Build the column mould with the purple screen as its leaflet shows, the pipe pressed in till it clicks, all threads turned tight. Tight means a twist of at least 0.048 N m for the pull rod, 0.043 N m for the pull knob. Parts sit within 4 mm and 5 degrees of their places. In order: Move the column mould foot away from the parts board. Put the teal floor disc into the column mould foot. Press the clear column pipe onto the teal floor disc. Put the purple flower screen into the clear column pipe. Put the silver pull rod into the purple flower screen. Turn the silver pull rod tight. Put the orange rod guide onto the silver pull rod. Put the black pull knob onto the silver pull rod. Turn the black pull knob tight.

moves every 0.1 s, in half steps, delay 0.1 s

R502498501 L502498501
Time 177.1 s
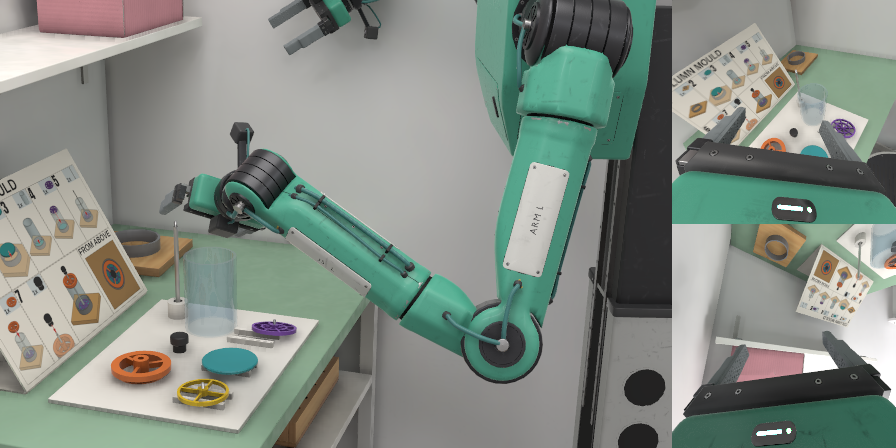C519 R475576749416553489529527408110e516474698 L453626629455548576588537529110e556642562

B499501503
L502498500 B497503510
B494505521
B491508532
B489510543
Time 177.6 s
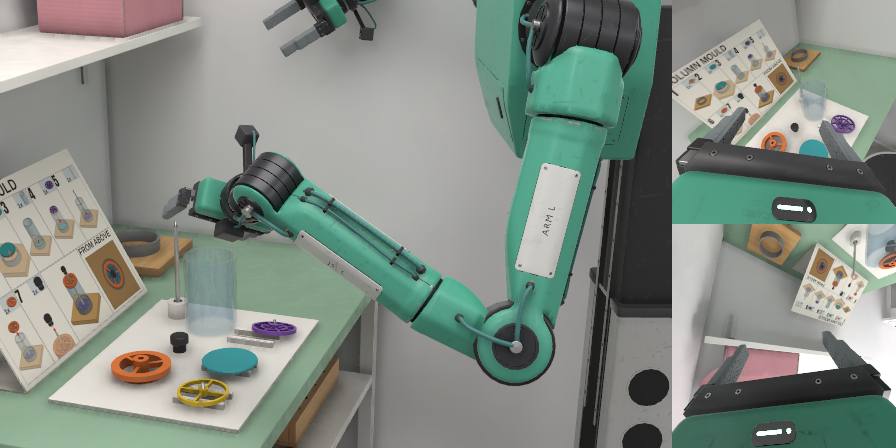C519 R473577744417553485533527409110e516474695 L455626622452548574587537532110e560642560

B486512552
B483514561
B481516568
R506498499 B479518574
B478518579
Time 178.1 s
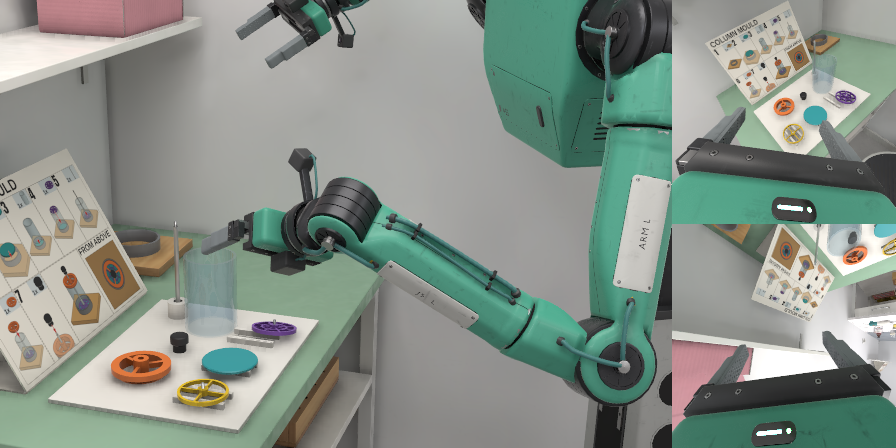C519 R466576709422553468551527418110e517474672 L474626586438548562579537550110e587642548

B477519582
B477519583
B476520584
B477519582
B478518579
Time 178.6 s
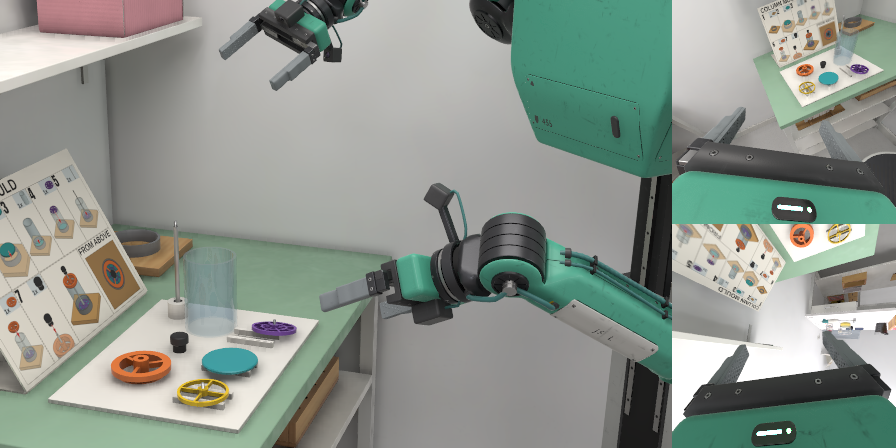C519 R468576658434553447573527437110e527474639 L512626544423548541560537571110e630642541

B479517574
B481516569
B483514561
B485512553
B488511544
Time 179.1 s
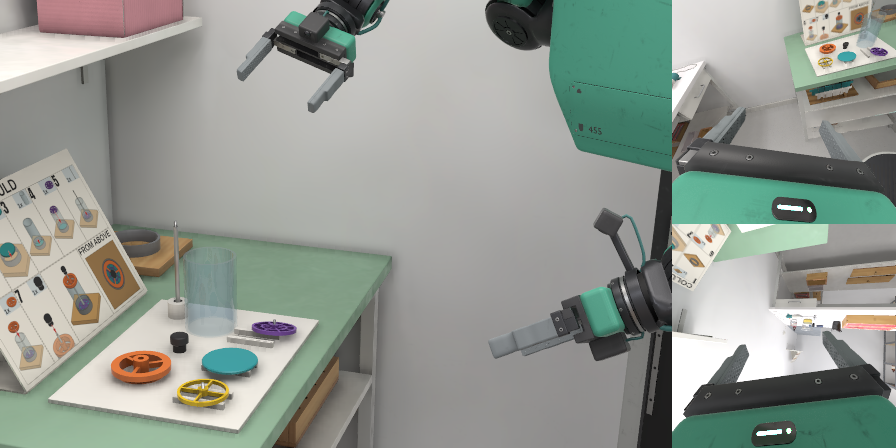C519 R482576619449553432586527457110e544474614 L552626519415548521541537583110e669642545

B491508534
B494505522
B497503511
hold
hold
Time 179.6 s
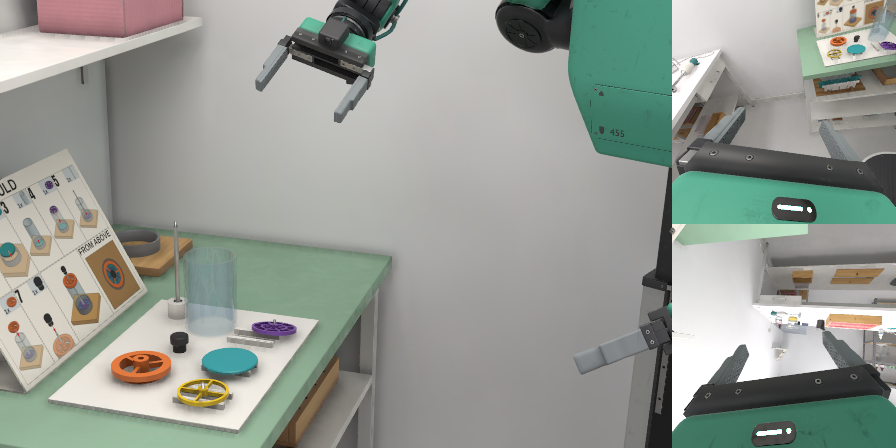C519 R489576606456553428590527465110e553474605 L568626512413548513533537587110e684642550

hold
hold
hold
R503474503
R498456509502500501500
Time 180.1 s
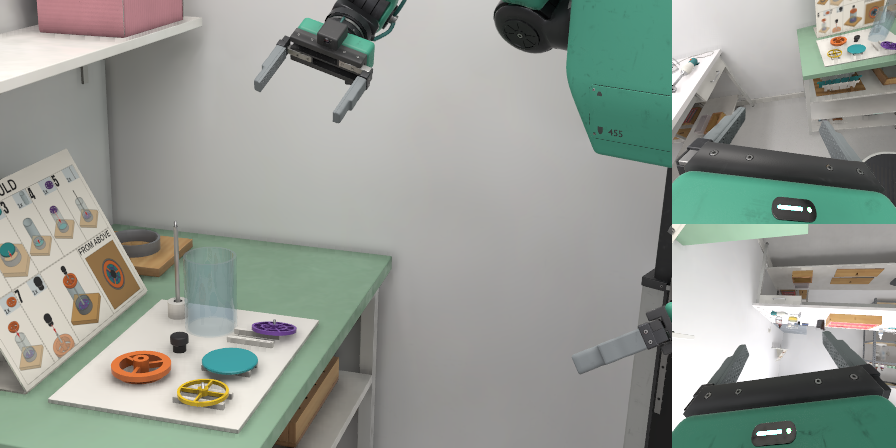C519 R488576606456553428590527465110e553474605 L567626512413548513533537587110e684642550

R485464533505498505500
R471490559510498506500
R455518583515498509500
R446538596519496512500
R445548600524496513500e395534524
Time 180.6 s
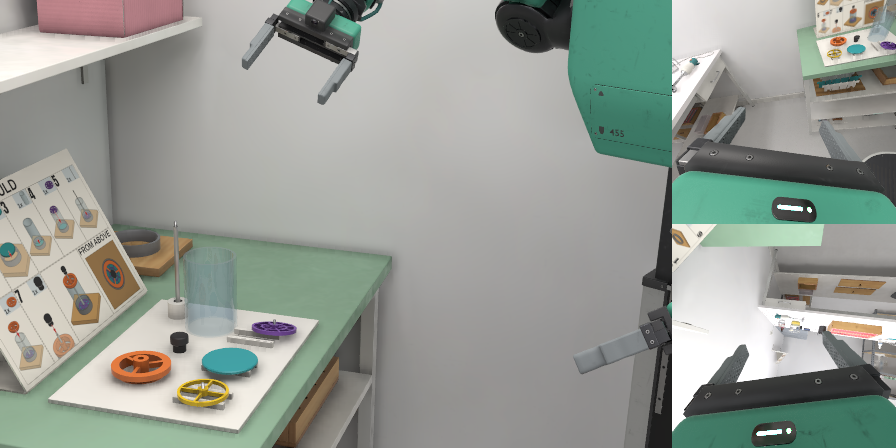C519 R482573619454557432588535469110e550472610 L568626512413548513533537587110e684642550

R447552600526494514500
R451552599527494516500
R453554599529494515500
R452556597531492515500
R452558595534492514500
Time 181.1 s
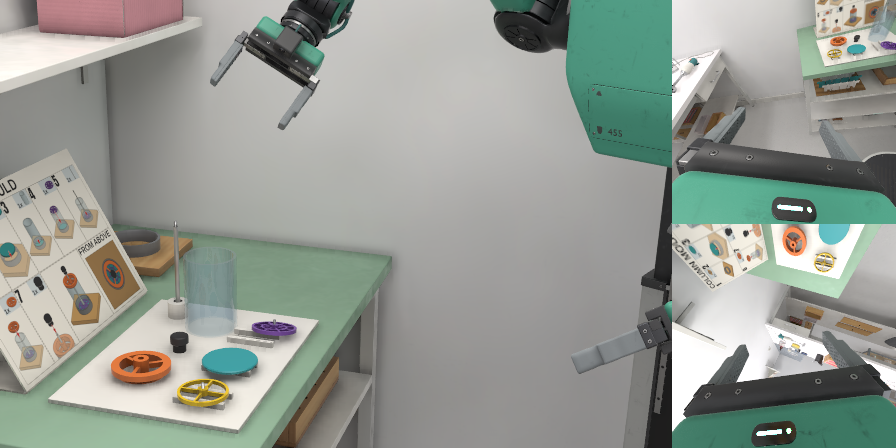C519 R468587644450565443584551484110e524483616 L567626512413548513534537587110e684642550

R452558595536490514500
R454558594536490514500
R456558594536488514500e436572518
R457556591536488514500
R457556591536488512500 L502498501
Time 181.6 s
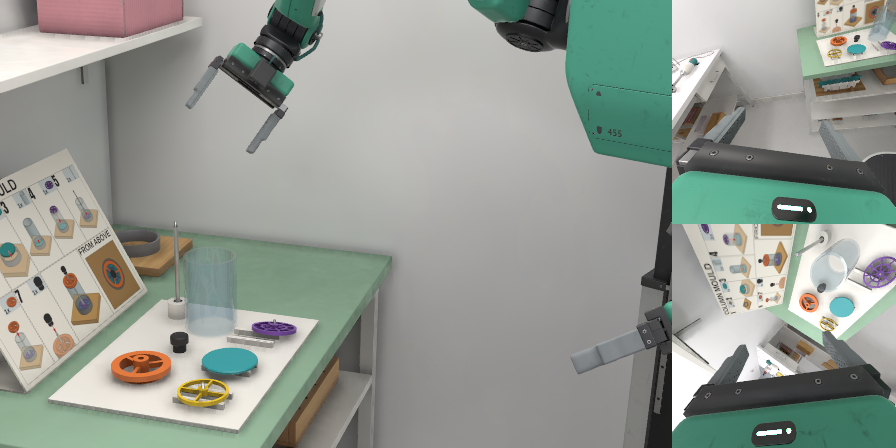C519 R455602668447574460578562512110e504501620 L567626512413548513534537587110e684642550

R456556589537488509500
R456556587539488507500
R457556585539488507500
R460558586537486507500
R460558586536486505500e469586524
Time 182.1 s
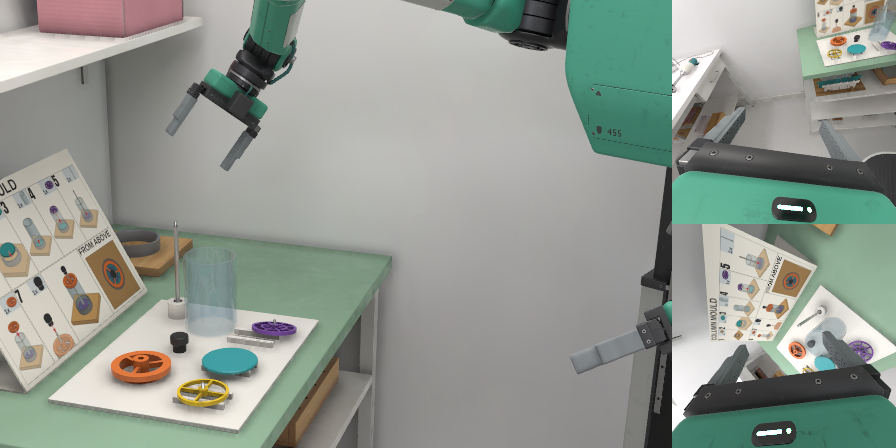C519 R443618691445581479570558541110e492523625 L567626512413548513534537587110e684642550

R458560589538486503500e474584527
R456560587537486501500
R456562587537486501500
R456562587537484499500
R458564589534486498500
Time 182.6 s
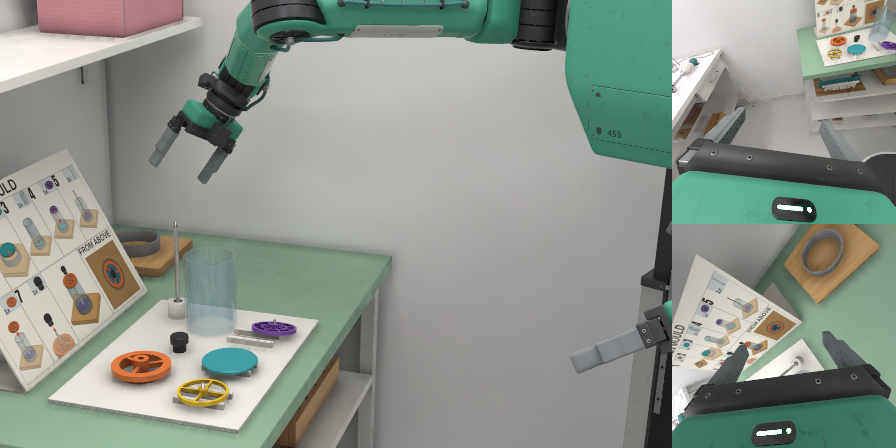C519 R431634714445584499562541567110e485546634 L567625513413548513534537587110e684643550

R458564589532486498500e492586551
R458566587532488498500e496582557
R458568587530488497500
R457568585528488495500
R458568581526490496500
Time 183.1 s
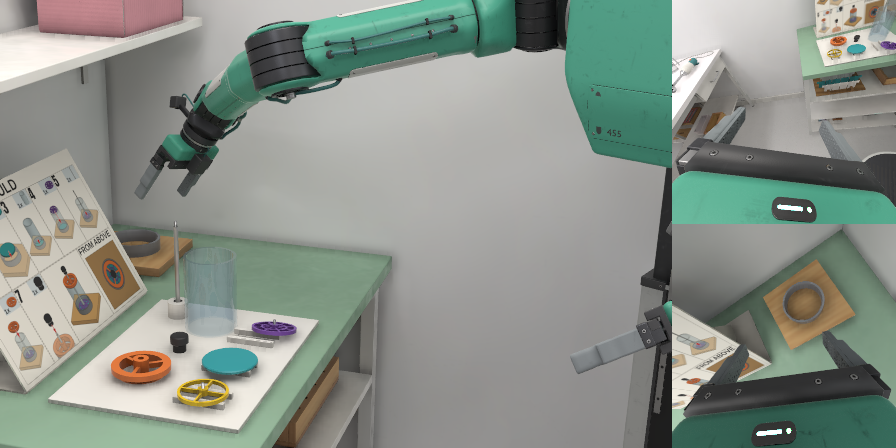C519 R419652738447584516553517583110e483568649 L567626513413548513534537587110e684643550

R463568573522492497500
R469566566518494498500
R479554547512494497500e517544566
R488540526508496498500e514530546
R496520509e509516520
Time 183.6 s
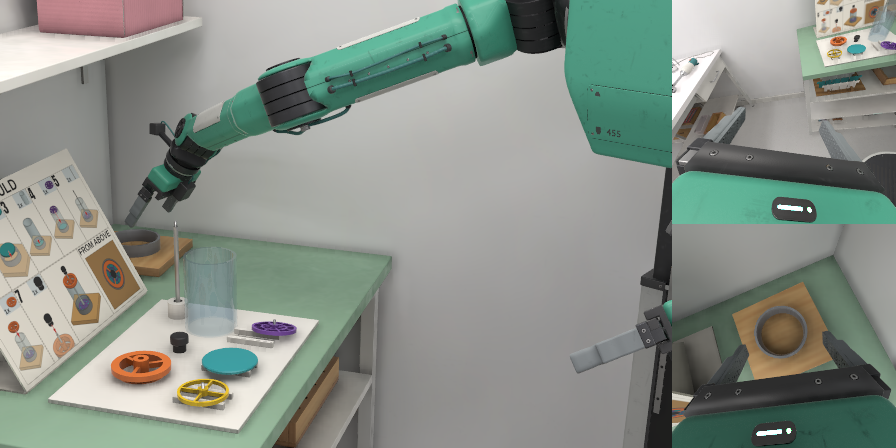C519 R410668755449582526547501588110e486586669 L567625513413548513534537587110e684643550

Re505508505
hold
R501498498
hold
hold
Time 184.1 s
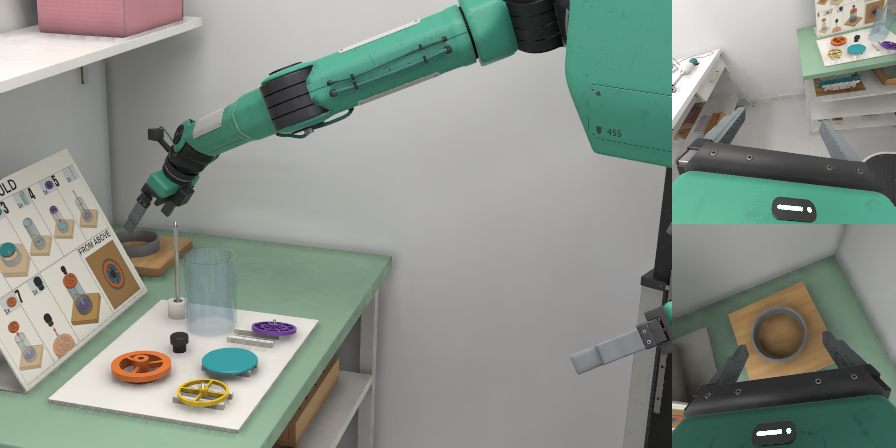C519 R410670755449582526547500588110e487588671 L567626512413548513534537587110e684642550

hold
hold
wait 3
R506494499
hold
hold
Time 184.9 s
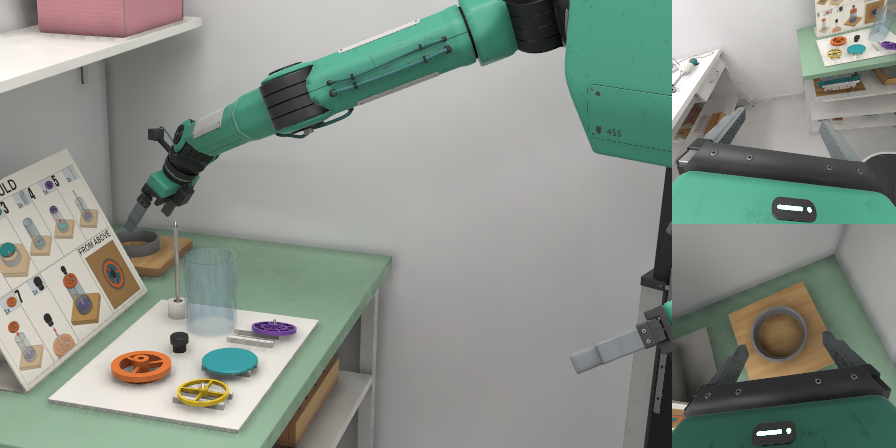C519 R410670755449582526547500588110e487588671 L567626513413548513534537587110e684642550

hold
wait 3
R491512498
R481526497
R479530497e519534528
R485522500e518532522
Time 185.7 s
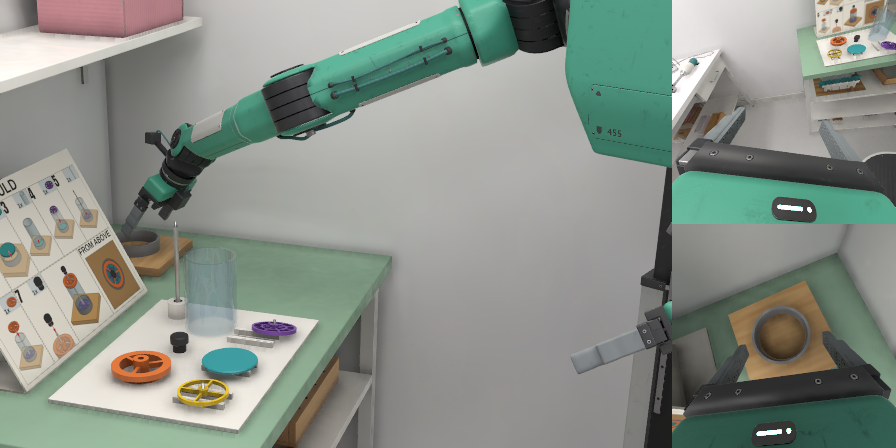C519 R408673755449582526547500588110e488590674 L567626512413548513534537587110e684642550

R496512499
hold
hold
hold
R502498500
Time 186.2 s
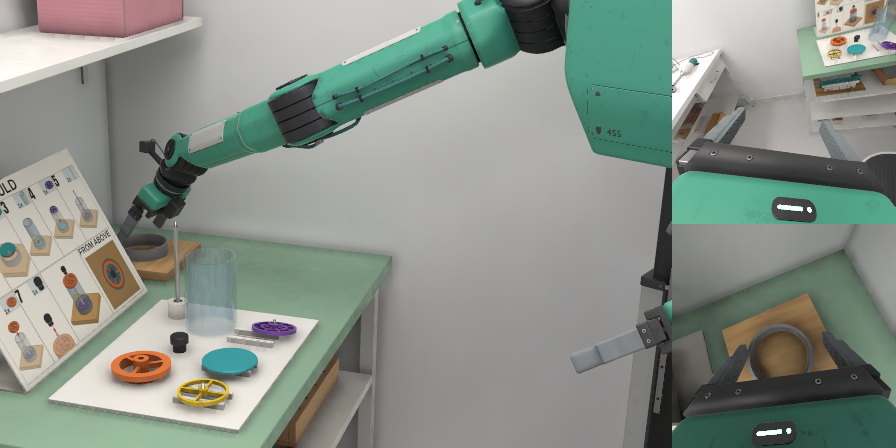C519 R406676755449582526547500588110e490594677 L567626512413548513534537587110e684643550

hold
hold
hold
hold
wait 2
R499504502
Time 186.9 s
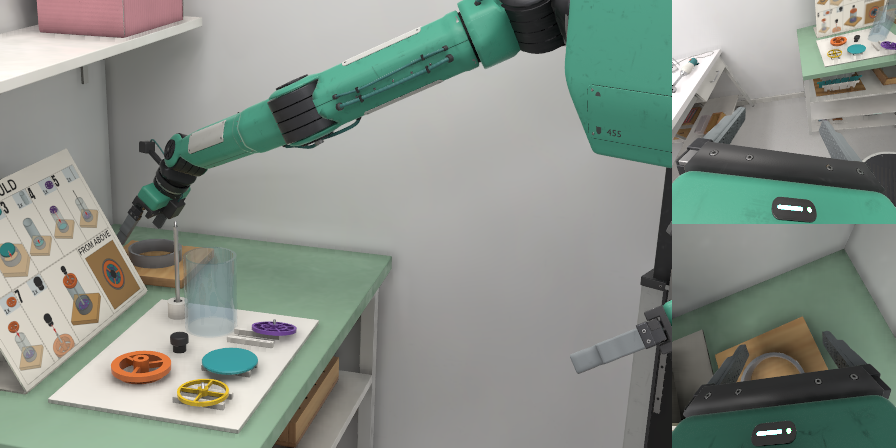C519 R406677755449582526547500588110e490594677 L567626513413548513534537587110e684643550

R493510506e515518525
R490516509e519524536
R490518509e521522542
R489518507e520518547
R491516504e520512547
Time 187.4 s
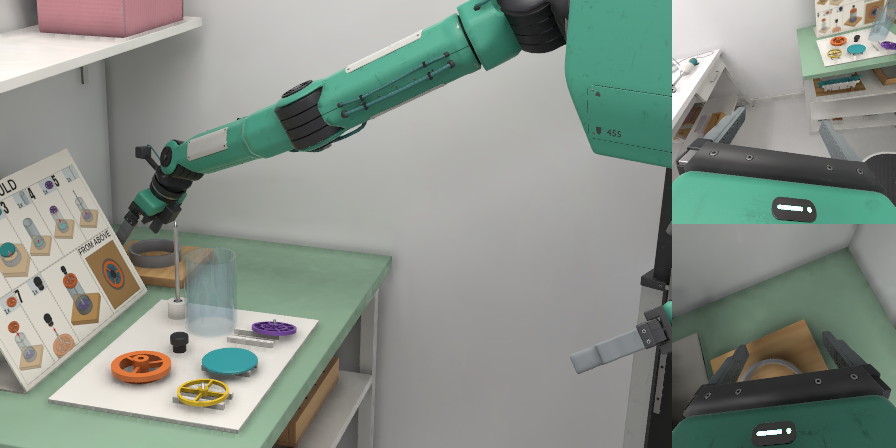C519 R403680756449582527547500588110e494598683 L567626513413548513534537587110e684643550

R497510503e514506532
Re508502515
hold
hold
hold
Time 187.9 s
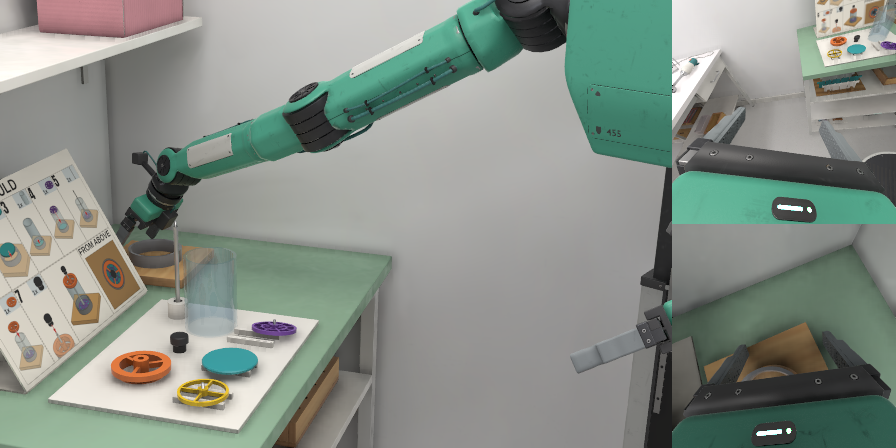C519 R402683757449582527547500588110e496600690 L567626512413548513534537587110e684642550

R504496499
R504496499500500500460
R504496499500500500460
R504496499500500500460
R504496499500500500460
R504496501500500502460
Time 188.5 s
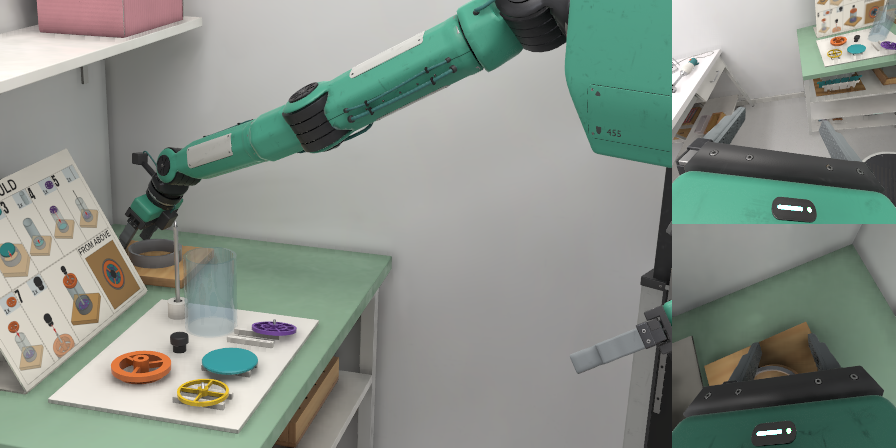C519 R402683757449582527547500588060e496600689 L567626513413548513534537587110e684642550

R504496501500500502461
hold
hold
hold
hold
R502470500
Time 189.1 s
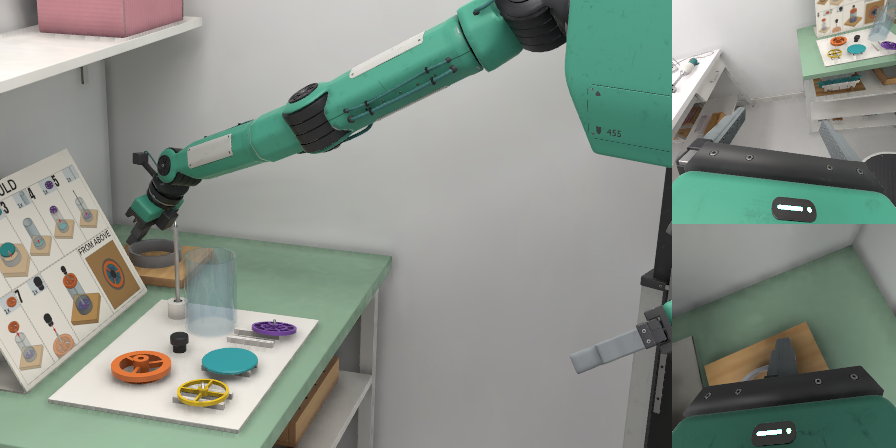C519 R402683757449582527547500588000e496600689 L567626513413548513534537587110e684642550

R506446499500500500540
R517434487500500500540
R532440473502498500540e473476408
R554452453502496500540
R572466441500494500540
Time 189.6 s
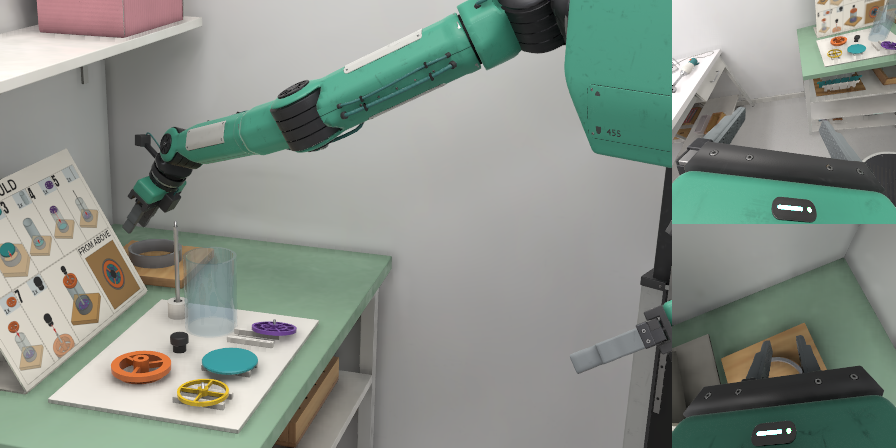C519 R404672754449582527546500589044e491596674 L567626512413548513534537587110e684642550

R575482436500494500540
R568496444500496500526e511504413
R552512460500498498500
R533520477
R516516492
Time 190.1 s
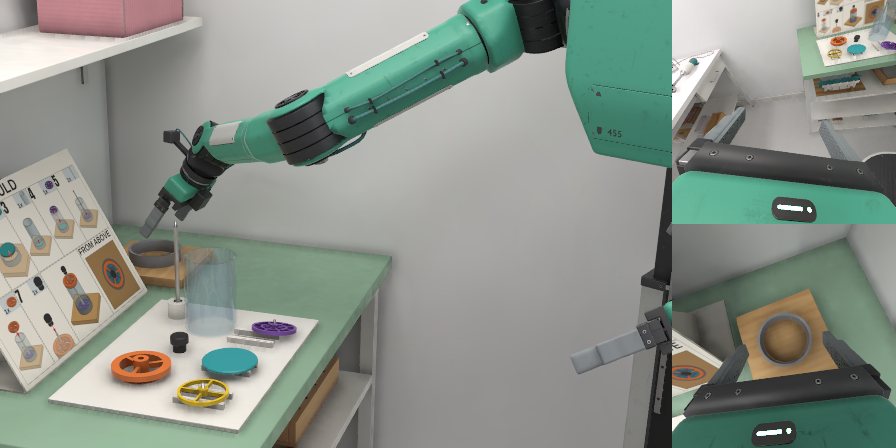C519 R421668740448582524542500591110e492595649 L567626512413548513534537587110e684643550

hold
hold
hold
hold
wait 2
R493510504
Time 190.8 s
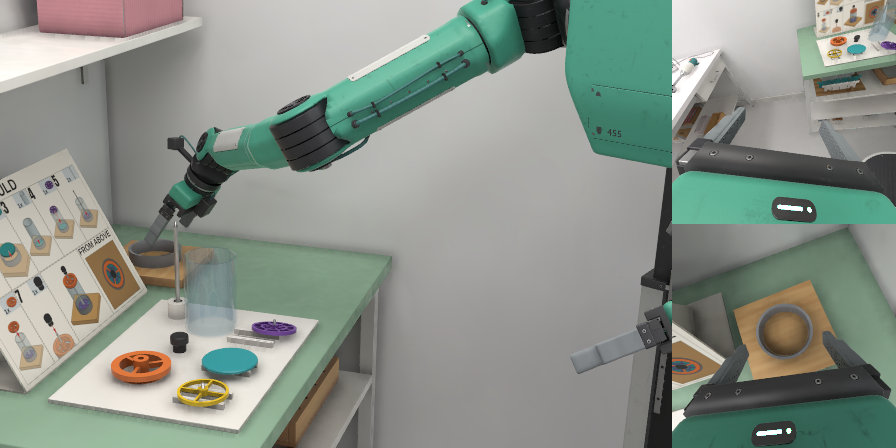C519 R422670739448582524542500591110e493596648 L567626512413548513534537587110e684643550

R485522508500498502500
R484526508
R489522507
R495510503500500500500
hold
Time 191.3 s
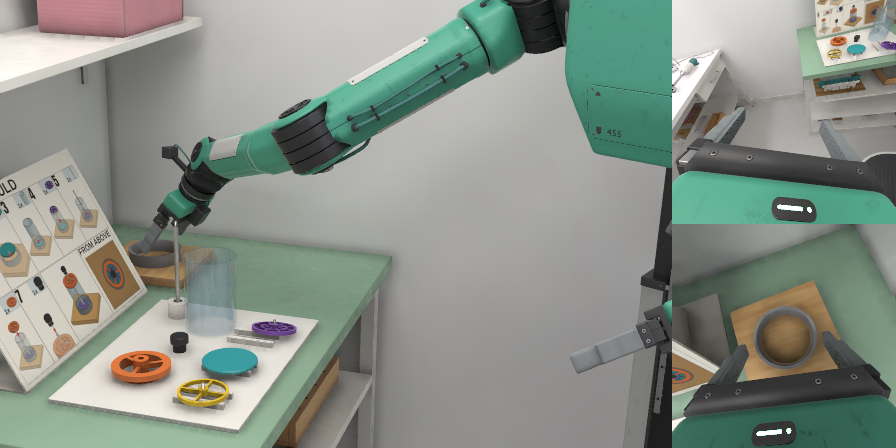C519 R419676740448582524542500591110e493599653 L567625513413548513534537587110e684643550

hold
hold
hold
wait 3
R499504502
R493512506
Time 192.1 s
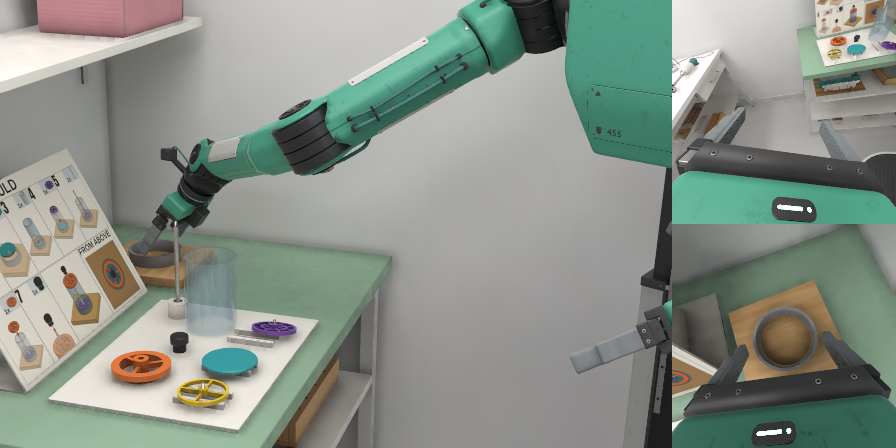C519 R419676740448582524542500591110e493599653 L567626513413548513534537587110e684643550

R490518509
R488520509
R489520507
R491516506
R495508503
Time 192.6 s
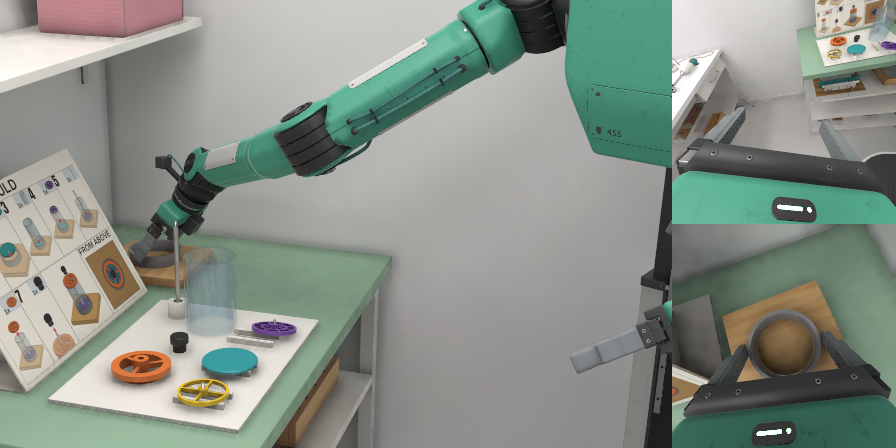C519 R415681742448582524542500591110e494601659 L567626513413548513534537587110e684643550

R500500500
hold
hold
R502496500500500500460
R502498500500500500460
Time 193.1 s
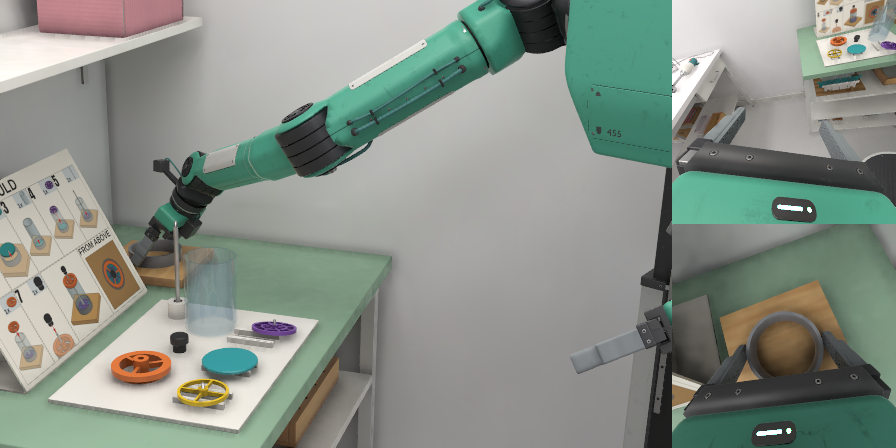C519 R414683743448582524542500591110e494602660 L567626512413548513534537587110e684643550

R502498501500500500460
R502498501500500500490
R502498501500500500490
R502498501500500500490
Re496494501
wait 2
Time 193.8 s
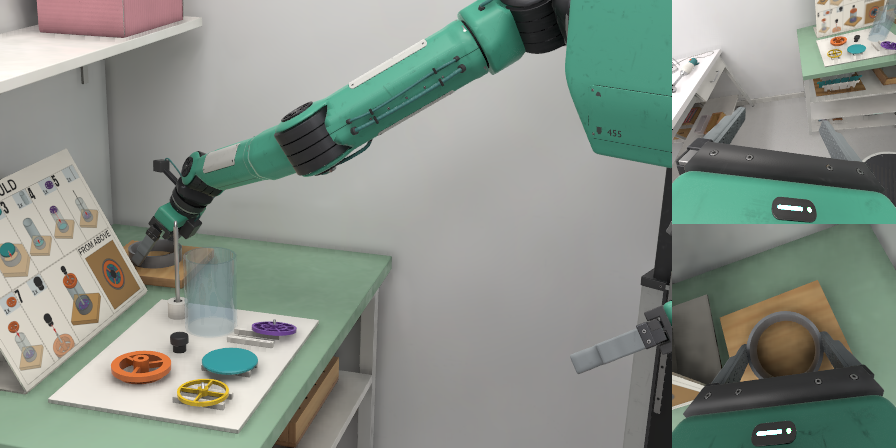C519 R414683742448582524542500591102e494602660 L567626512413548513534537587110e684643550

hold
hold
R504474501
R509450502
R533434508
R562434507e493480456
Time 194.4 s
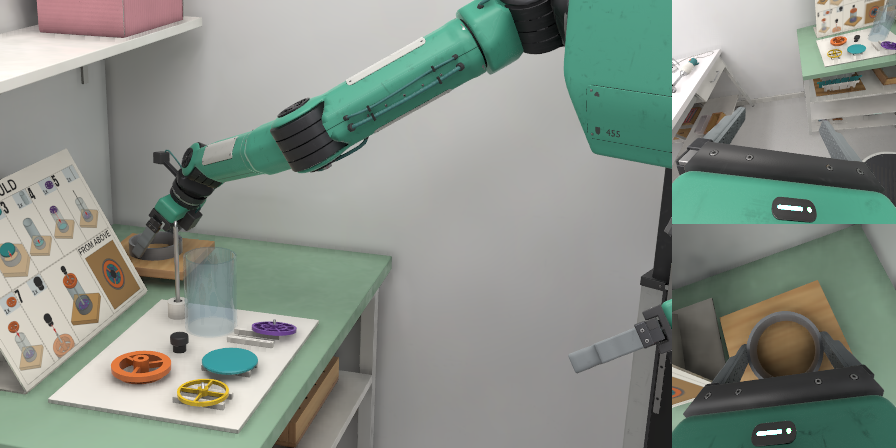C519 R415677743448582524542500591102e493600658 L567626513413548513534537587110e684643550

R586446505e502490450
R598462498e510500448
R604478488e517510444
R601486477e521512443
R598496463e526514438
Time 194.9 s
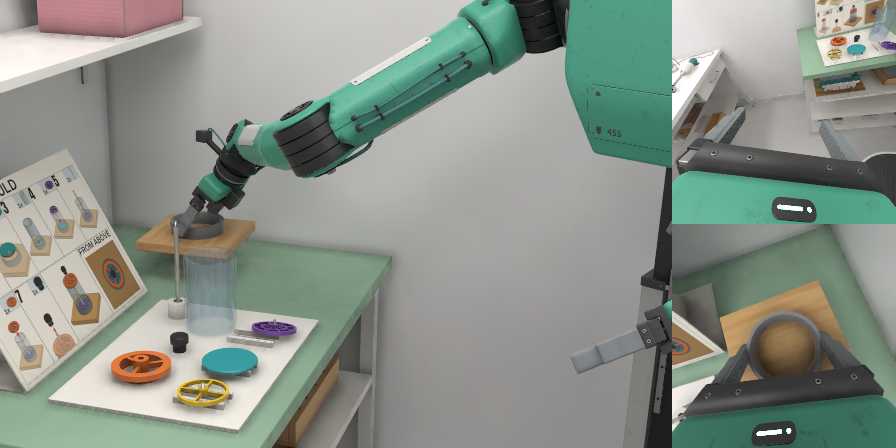C519 R438667742448582524542500591102e494598645 L567626513413548513534537587110e684642550

R595500451e530514433
R588508441e535512427
R580514434e540510428
R565524432e543510432
R552528437e541510440
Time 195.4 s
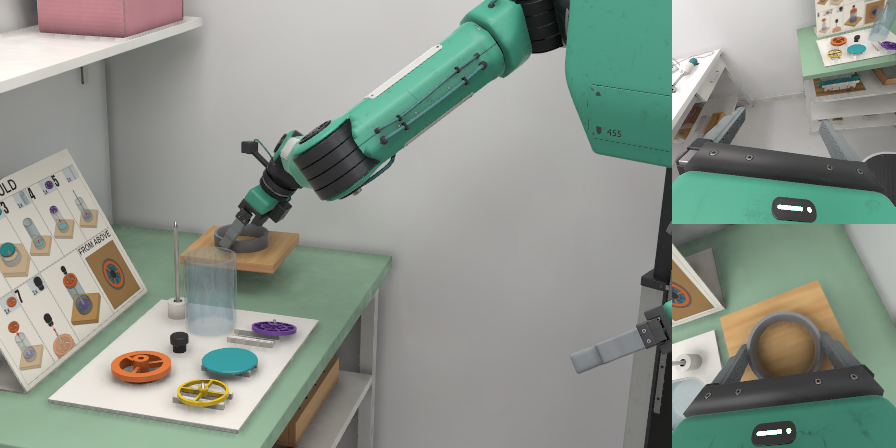C519 R460670728448582524542500591102e503601628 L567625512413548513534537587110e684642550

R534530454e531510459
R520526474e519508477
R508514490
R503502497
hold
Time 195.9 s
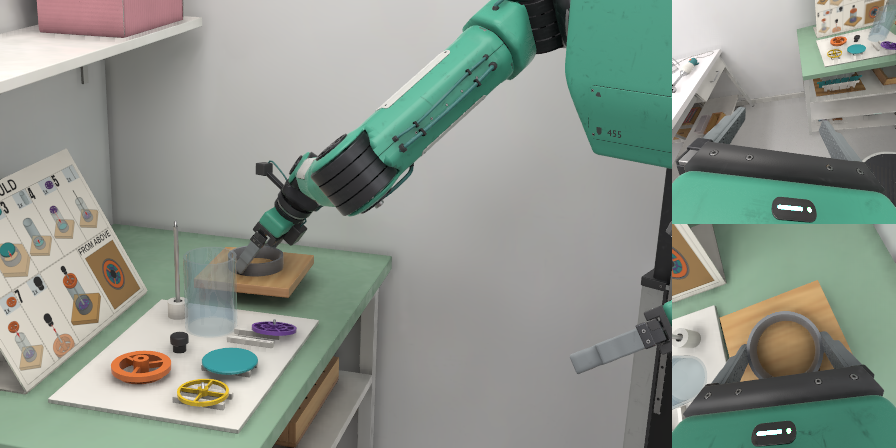C519 R465677719448582524542500591102e509604619 L567626513413548513534537587110e684643550

R504494499
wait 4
R504498501
R504502501
R504506499
R502506500
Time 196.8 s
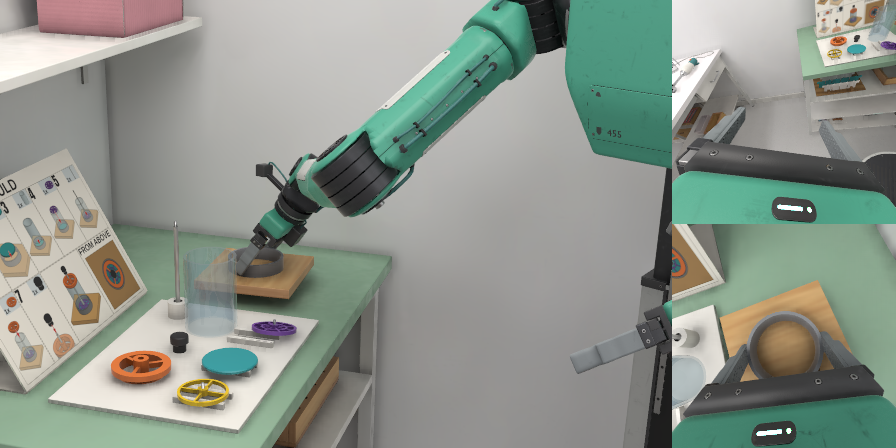C519 R465677719448582524542500591102e510604619 L567626513413548513534537587110e684643550

R502506500
R504506501
R504506499
R504506499
R504506499
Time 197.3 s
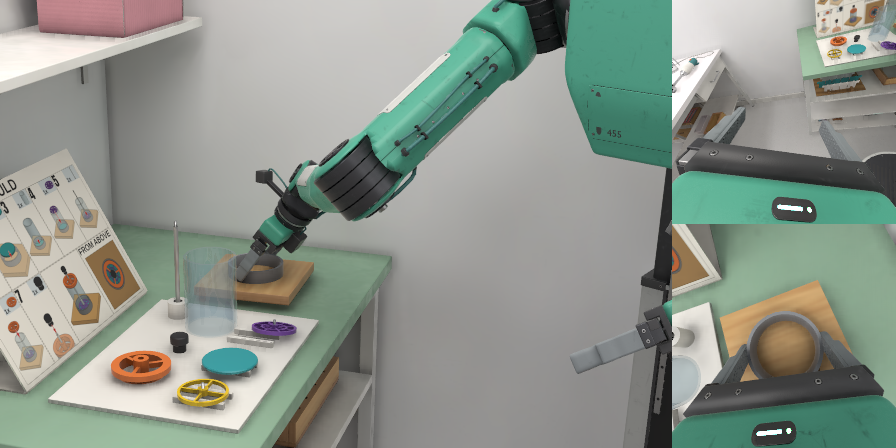C519 R465680719448582524542500591102e510606620 L567626513413548513534537587110e684643550

R504506501
R502506501
R502506501
R504494499
hold
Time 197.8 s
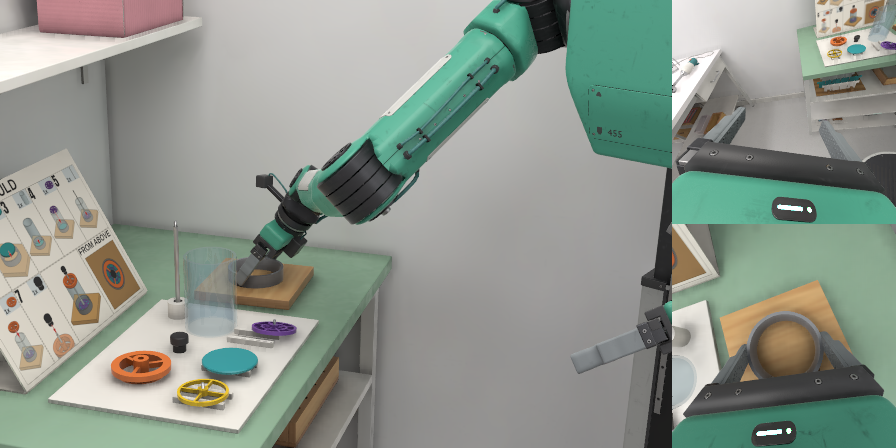C519 R465682719448582524542500591102e511607620 L567626512413548513534537587110e684643550

hold
hold
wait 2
R502498500500500500510
hold
R502498500
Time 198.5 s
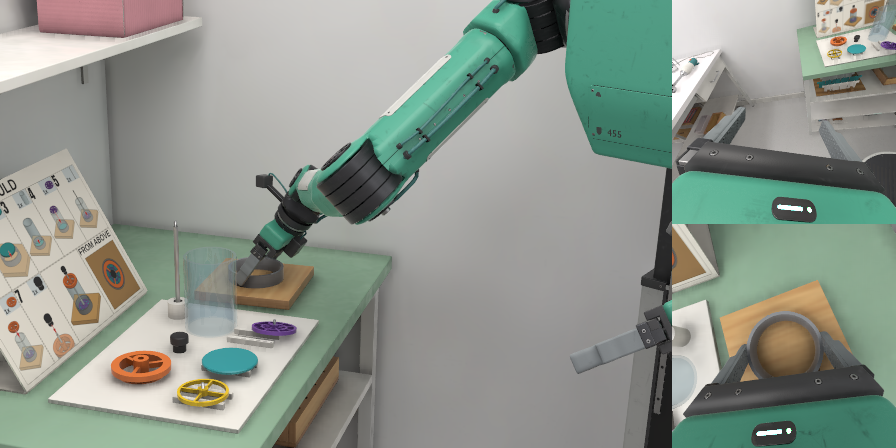C519 R465682719448582524542500591109e511607620 L567626513413548513534537587110e684643550

hold
hold
hold
R502498501
hold
R503498503
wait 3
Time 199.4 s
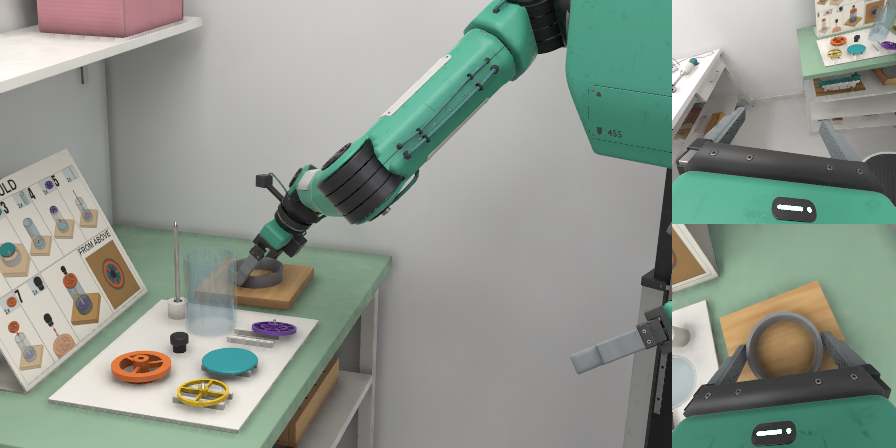C519 R465682719448582524542500591110e511607620 L567626512413548513534537587110e684643550

R515476494
R532452486
R547438467500496500500e513474453
R553438449500490498500e521472443
R552448427500484494500e534470432
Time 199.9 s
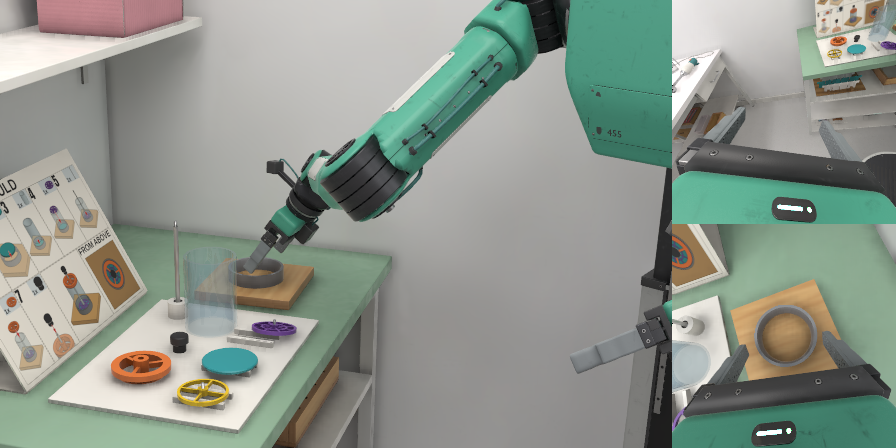C519 R472673715448582523540499592110e513605615 L567625513413548513534537587110e684643550

R545460408500480492500e546470422
R536470396500476492500e556468420
R528478392500474492500e561466423
R517484388499472490500e562462427
R509488386498470490500e562460433
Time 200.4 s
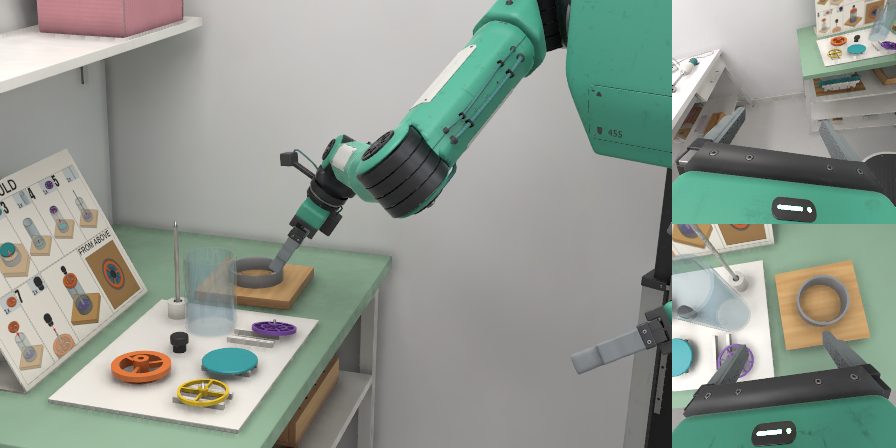C519 R482664689451586513521497598110e525597596 L567626512413548513534537587110e684643550

R498490387498470492500e560460442
R490494387498470492500e559460446
R482500389498470492500e552462454
R474502389499470494500e545462464
R467506393497472497500e536466470
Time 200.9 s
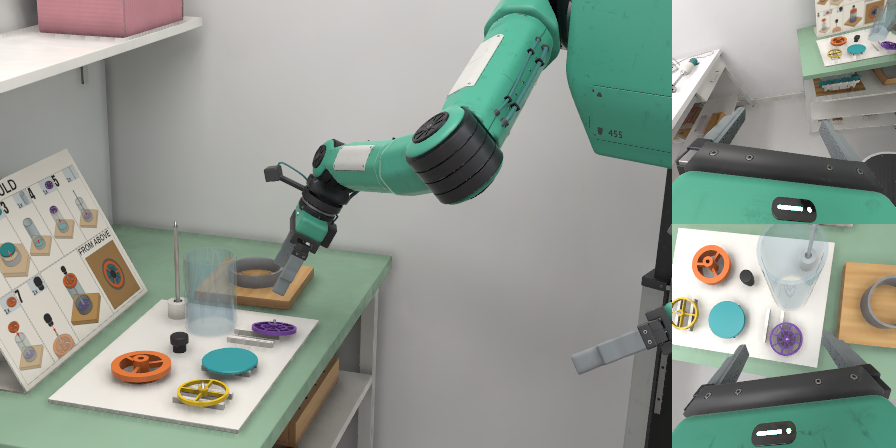C519 R479663660456590499494498600110e540587581 L567626512413548513533537587110e684643550

R462512396497474497500e513456478
R458520407497478497500e491454488
R455522421498482499500e490468494
R466526447500488498500
R481526472500492498500
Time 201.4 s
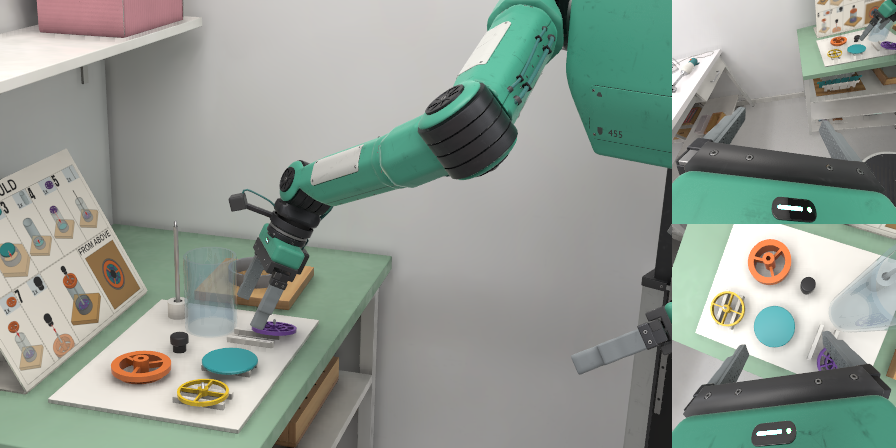C519 R469668635459591489474499597110e543577577 L567626512413548513534537587110e684643550

R493516489
hold
hold
hold
R500500502
hold
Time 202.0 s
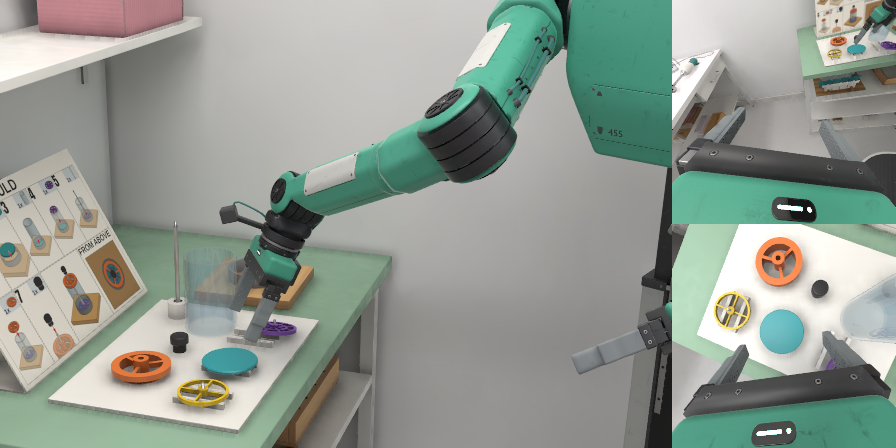C519 R467671633460591488472500596110e543578577 L567626512413548513534537587110e684642550

hold
hold
hold
hold
hold
R501500504
hold
R500498502
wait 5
R493522496
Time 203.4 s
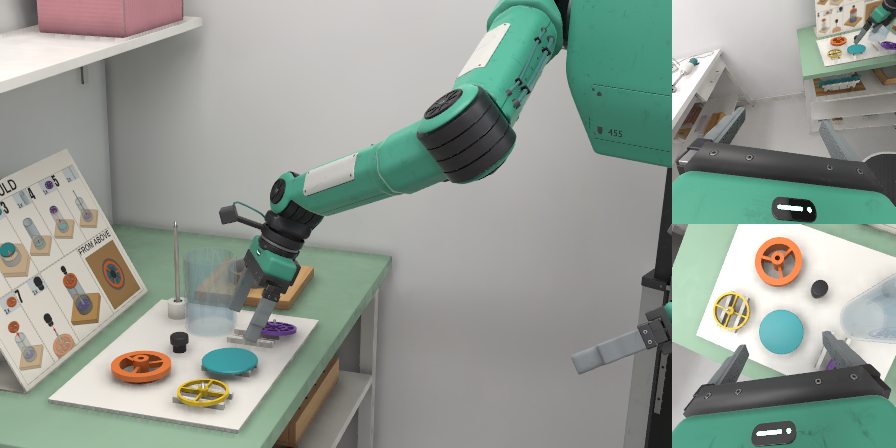C519 R467671633460591488472500596110e543579577 L567626512413548513534537587110e684642550

R484544487
R478558487e487530516
R477556489499500502500e484526517
R480548495e484528518
R487534497
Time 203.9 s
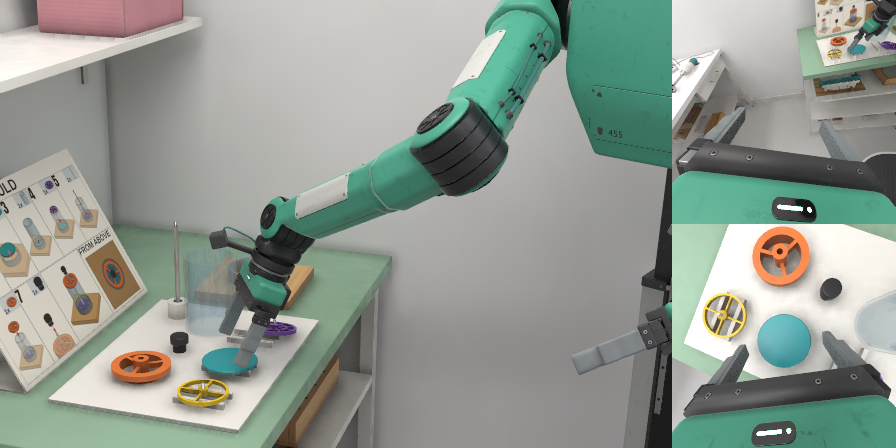C519 R463682630459591488472500596110e541584580 L567626512413548513534537587110e684643550

R494518500
hold
hold
hold
R500498502500500500460
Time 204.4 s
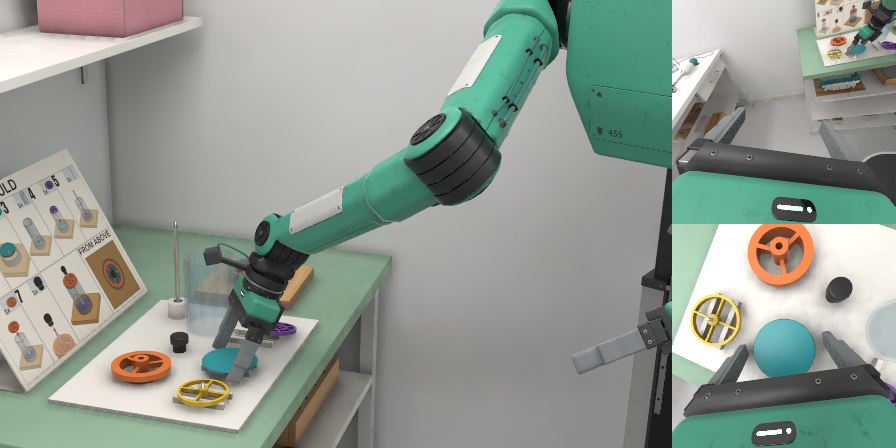C519 R461687630459590488472500596110e540587582 L567626512413548513534537587110e684643550

R500498502500500500460
R500498502500500500460
R502498501500500500460
R502498501500500500490
R502498501500500500490
R500498502500500500490
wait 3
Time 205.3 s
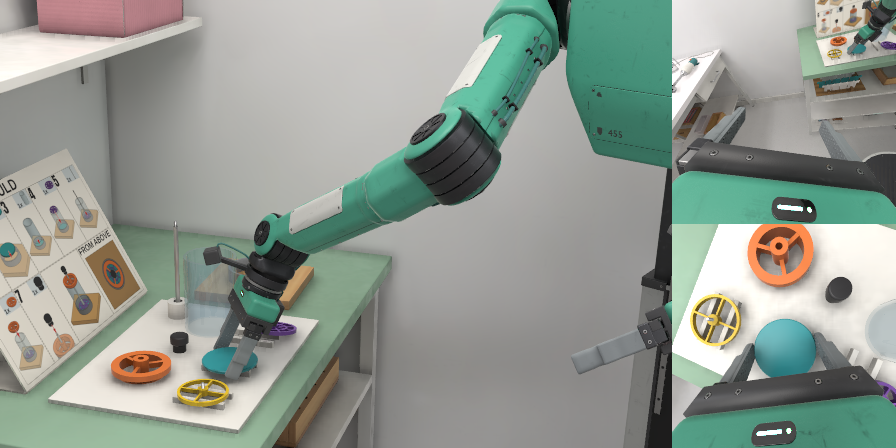C519 R461686630459591488472500596086e540587582 L567626512413548513534537587110e684643550

hold
R505476505500502500500
R513454511500504498500
R532440529500508498500e502464485
R550442551500512498500e507470486
R561450571500516498500e506482490
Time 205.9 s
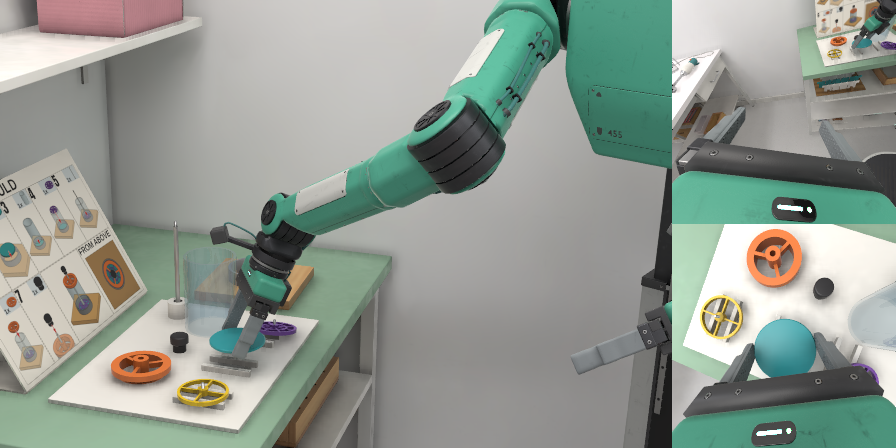C519 R465677634459591490476500597086e540583580 L567626512413548513534537587110e684643550

R560458584500520498500e496492499
R554464592500522498500e481496507
R547468595501524498500e472500513
R539472599501524498500e462508522
R533474605500526498500e450512531
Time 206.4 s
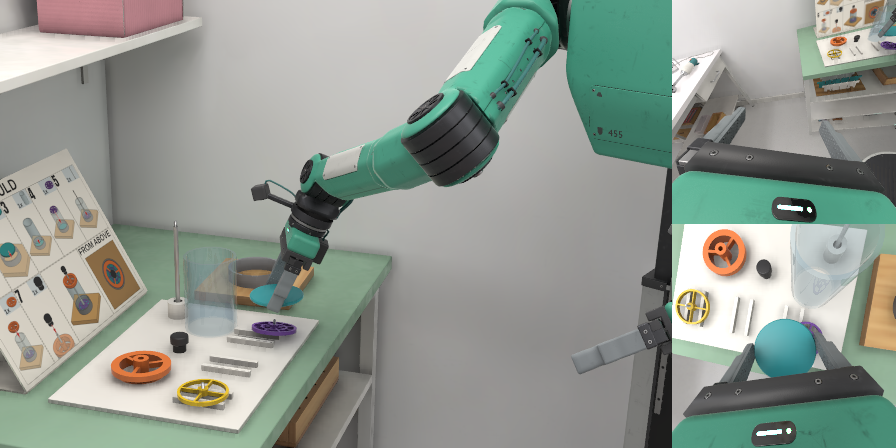C519 R479667656460591497494500600086e538581580 L567626512413548513534537587110e684643550

R523476608500526500500e440514540
R513478610500526500500e434514548
R502482613502526500500e430516557
R491484612500526500500e426514566
R478490609500526502500e427510570
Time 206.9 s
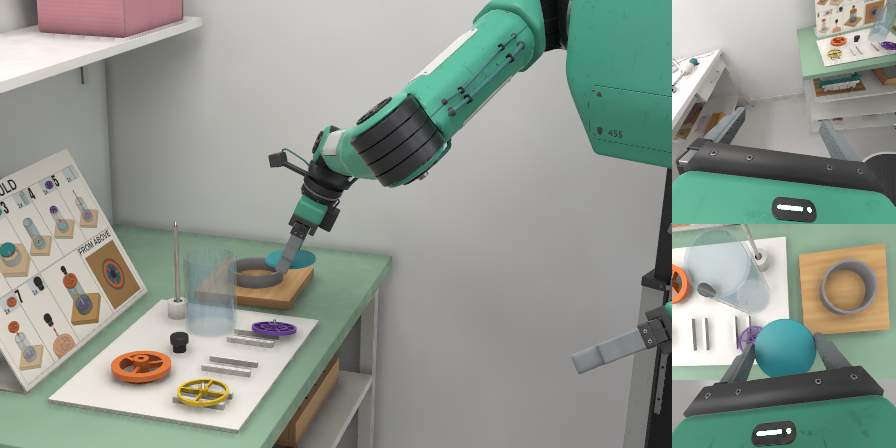C519 R482662684461592507518500598086e522585591 L567625512413548513534537587110e684643550

R472492608500524502500e430508573
R462496604502522501500e437508576
R455500598500520502500e443506576
R449506585500516502500e453504567
R453512574500514502500e464506561
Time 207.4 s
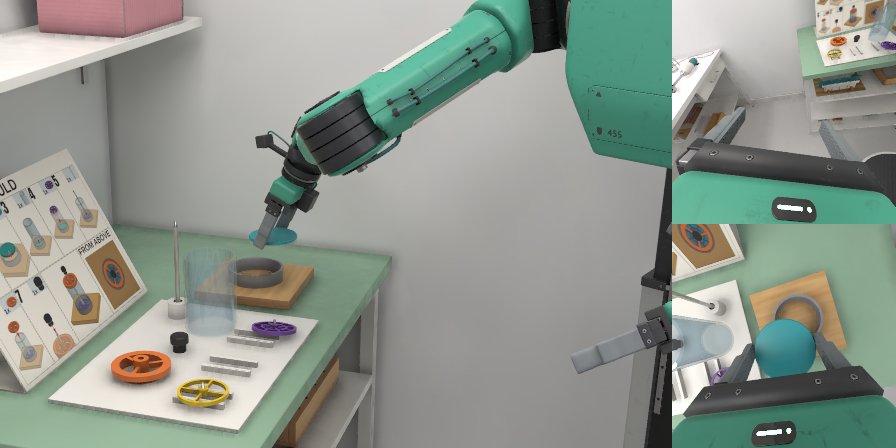C519 R472662710462591515537500593086e504587611 L567625512413548513534537587110e684643550

R463518551500510502500e478510543
R476518529500506502500e490510525
R492512510e498506509
R501502504
hold
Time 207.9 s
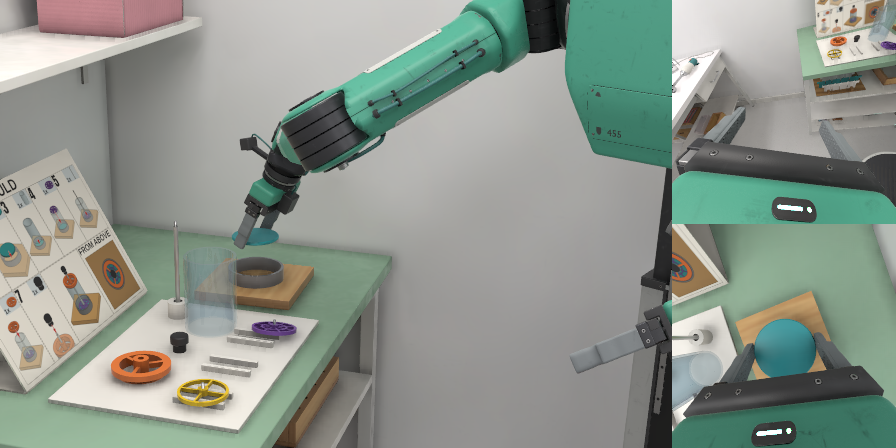C519 R465666720462591518543500590086e498589622 L567625512413548513534537587110e684643550

hold
hold
hold
R503496497
hold
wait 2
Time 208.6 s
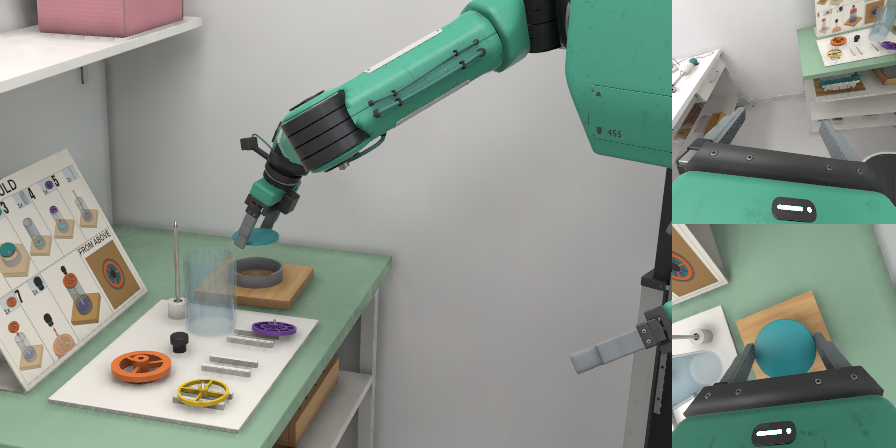C519 R465666719462591518543500590086e499589622 L567626512413548513534537587110e684643550

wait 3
R504518499
R504538499
R504546499
R504540499
R502532500
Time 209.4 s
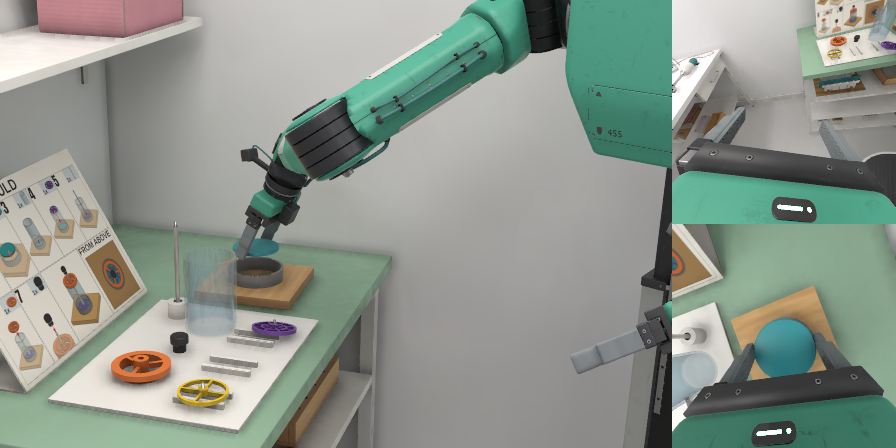C519 R465672719462591518542500591086e500593623 L567626512413548513534537587110e684643550

R504524499
R504512501
hold
hold
hold
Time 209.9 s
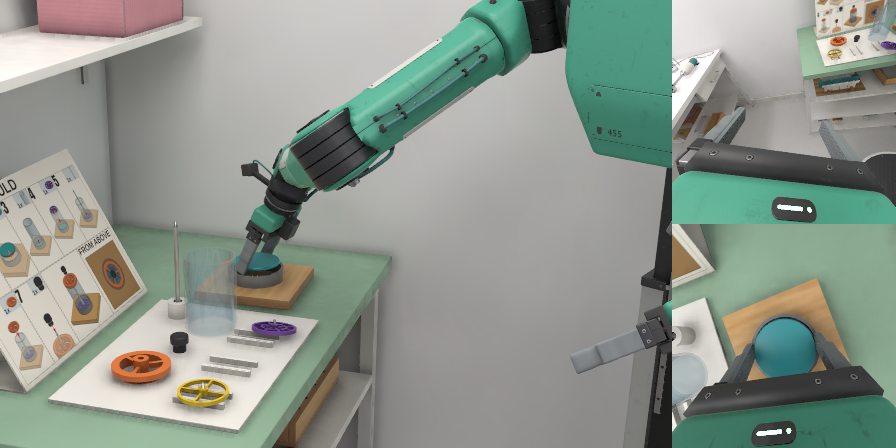C519 R466678719462591518543500591086e502597624 L567626512413548513534537587110e684643550

R502498501500500500524
hold
hold
hold
hold
hold
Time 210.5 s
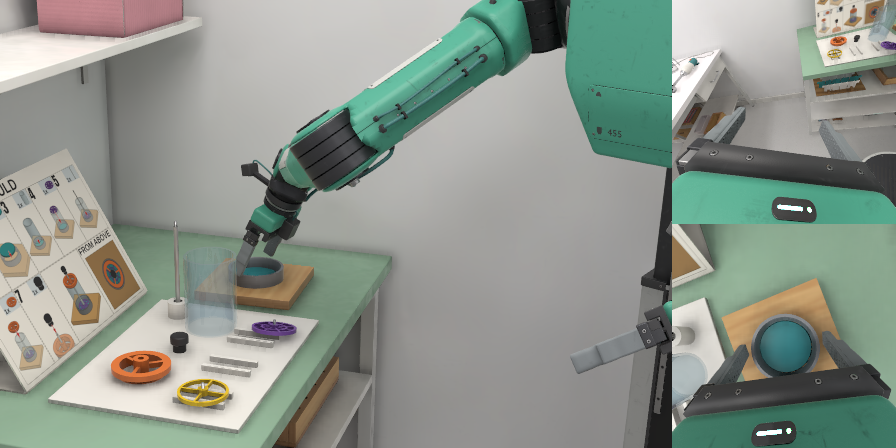C519 R466678719462591518543500591110e502597624 L567626512413548513534537587110e684643550

R511472495e496480484
R521444486e495466472
R523424469500494500500e501458456
R516418450500488500500e511456444
R503420429500482500500e518450434
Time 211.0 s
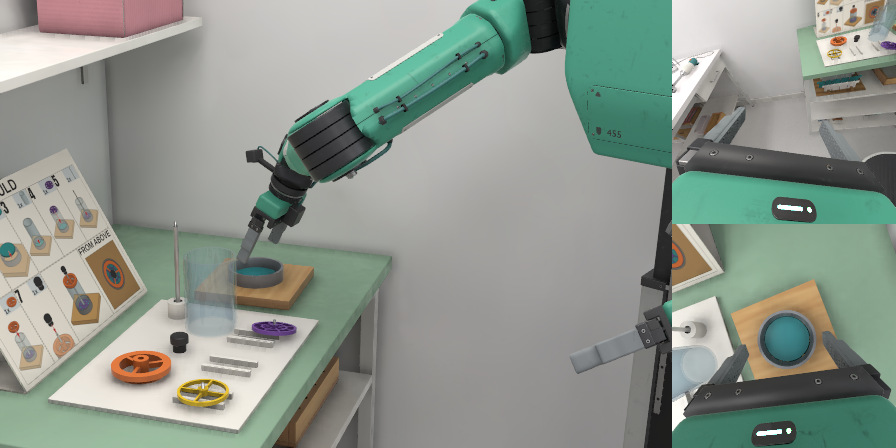C519 R468669716462591517541500591110e501591619 L567626513413548513534537587110e684643550

R489428414502478500500e529450427
R479440406502474500500e535452427
R473448402500474500500e539456433
R469456401498474500500e541458434
R466462399498474500500e543460440
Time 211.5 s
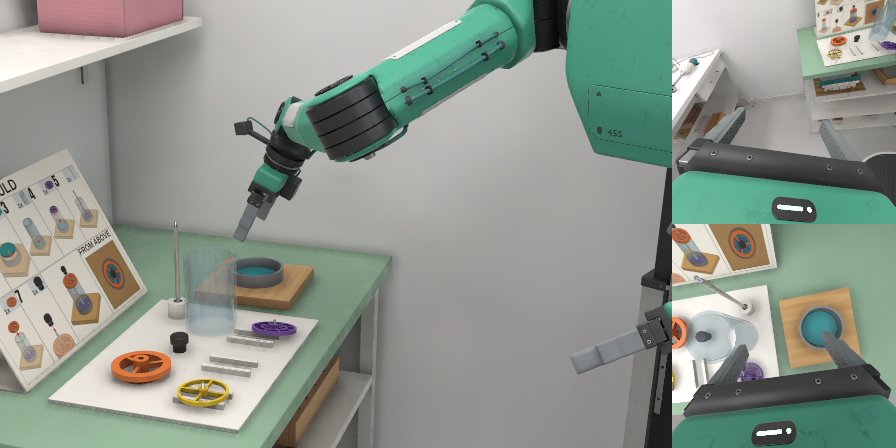C519 R465652694459591510522499597110e508579602 L567626512413548513534537587110e684643550

R465476402500476500500e543466448
R467490411500482500500
R476508438498488500500
R487520464499492502500
R497518488
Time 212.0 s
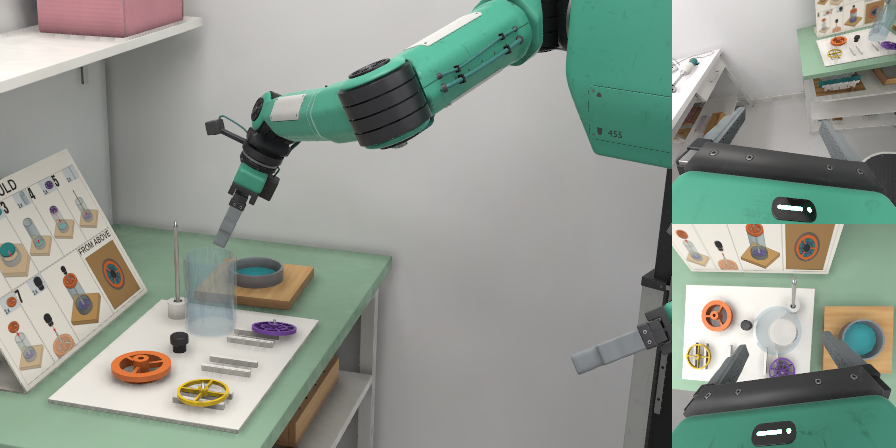C519 R456647671458591502504500600110e518572590 L567626512413548513534537587110e684643550

R501506498
hold
hold
hold
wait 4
R501498504
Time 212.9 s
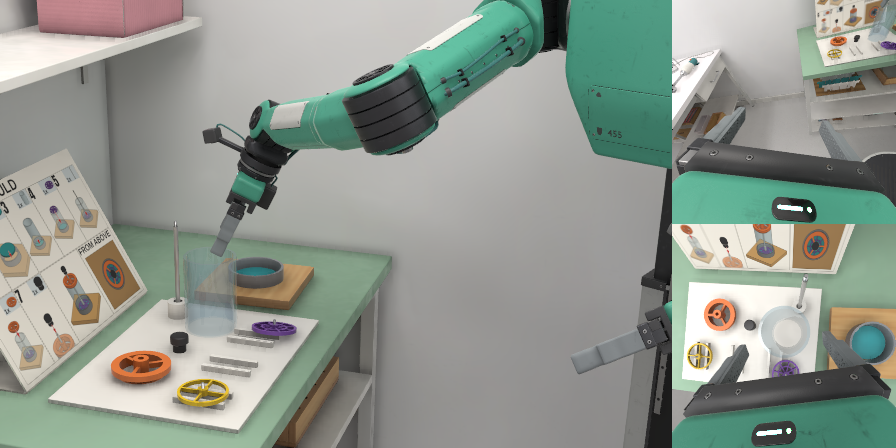C519 R456649669457590501503500600110e519574589 L567626512413548513534537587110e684643550

hold
hold
hold
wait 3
R492524502
R480548501
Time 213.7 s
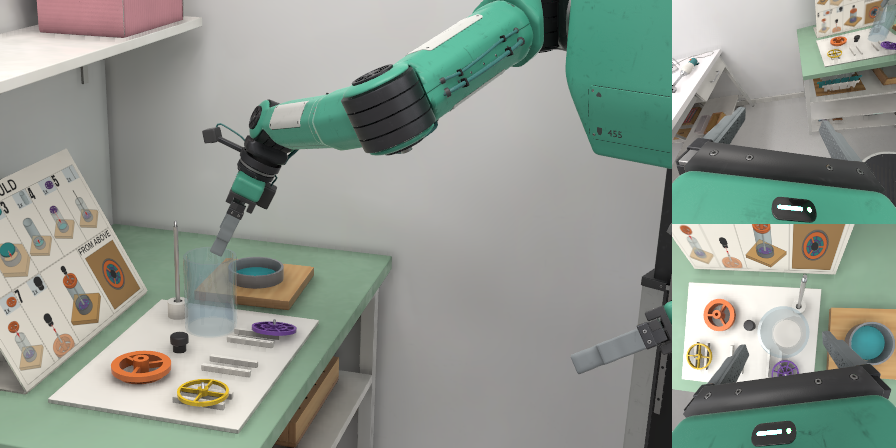C519 R455650669457590501503500600110e519574590 L567626512413548513534537587110e684643550

R474562502e489532521
R472560503
R478552501500500500500
R484540502
R492520502
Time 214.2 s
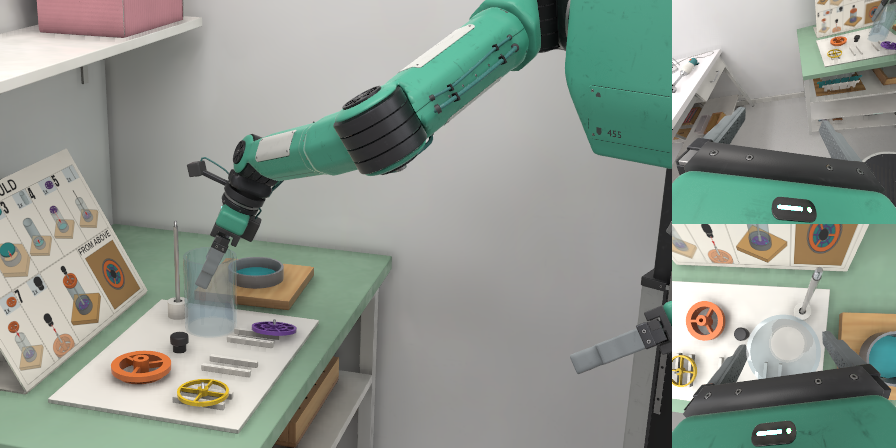C519 R449665669458591501503500600110e517582594 L567626512413548513534537587110e684643550

hold
hold
hold
hold
R500498500500500500460
R500498500500500500460
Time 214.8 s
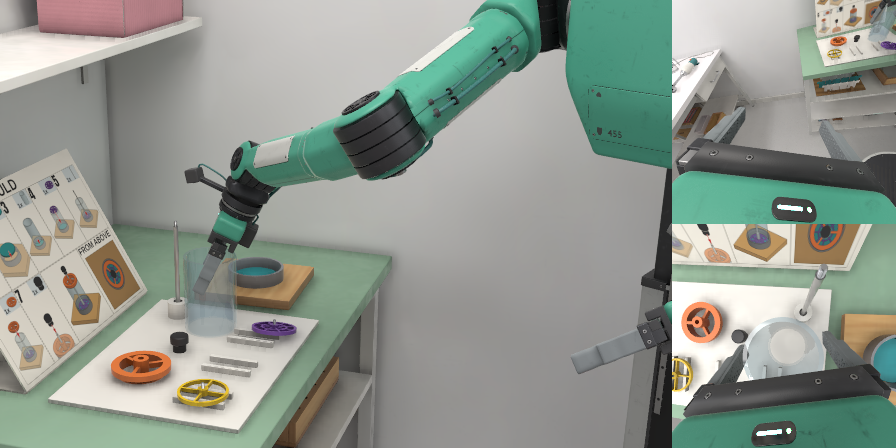C519 R448667670458591501503500600109e517584595 L567626512413548513534537587110e684643550

R502498501500500500460
R503498503500500500490
R502498501500500500490
R502498501500500500490
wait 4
R502470501
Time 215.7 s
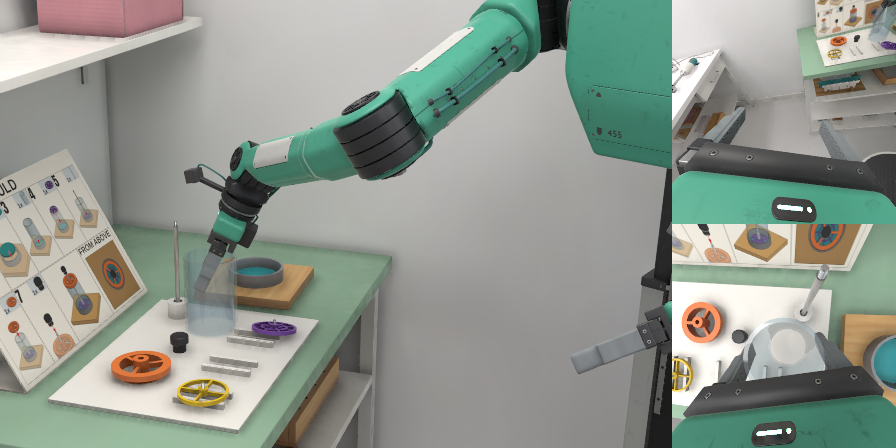C519 R448667669458591501503500600088e517584595 L567626512413548513534537587110e684643550

R503442505500502500500e493462489
R508422523500506500500e484450494
R516422546500510500500
R526436572500516498500
R532452593500522498500
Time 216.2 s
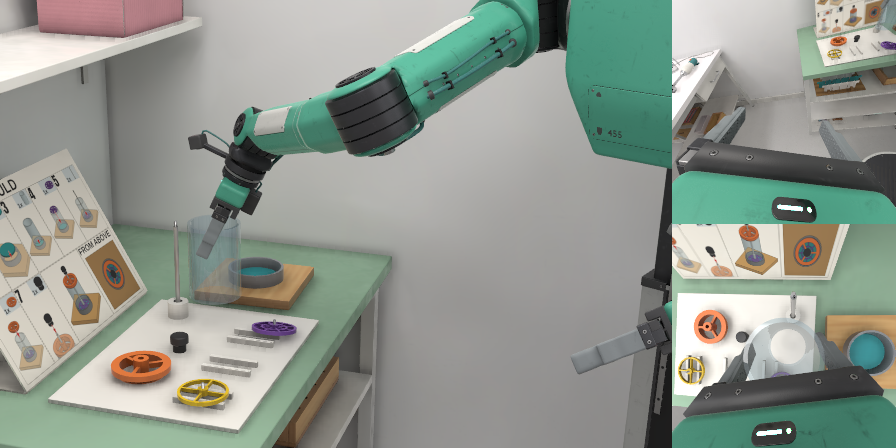C519 R450652675458591503508500600088e514576595 L567626512413548513534537587110e684643550

R535468607500526500500e454492547
R536480611500528500500e452496553
R537490612500528500500e453506559
R538498608500526500500e458514562
R536508600500522502500e464522563
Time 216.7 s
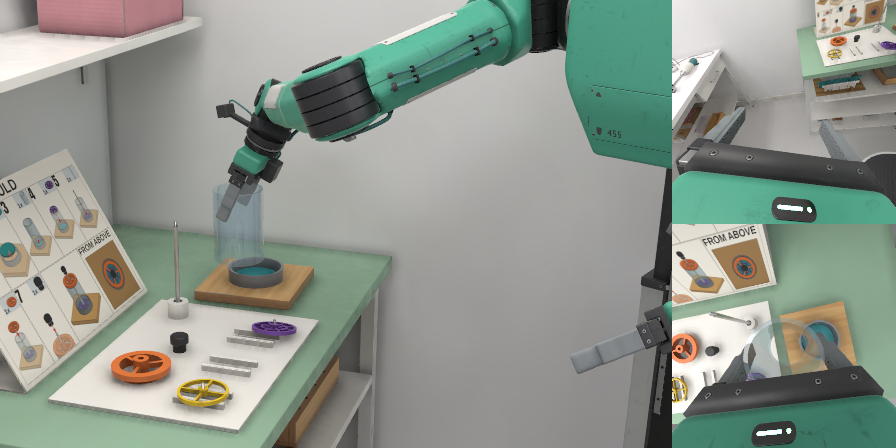C519 R458646703461591513531500595088e502574607 L567626513413548513534537587110e684643550

R533518589502518501500e471524559
R524526562502514501500
R515524535500508500500
R507516513
hold
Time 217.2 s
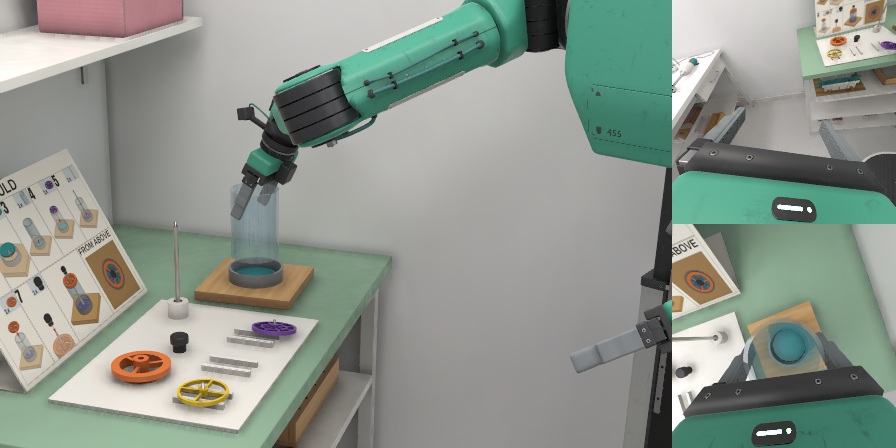C519 R464652720462591518542500591088e496580620 L567626513413548513534537587110e684643550

hold
hold
hold
hold
hold
R504496499
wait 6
R504498501
R504502501
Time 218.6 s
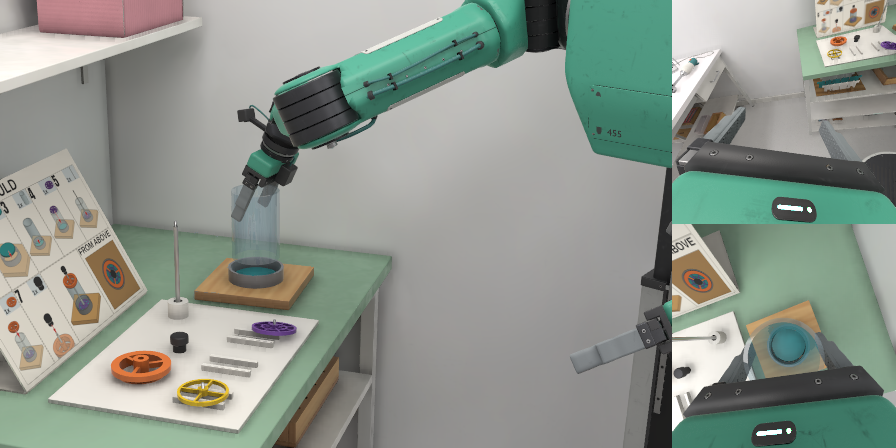C519 R464652720462591518542500591088e495581621 L567626513413548513534537587110e684643550

R504506499
R504508499
R504508499
R504508499
R504508499
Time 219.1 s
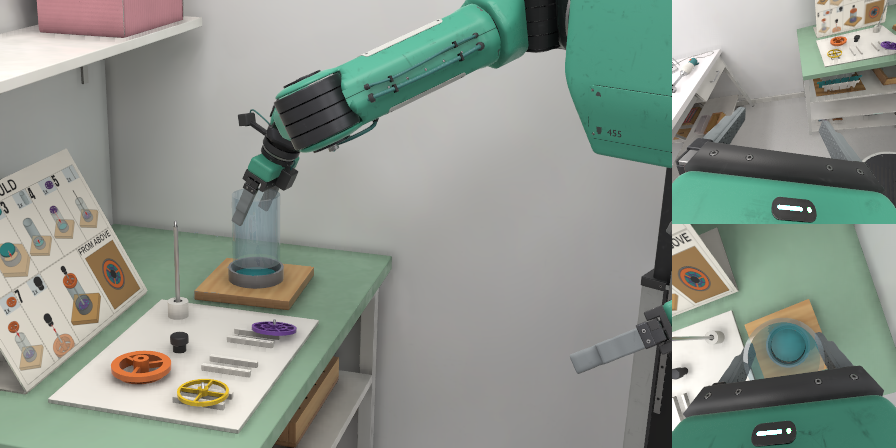C519 R464655720462591518542500591088e496582621 L567626513413548513534537587110e684643550

R504508501
R502508501
R502508501
R504508499
R504508499
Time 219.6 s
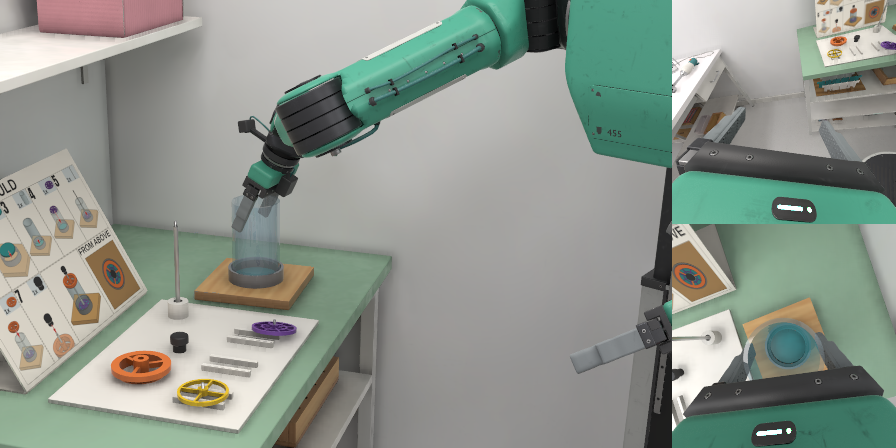C519 R464658720462591518542500591088e496584621 L567626513413548513534537587110e684643550

R504510499
R504508499
R504508499
R504508501
R504508501
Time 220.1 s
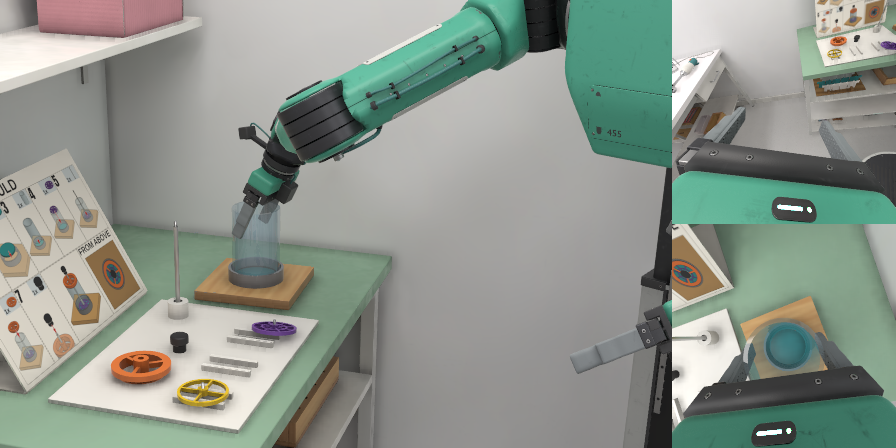C519 R464661720462591518542500591088e497586622 L567626513413548513534537587110e684643550

R504510499
R504514499
R504520499
R502524500
R502528500
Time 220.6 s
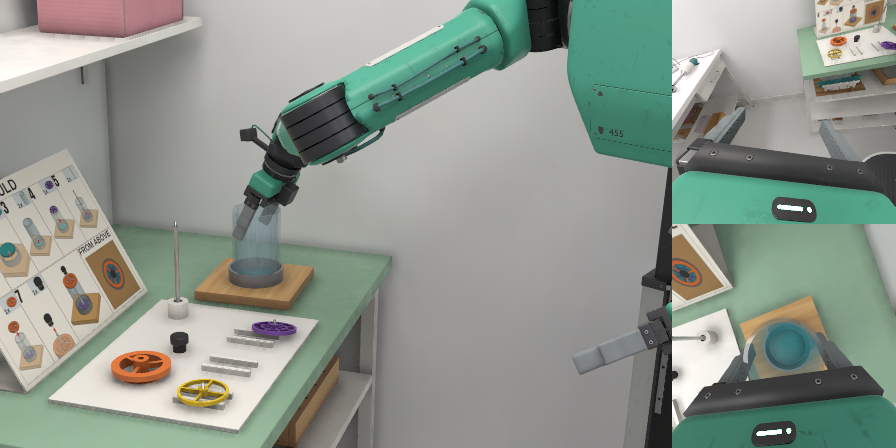C519 R464662720461590518542500591088e498587622 L568626512413548513533537587110e684642550

R500500502500500500500
R502500501
hold
hold
hold
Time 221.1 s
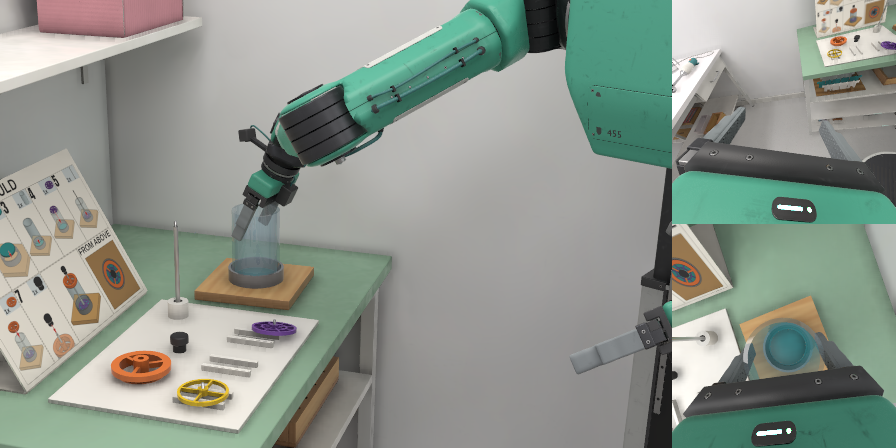C519 R464662720461590518542500591088e498587622 L567626512413548513534537587110e684643550

hold
R502498501
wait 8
R502498501500500500521
hold
hold
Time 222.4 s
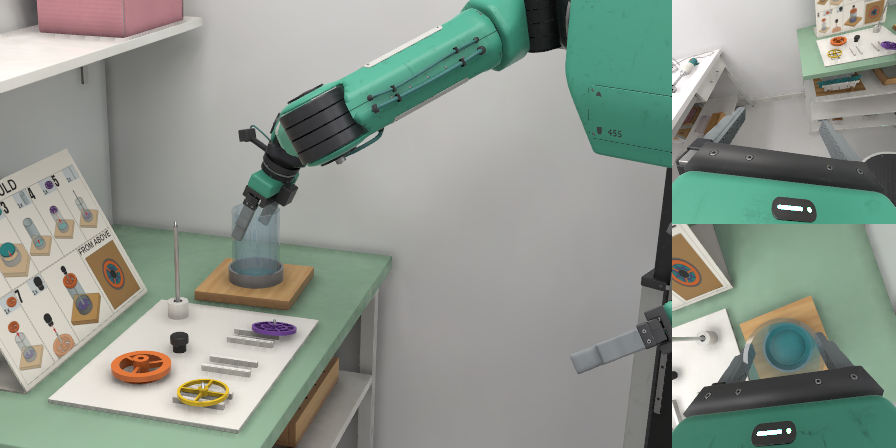C519 R464662720461590518542500591099e498587622 L567626512413548513534537587110e684643550

hold
hold
hold
R515474494
R526448489
R535428483
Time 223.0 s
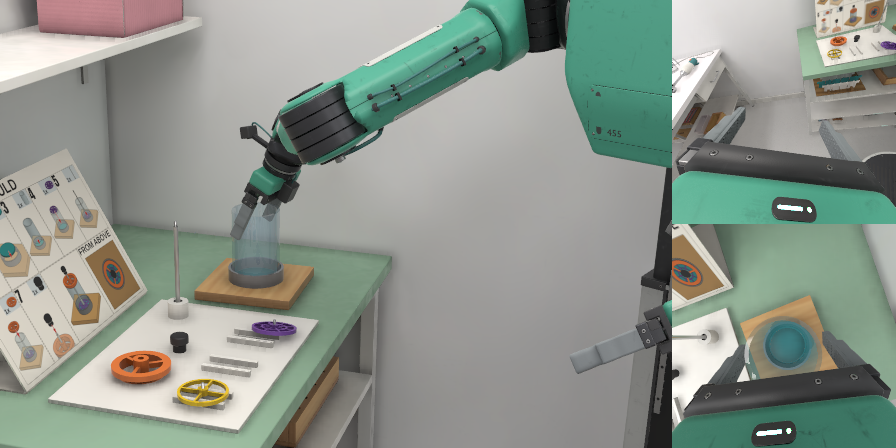C519 R466659719462590518542500591109e498586621 L567626513413548513534537587110e684643550

R537424476498498499460
R536434456497492495460e510456456
R530454431496488493460e524458440
R524482405496482493460e543470425
R520504392497478495461e558484419
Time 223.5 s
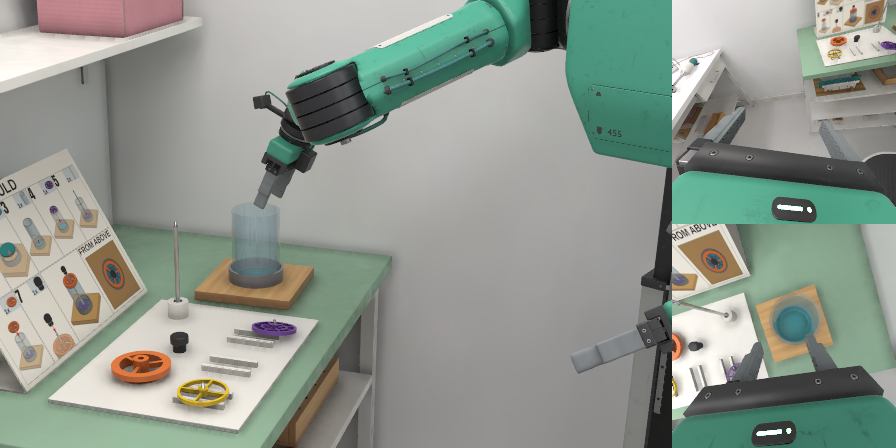C519 R474643707464592514537500593053e500577611 L567625513413548513534537587110e684643550

R515522389495474497500e565496422
R512536392495472497500e567504432
R510550399492472492500e555504449
R510558409490472484500
R510562423486474477500
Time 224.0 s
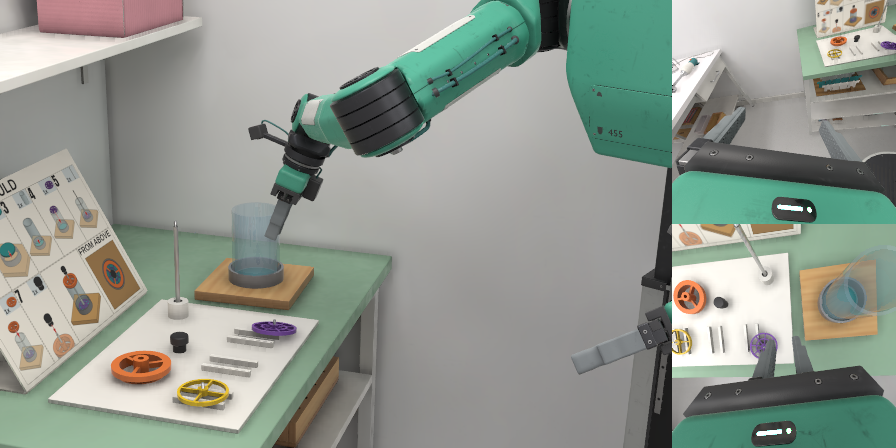C519 R477652679467594501514503599024e515575593 L567626512413548513534537587110e684643550

R511564437483478473500
R509564454483482473500
R509562469485484475500
R508552482489488480500
R506540492490492486500
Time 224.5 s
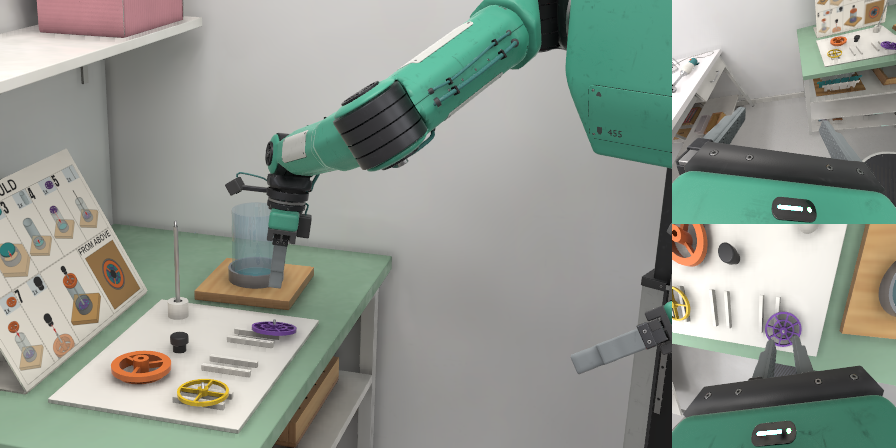C519 R479669666490598485498515599024e517580594 L567626512413548513534537587110e684643550

R503520497e489506513
R502506500498498499500
R502498500
hold
hold
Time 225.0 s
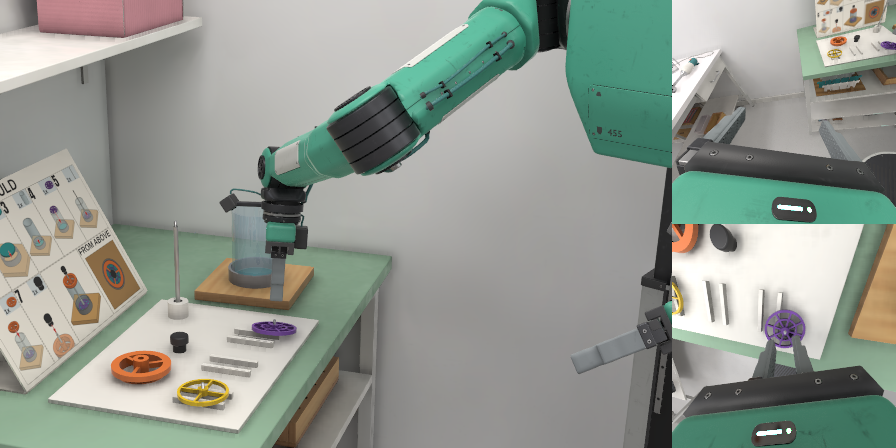C519 R479673665495598481496519598024e515582597 L567626512413548513534537587110e684643550

hold
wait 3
R500524498499500496500
R497548497499498494500
R497554495
R499540494
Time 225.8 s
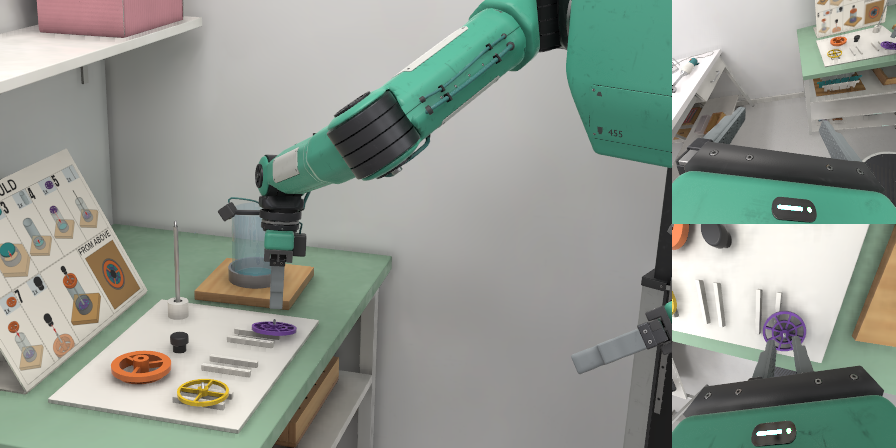C519 R479678664497598481496519598024e515585598 L567626512413548513534537587110e684643550

R501522496
hold
hold
hold
hold
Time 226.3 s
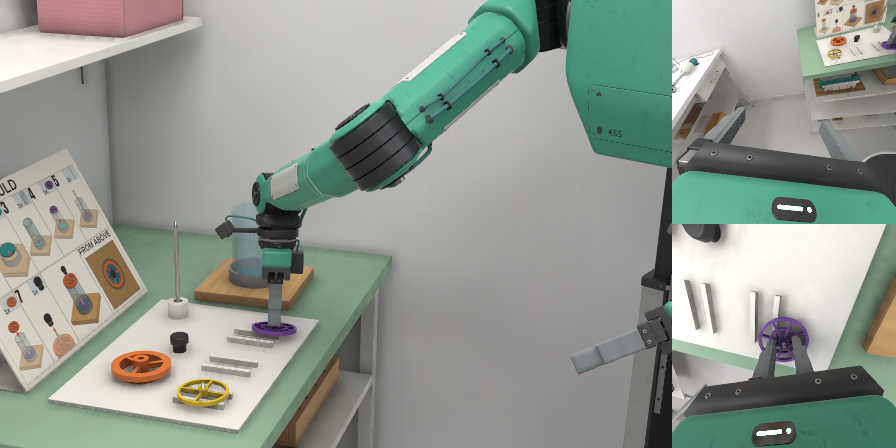C519 R478684664498598481496519598024e515589599 L567626512413548513534537587110e684643550

hold
hold
R500498502
hold
hold
hold
R502498501500500500476
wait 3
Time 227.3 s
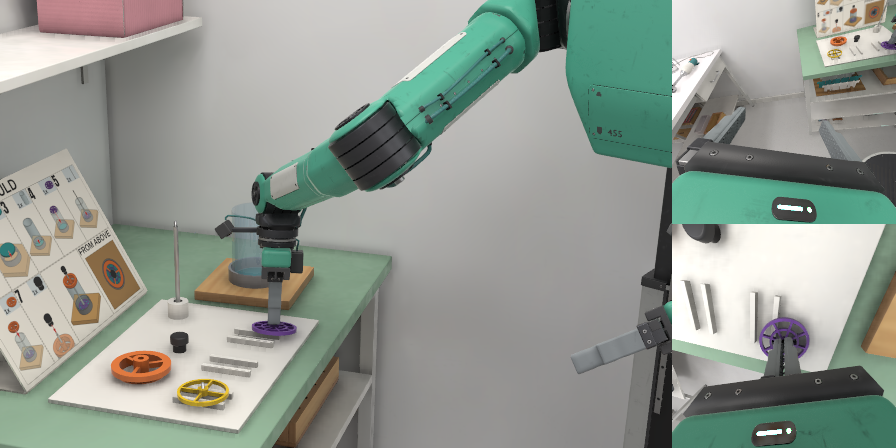C519 R478684664498598481496519598003e515589599 L567626512413548513534537587110e684643550

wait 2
R500470502500502500500
R500440506500506498500e489460488
R499414521503510497500e481446490
R495404536505514497500
R491404556507518496500
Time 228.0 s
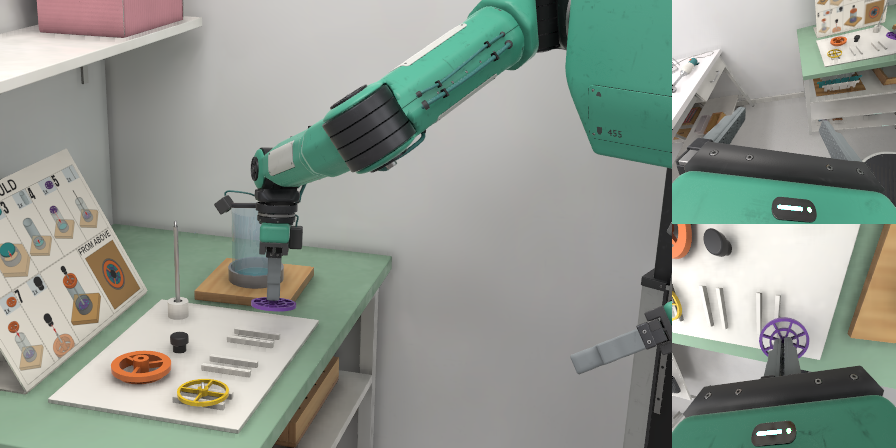C519 R478671666498598482501518598003e513582598 L567626512413548513534537587110e684643550

R488410569507520496500
R485420580509522496500
R483428587509524496500
R482436593509524496500
R484442599510524498500e453482557
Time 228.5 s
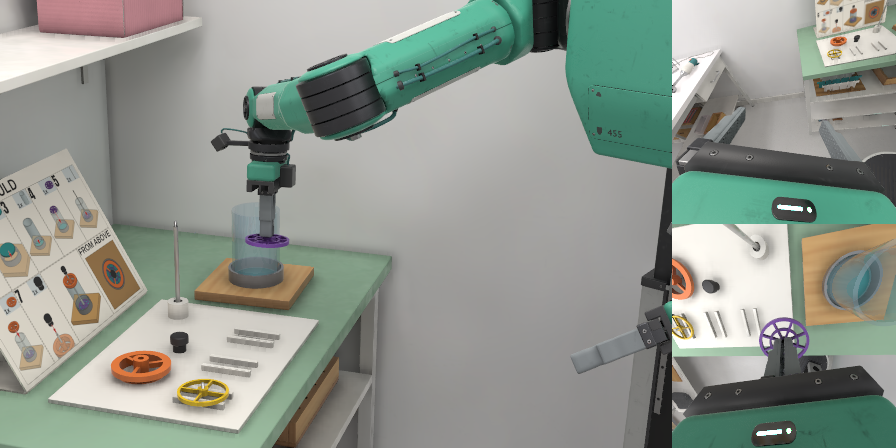C519 R474650685499600490521510597003e504573604 L567626512413548513534537587110e684643550

R483450603510524498500e454488563
R481460606510522498500e456494571
R482476601508518498500
R484490593508514500500
R490508566506510500500
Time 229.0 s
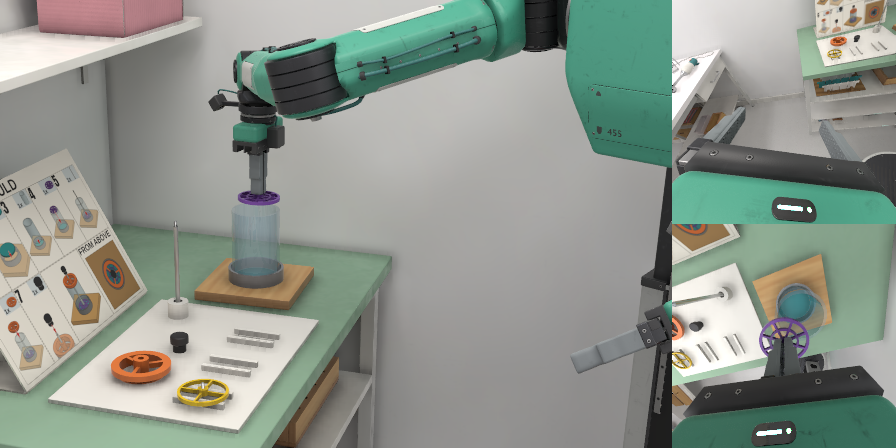C519 R468640711500600498539502592003e492571622 L567625513413548513534537587110e684642550

R495518536
R500514515
R503504503500502500500
R504498499
hold
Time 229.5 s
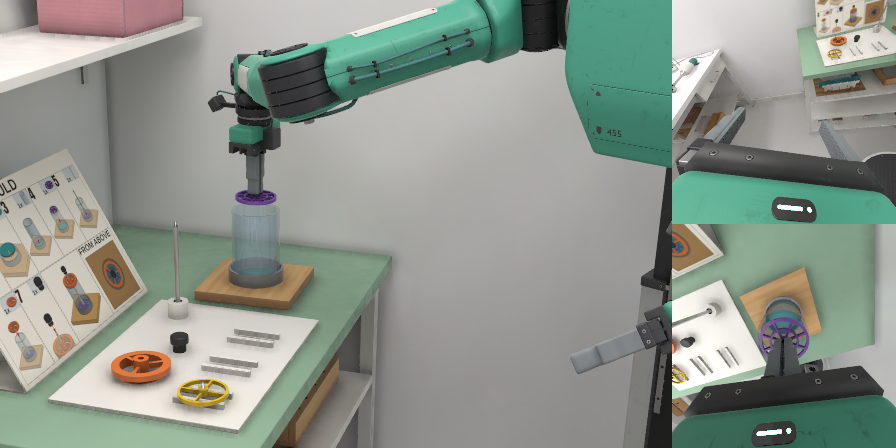C519 R467643719500600500543500590003e489574630 L567626512413548513534537587110e684642550

hold
hold
hold
R504496499
hold
R504498499
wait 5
R504510499
R503522497
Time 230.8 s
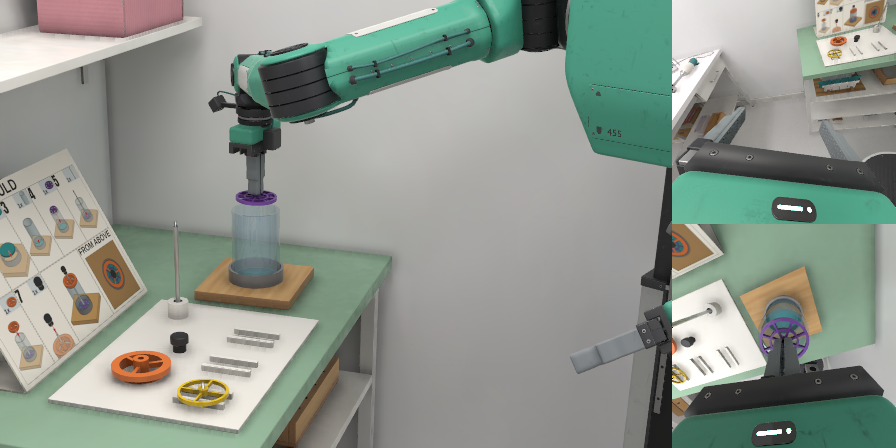C519 R467643718500600500543500590003e489574630 L567626513413548513534537587110e684642550

R503526497
R502522500
R502520501
R502520501
R504524499
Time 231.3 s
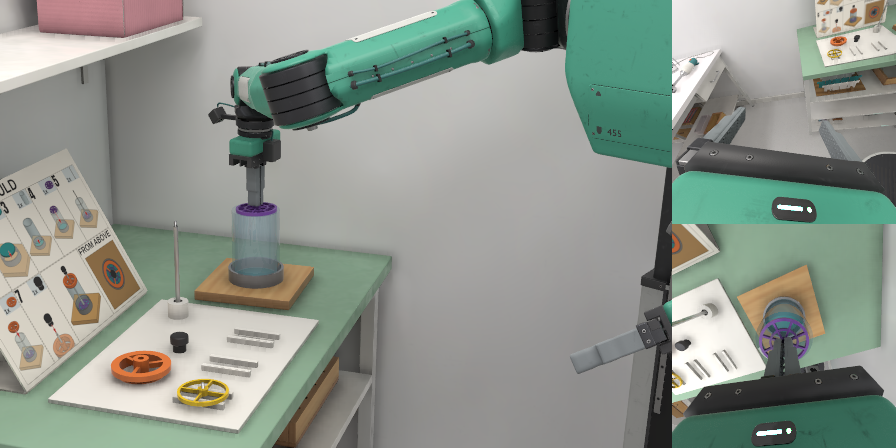C519 R467649718500600500543500590003e490576631 L567626512413548513534537587110e684642550

R506530499
R506546499
R506562499502500501500
R506566499
R506566499
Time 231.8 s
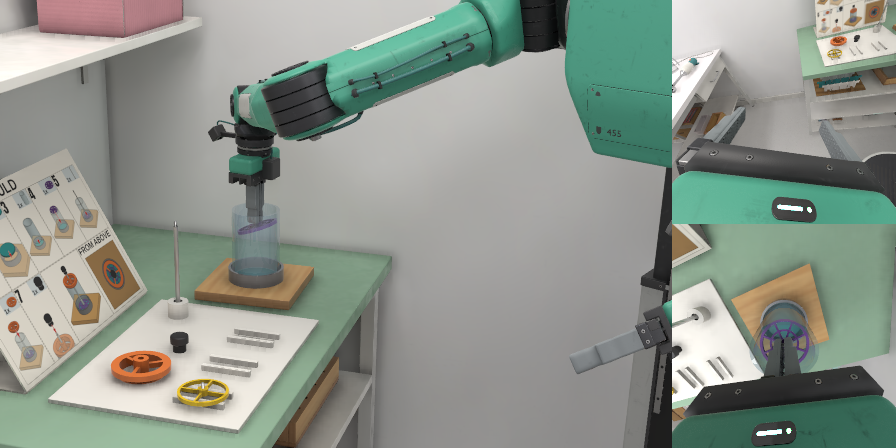C519 R467659718500600500543500590003e491581632 L567626513413548513534537587110e684642550

R506556499
R506544499e502516510
R506524499
hold
hold
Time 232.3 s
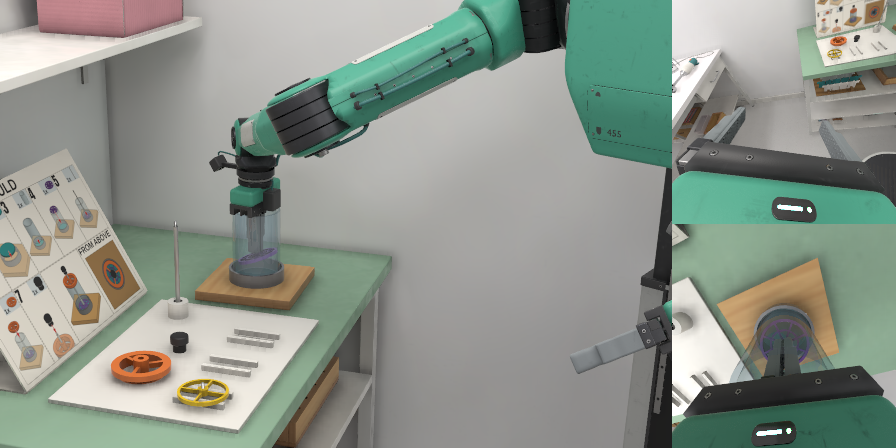C519 R467672718500600501543500590003e492587634 L567626513413548513534537587110e684643550

hold
R504496499
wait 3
R504498499500500500513
hold
R502496501
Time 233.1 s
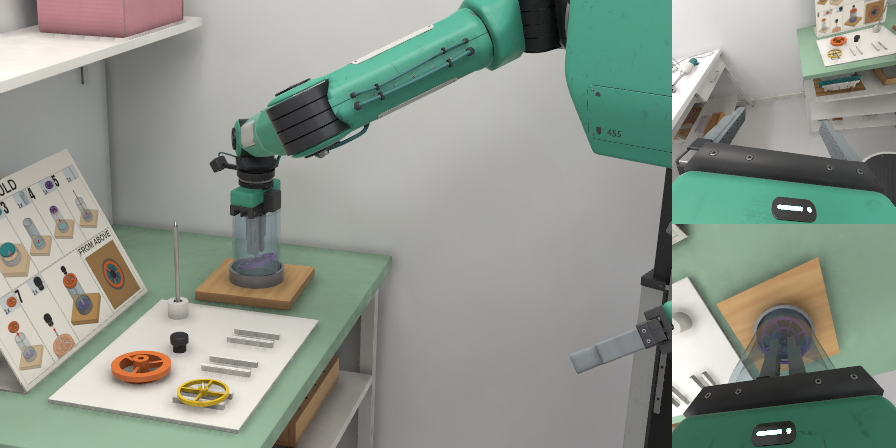C519 R467672718500600501543499590016e492587634 L567626513413548513534537587110e684643550

hold
hold
hold
hold
R504470499
R504442499498500500500
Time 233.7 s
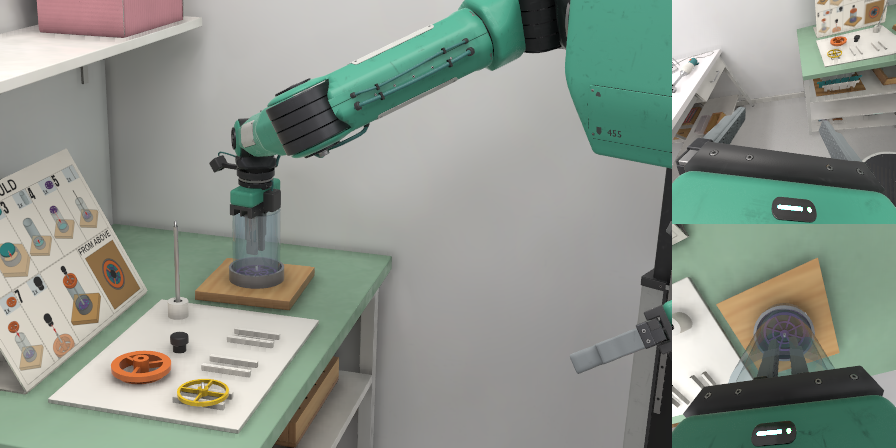C519 R467672718500600501543499590016e492587634 L567626513413548513534537587110e684643550

R504420499
R504412499
R500408498502498501500
R494410493504496507524
R478420477506492517500e505454455
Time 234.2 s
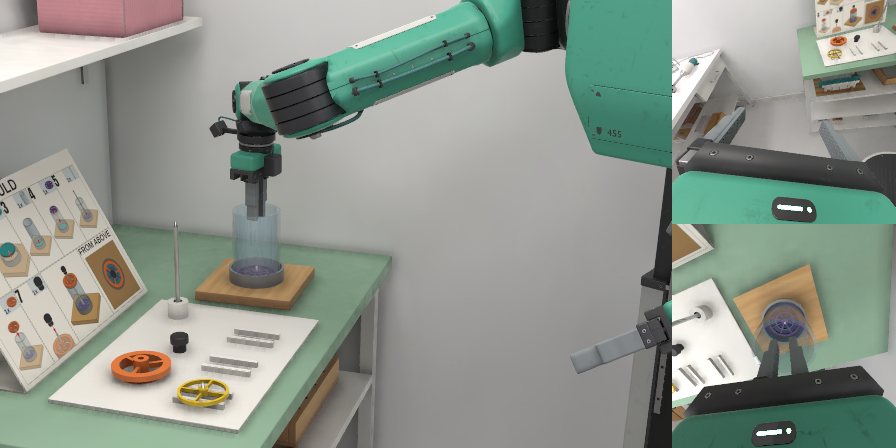C519 R467653718499600501542500591016e490579630 L567626513413548513534537587110e684643550

R461430460511490526500
R447444443512486530500
R440456435511482528500
R434468426507478519500
R432476420501478506500
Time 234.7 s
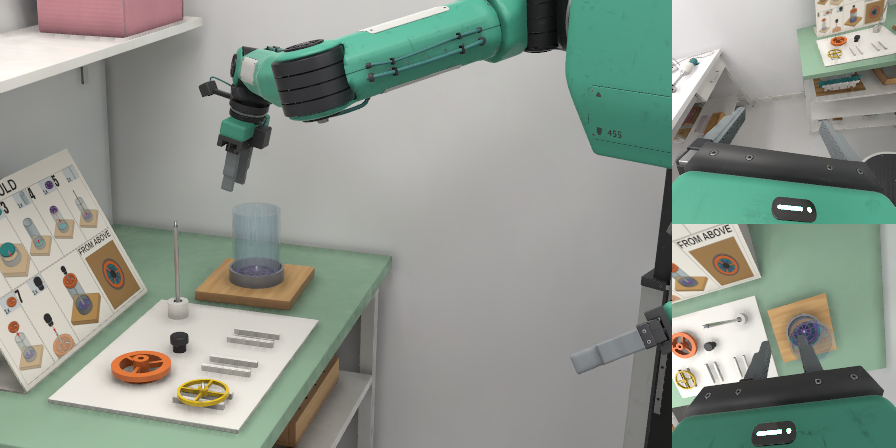C519 R456636707478597508532500595040e495570615 L567626512413548513534537587110e684643550

R436488419497480488500
R446500423494480475500
R454512431494484468500
R460518440495488470500e491496513
R473526459497492478500
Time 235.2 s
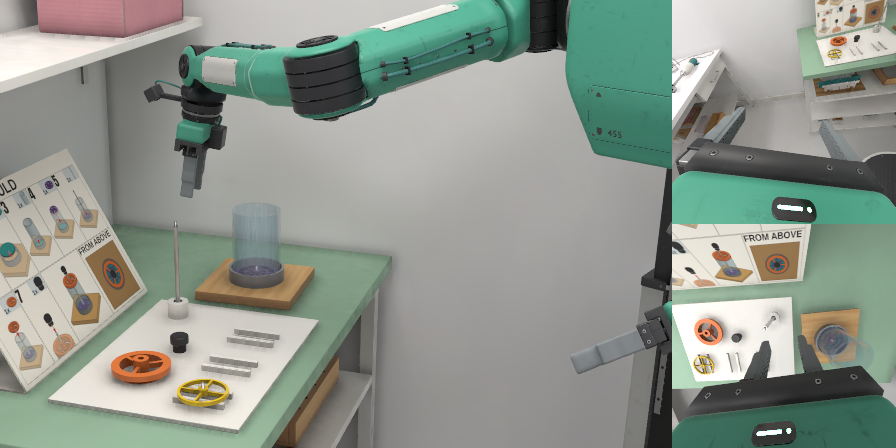C519 R440635687489599502515500599040e498568610 L567626512413548513534537587110e684643550

R486526477497494486500
R498518492
hold
hold
R504496499
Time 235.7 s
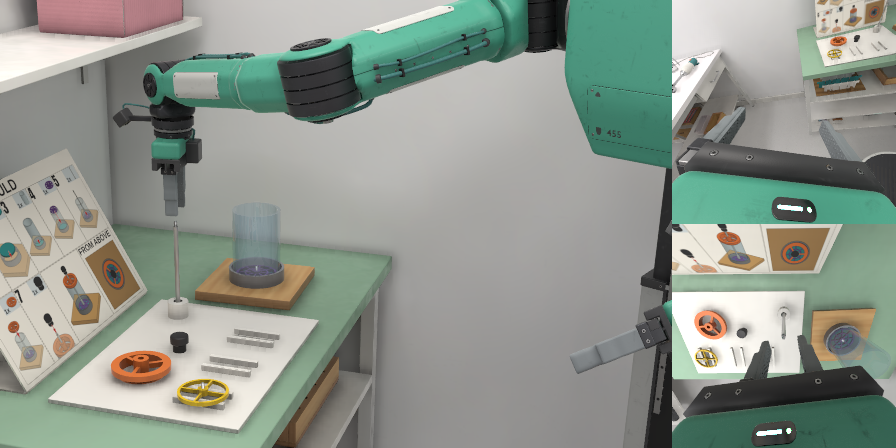C519 R436640681500600500510500599040e497569613 L567626513413548513534537587110e684643550

hold
hold
hold
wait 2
R502520501
R502544501
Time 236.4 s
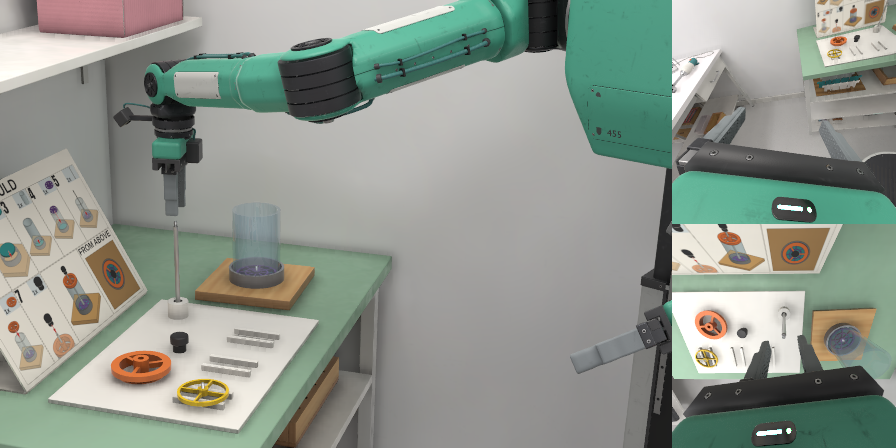C519 R436640681500600500510500599040e497569613 L567626512413548513534537587110e684643550

R502562501
R502564501
R504562501
R504558501
R504548499e502522510
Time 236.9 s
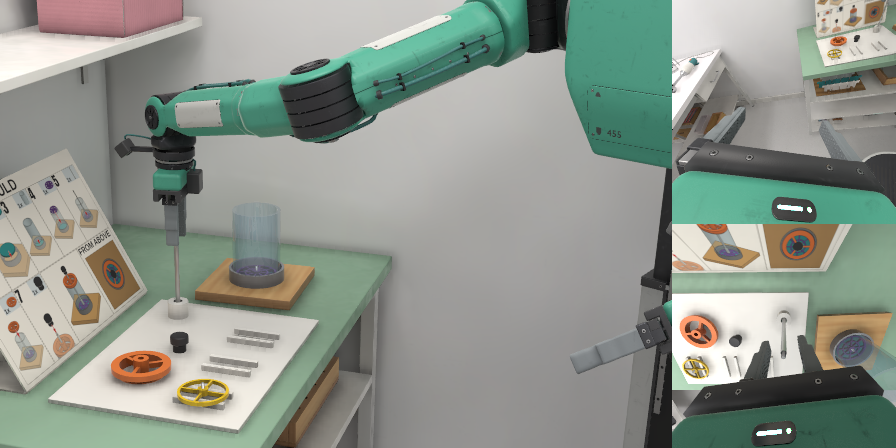C519 R436655681500600500510500599040e498577615 L567626513413548513534537587110e684643550

R502534500
R502516501
hold
hold
hold
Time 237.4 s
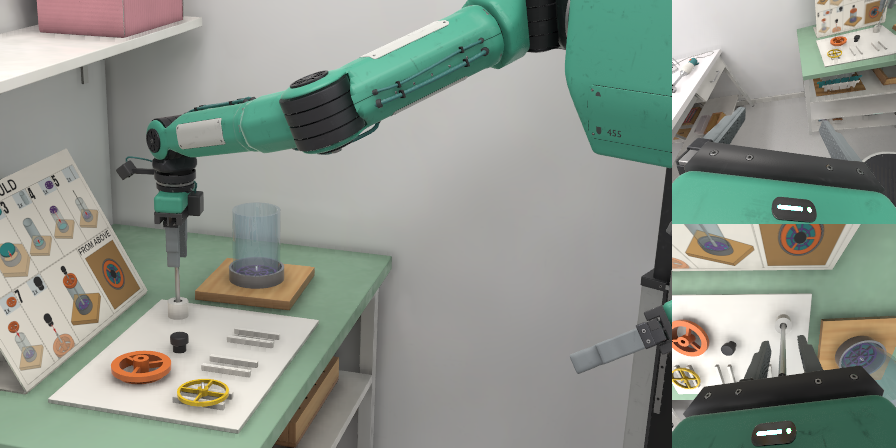C519 R436663681500600500510500599040e498581617 L567626513413548513534537587110e684643550

hold
R502498500500500500460
hold
hold
hold
hold
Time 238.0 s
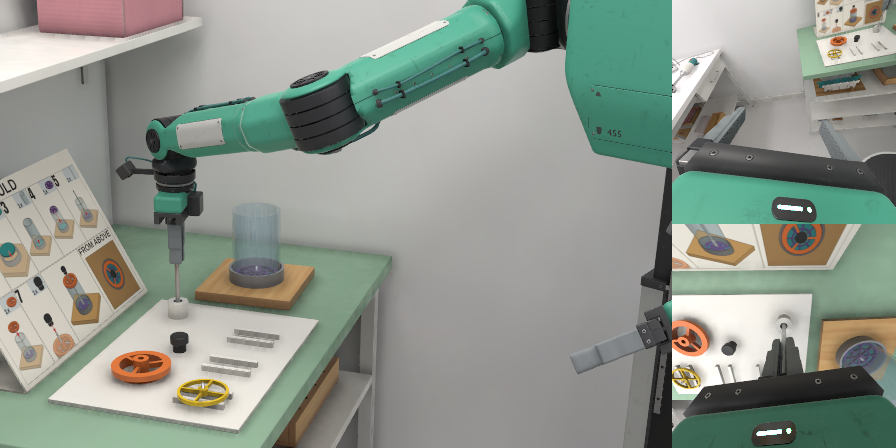C519 R436663681500600500510500599007e498581617 L567626512413548513534537587110e684643550

hold
R504468501
R504440501
R504416499500496500500
R507408502500490500500e496454483
R519402520500472500500e495454487
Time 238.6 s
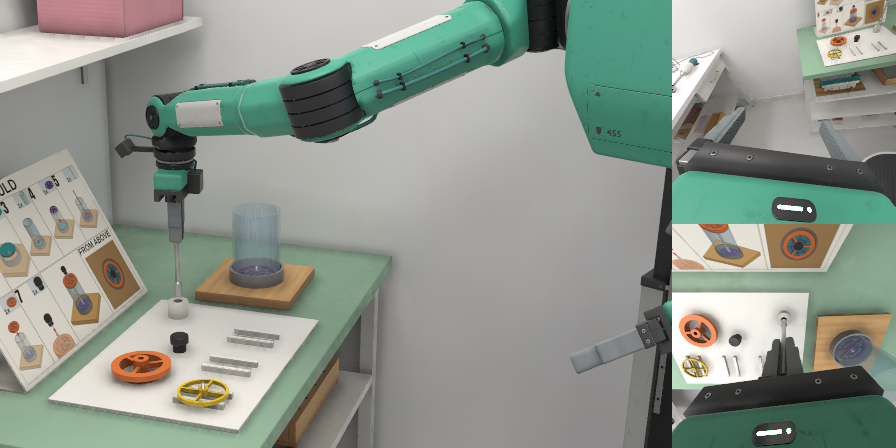C519 R436651681500600500508500600007e498577615 L567626513413548513534537587110e684643550

R534404539502450500500e494462493
R547412554502432500500
R555424564500420500500
R561434571500412498500
R564442575501408498500e484498527
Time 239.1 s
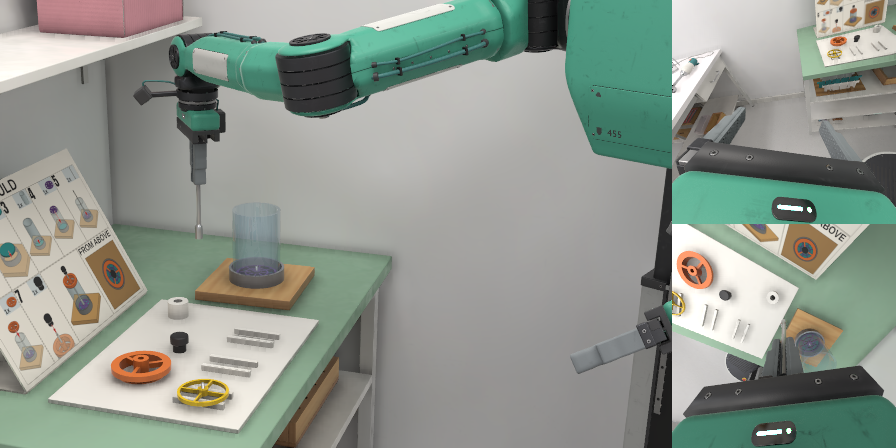C519 R446629693499600500456500590007e496568614 L567626512413548513534537587110e684643550

R569450578502410500500e483500531
R572458581500414500500e481504538
R569472579500424500500e480512544
R561488571502438500500e484516541
R546508550502458500500
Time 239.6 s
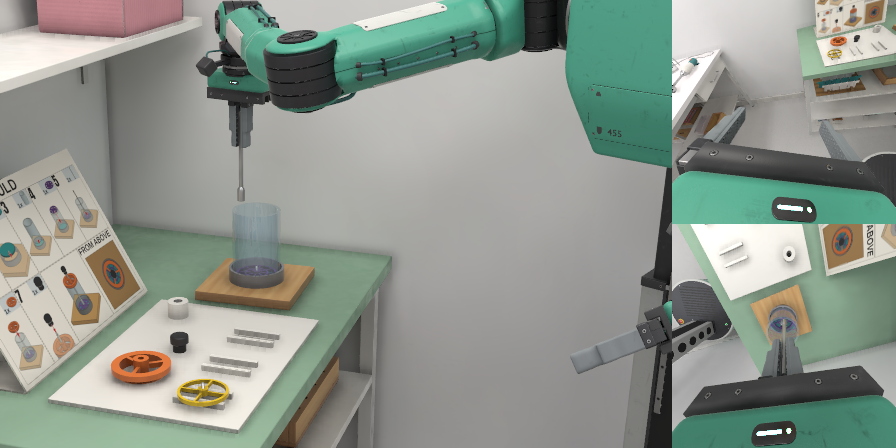C519 R463619712500600500407500536007e491568623 L567626513413548513534537587110e684642550

R528520528502474500500
R513516511500488500500
hold
hold
hold
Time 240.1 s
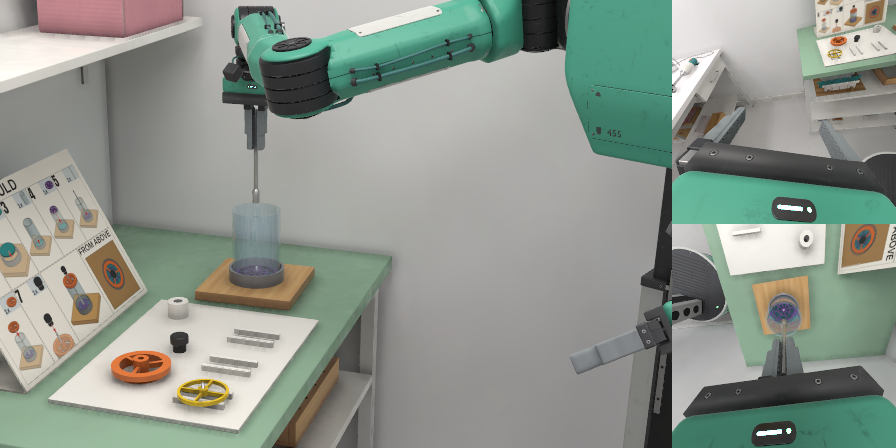C519 R467622718500600500402500521007e489571628 L567626512413548513534537587110e684643550

hold
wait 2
R504522499
R504548501
R502570501
R502576501
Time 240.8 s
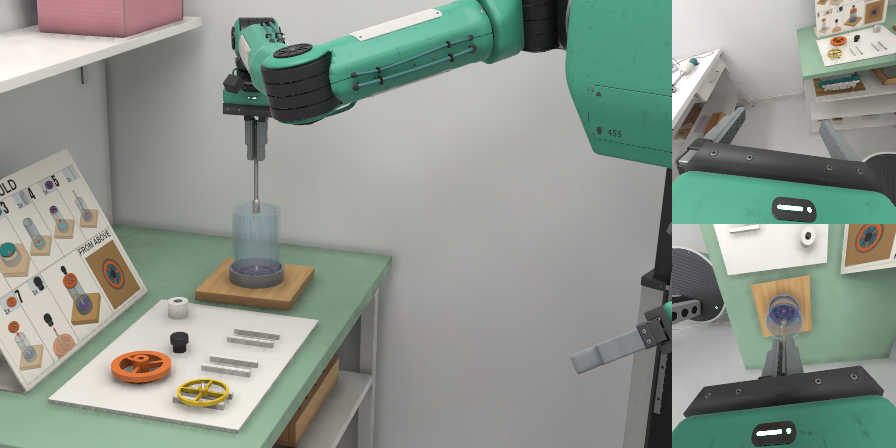C519 R467629718500600500402500520007e490574628 L567626512413548513534537587110e684643550

R504578501
R504572501
R504558499
R502542500
R502530500
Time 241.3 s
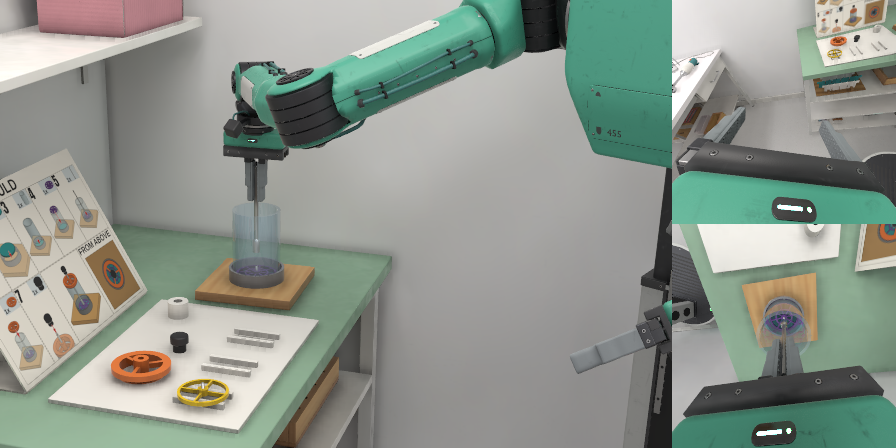C519 R467648718500600500402500521007e492583630 L567626513413548513534537587110e684643550

R504524501e502506500
R504514501
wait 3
R502496500
hold
hold
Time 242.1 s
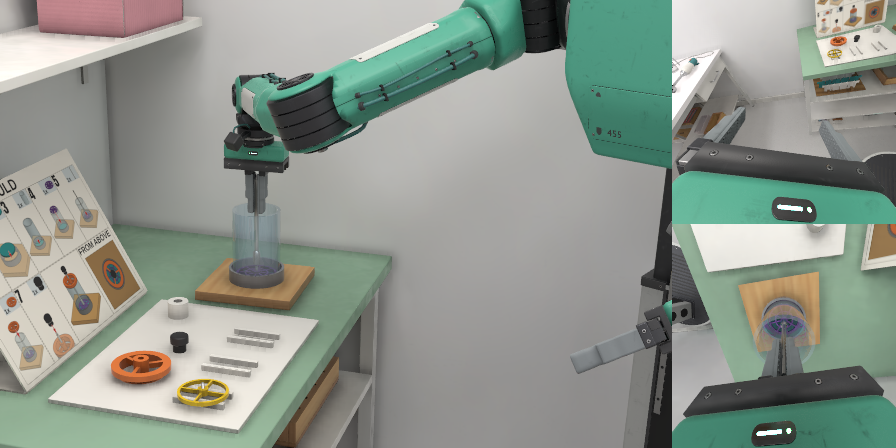C519 R467652718500600500402500521007e493585630 L567626513413548513534537587110e684643550

hold
R504498501
R502502501
R502506501
R502508500
R504508499
R504508499
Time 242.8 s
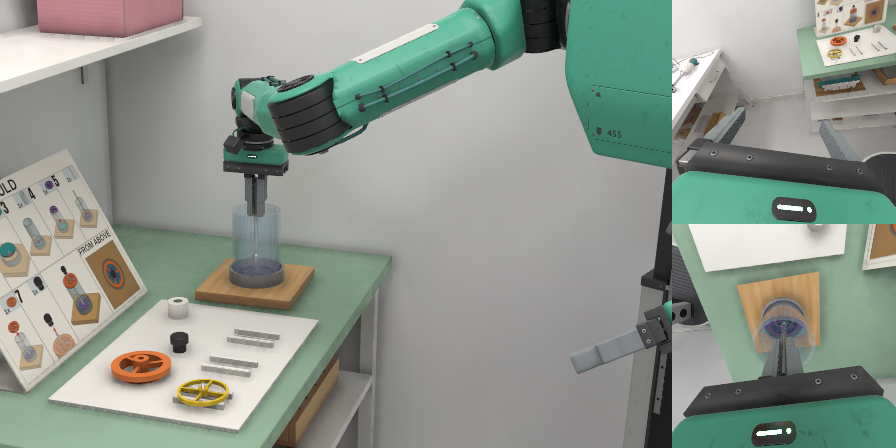C519 R467654718500600500402500521007e493585630 L567626513413548513534537587110e684643550

R502508501
R502508501
R502498500
hold
R502498500
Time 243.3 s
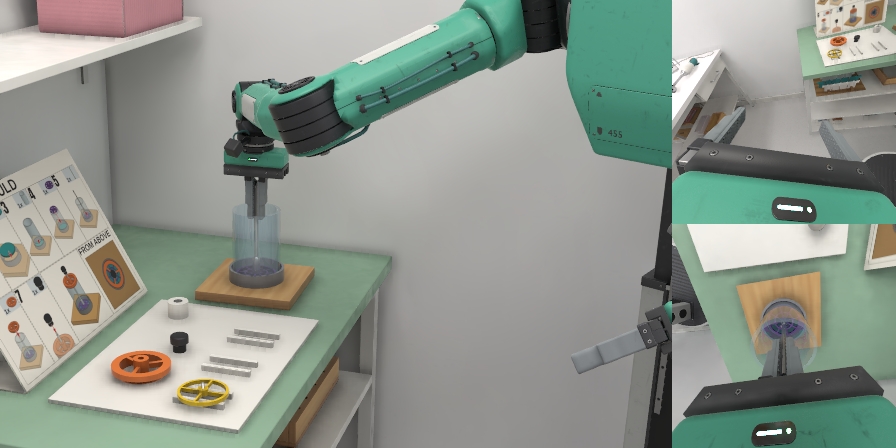C519 R467655718500600500402500521007e493586631 L567626512413548513534537587110e684643550

hold
hold
hold
R502498501500544500500
R502500501500586500500
R502502501500608500500
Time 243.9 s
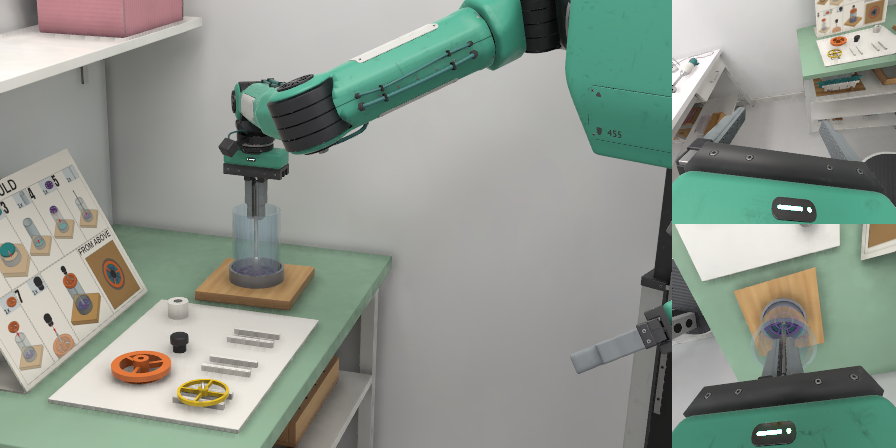C519 R467655718500600500408500540007e493585631 L567626512413548513534537587110e684643550

R504502501500608500500e486462501
R504504499500610502500
R502504500500604500500
R502504500498580500500
R502504501498554500500
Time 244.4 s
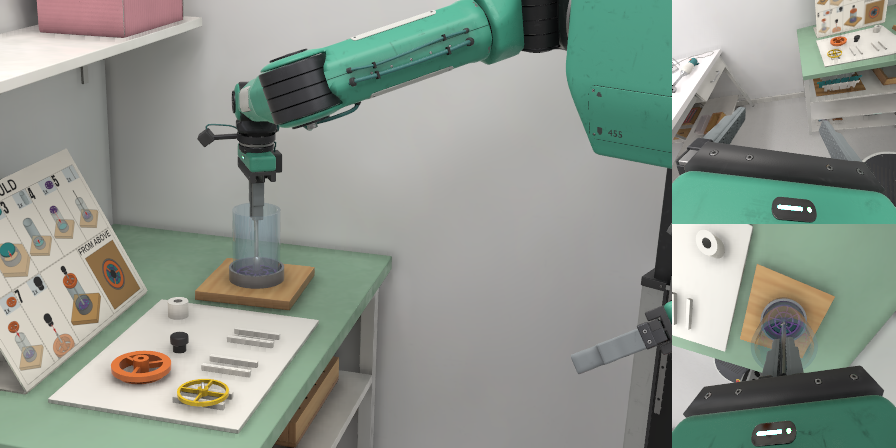C519 R467655718500600500478500598007e489576631 L567626512413548513534537587110e684643550

R502504500500540500500e496486501
R502504500500536500500
R502504500500536500500
R502504500500540500500
R502504500500564500500
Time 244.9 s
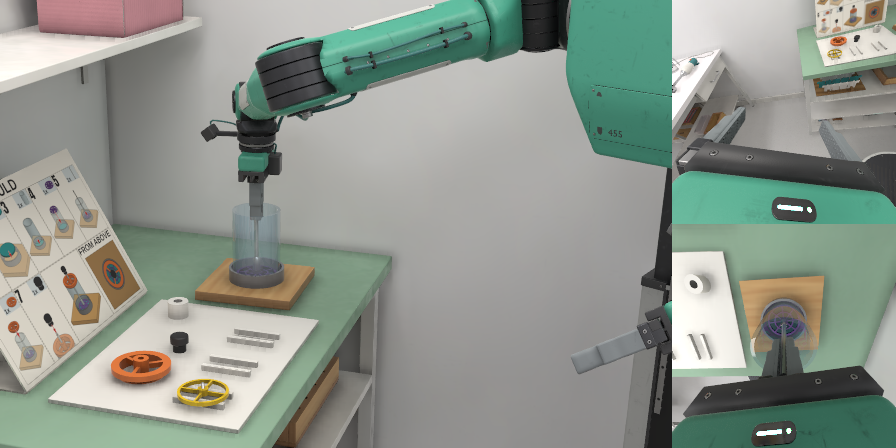C519 R467655718500600500515500599007e488572632 L567626512413548513534537587110e684643550

R502504500500592500500
R502504501498606500500e490472511
R502504501499608502500
R502504500500610502500
R502504500500610500500
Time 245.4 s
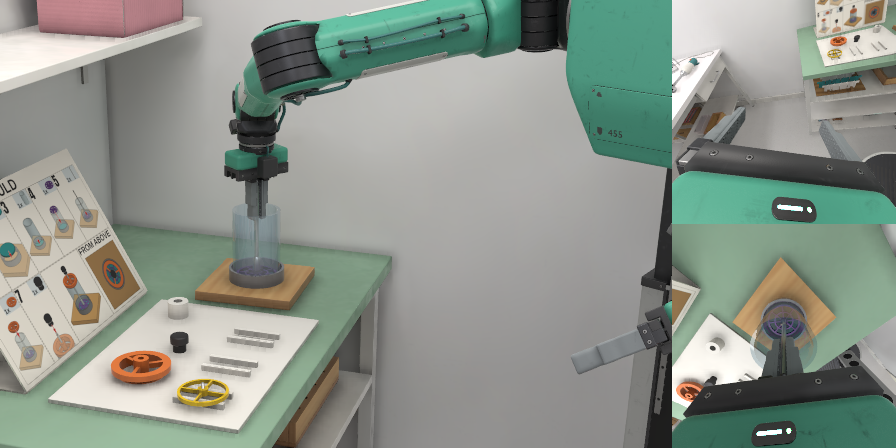C519 R467655718500600500584500555007e486566634 L567626512413548513534537587110e684643550

R502504500498610500500e493478512
R502504501499610502500
R502504501500610502500
R502504501500610502500
R502504500500610500500e495480512
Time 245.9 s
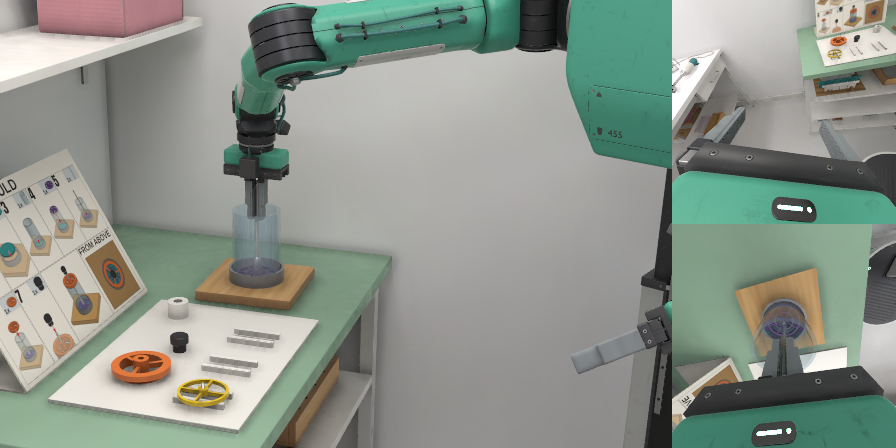C519 R467655718500600500592500461007e484561636 L567626512413548513534537587110e684643550

R502504501499610502500
R502504501499610502500
R502504501500610502500
R502504500500608500500
R502504500500610502500
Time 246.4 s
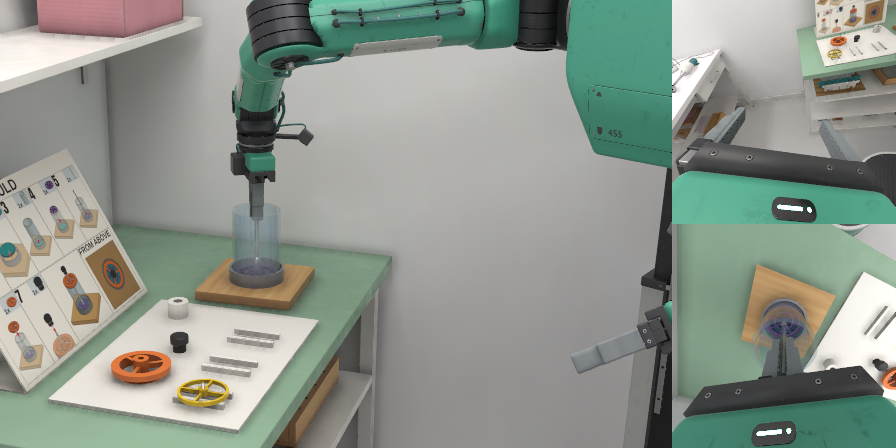C519 R467655718500600500518500402007e483556639 L567626512413548513534537587110e684643550

R502504500500610502500
R502502501500610502500e498486507
R502502501499610502500
R502500501499602502500
R502500500500566502500
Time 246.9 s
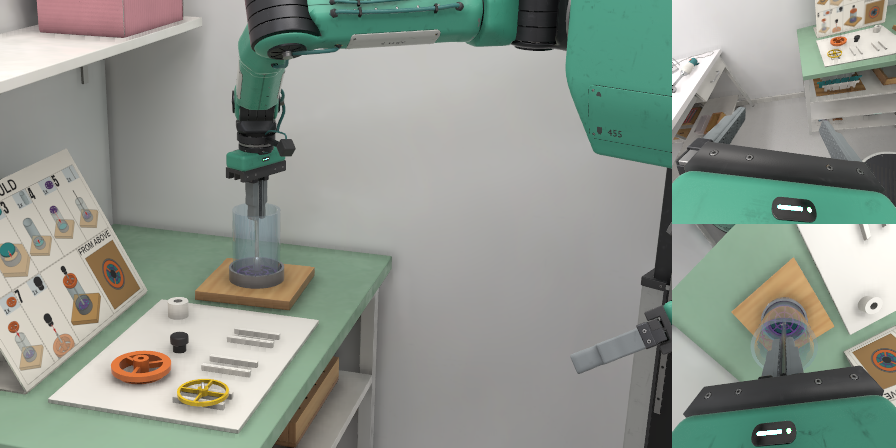C519 R467655718500600500429500430007e483552640 L567626512413548513534537587110e684643550

R502500500
hold
R502500501500500500500
hold
hold
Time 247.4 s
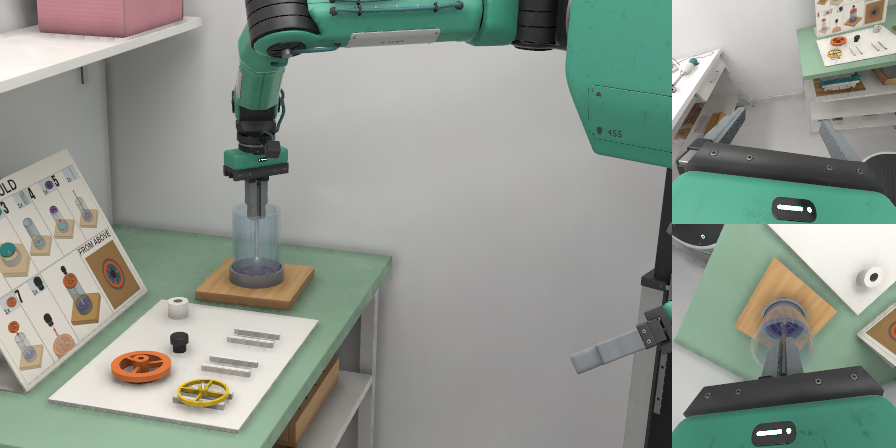C519 R467655718501600500416501446007e483552641 L567626512413548513534537587110e684643550

R502498500500500500500
hold
hold
R504498501
R504498501500500500511
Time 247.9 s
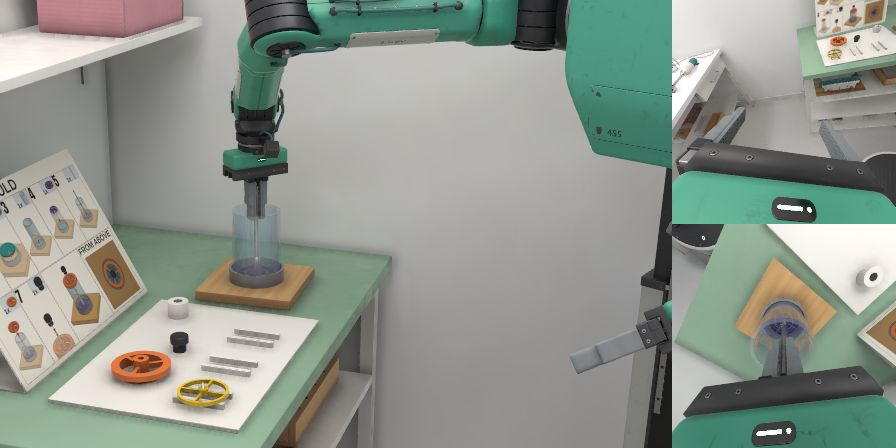C519 R467655718501600500416501446007e483552641 L567626513413548513534537587110e684643550

hold
R502498501500496500500
R502498501500464502500
R504500501500422502500
R504500499500398500500
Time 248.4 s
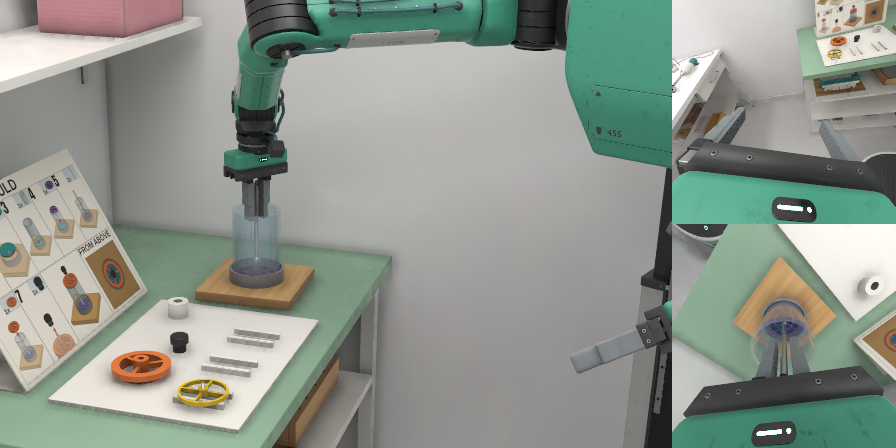C519 R467655718500600500426500432018e483552641 L567625513413548513534537587110e684643550

R502498500500392500500
R502496500500390500500e502510493
R504496501500390500500
R502498501500390500500
R502498501500390500500
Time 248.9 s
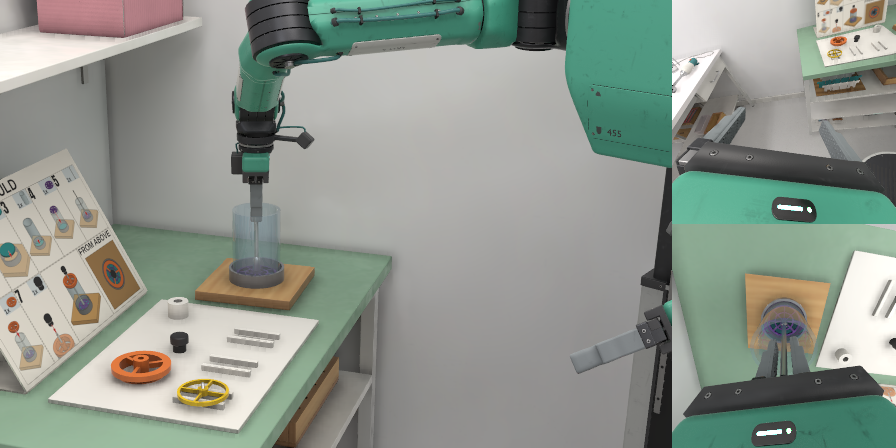C519 R467655718501600500514500401018e483555639 L567626513413548513534537587110e684642550

R502498500500390500500e504514491
R504498499500390500500
R504498499500390500500
R504498501500390500500
R502498501500392500500e505516488
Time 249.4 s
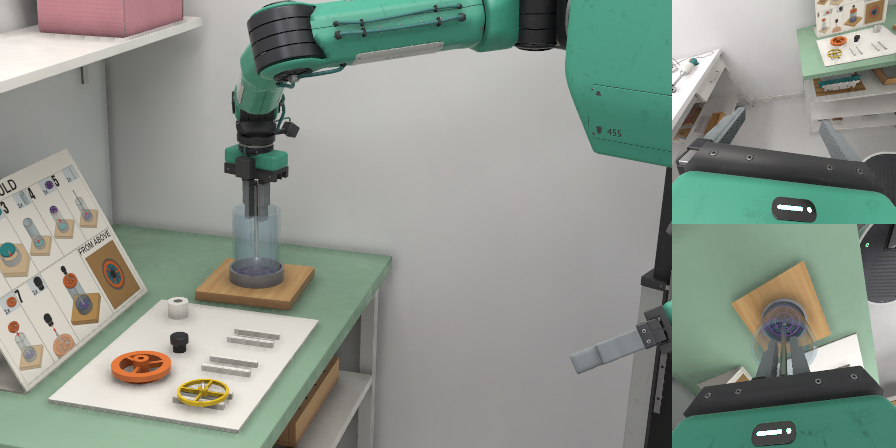C519 R467656718500600500591500458018e484560637 L567626513413548513534537587110e684642550

R502496500500392500500
R502496500500390500500
R502498501500390500500
R504498501500392500500e506522492
R504498499500390500500
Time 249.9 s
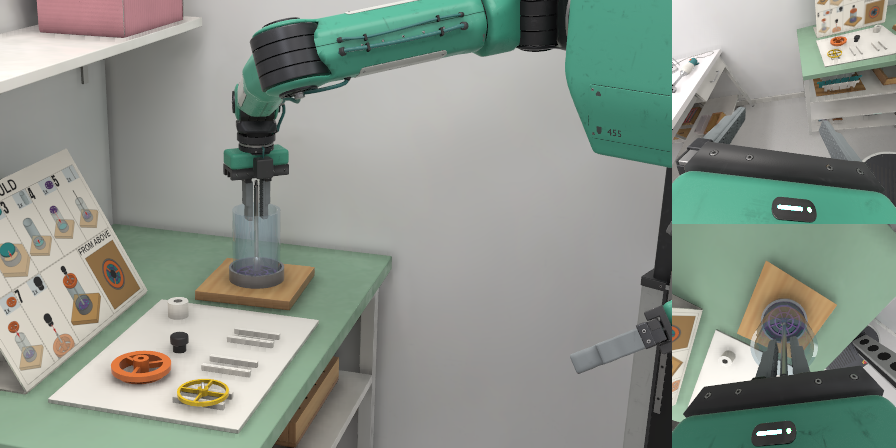C519 R467655718500600500586500551018e486565634 L567626512413548513534537587110e684642550

R502498500500390500500
R502498500500390500500e508526492
R502496501500392500500
R504498501502392500500
R504498501502390500500
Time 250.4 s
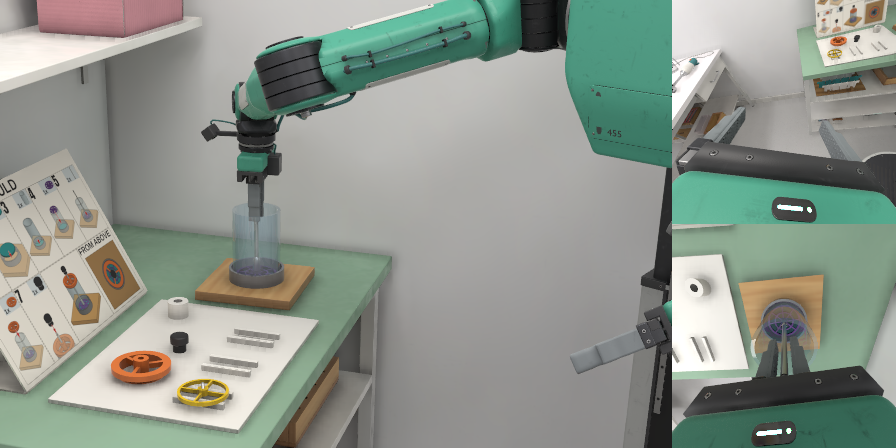C519 R467655718500600500505500600018e488572633 L567626512413548513534537587110e684643550

R502498500500390500500e512532491
R502498500500390500500
R502498500500390500500
R504496501500390500500e515536494
R504496499500394500500
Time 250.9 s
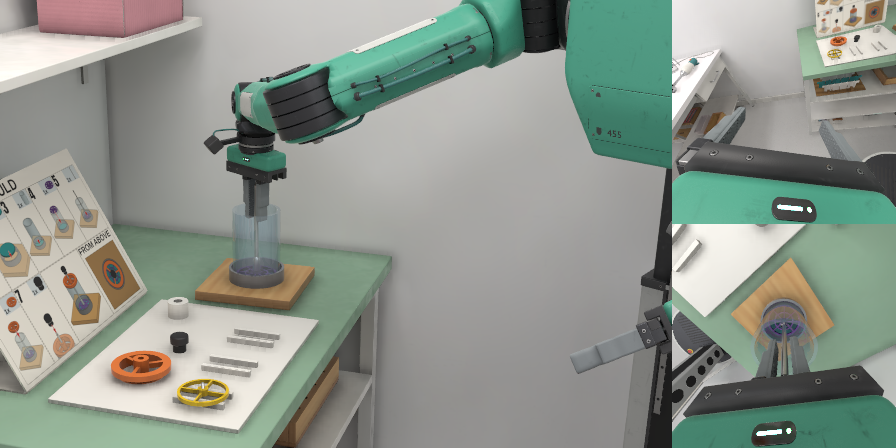C519 R467655718500600500419500559018e491581631 L567626513413548513534537587110e684643550

R502498501500426500500
R502498501500468500500
hold
hold
R504498499500500502482
hold
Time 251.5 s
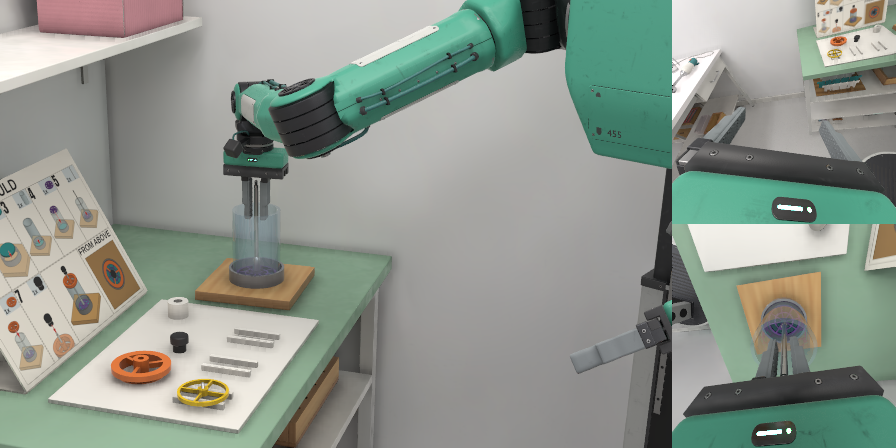C519 R467655718500600500402500520018e493587630 L567626513413548513534537587110e684643550

R502498501500500500500
hold
R502498501500518500500
R502500500500556500500e491474498
R504500499500592500500
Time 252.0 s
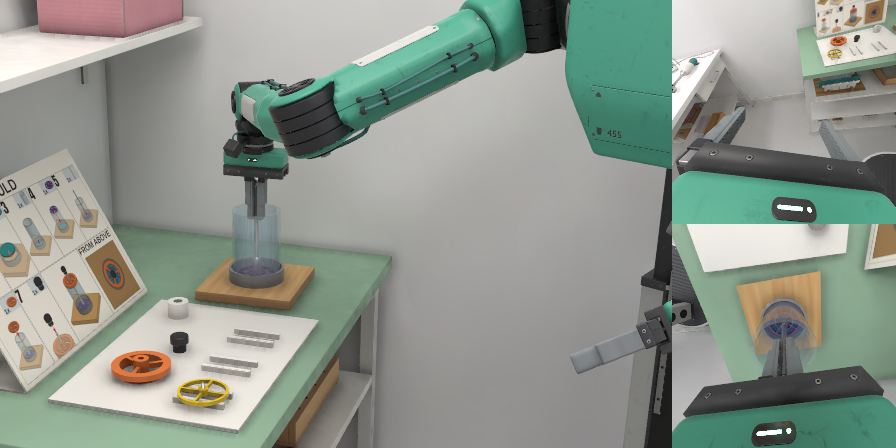C519 R467655718500600500403500524007e493586630 L567626513413548513534537587110e684643550

R502502500500606502500
R502504501500610502500
R502504501499610502500e485462506
R502506501499610502500
R502506500498610500500
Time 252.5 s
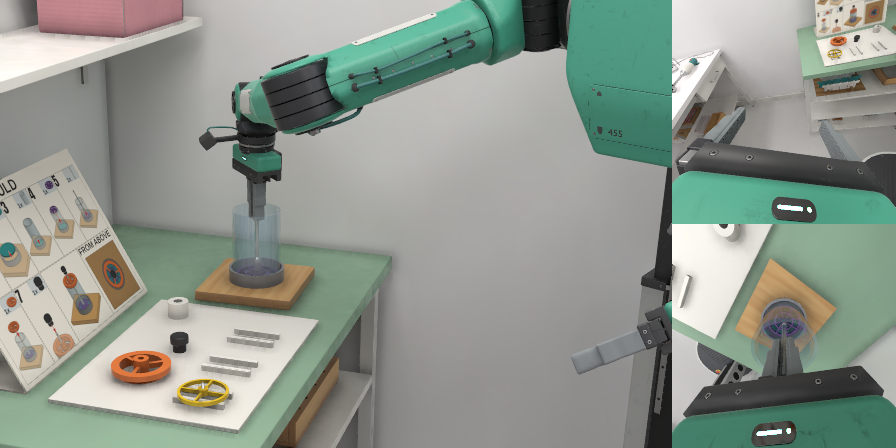C519 R467655718500600501459500591007e490577631 L567626512413548513534537587110e684643550

R502506500498610500500
R502506500500610500500e491468504
R502506500500608502500
R502506500499608502500
R502506500499610502500
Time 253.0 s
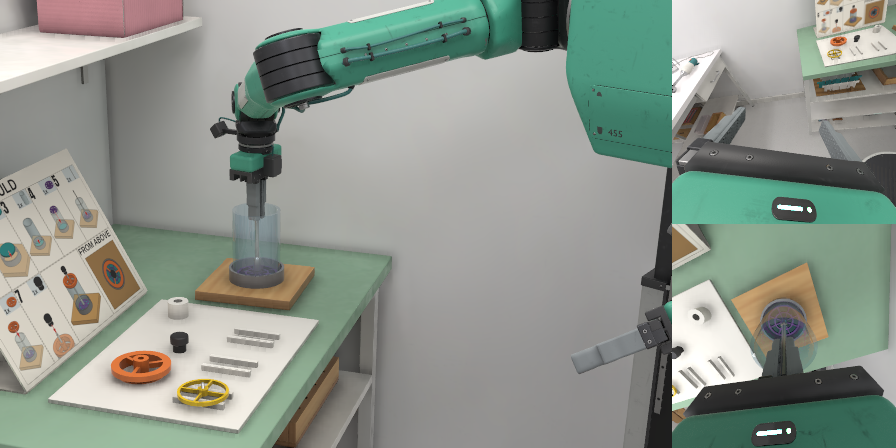C519 R467655718501600501553499585007e487568633 L567626512413548513534537587110e684643550

R502506500499610502500
R502506500499610502500
R502506500499608502500
R502506500499610502500e494478510
R502506500500610502500
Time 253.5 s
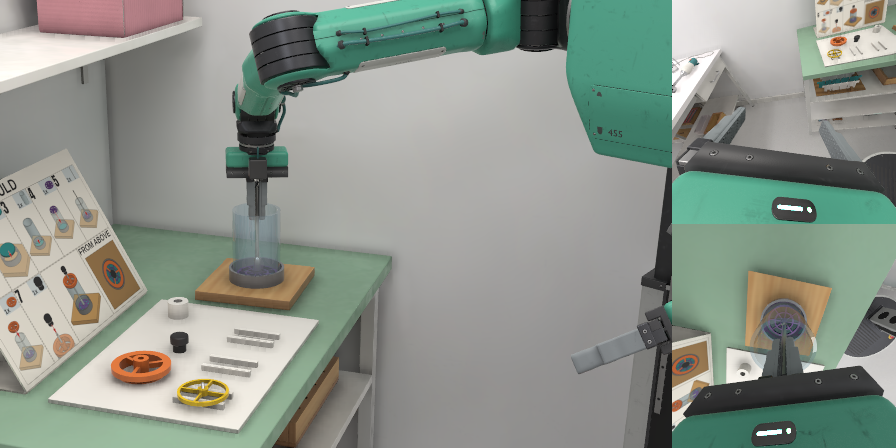C519 R468655718500600500600500503007e485563636 L567626512413548513534537587110e684643550

R502506500499610502500
R500506500499610502500
R500506500498610500500
R500506500500610502500e496484509
R502506500500610502500
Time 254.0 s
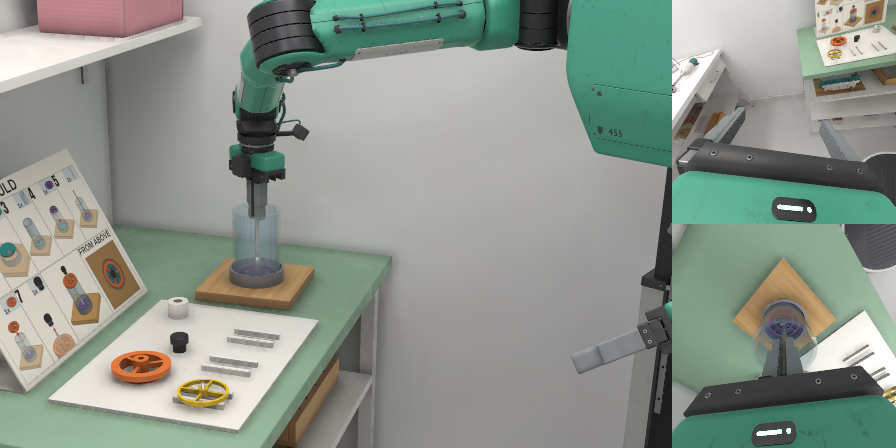C519 R468655718501600500558500418007e484558638 L567626512413548513534537587110e684642550

R500506500500610502500
R500506500500608502500
R500504500500608502500
R500502500500610502500
R500502502499610502500
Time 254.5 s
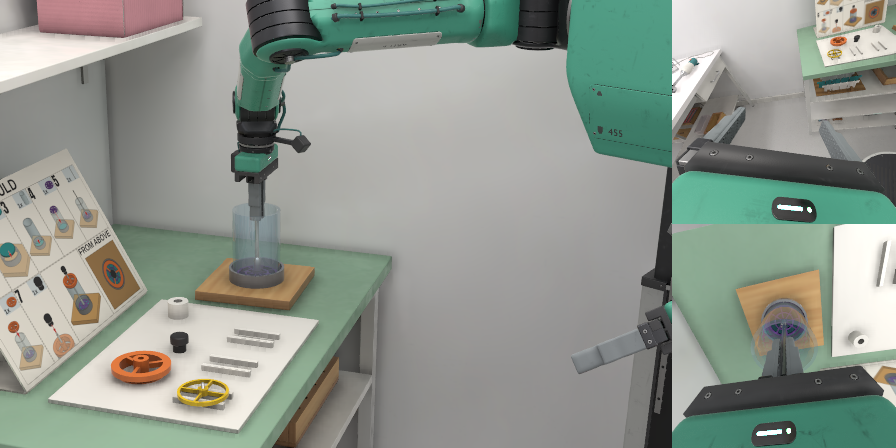C519 R468655718500600500465501406007e483554640 L567626512413548513534537587110e684642550

R500500502500594502500e498484507
R502500500500554502500
R502500500
hold
hold
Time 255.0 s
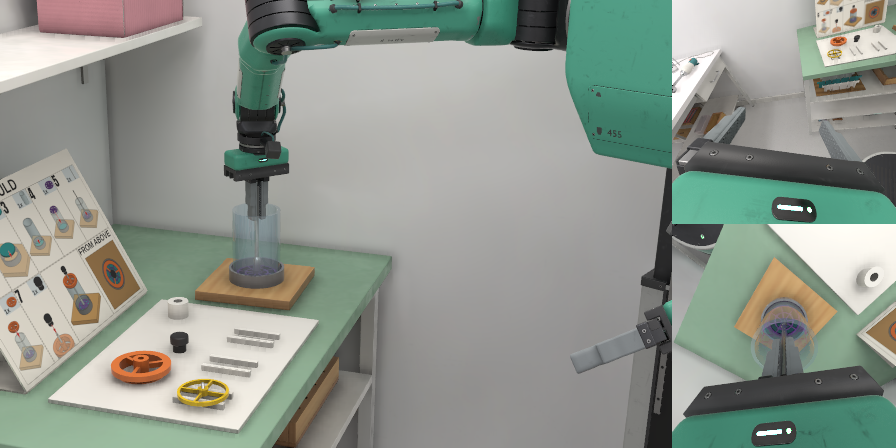C519 R467655718500600500416500446007e482551641 L567625513413548513534537587110e684643550

R502500501500500500511
hold
hold
hold
R504498499500482502500
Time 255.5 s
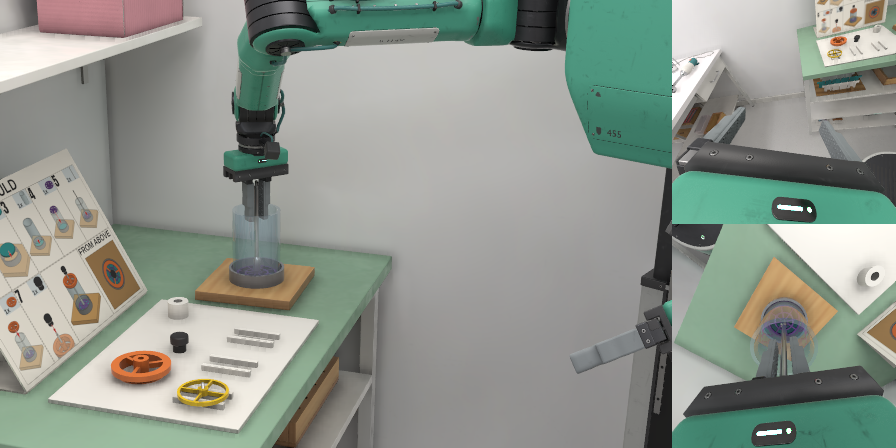C519 R467656718501600500416501446018e482551641 L567626513413548513534537587110e684643550

R502498500500442500500
R502498500500408500500
R502498500500394500500
R504498501500392500500
R504496501500390500500
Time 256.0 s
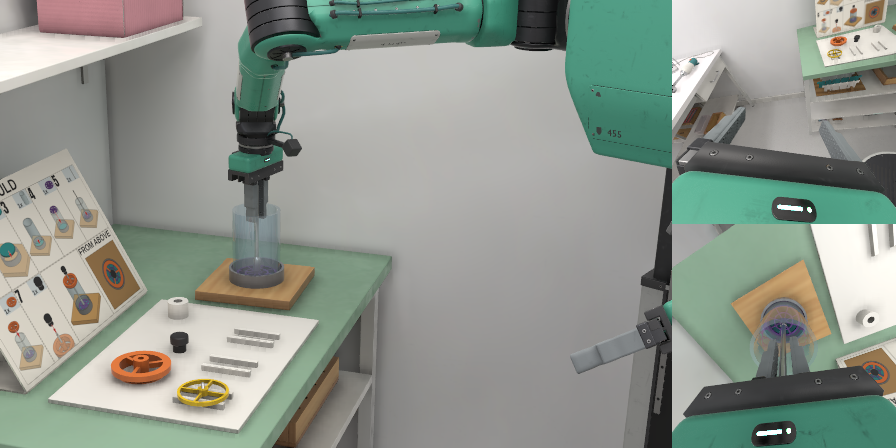C519 R467656718500600500457500410018e483553640 L567626512413548513534537587110e684643550

R502496501500390500500e502510493
R502498500500390500500
R502498500500390500500
R502498500500390500500
R504498501500390500500e504514491
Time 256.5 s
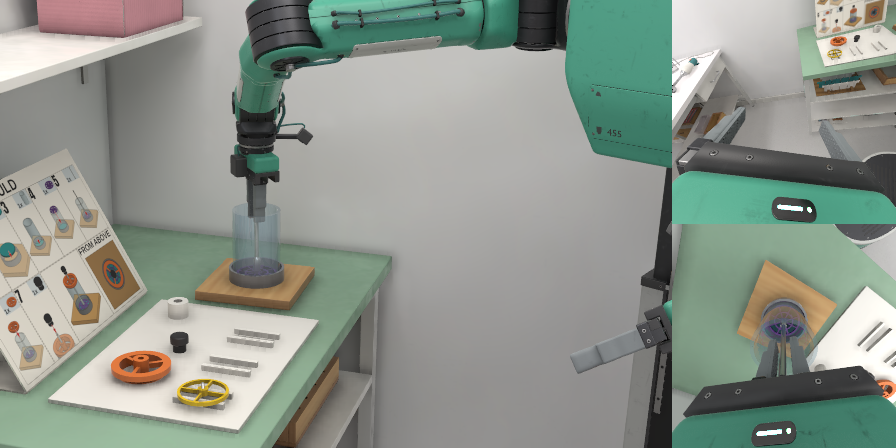C519 R467656718500600500551500414018e484557638 L567626513413548513534537587110e684643550

R504498501500392500500
R502498501500392500500
R502498500500390500500
R502498500500390500500e505516488
R504496499500390500500
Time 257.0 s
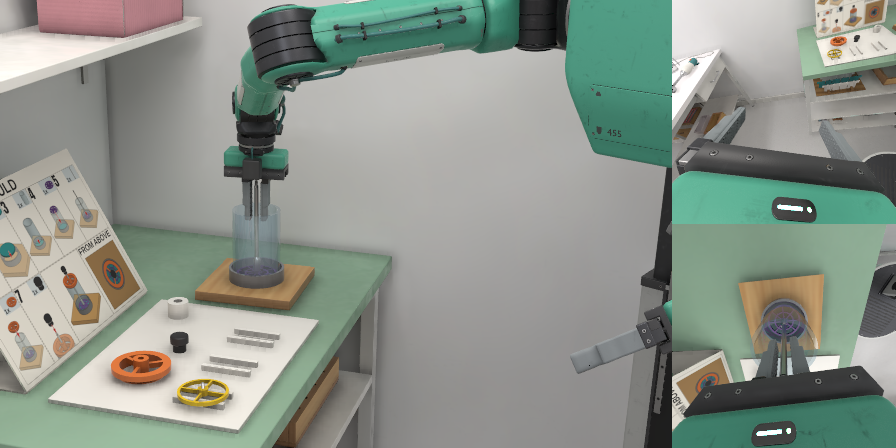C519 R467656718500600500600500495018e485562636 L567626513413548513534537587110e684642550

R504496501500392500500
R502498501502390500500
R502498501500390500500e508524490
R502498500500392500500
R504498501500390500500
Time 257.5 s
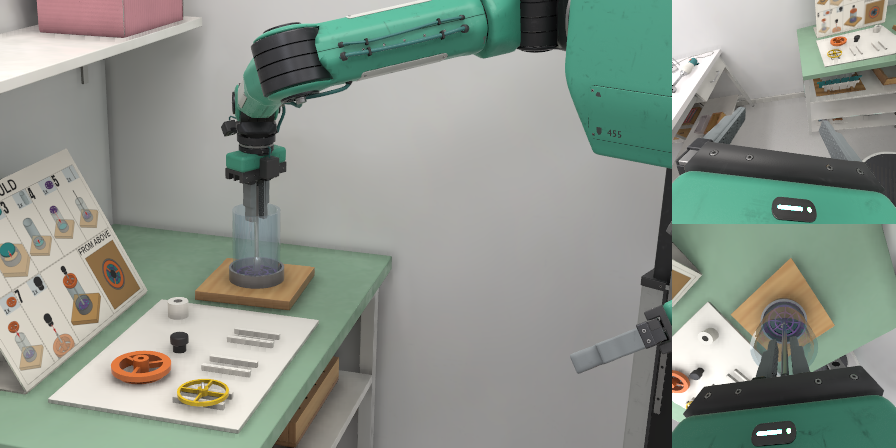C519 R467656718500600500559500580018e486567634 L567625512413548513534537587110e684643550

R504498501502390500500e510526489
R502496501500392500500
R502498500500392500500
R502498500500390500500
R504498499502390500500e514534490
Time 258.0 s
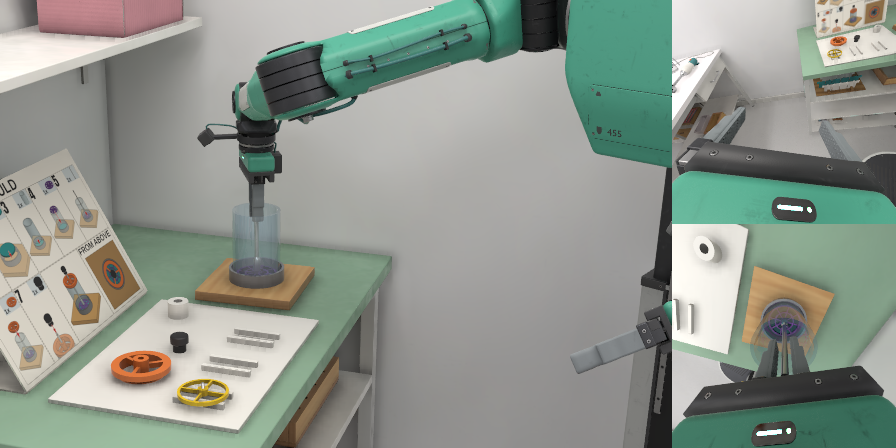C519 R467656718500600500467500594018e489575632 L567626512413548513534537587110e684642550

R504498499500390500500
R504498499500392500500
R502498501500408500500
R502498501500448500500
R502496501500482500500
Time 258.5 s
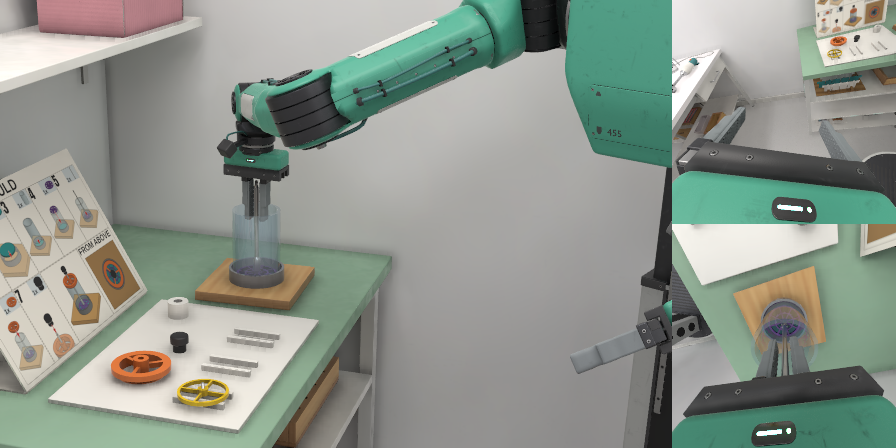C519 R467656718500600500404500528018e492584630 L567626513413548513534537587110e684642550

hold
hold
R502498500500500502482
hold
hold
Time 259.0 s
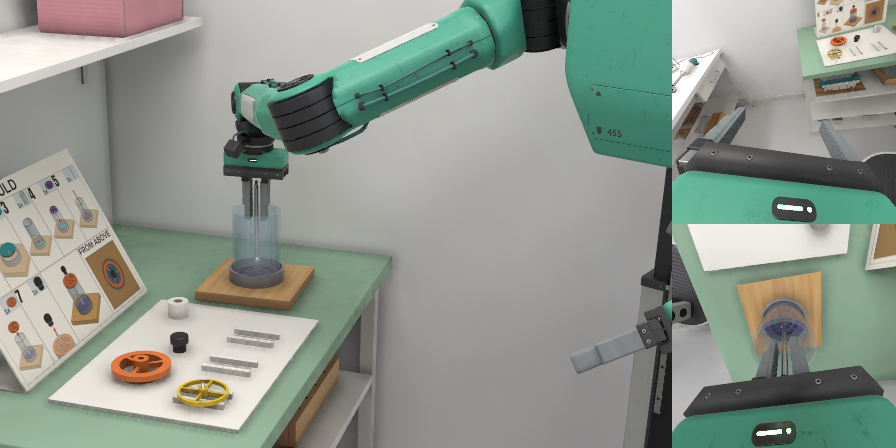C519 R467655718500600500402500520012e493585630 L567626513413548513534537587110e684642550

hold
R502498501500518500500e496488499
R502500501500558500500
R502502500500592500500
R504502499499606502500e484462504
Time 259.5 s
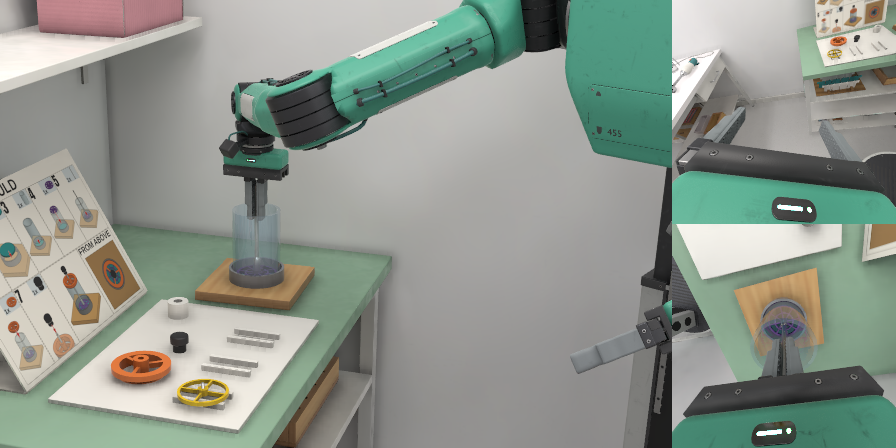C519 R467655718500600500407500537007e492583631 L567626512413548513534537587110e684642550

R504504501499608502500
R504504499498610500500
R502506500498610500500
R504506499498610500500e489466507
R504506499498610500500
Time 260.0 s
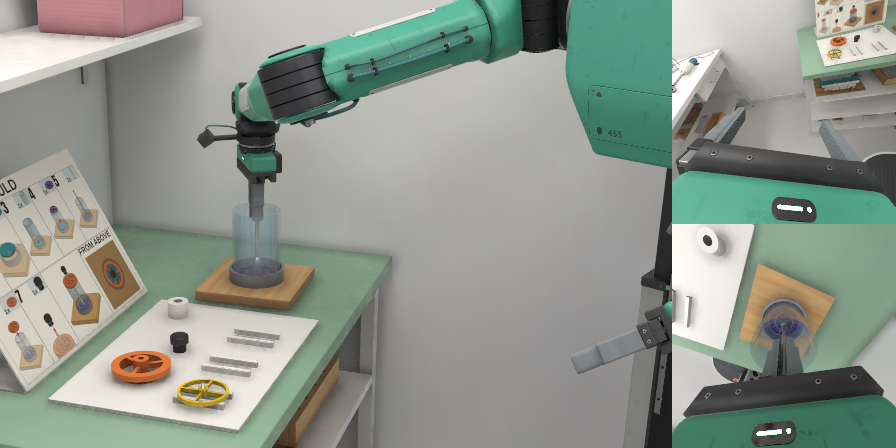C519 R467656718500600500478500597007e488574632 L567626512413548513534537587110e684643550

R504506499498610500500
R502506500499608502500
R504506499500608502500
R502506500500610502500e492472508
R502506500499610502500
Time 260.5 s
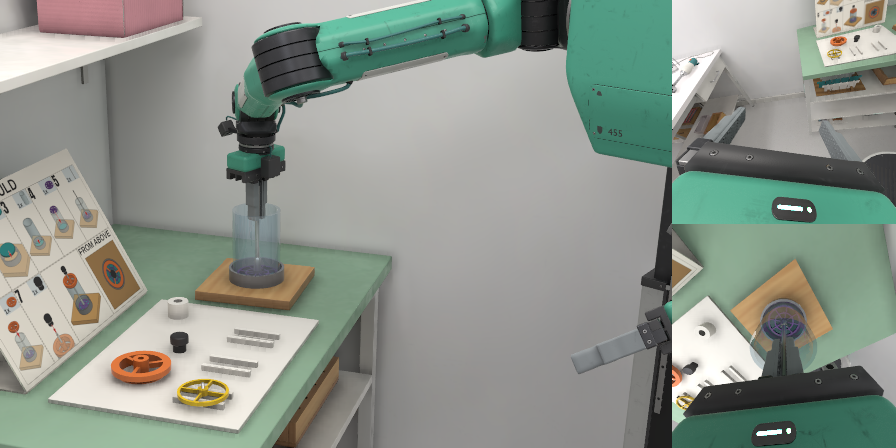C519 R467656718500600501568499573007e486567634 L567626512413548513534537587110e684642550

R502506500499610502500
R501506498499610502500
R501506498499610502500
R501506498499610502500
R501506498500610502500
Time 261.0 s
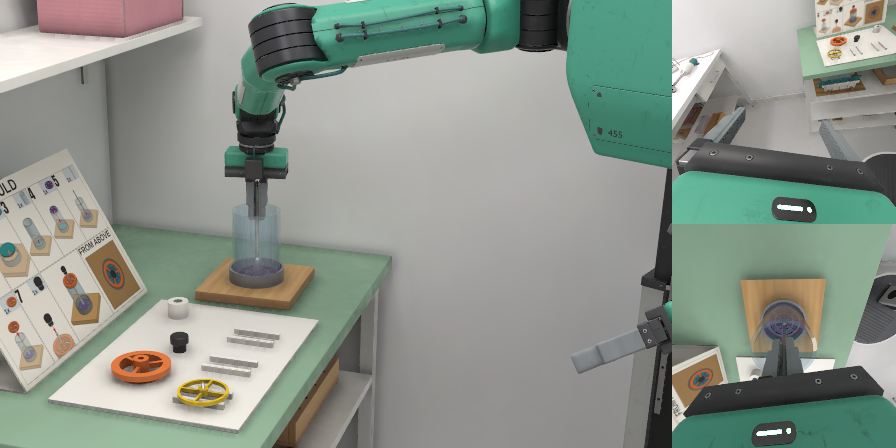C519 R468656718500600500599500483007e484560637 L567625512413548513534537587110e684643550

R500506498500610502500e496484509
R500506500499608502500
R500506500499608502500
R502506500500610500500
R500506500500610500500
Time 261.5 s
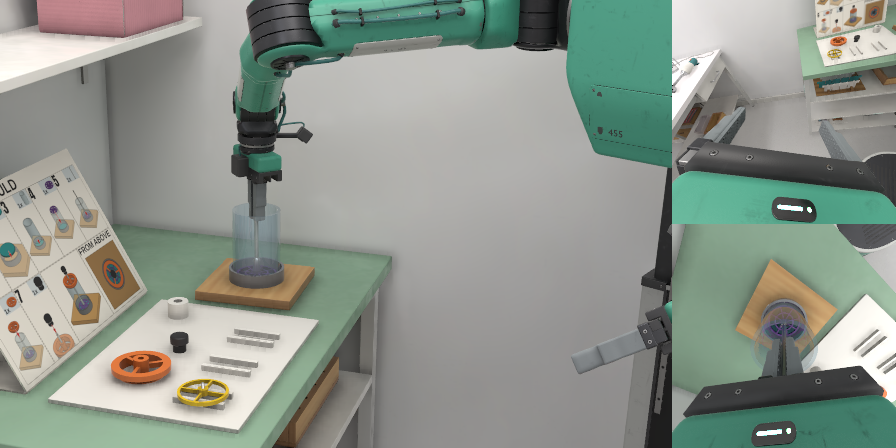C519 R468656718500600500541500409007e483556639 L567626512413548513534537587110e684643550

R502506500500610502500e498486507
R502504500500610502500
R500502502500610502500
R500502502500610500500
R500500502500594502500
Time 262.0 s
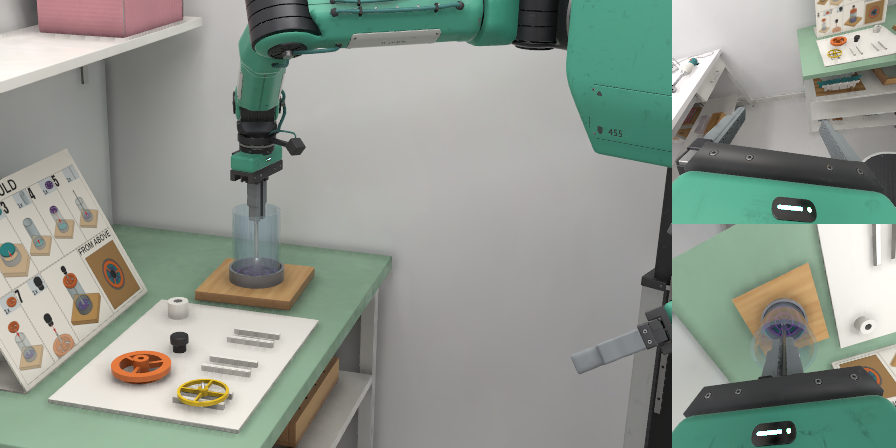C519 R468656718500600500447500415007e483552641 L567626512413548513534537587110e684642550

R502500501500554502500
hold
hold
R502500501500500500511
hold
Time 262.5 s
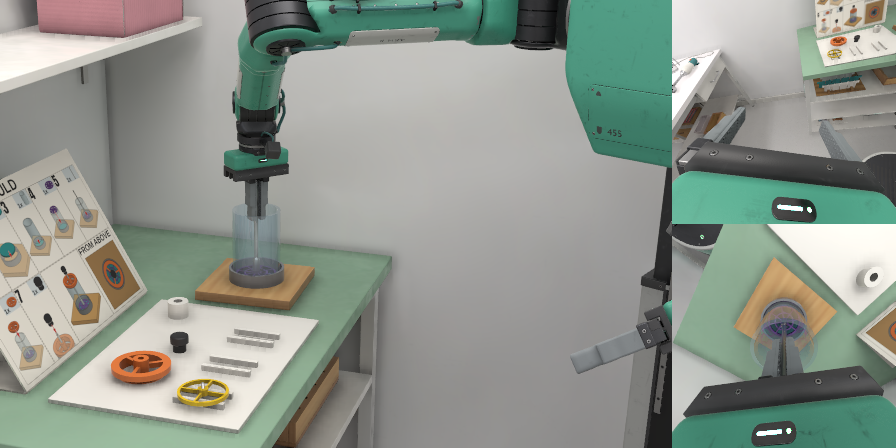C519 R467656718500600500416500446007e482551641 L567626512413548513534537587110e684642550

hold
R504498499
R504498499500496500500
R504498499500464500500
R502498501500422500500e501502496
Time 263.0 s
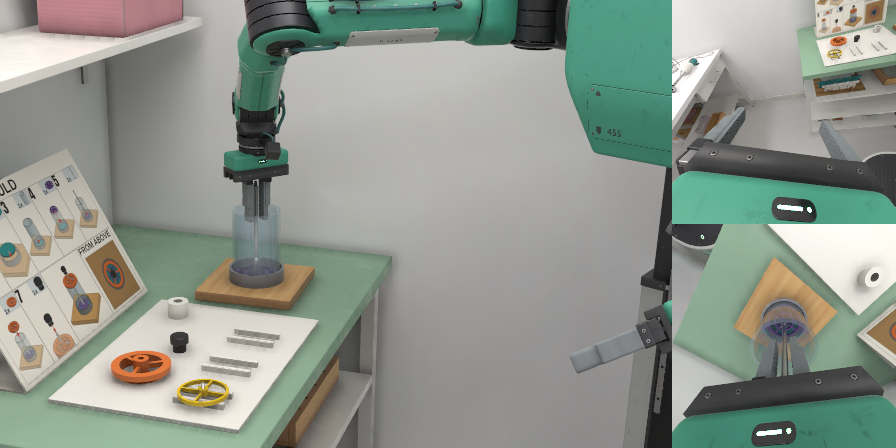C519 R467656718500600500417500445018e482551641 L567625513413548513534537587110e684642550

R502498501500398500500
R502496500500392500500
R504496499500390502500
R504498499500390502500
R504498501500390500500
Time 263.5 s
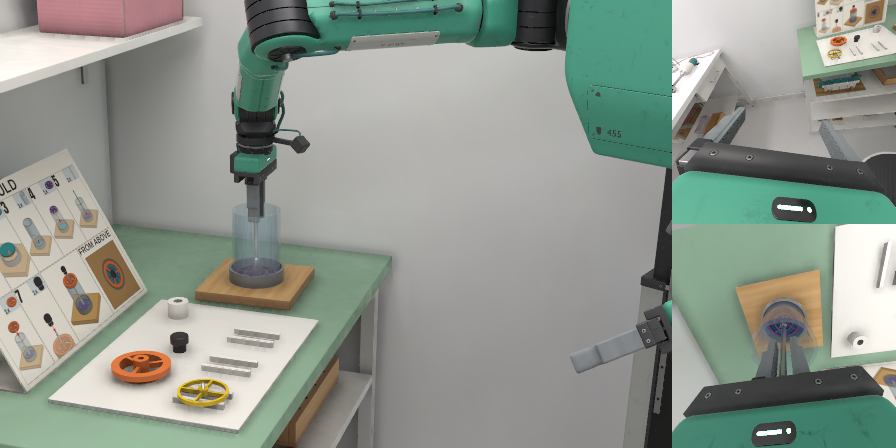C519 R467656718500600500485500401018e483553640 L567625513413548513534537587110e684643550

R502498501500392500500e502512493
R502498501500392500500
R502498500500390500500
R502498500502390500500e504514491
R502498500500390500500
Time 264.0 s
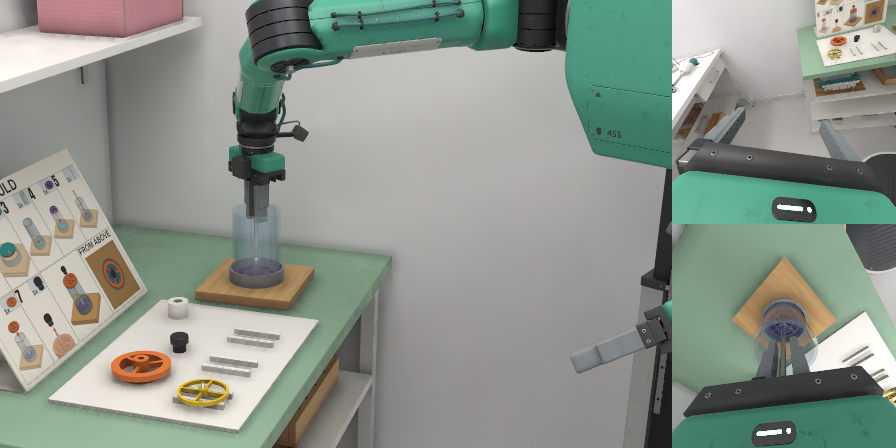C519 R467656718500600500574500433018e484557638 L567626513413548513534537587110e684643550

R504496501500390500500
R504496501500390500500
R502498500500392500500
R502498500500392500500
R502498500500390500500e506518490
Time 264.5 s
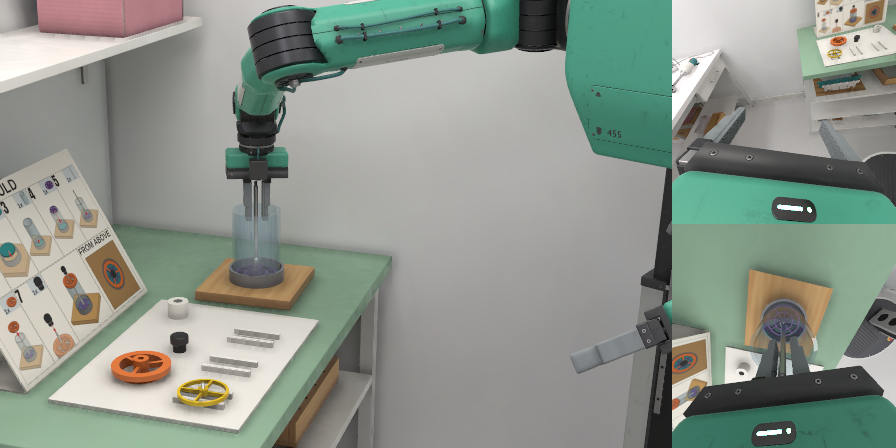C519 R467656718500600500597500524018e485562636 L567626513413548513534537587110e684643550

R504498501502390500500
R504498501500390500500
R504498501500390500500
R502498500500392500500e508522490
R502498500502392500500
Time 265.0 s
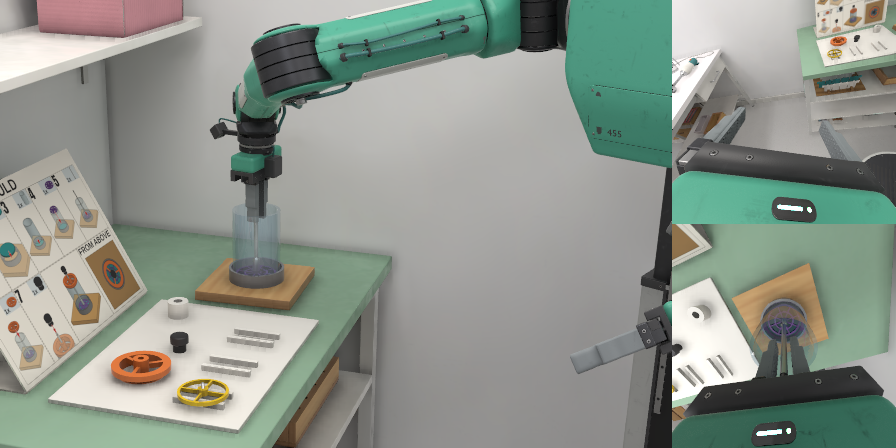C519 R467656718500600500533500594018e487568634 L567626513413548513534537587110e684643550

R502496501500390500500
R502496501500390500500
R502498500500390500500e512530491
R502498500500390500500
R504498501500392500500
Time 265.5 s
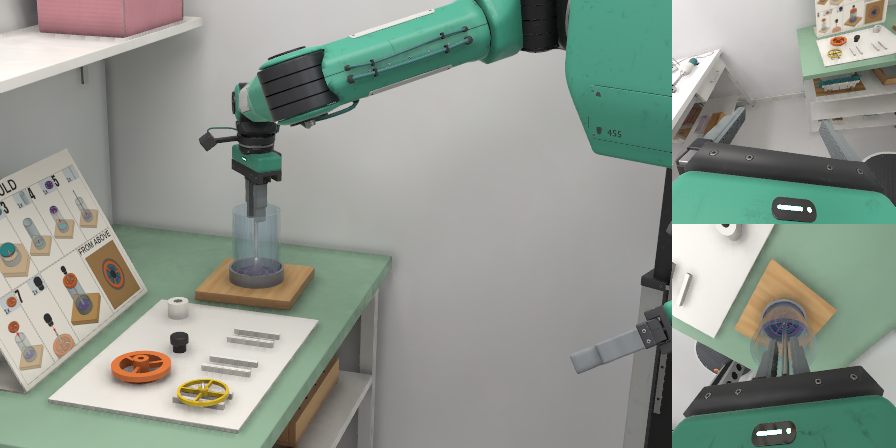C519 R467656718500600500440500580018e489576632 L567625513413548513534537587110e684643550

R504498501500394500500e515536492
R504498499500426500500
R502498500500468502500
R502498501500494502500
hold
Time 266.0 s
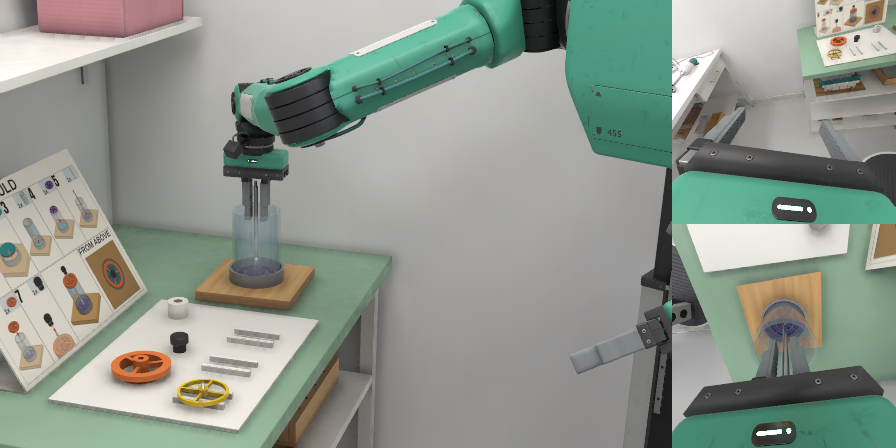C519 R467656718500600500402500520018e492583631 L567626513413548513534537587110e684643550

R502498501500500500482
hold
hold
R504496499
R504496499500504500500
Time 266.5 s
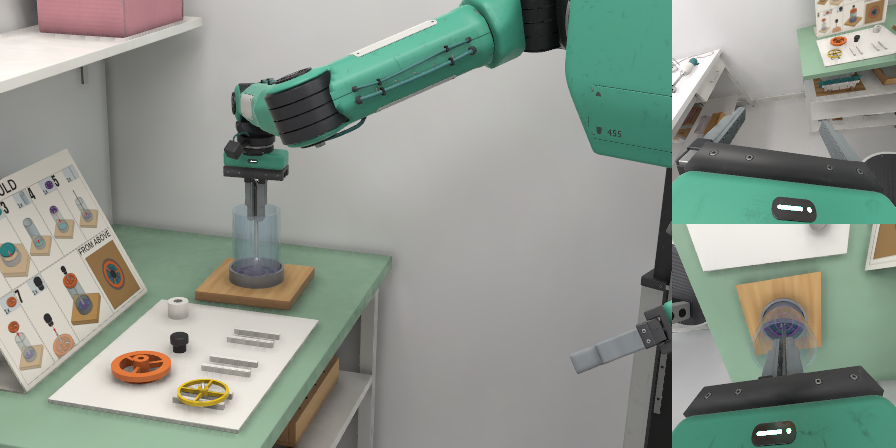C519 R467656718500600500402500520007e492583631 L567626513413548513534537587110e684643550

R502498500500536500500
R502500501500578500500
R502500501500602500500e486464503
R504502501500608502500
R502504500500608502500
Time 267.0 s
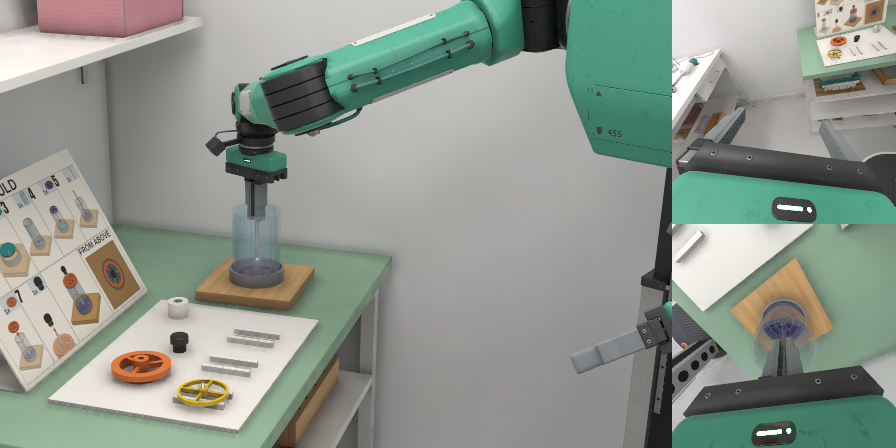C519 R467656718501600500427500569007e490578631 L567626512413548513534537587110e684643550

R502504500499610502500e487464507
R502506500498610500500
R502506500498610500500
R502506500499610502500
R504506499499610502500
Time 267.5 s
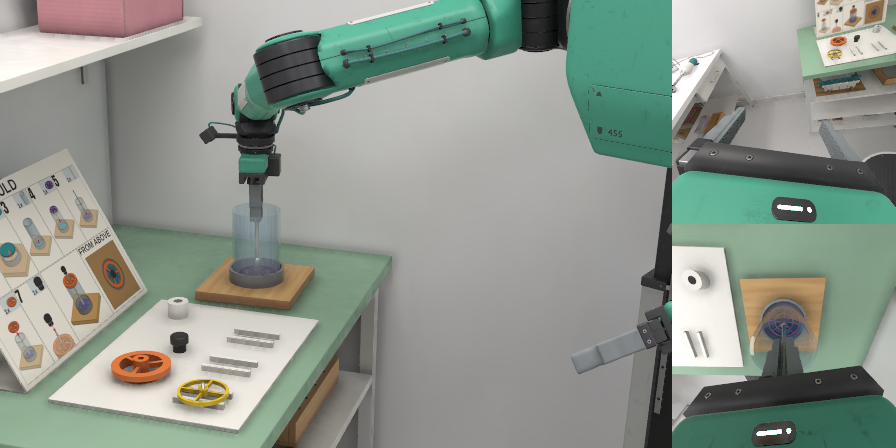C519 R467656718501600501517499599007e487570633 L567626512413548513534537587110e684643550

R504506499499608502500e492472508
R502506500499608502500
R502506500498610500500
R502506500499610502500
R501506498499610502500
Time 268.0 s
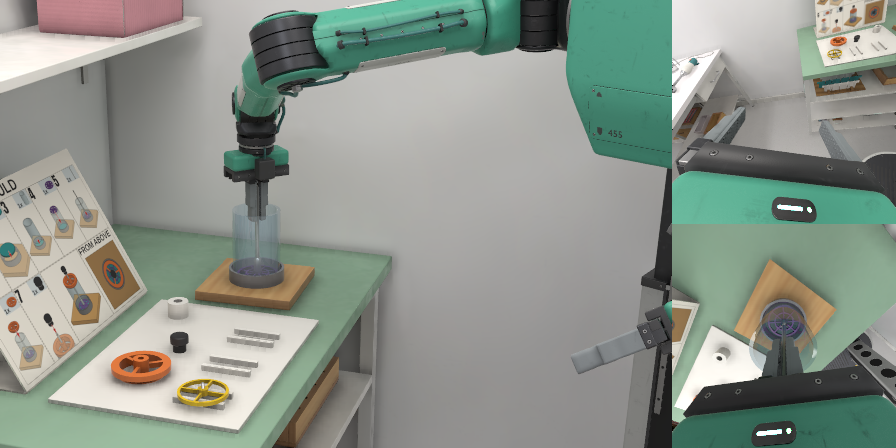C519 R468656718501600500591499541007e485563636 L567626512413548513534537587110e684643550

R502506500500608502500
R500506500500586502500e497484505
R500506500500558502500
R500506500500542500500
R500506502500536500500
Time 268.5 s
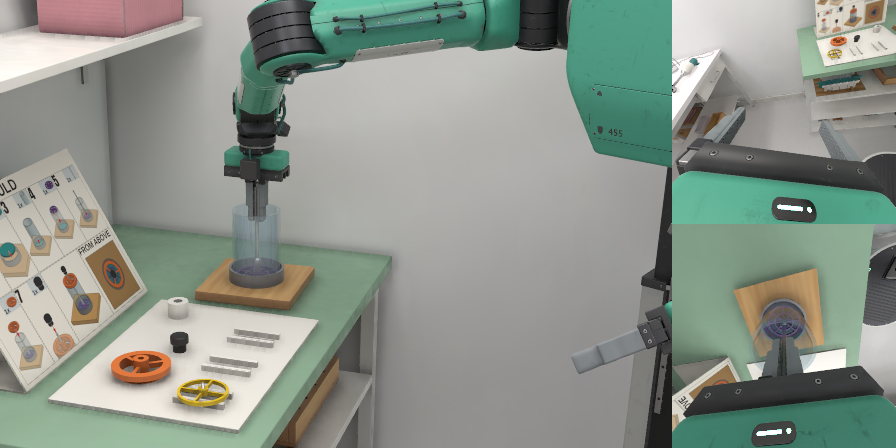C519 R468656718500600500595500468007e484559638 L567626512413548513534537587110e684642550

R500506502500536502500
R500506502500536502500
R502506500500536500500
R502506500500536500500
R502506500500536502500
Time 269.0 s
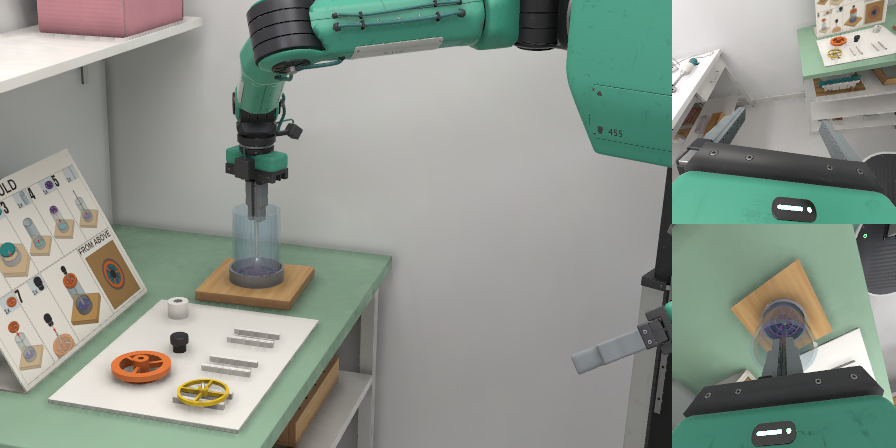C519 R467656718500600500580500439007e484557638 L567626512413548513534537587110e684642550

R502506501500536502500
R500506502500536500500
R500506500500538500500
R500506500500560502500
R502506501500588502500e498490507
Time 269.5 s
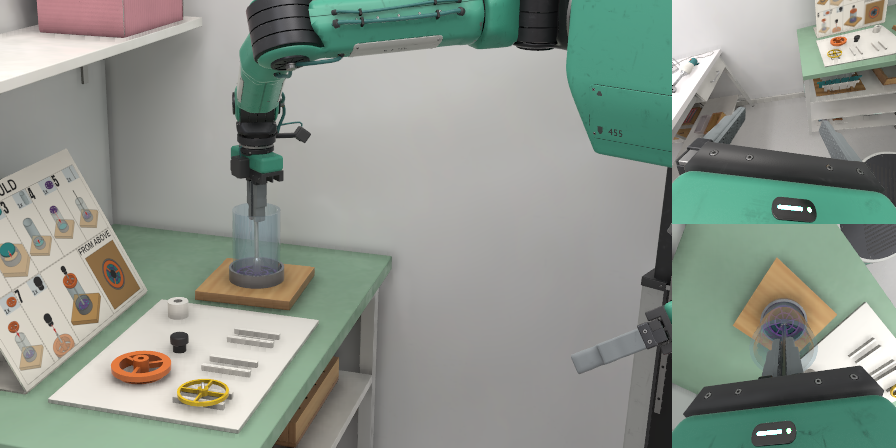C519 R467656718500600500554500416007e483556639 L567626512413548513534537587110e684642550

R502506501500604500500
R500506500500610500500
R500504500500610502500
R502504501500608502500
R502502501500586500500e498488507
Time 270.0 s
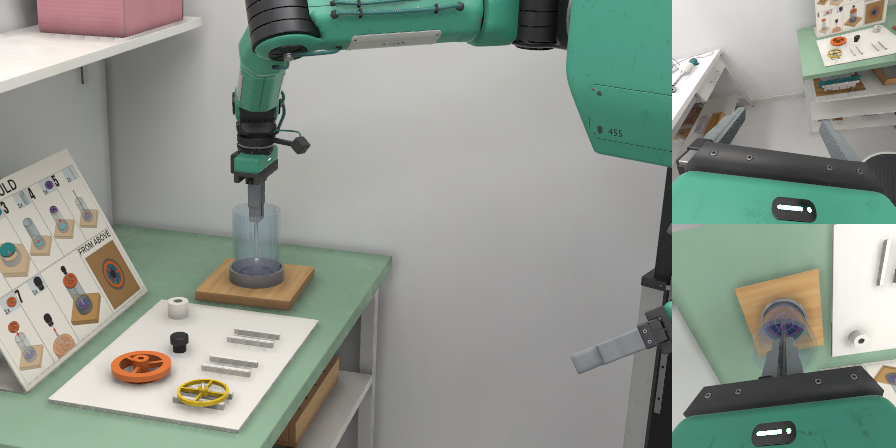C519 R467656718500600500464500407007e483553640 L567626512413548513534537587110e684642550

R502502500500558500500
R502502500500540502500
R502502501500536502500
R502502501500536500500
R500502500500536500500
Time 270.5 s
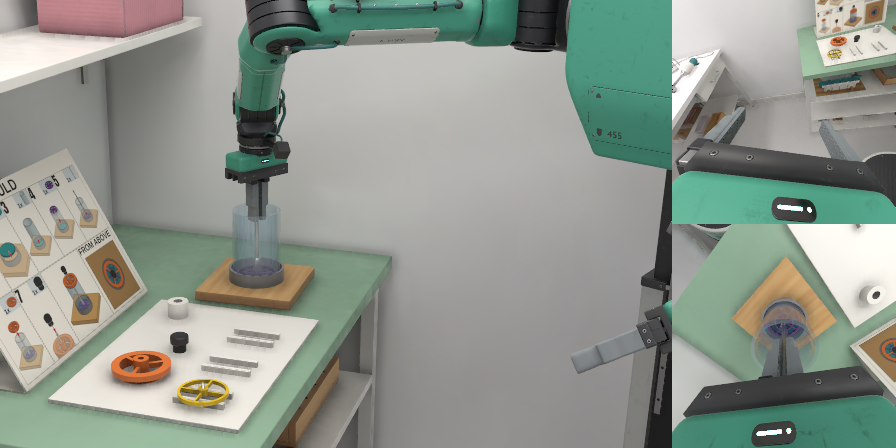C519 R468656718500600500425500434007e482551642 L567625512413548513534537587110e684643549

R500500500500524502500
R502500500500510502500
hold
hold
R502500501500498500511
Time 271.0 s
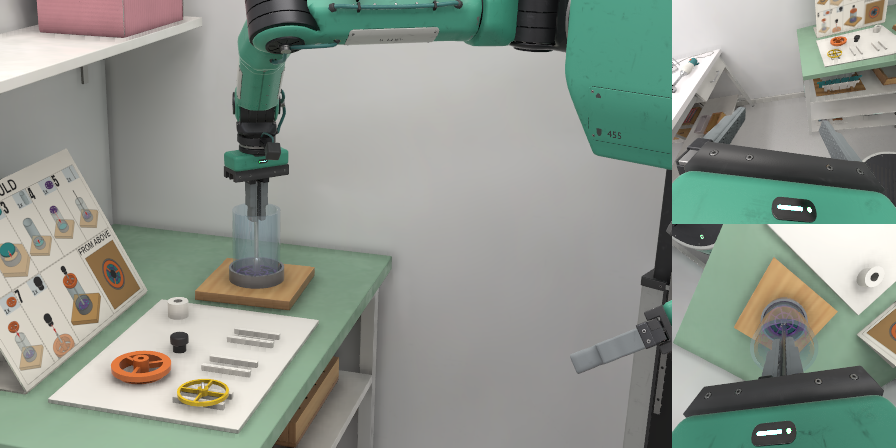C519 R467656718500600500416500446007e482551642 L567626512413548513534537587110e684643549

hold
R502500501
hold
R504498499500484500500
R504496499500444500500
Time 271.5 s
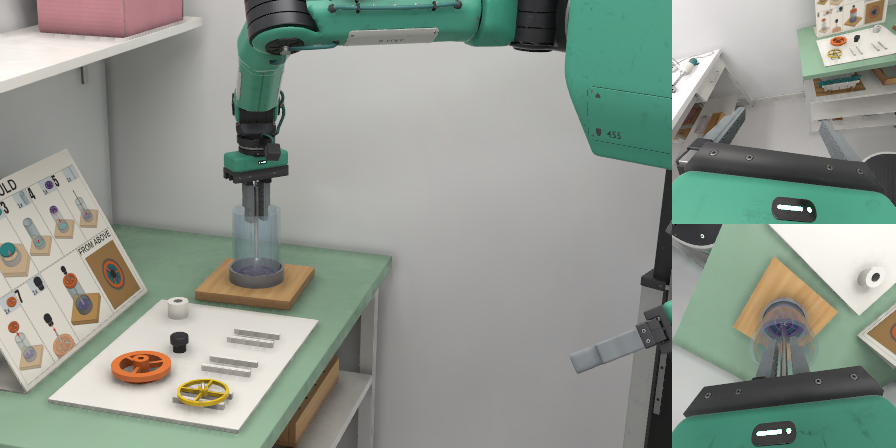C519 R467656718500600500417500444018e482551642 L567625513413548513534537587110e684643549

R502496501500406500500
R502498501500390500500e502510493
R502498500500390500500 Le498496500
R502498500500390500500e502510493
R504498501500388500500
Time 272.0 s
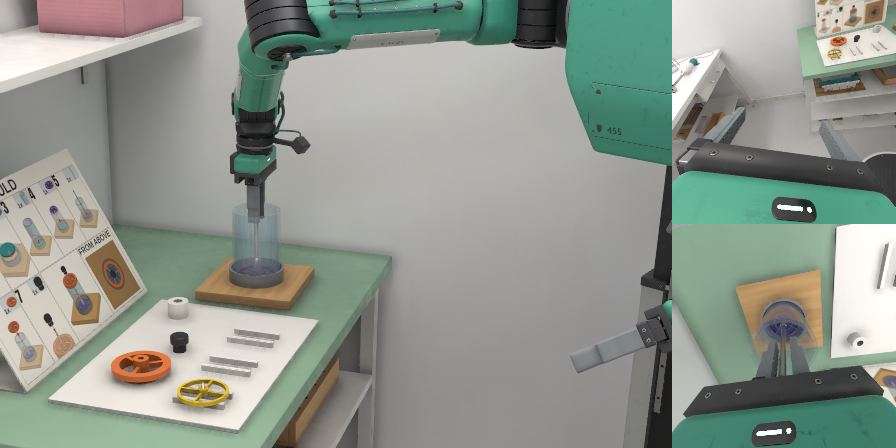C519 R467656718500600500486500401018e483553640 L567626513413548513534537587110e685642550

R504496501500388500500
R504498501500388500500e502514493
R502498500500388500500
R502498500500388500500
R502496500500388500500e504514491
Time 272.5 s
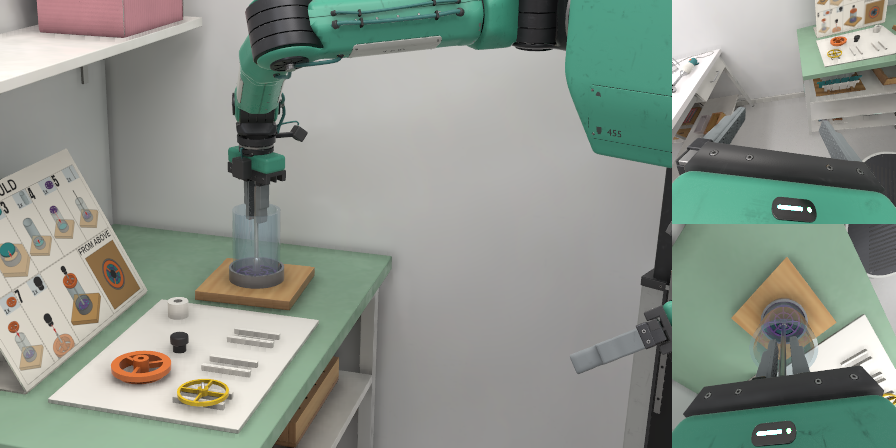C519 R467656718500600500576500436018e483556639 L567626513413548513534537587110e684643550

R504496501500390500500
R502496501500390500500
R502498501500388500500e504520493
R502498500500388500500
R504498499500388500500
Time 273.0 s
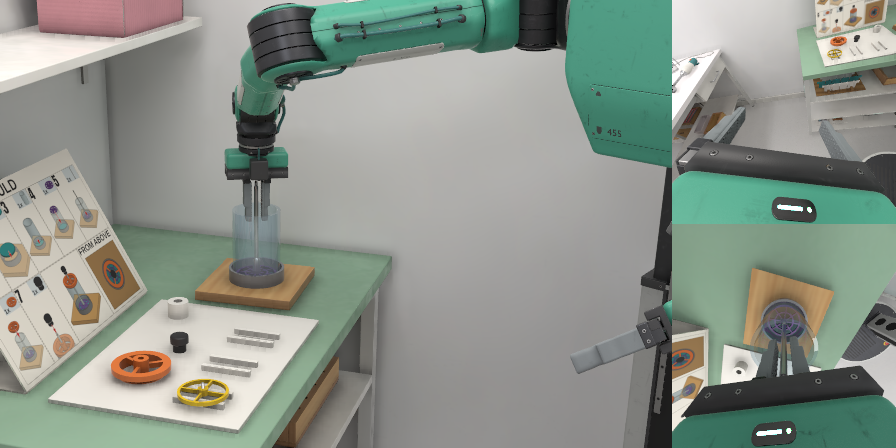C519 R467656718500600500596500529018e484561636 L567626513413548513534537587110e684642550

R504498499500390500500e506520490
R502498501500388500500
R502496501502388500500
R504498501502406500500
R504498499500446500500e503508495
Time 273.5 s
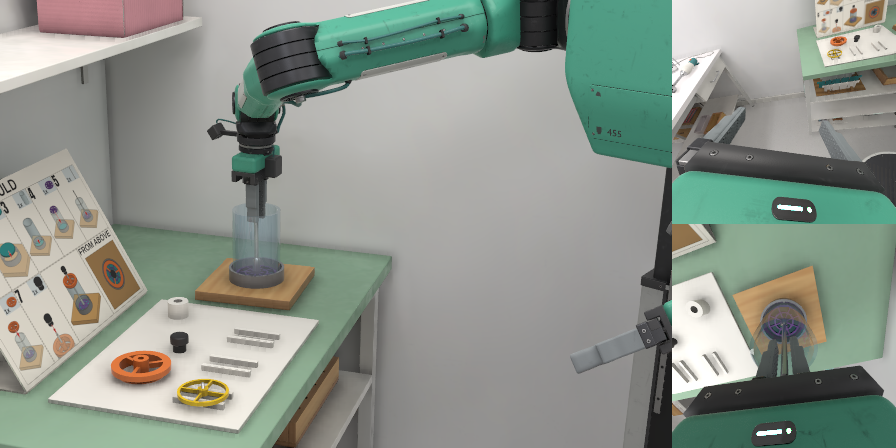C519 R467656718500600501528500596018e486567634 L567626513413548513534537587110e684643550

hold
hold
hold
R502498500500500500482
hold
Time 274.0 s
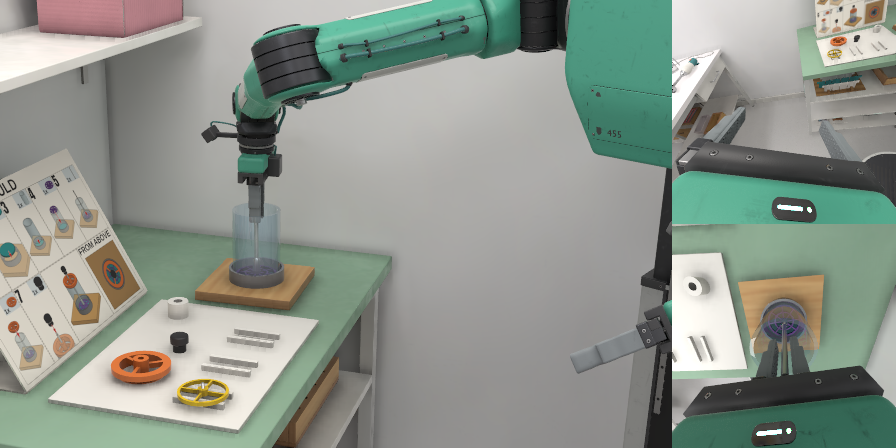C519 R467656718500600500513500599017e486568634 L567625513413548513534537587110e684643550

hold
hold
R502498501500518500500
R504498501500558500500
R504500501500594502500
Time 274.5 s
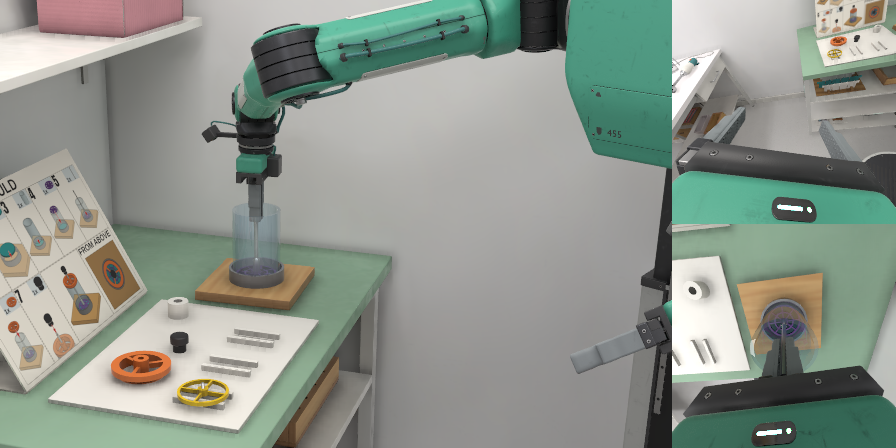C519 R467656718500600500522500597007e486567634 L567626512413548513534537587110e684643550

R502502500500608502500
R502504500500612500500
R502504500500612500500e493474512
R500506502500612502500
R500506502500610502500
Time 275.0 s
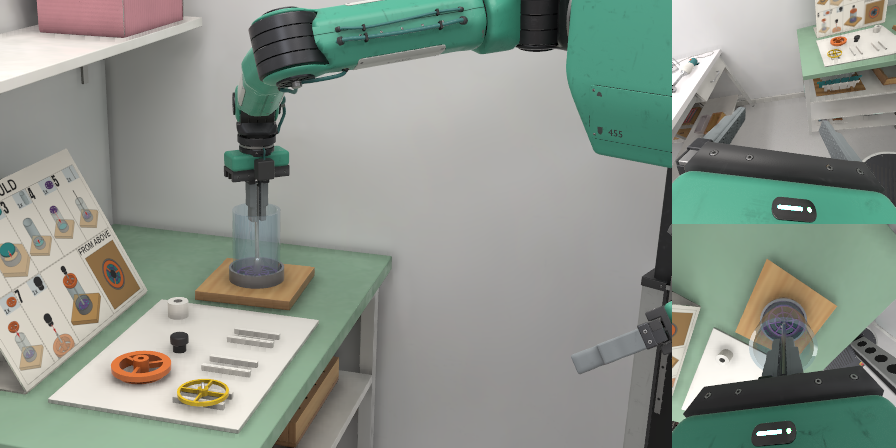C519 R468656718500600500593500536007e485562636 L567626512413548513534537587110e684643550

R502506501499610502500
R502506500499612502500
R500506500500602500500
R500506500500574500500
R502506500499548502500
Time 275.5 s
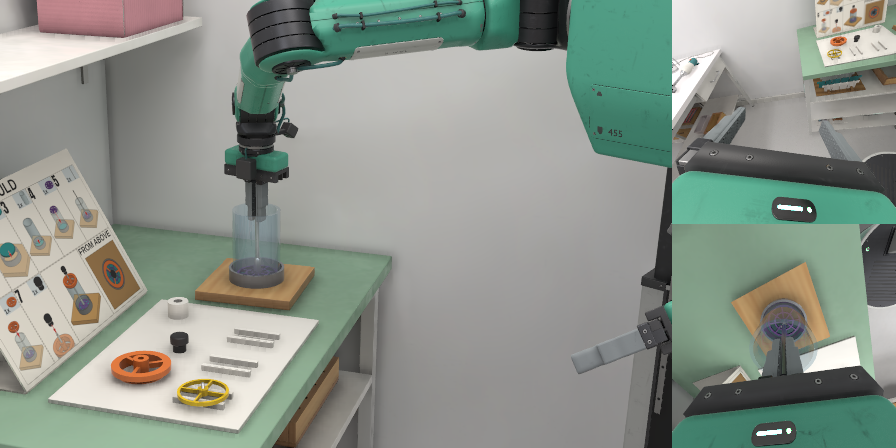C519 R467656718501600500584499446007e484558638 L567626512413548513534537587110e684643550

R502506501500538502500
R502506500500538500500
R500506500500538502500
R502498501500490500500
hold
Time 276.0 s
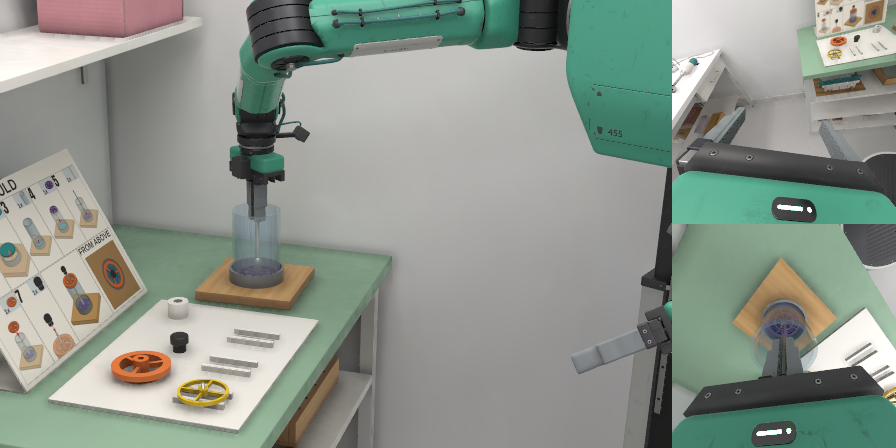C519 R468656718501600500562500422007e483556639 L567626512413548513534537587110e684643550

hold
hold
hold
R502500501500500500511
hold
hold
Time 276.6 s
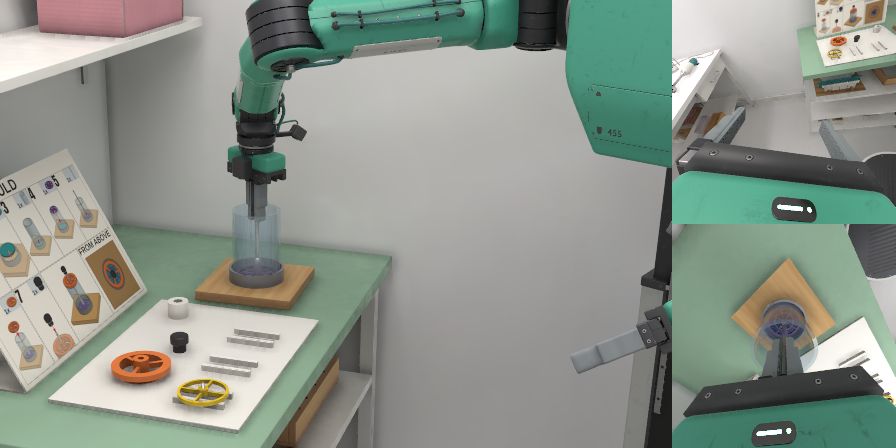C519 R467656718501600500571499430017e483557639 L567625512413548513534537587110e684643550

hold
R504496499
hold
hold
hold
R502470501
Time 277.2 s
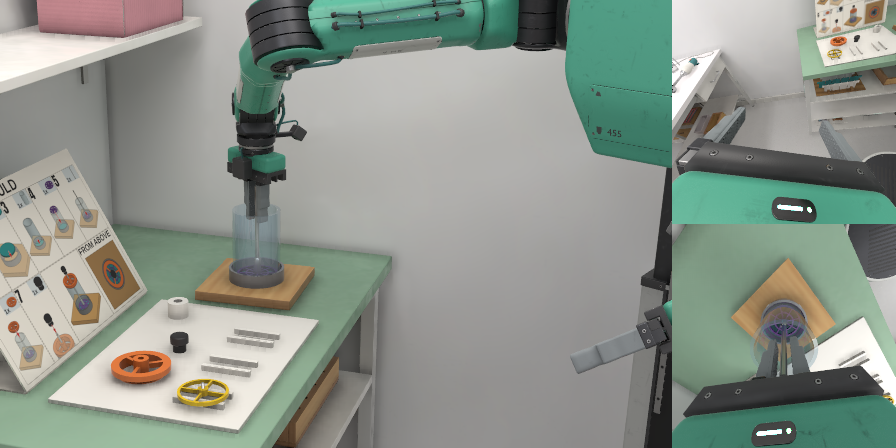C519 R468656718501600500571500430018e483557638 L567626512413548513534537587110e684643550

R502442501
R502420500
R503414497500500502500
R500418492501494504500e508448475
R495432481502486508540e513456468
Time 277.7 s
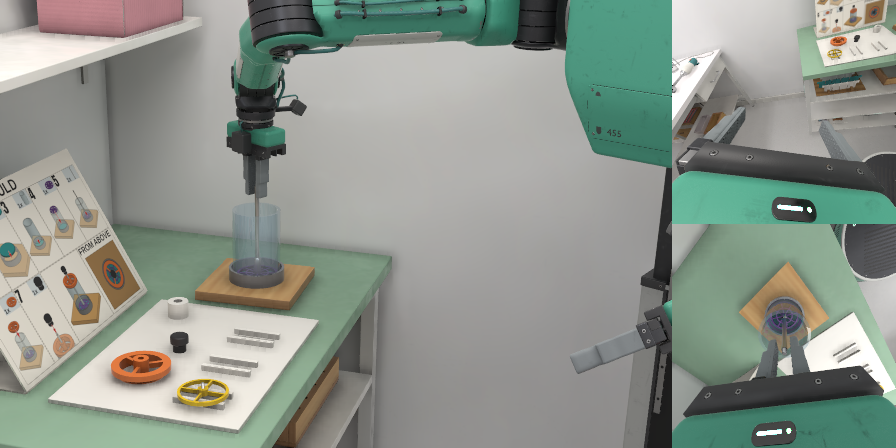C519 R467642718500600501571500430018e484549635 L567626512413548513534537587110e684643550

R482458455506472517540e523466445
R469482425510458524540
R461500403514444530540
R460514399518434532540
R463524400522426530525
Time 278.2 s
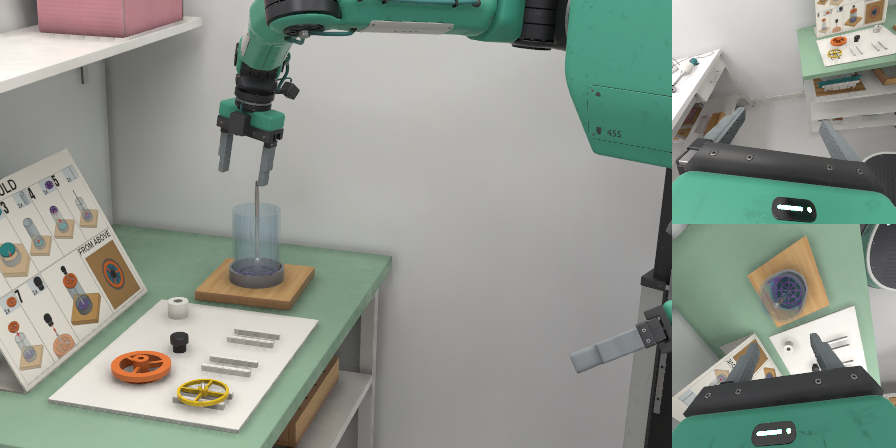C519 R461633704483598505587517455085e491541619 L567626512413548513534537587110e684643550

R463530400525420525500
R463534400528416520500
R467536401528414514500
R469538401531412507500
R469542401530410503500
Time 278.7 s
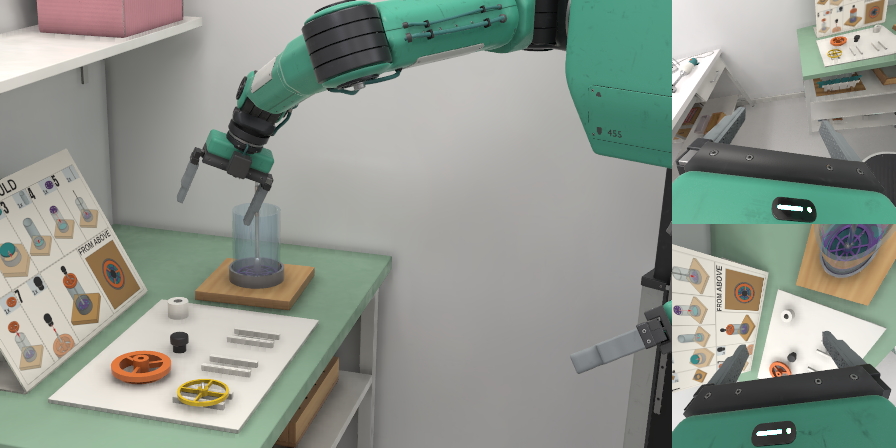C519 R451641678460591504588538528110e507557597 L567626512413548513534537587110e684643550

R469546401529410499500
R471546402528412497500
R472548404526416498500e549562481
R472552406525420500500e543558489
R473554408524426504500e542558494
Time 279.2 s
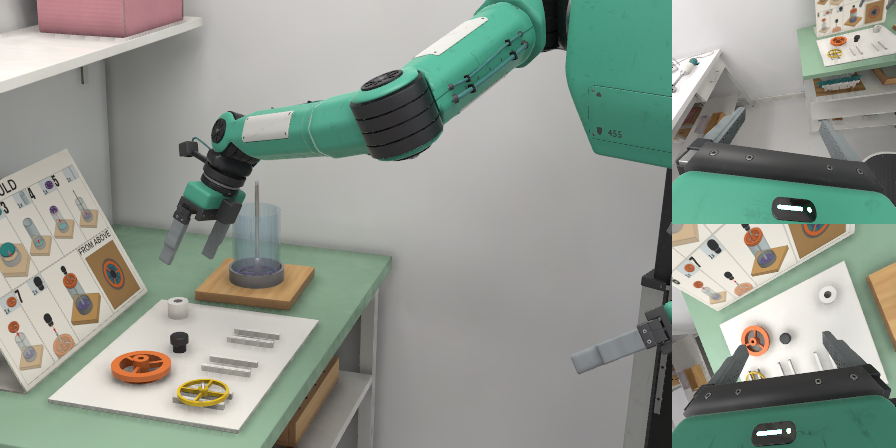C519 R443653652461592495539521590110e523577588 L567626512413548513534537587110e684643550

R473556410522430507500e541560498
R475556418518442508500e534554504
R479554431515454509500e527548508
R484546454511470510500e519538510
R492536475506482507500
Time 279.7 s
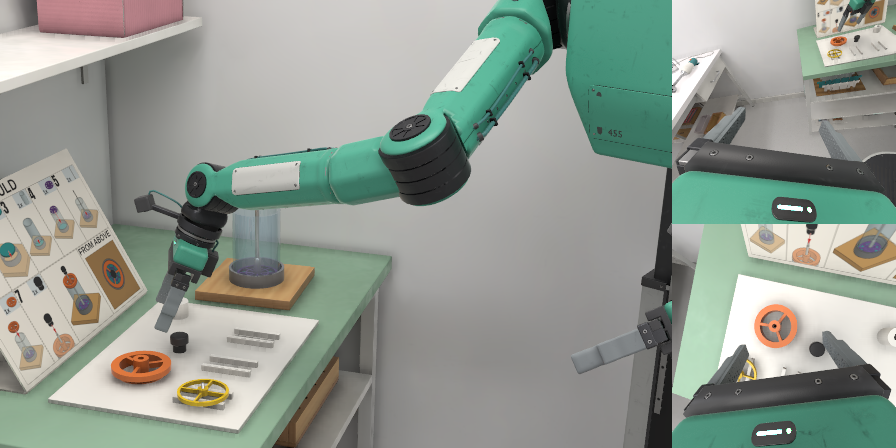C519 R436668630461591490482503598110e532591588 L567626512413548513534537587110e684642550

R496518491503492503500
hold
hold
hold
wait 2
R499498504
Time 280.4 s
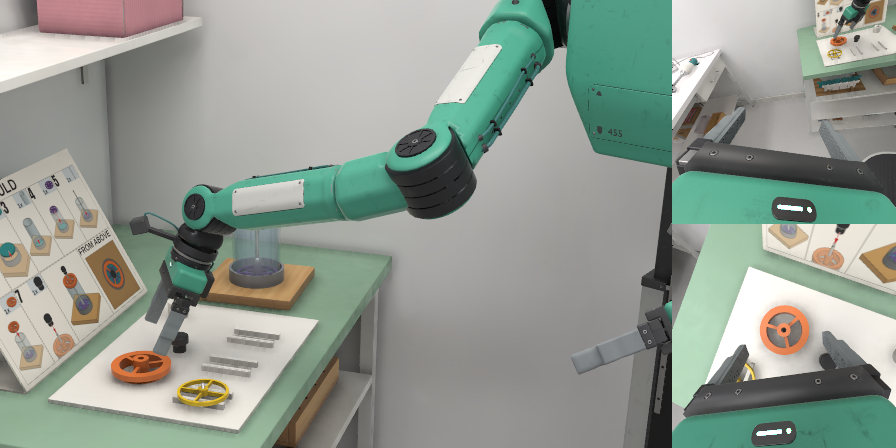C519 R434673626459591489474499597110e534594589 L567626512413548513534537587110e684642550

hold
hold
hold
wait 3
R494518500
R487538497498498500500
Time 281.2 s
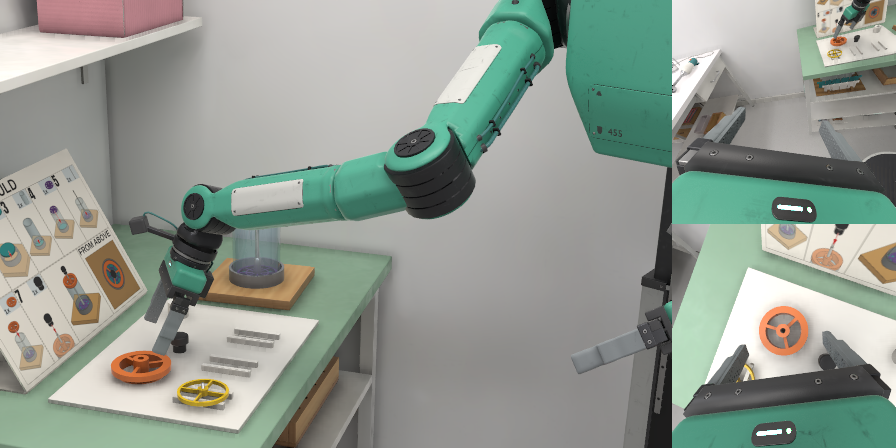C519 R434673626459591489474500597110e533594589 L567626512413548513534537587110e684642550

R483550496
R478548495
R483540496
R489528497
R495514497
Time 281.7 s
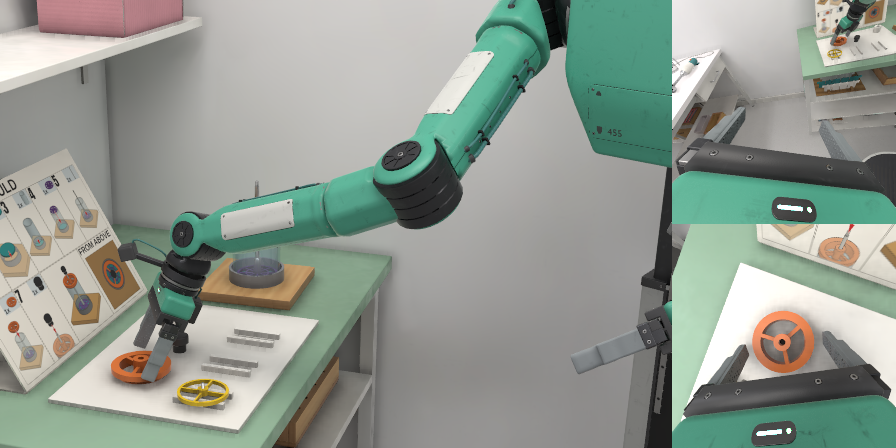C519 R429685625459591488473500596110e530600595 L567626512413548513534537587110e684642550

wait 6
R502498500
hold
hold
hold
R500498502500500500460
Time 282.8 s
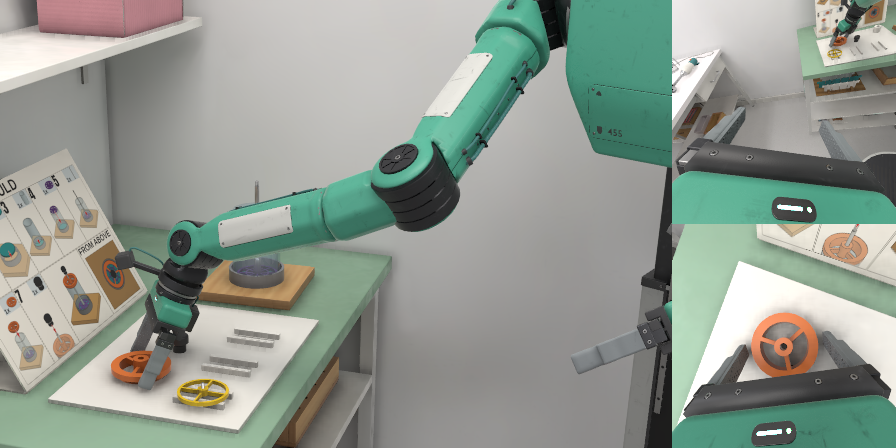C519 R428687624459591488473500596110e529601596 L567626512413548513534537587110e684642550

R500498502500500500460
R502498501500500500460
R502498501500500500460
R502498501500500500490
R502498501500500500490
R502498501500500500490
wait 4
R503470503500502500500e497480486
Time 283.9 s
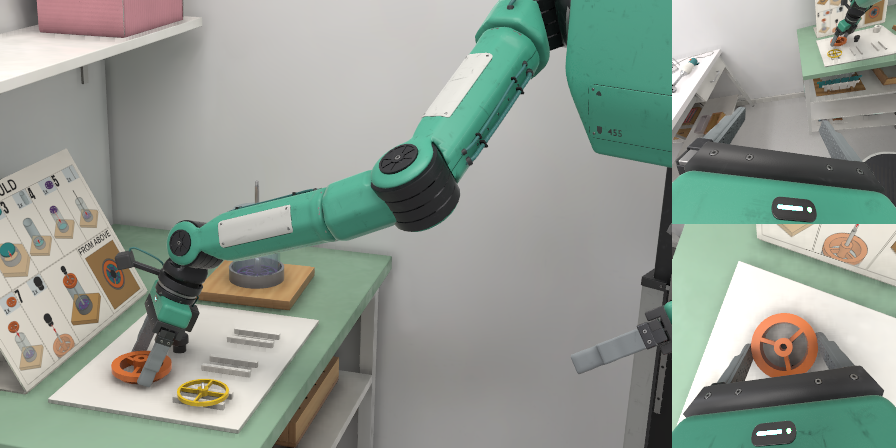C519 R428687625459591488473500596090e529601596 L567626512413548513534537587110e684642550

R504440507500504500500e498466476
R510416522500508500500e501458471
R519408543502510500500e501458473
R525410560500514498500
R530418571500516498500
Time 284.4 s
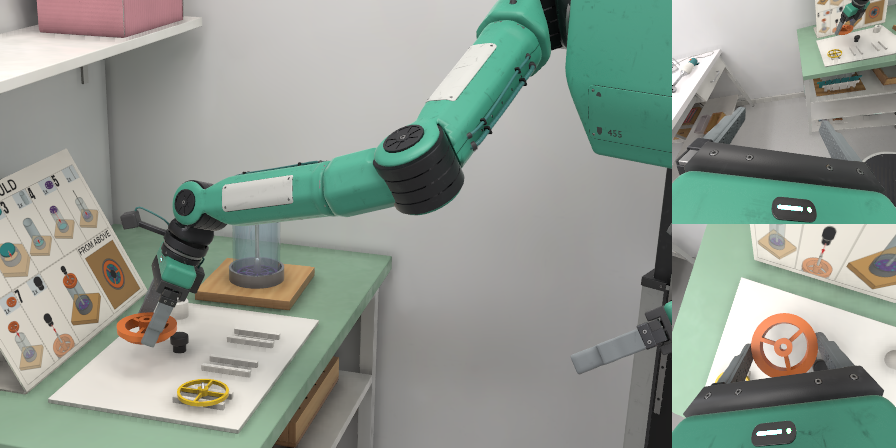C519 R431670630459591491479500598090e530594591 L567626512413548513534537587110e684643550

R533428582500518498500
R534434586501520498500
R537440590501522498500e482474501
R537442592500522498500e476474504
R540446593500524498500e473478509
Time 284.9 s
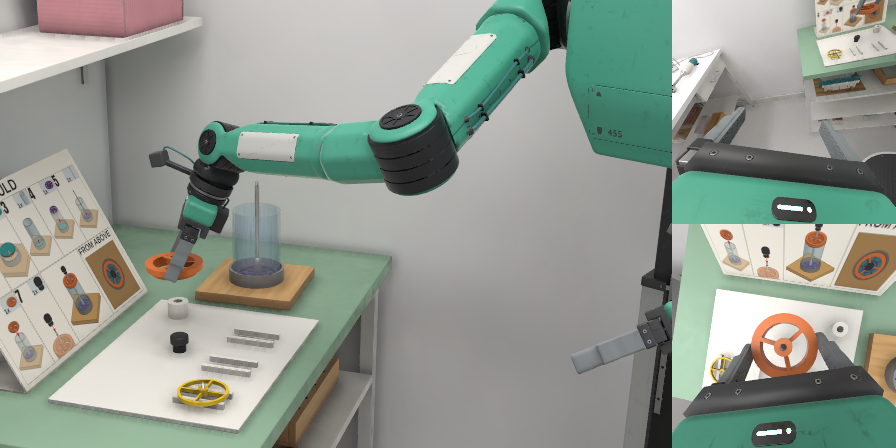C519 R439652651459591499496500600090e528587588 L567625512413548513534537587110e684643550

R540450595500524500500e472484513
R539452597500524500500e469486516
R541456597500522500500e464488521
R541456599502522500500e463490526
R541460599502522500500e460490531
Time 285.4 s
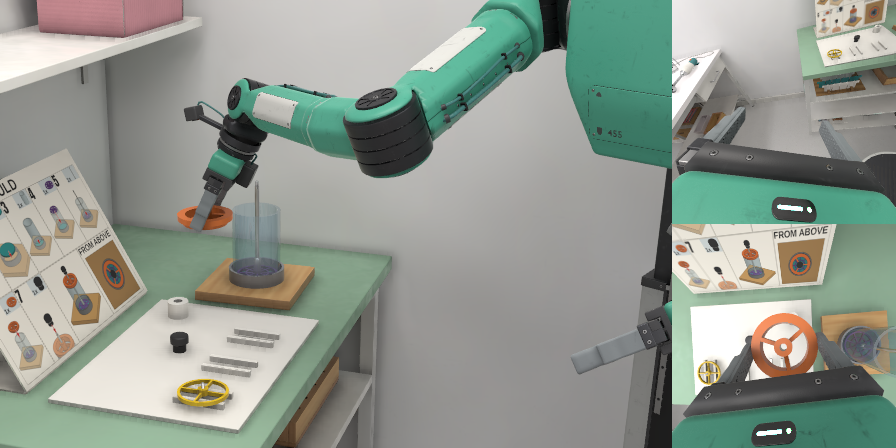C519 R449640676460591506517500599090e519582592 L567626512413548513534537587110e684643550

R541464599500522502500
R542466601500520502500
R544470602500518502500
R544474600500518502500
R540484595500516502500
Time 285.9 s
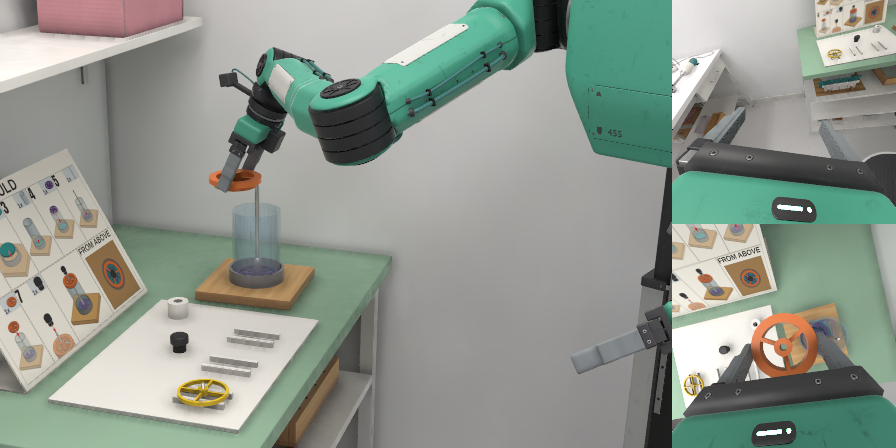C519 R460632701461591514534500594090e508581603 L567626512413548513534537587110e684643550

R536492586500512500500e461506557
R528504563500508500500e473506542
R518514539
R510512516502502500500
hold
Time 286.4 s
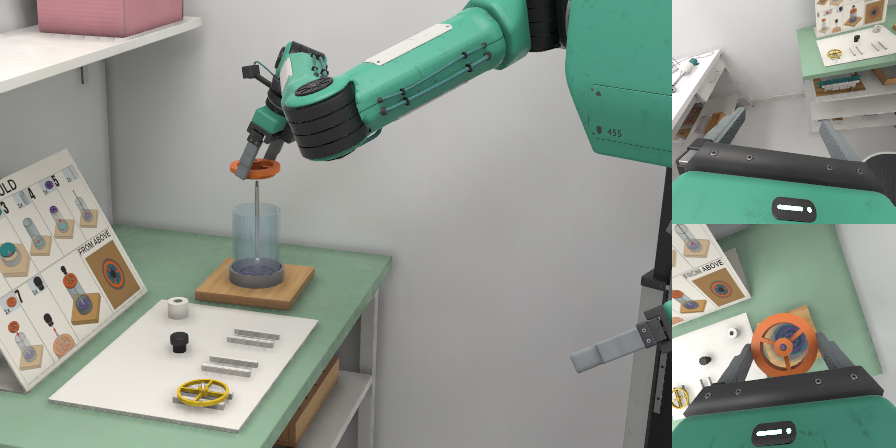C519 R466633718462591517542500591090e499584617 L567626513413548513534537587110e684642550

hold
hold
hold
hold
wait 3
R504510501499500502500
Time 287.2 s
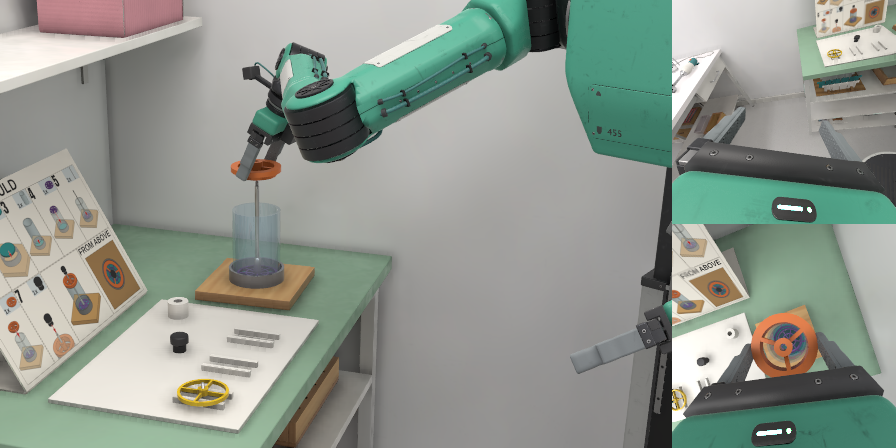C519 R467633718462591518542499591090e499584617 L567626512413548513534537587110e684642550

R505524503
R505530503
R502532501
R502540500
R502546500
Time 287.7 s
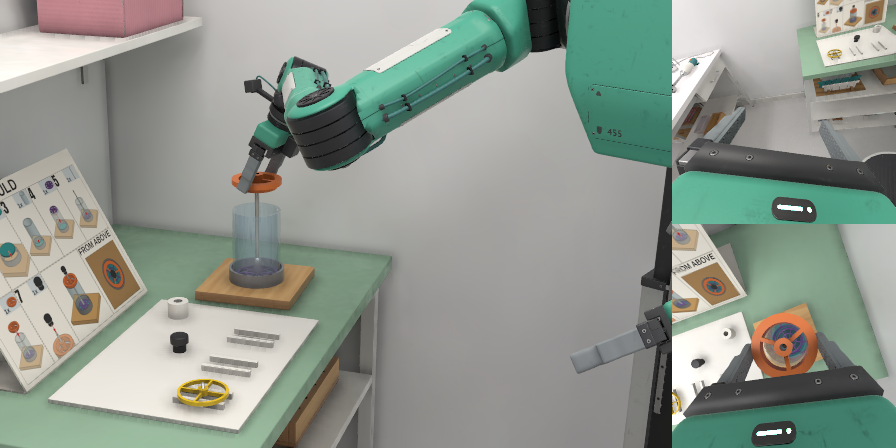C519 R467640718461590518542500591090e500587617 L567626513413548513534537587110e684642550

R504542501
R502532501
R502522500
R504518499
R504516499
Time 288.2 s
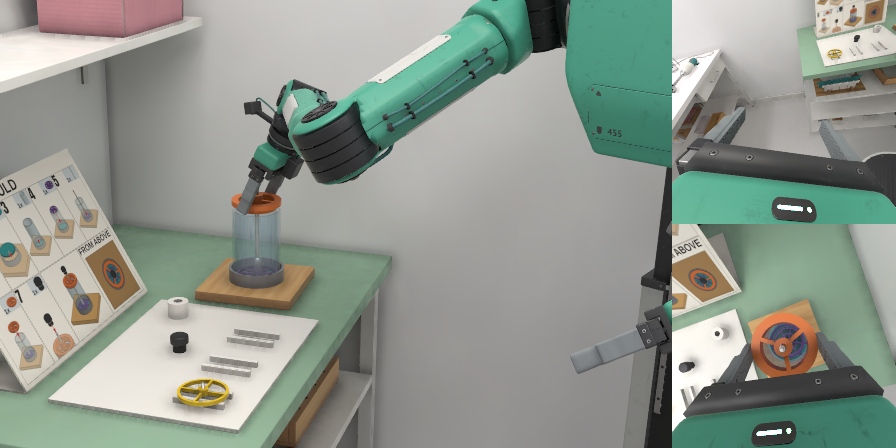C519 R467649718461590518542500591090e503592618 L567626513413548513534537587110e684642550

R502514500
R502508501
R502502501
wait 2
R502498501
hold
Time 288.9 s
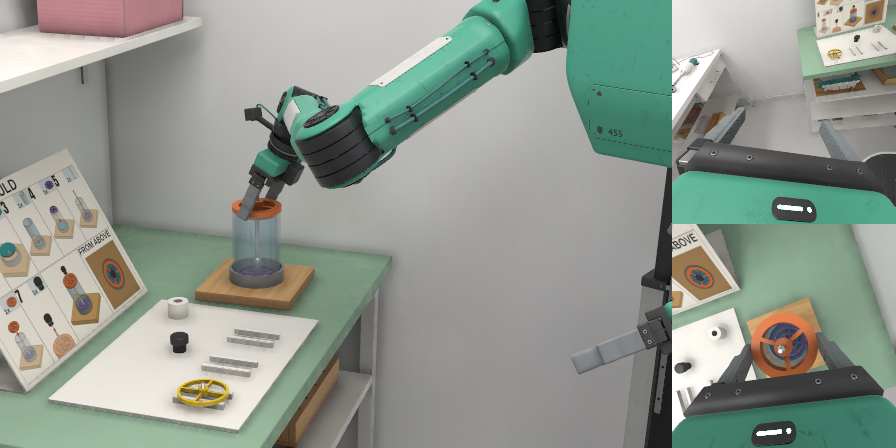C519 R467652718461590518542500591090e503594618 L567626512413548513534537587110e684642550

hold
hold
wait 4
R502498501500500500519
hold
hold
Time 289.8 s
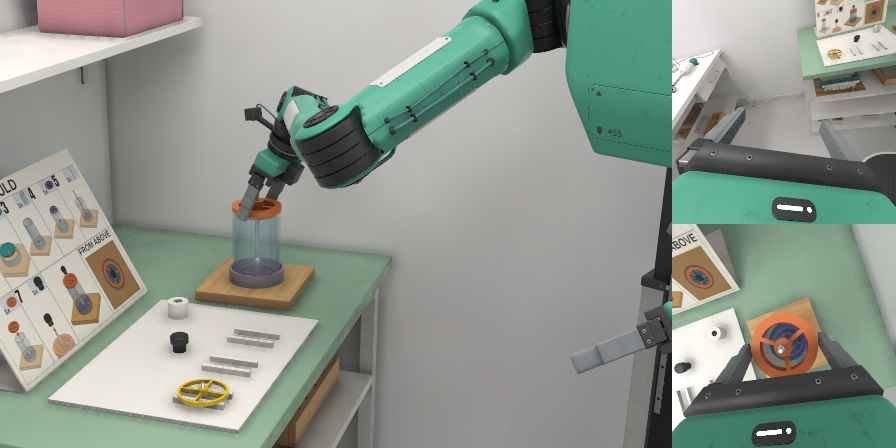C519 R467652718461590518542500591107e503594618 L567626512413548513534537587110e684642550

hold
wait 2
R513474495
R524450490
R531434482
R529432474500498498460
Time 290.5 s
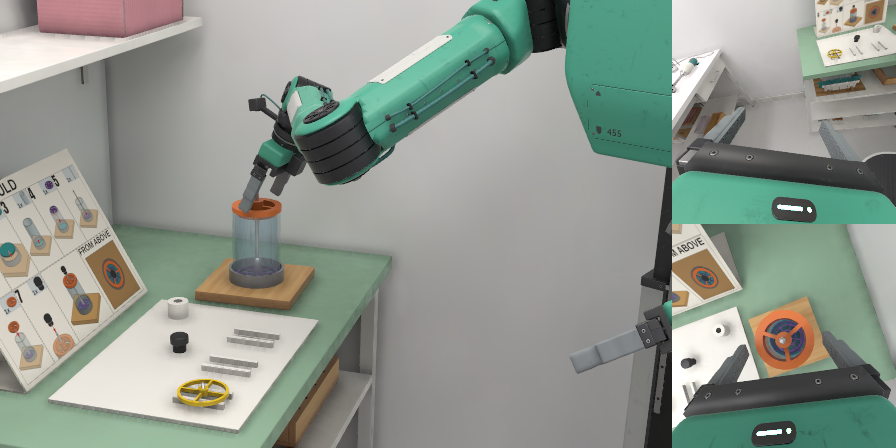C519 R470645717461590518542500591109e503592616 L567626513413548513534537587110e684642550

R510446450499494496460
R487466425499490494460e528464437
R470488404499484494470e540468430
R460502399498480499500
R454514398497476503500
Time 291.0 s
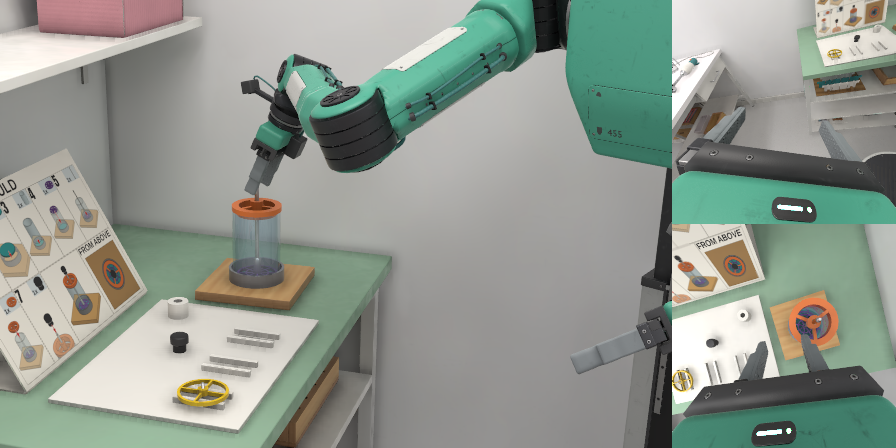C519 R468636699463592514534499594049e508584604 L567626512413548513534537587110e684643550

R450520401497474505500
R449528404497474505500e547500457
R451532403499474504500e543500465
R452538407500476498500
R455544410502476491500
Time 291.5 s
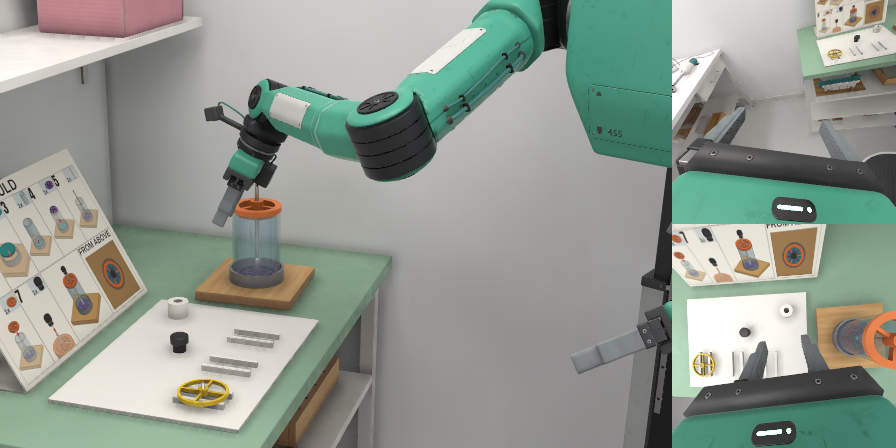C519 R454643674458591503512502599049e520583592 L567626512413548513534537587110e684642550

R458550414504478483500
R464554421504480474500
R468556430502482468500
R473560441502484467500e476504520
R479564450502486467500
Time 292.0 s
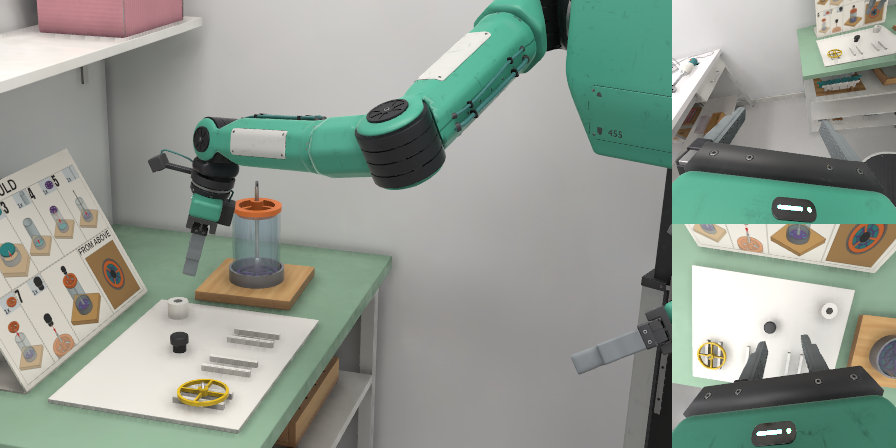C519 R444657653478598500493499600049e523585591 L567626512413548513534537587110e684643550

R486564460501488471500
R494556477500492477500
R499542488500496485500
R501522498500498494500
R502506500
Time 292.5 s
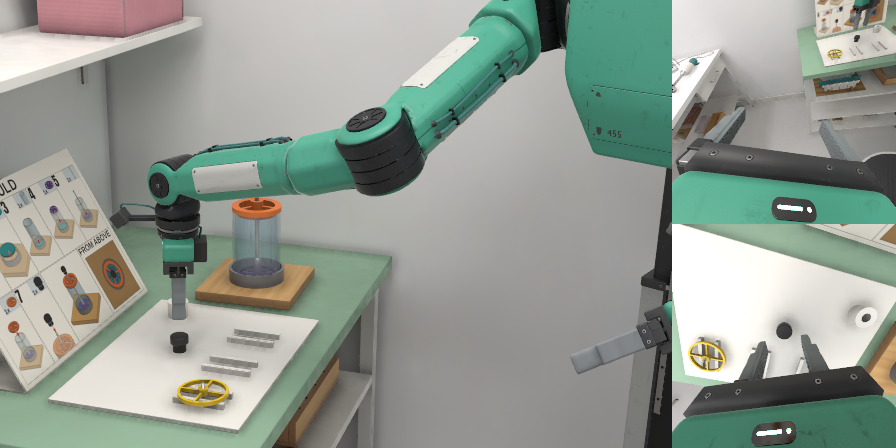C519 R441672645499600500486500599049e517590598 L567626512413548513534537587110e684643550

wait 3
R502498501
hold
hold
R500518502
R501538504
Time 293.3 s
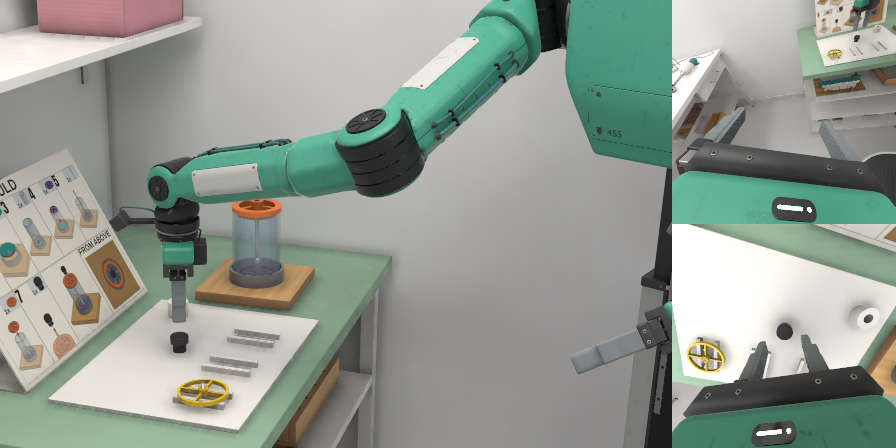C519 R441672645499600500485500599049e517590599 L567626512413548513534537587110e684643550

R501550504
R500550502e495520520
R502542501
R502528501
R502514501
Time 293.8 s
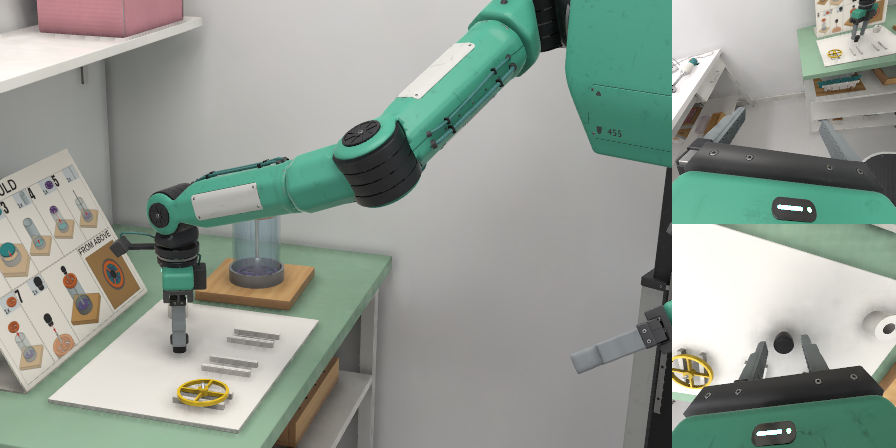C519 R441684646500600500485500599049e517596603 L567625512413548513534537587110e684642550

hold
R502498500
hold
R502498501500500500460
R502498501500500500460
R502498501500500500460
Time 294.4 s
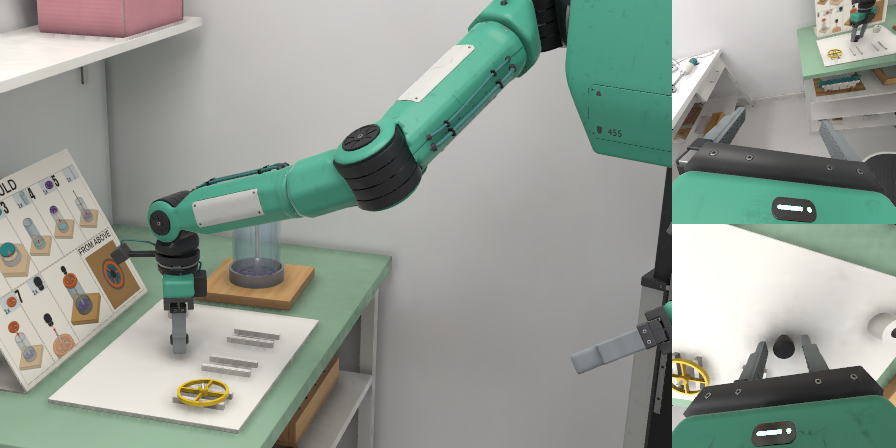C519 R441686646499600500485500599041e517597604 L567626512413548513534537587110e684642550

hold
hold
hold
R503468505500496500500
R505438513500492500500
R514416532500482500500
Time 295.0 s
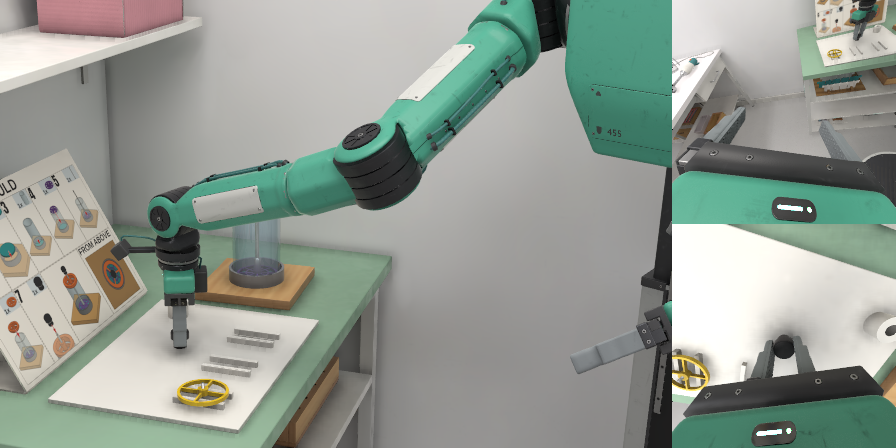C519 R441682646499600500484500599027e517596603 L567626512413548513534537587110e684642550

R523414552500474498500e493472487
R527416565500466498500e485476498
R527422574500464500500e486484503
R527430574500462500500e486492510
R528436571500462500500e483496515
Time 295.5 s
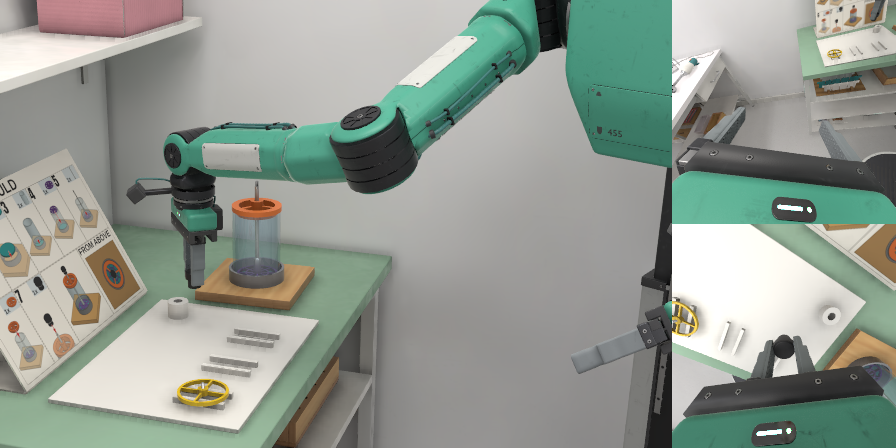C519 R446661661499600500458500591027e515590600 L567625512413548513534537587110e684642550

R527440567502462500500e484498517
R527444567502460500500
R527446567502460500500
R526450570500462500500
R526450570500462500500
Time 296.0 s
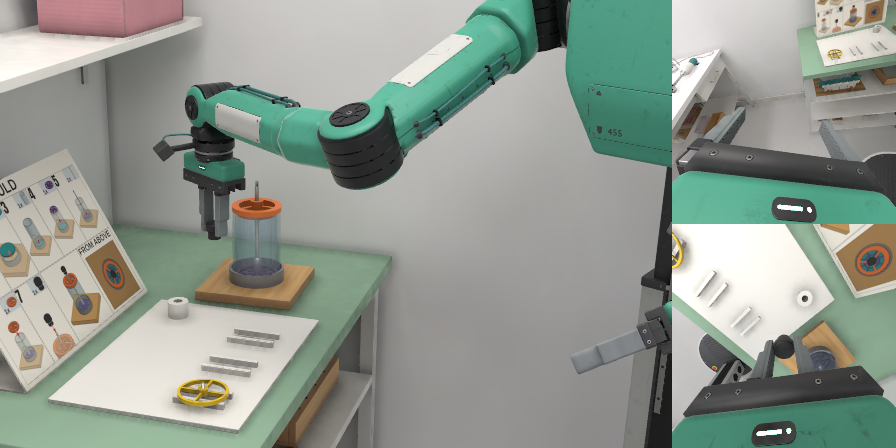C519 R453647678499600500429499571027e511590605 L567626512413548513534537587110e684642550

R528450571500462500500
R529448573500462500500e470502538
R532448577500462500500e468502545
R533448582502462500500e461486549
R535450590502462500500e455472552
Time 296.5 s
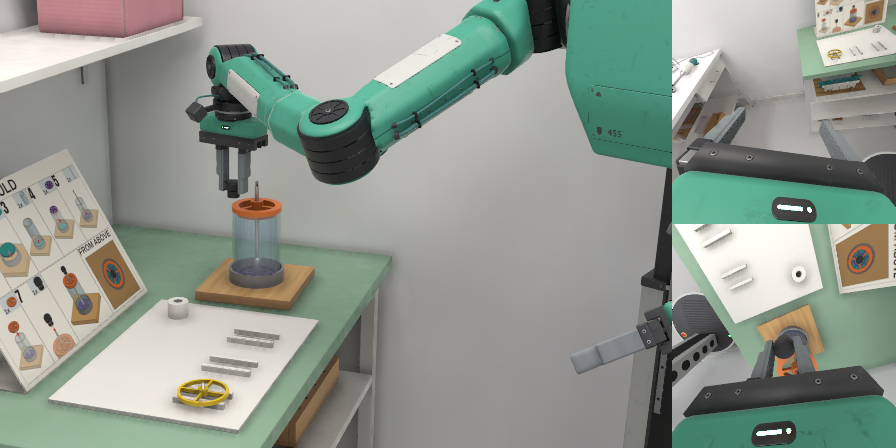C519 R460634697499600500410500543027e504591615 L567626512413548513534537587110e684643550

R535458590500466500500e459480558
R533470582500472500500e468498562
R526488562500482500500
R518504539502490500500
R511508518502494500500
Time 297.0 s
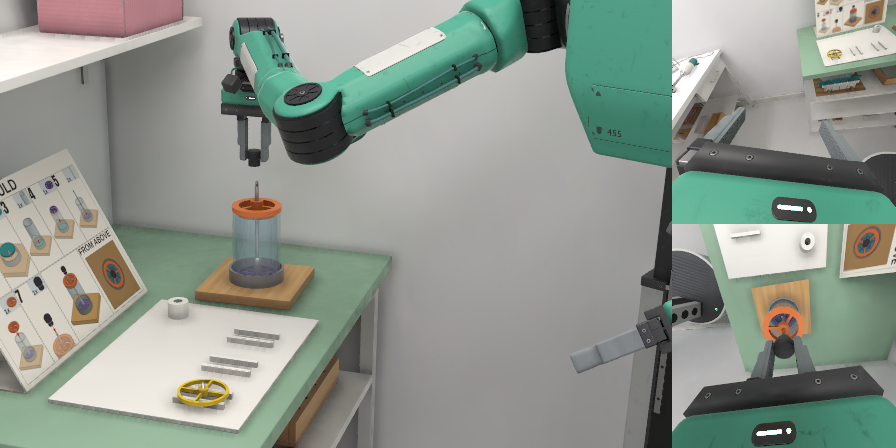C519 R467627717500600499402500520027e494588630 L567625513413548513534537587110e684643550

R505502505
hold
hold
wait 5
R504500501
R502504501
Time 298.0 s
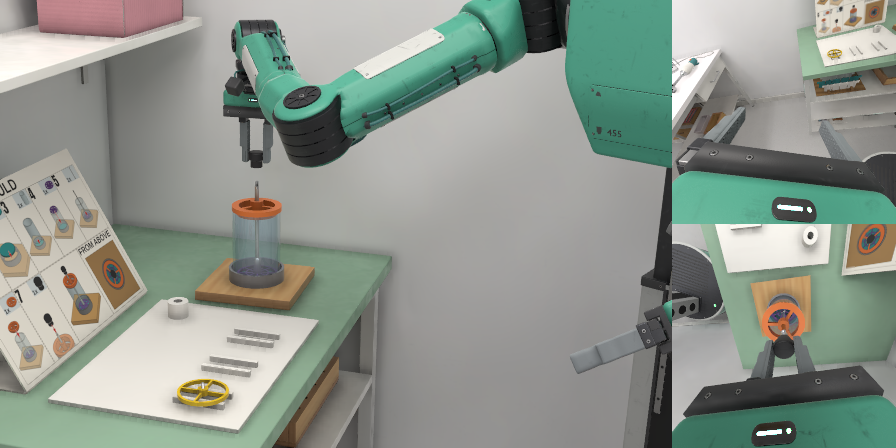C519 R467628718500600500402500518027e494590631 L567626513413548513534537587110e684643550

R502508501
R502510500
R504510499
R504508501
R502508501
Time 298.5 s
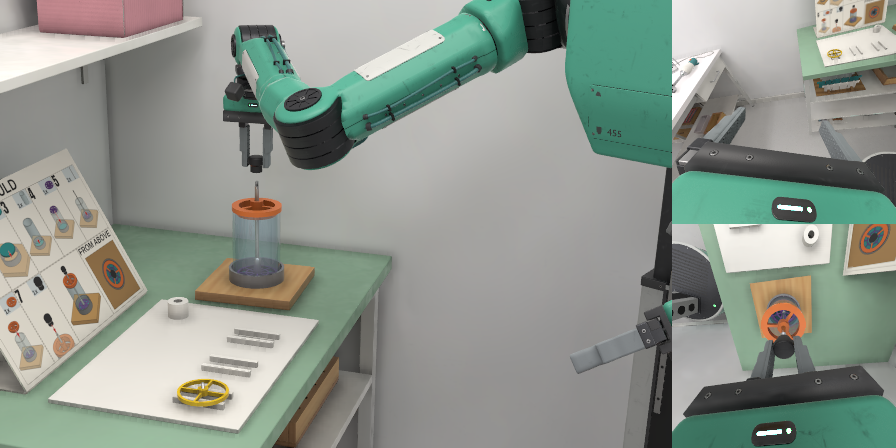C519 R467631718500600500402500518027e495591631 L567626513413548513534537587110e684643550

R502510501
R502510500
R504510499
R504508499
R502508501
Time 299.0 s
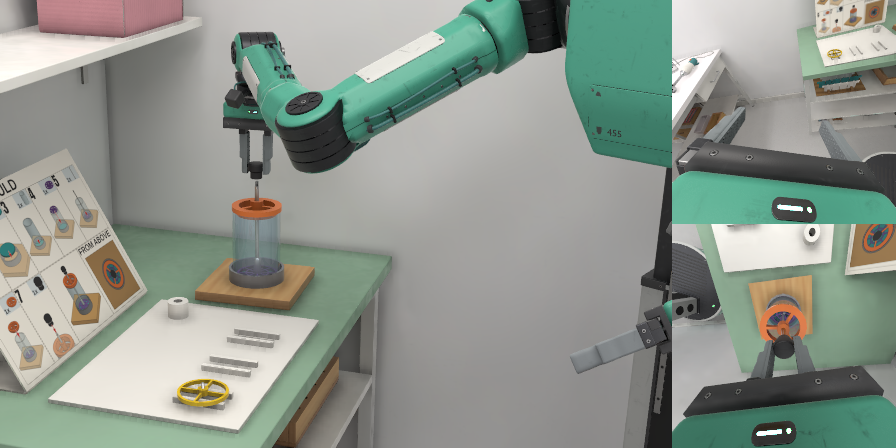C519 R467634718500600500402500518027e496592631 L567626513413548513534537587110e684643550

R502508501
R502510501
R502510500
R504510499
R504510499
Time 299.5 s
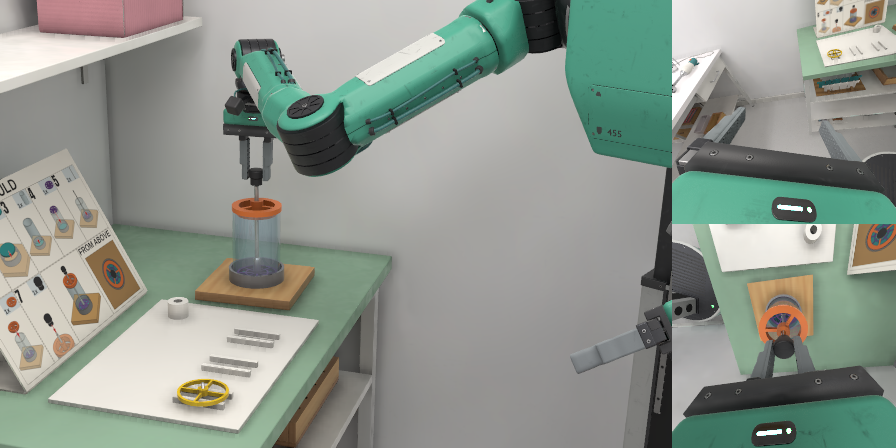C519 R467637718500600500402500518027e496593631 L567626513413548513534537587110e684643550

R502498501
hold
hold
hold
R504498499
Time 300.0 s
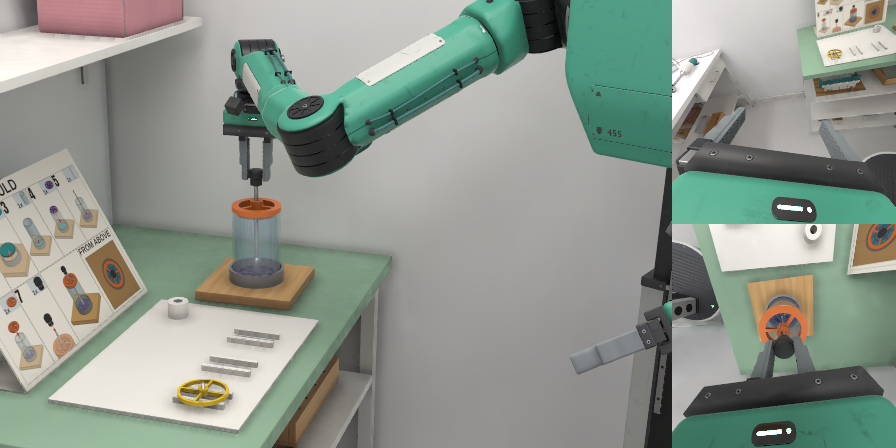C519 R467637718500600500402500518027e496593631 L567626513413548513534537587110e684643550

hold
R504498499500504500500
R504500501498536500500
R504500501498576500500
R504502499500602500500
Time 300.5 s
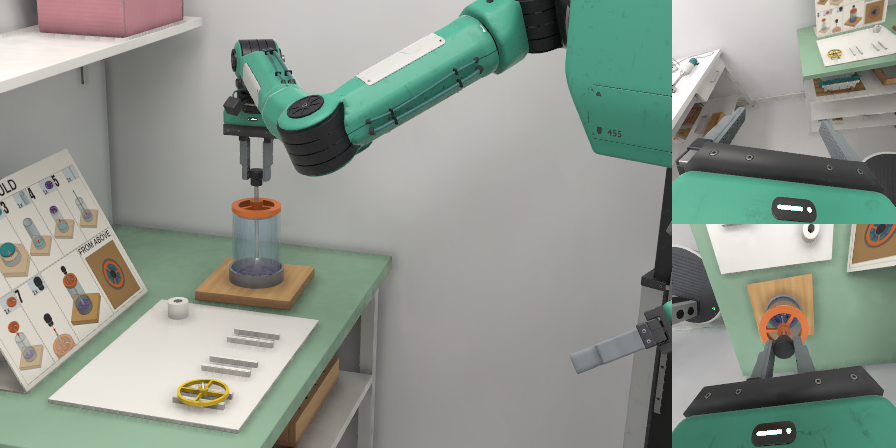C519 R467637718500600500404500527027e496592631 L567626512413548513534537587110e684643550

R504502499500610500500
R504504499498610500500
R504506499498610500500e486456493
R503506497498610499500
R503506497498610499500
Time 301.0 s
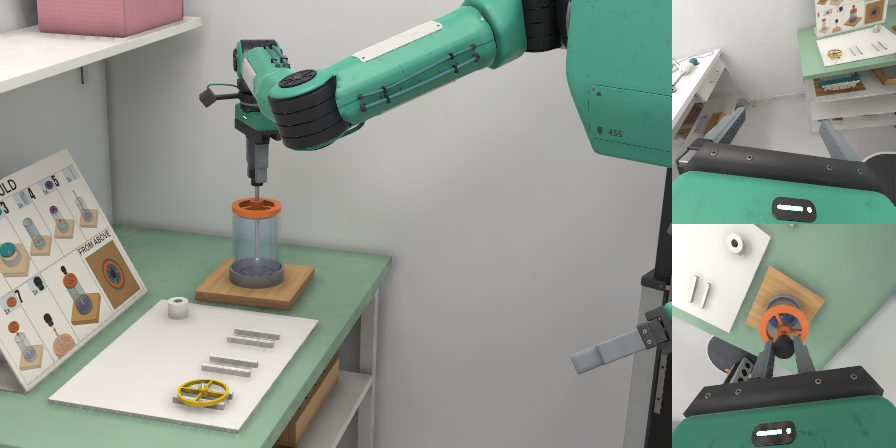C519 R468637718499600500466499594027e492582629 L567626512413548513534537587110e684642550

R503506497498610499500
R503506497498610500500
R501506498498610500500
R502506500496610501500
R502506500496610501500
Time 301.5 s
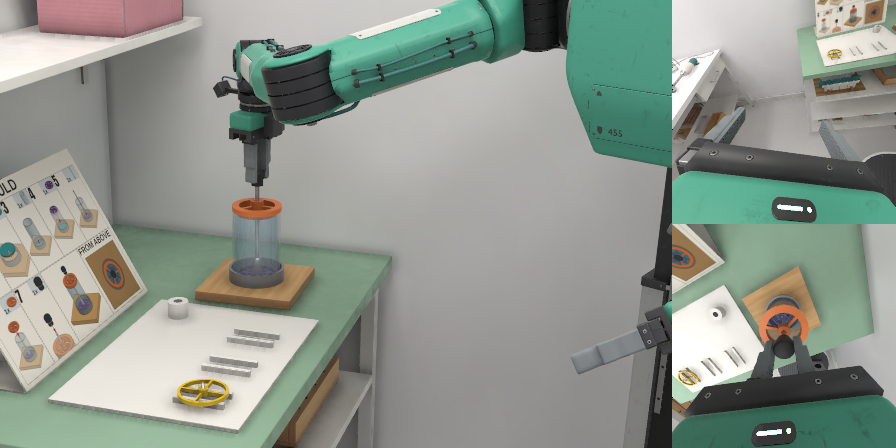C519 R468637718500600501559499581027e490573628 L567626512413548513534537587110e684642550

R502506500496610501500
R501506498498610500500
R501506498498610500500
R501506498499612502500
R502506500499610502500
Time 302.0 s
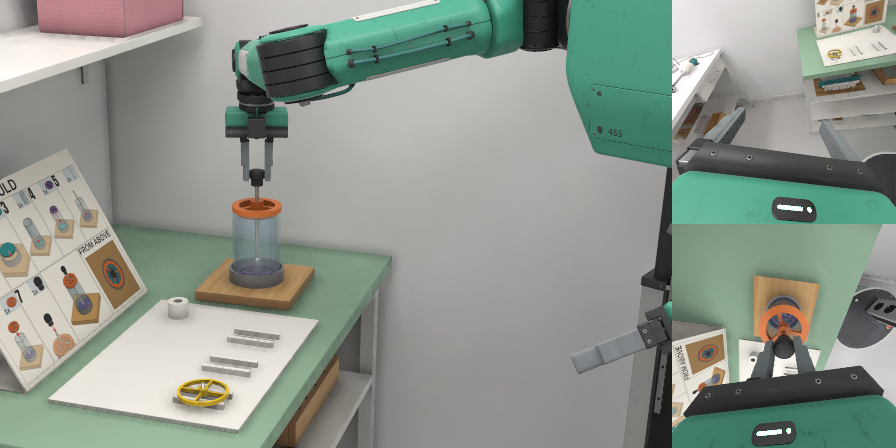C519 R468637718500600500600500496027e488566629 L567626512413548513534537587110e684642550

R502506500498610500500
R502506501498610500500
R502506501498612500500
R502506500500610500500
R502506500500610500500
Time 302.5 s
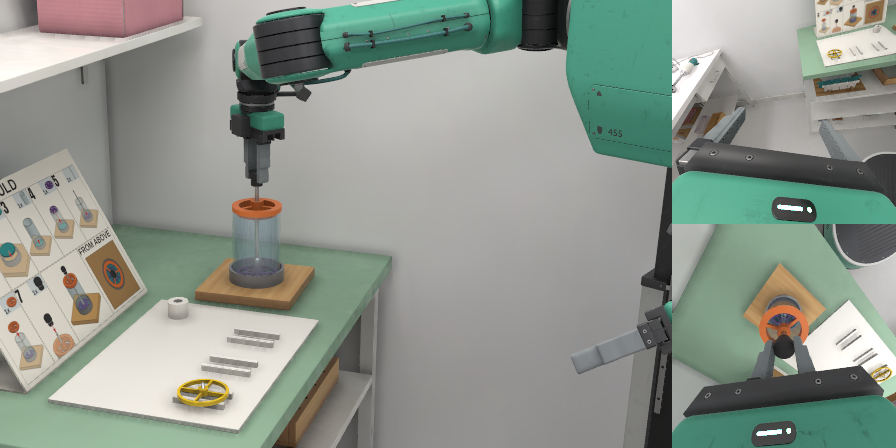C519 R468637718500600500552500414027e486560631 L567626512413548513534537587110e684642550

R502506500500610500500
R502504500498610500500
R502504500500610500500e497480505
R504502499500610500500
R504500501498608500500
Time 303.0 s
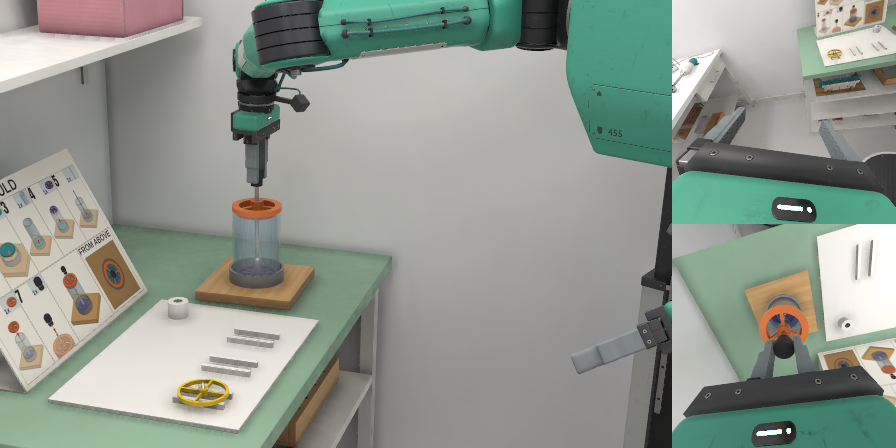C519 R467637718500600500458500409027e486555631 L567626512413548513534537587110e684642550

R504500501498576500500
hold
R502500500500506500500
hold
R504500499500500500500
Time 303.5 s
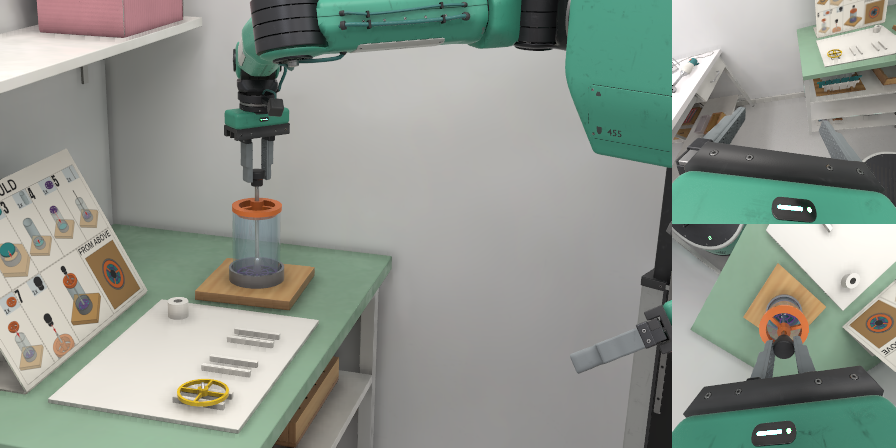C519 R468637718500600500418500443027e485553632 L567625513413548513534537587110e684643550

R504500499500500500510
R502500500500500500509
R502500501
hold
R504498501500496500500
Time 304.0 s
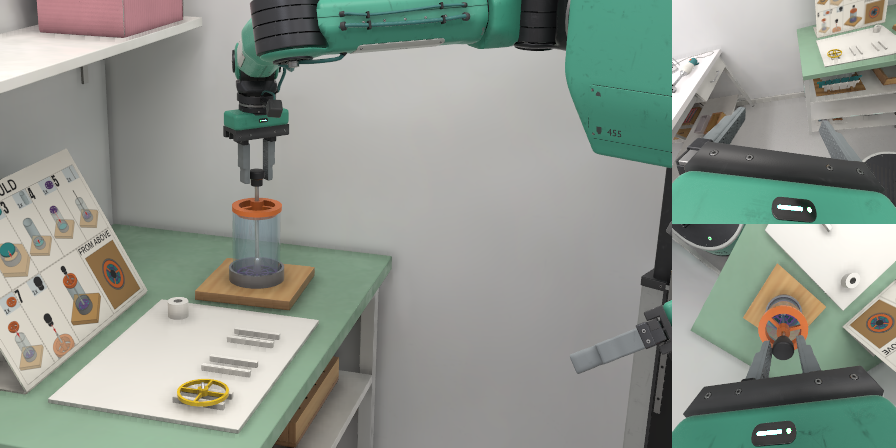C519 R467637718500600500417500444036e485553632 L567626513413548513534537587110e684643550

R504496501500464500500
R504496499500422500500
R502498500500398500500
R502498500500392500500
R502498501500390500500
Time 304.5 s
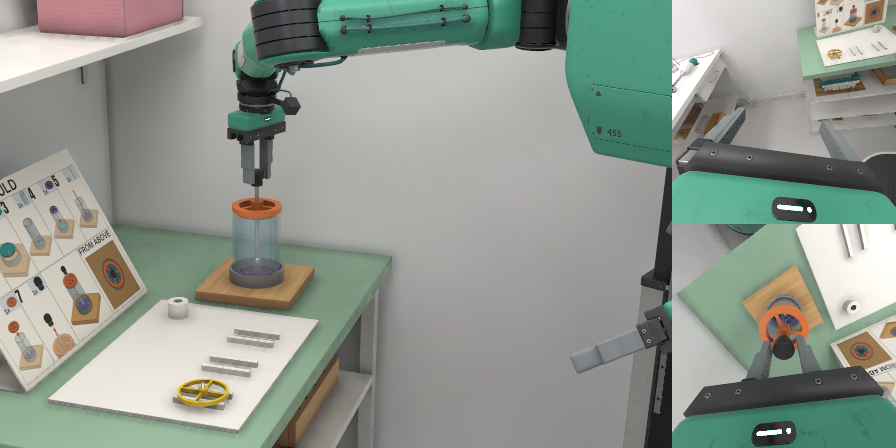C519 R468637718500600500451500413036e486555631 L567626513413548513534537587110e684642550

R504498501500390500500
R504498499500392500500
R504496499500392500500e503510495
R502498501500390500500
R502498501500390500500
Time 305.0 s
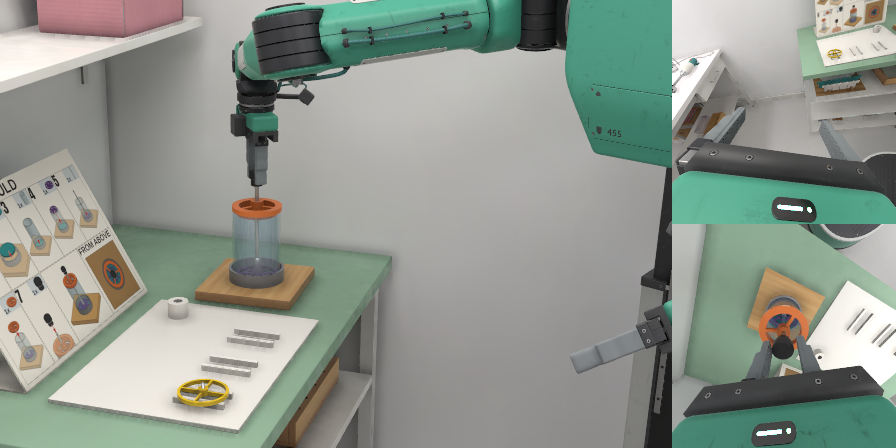C519 R468637718500600500545500410036e486559630 L567626513413548513534537587110e684643550

R502498500500390500500
R502496500500390502500
R504498501500390500500
R504498501500392500500
R502498501500392500500
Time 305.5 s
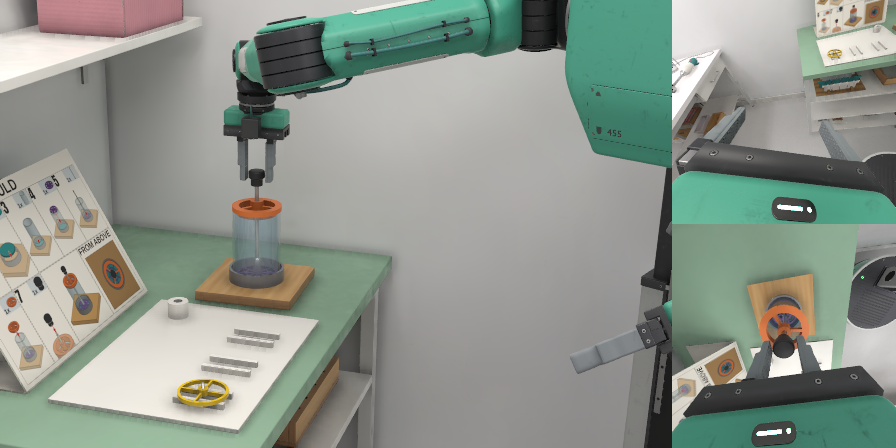C519 R468637718500600500599500488036e487564629 L567626512413548513534537587110e684643550

R504498499500390500500
R504498499500390500500
R504498499500390500500
R502498501500390500500e507524496
R502496501500390500500
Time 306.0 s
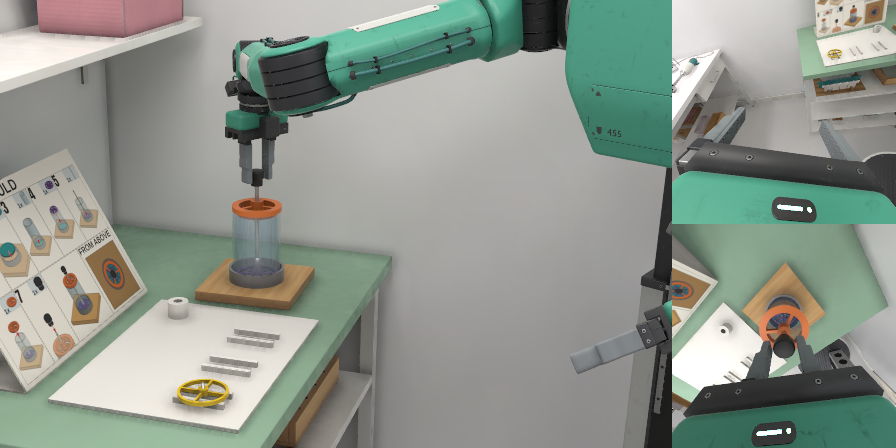C519 R468637718500600500565500576036e489572629 L567626513413548513534537587110e684643550

R502496501500392500500
R504498499500392500500
R504498499500390500500
R504498501500390502500
R502498501500390502500e512534499
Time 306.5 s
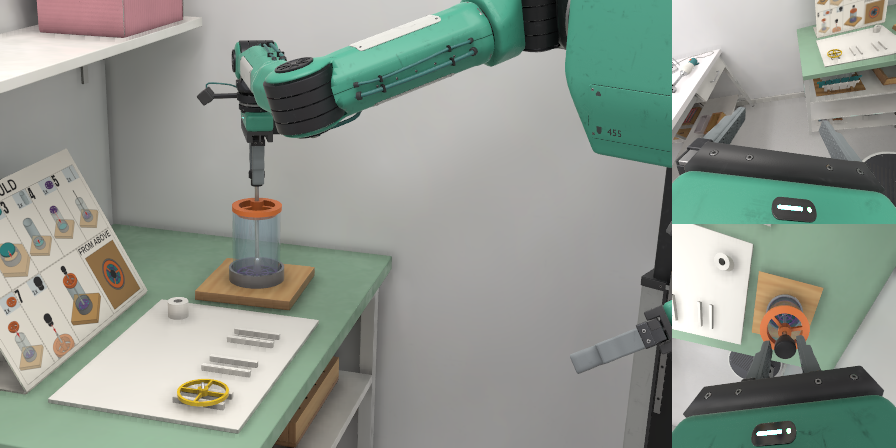C519 R468637718500600500473501596036e491580629 L567626513413548513534537587110e684642550

R502498500500392500500
R502498500500390500500
R504498499500394500500
R504498501500426502500
R504498501500468502500
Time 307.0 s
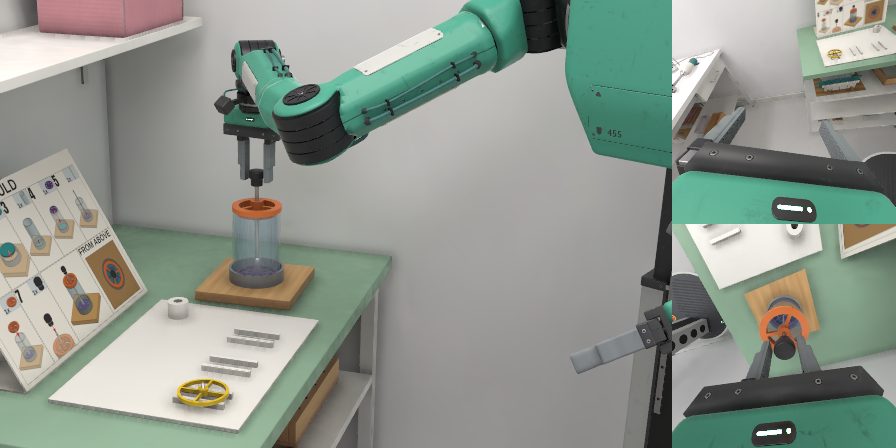C519 R468637718500600499405500532036e495590630 L567626513413548513534537587110e684643550

R502496501
R502496500500500500500
R502498500500500500463
hold
hold
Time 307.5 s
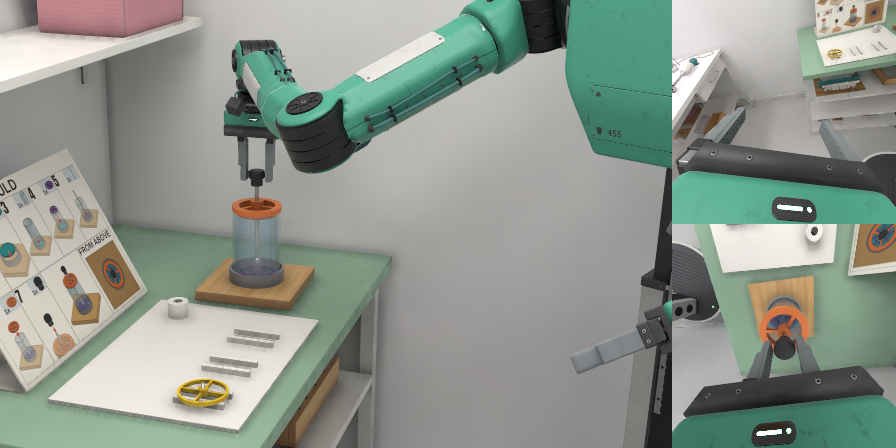C519 R467637718500600500402500517029e496592631 L567626512413548513534537587110e684643550

hold
R502498501500504500500
R502500501500536500500
R504500501500578500500e487464491
R504502501500602500500
R504502501500608500500
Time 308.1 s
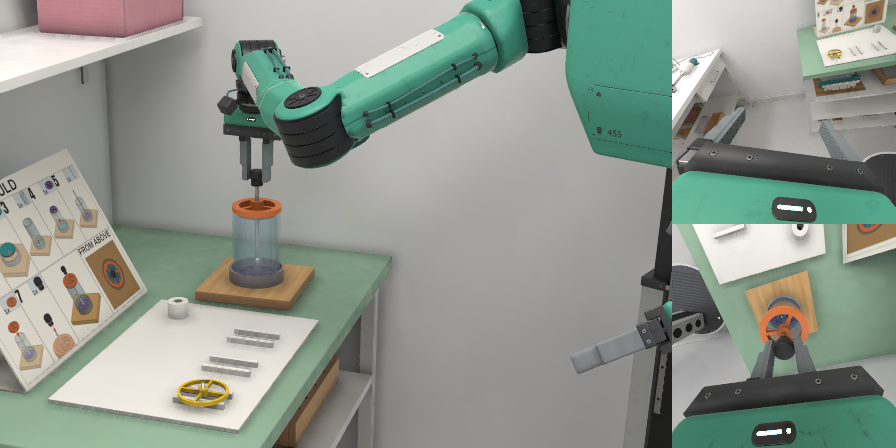C519 R467637718500600500409500542028e494588630 L567626512413548513534537587110e684643550

R502504501500610500500
R504506499498612499500
R504506499498610499500
R504506499498608500500
R504506499498610500500
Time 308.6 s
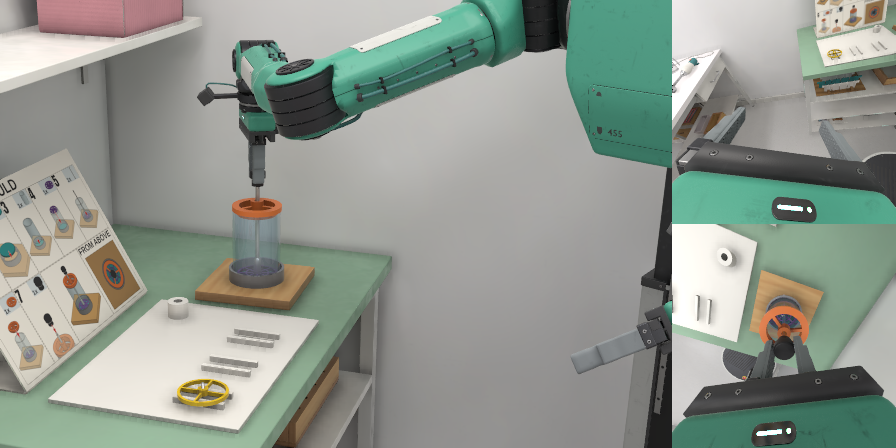C519 R467637718500600500485500599028e491579629 L567626512413548513534537587110e684643550

R504506499498610500500
R504506499498610500500e490464502
R504506499498610500500
R503506497498610500500
R503506497498610500500
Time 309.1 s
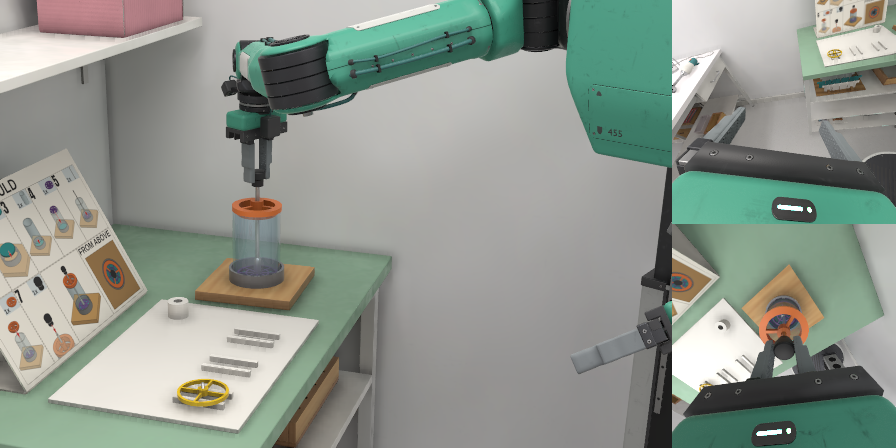C519 R468637718500600501574500568028e489570629 L567626512413548513534537587110e684642550

R503506497496610501500
R501506498496610501500
R501506498498610500500
R502506500498610500500
R502506500499610502500
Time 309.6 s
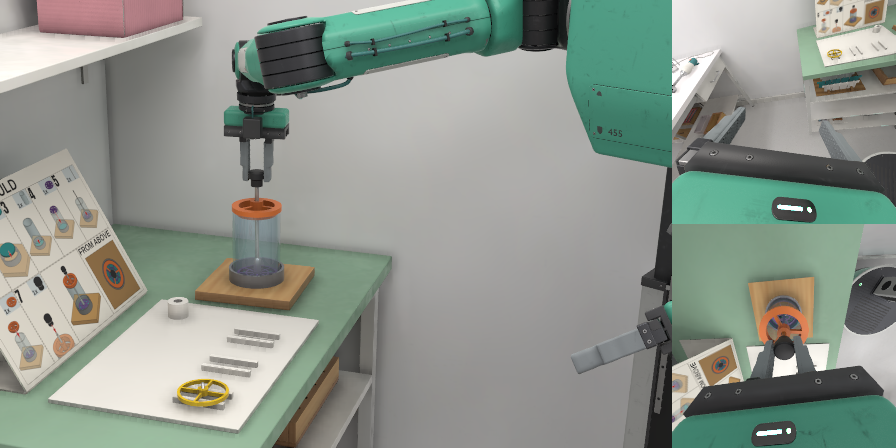C519 R468637718501600500597499476028e487563630 L567626512413548513534537587110e684642550

R501506498499610502500
R501506498500610502500
R501506498498610500500
R500506500498610500500
R500506500498610500500
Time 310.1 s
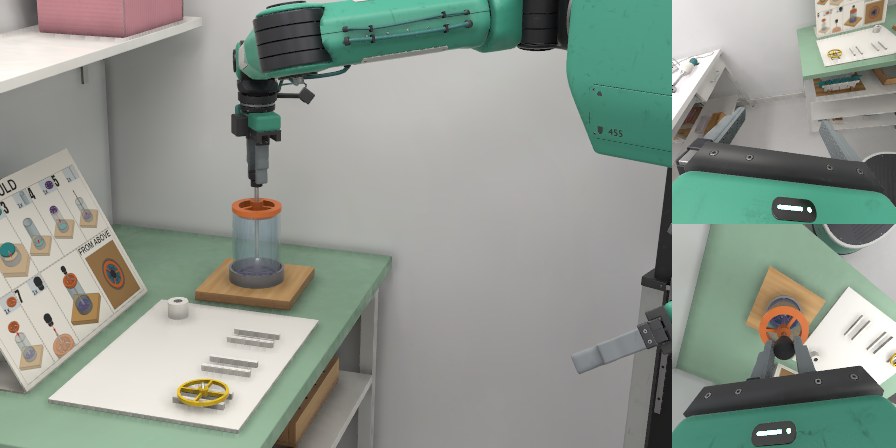C519 R468637718500600500534500406028e486558631 L567626512413548513534537587110e684642550

R500504500500610500500
R502504500500610500500
R502502500500610502500
R502500500500608502500
R500500502500574500500
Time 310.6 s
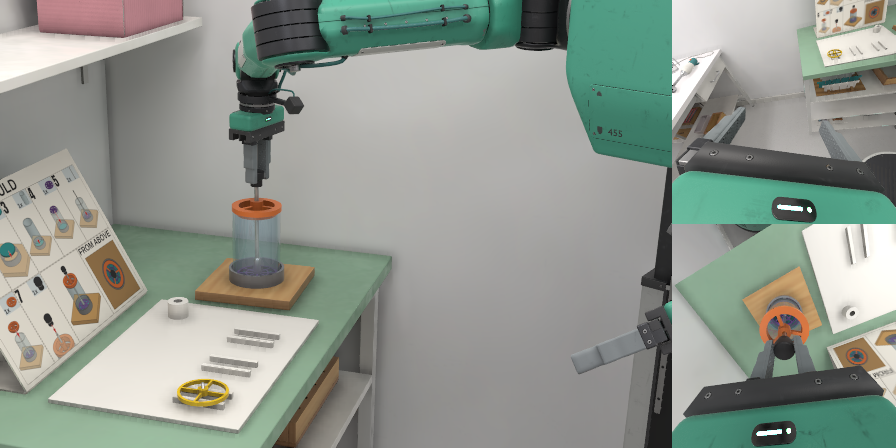C519 R468637718500600500441500419028e486554632 L567626512413548513534537587110e684642550

R502500501500532500500
R502500501
hold
R502500501500500500510
R502500501500500500509
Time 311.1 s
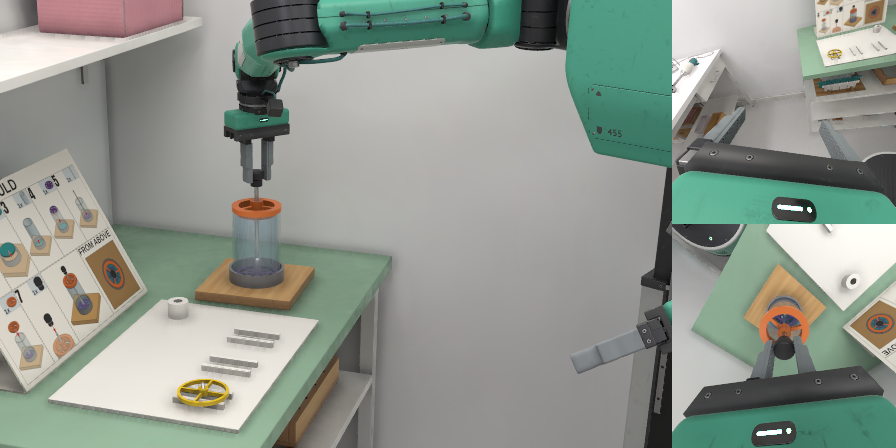C519 R468637718500600500418500443028e485553632 L567625512413548513534537587110e684642550

hold
hold
R504498499500496502500
R504498499500464502500e500494500
R504498501500424500500
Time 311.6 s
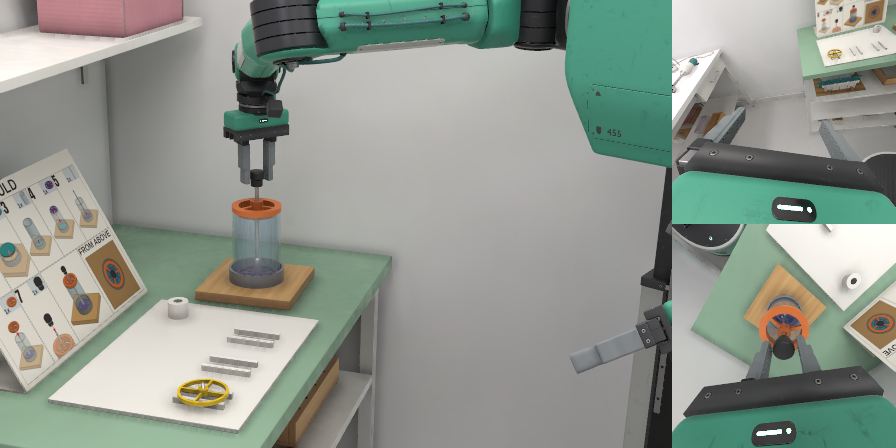C519 R468637718500600500418500443037e485553632 L567625513413548513534537587110e684642550

R502496501500398500500
R502496501500392500500
R502498500500390500500
R504498499500390500500
R502498500500390500500
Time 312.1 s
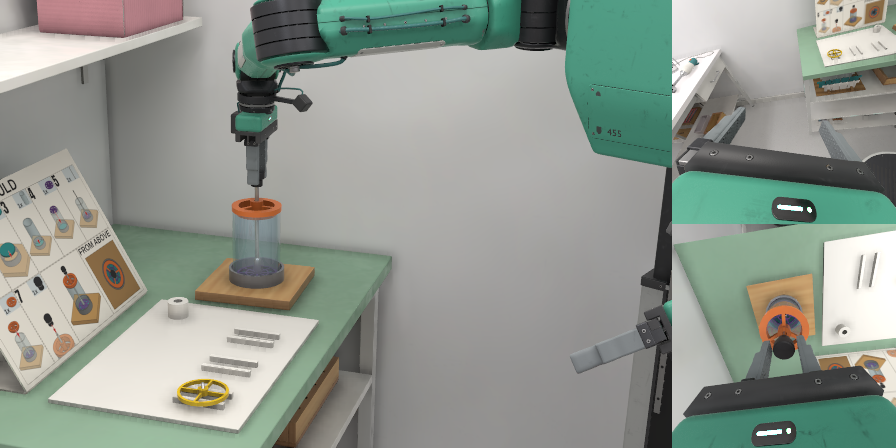C519 R468637718500600500488500401037e486555631 L567626513413548513534537587110e684642550

R504498501500392500500
R502498501500392500500
R502498501500390502500
R502498500500390502500
R504496499500390500500
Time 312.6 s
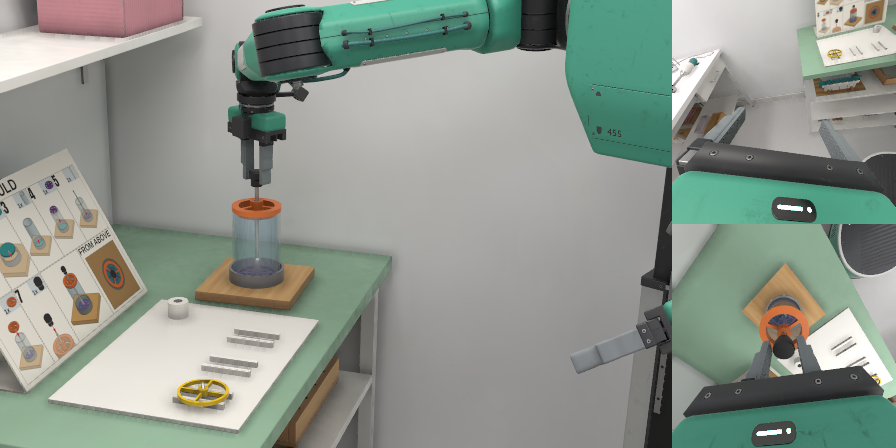C519 R467637718500600500576500435037e486560630 L567626513413548513534537587110e684642550

R504496501500390500500e503516497
R504498499500392500500
R502498501500392500500
R502498501500390500500
R502498501500390500500
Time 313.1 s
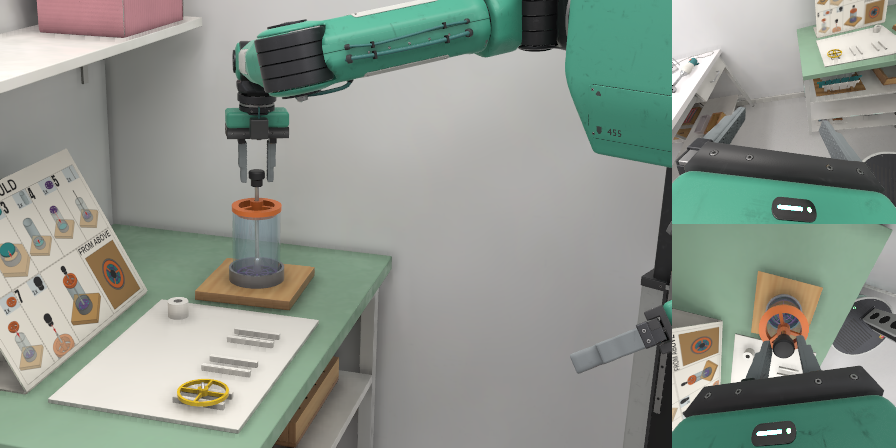C519 R468637718500600500596500526037e488566629 L567626513413548513534537587110e684642550

R504498499502390500500
R504498499500390500500
R504498499500390500500e507524496
R502496501500392502500
R502496501500392502500
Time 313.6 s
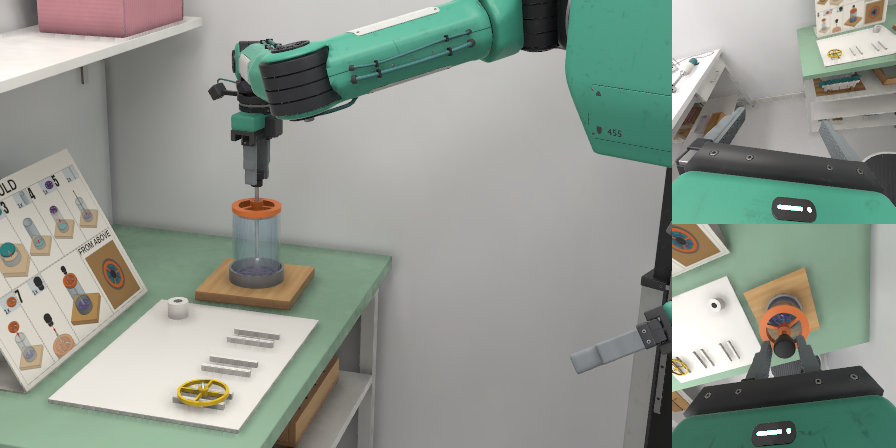C519 R468637718500600500531500595037e489573629 L567626512413548513534537587110e684642550

R504498501500390500500
R504498499500390500500
R502498500500392500500
R502498500500392500500
R504498501502390500500e515536500
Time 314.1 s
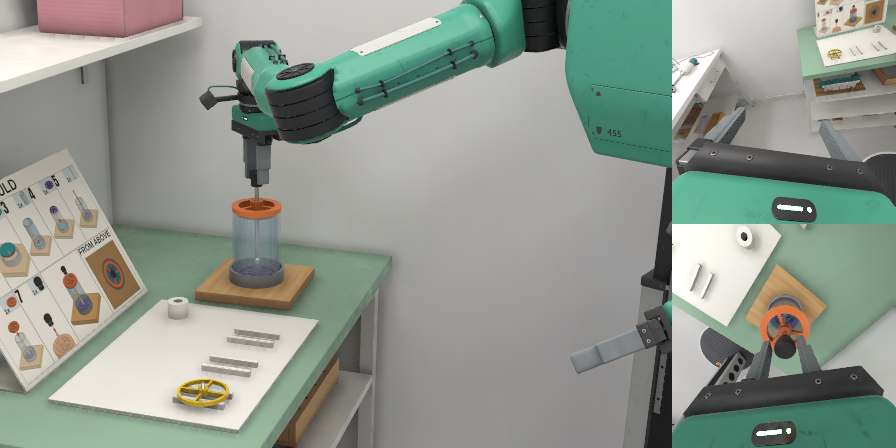C519 R468637718500600499438500579037e492582629 L567626513413548513534537587110e684642550

R504498501500392502500
R502498501500426502500
R502498500500468500500
hold
hold
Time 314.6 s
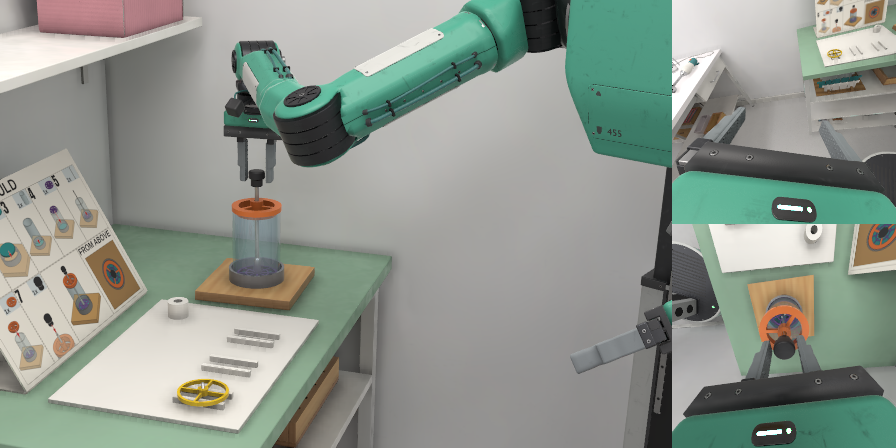C519 R468637718500600500402500518037e495589630 L567626513413548513534537587110e684642550

hold
hold
R504498501
hold
R504496501
R504496501
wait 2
R504498501500500500463
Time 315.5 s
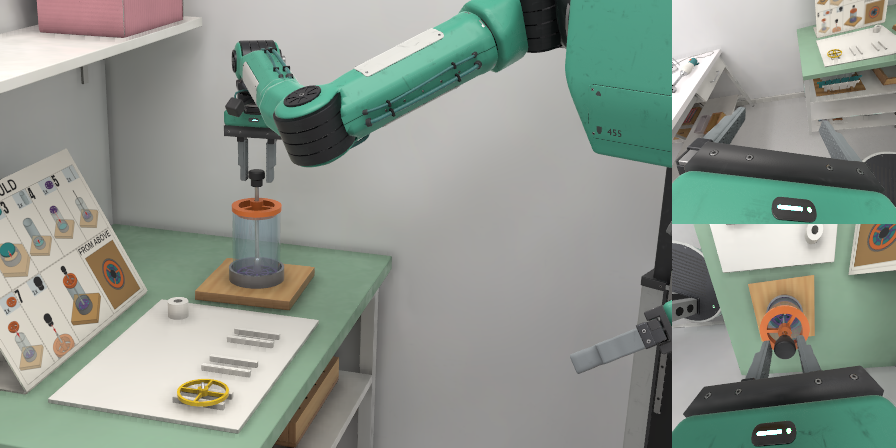C519 R468637718500600500402500518037e495589630 L567626513413548513534537587110e684642550

hold
hold
hold
R502498500500516502500
R502500500500558502500
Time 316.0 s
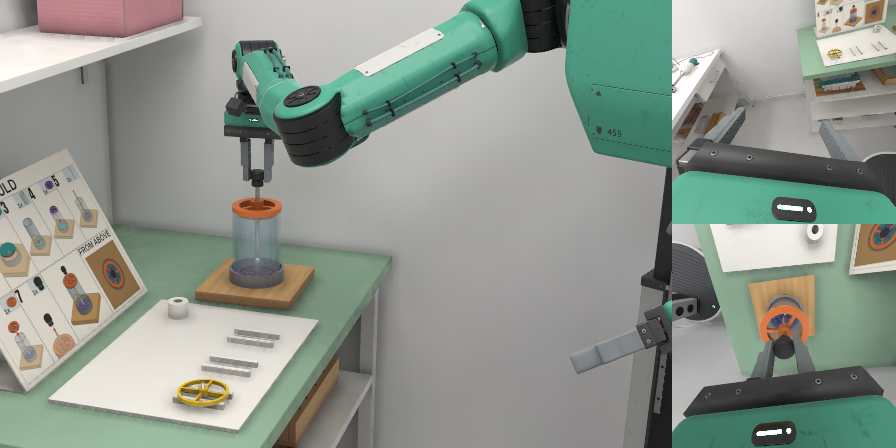C519 R468637718500600500402500519027e495589630 L567626513413548513534537587110e684642550

R502502500498594500500
R502502501498608500500
R502504501500610500500
R504504499500612500500e488458493
R504506499500612500500
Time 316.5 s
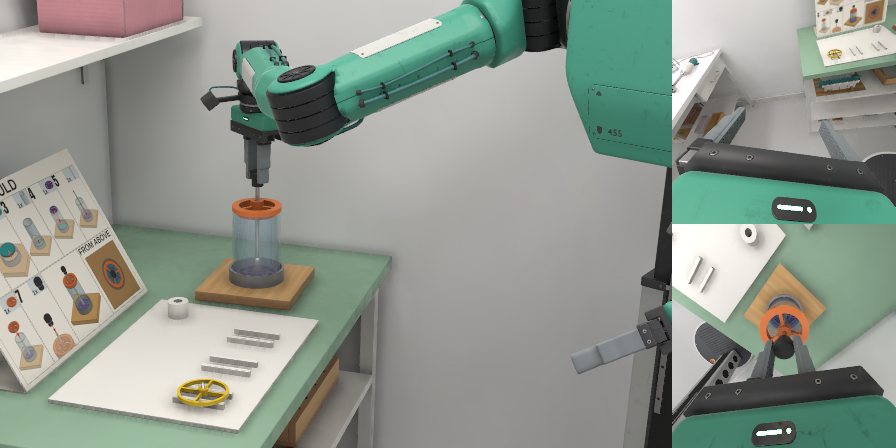C519 R468637718500600500449500586027e492582629 L567626512413548513534537587110e684642550

R504506501500612500500
R504506501498612500500
R504506501498612500500
R504506499500612498500
R504506499500612498500
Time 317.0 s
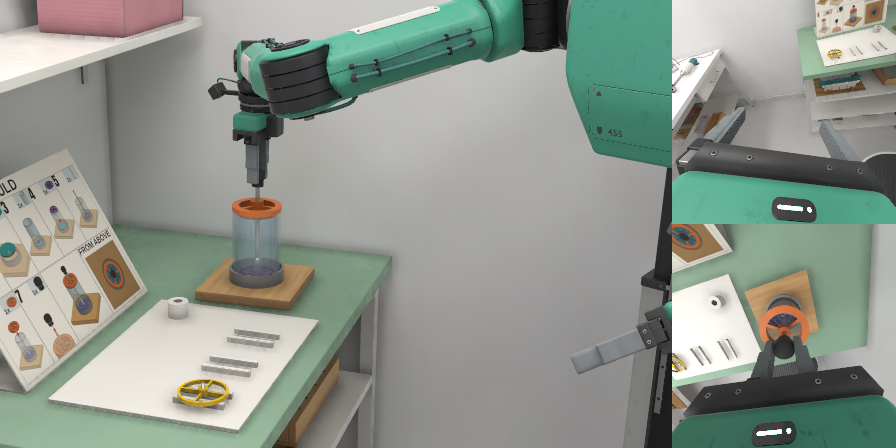C519 R468637718499600500545500589027e489572629 L567626512413548513534537587110e684642550

R504506499498612500500
R504506501498612500500
R504506499498612499500
R504506499498614499500
R504506499498612499500
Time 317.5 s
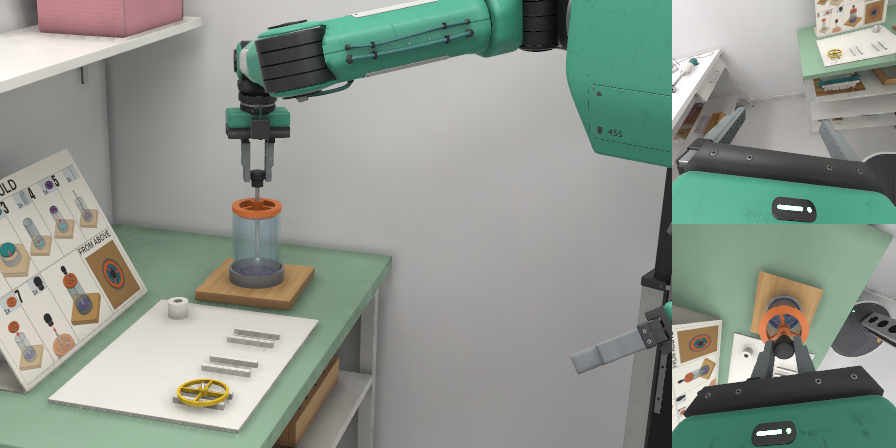C519 R468637718499600500599501511027e487565630 L567626512413548513534537587110e684642550

R504506499500612500500
R504506499500612498500
R504506499498612499500e495476505
R504506499498612500500
R503504497498612500500
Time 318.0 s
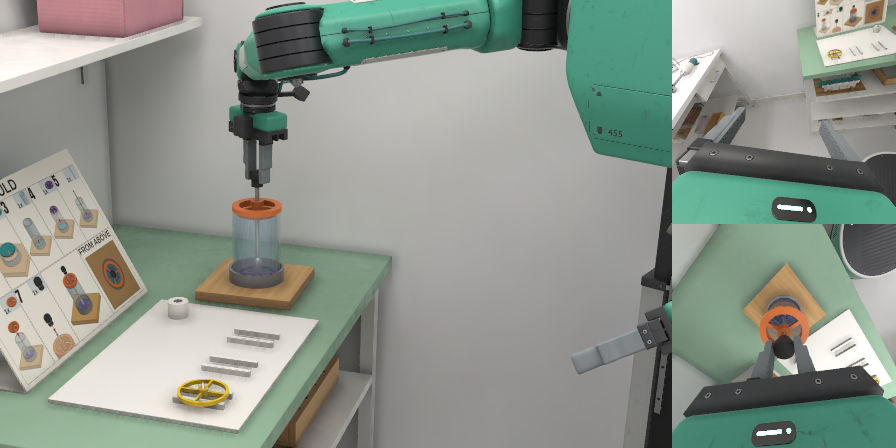C519 R468637718499600500562500422027e486559631 L567626512413548513534537587110e684642550

R501504498498612499500
R502506500498612499500
R502504500498612500500
R504504499498612500500
R502502500498612500500
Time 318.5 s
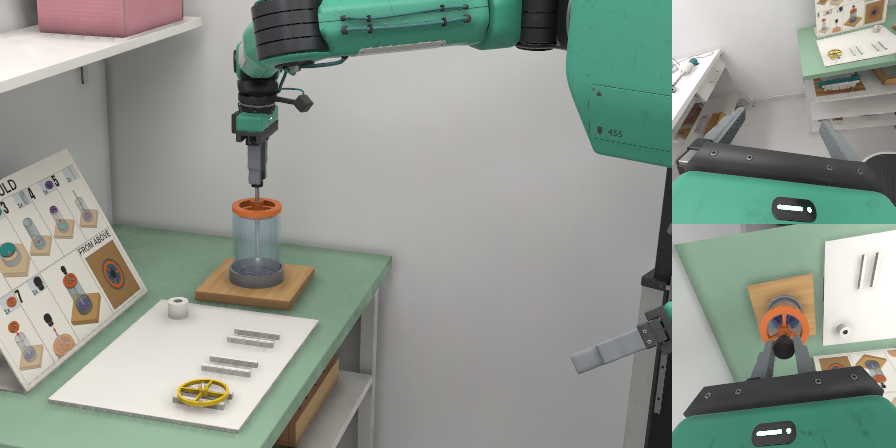C519 R468637718500600501468500405027e486555632 L567626512413548513534537587110e684642550

R502500500498612500500
R502500500498596500500
R502500500498554500500
hold
hold
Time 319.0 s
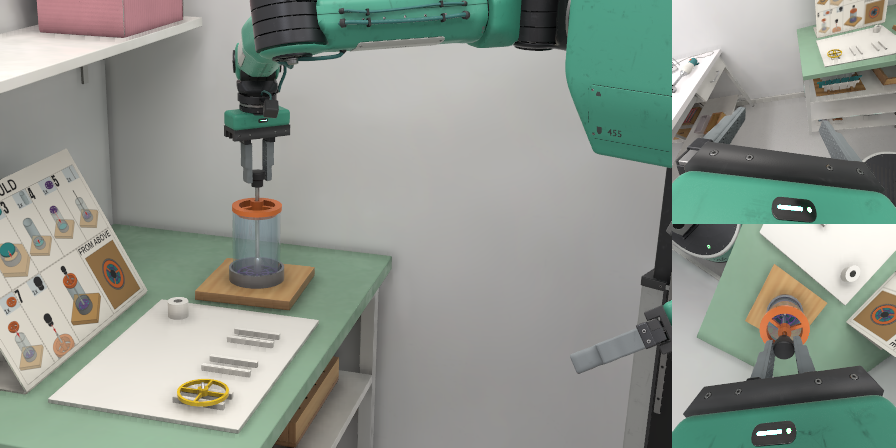C519 R468637718500600500413501452027e485552632 L567626512413548513534537587110e684643550

R504500499499500502510
R504500499499500502509
hold
R502498500500500500500
R502496500500498500500
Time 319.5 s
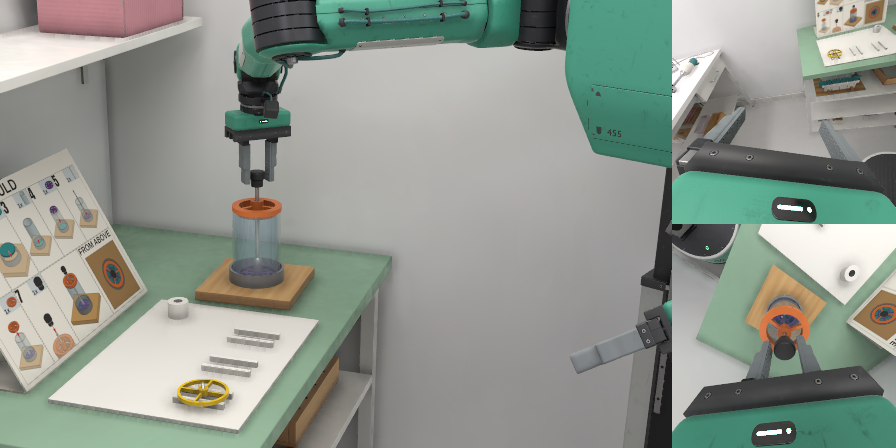C519 R468638718500600500412500452036e485552633 L567626513413548513534537587110e684643550

R502496500500464500500
R502498501500420500500
R502498501500394500500e501510498
R504498501500390500500
R504498501500388500500
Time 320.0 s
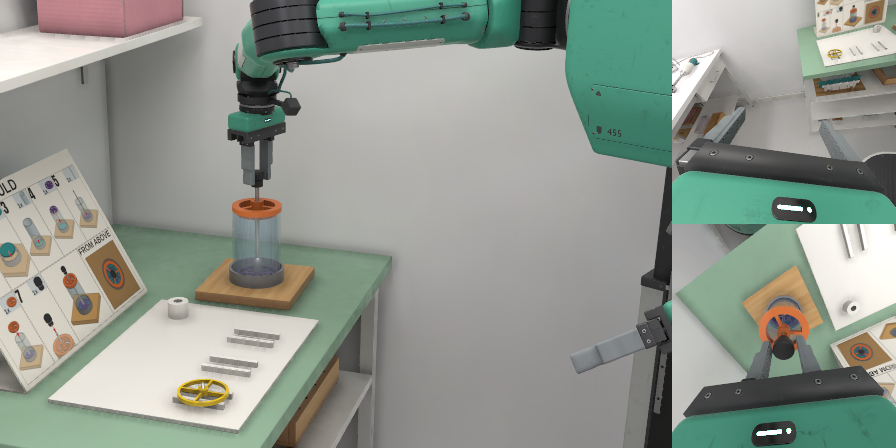C519 R468637718500600499452500413036e485554632 L567625512413548513534537587110e684642550

R504498501500388502500
R502496500500388502500
R504498499500390500500e503514495
R504498499500390500500
R502498501500388500500
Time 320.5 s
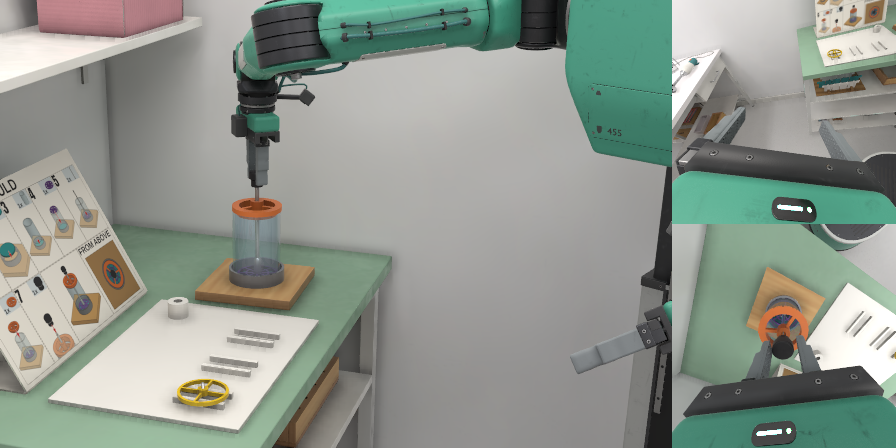C519 R468637718500600499547499412036e486557631 L567626512413548513534537587110e684642550

R502498501500388502500
R502498501500388502500
R504496499500390500500e504516493
R504496499502390500500
R502498500500388500500
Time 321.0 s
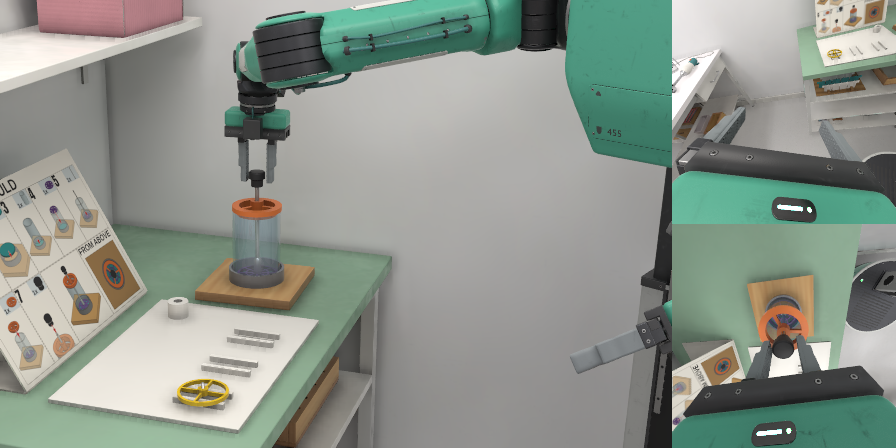C519 R468637718500600500600500492036e487562630 L567626513413548513534537587110e684642550

R502498501500388500500
R502498501500388500500
R504498501500388500500
R504498501500390500500e507522494
R504498499500390502500
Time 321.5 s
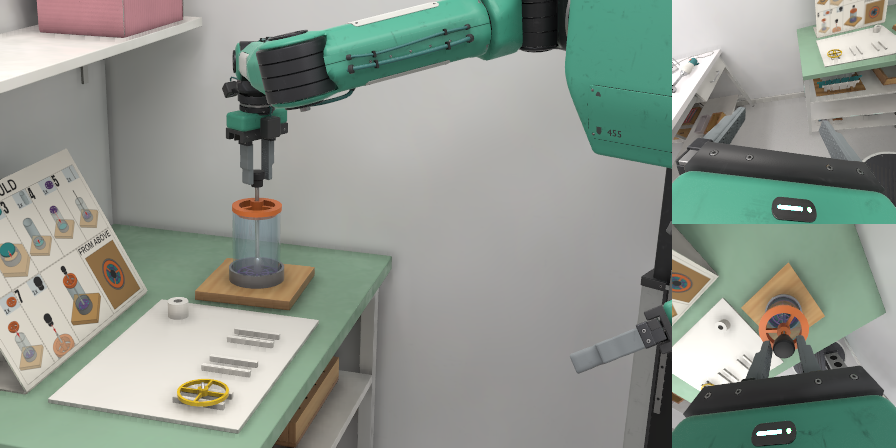C519 R468637718500600500560500580036e488569629 L567625513413548513534537587110e684643550

R502498500500388502500
R502498500500388500500
R502498501502388500500
R502496501502390500500
R504496501500390500500e512532497
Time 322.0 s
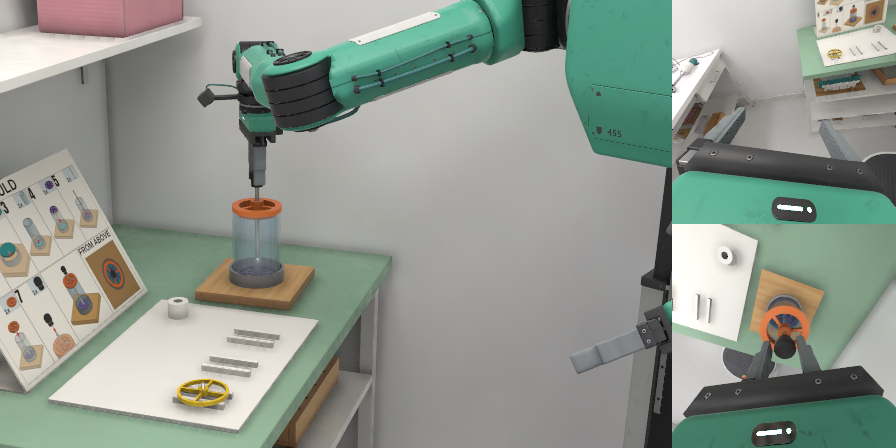C519 R468637718500600500465500594036e490576629 L567626513413548513534537587110e684643550

R504498499500388500500
R504498499500388502500
R504498501500390500500
R502498501500426500500e509524502
R502498501500468500500
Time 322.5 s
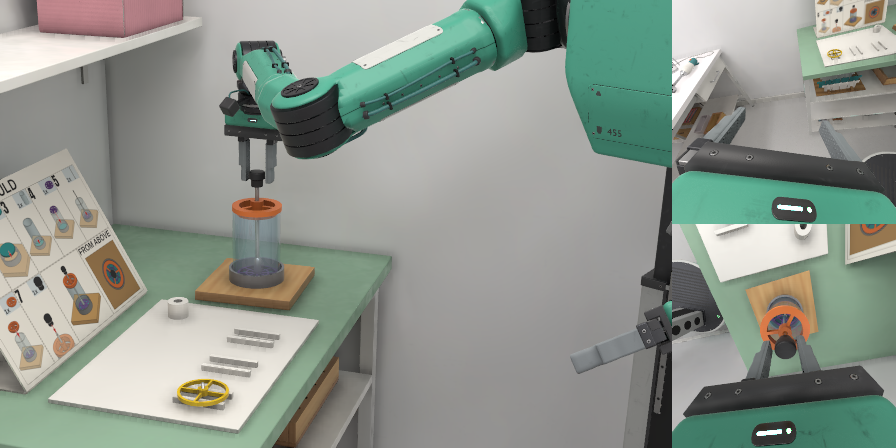C519 R468637718500600500403500524036e494586629 L567626512413548513534537587110e684642550

hold
hold
R502498500500500502463
hold
hold
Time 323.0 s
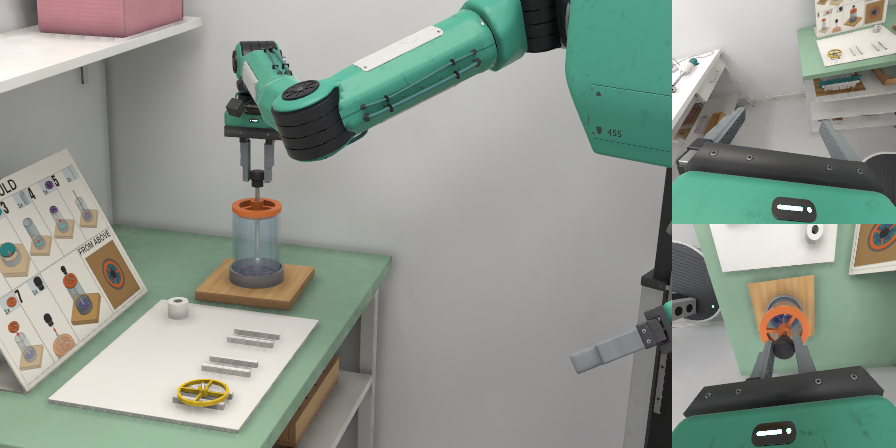C519 R468637718500600500402500518028e494587630 L567626513413548513534537587110e684642550

hold
R502498501500504500500
R502498501500536500500
R504500501498578500500
R504502499498604500500
R504502499500612500500
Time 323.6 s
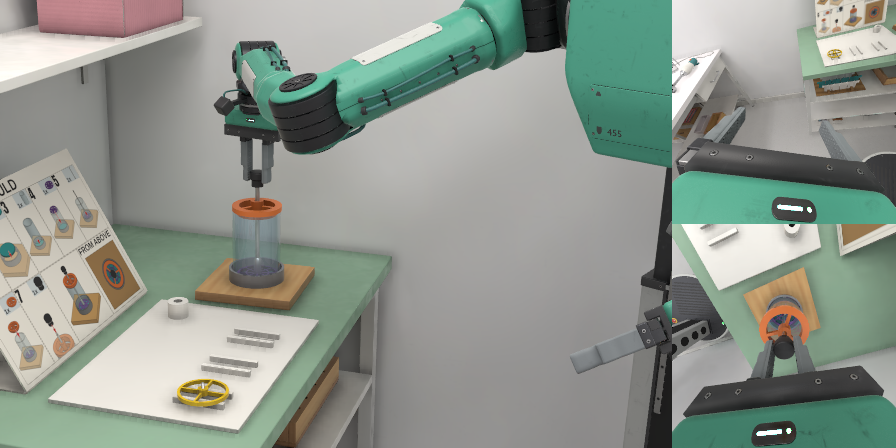C519 R468637718500600500414500551027e493585629 L567626512413548513534537587110e684642550

R504504499500612500500e488460495
R504506501500612500500
R504506501498610500500
R504506499498610500500
R504506499498612500500
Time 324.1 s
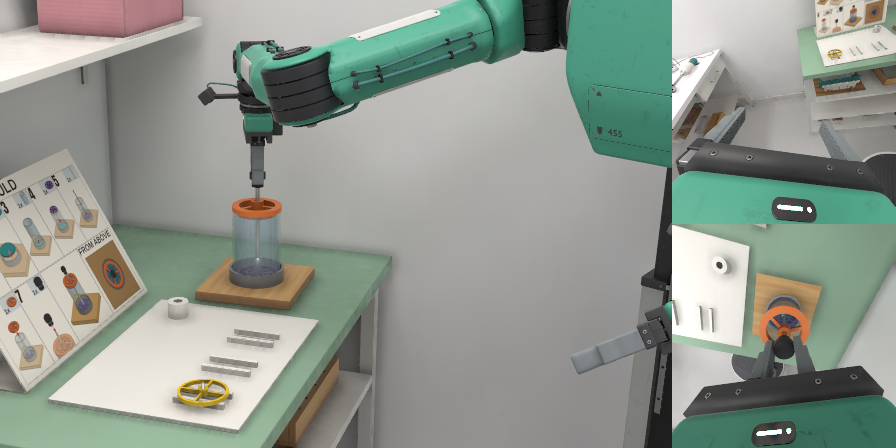C519 R468637718499600500497500600027e490575629 L567626512413548513534537587110e684643550

R504506499498612500500
R504506499498612499500
R504506499498612499500
R504506499498612500500
R504506499498610500500
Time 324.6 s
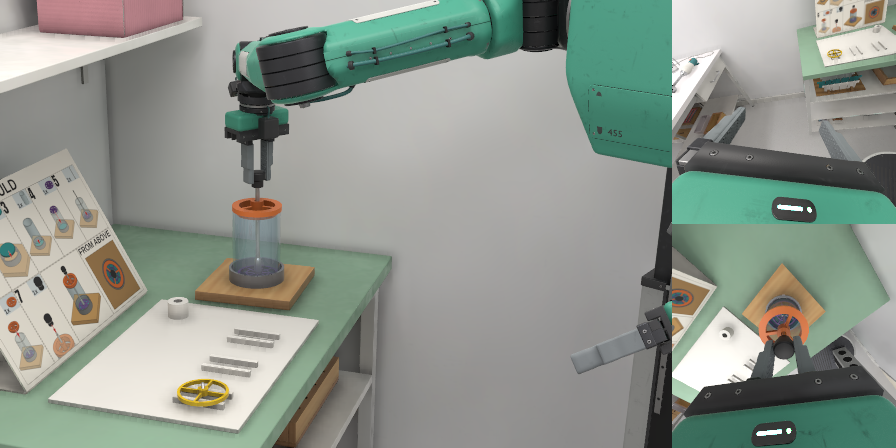C519 R468637718500600500583500556027e488567629 L567626512413548513534537587110e684643550

R502498501500482500500
hold
hold
hold
hold
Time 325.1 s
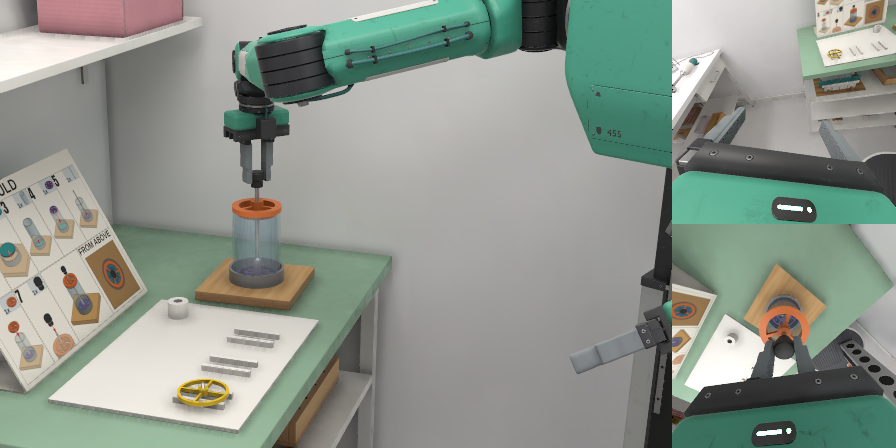C519 R467637718500600500584500555027e488567629 L567626512413548513534537587110e684643550

R502502501500506500500
R502506501500512500500
R502506500500520500500
R502508500500528500500
R500498502500492500500
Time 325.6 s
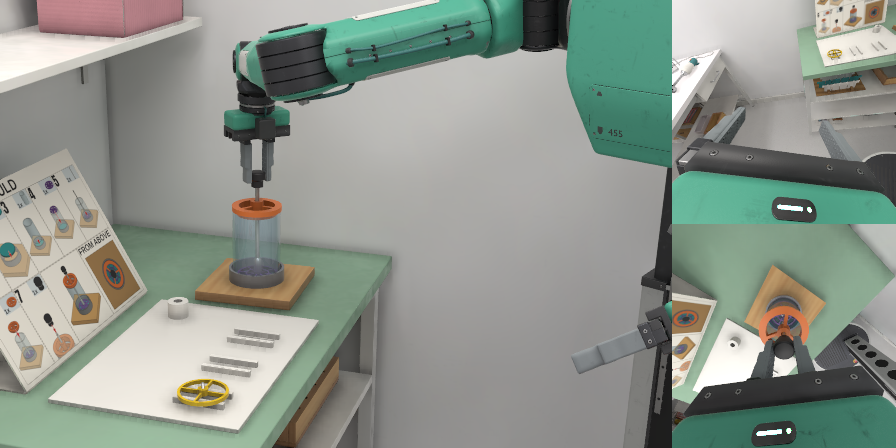C519 R468637718500600500589500546027e488566630 L567626512413548513534537587110e684642550

hold
R502500501
hold
hold
R502498501
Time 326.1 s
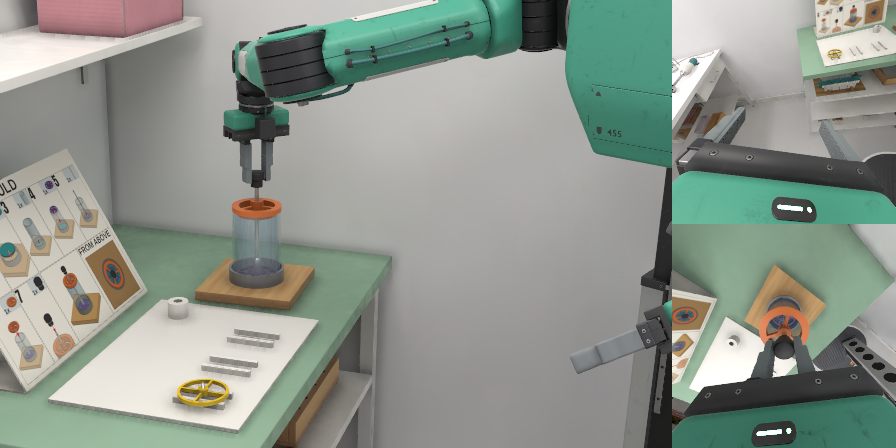C519 R467637718500600500586500551027e488567630 L567626512413548513534537587110e684643550

hold
hold
hold
R504498499500500500510
hold
hold
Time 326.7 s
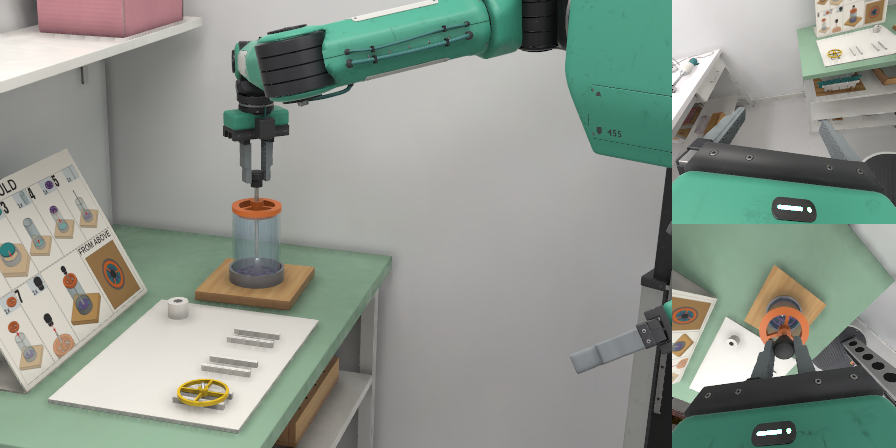C519 R467637718500600500586500551031e488567630 L567626513413548513534537587110e684643550

hold
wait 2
R504470501500500502500
R508442498501500504540
R524424490505500513540
R543424481510500524532
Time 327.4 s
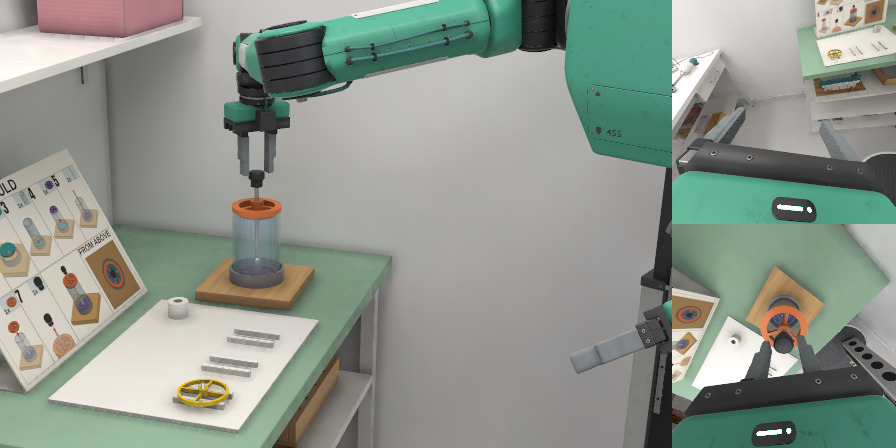C519 R468632718499600500586501551048e488564629 L567626513413548513534537587110e684643550

R559434473515500533500
R566448469517500535500
R570462468517500533500
R569474470514500530500
R554494478510500522500
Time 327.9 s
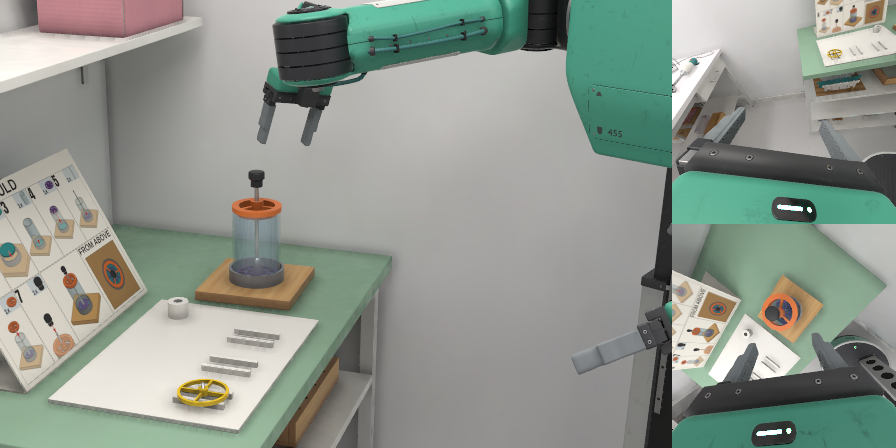C519 R482617711472595513583517552080e495558613 L567626512413548513534537587110e684643550

R538508486507500513500
R519510495503502505500
hold
hold
hold
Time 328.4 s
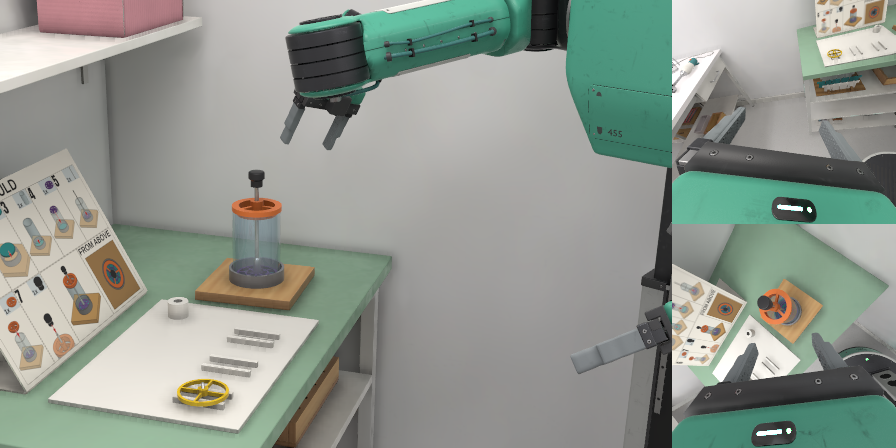C519 R490617708462591518581524553080e499560607 L567626512413548513534537587110e684643550

hold
hold
R502500500
hold
hold
hold
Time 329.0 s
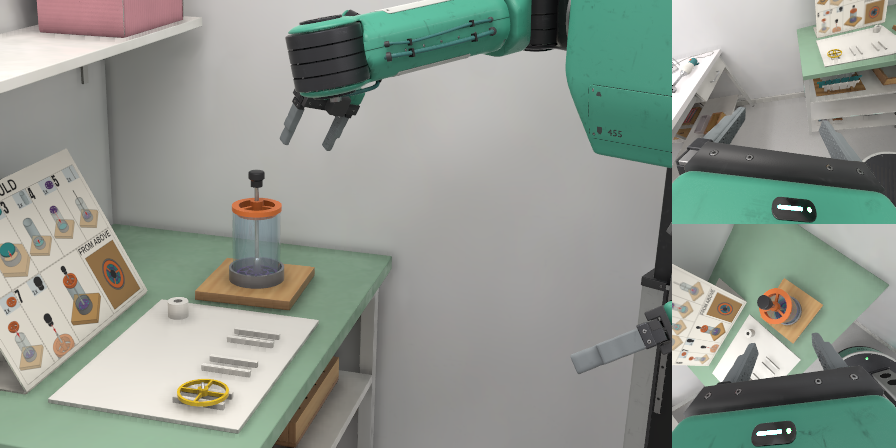C519 R490617708462591518582524553080e499560607 L567626512413548513534537587110e684643550

hold
hold
hold
hold
hold
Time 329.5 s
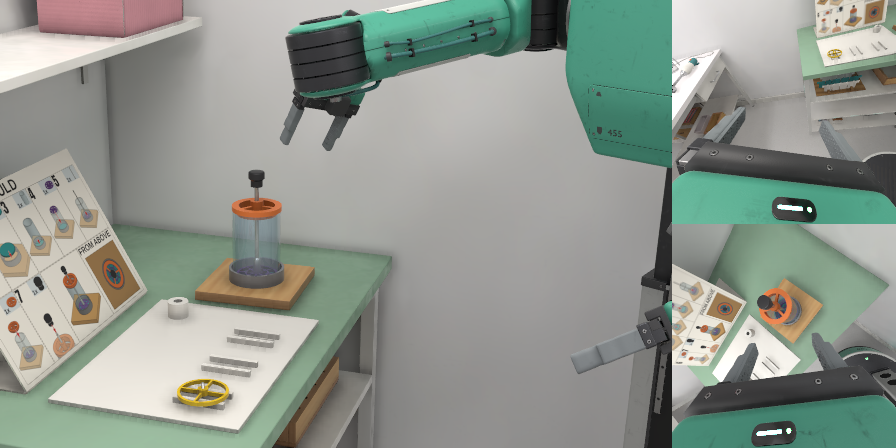C519 R490617708462591518582524553080e499560607 L567626512413548513534537587110e684643550

hold
hold
hold
hold
hold
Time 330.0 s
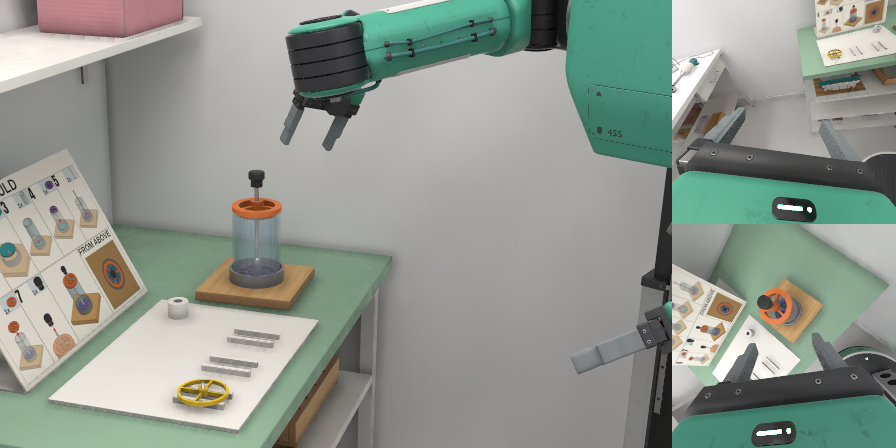C519 R490617708462591518582524553080e499560607 L567626512413548513534537587110e684643550

done
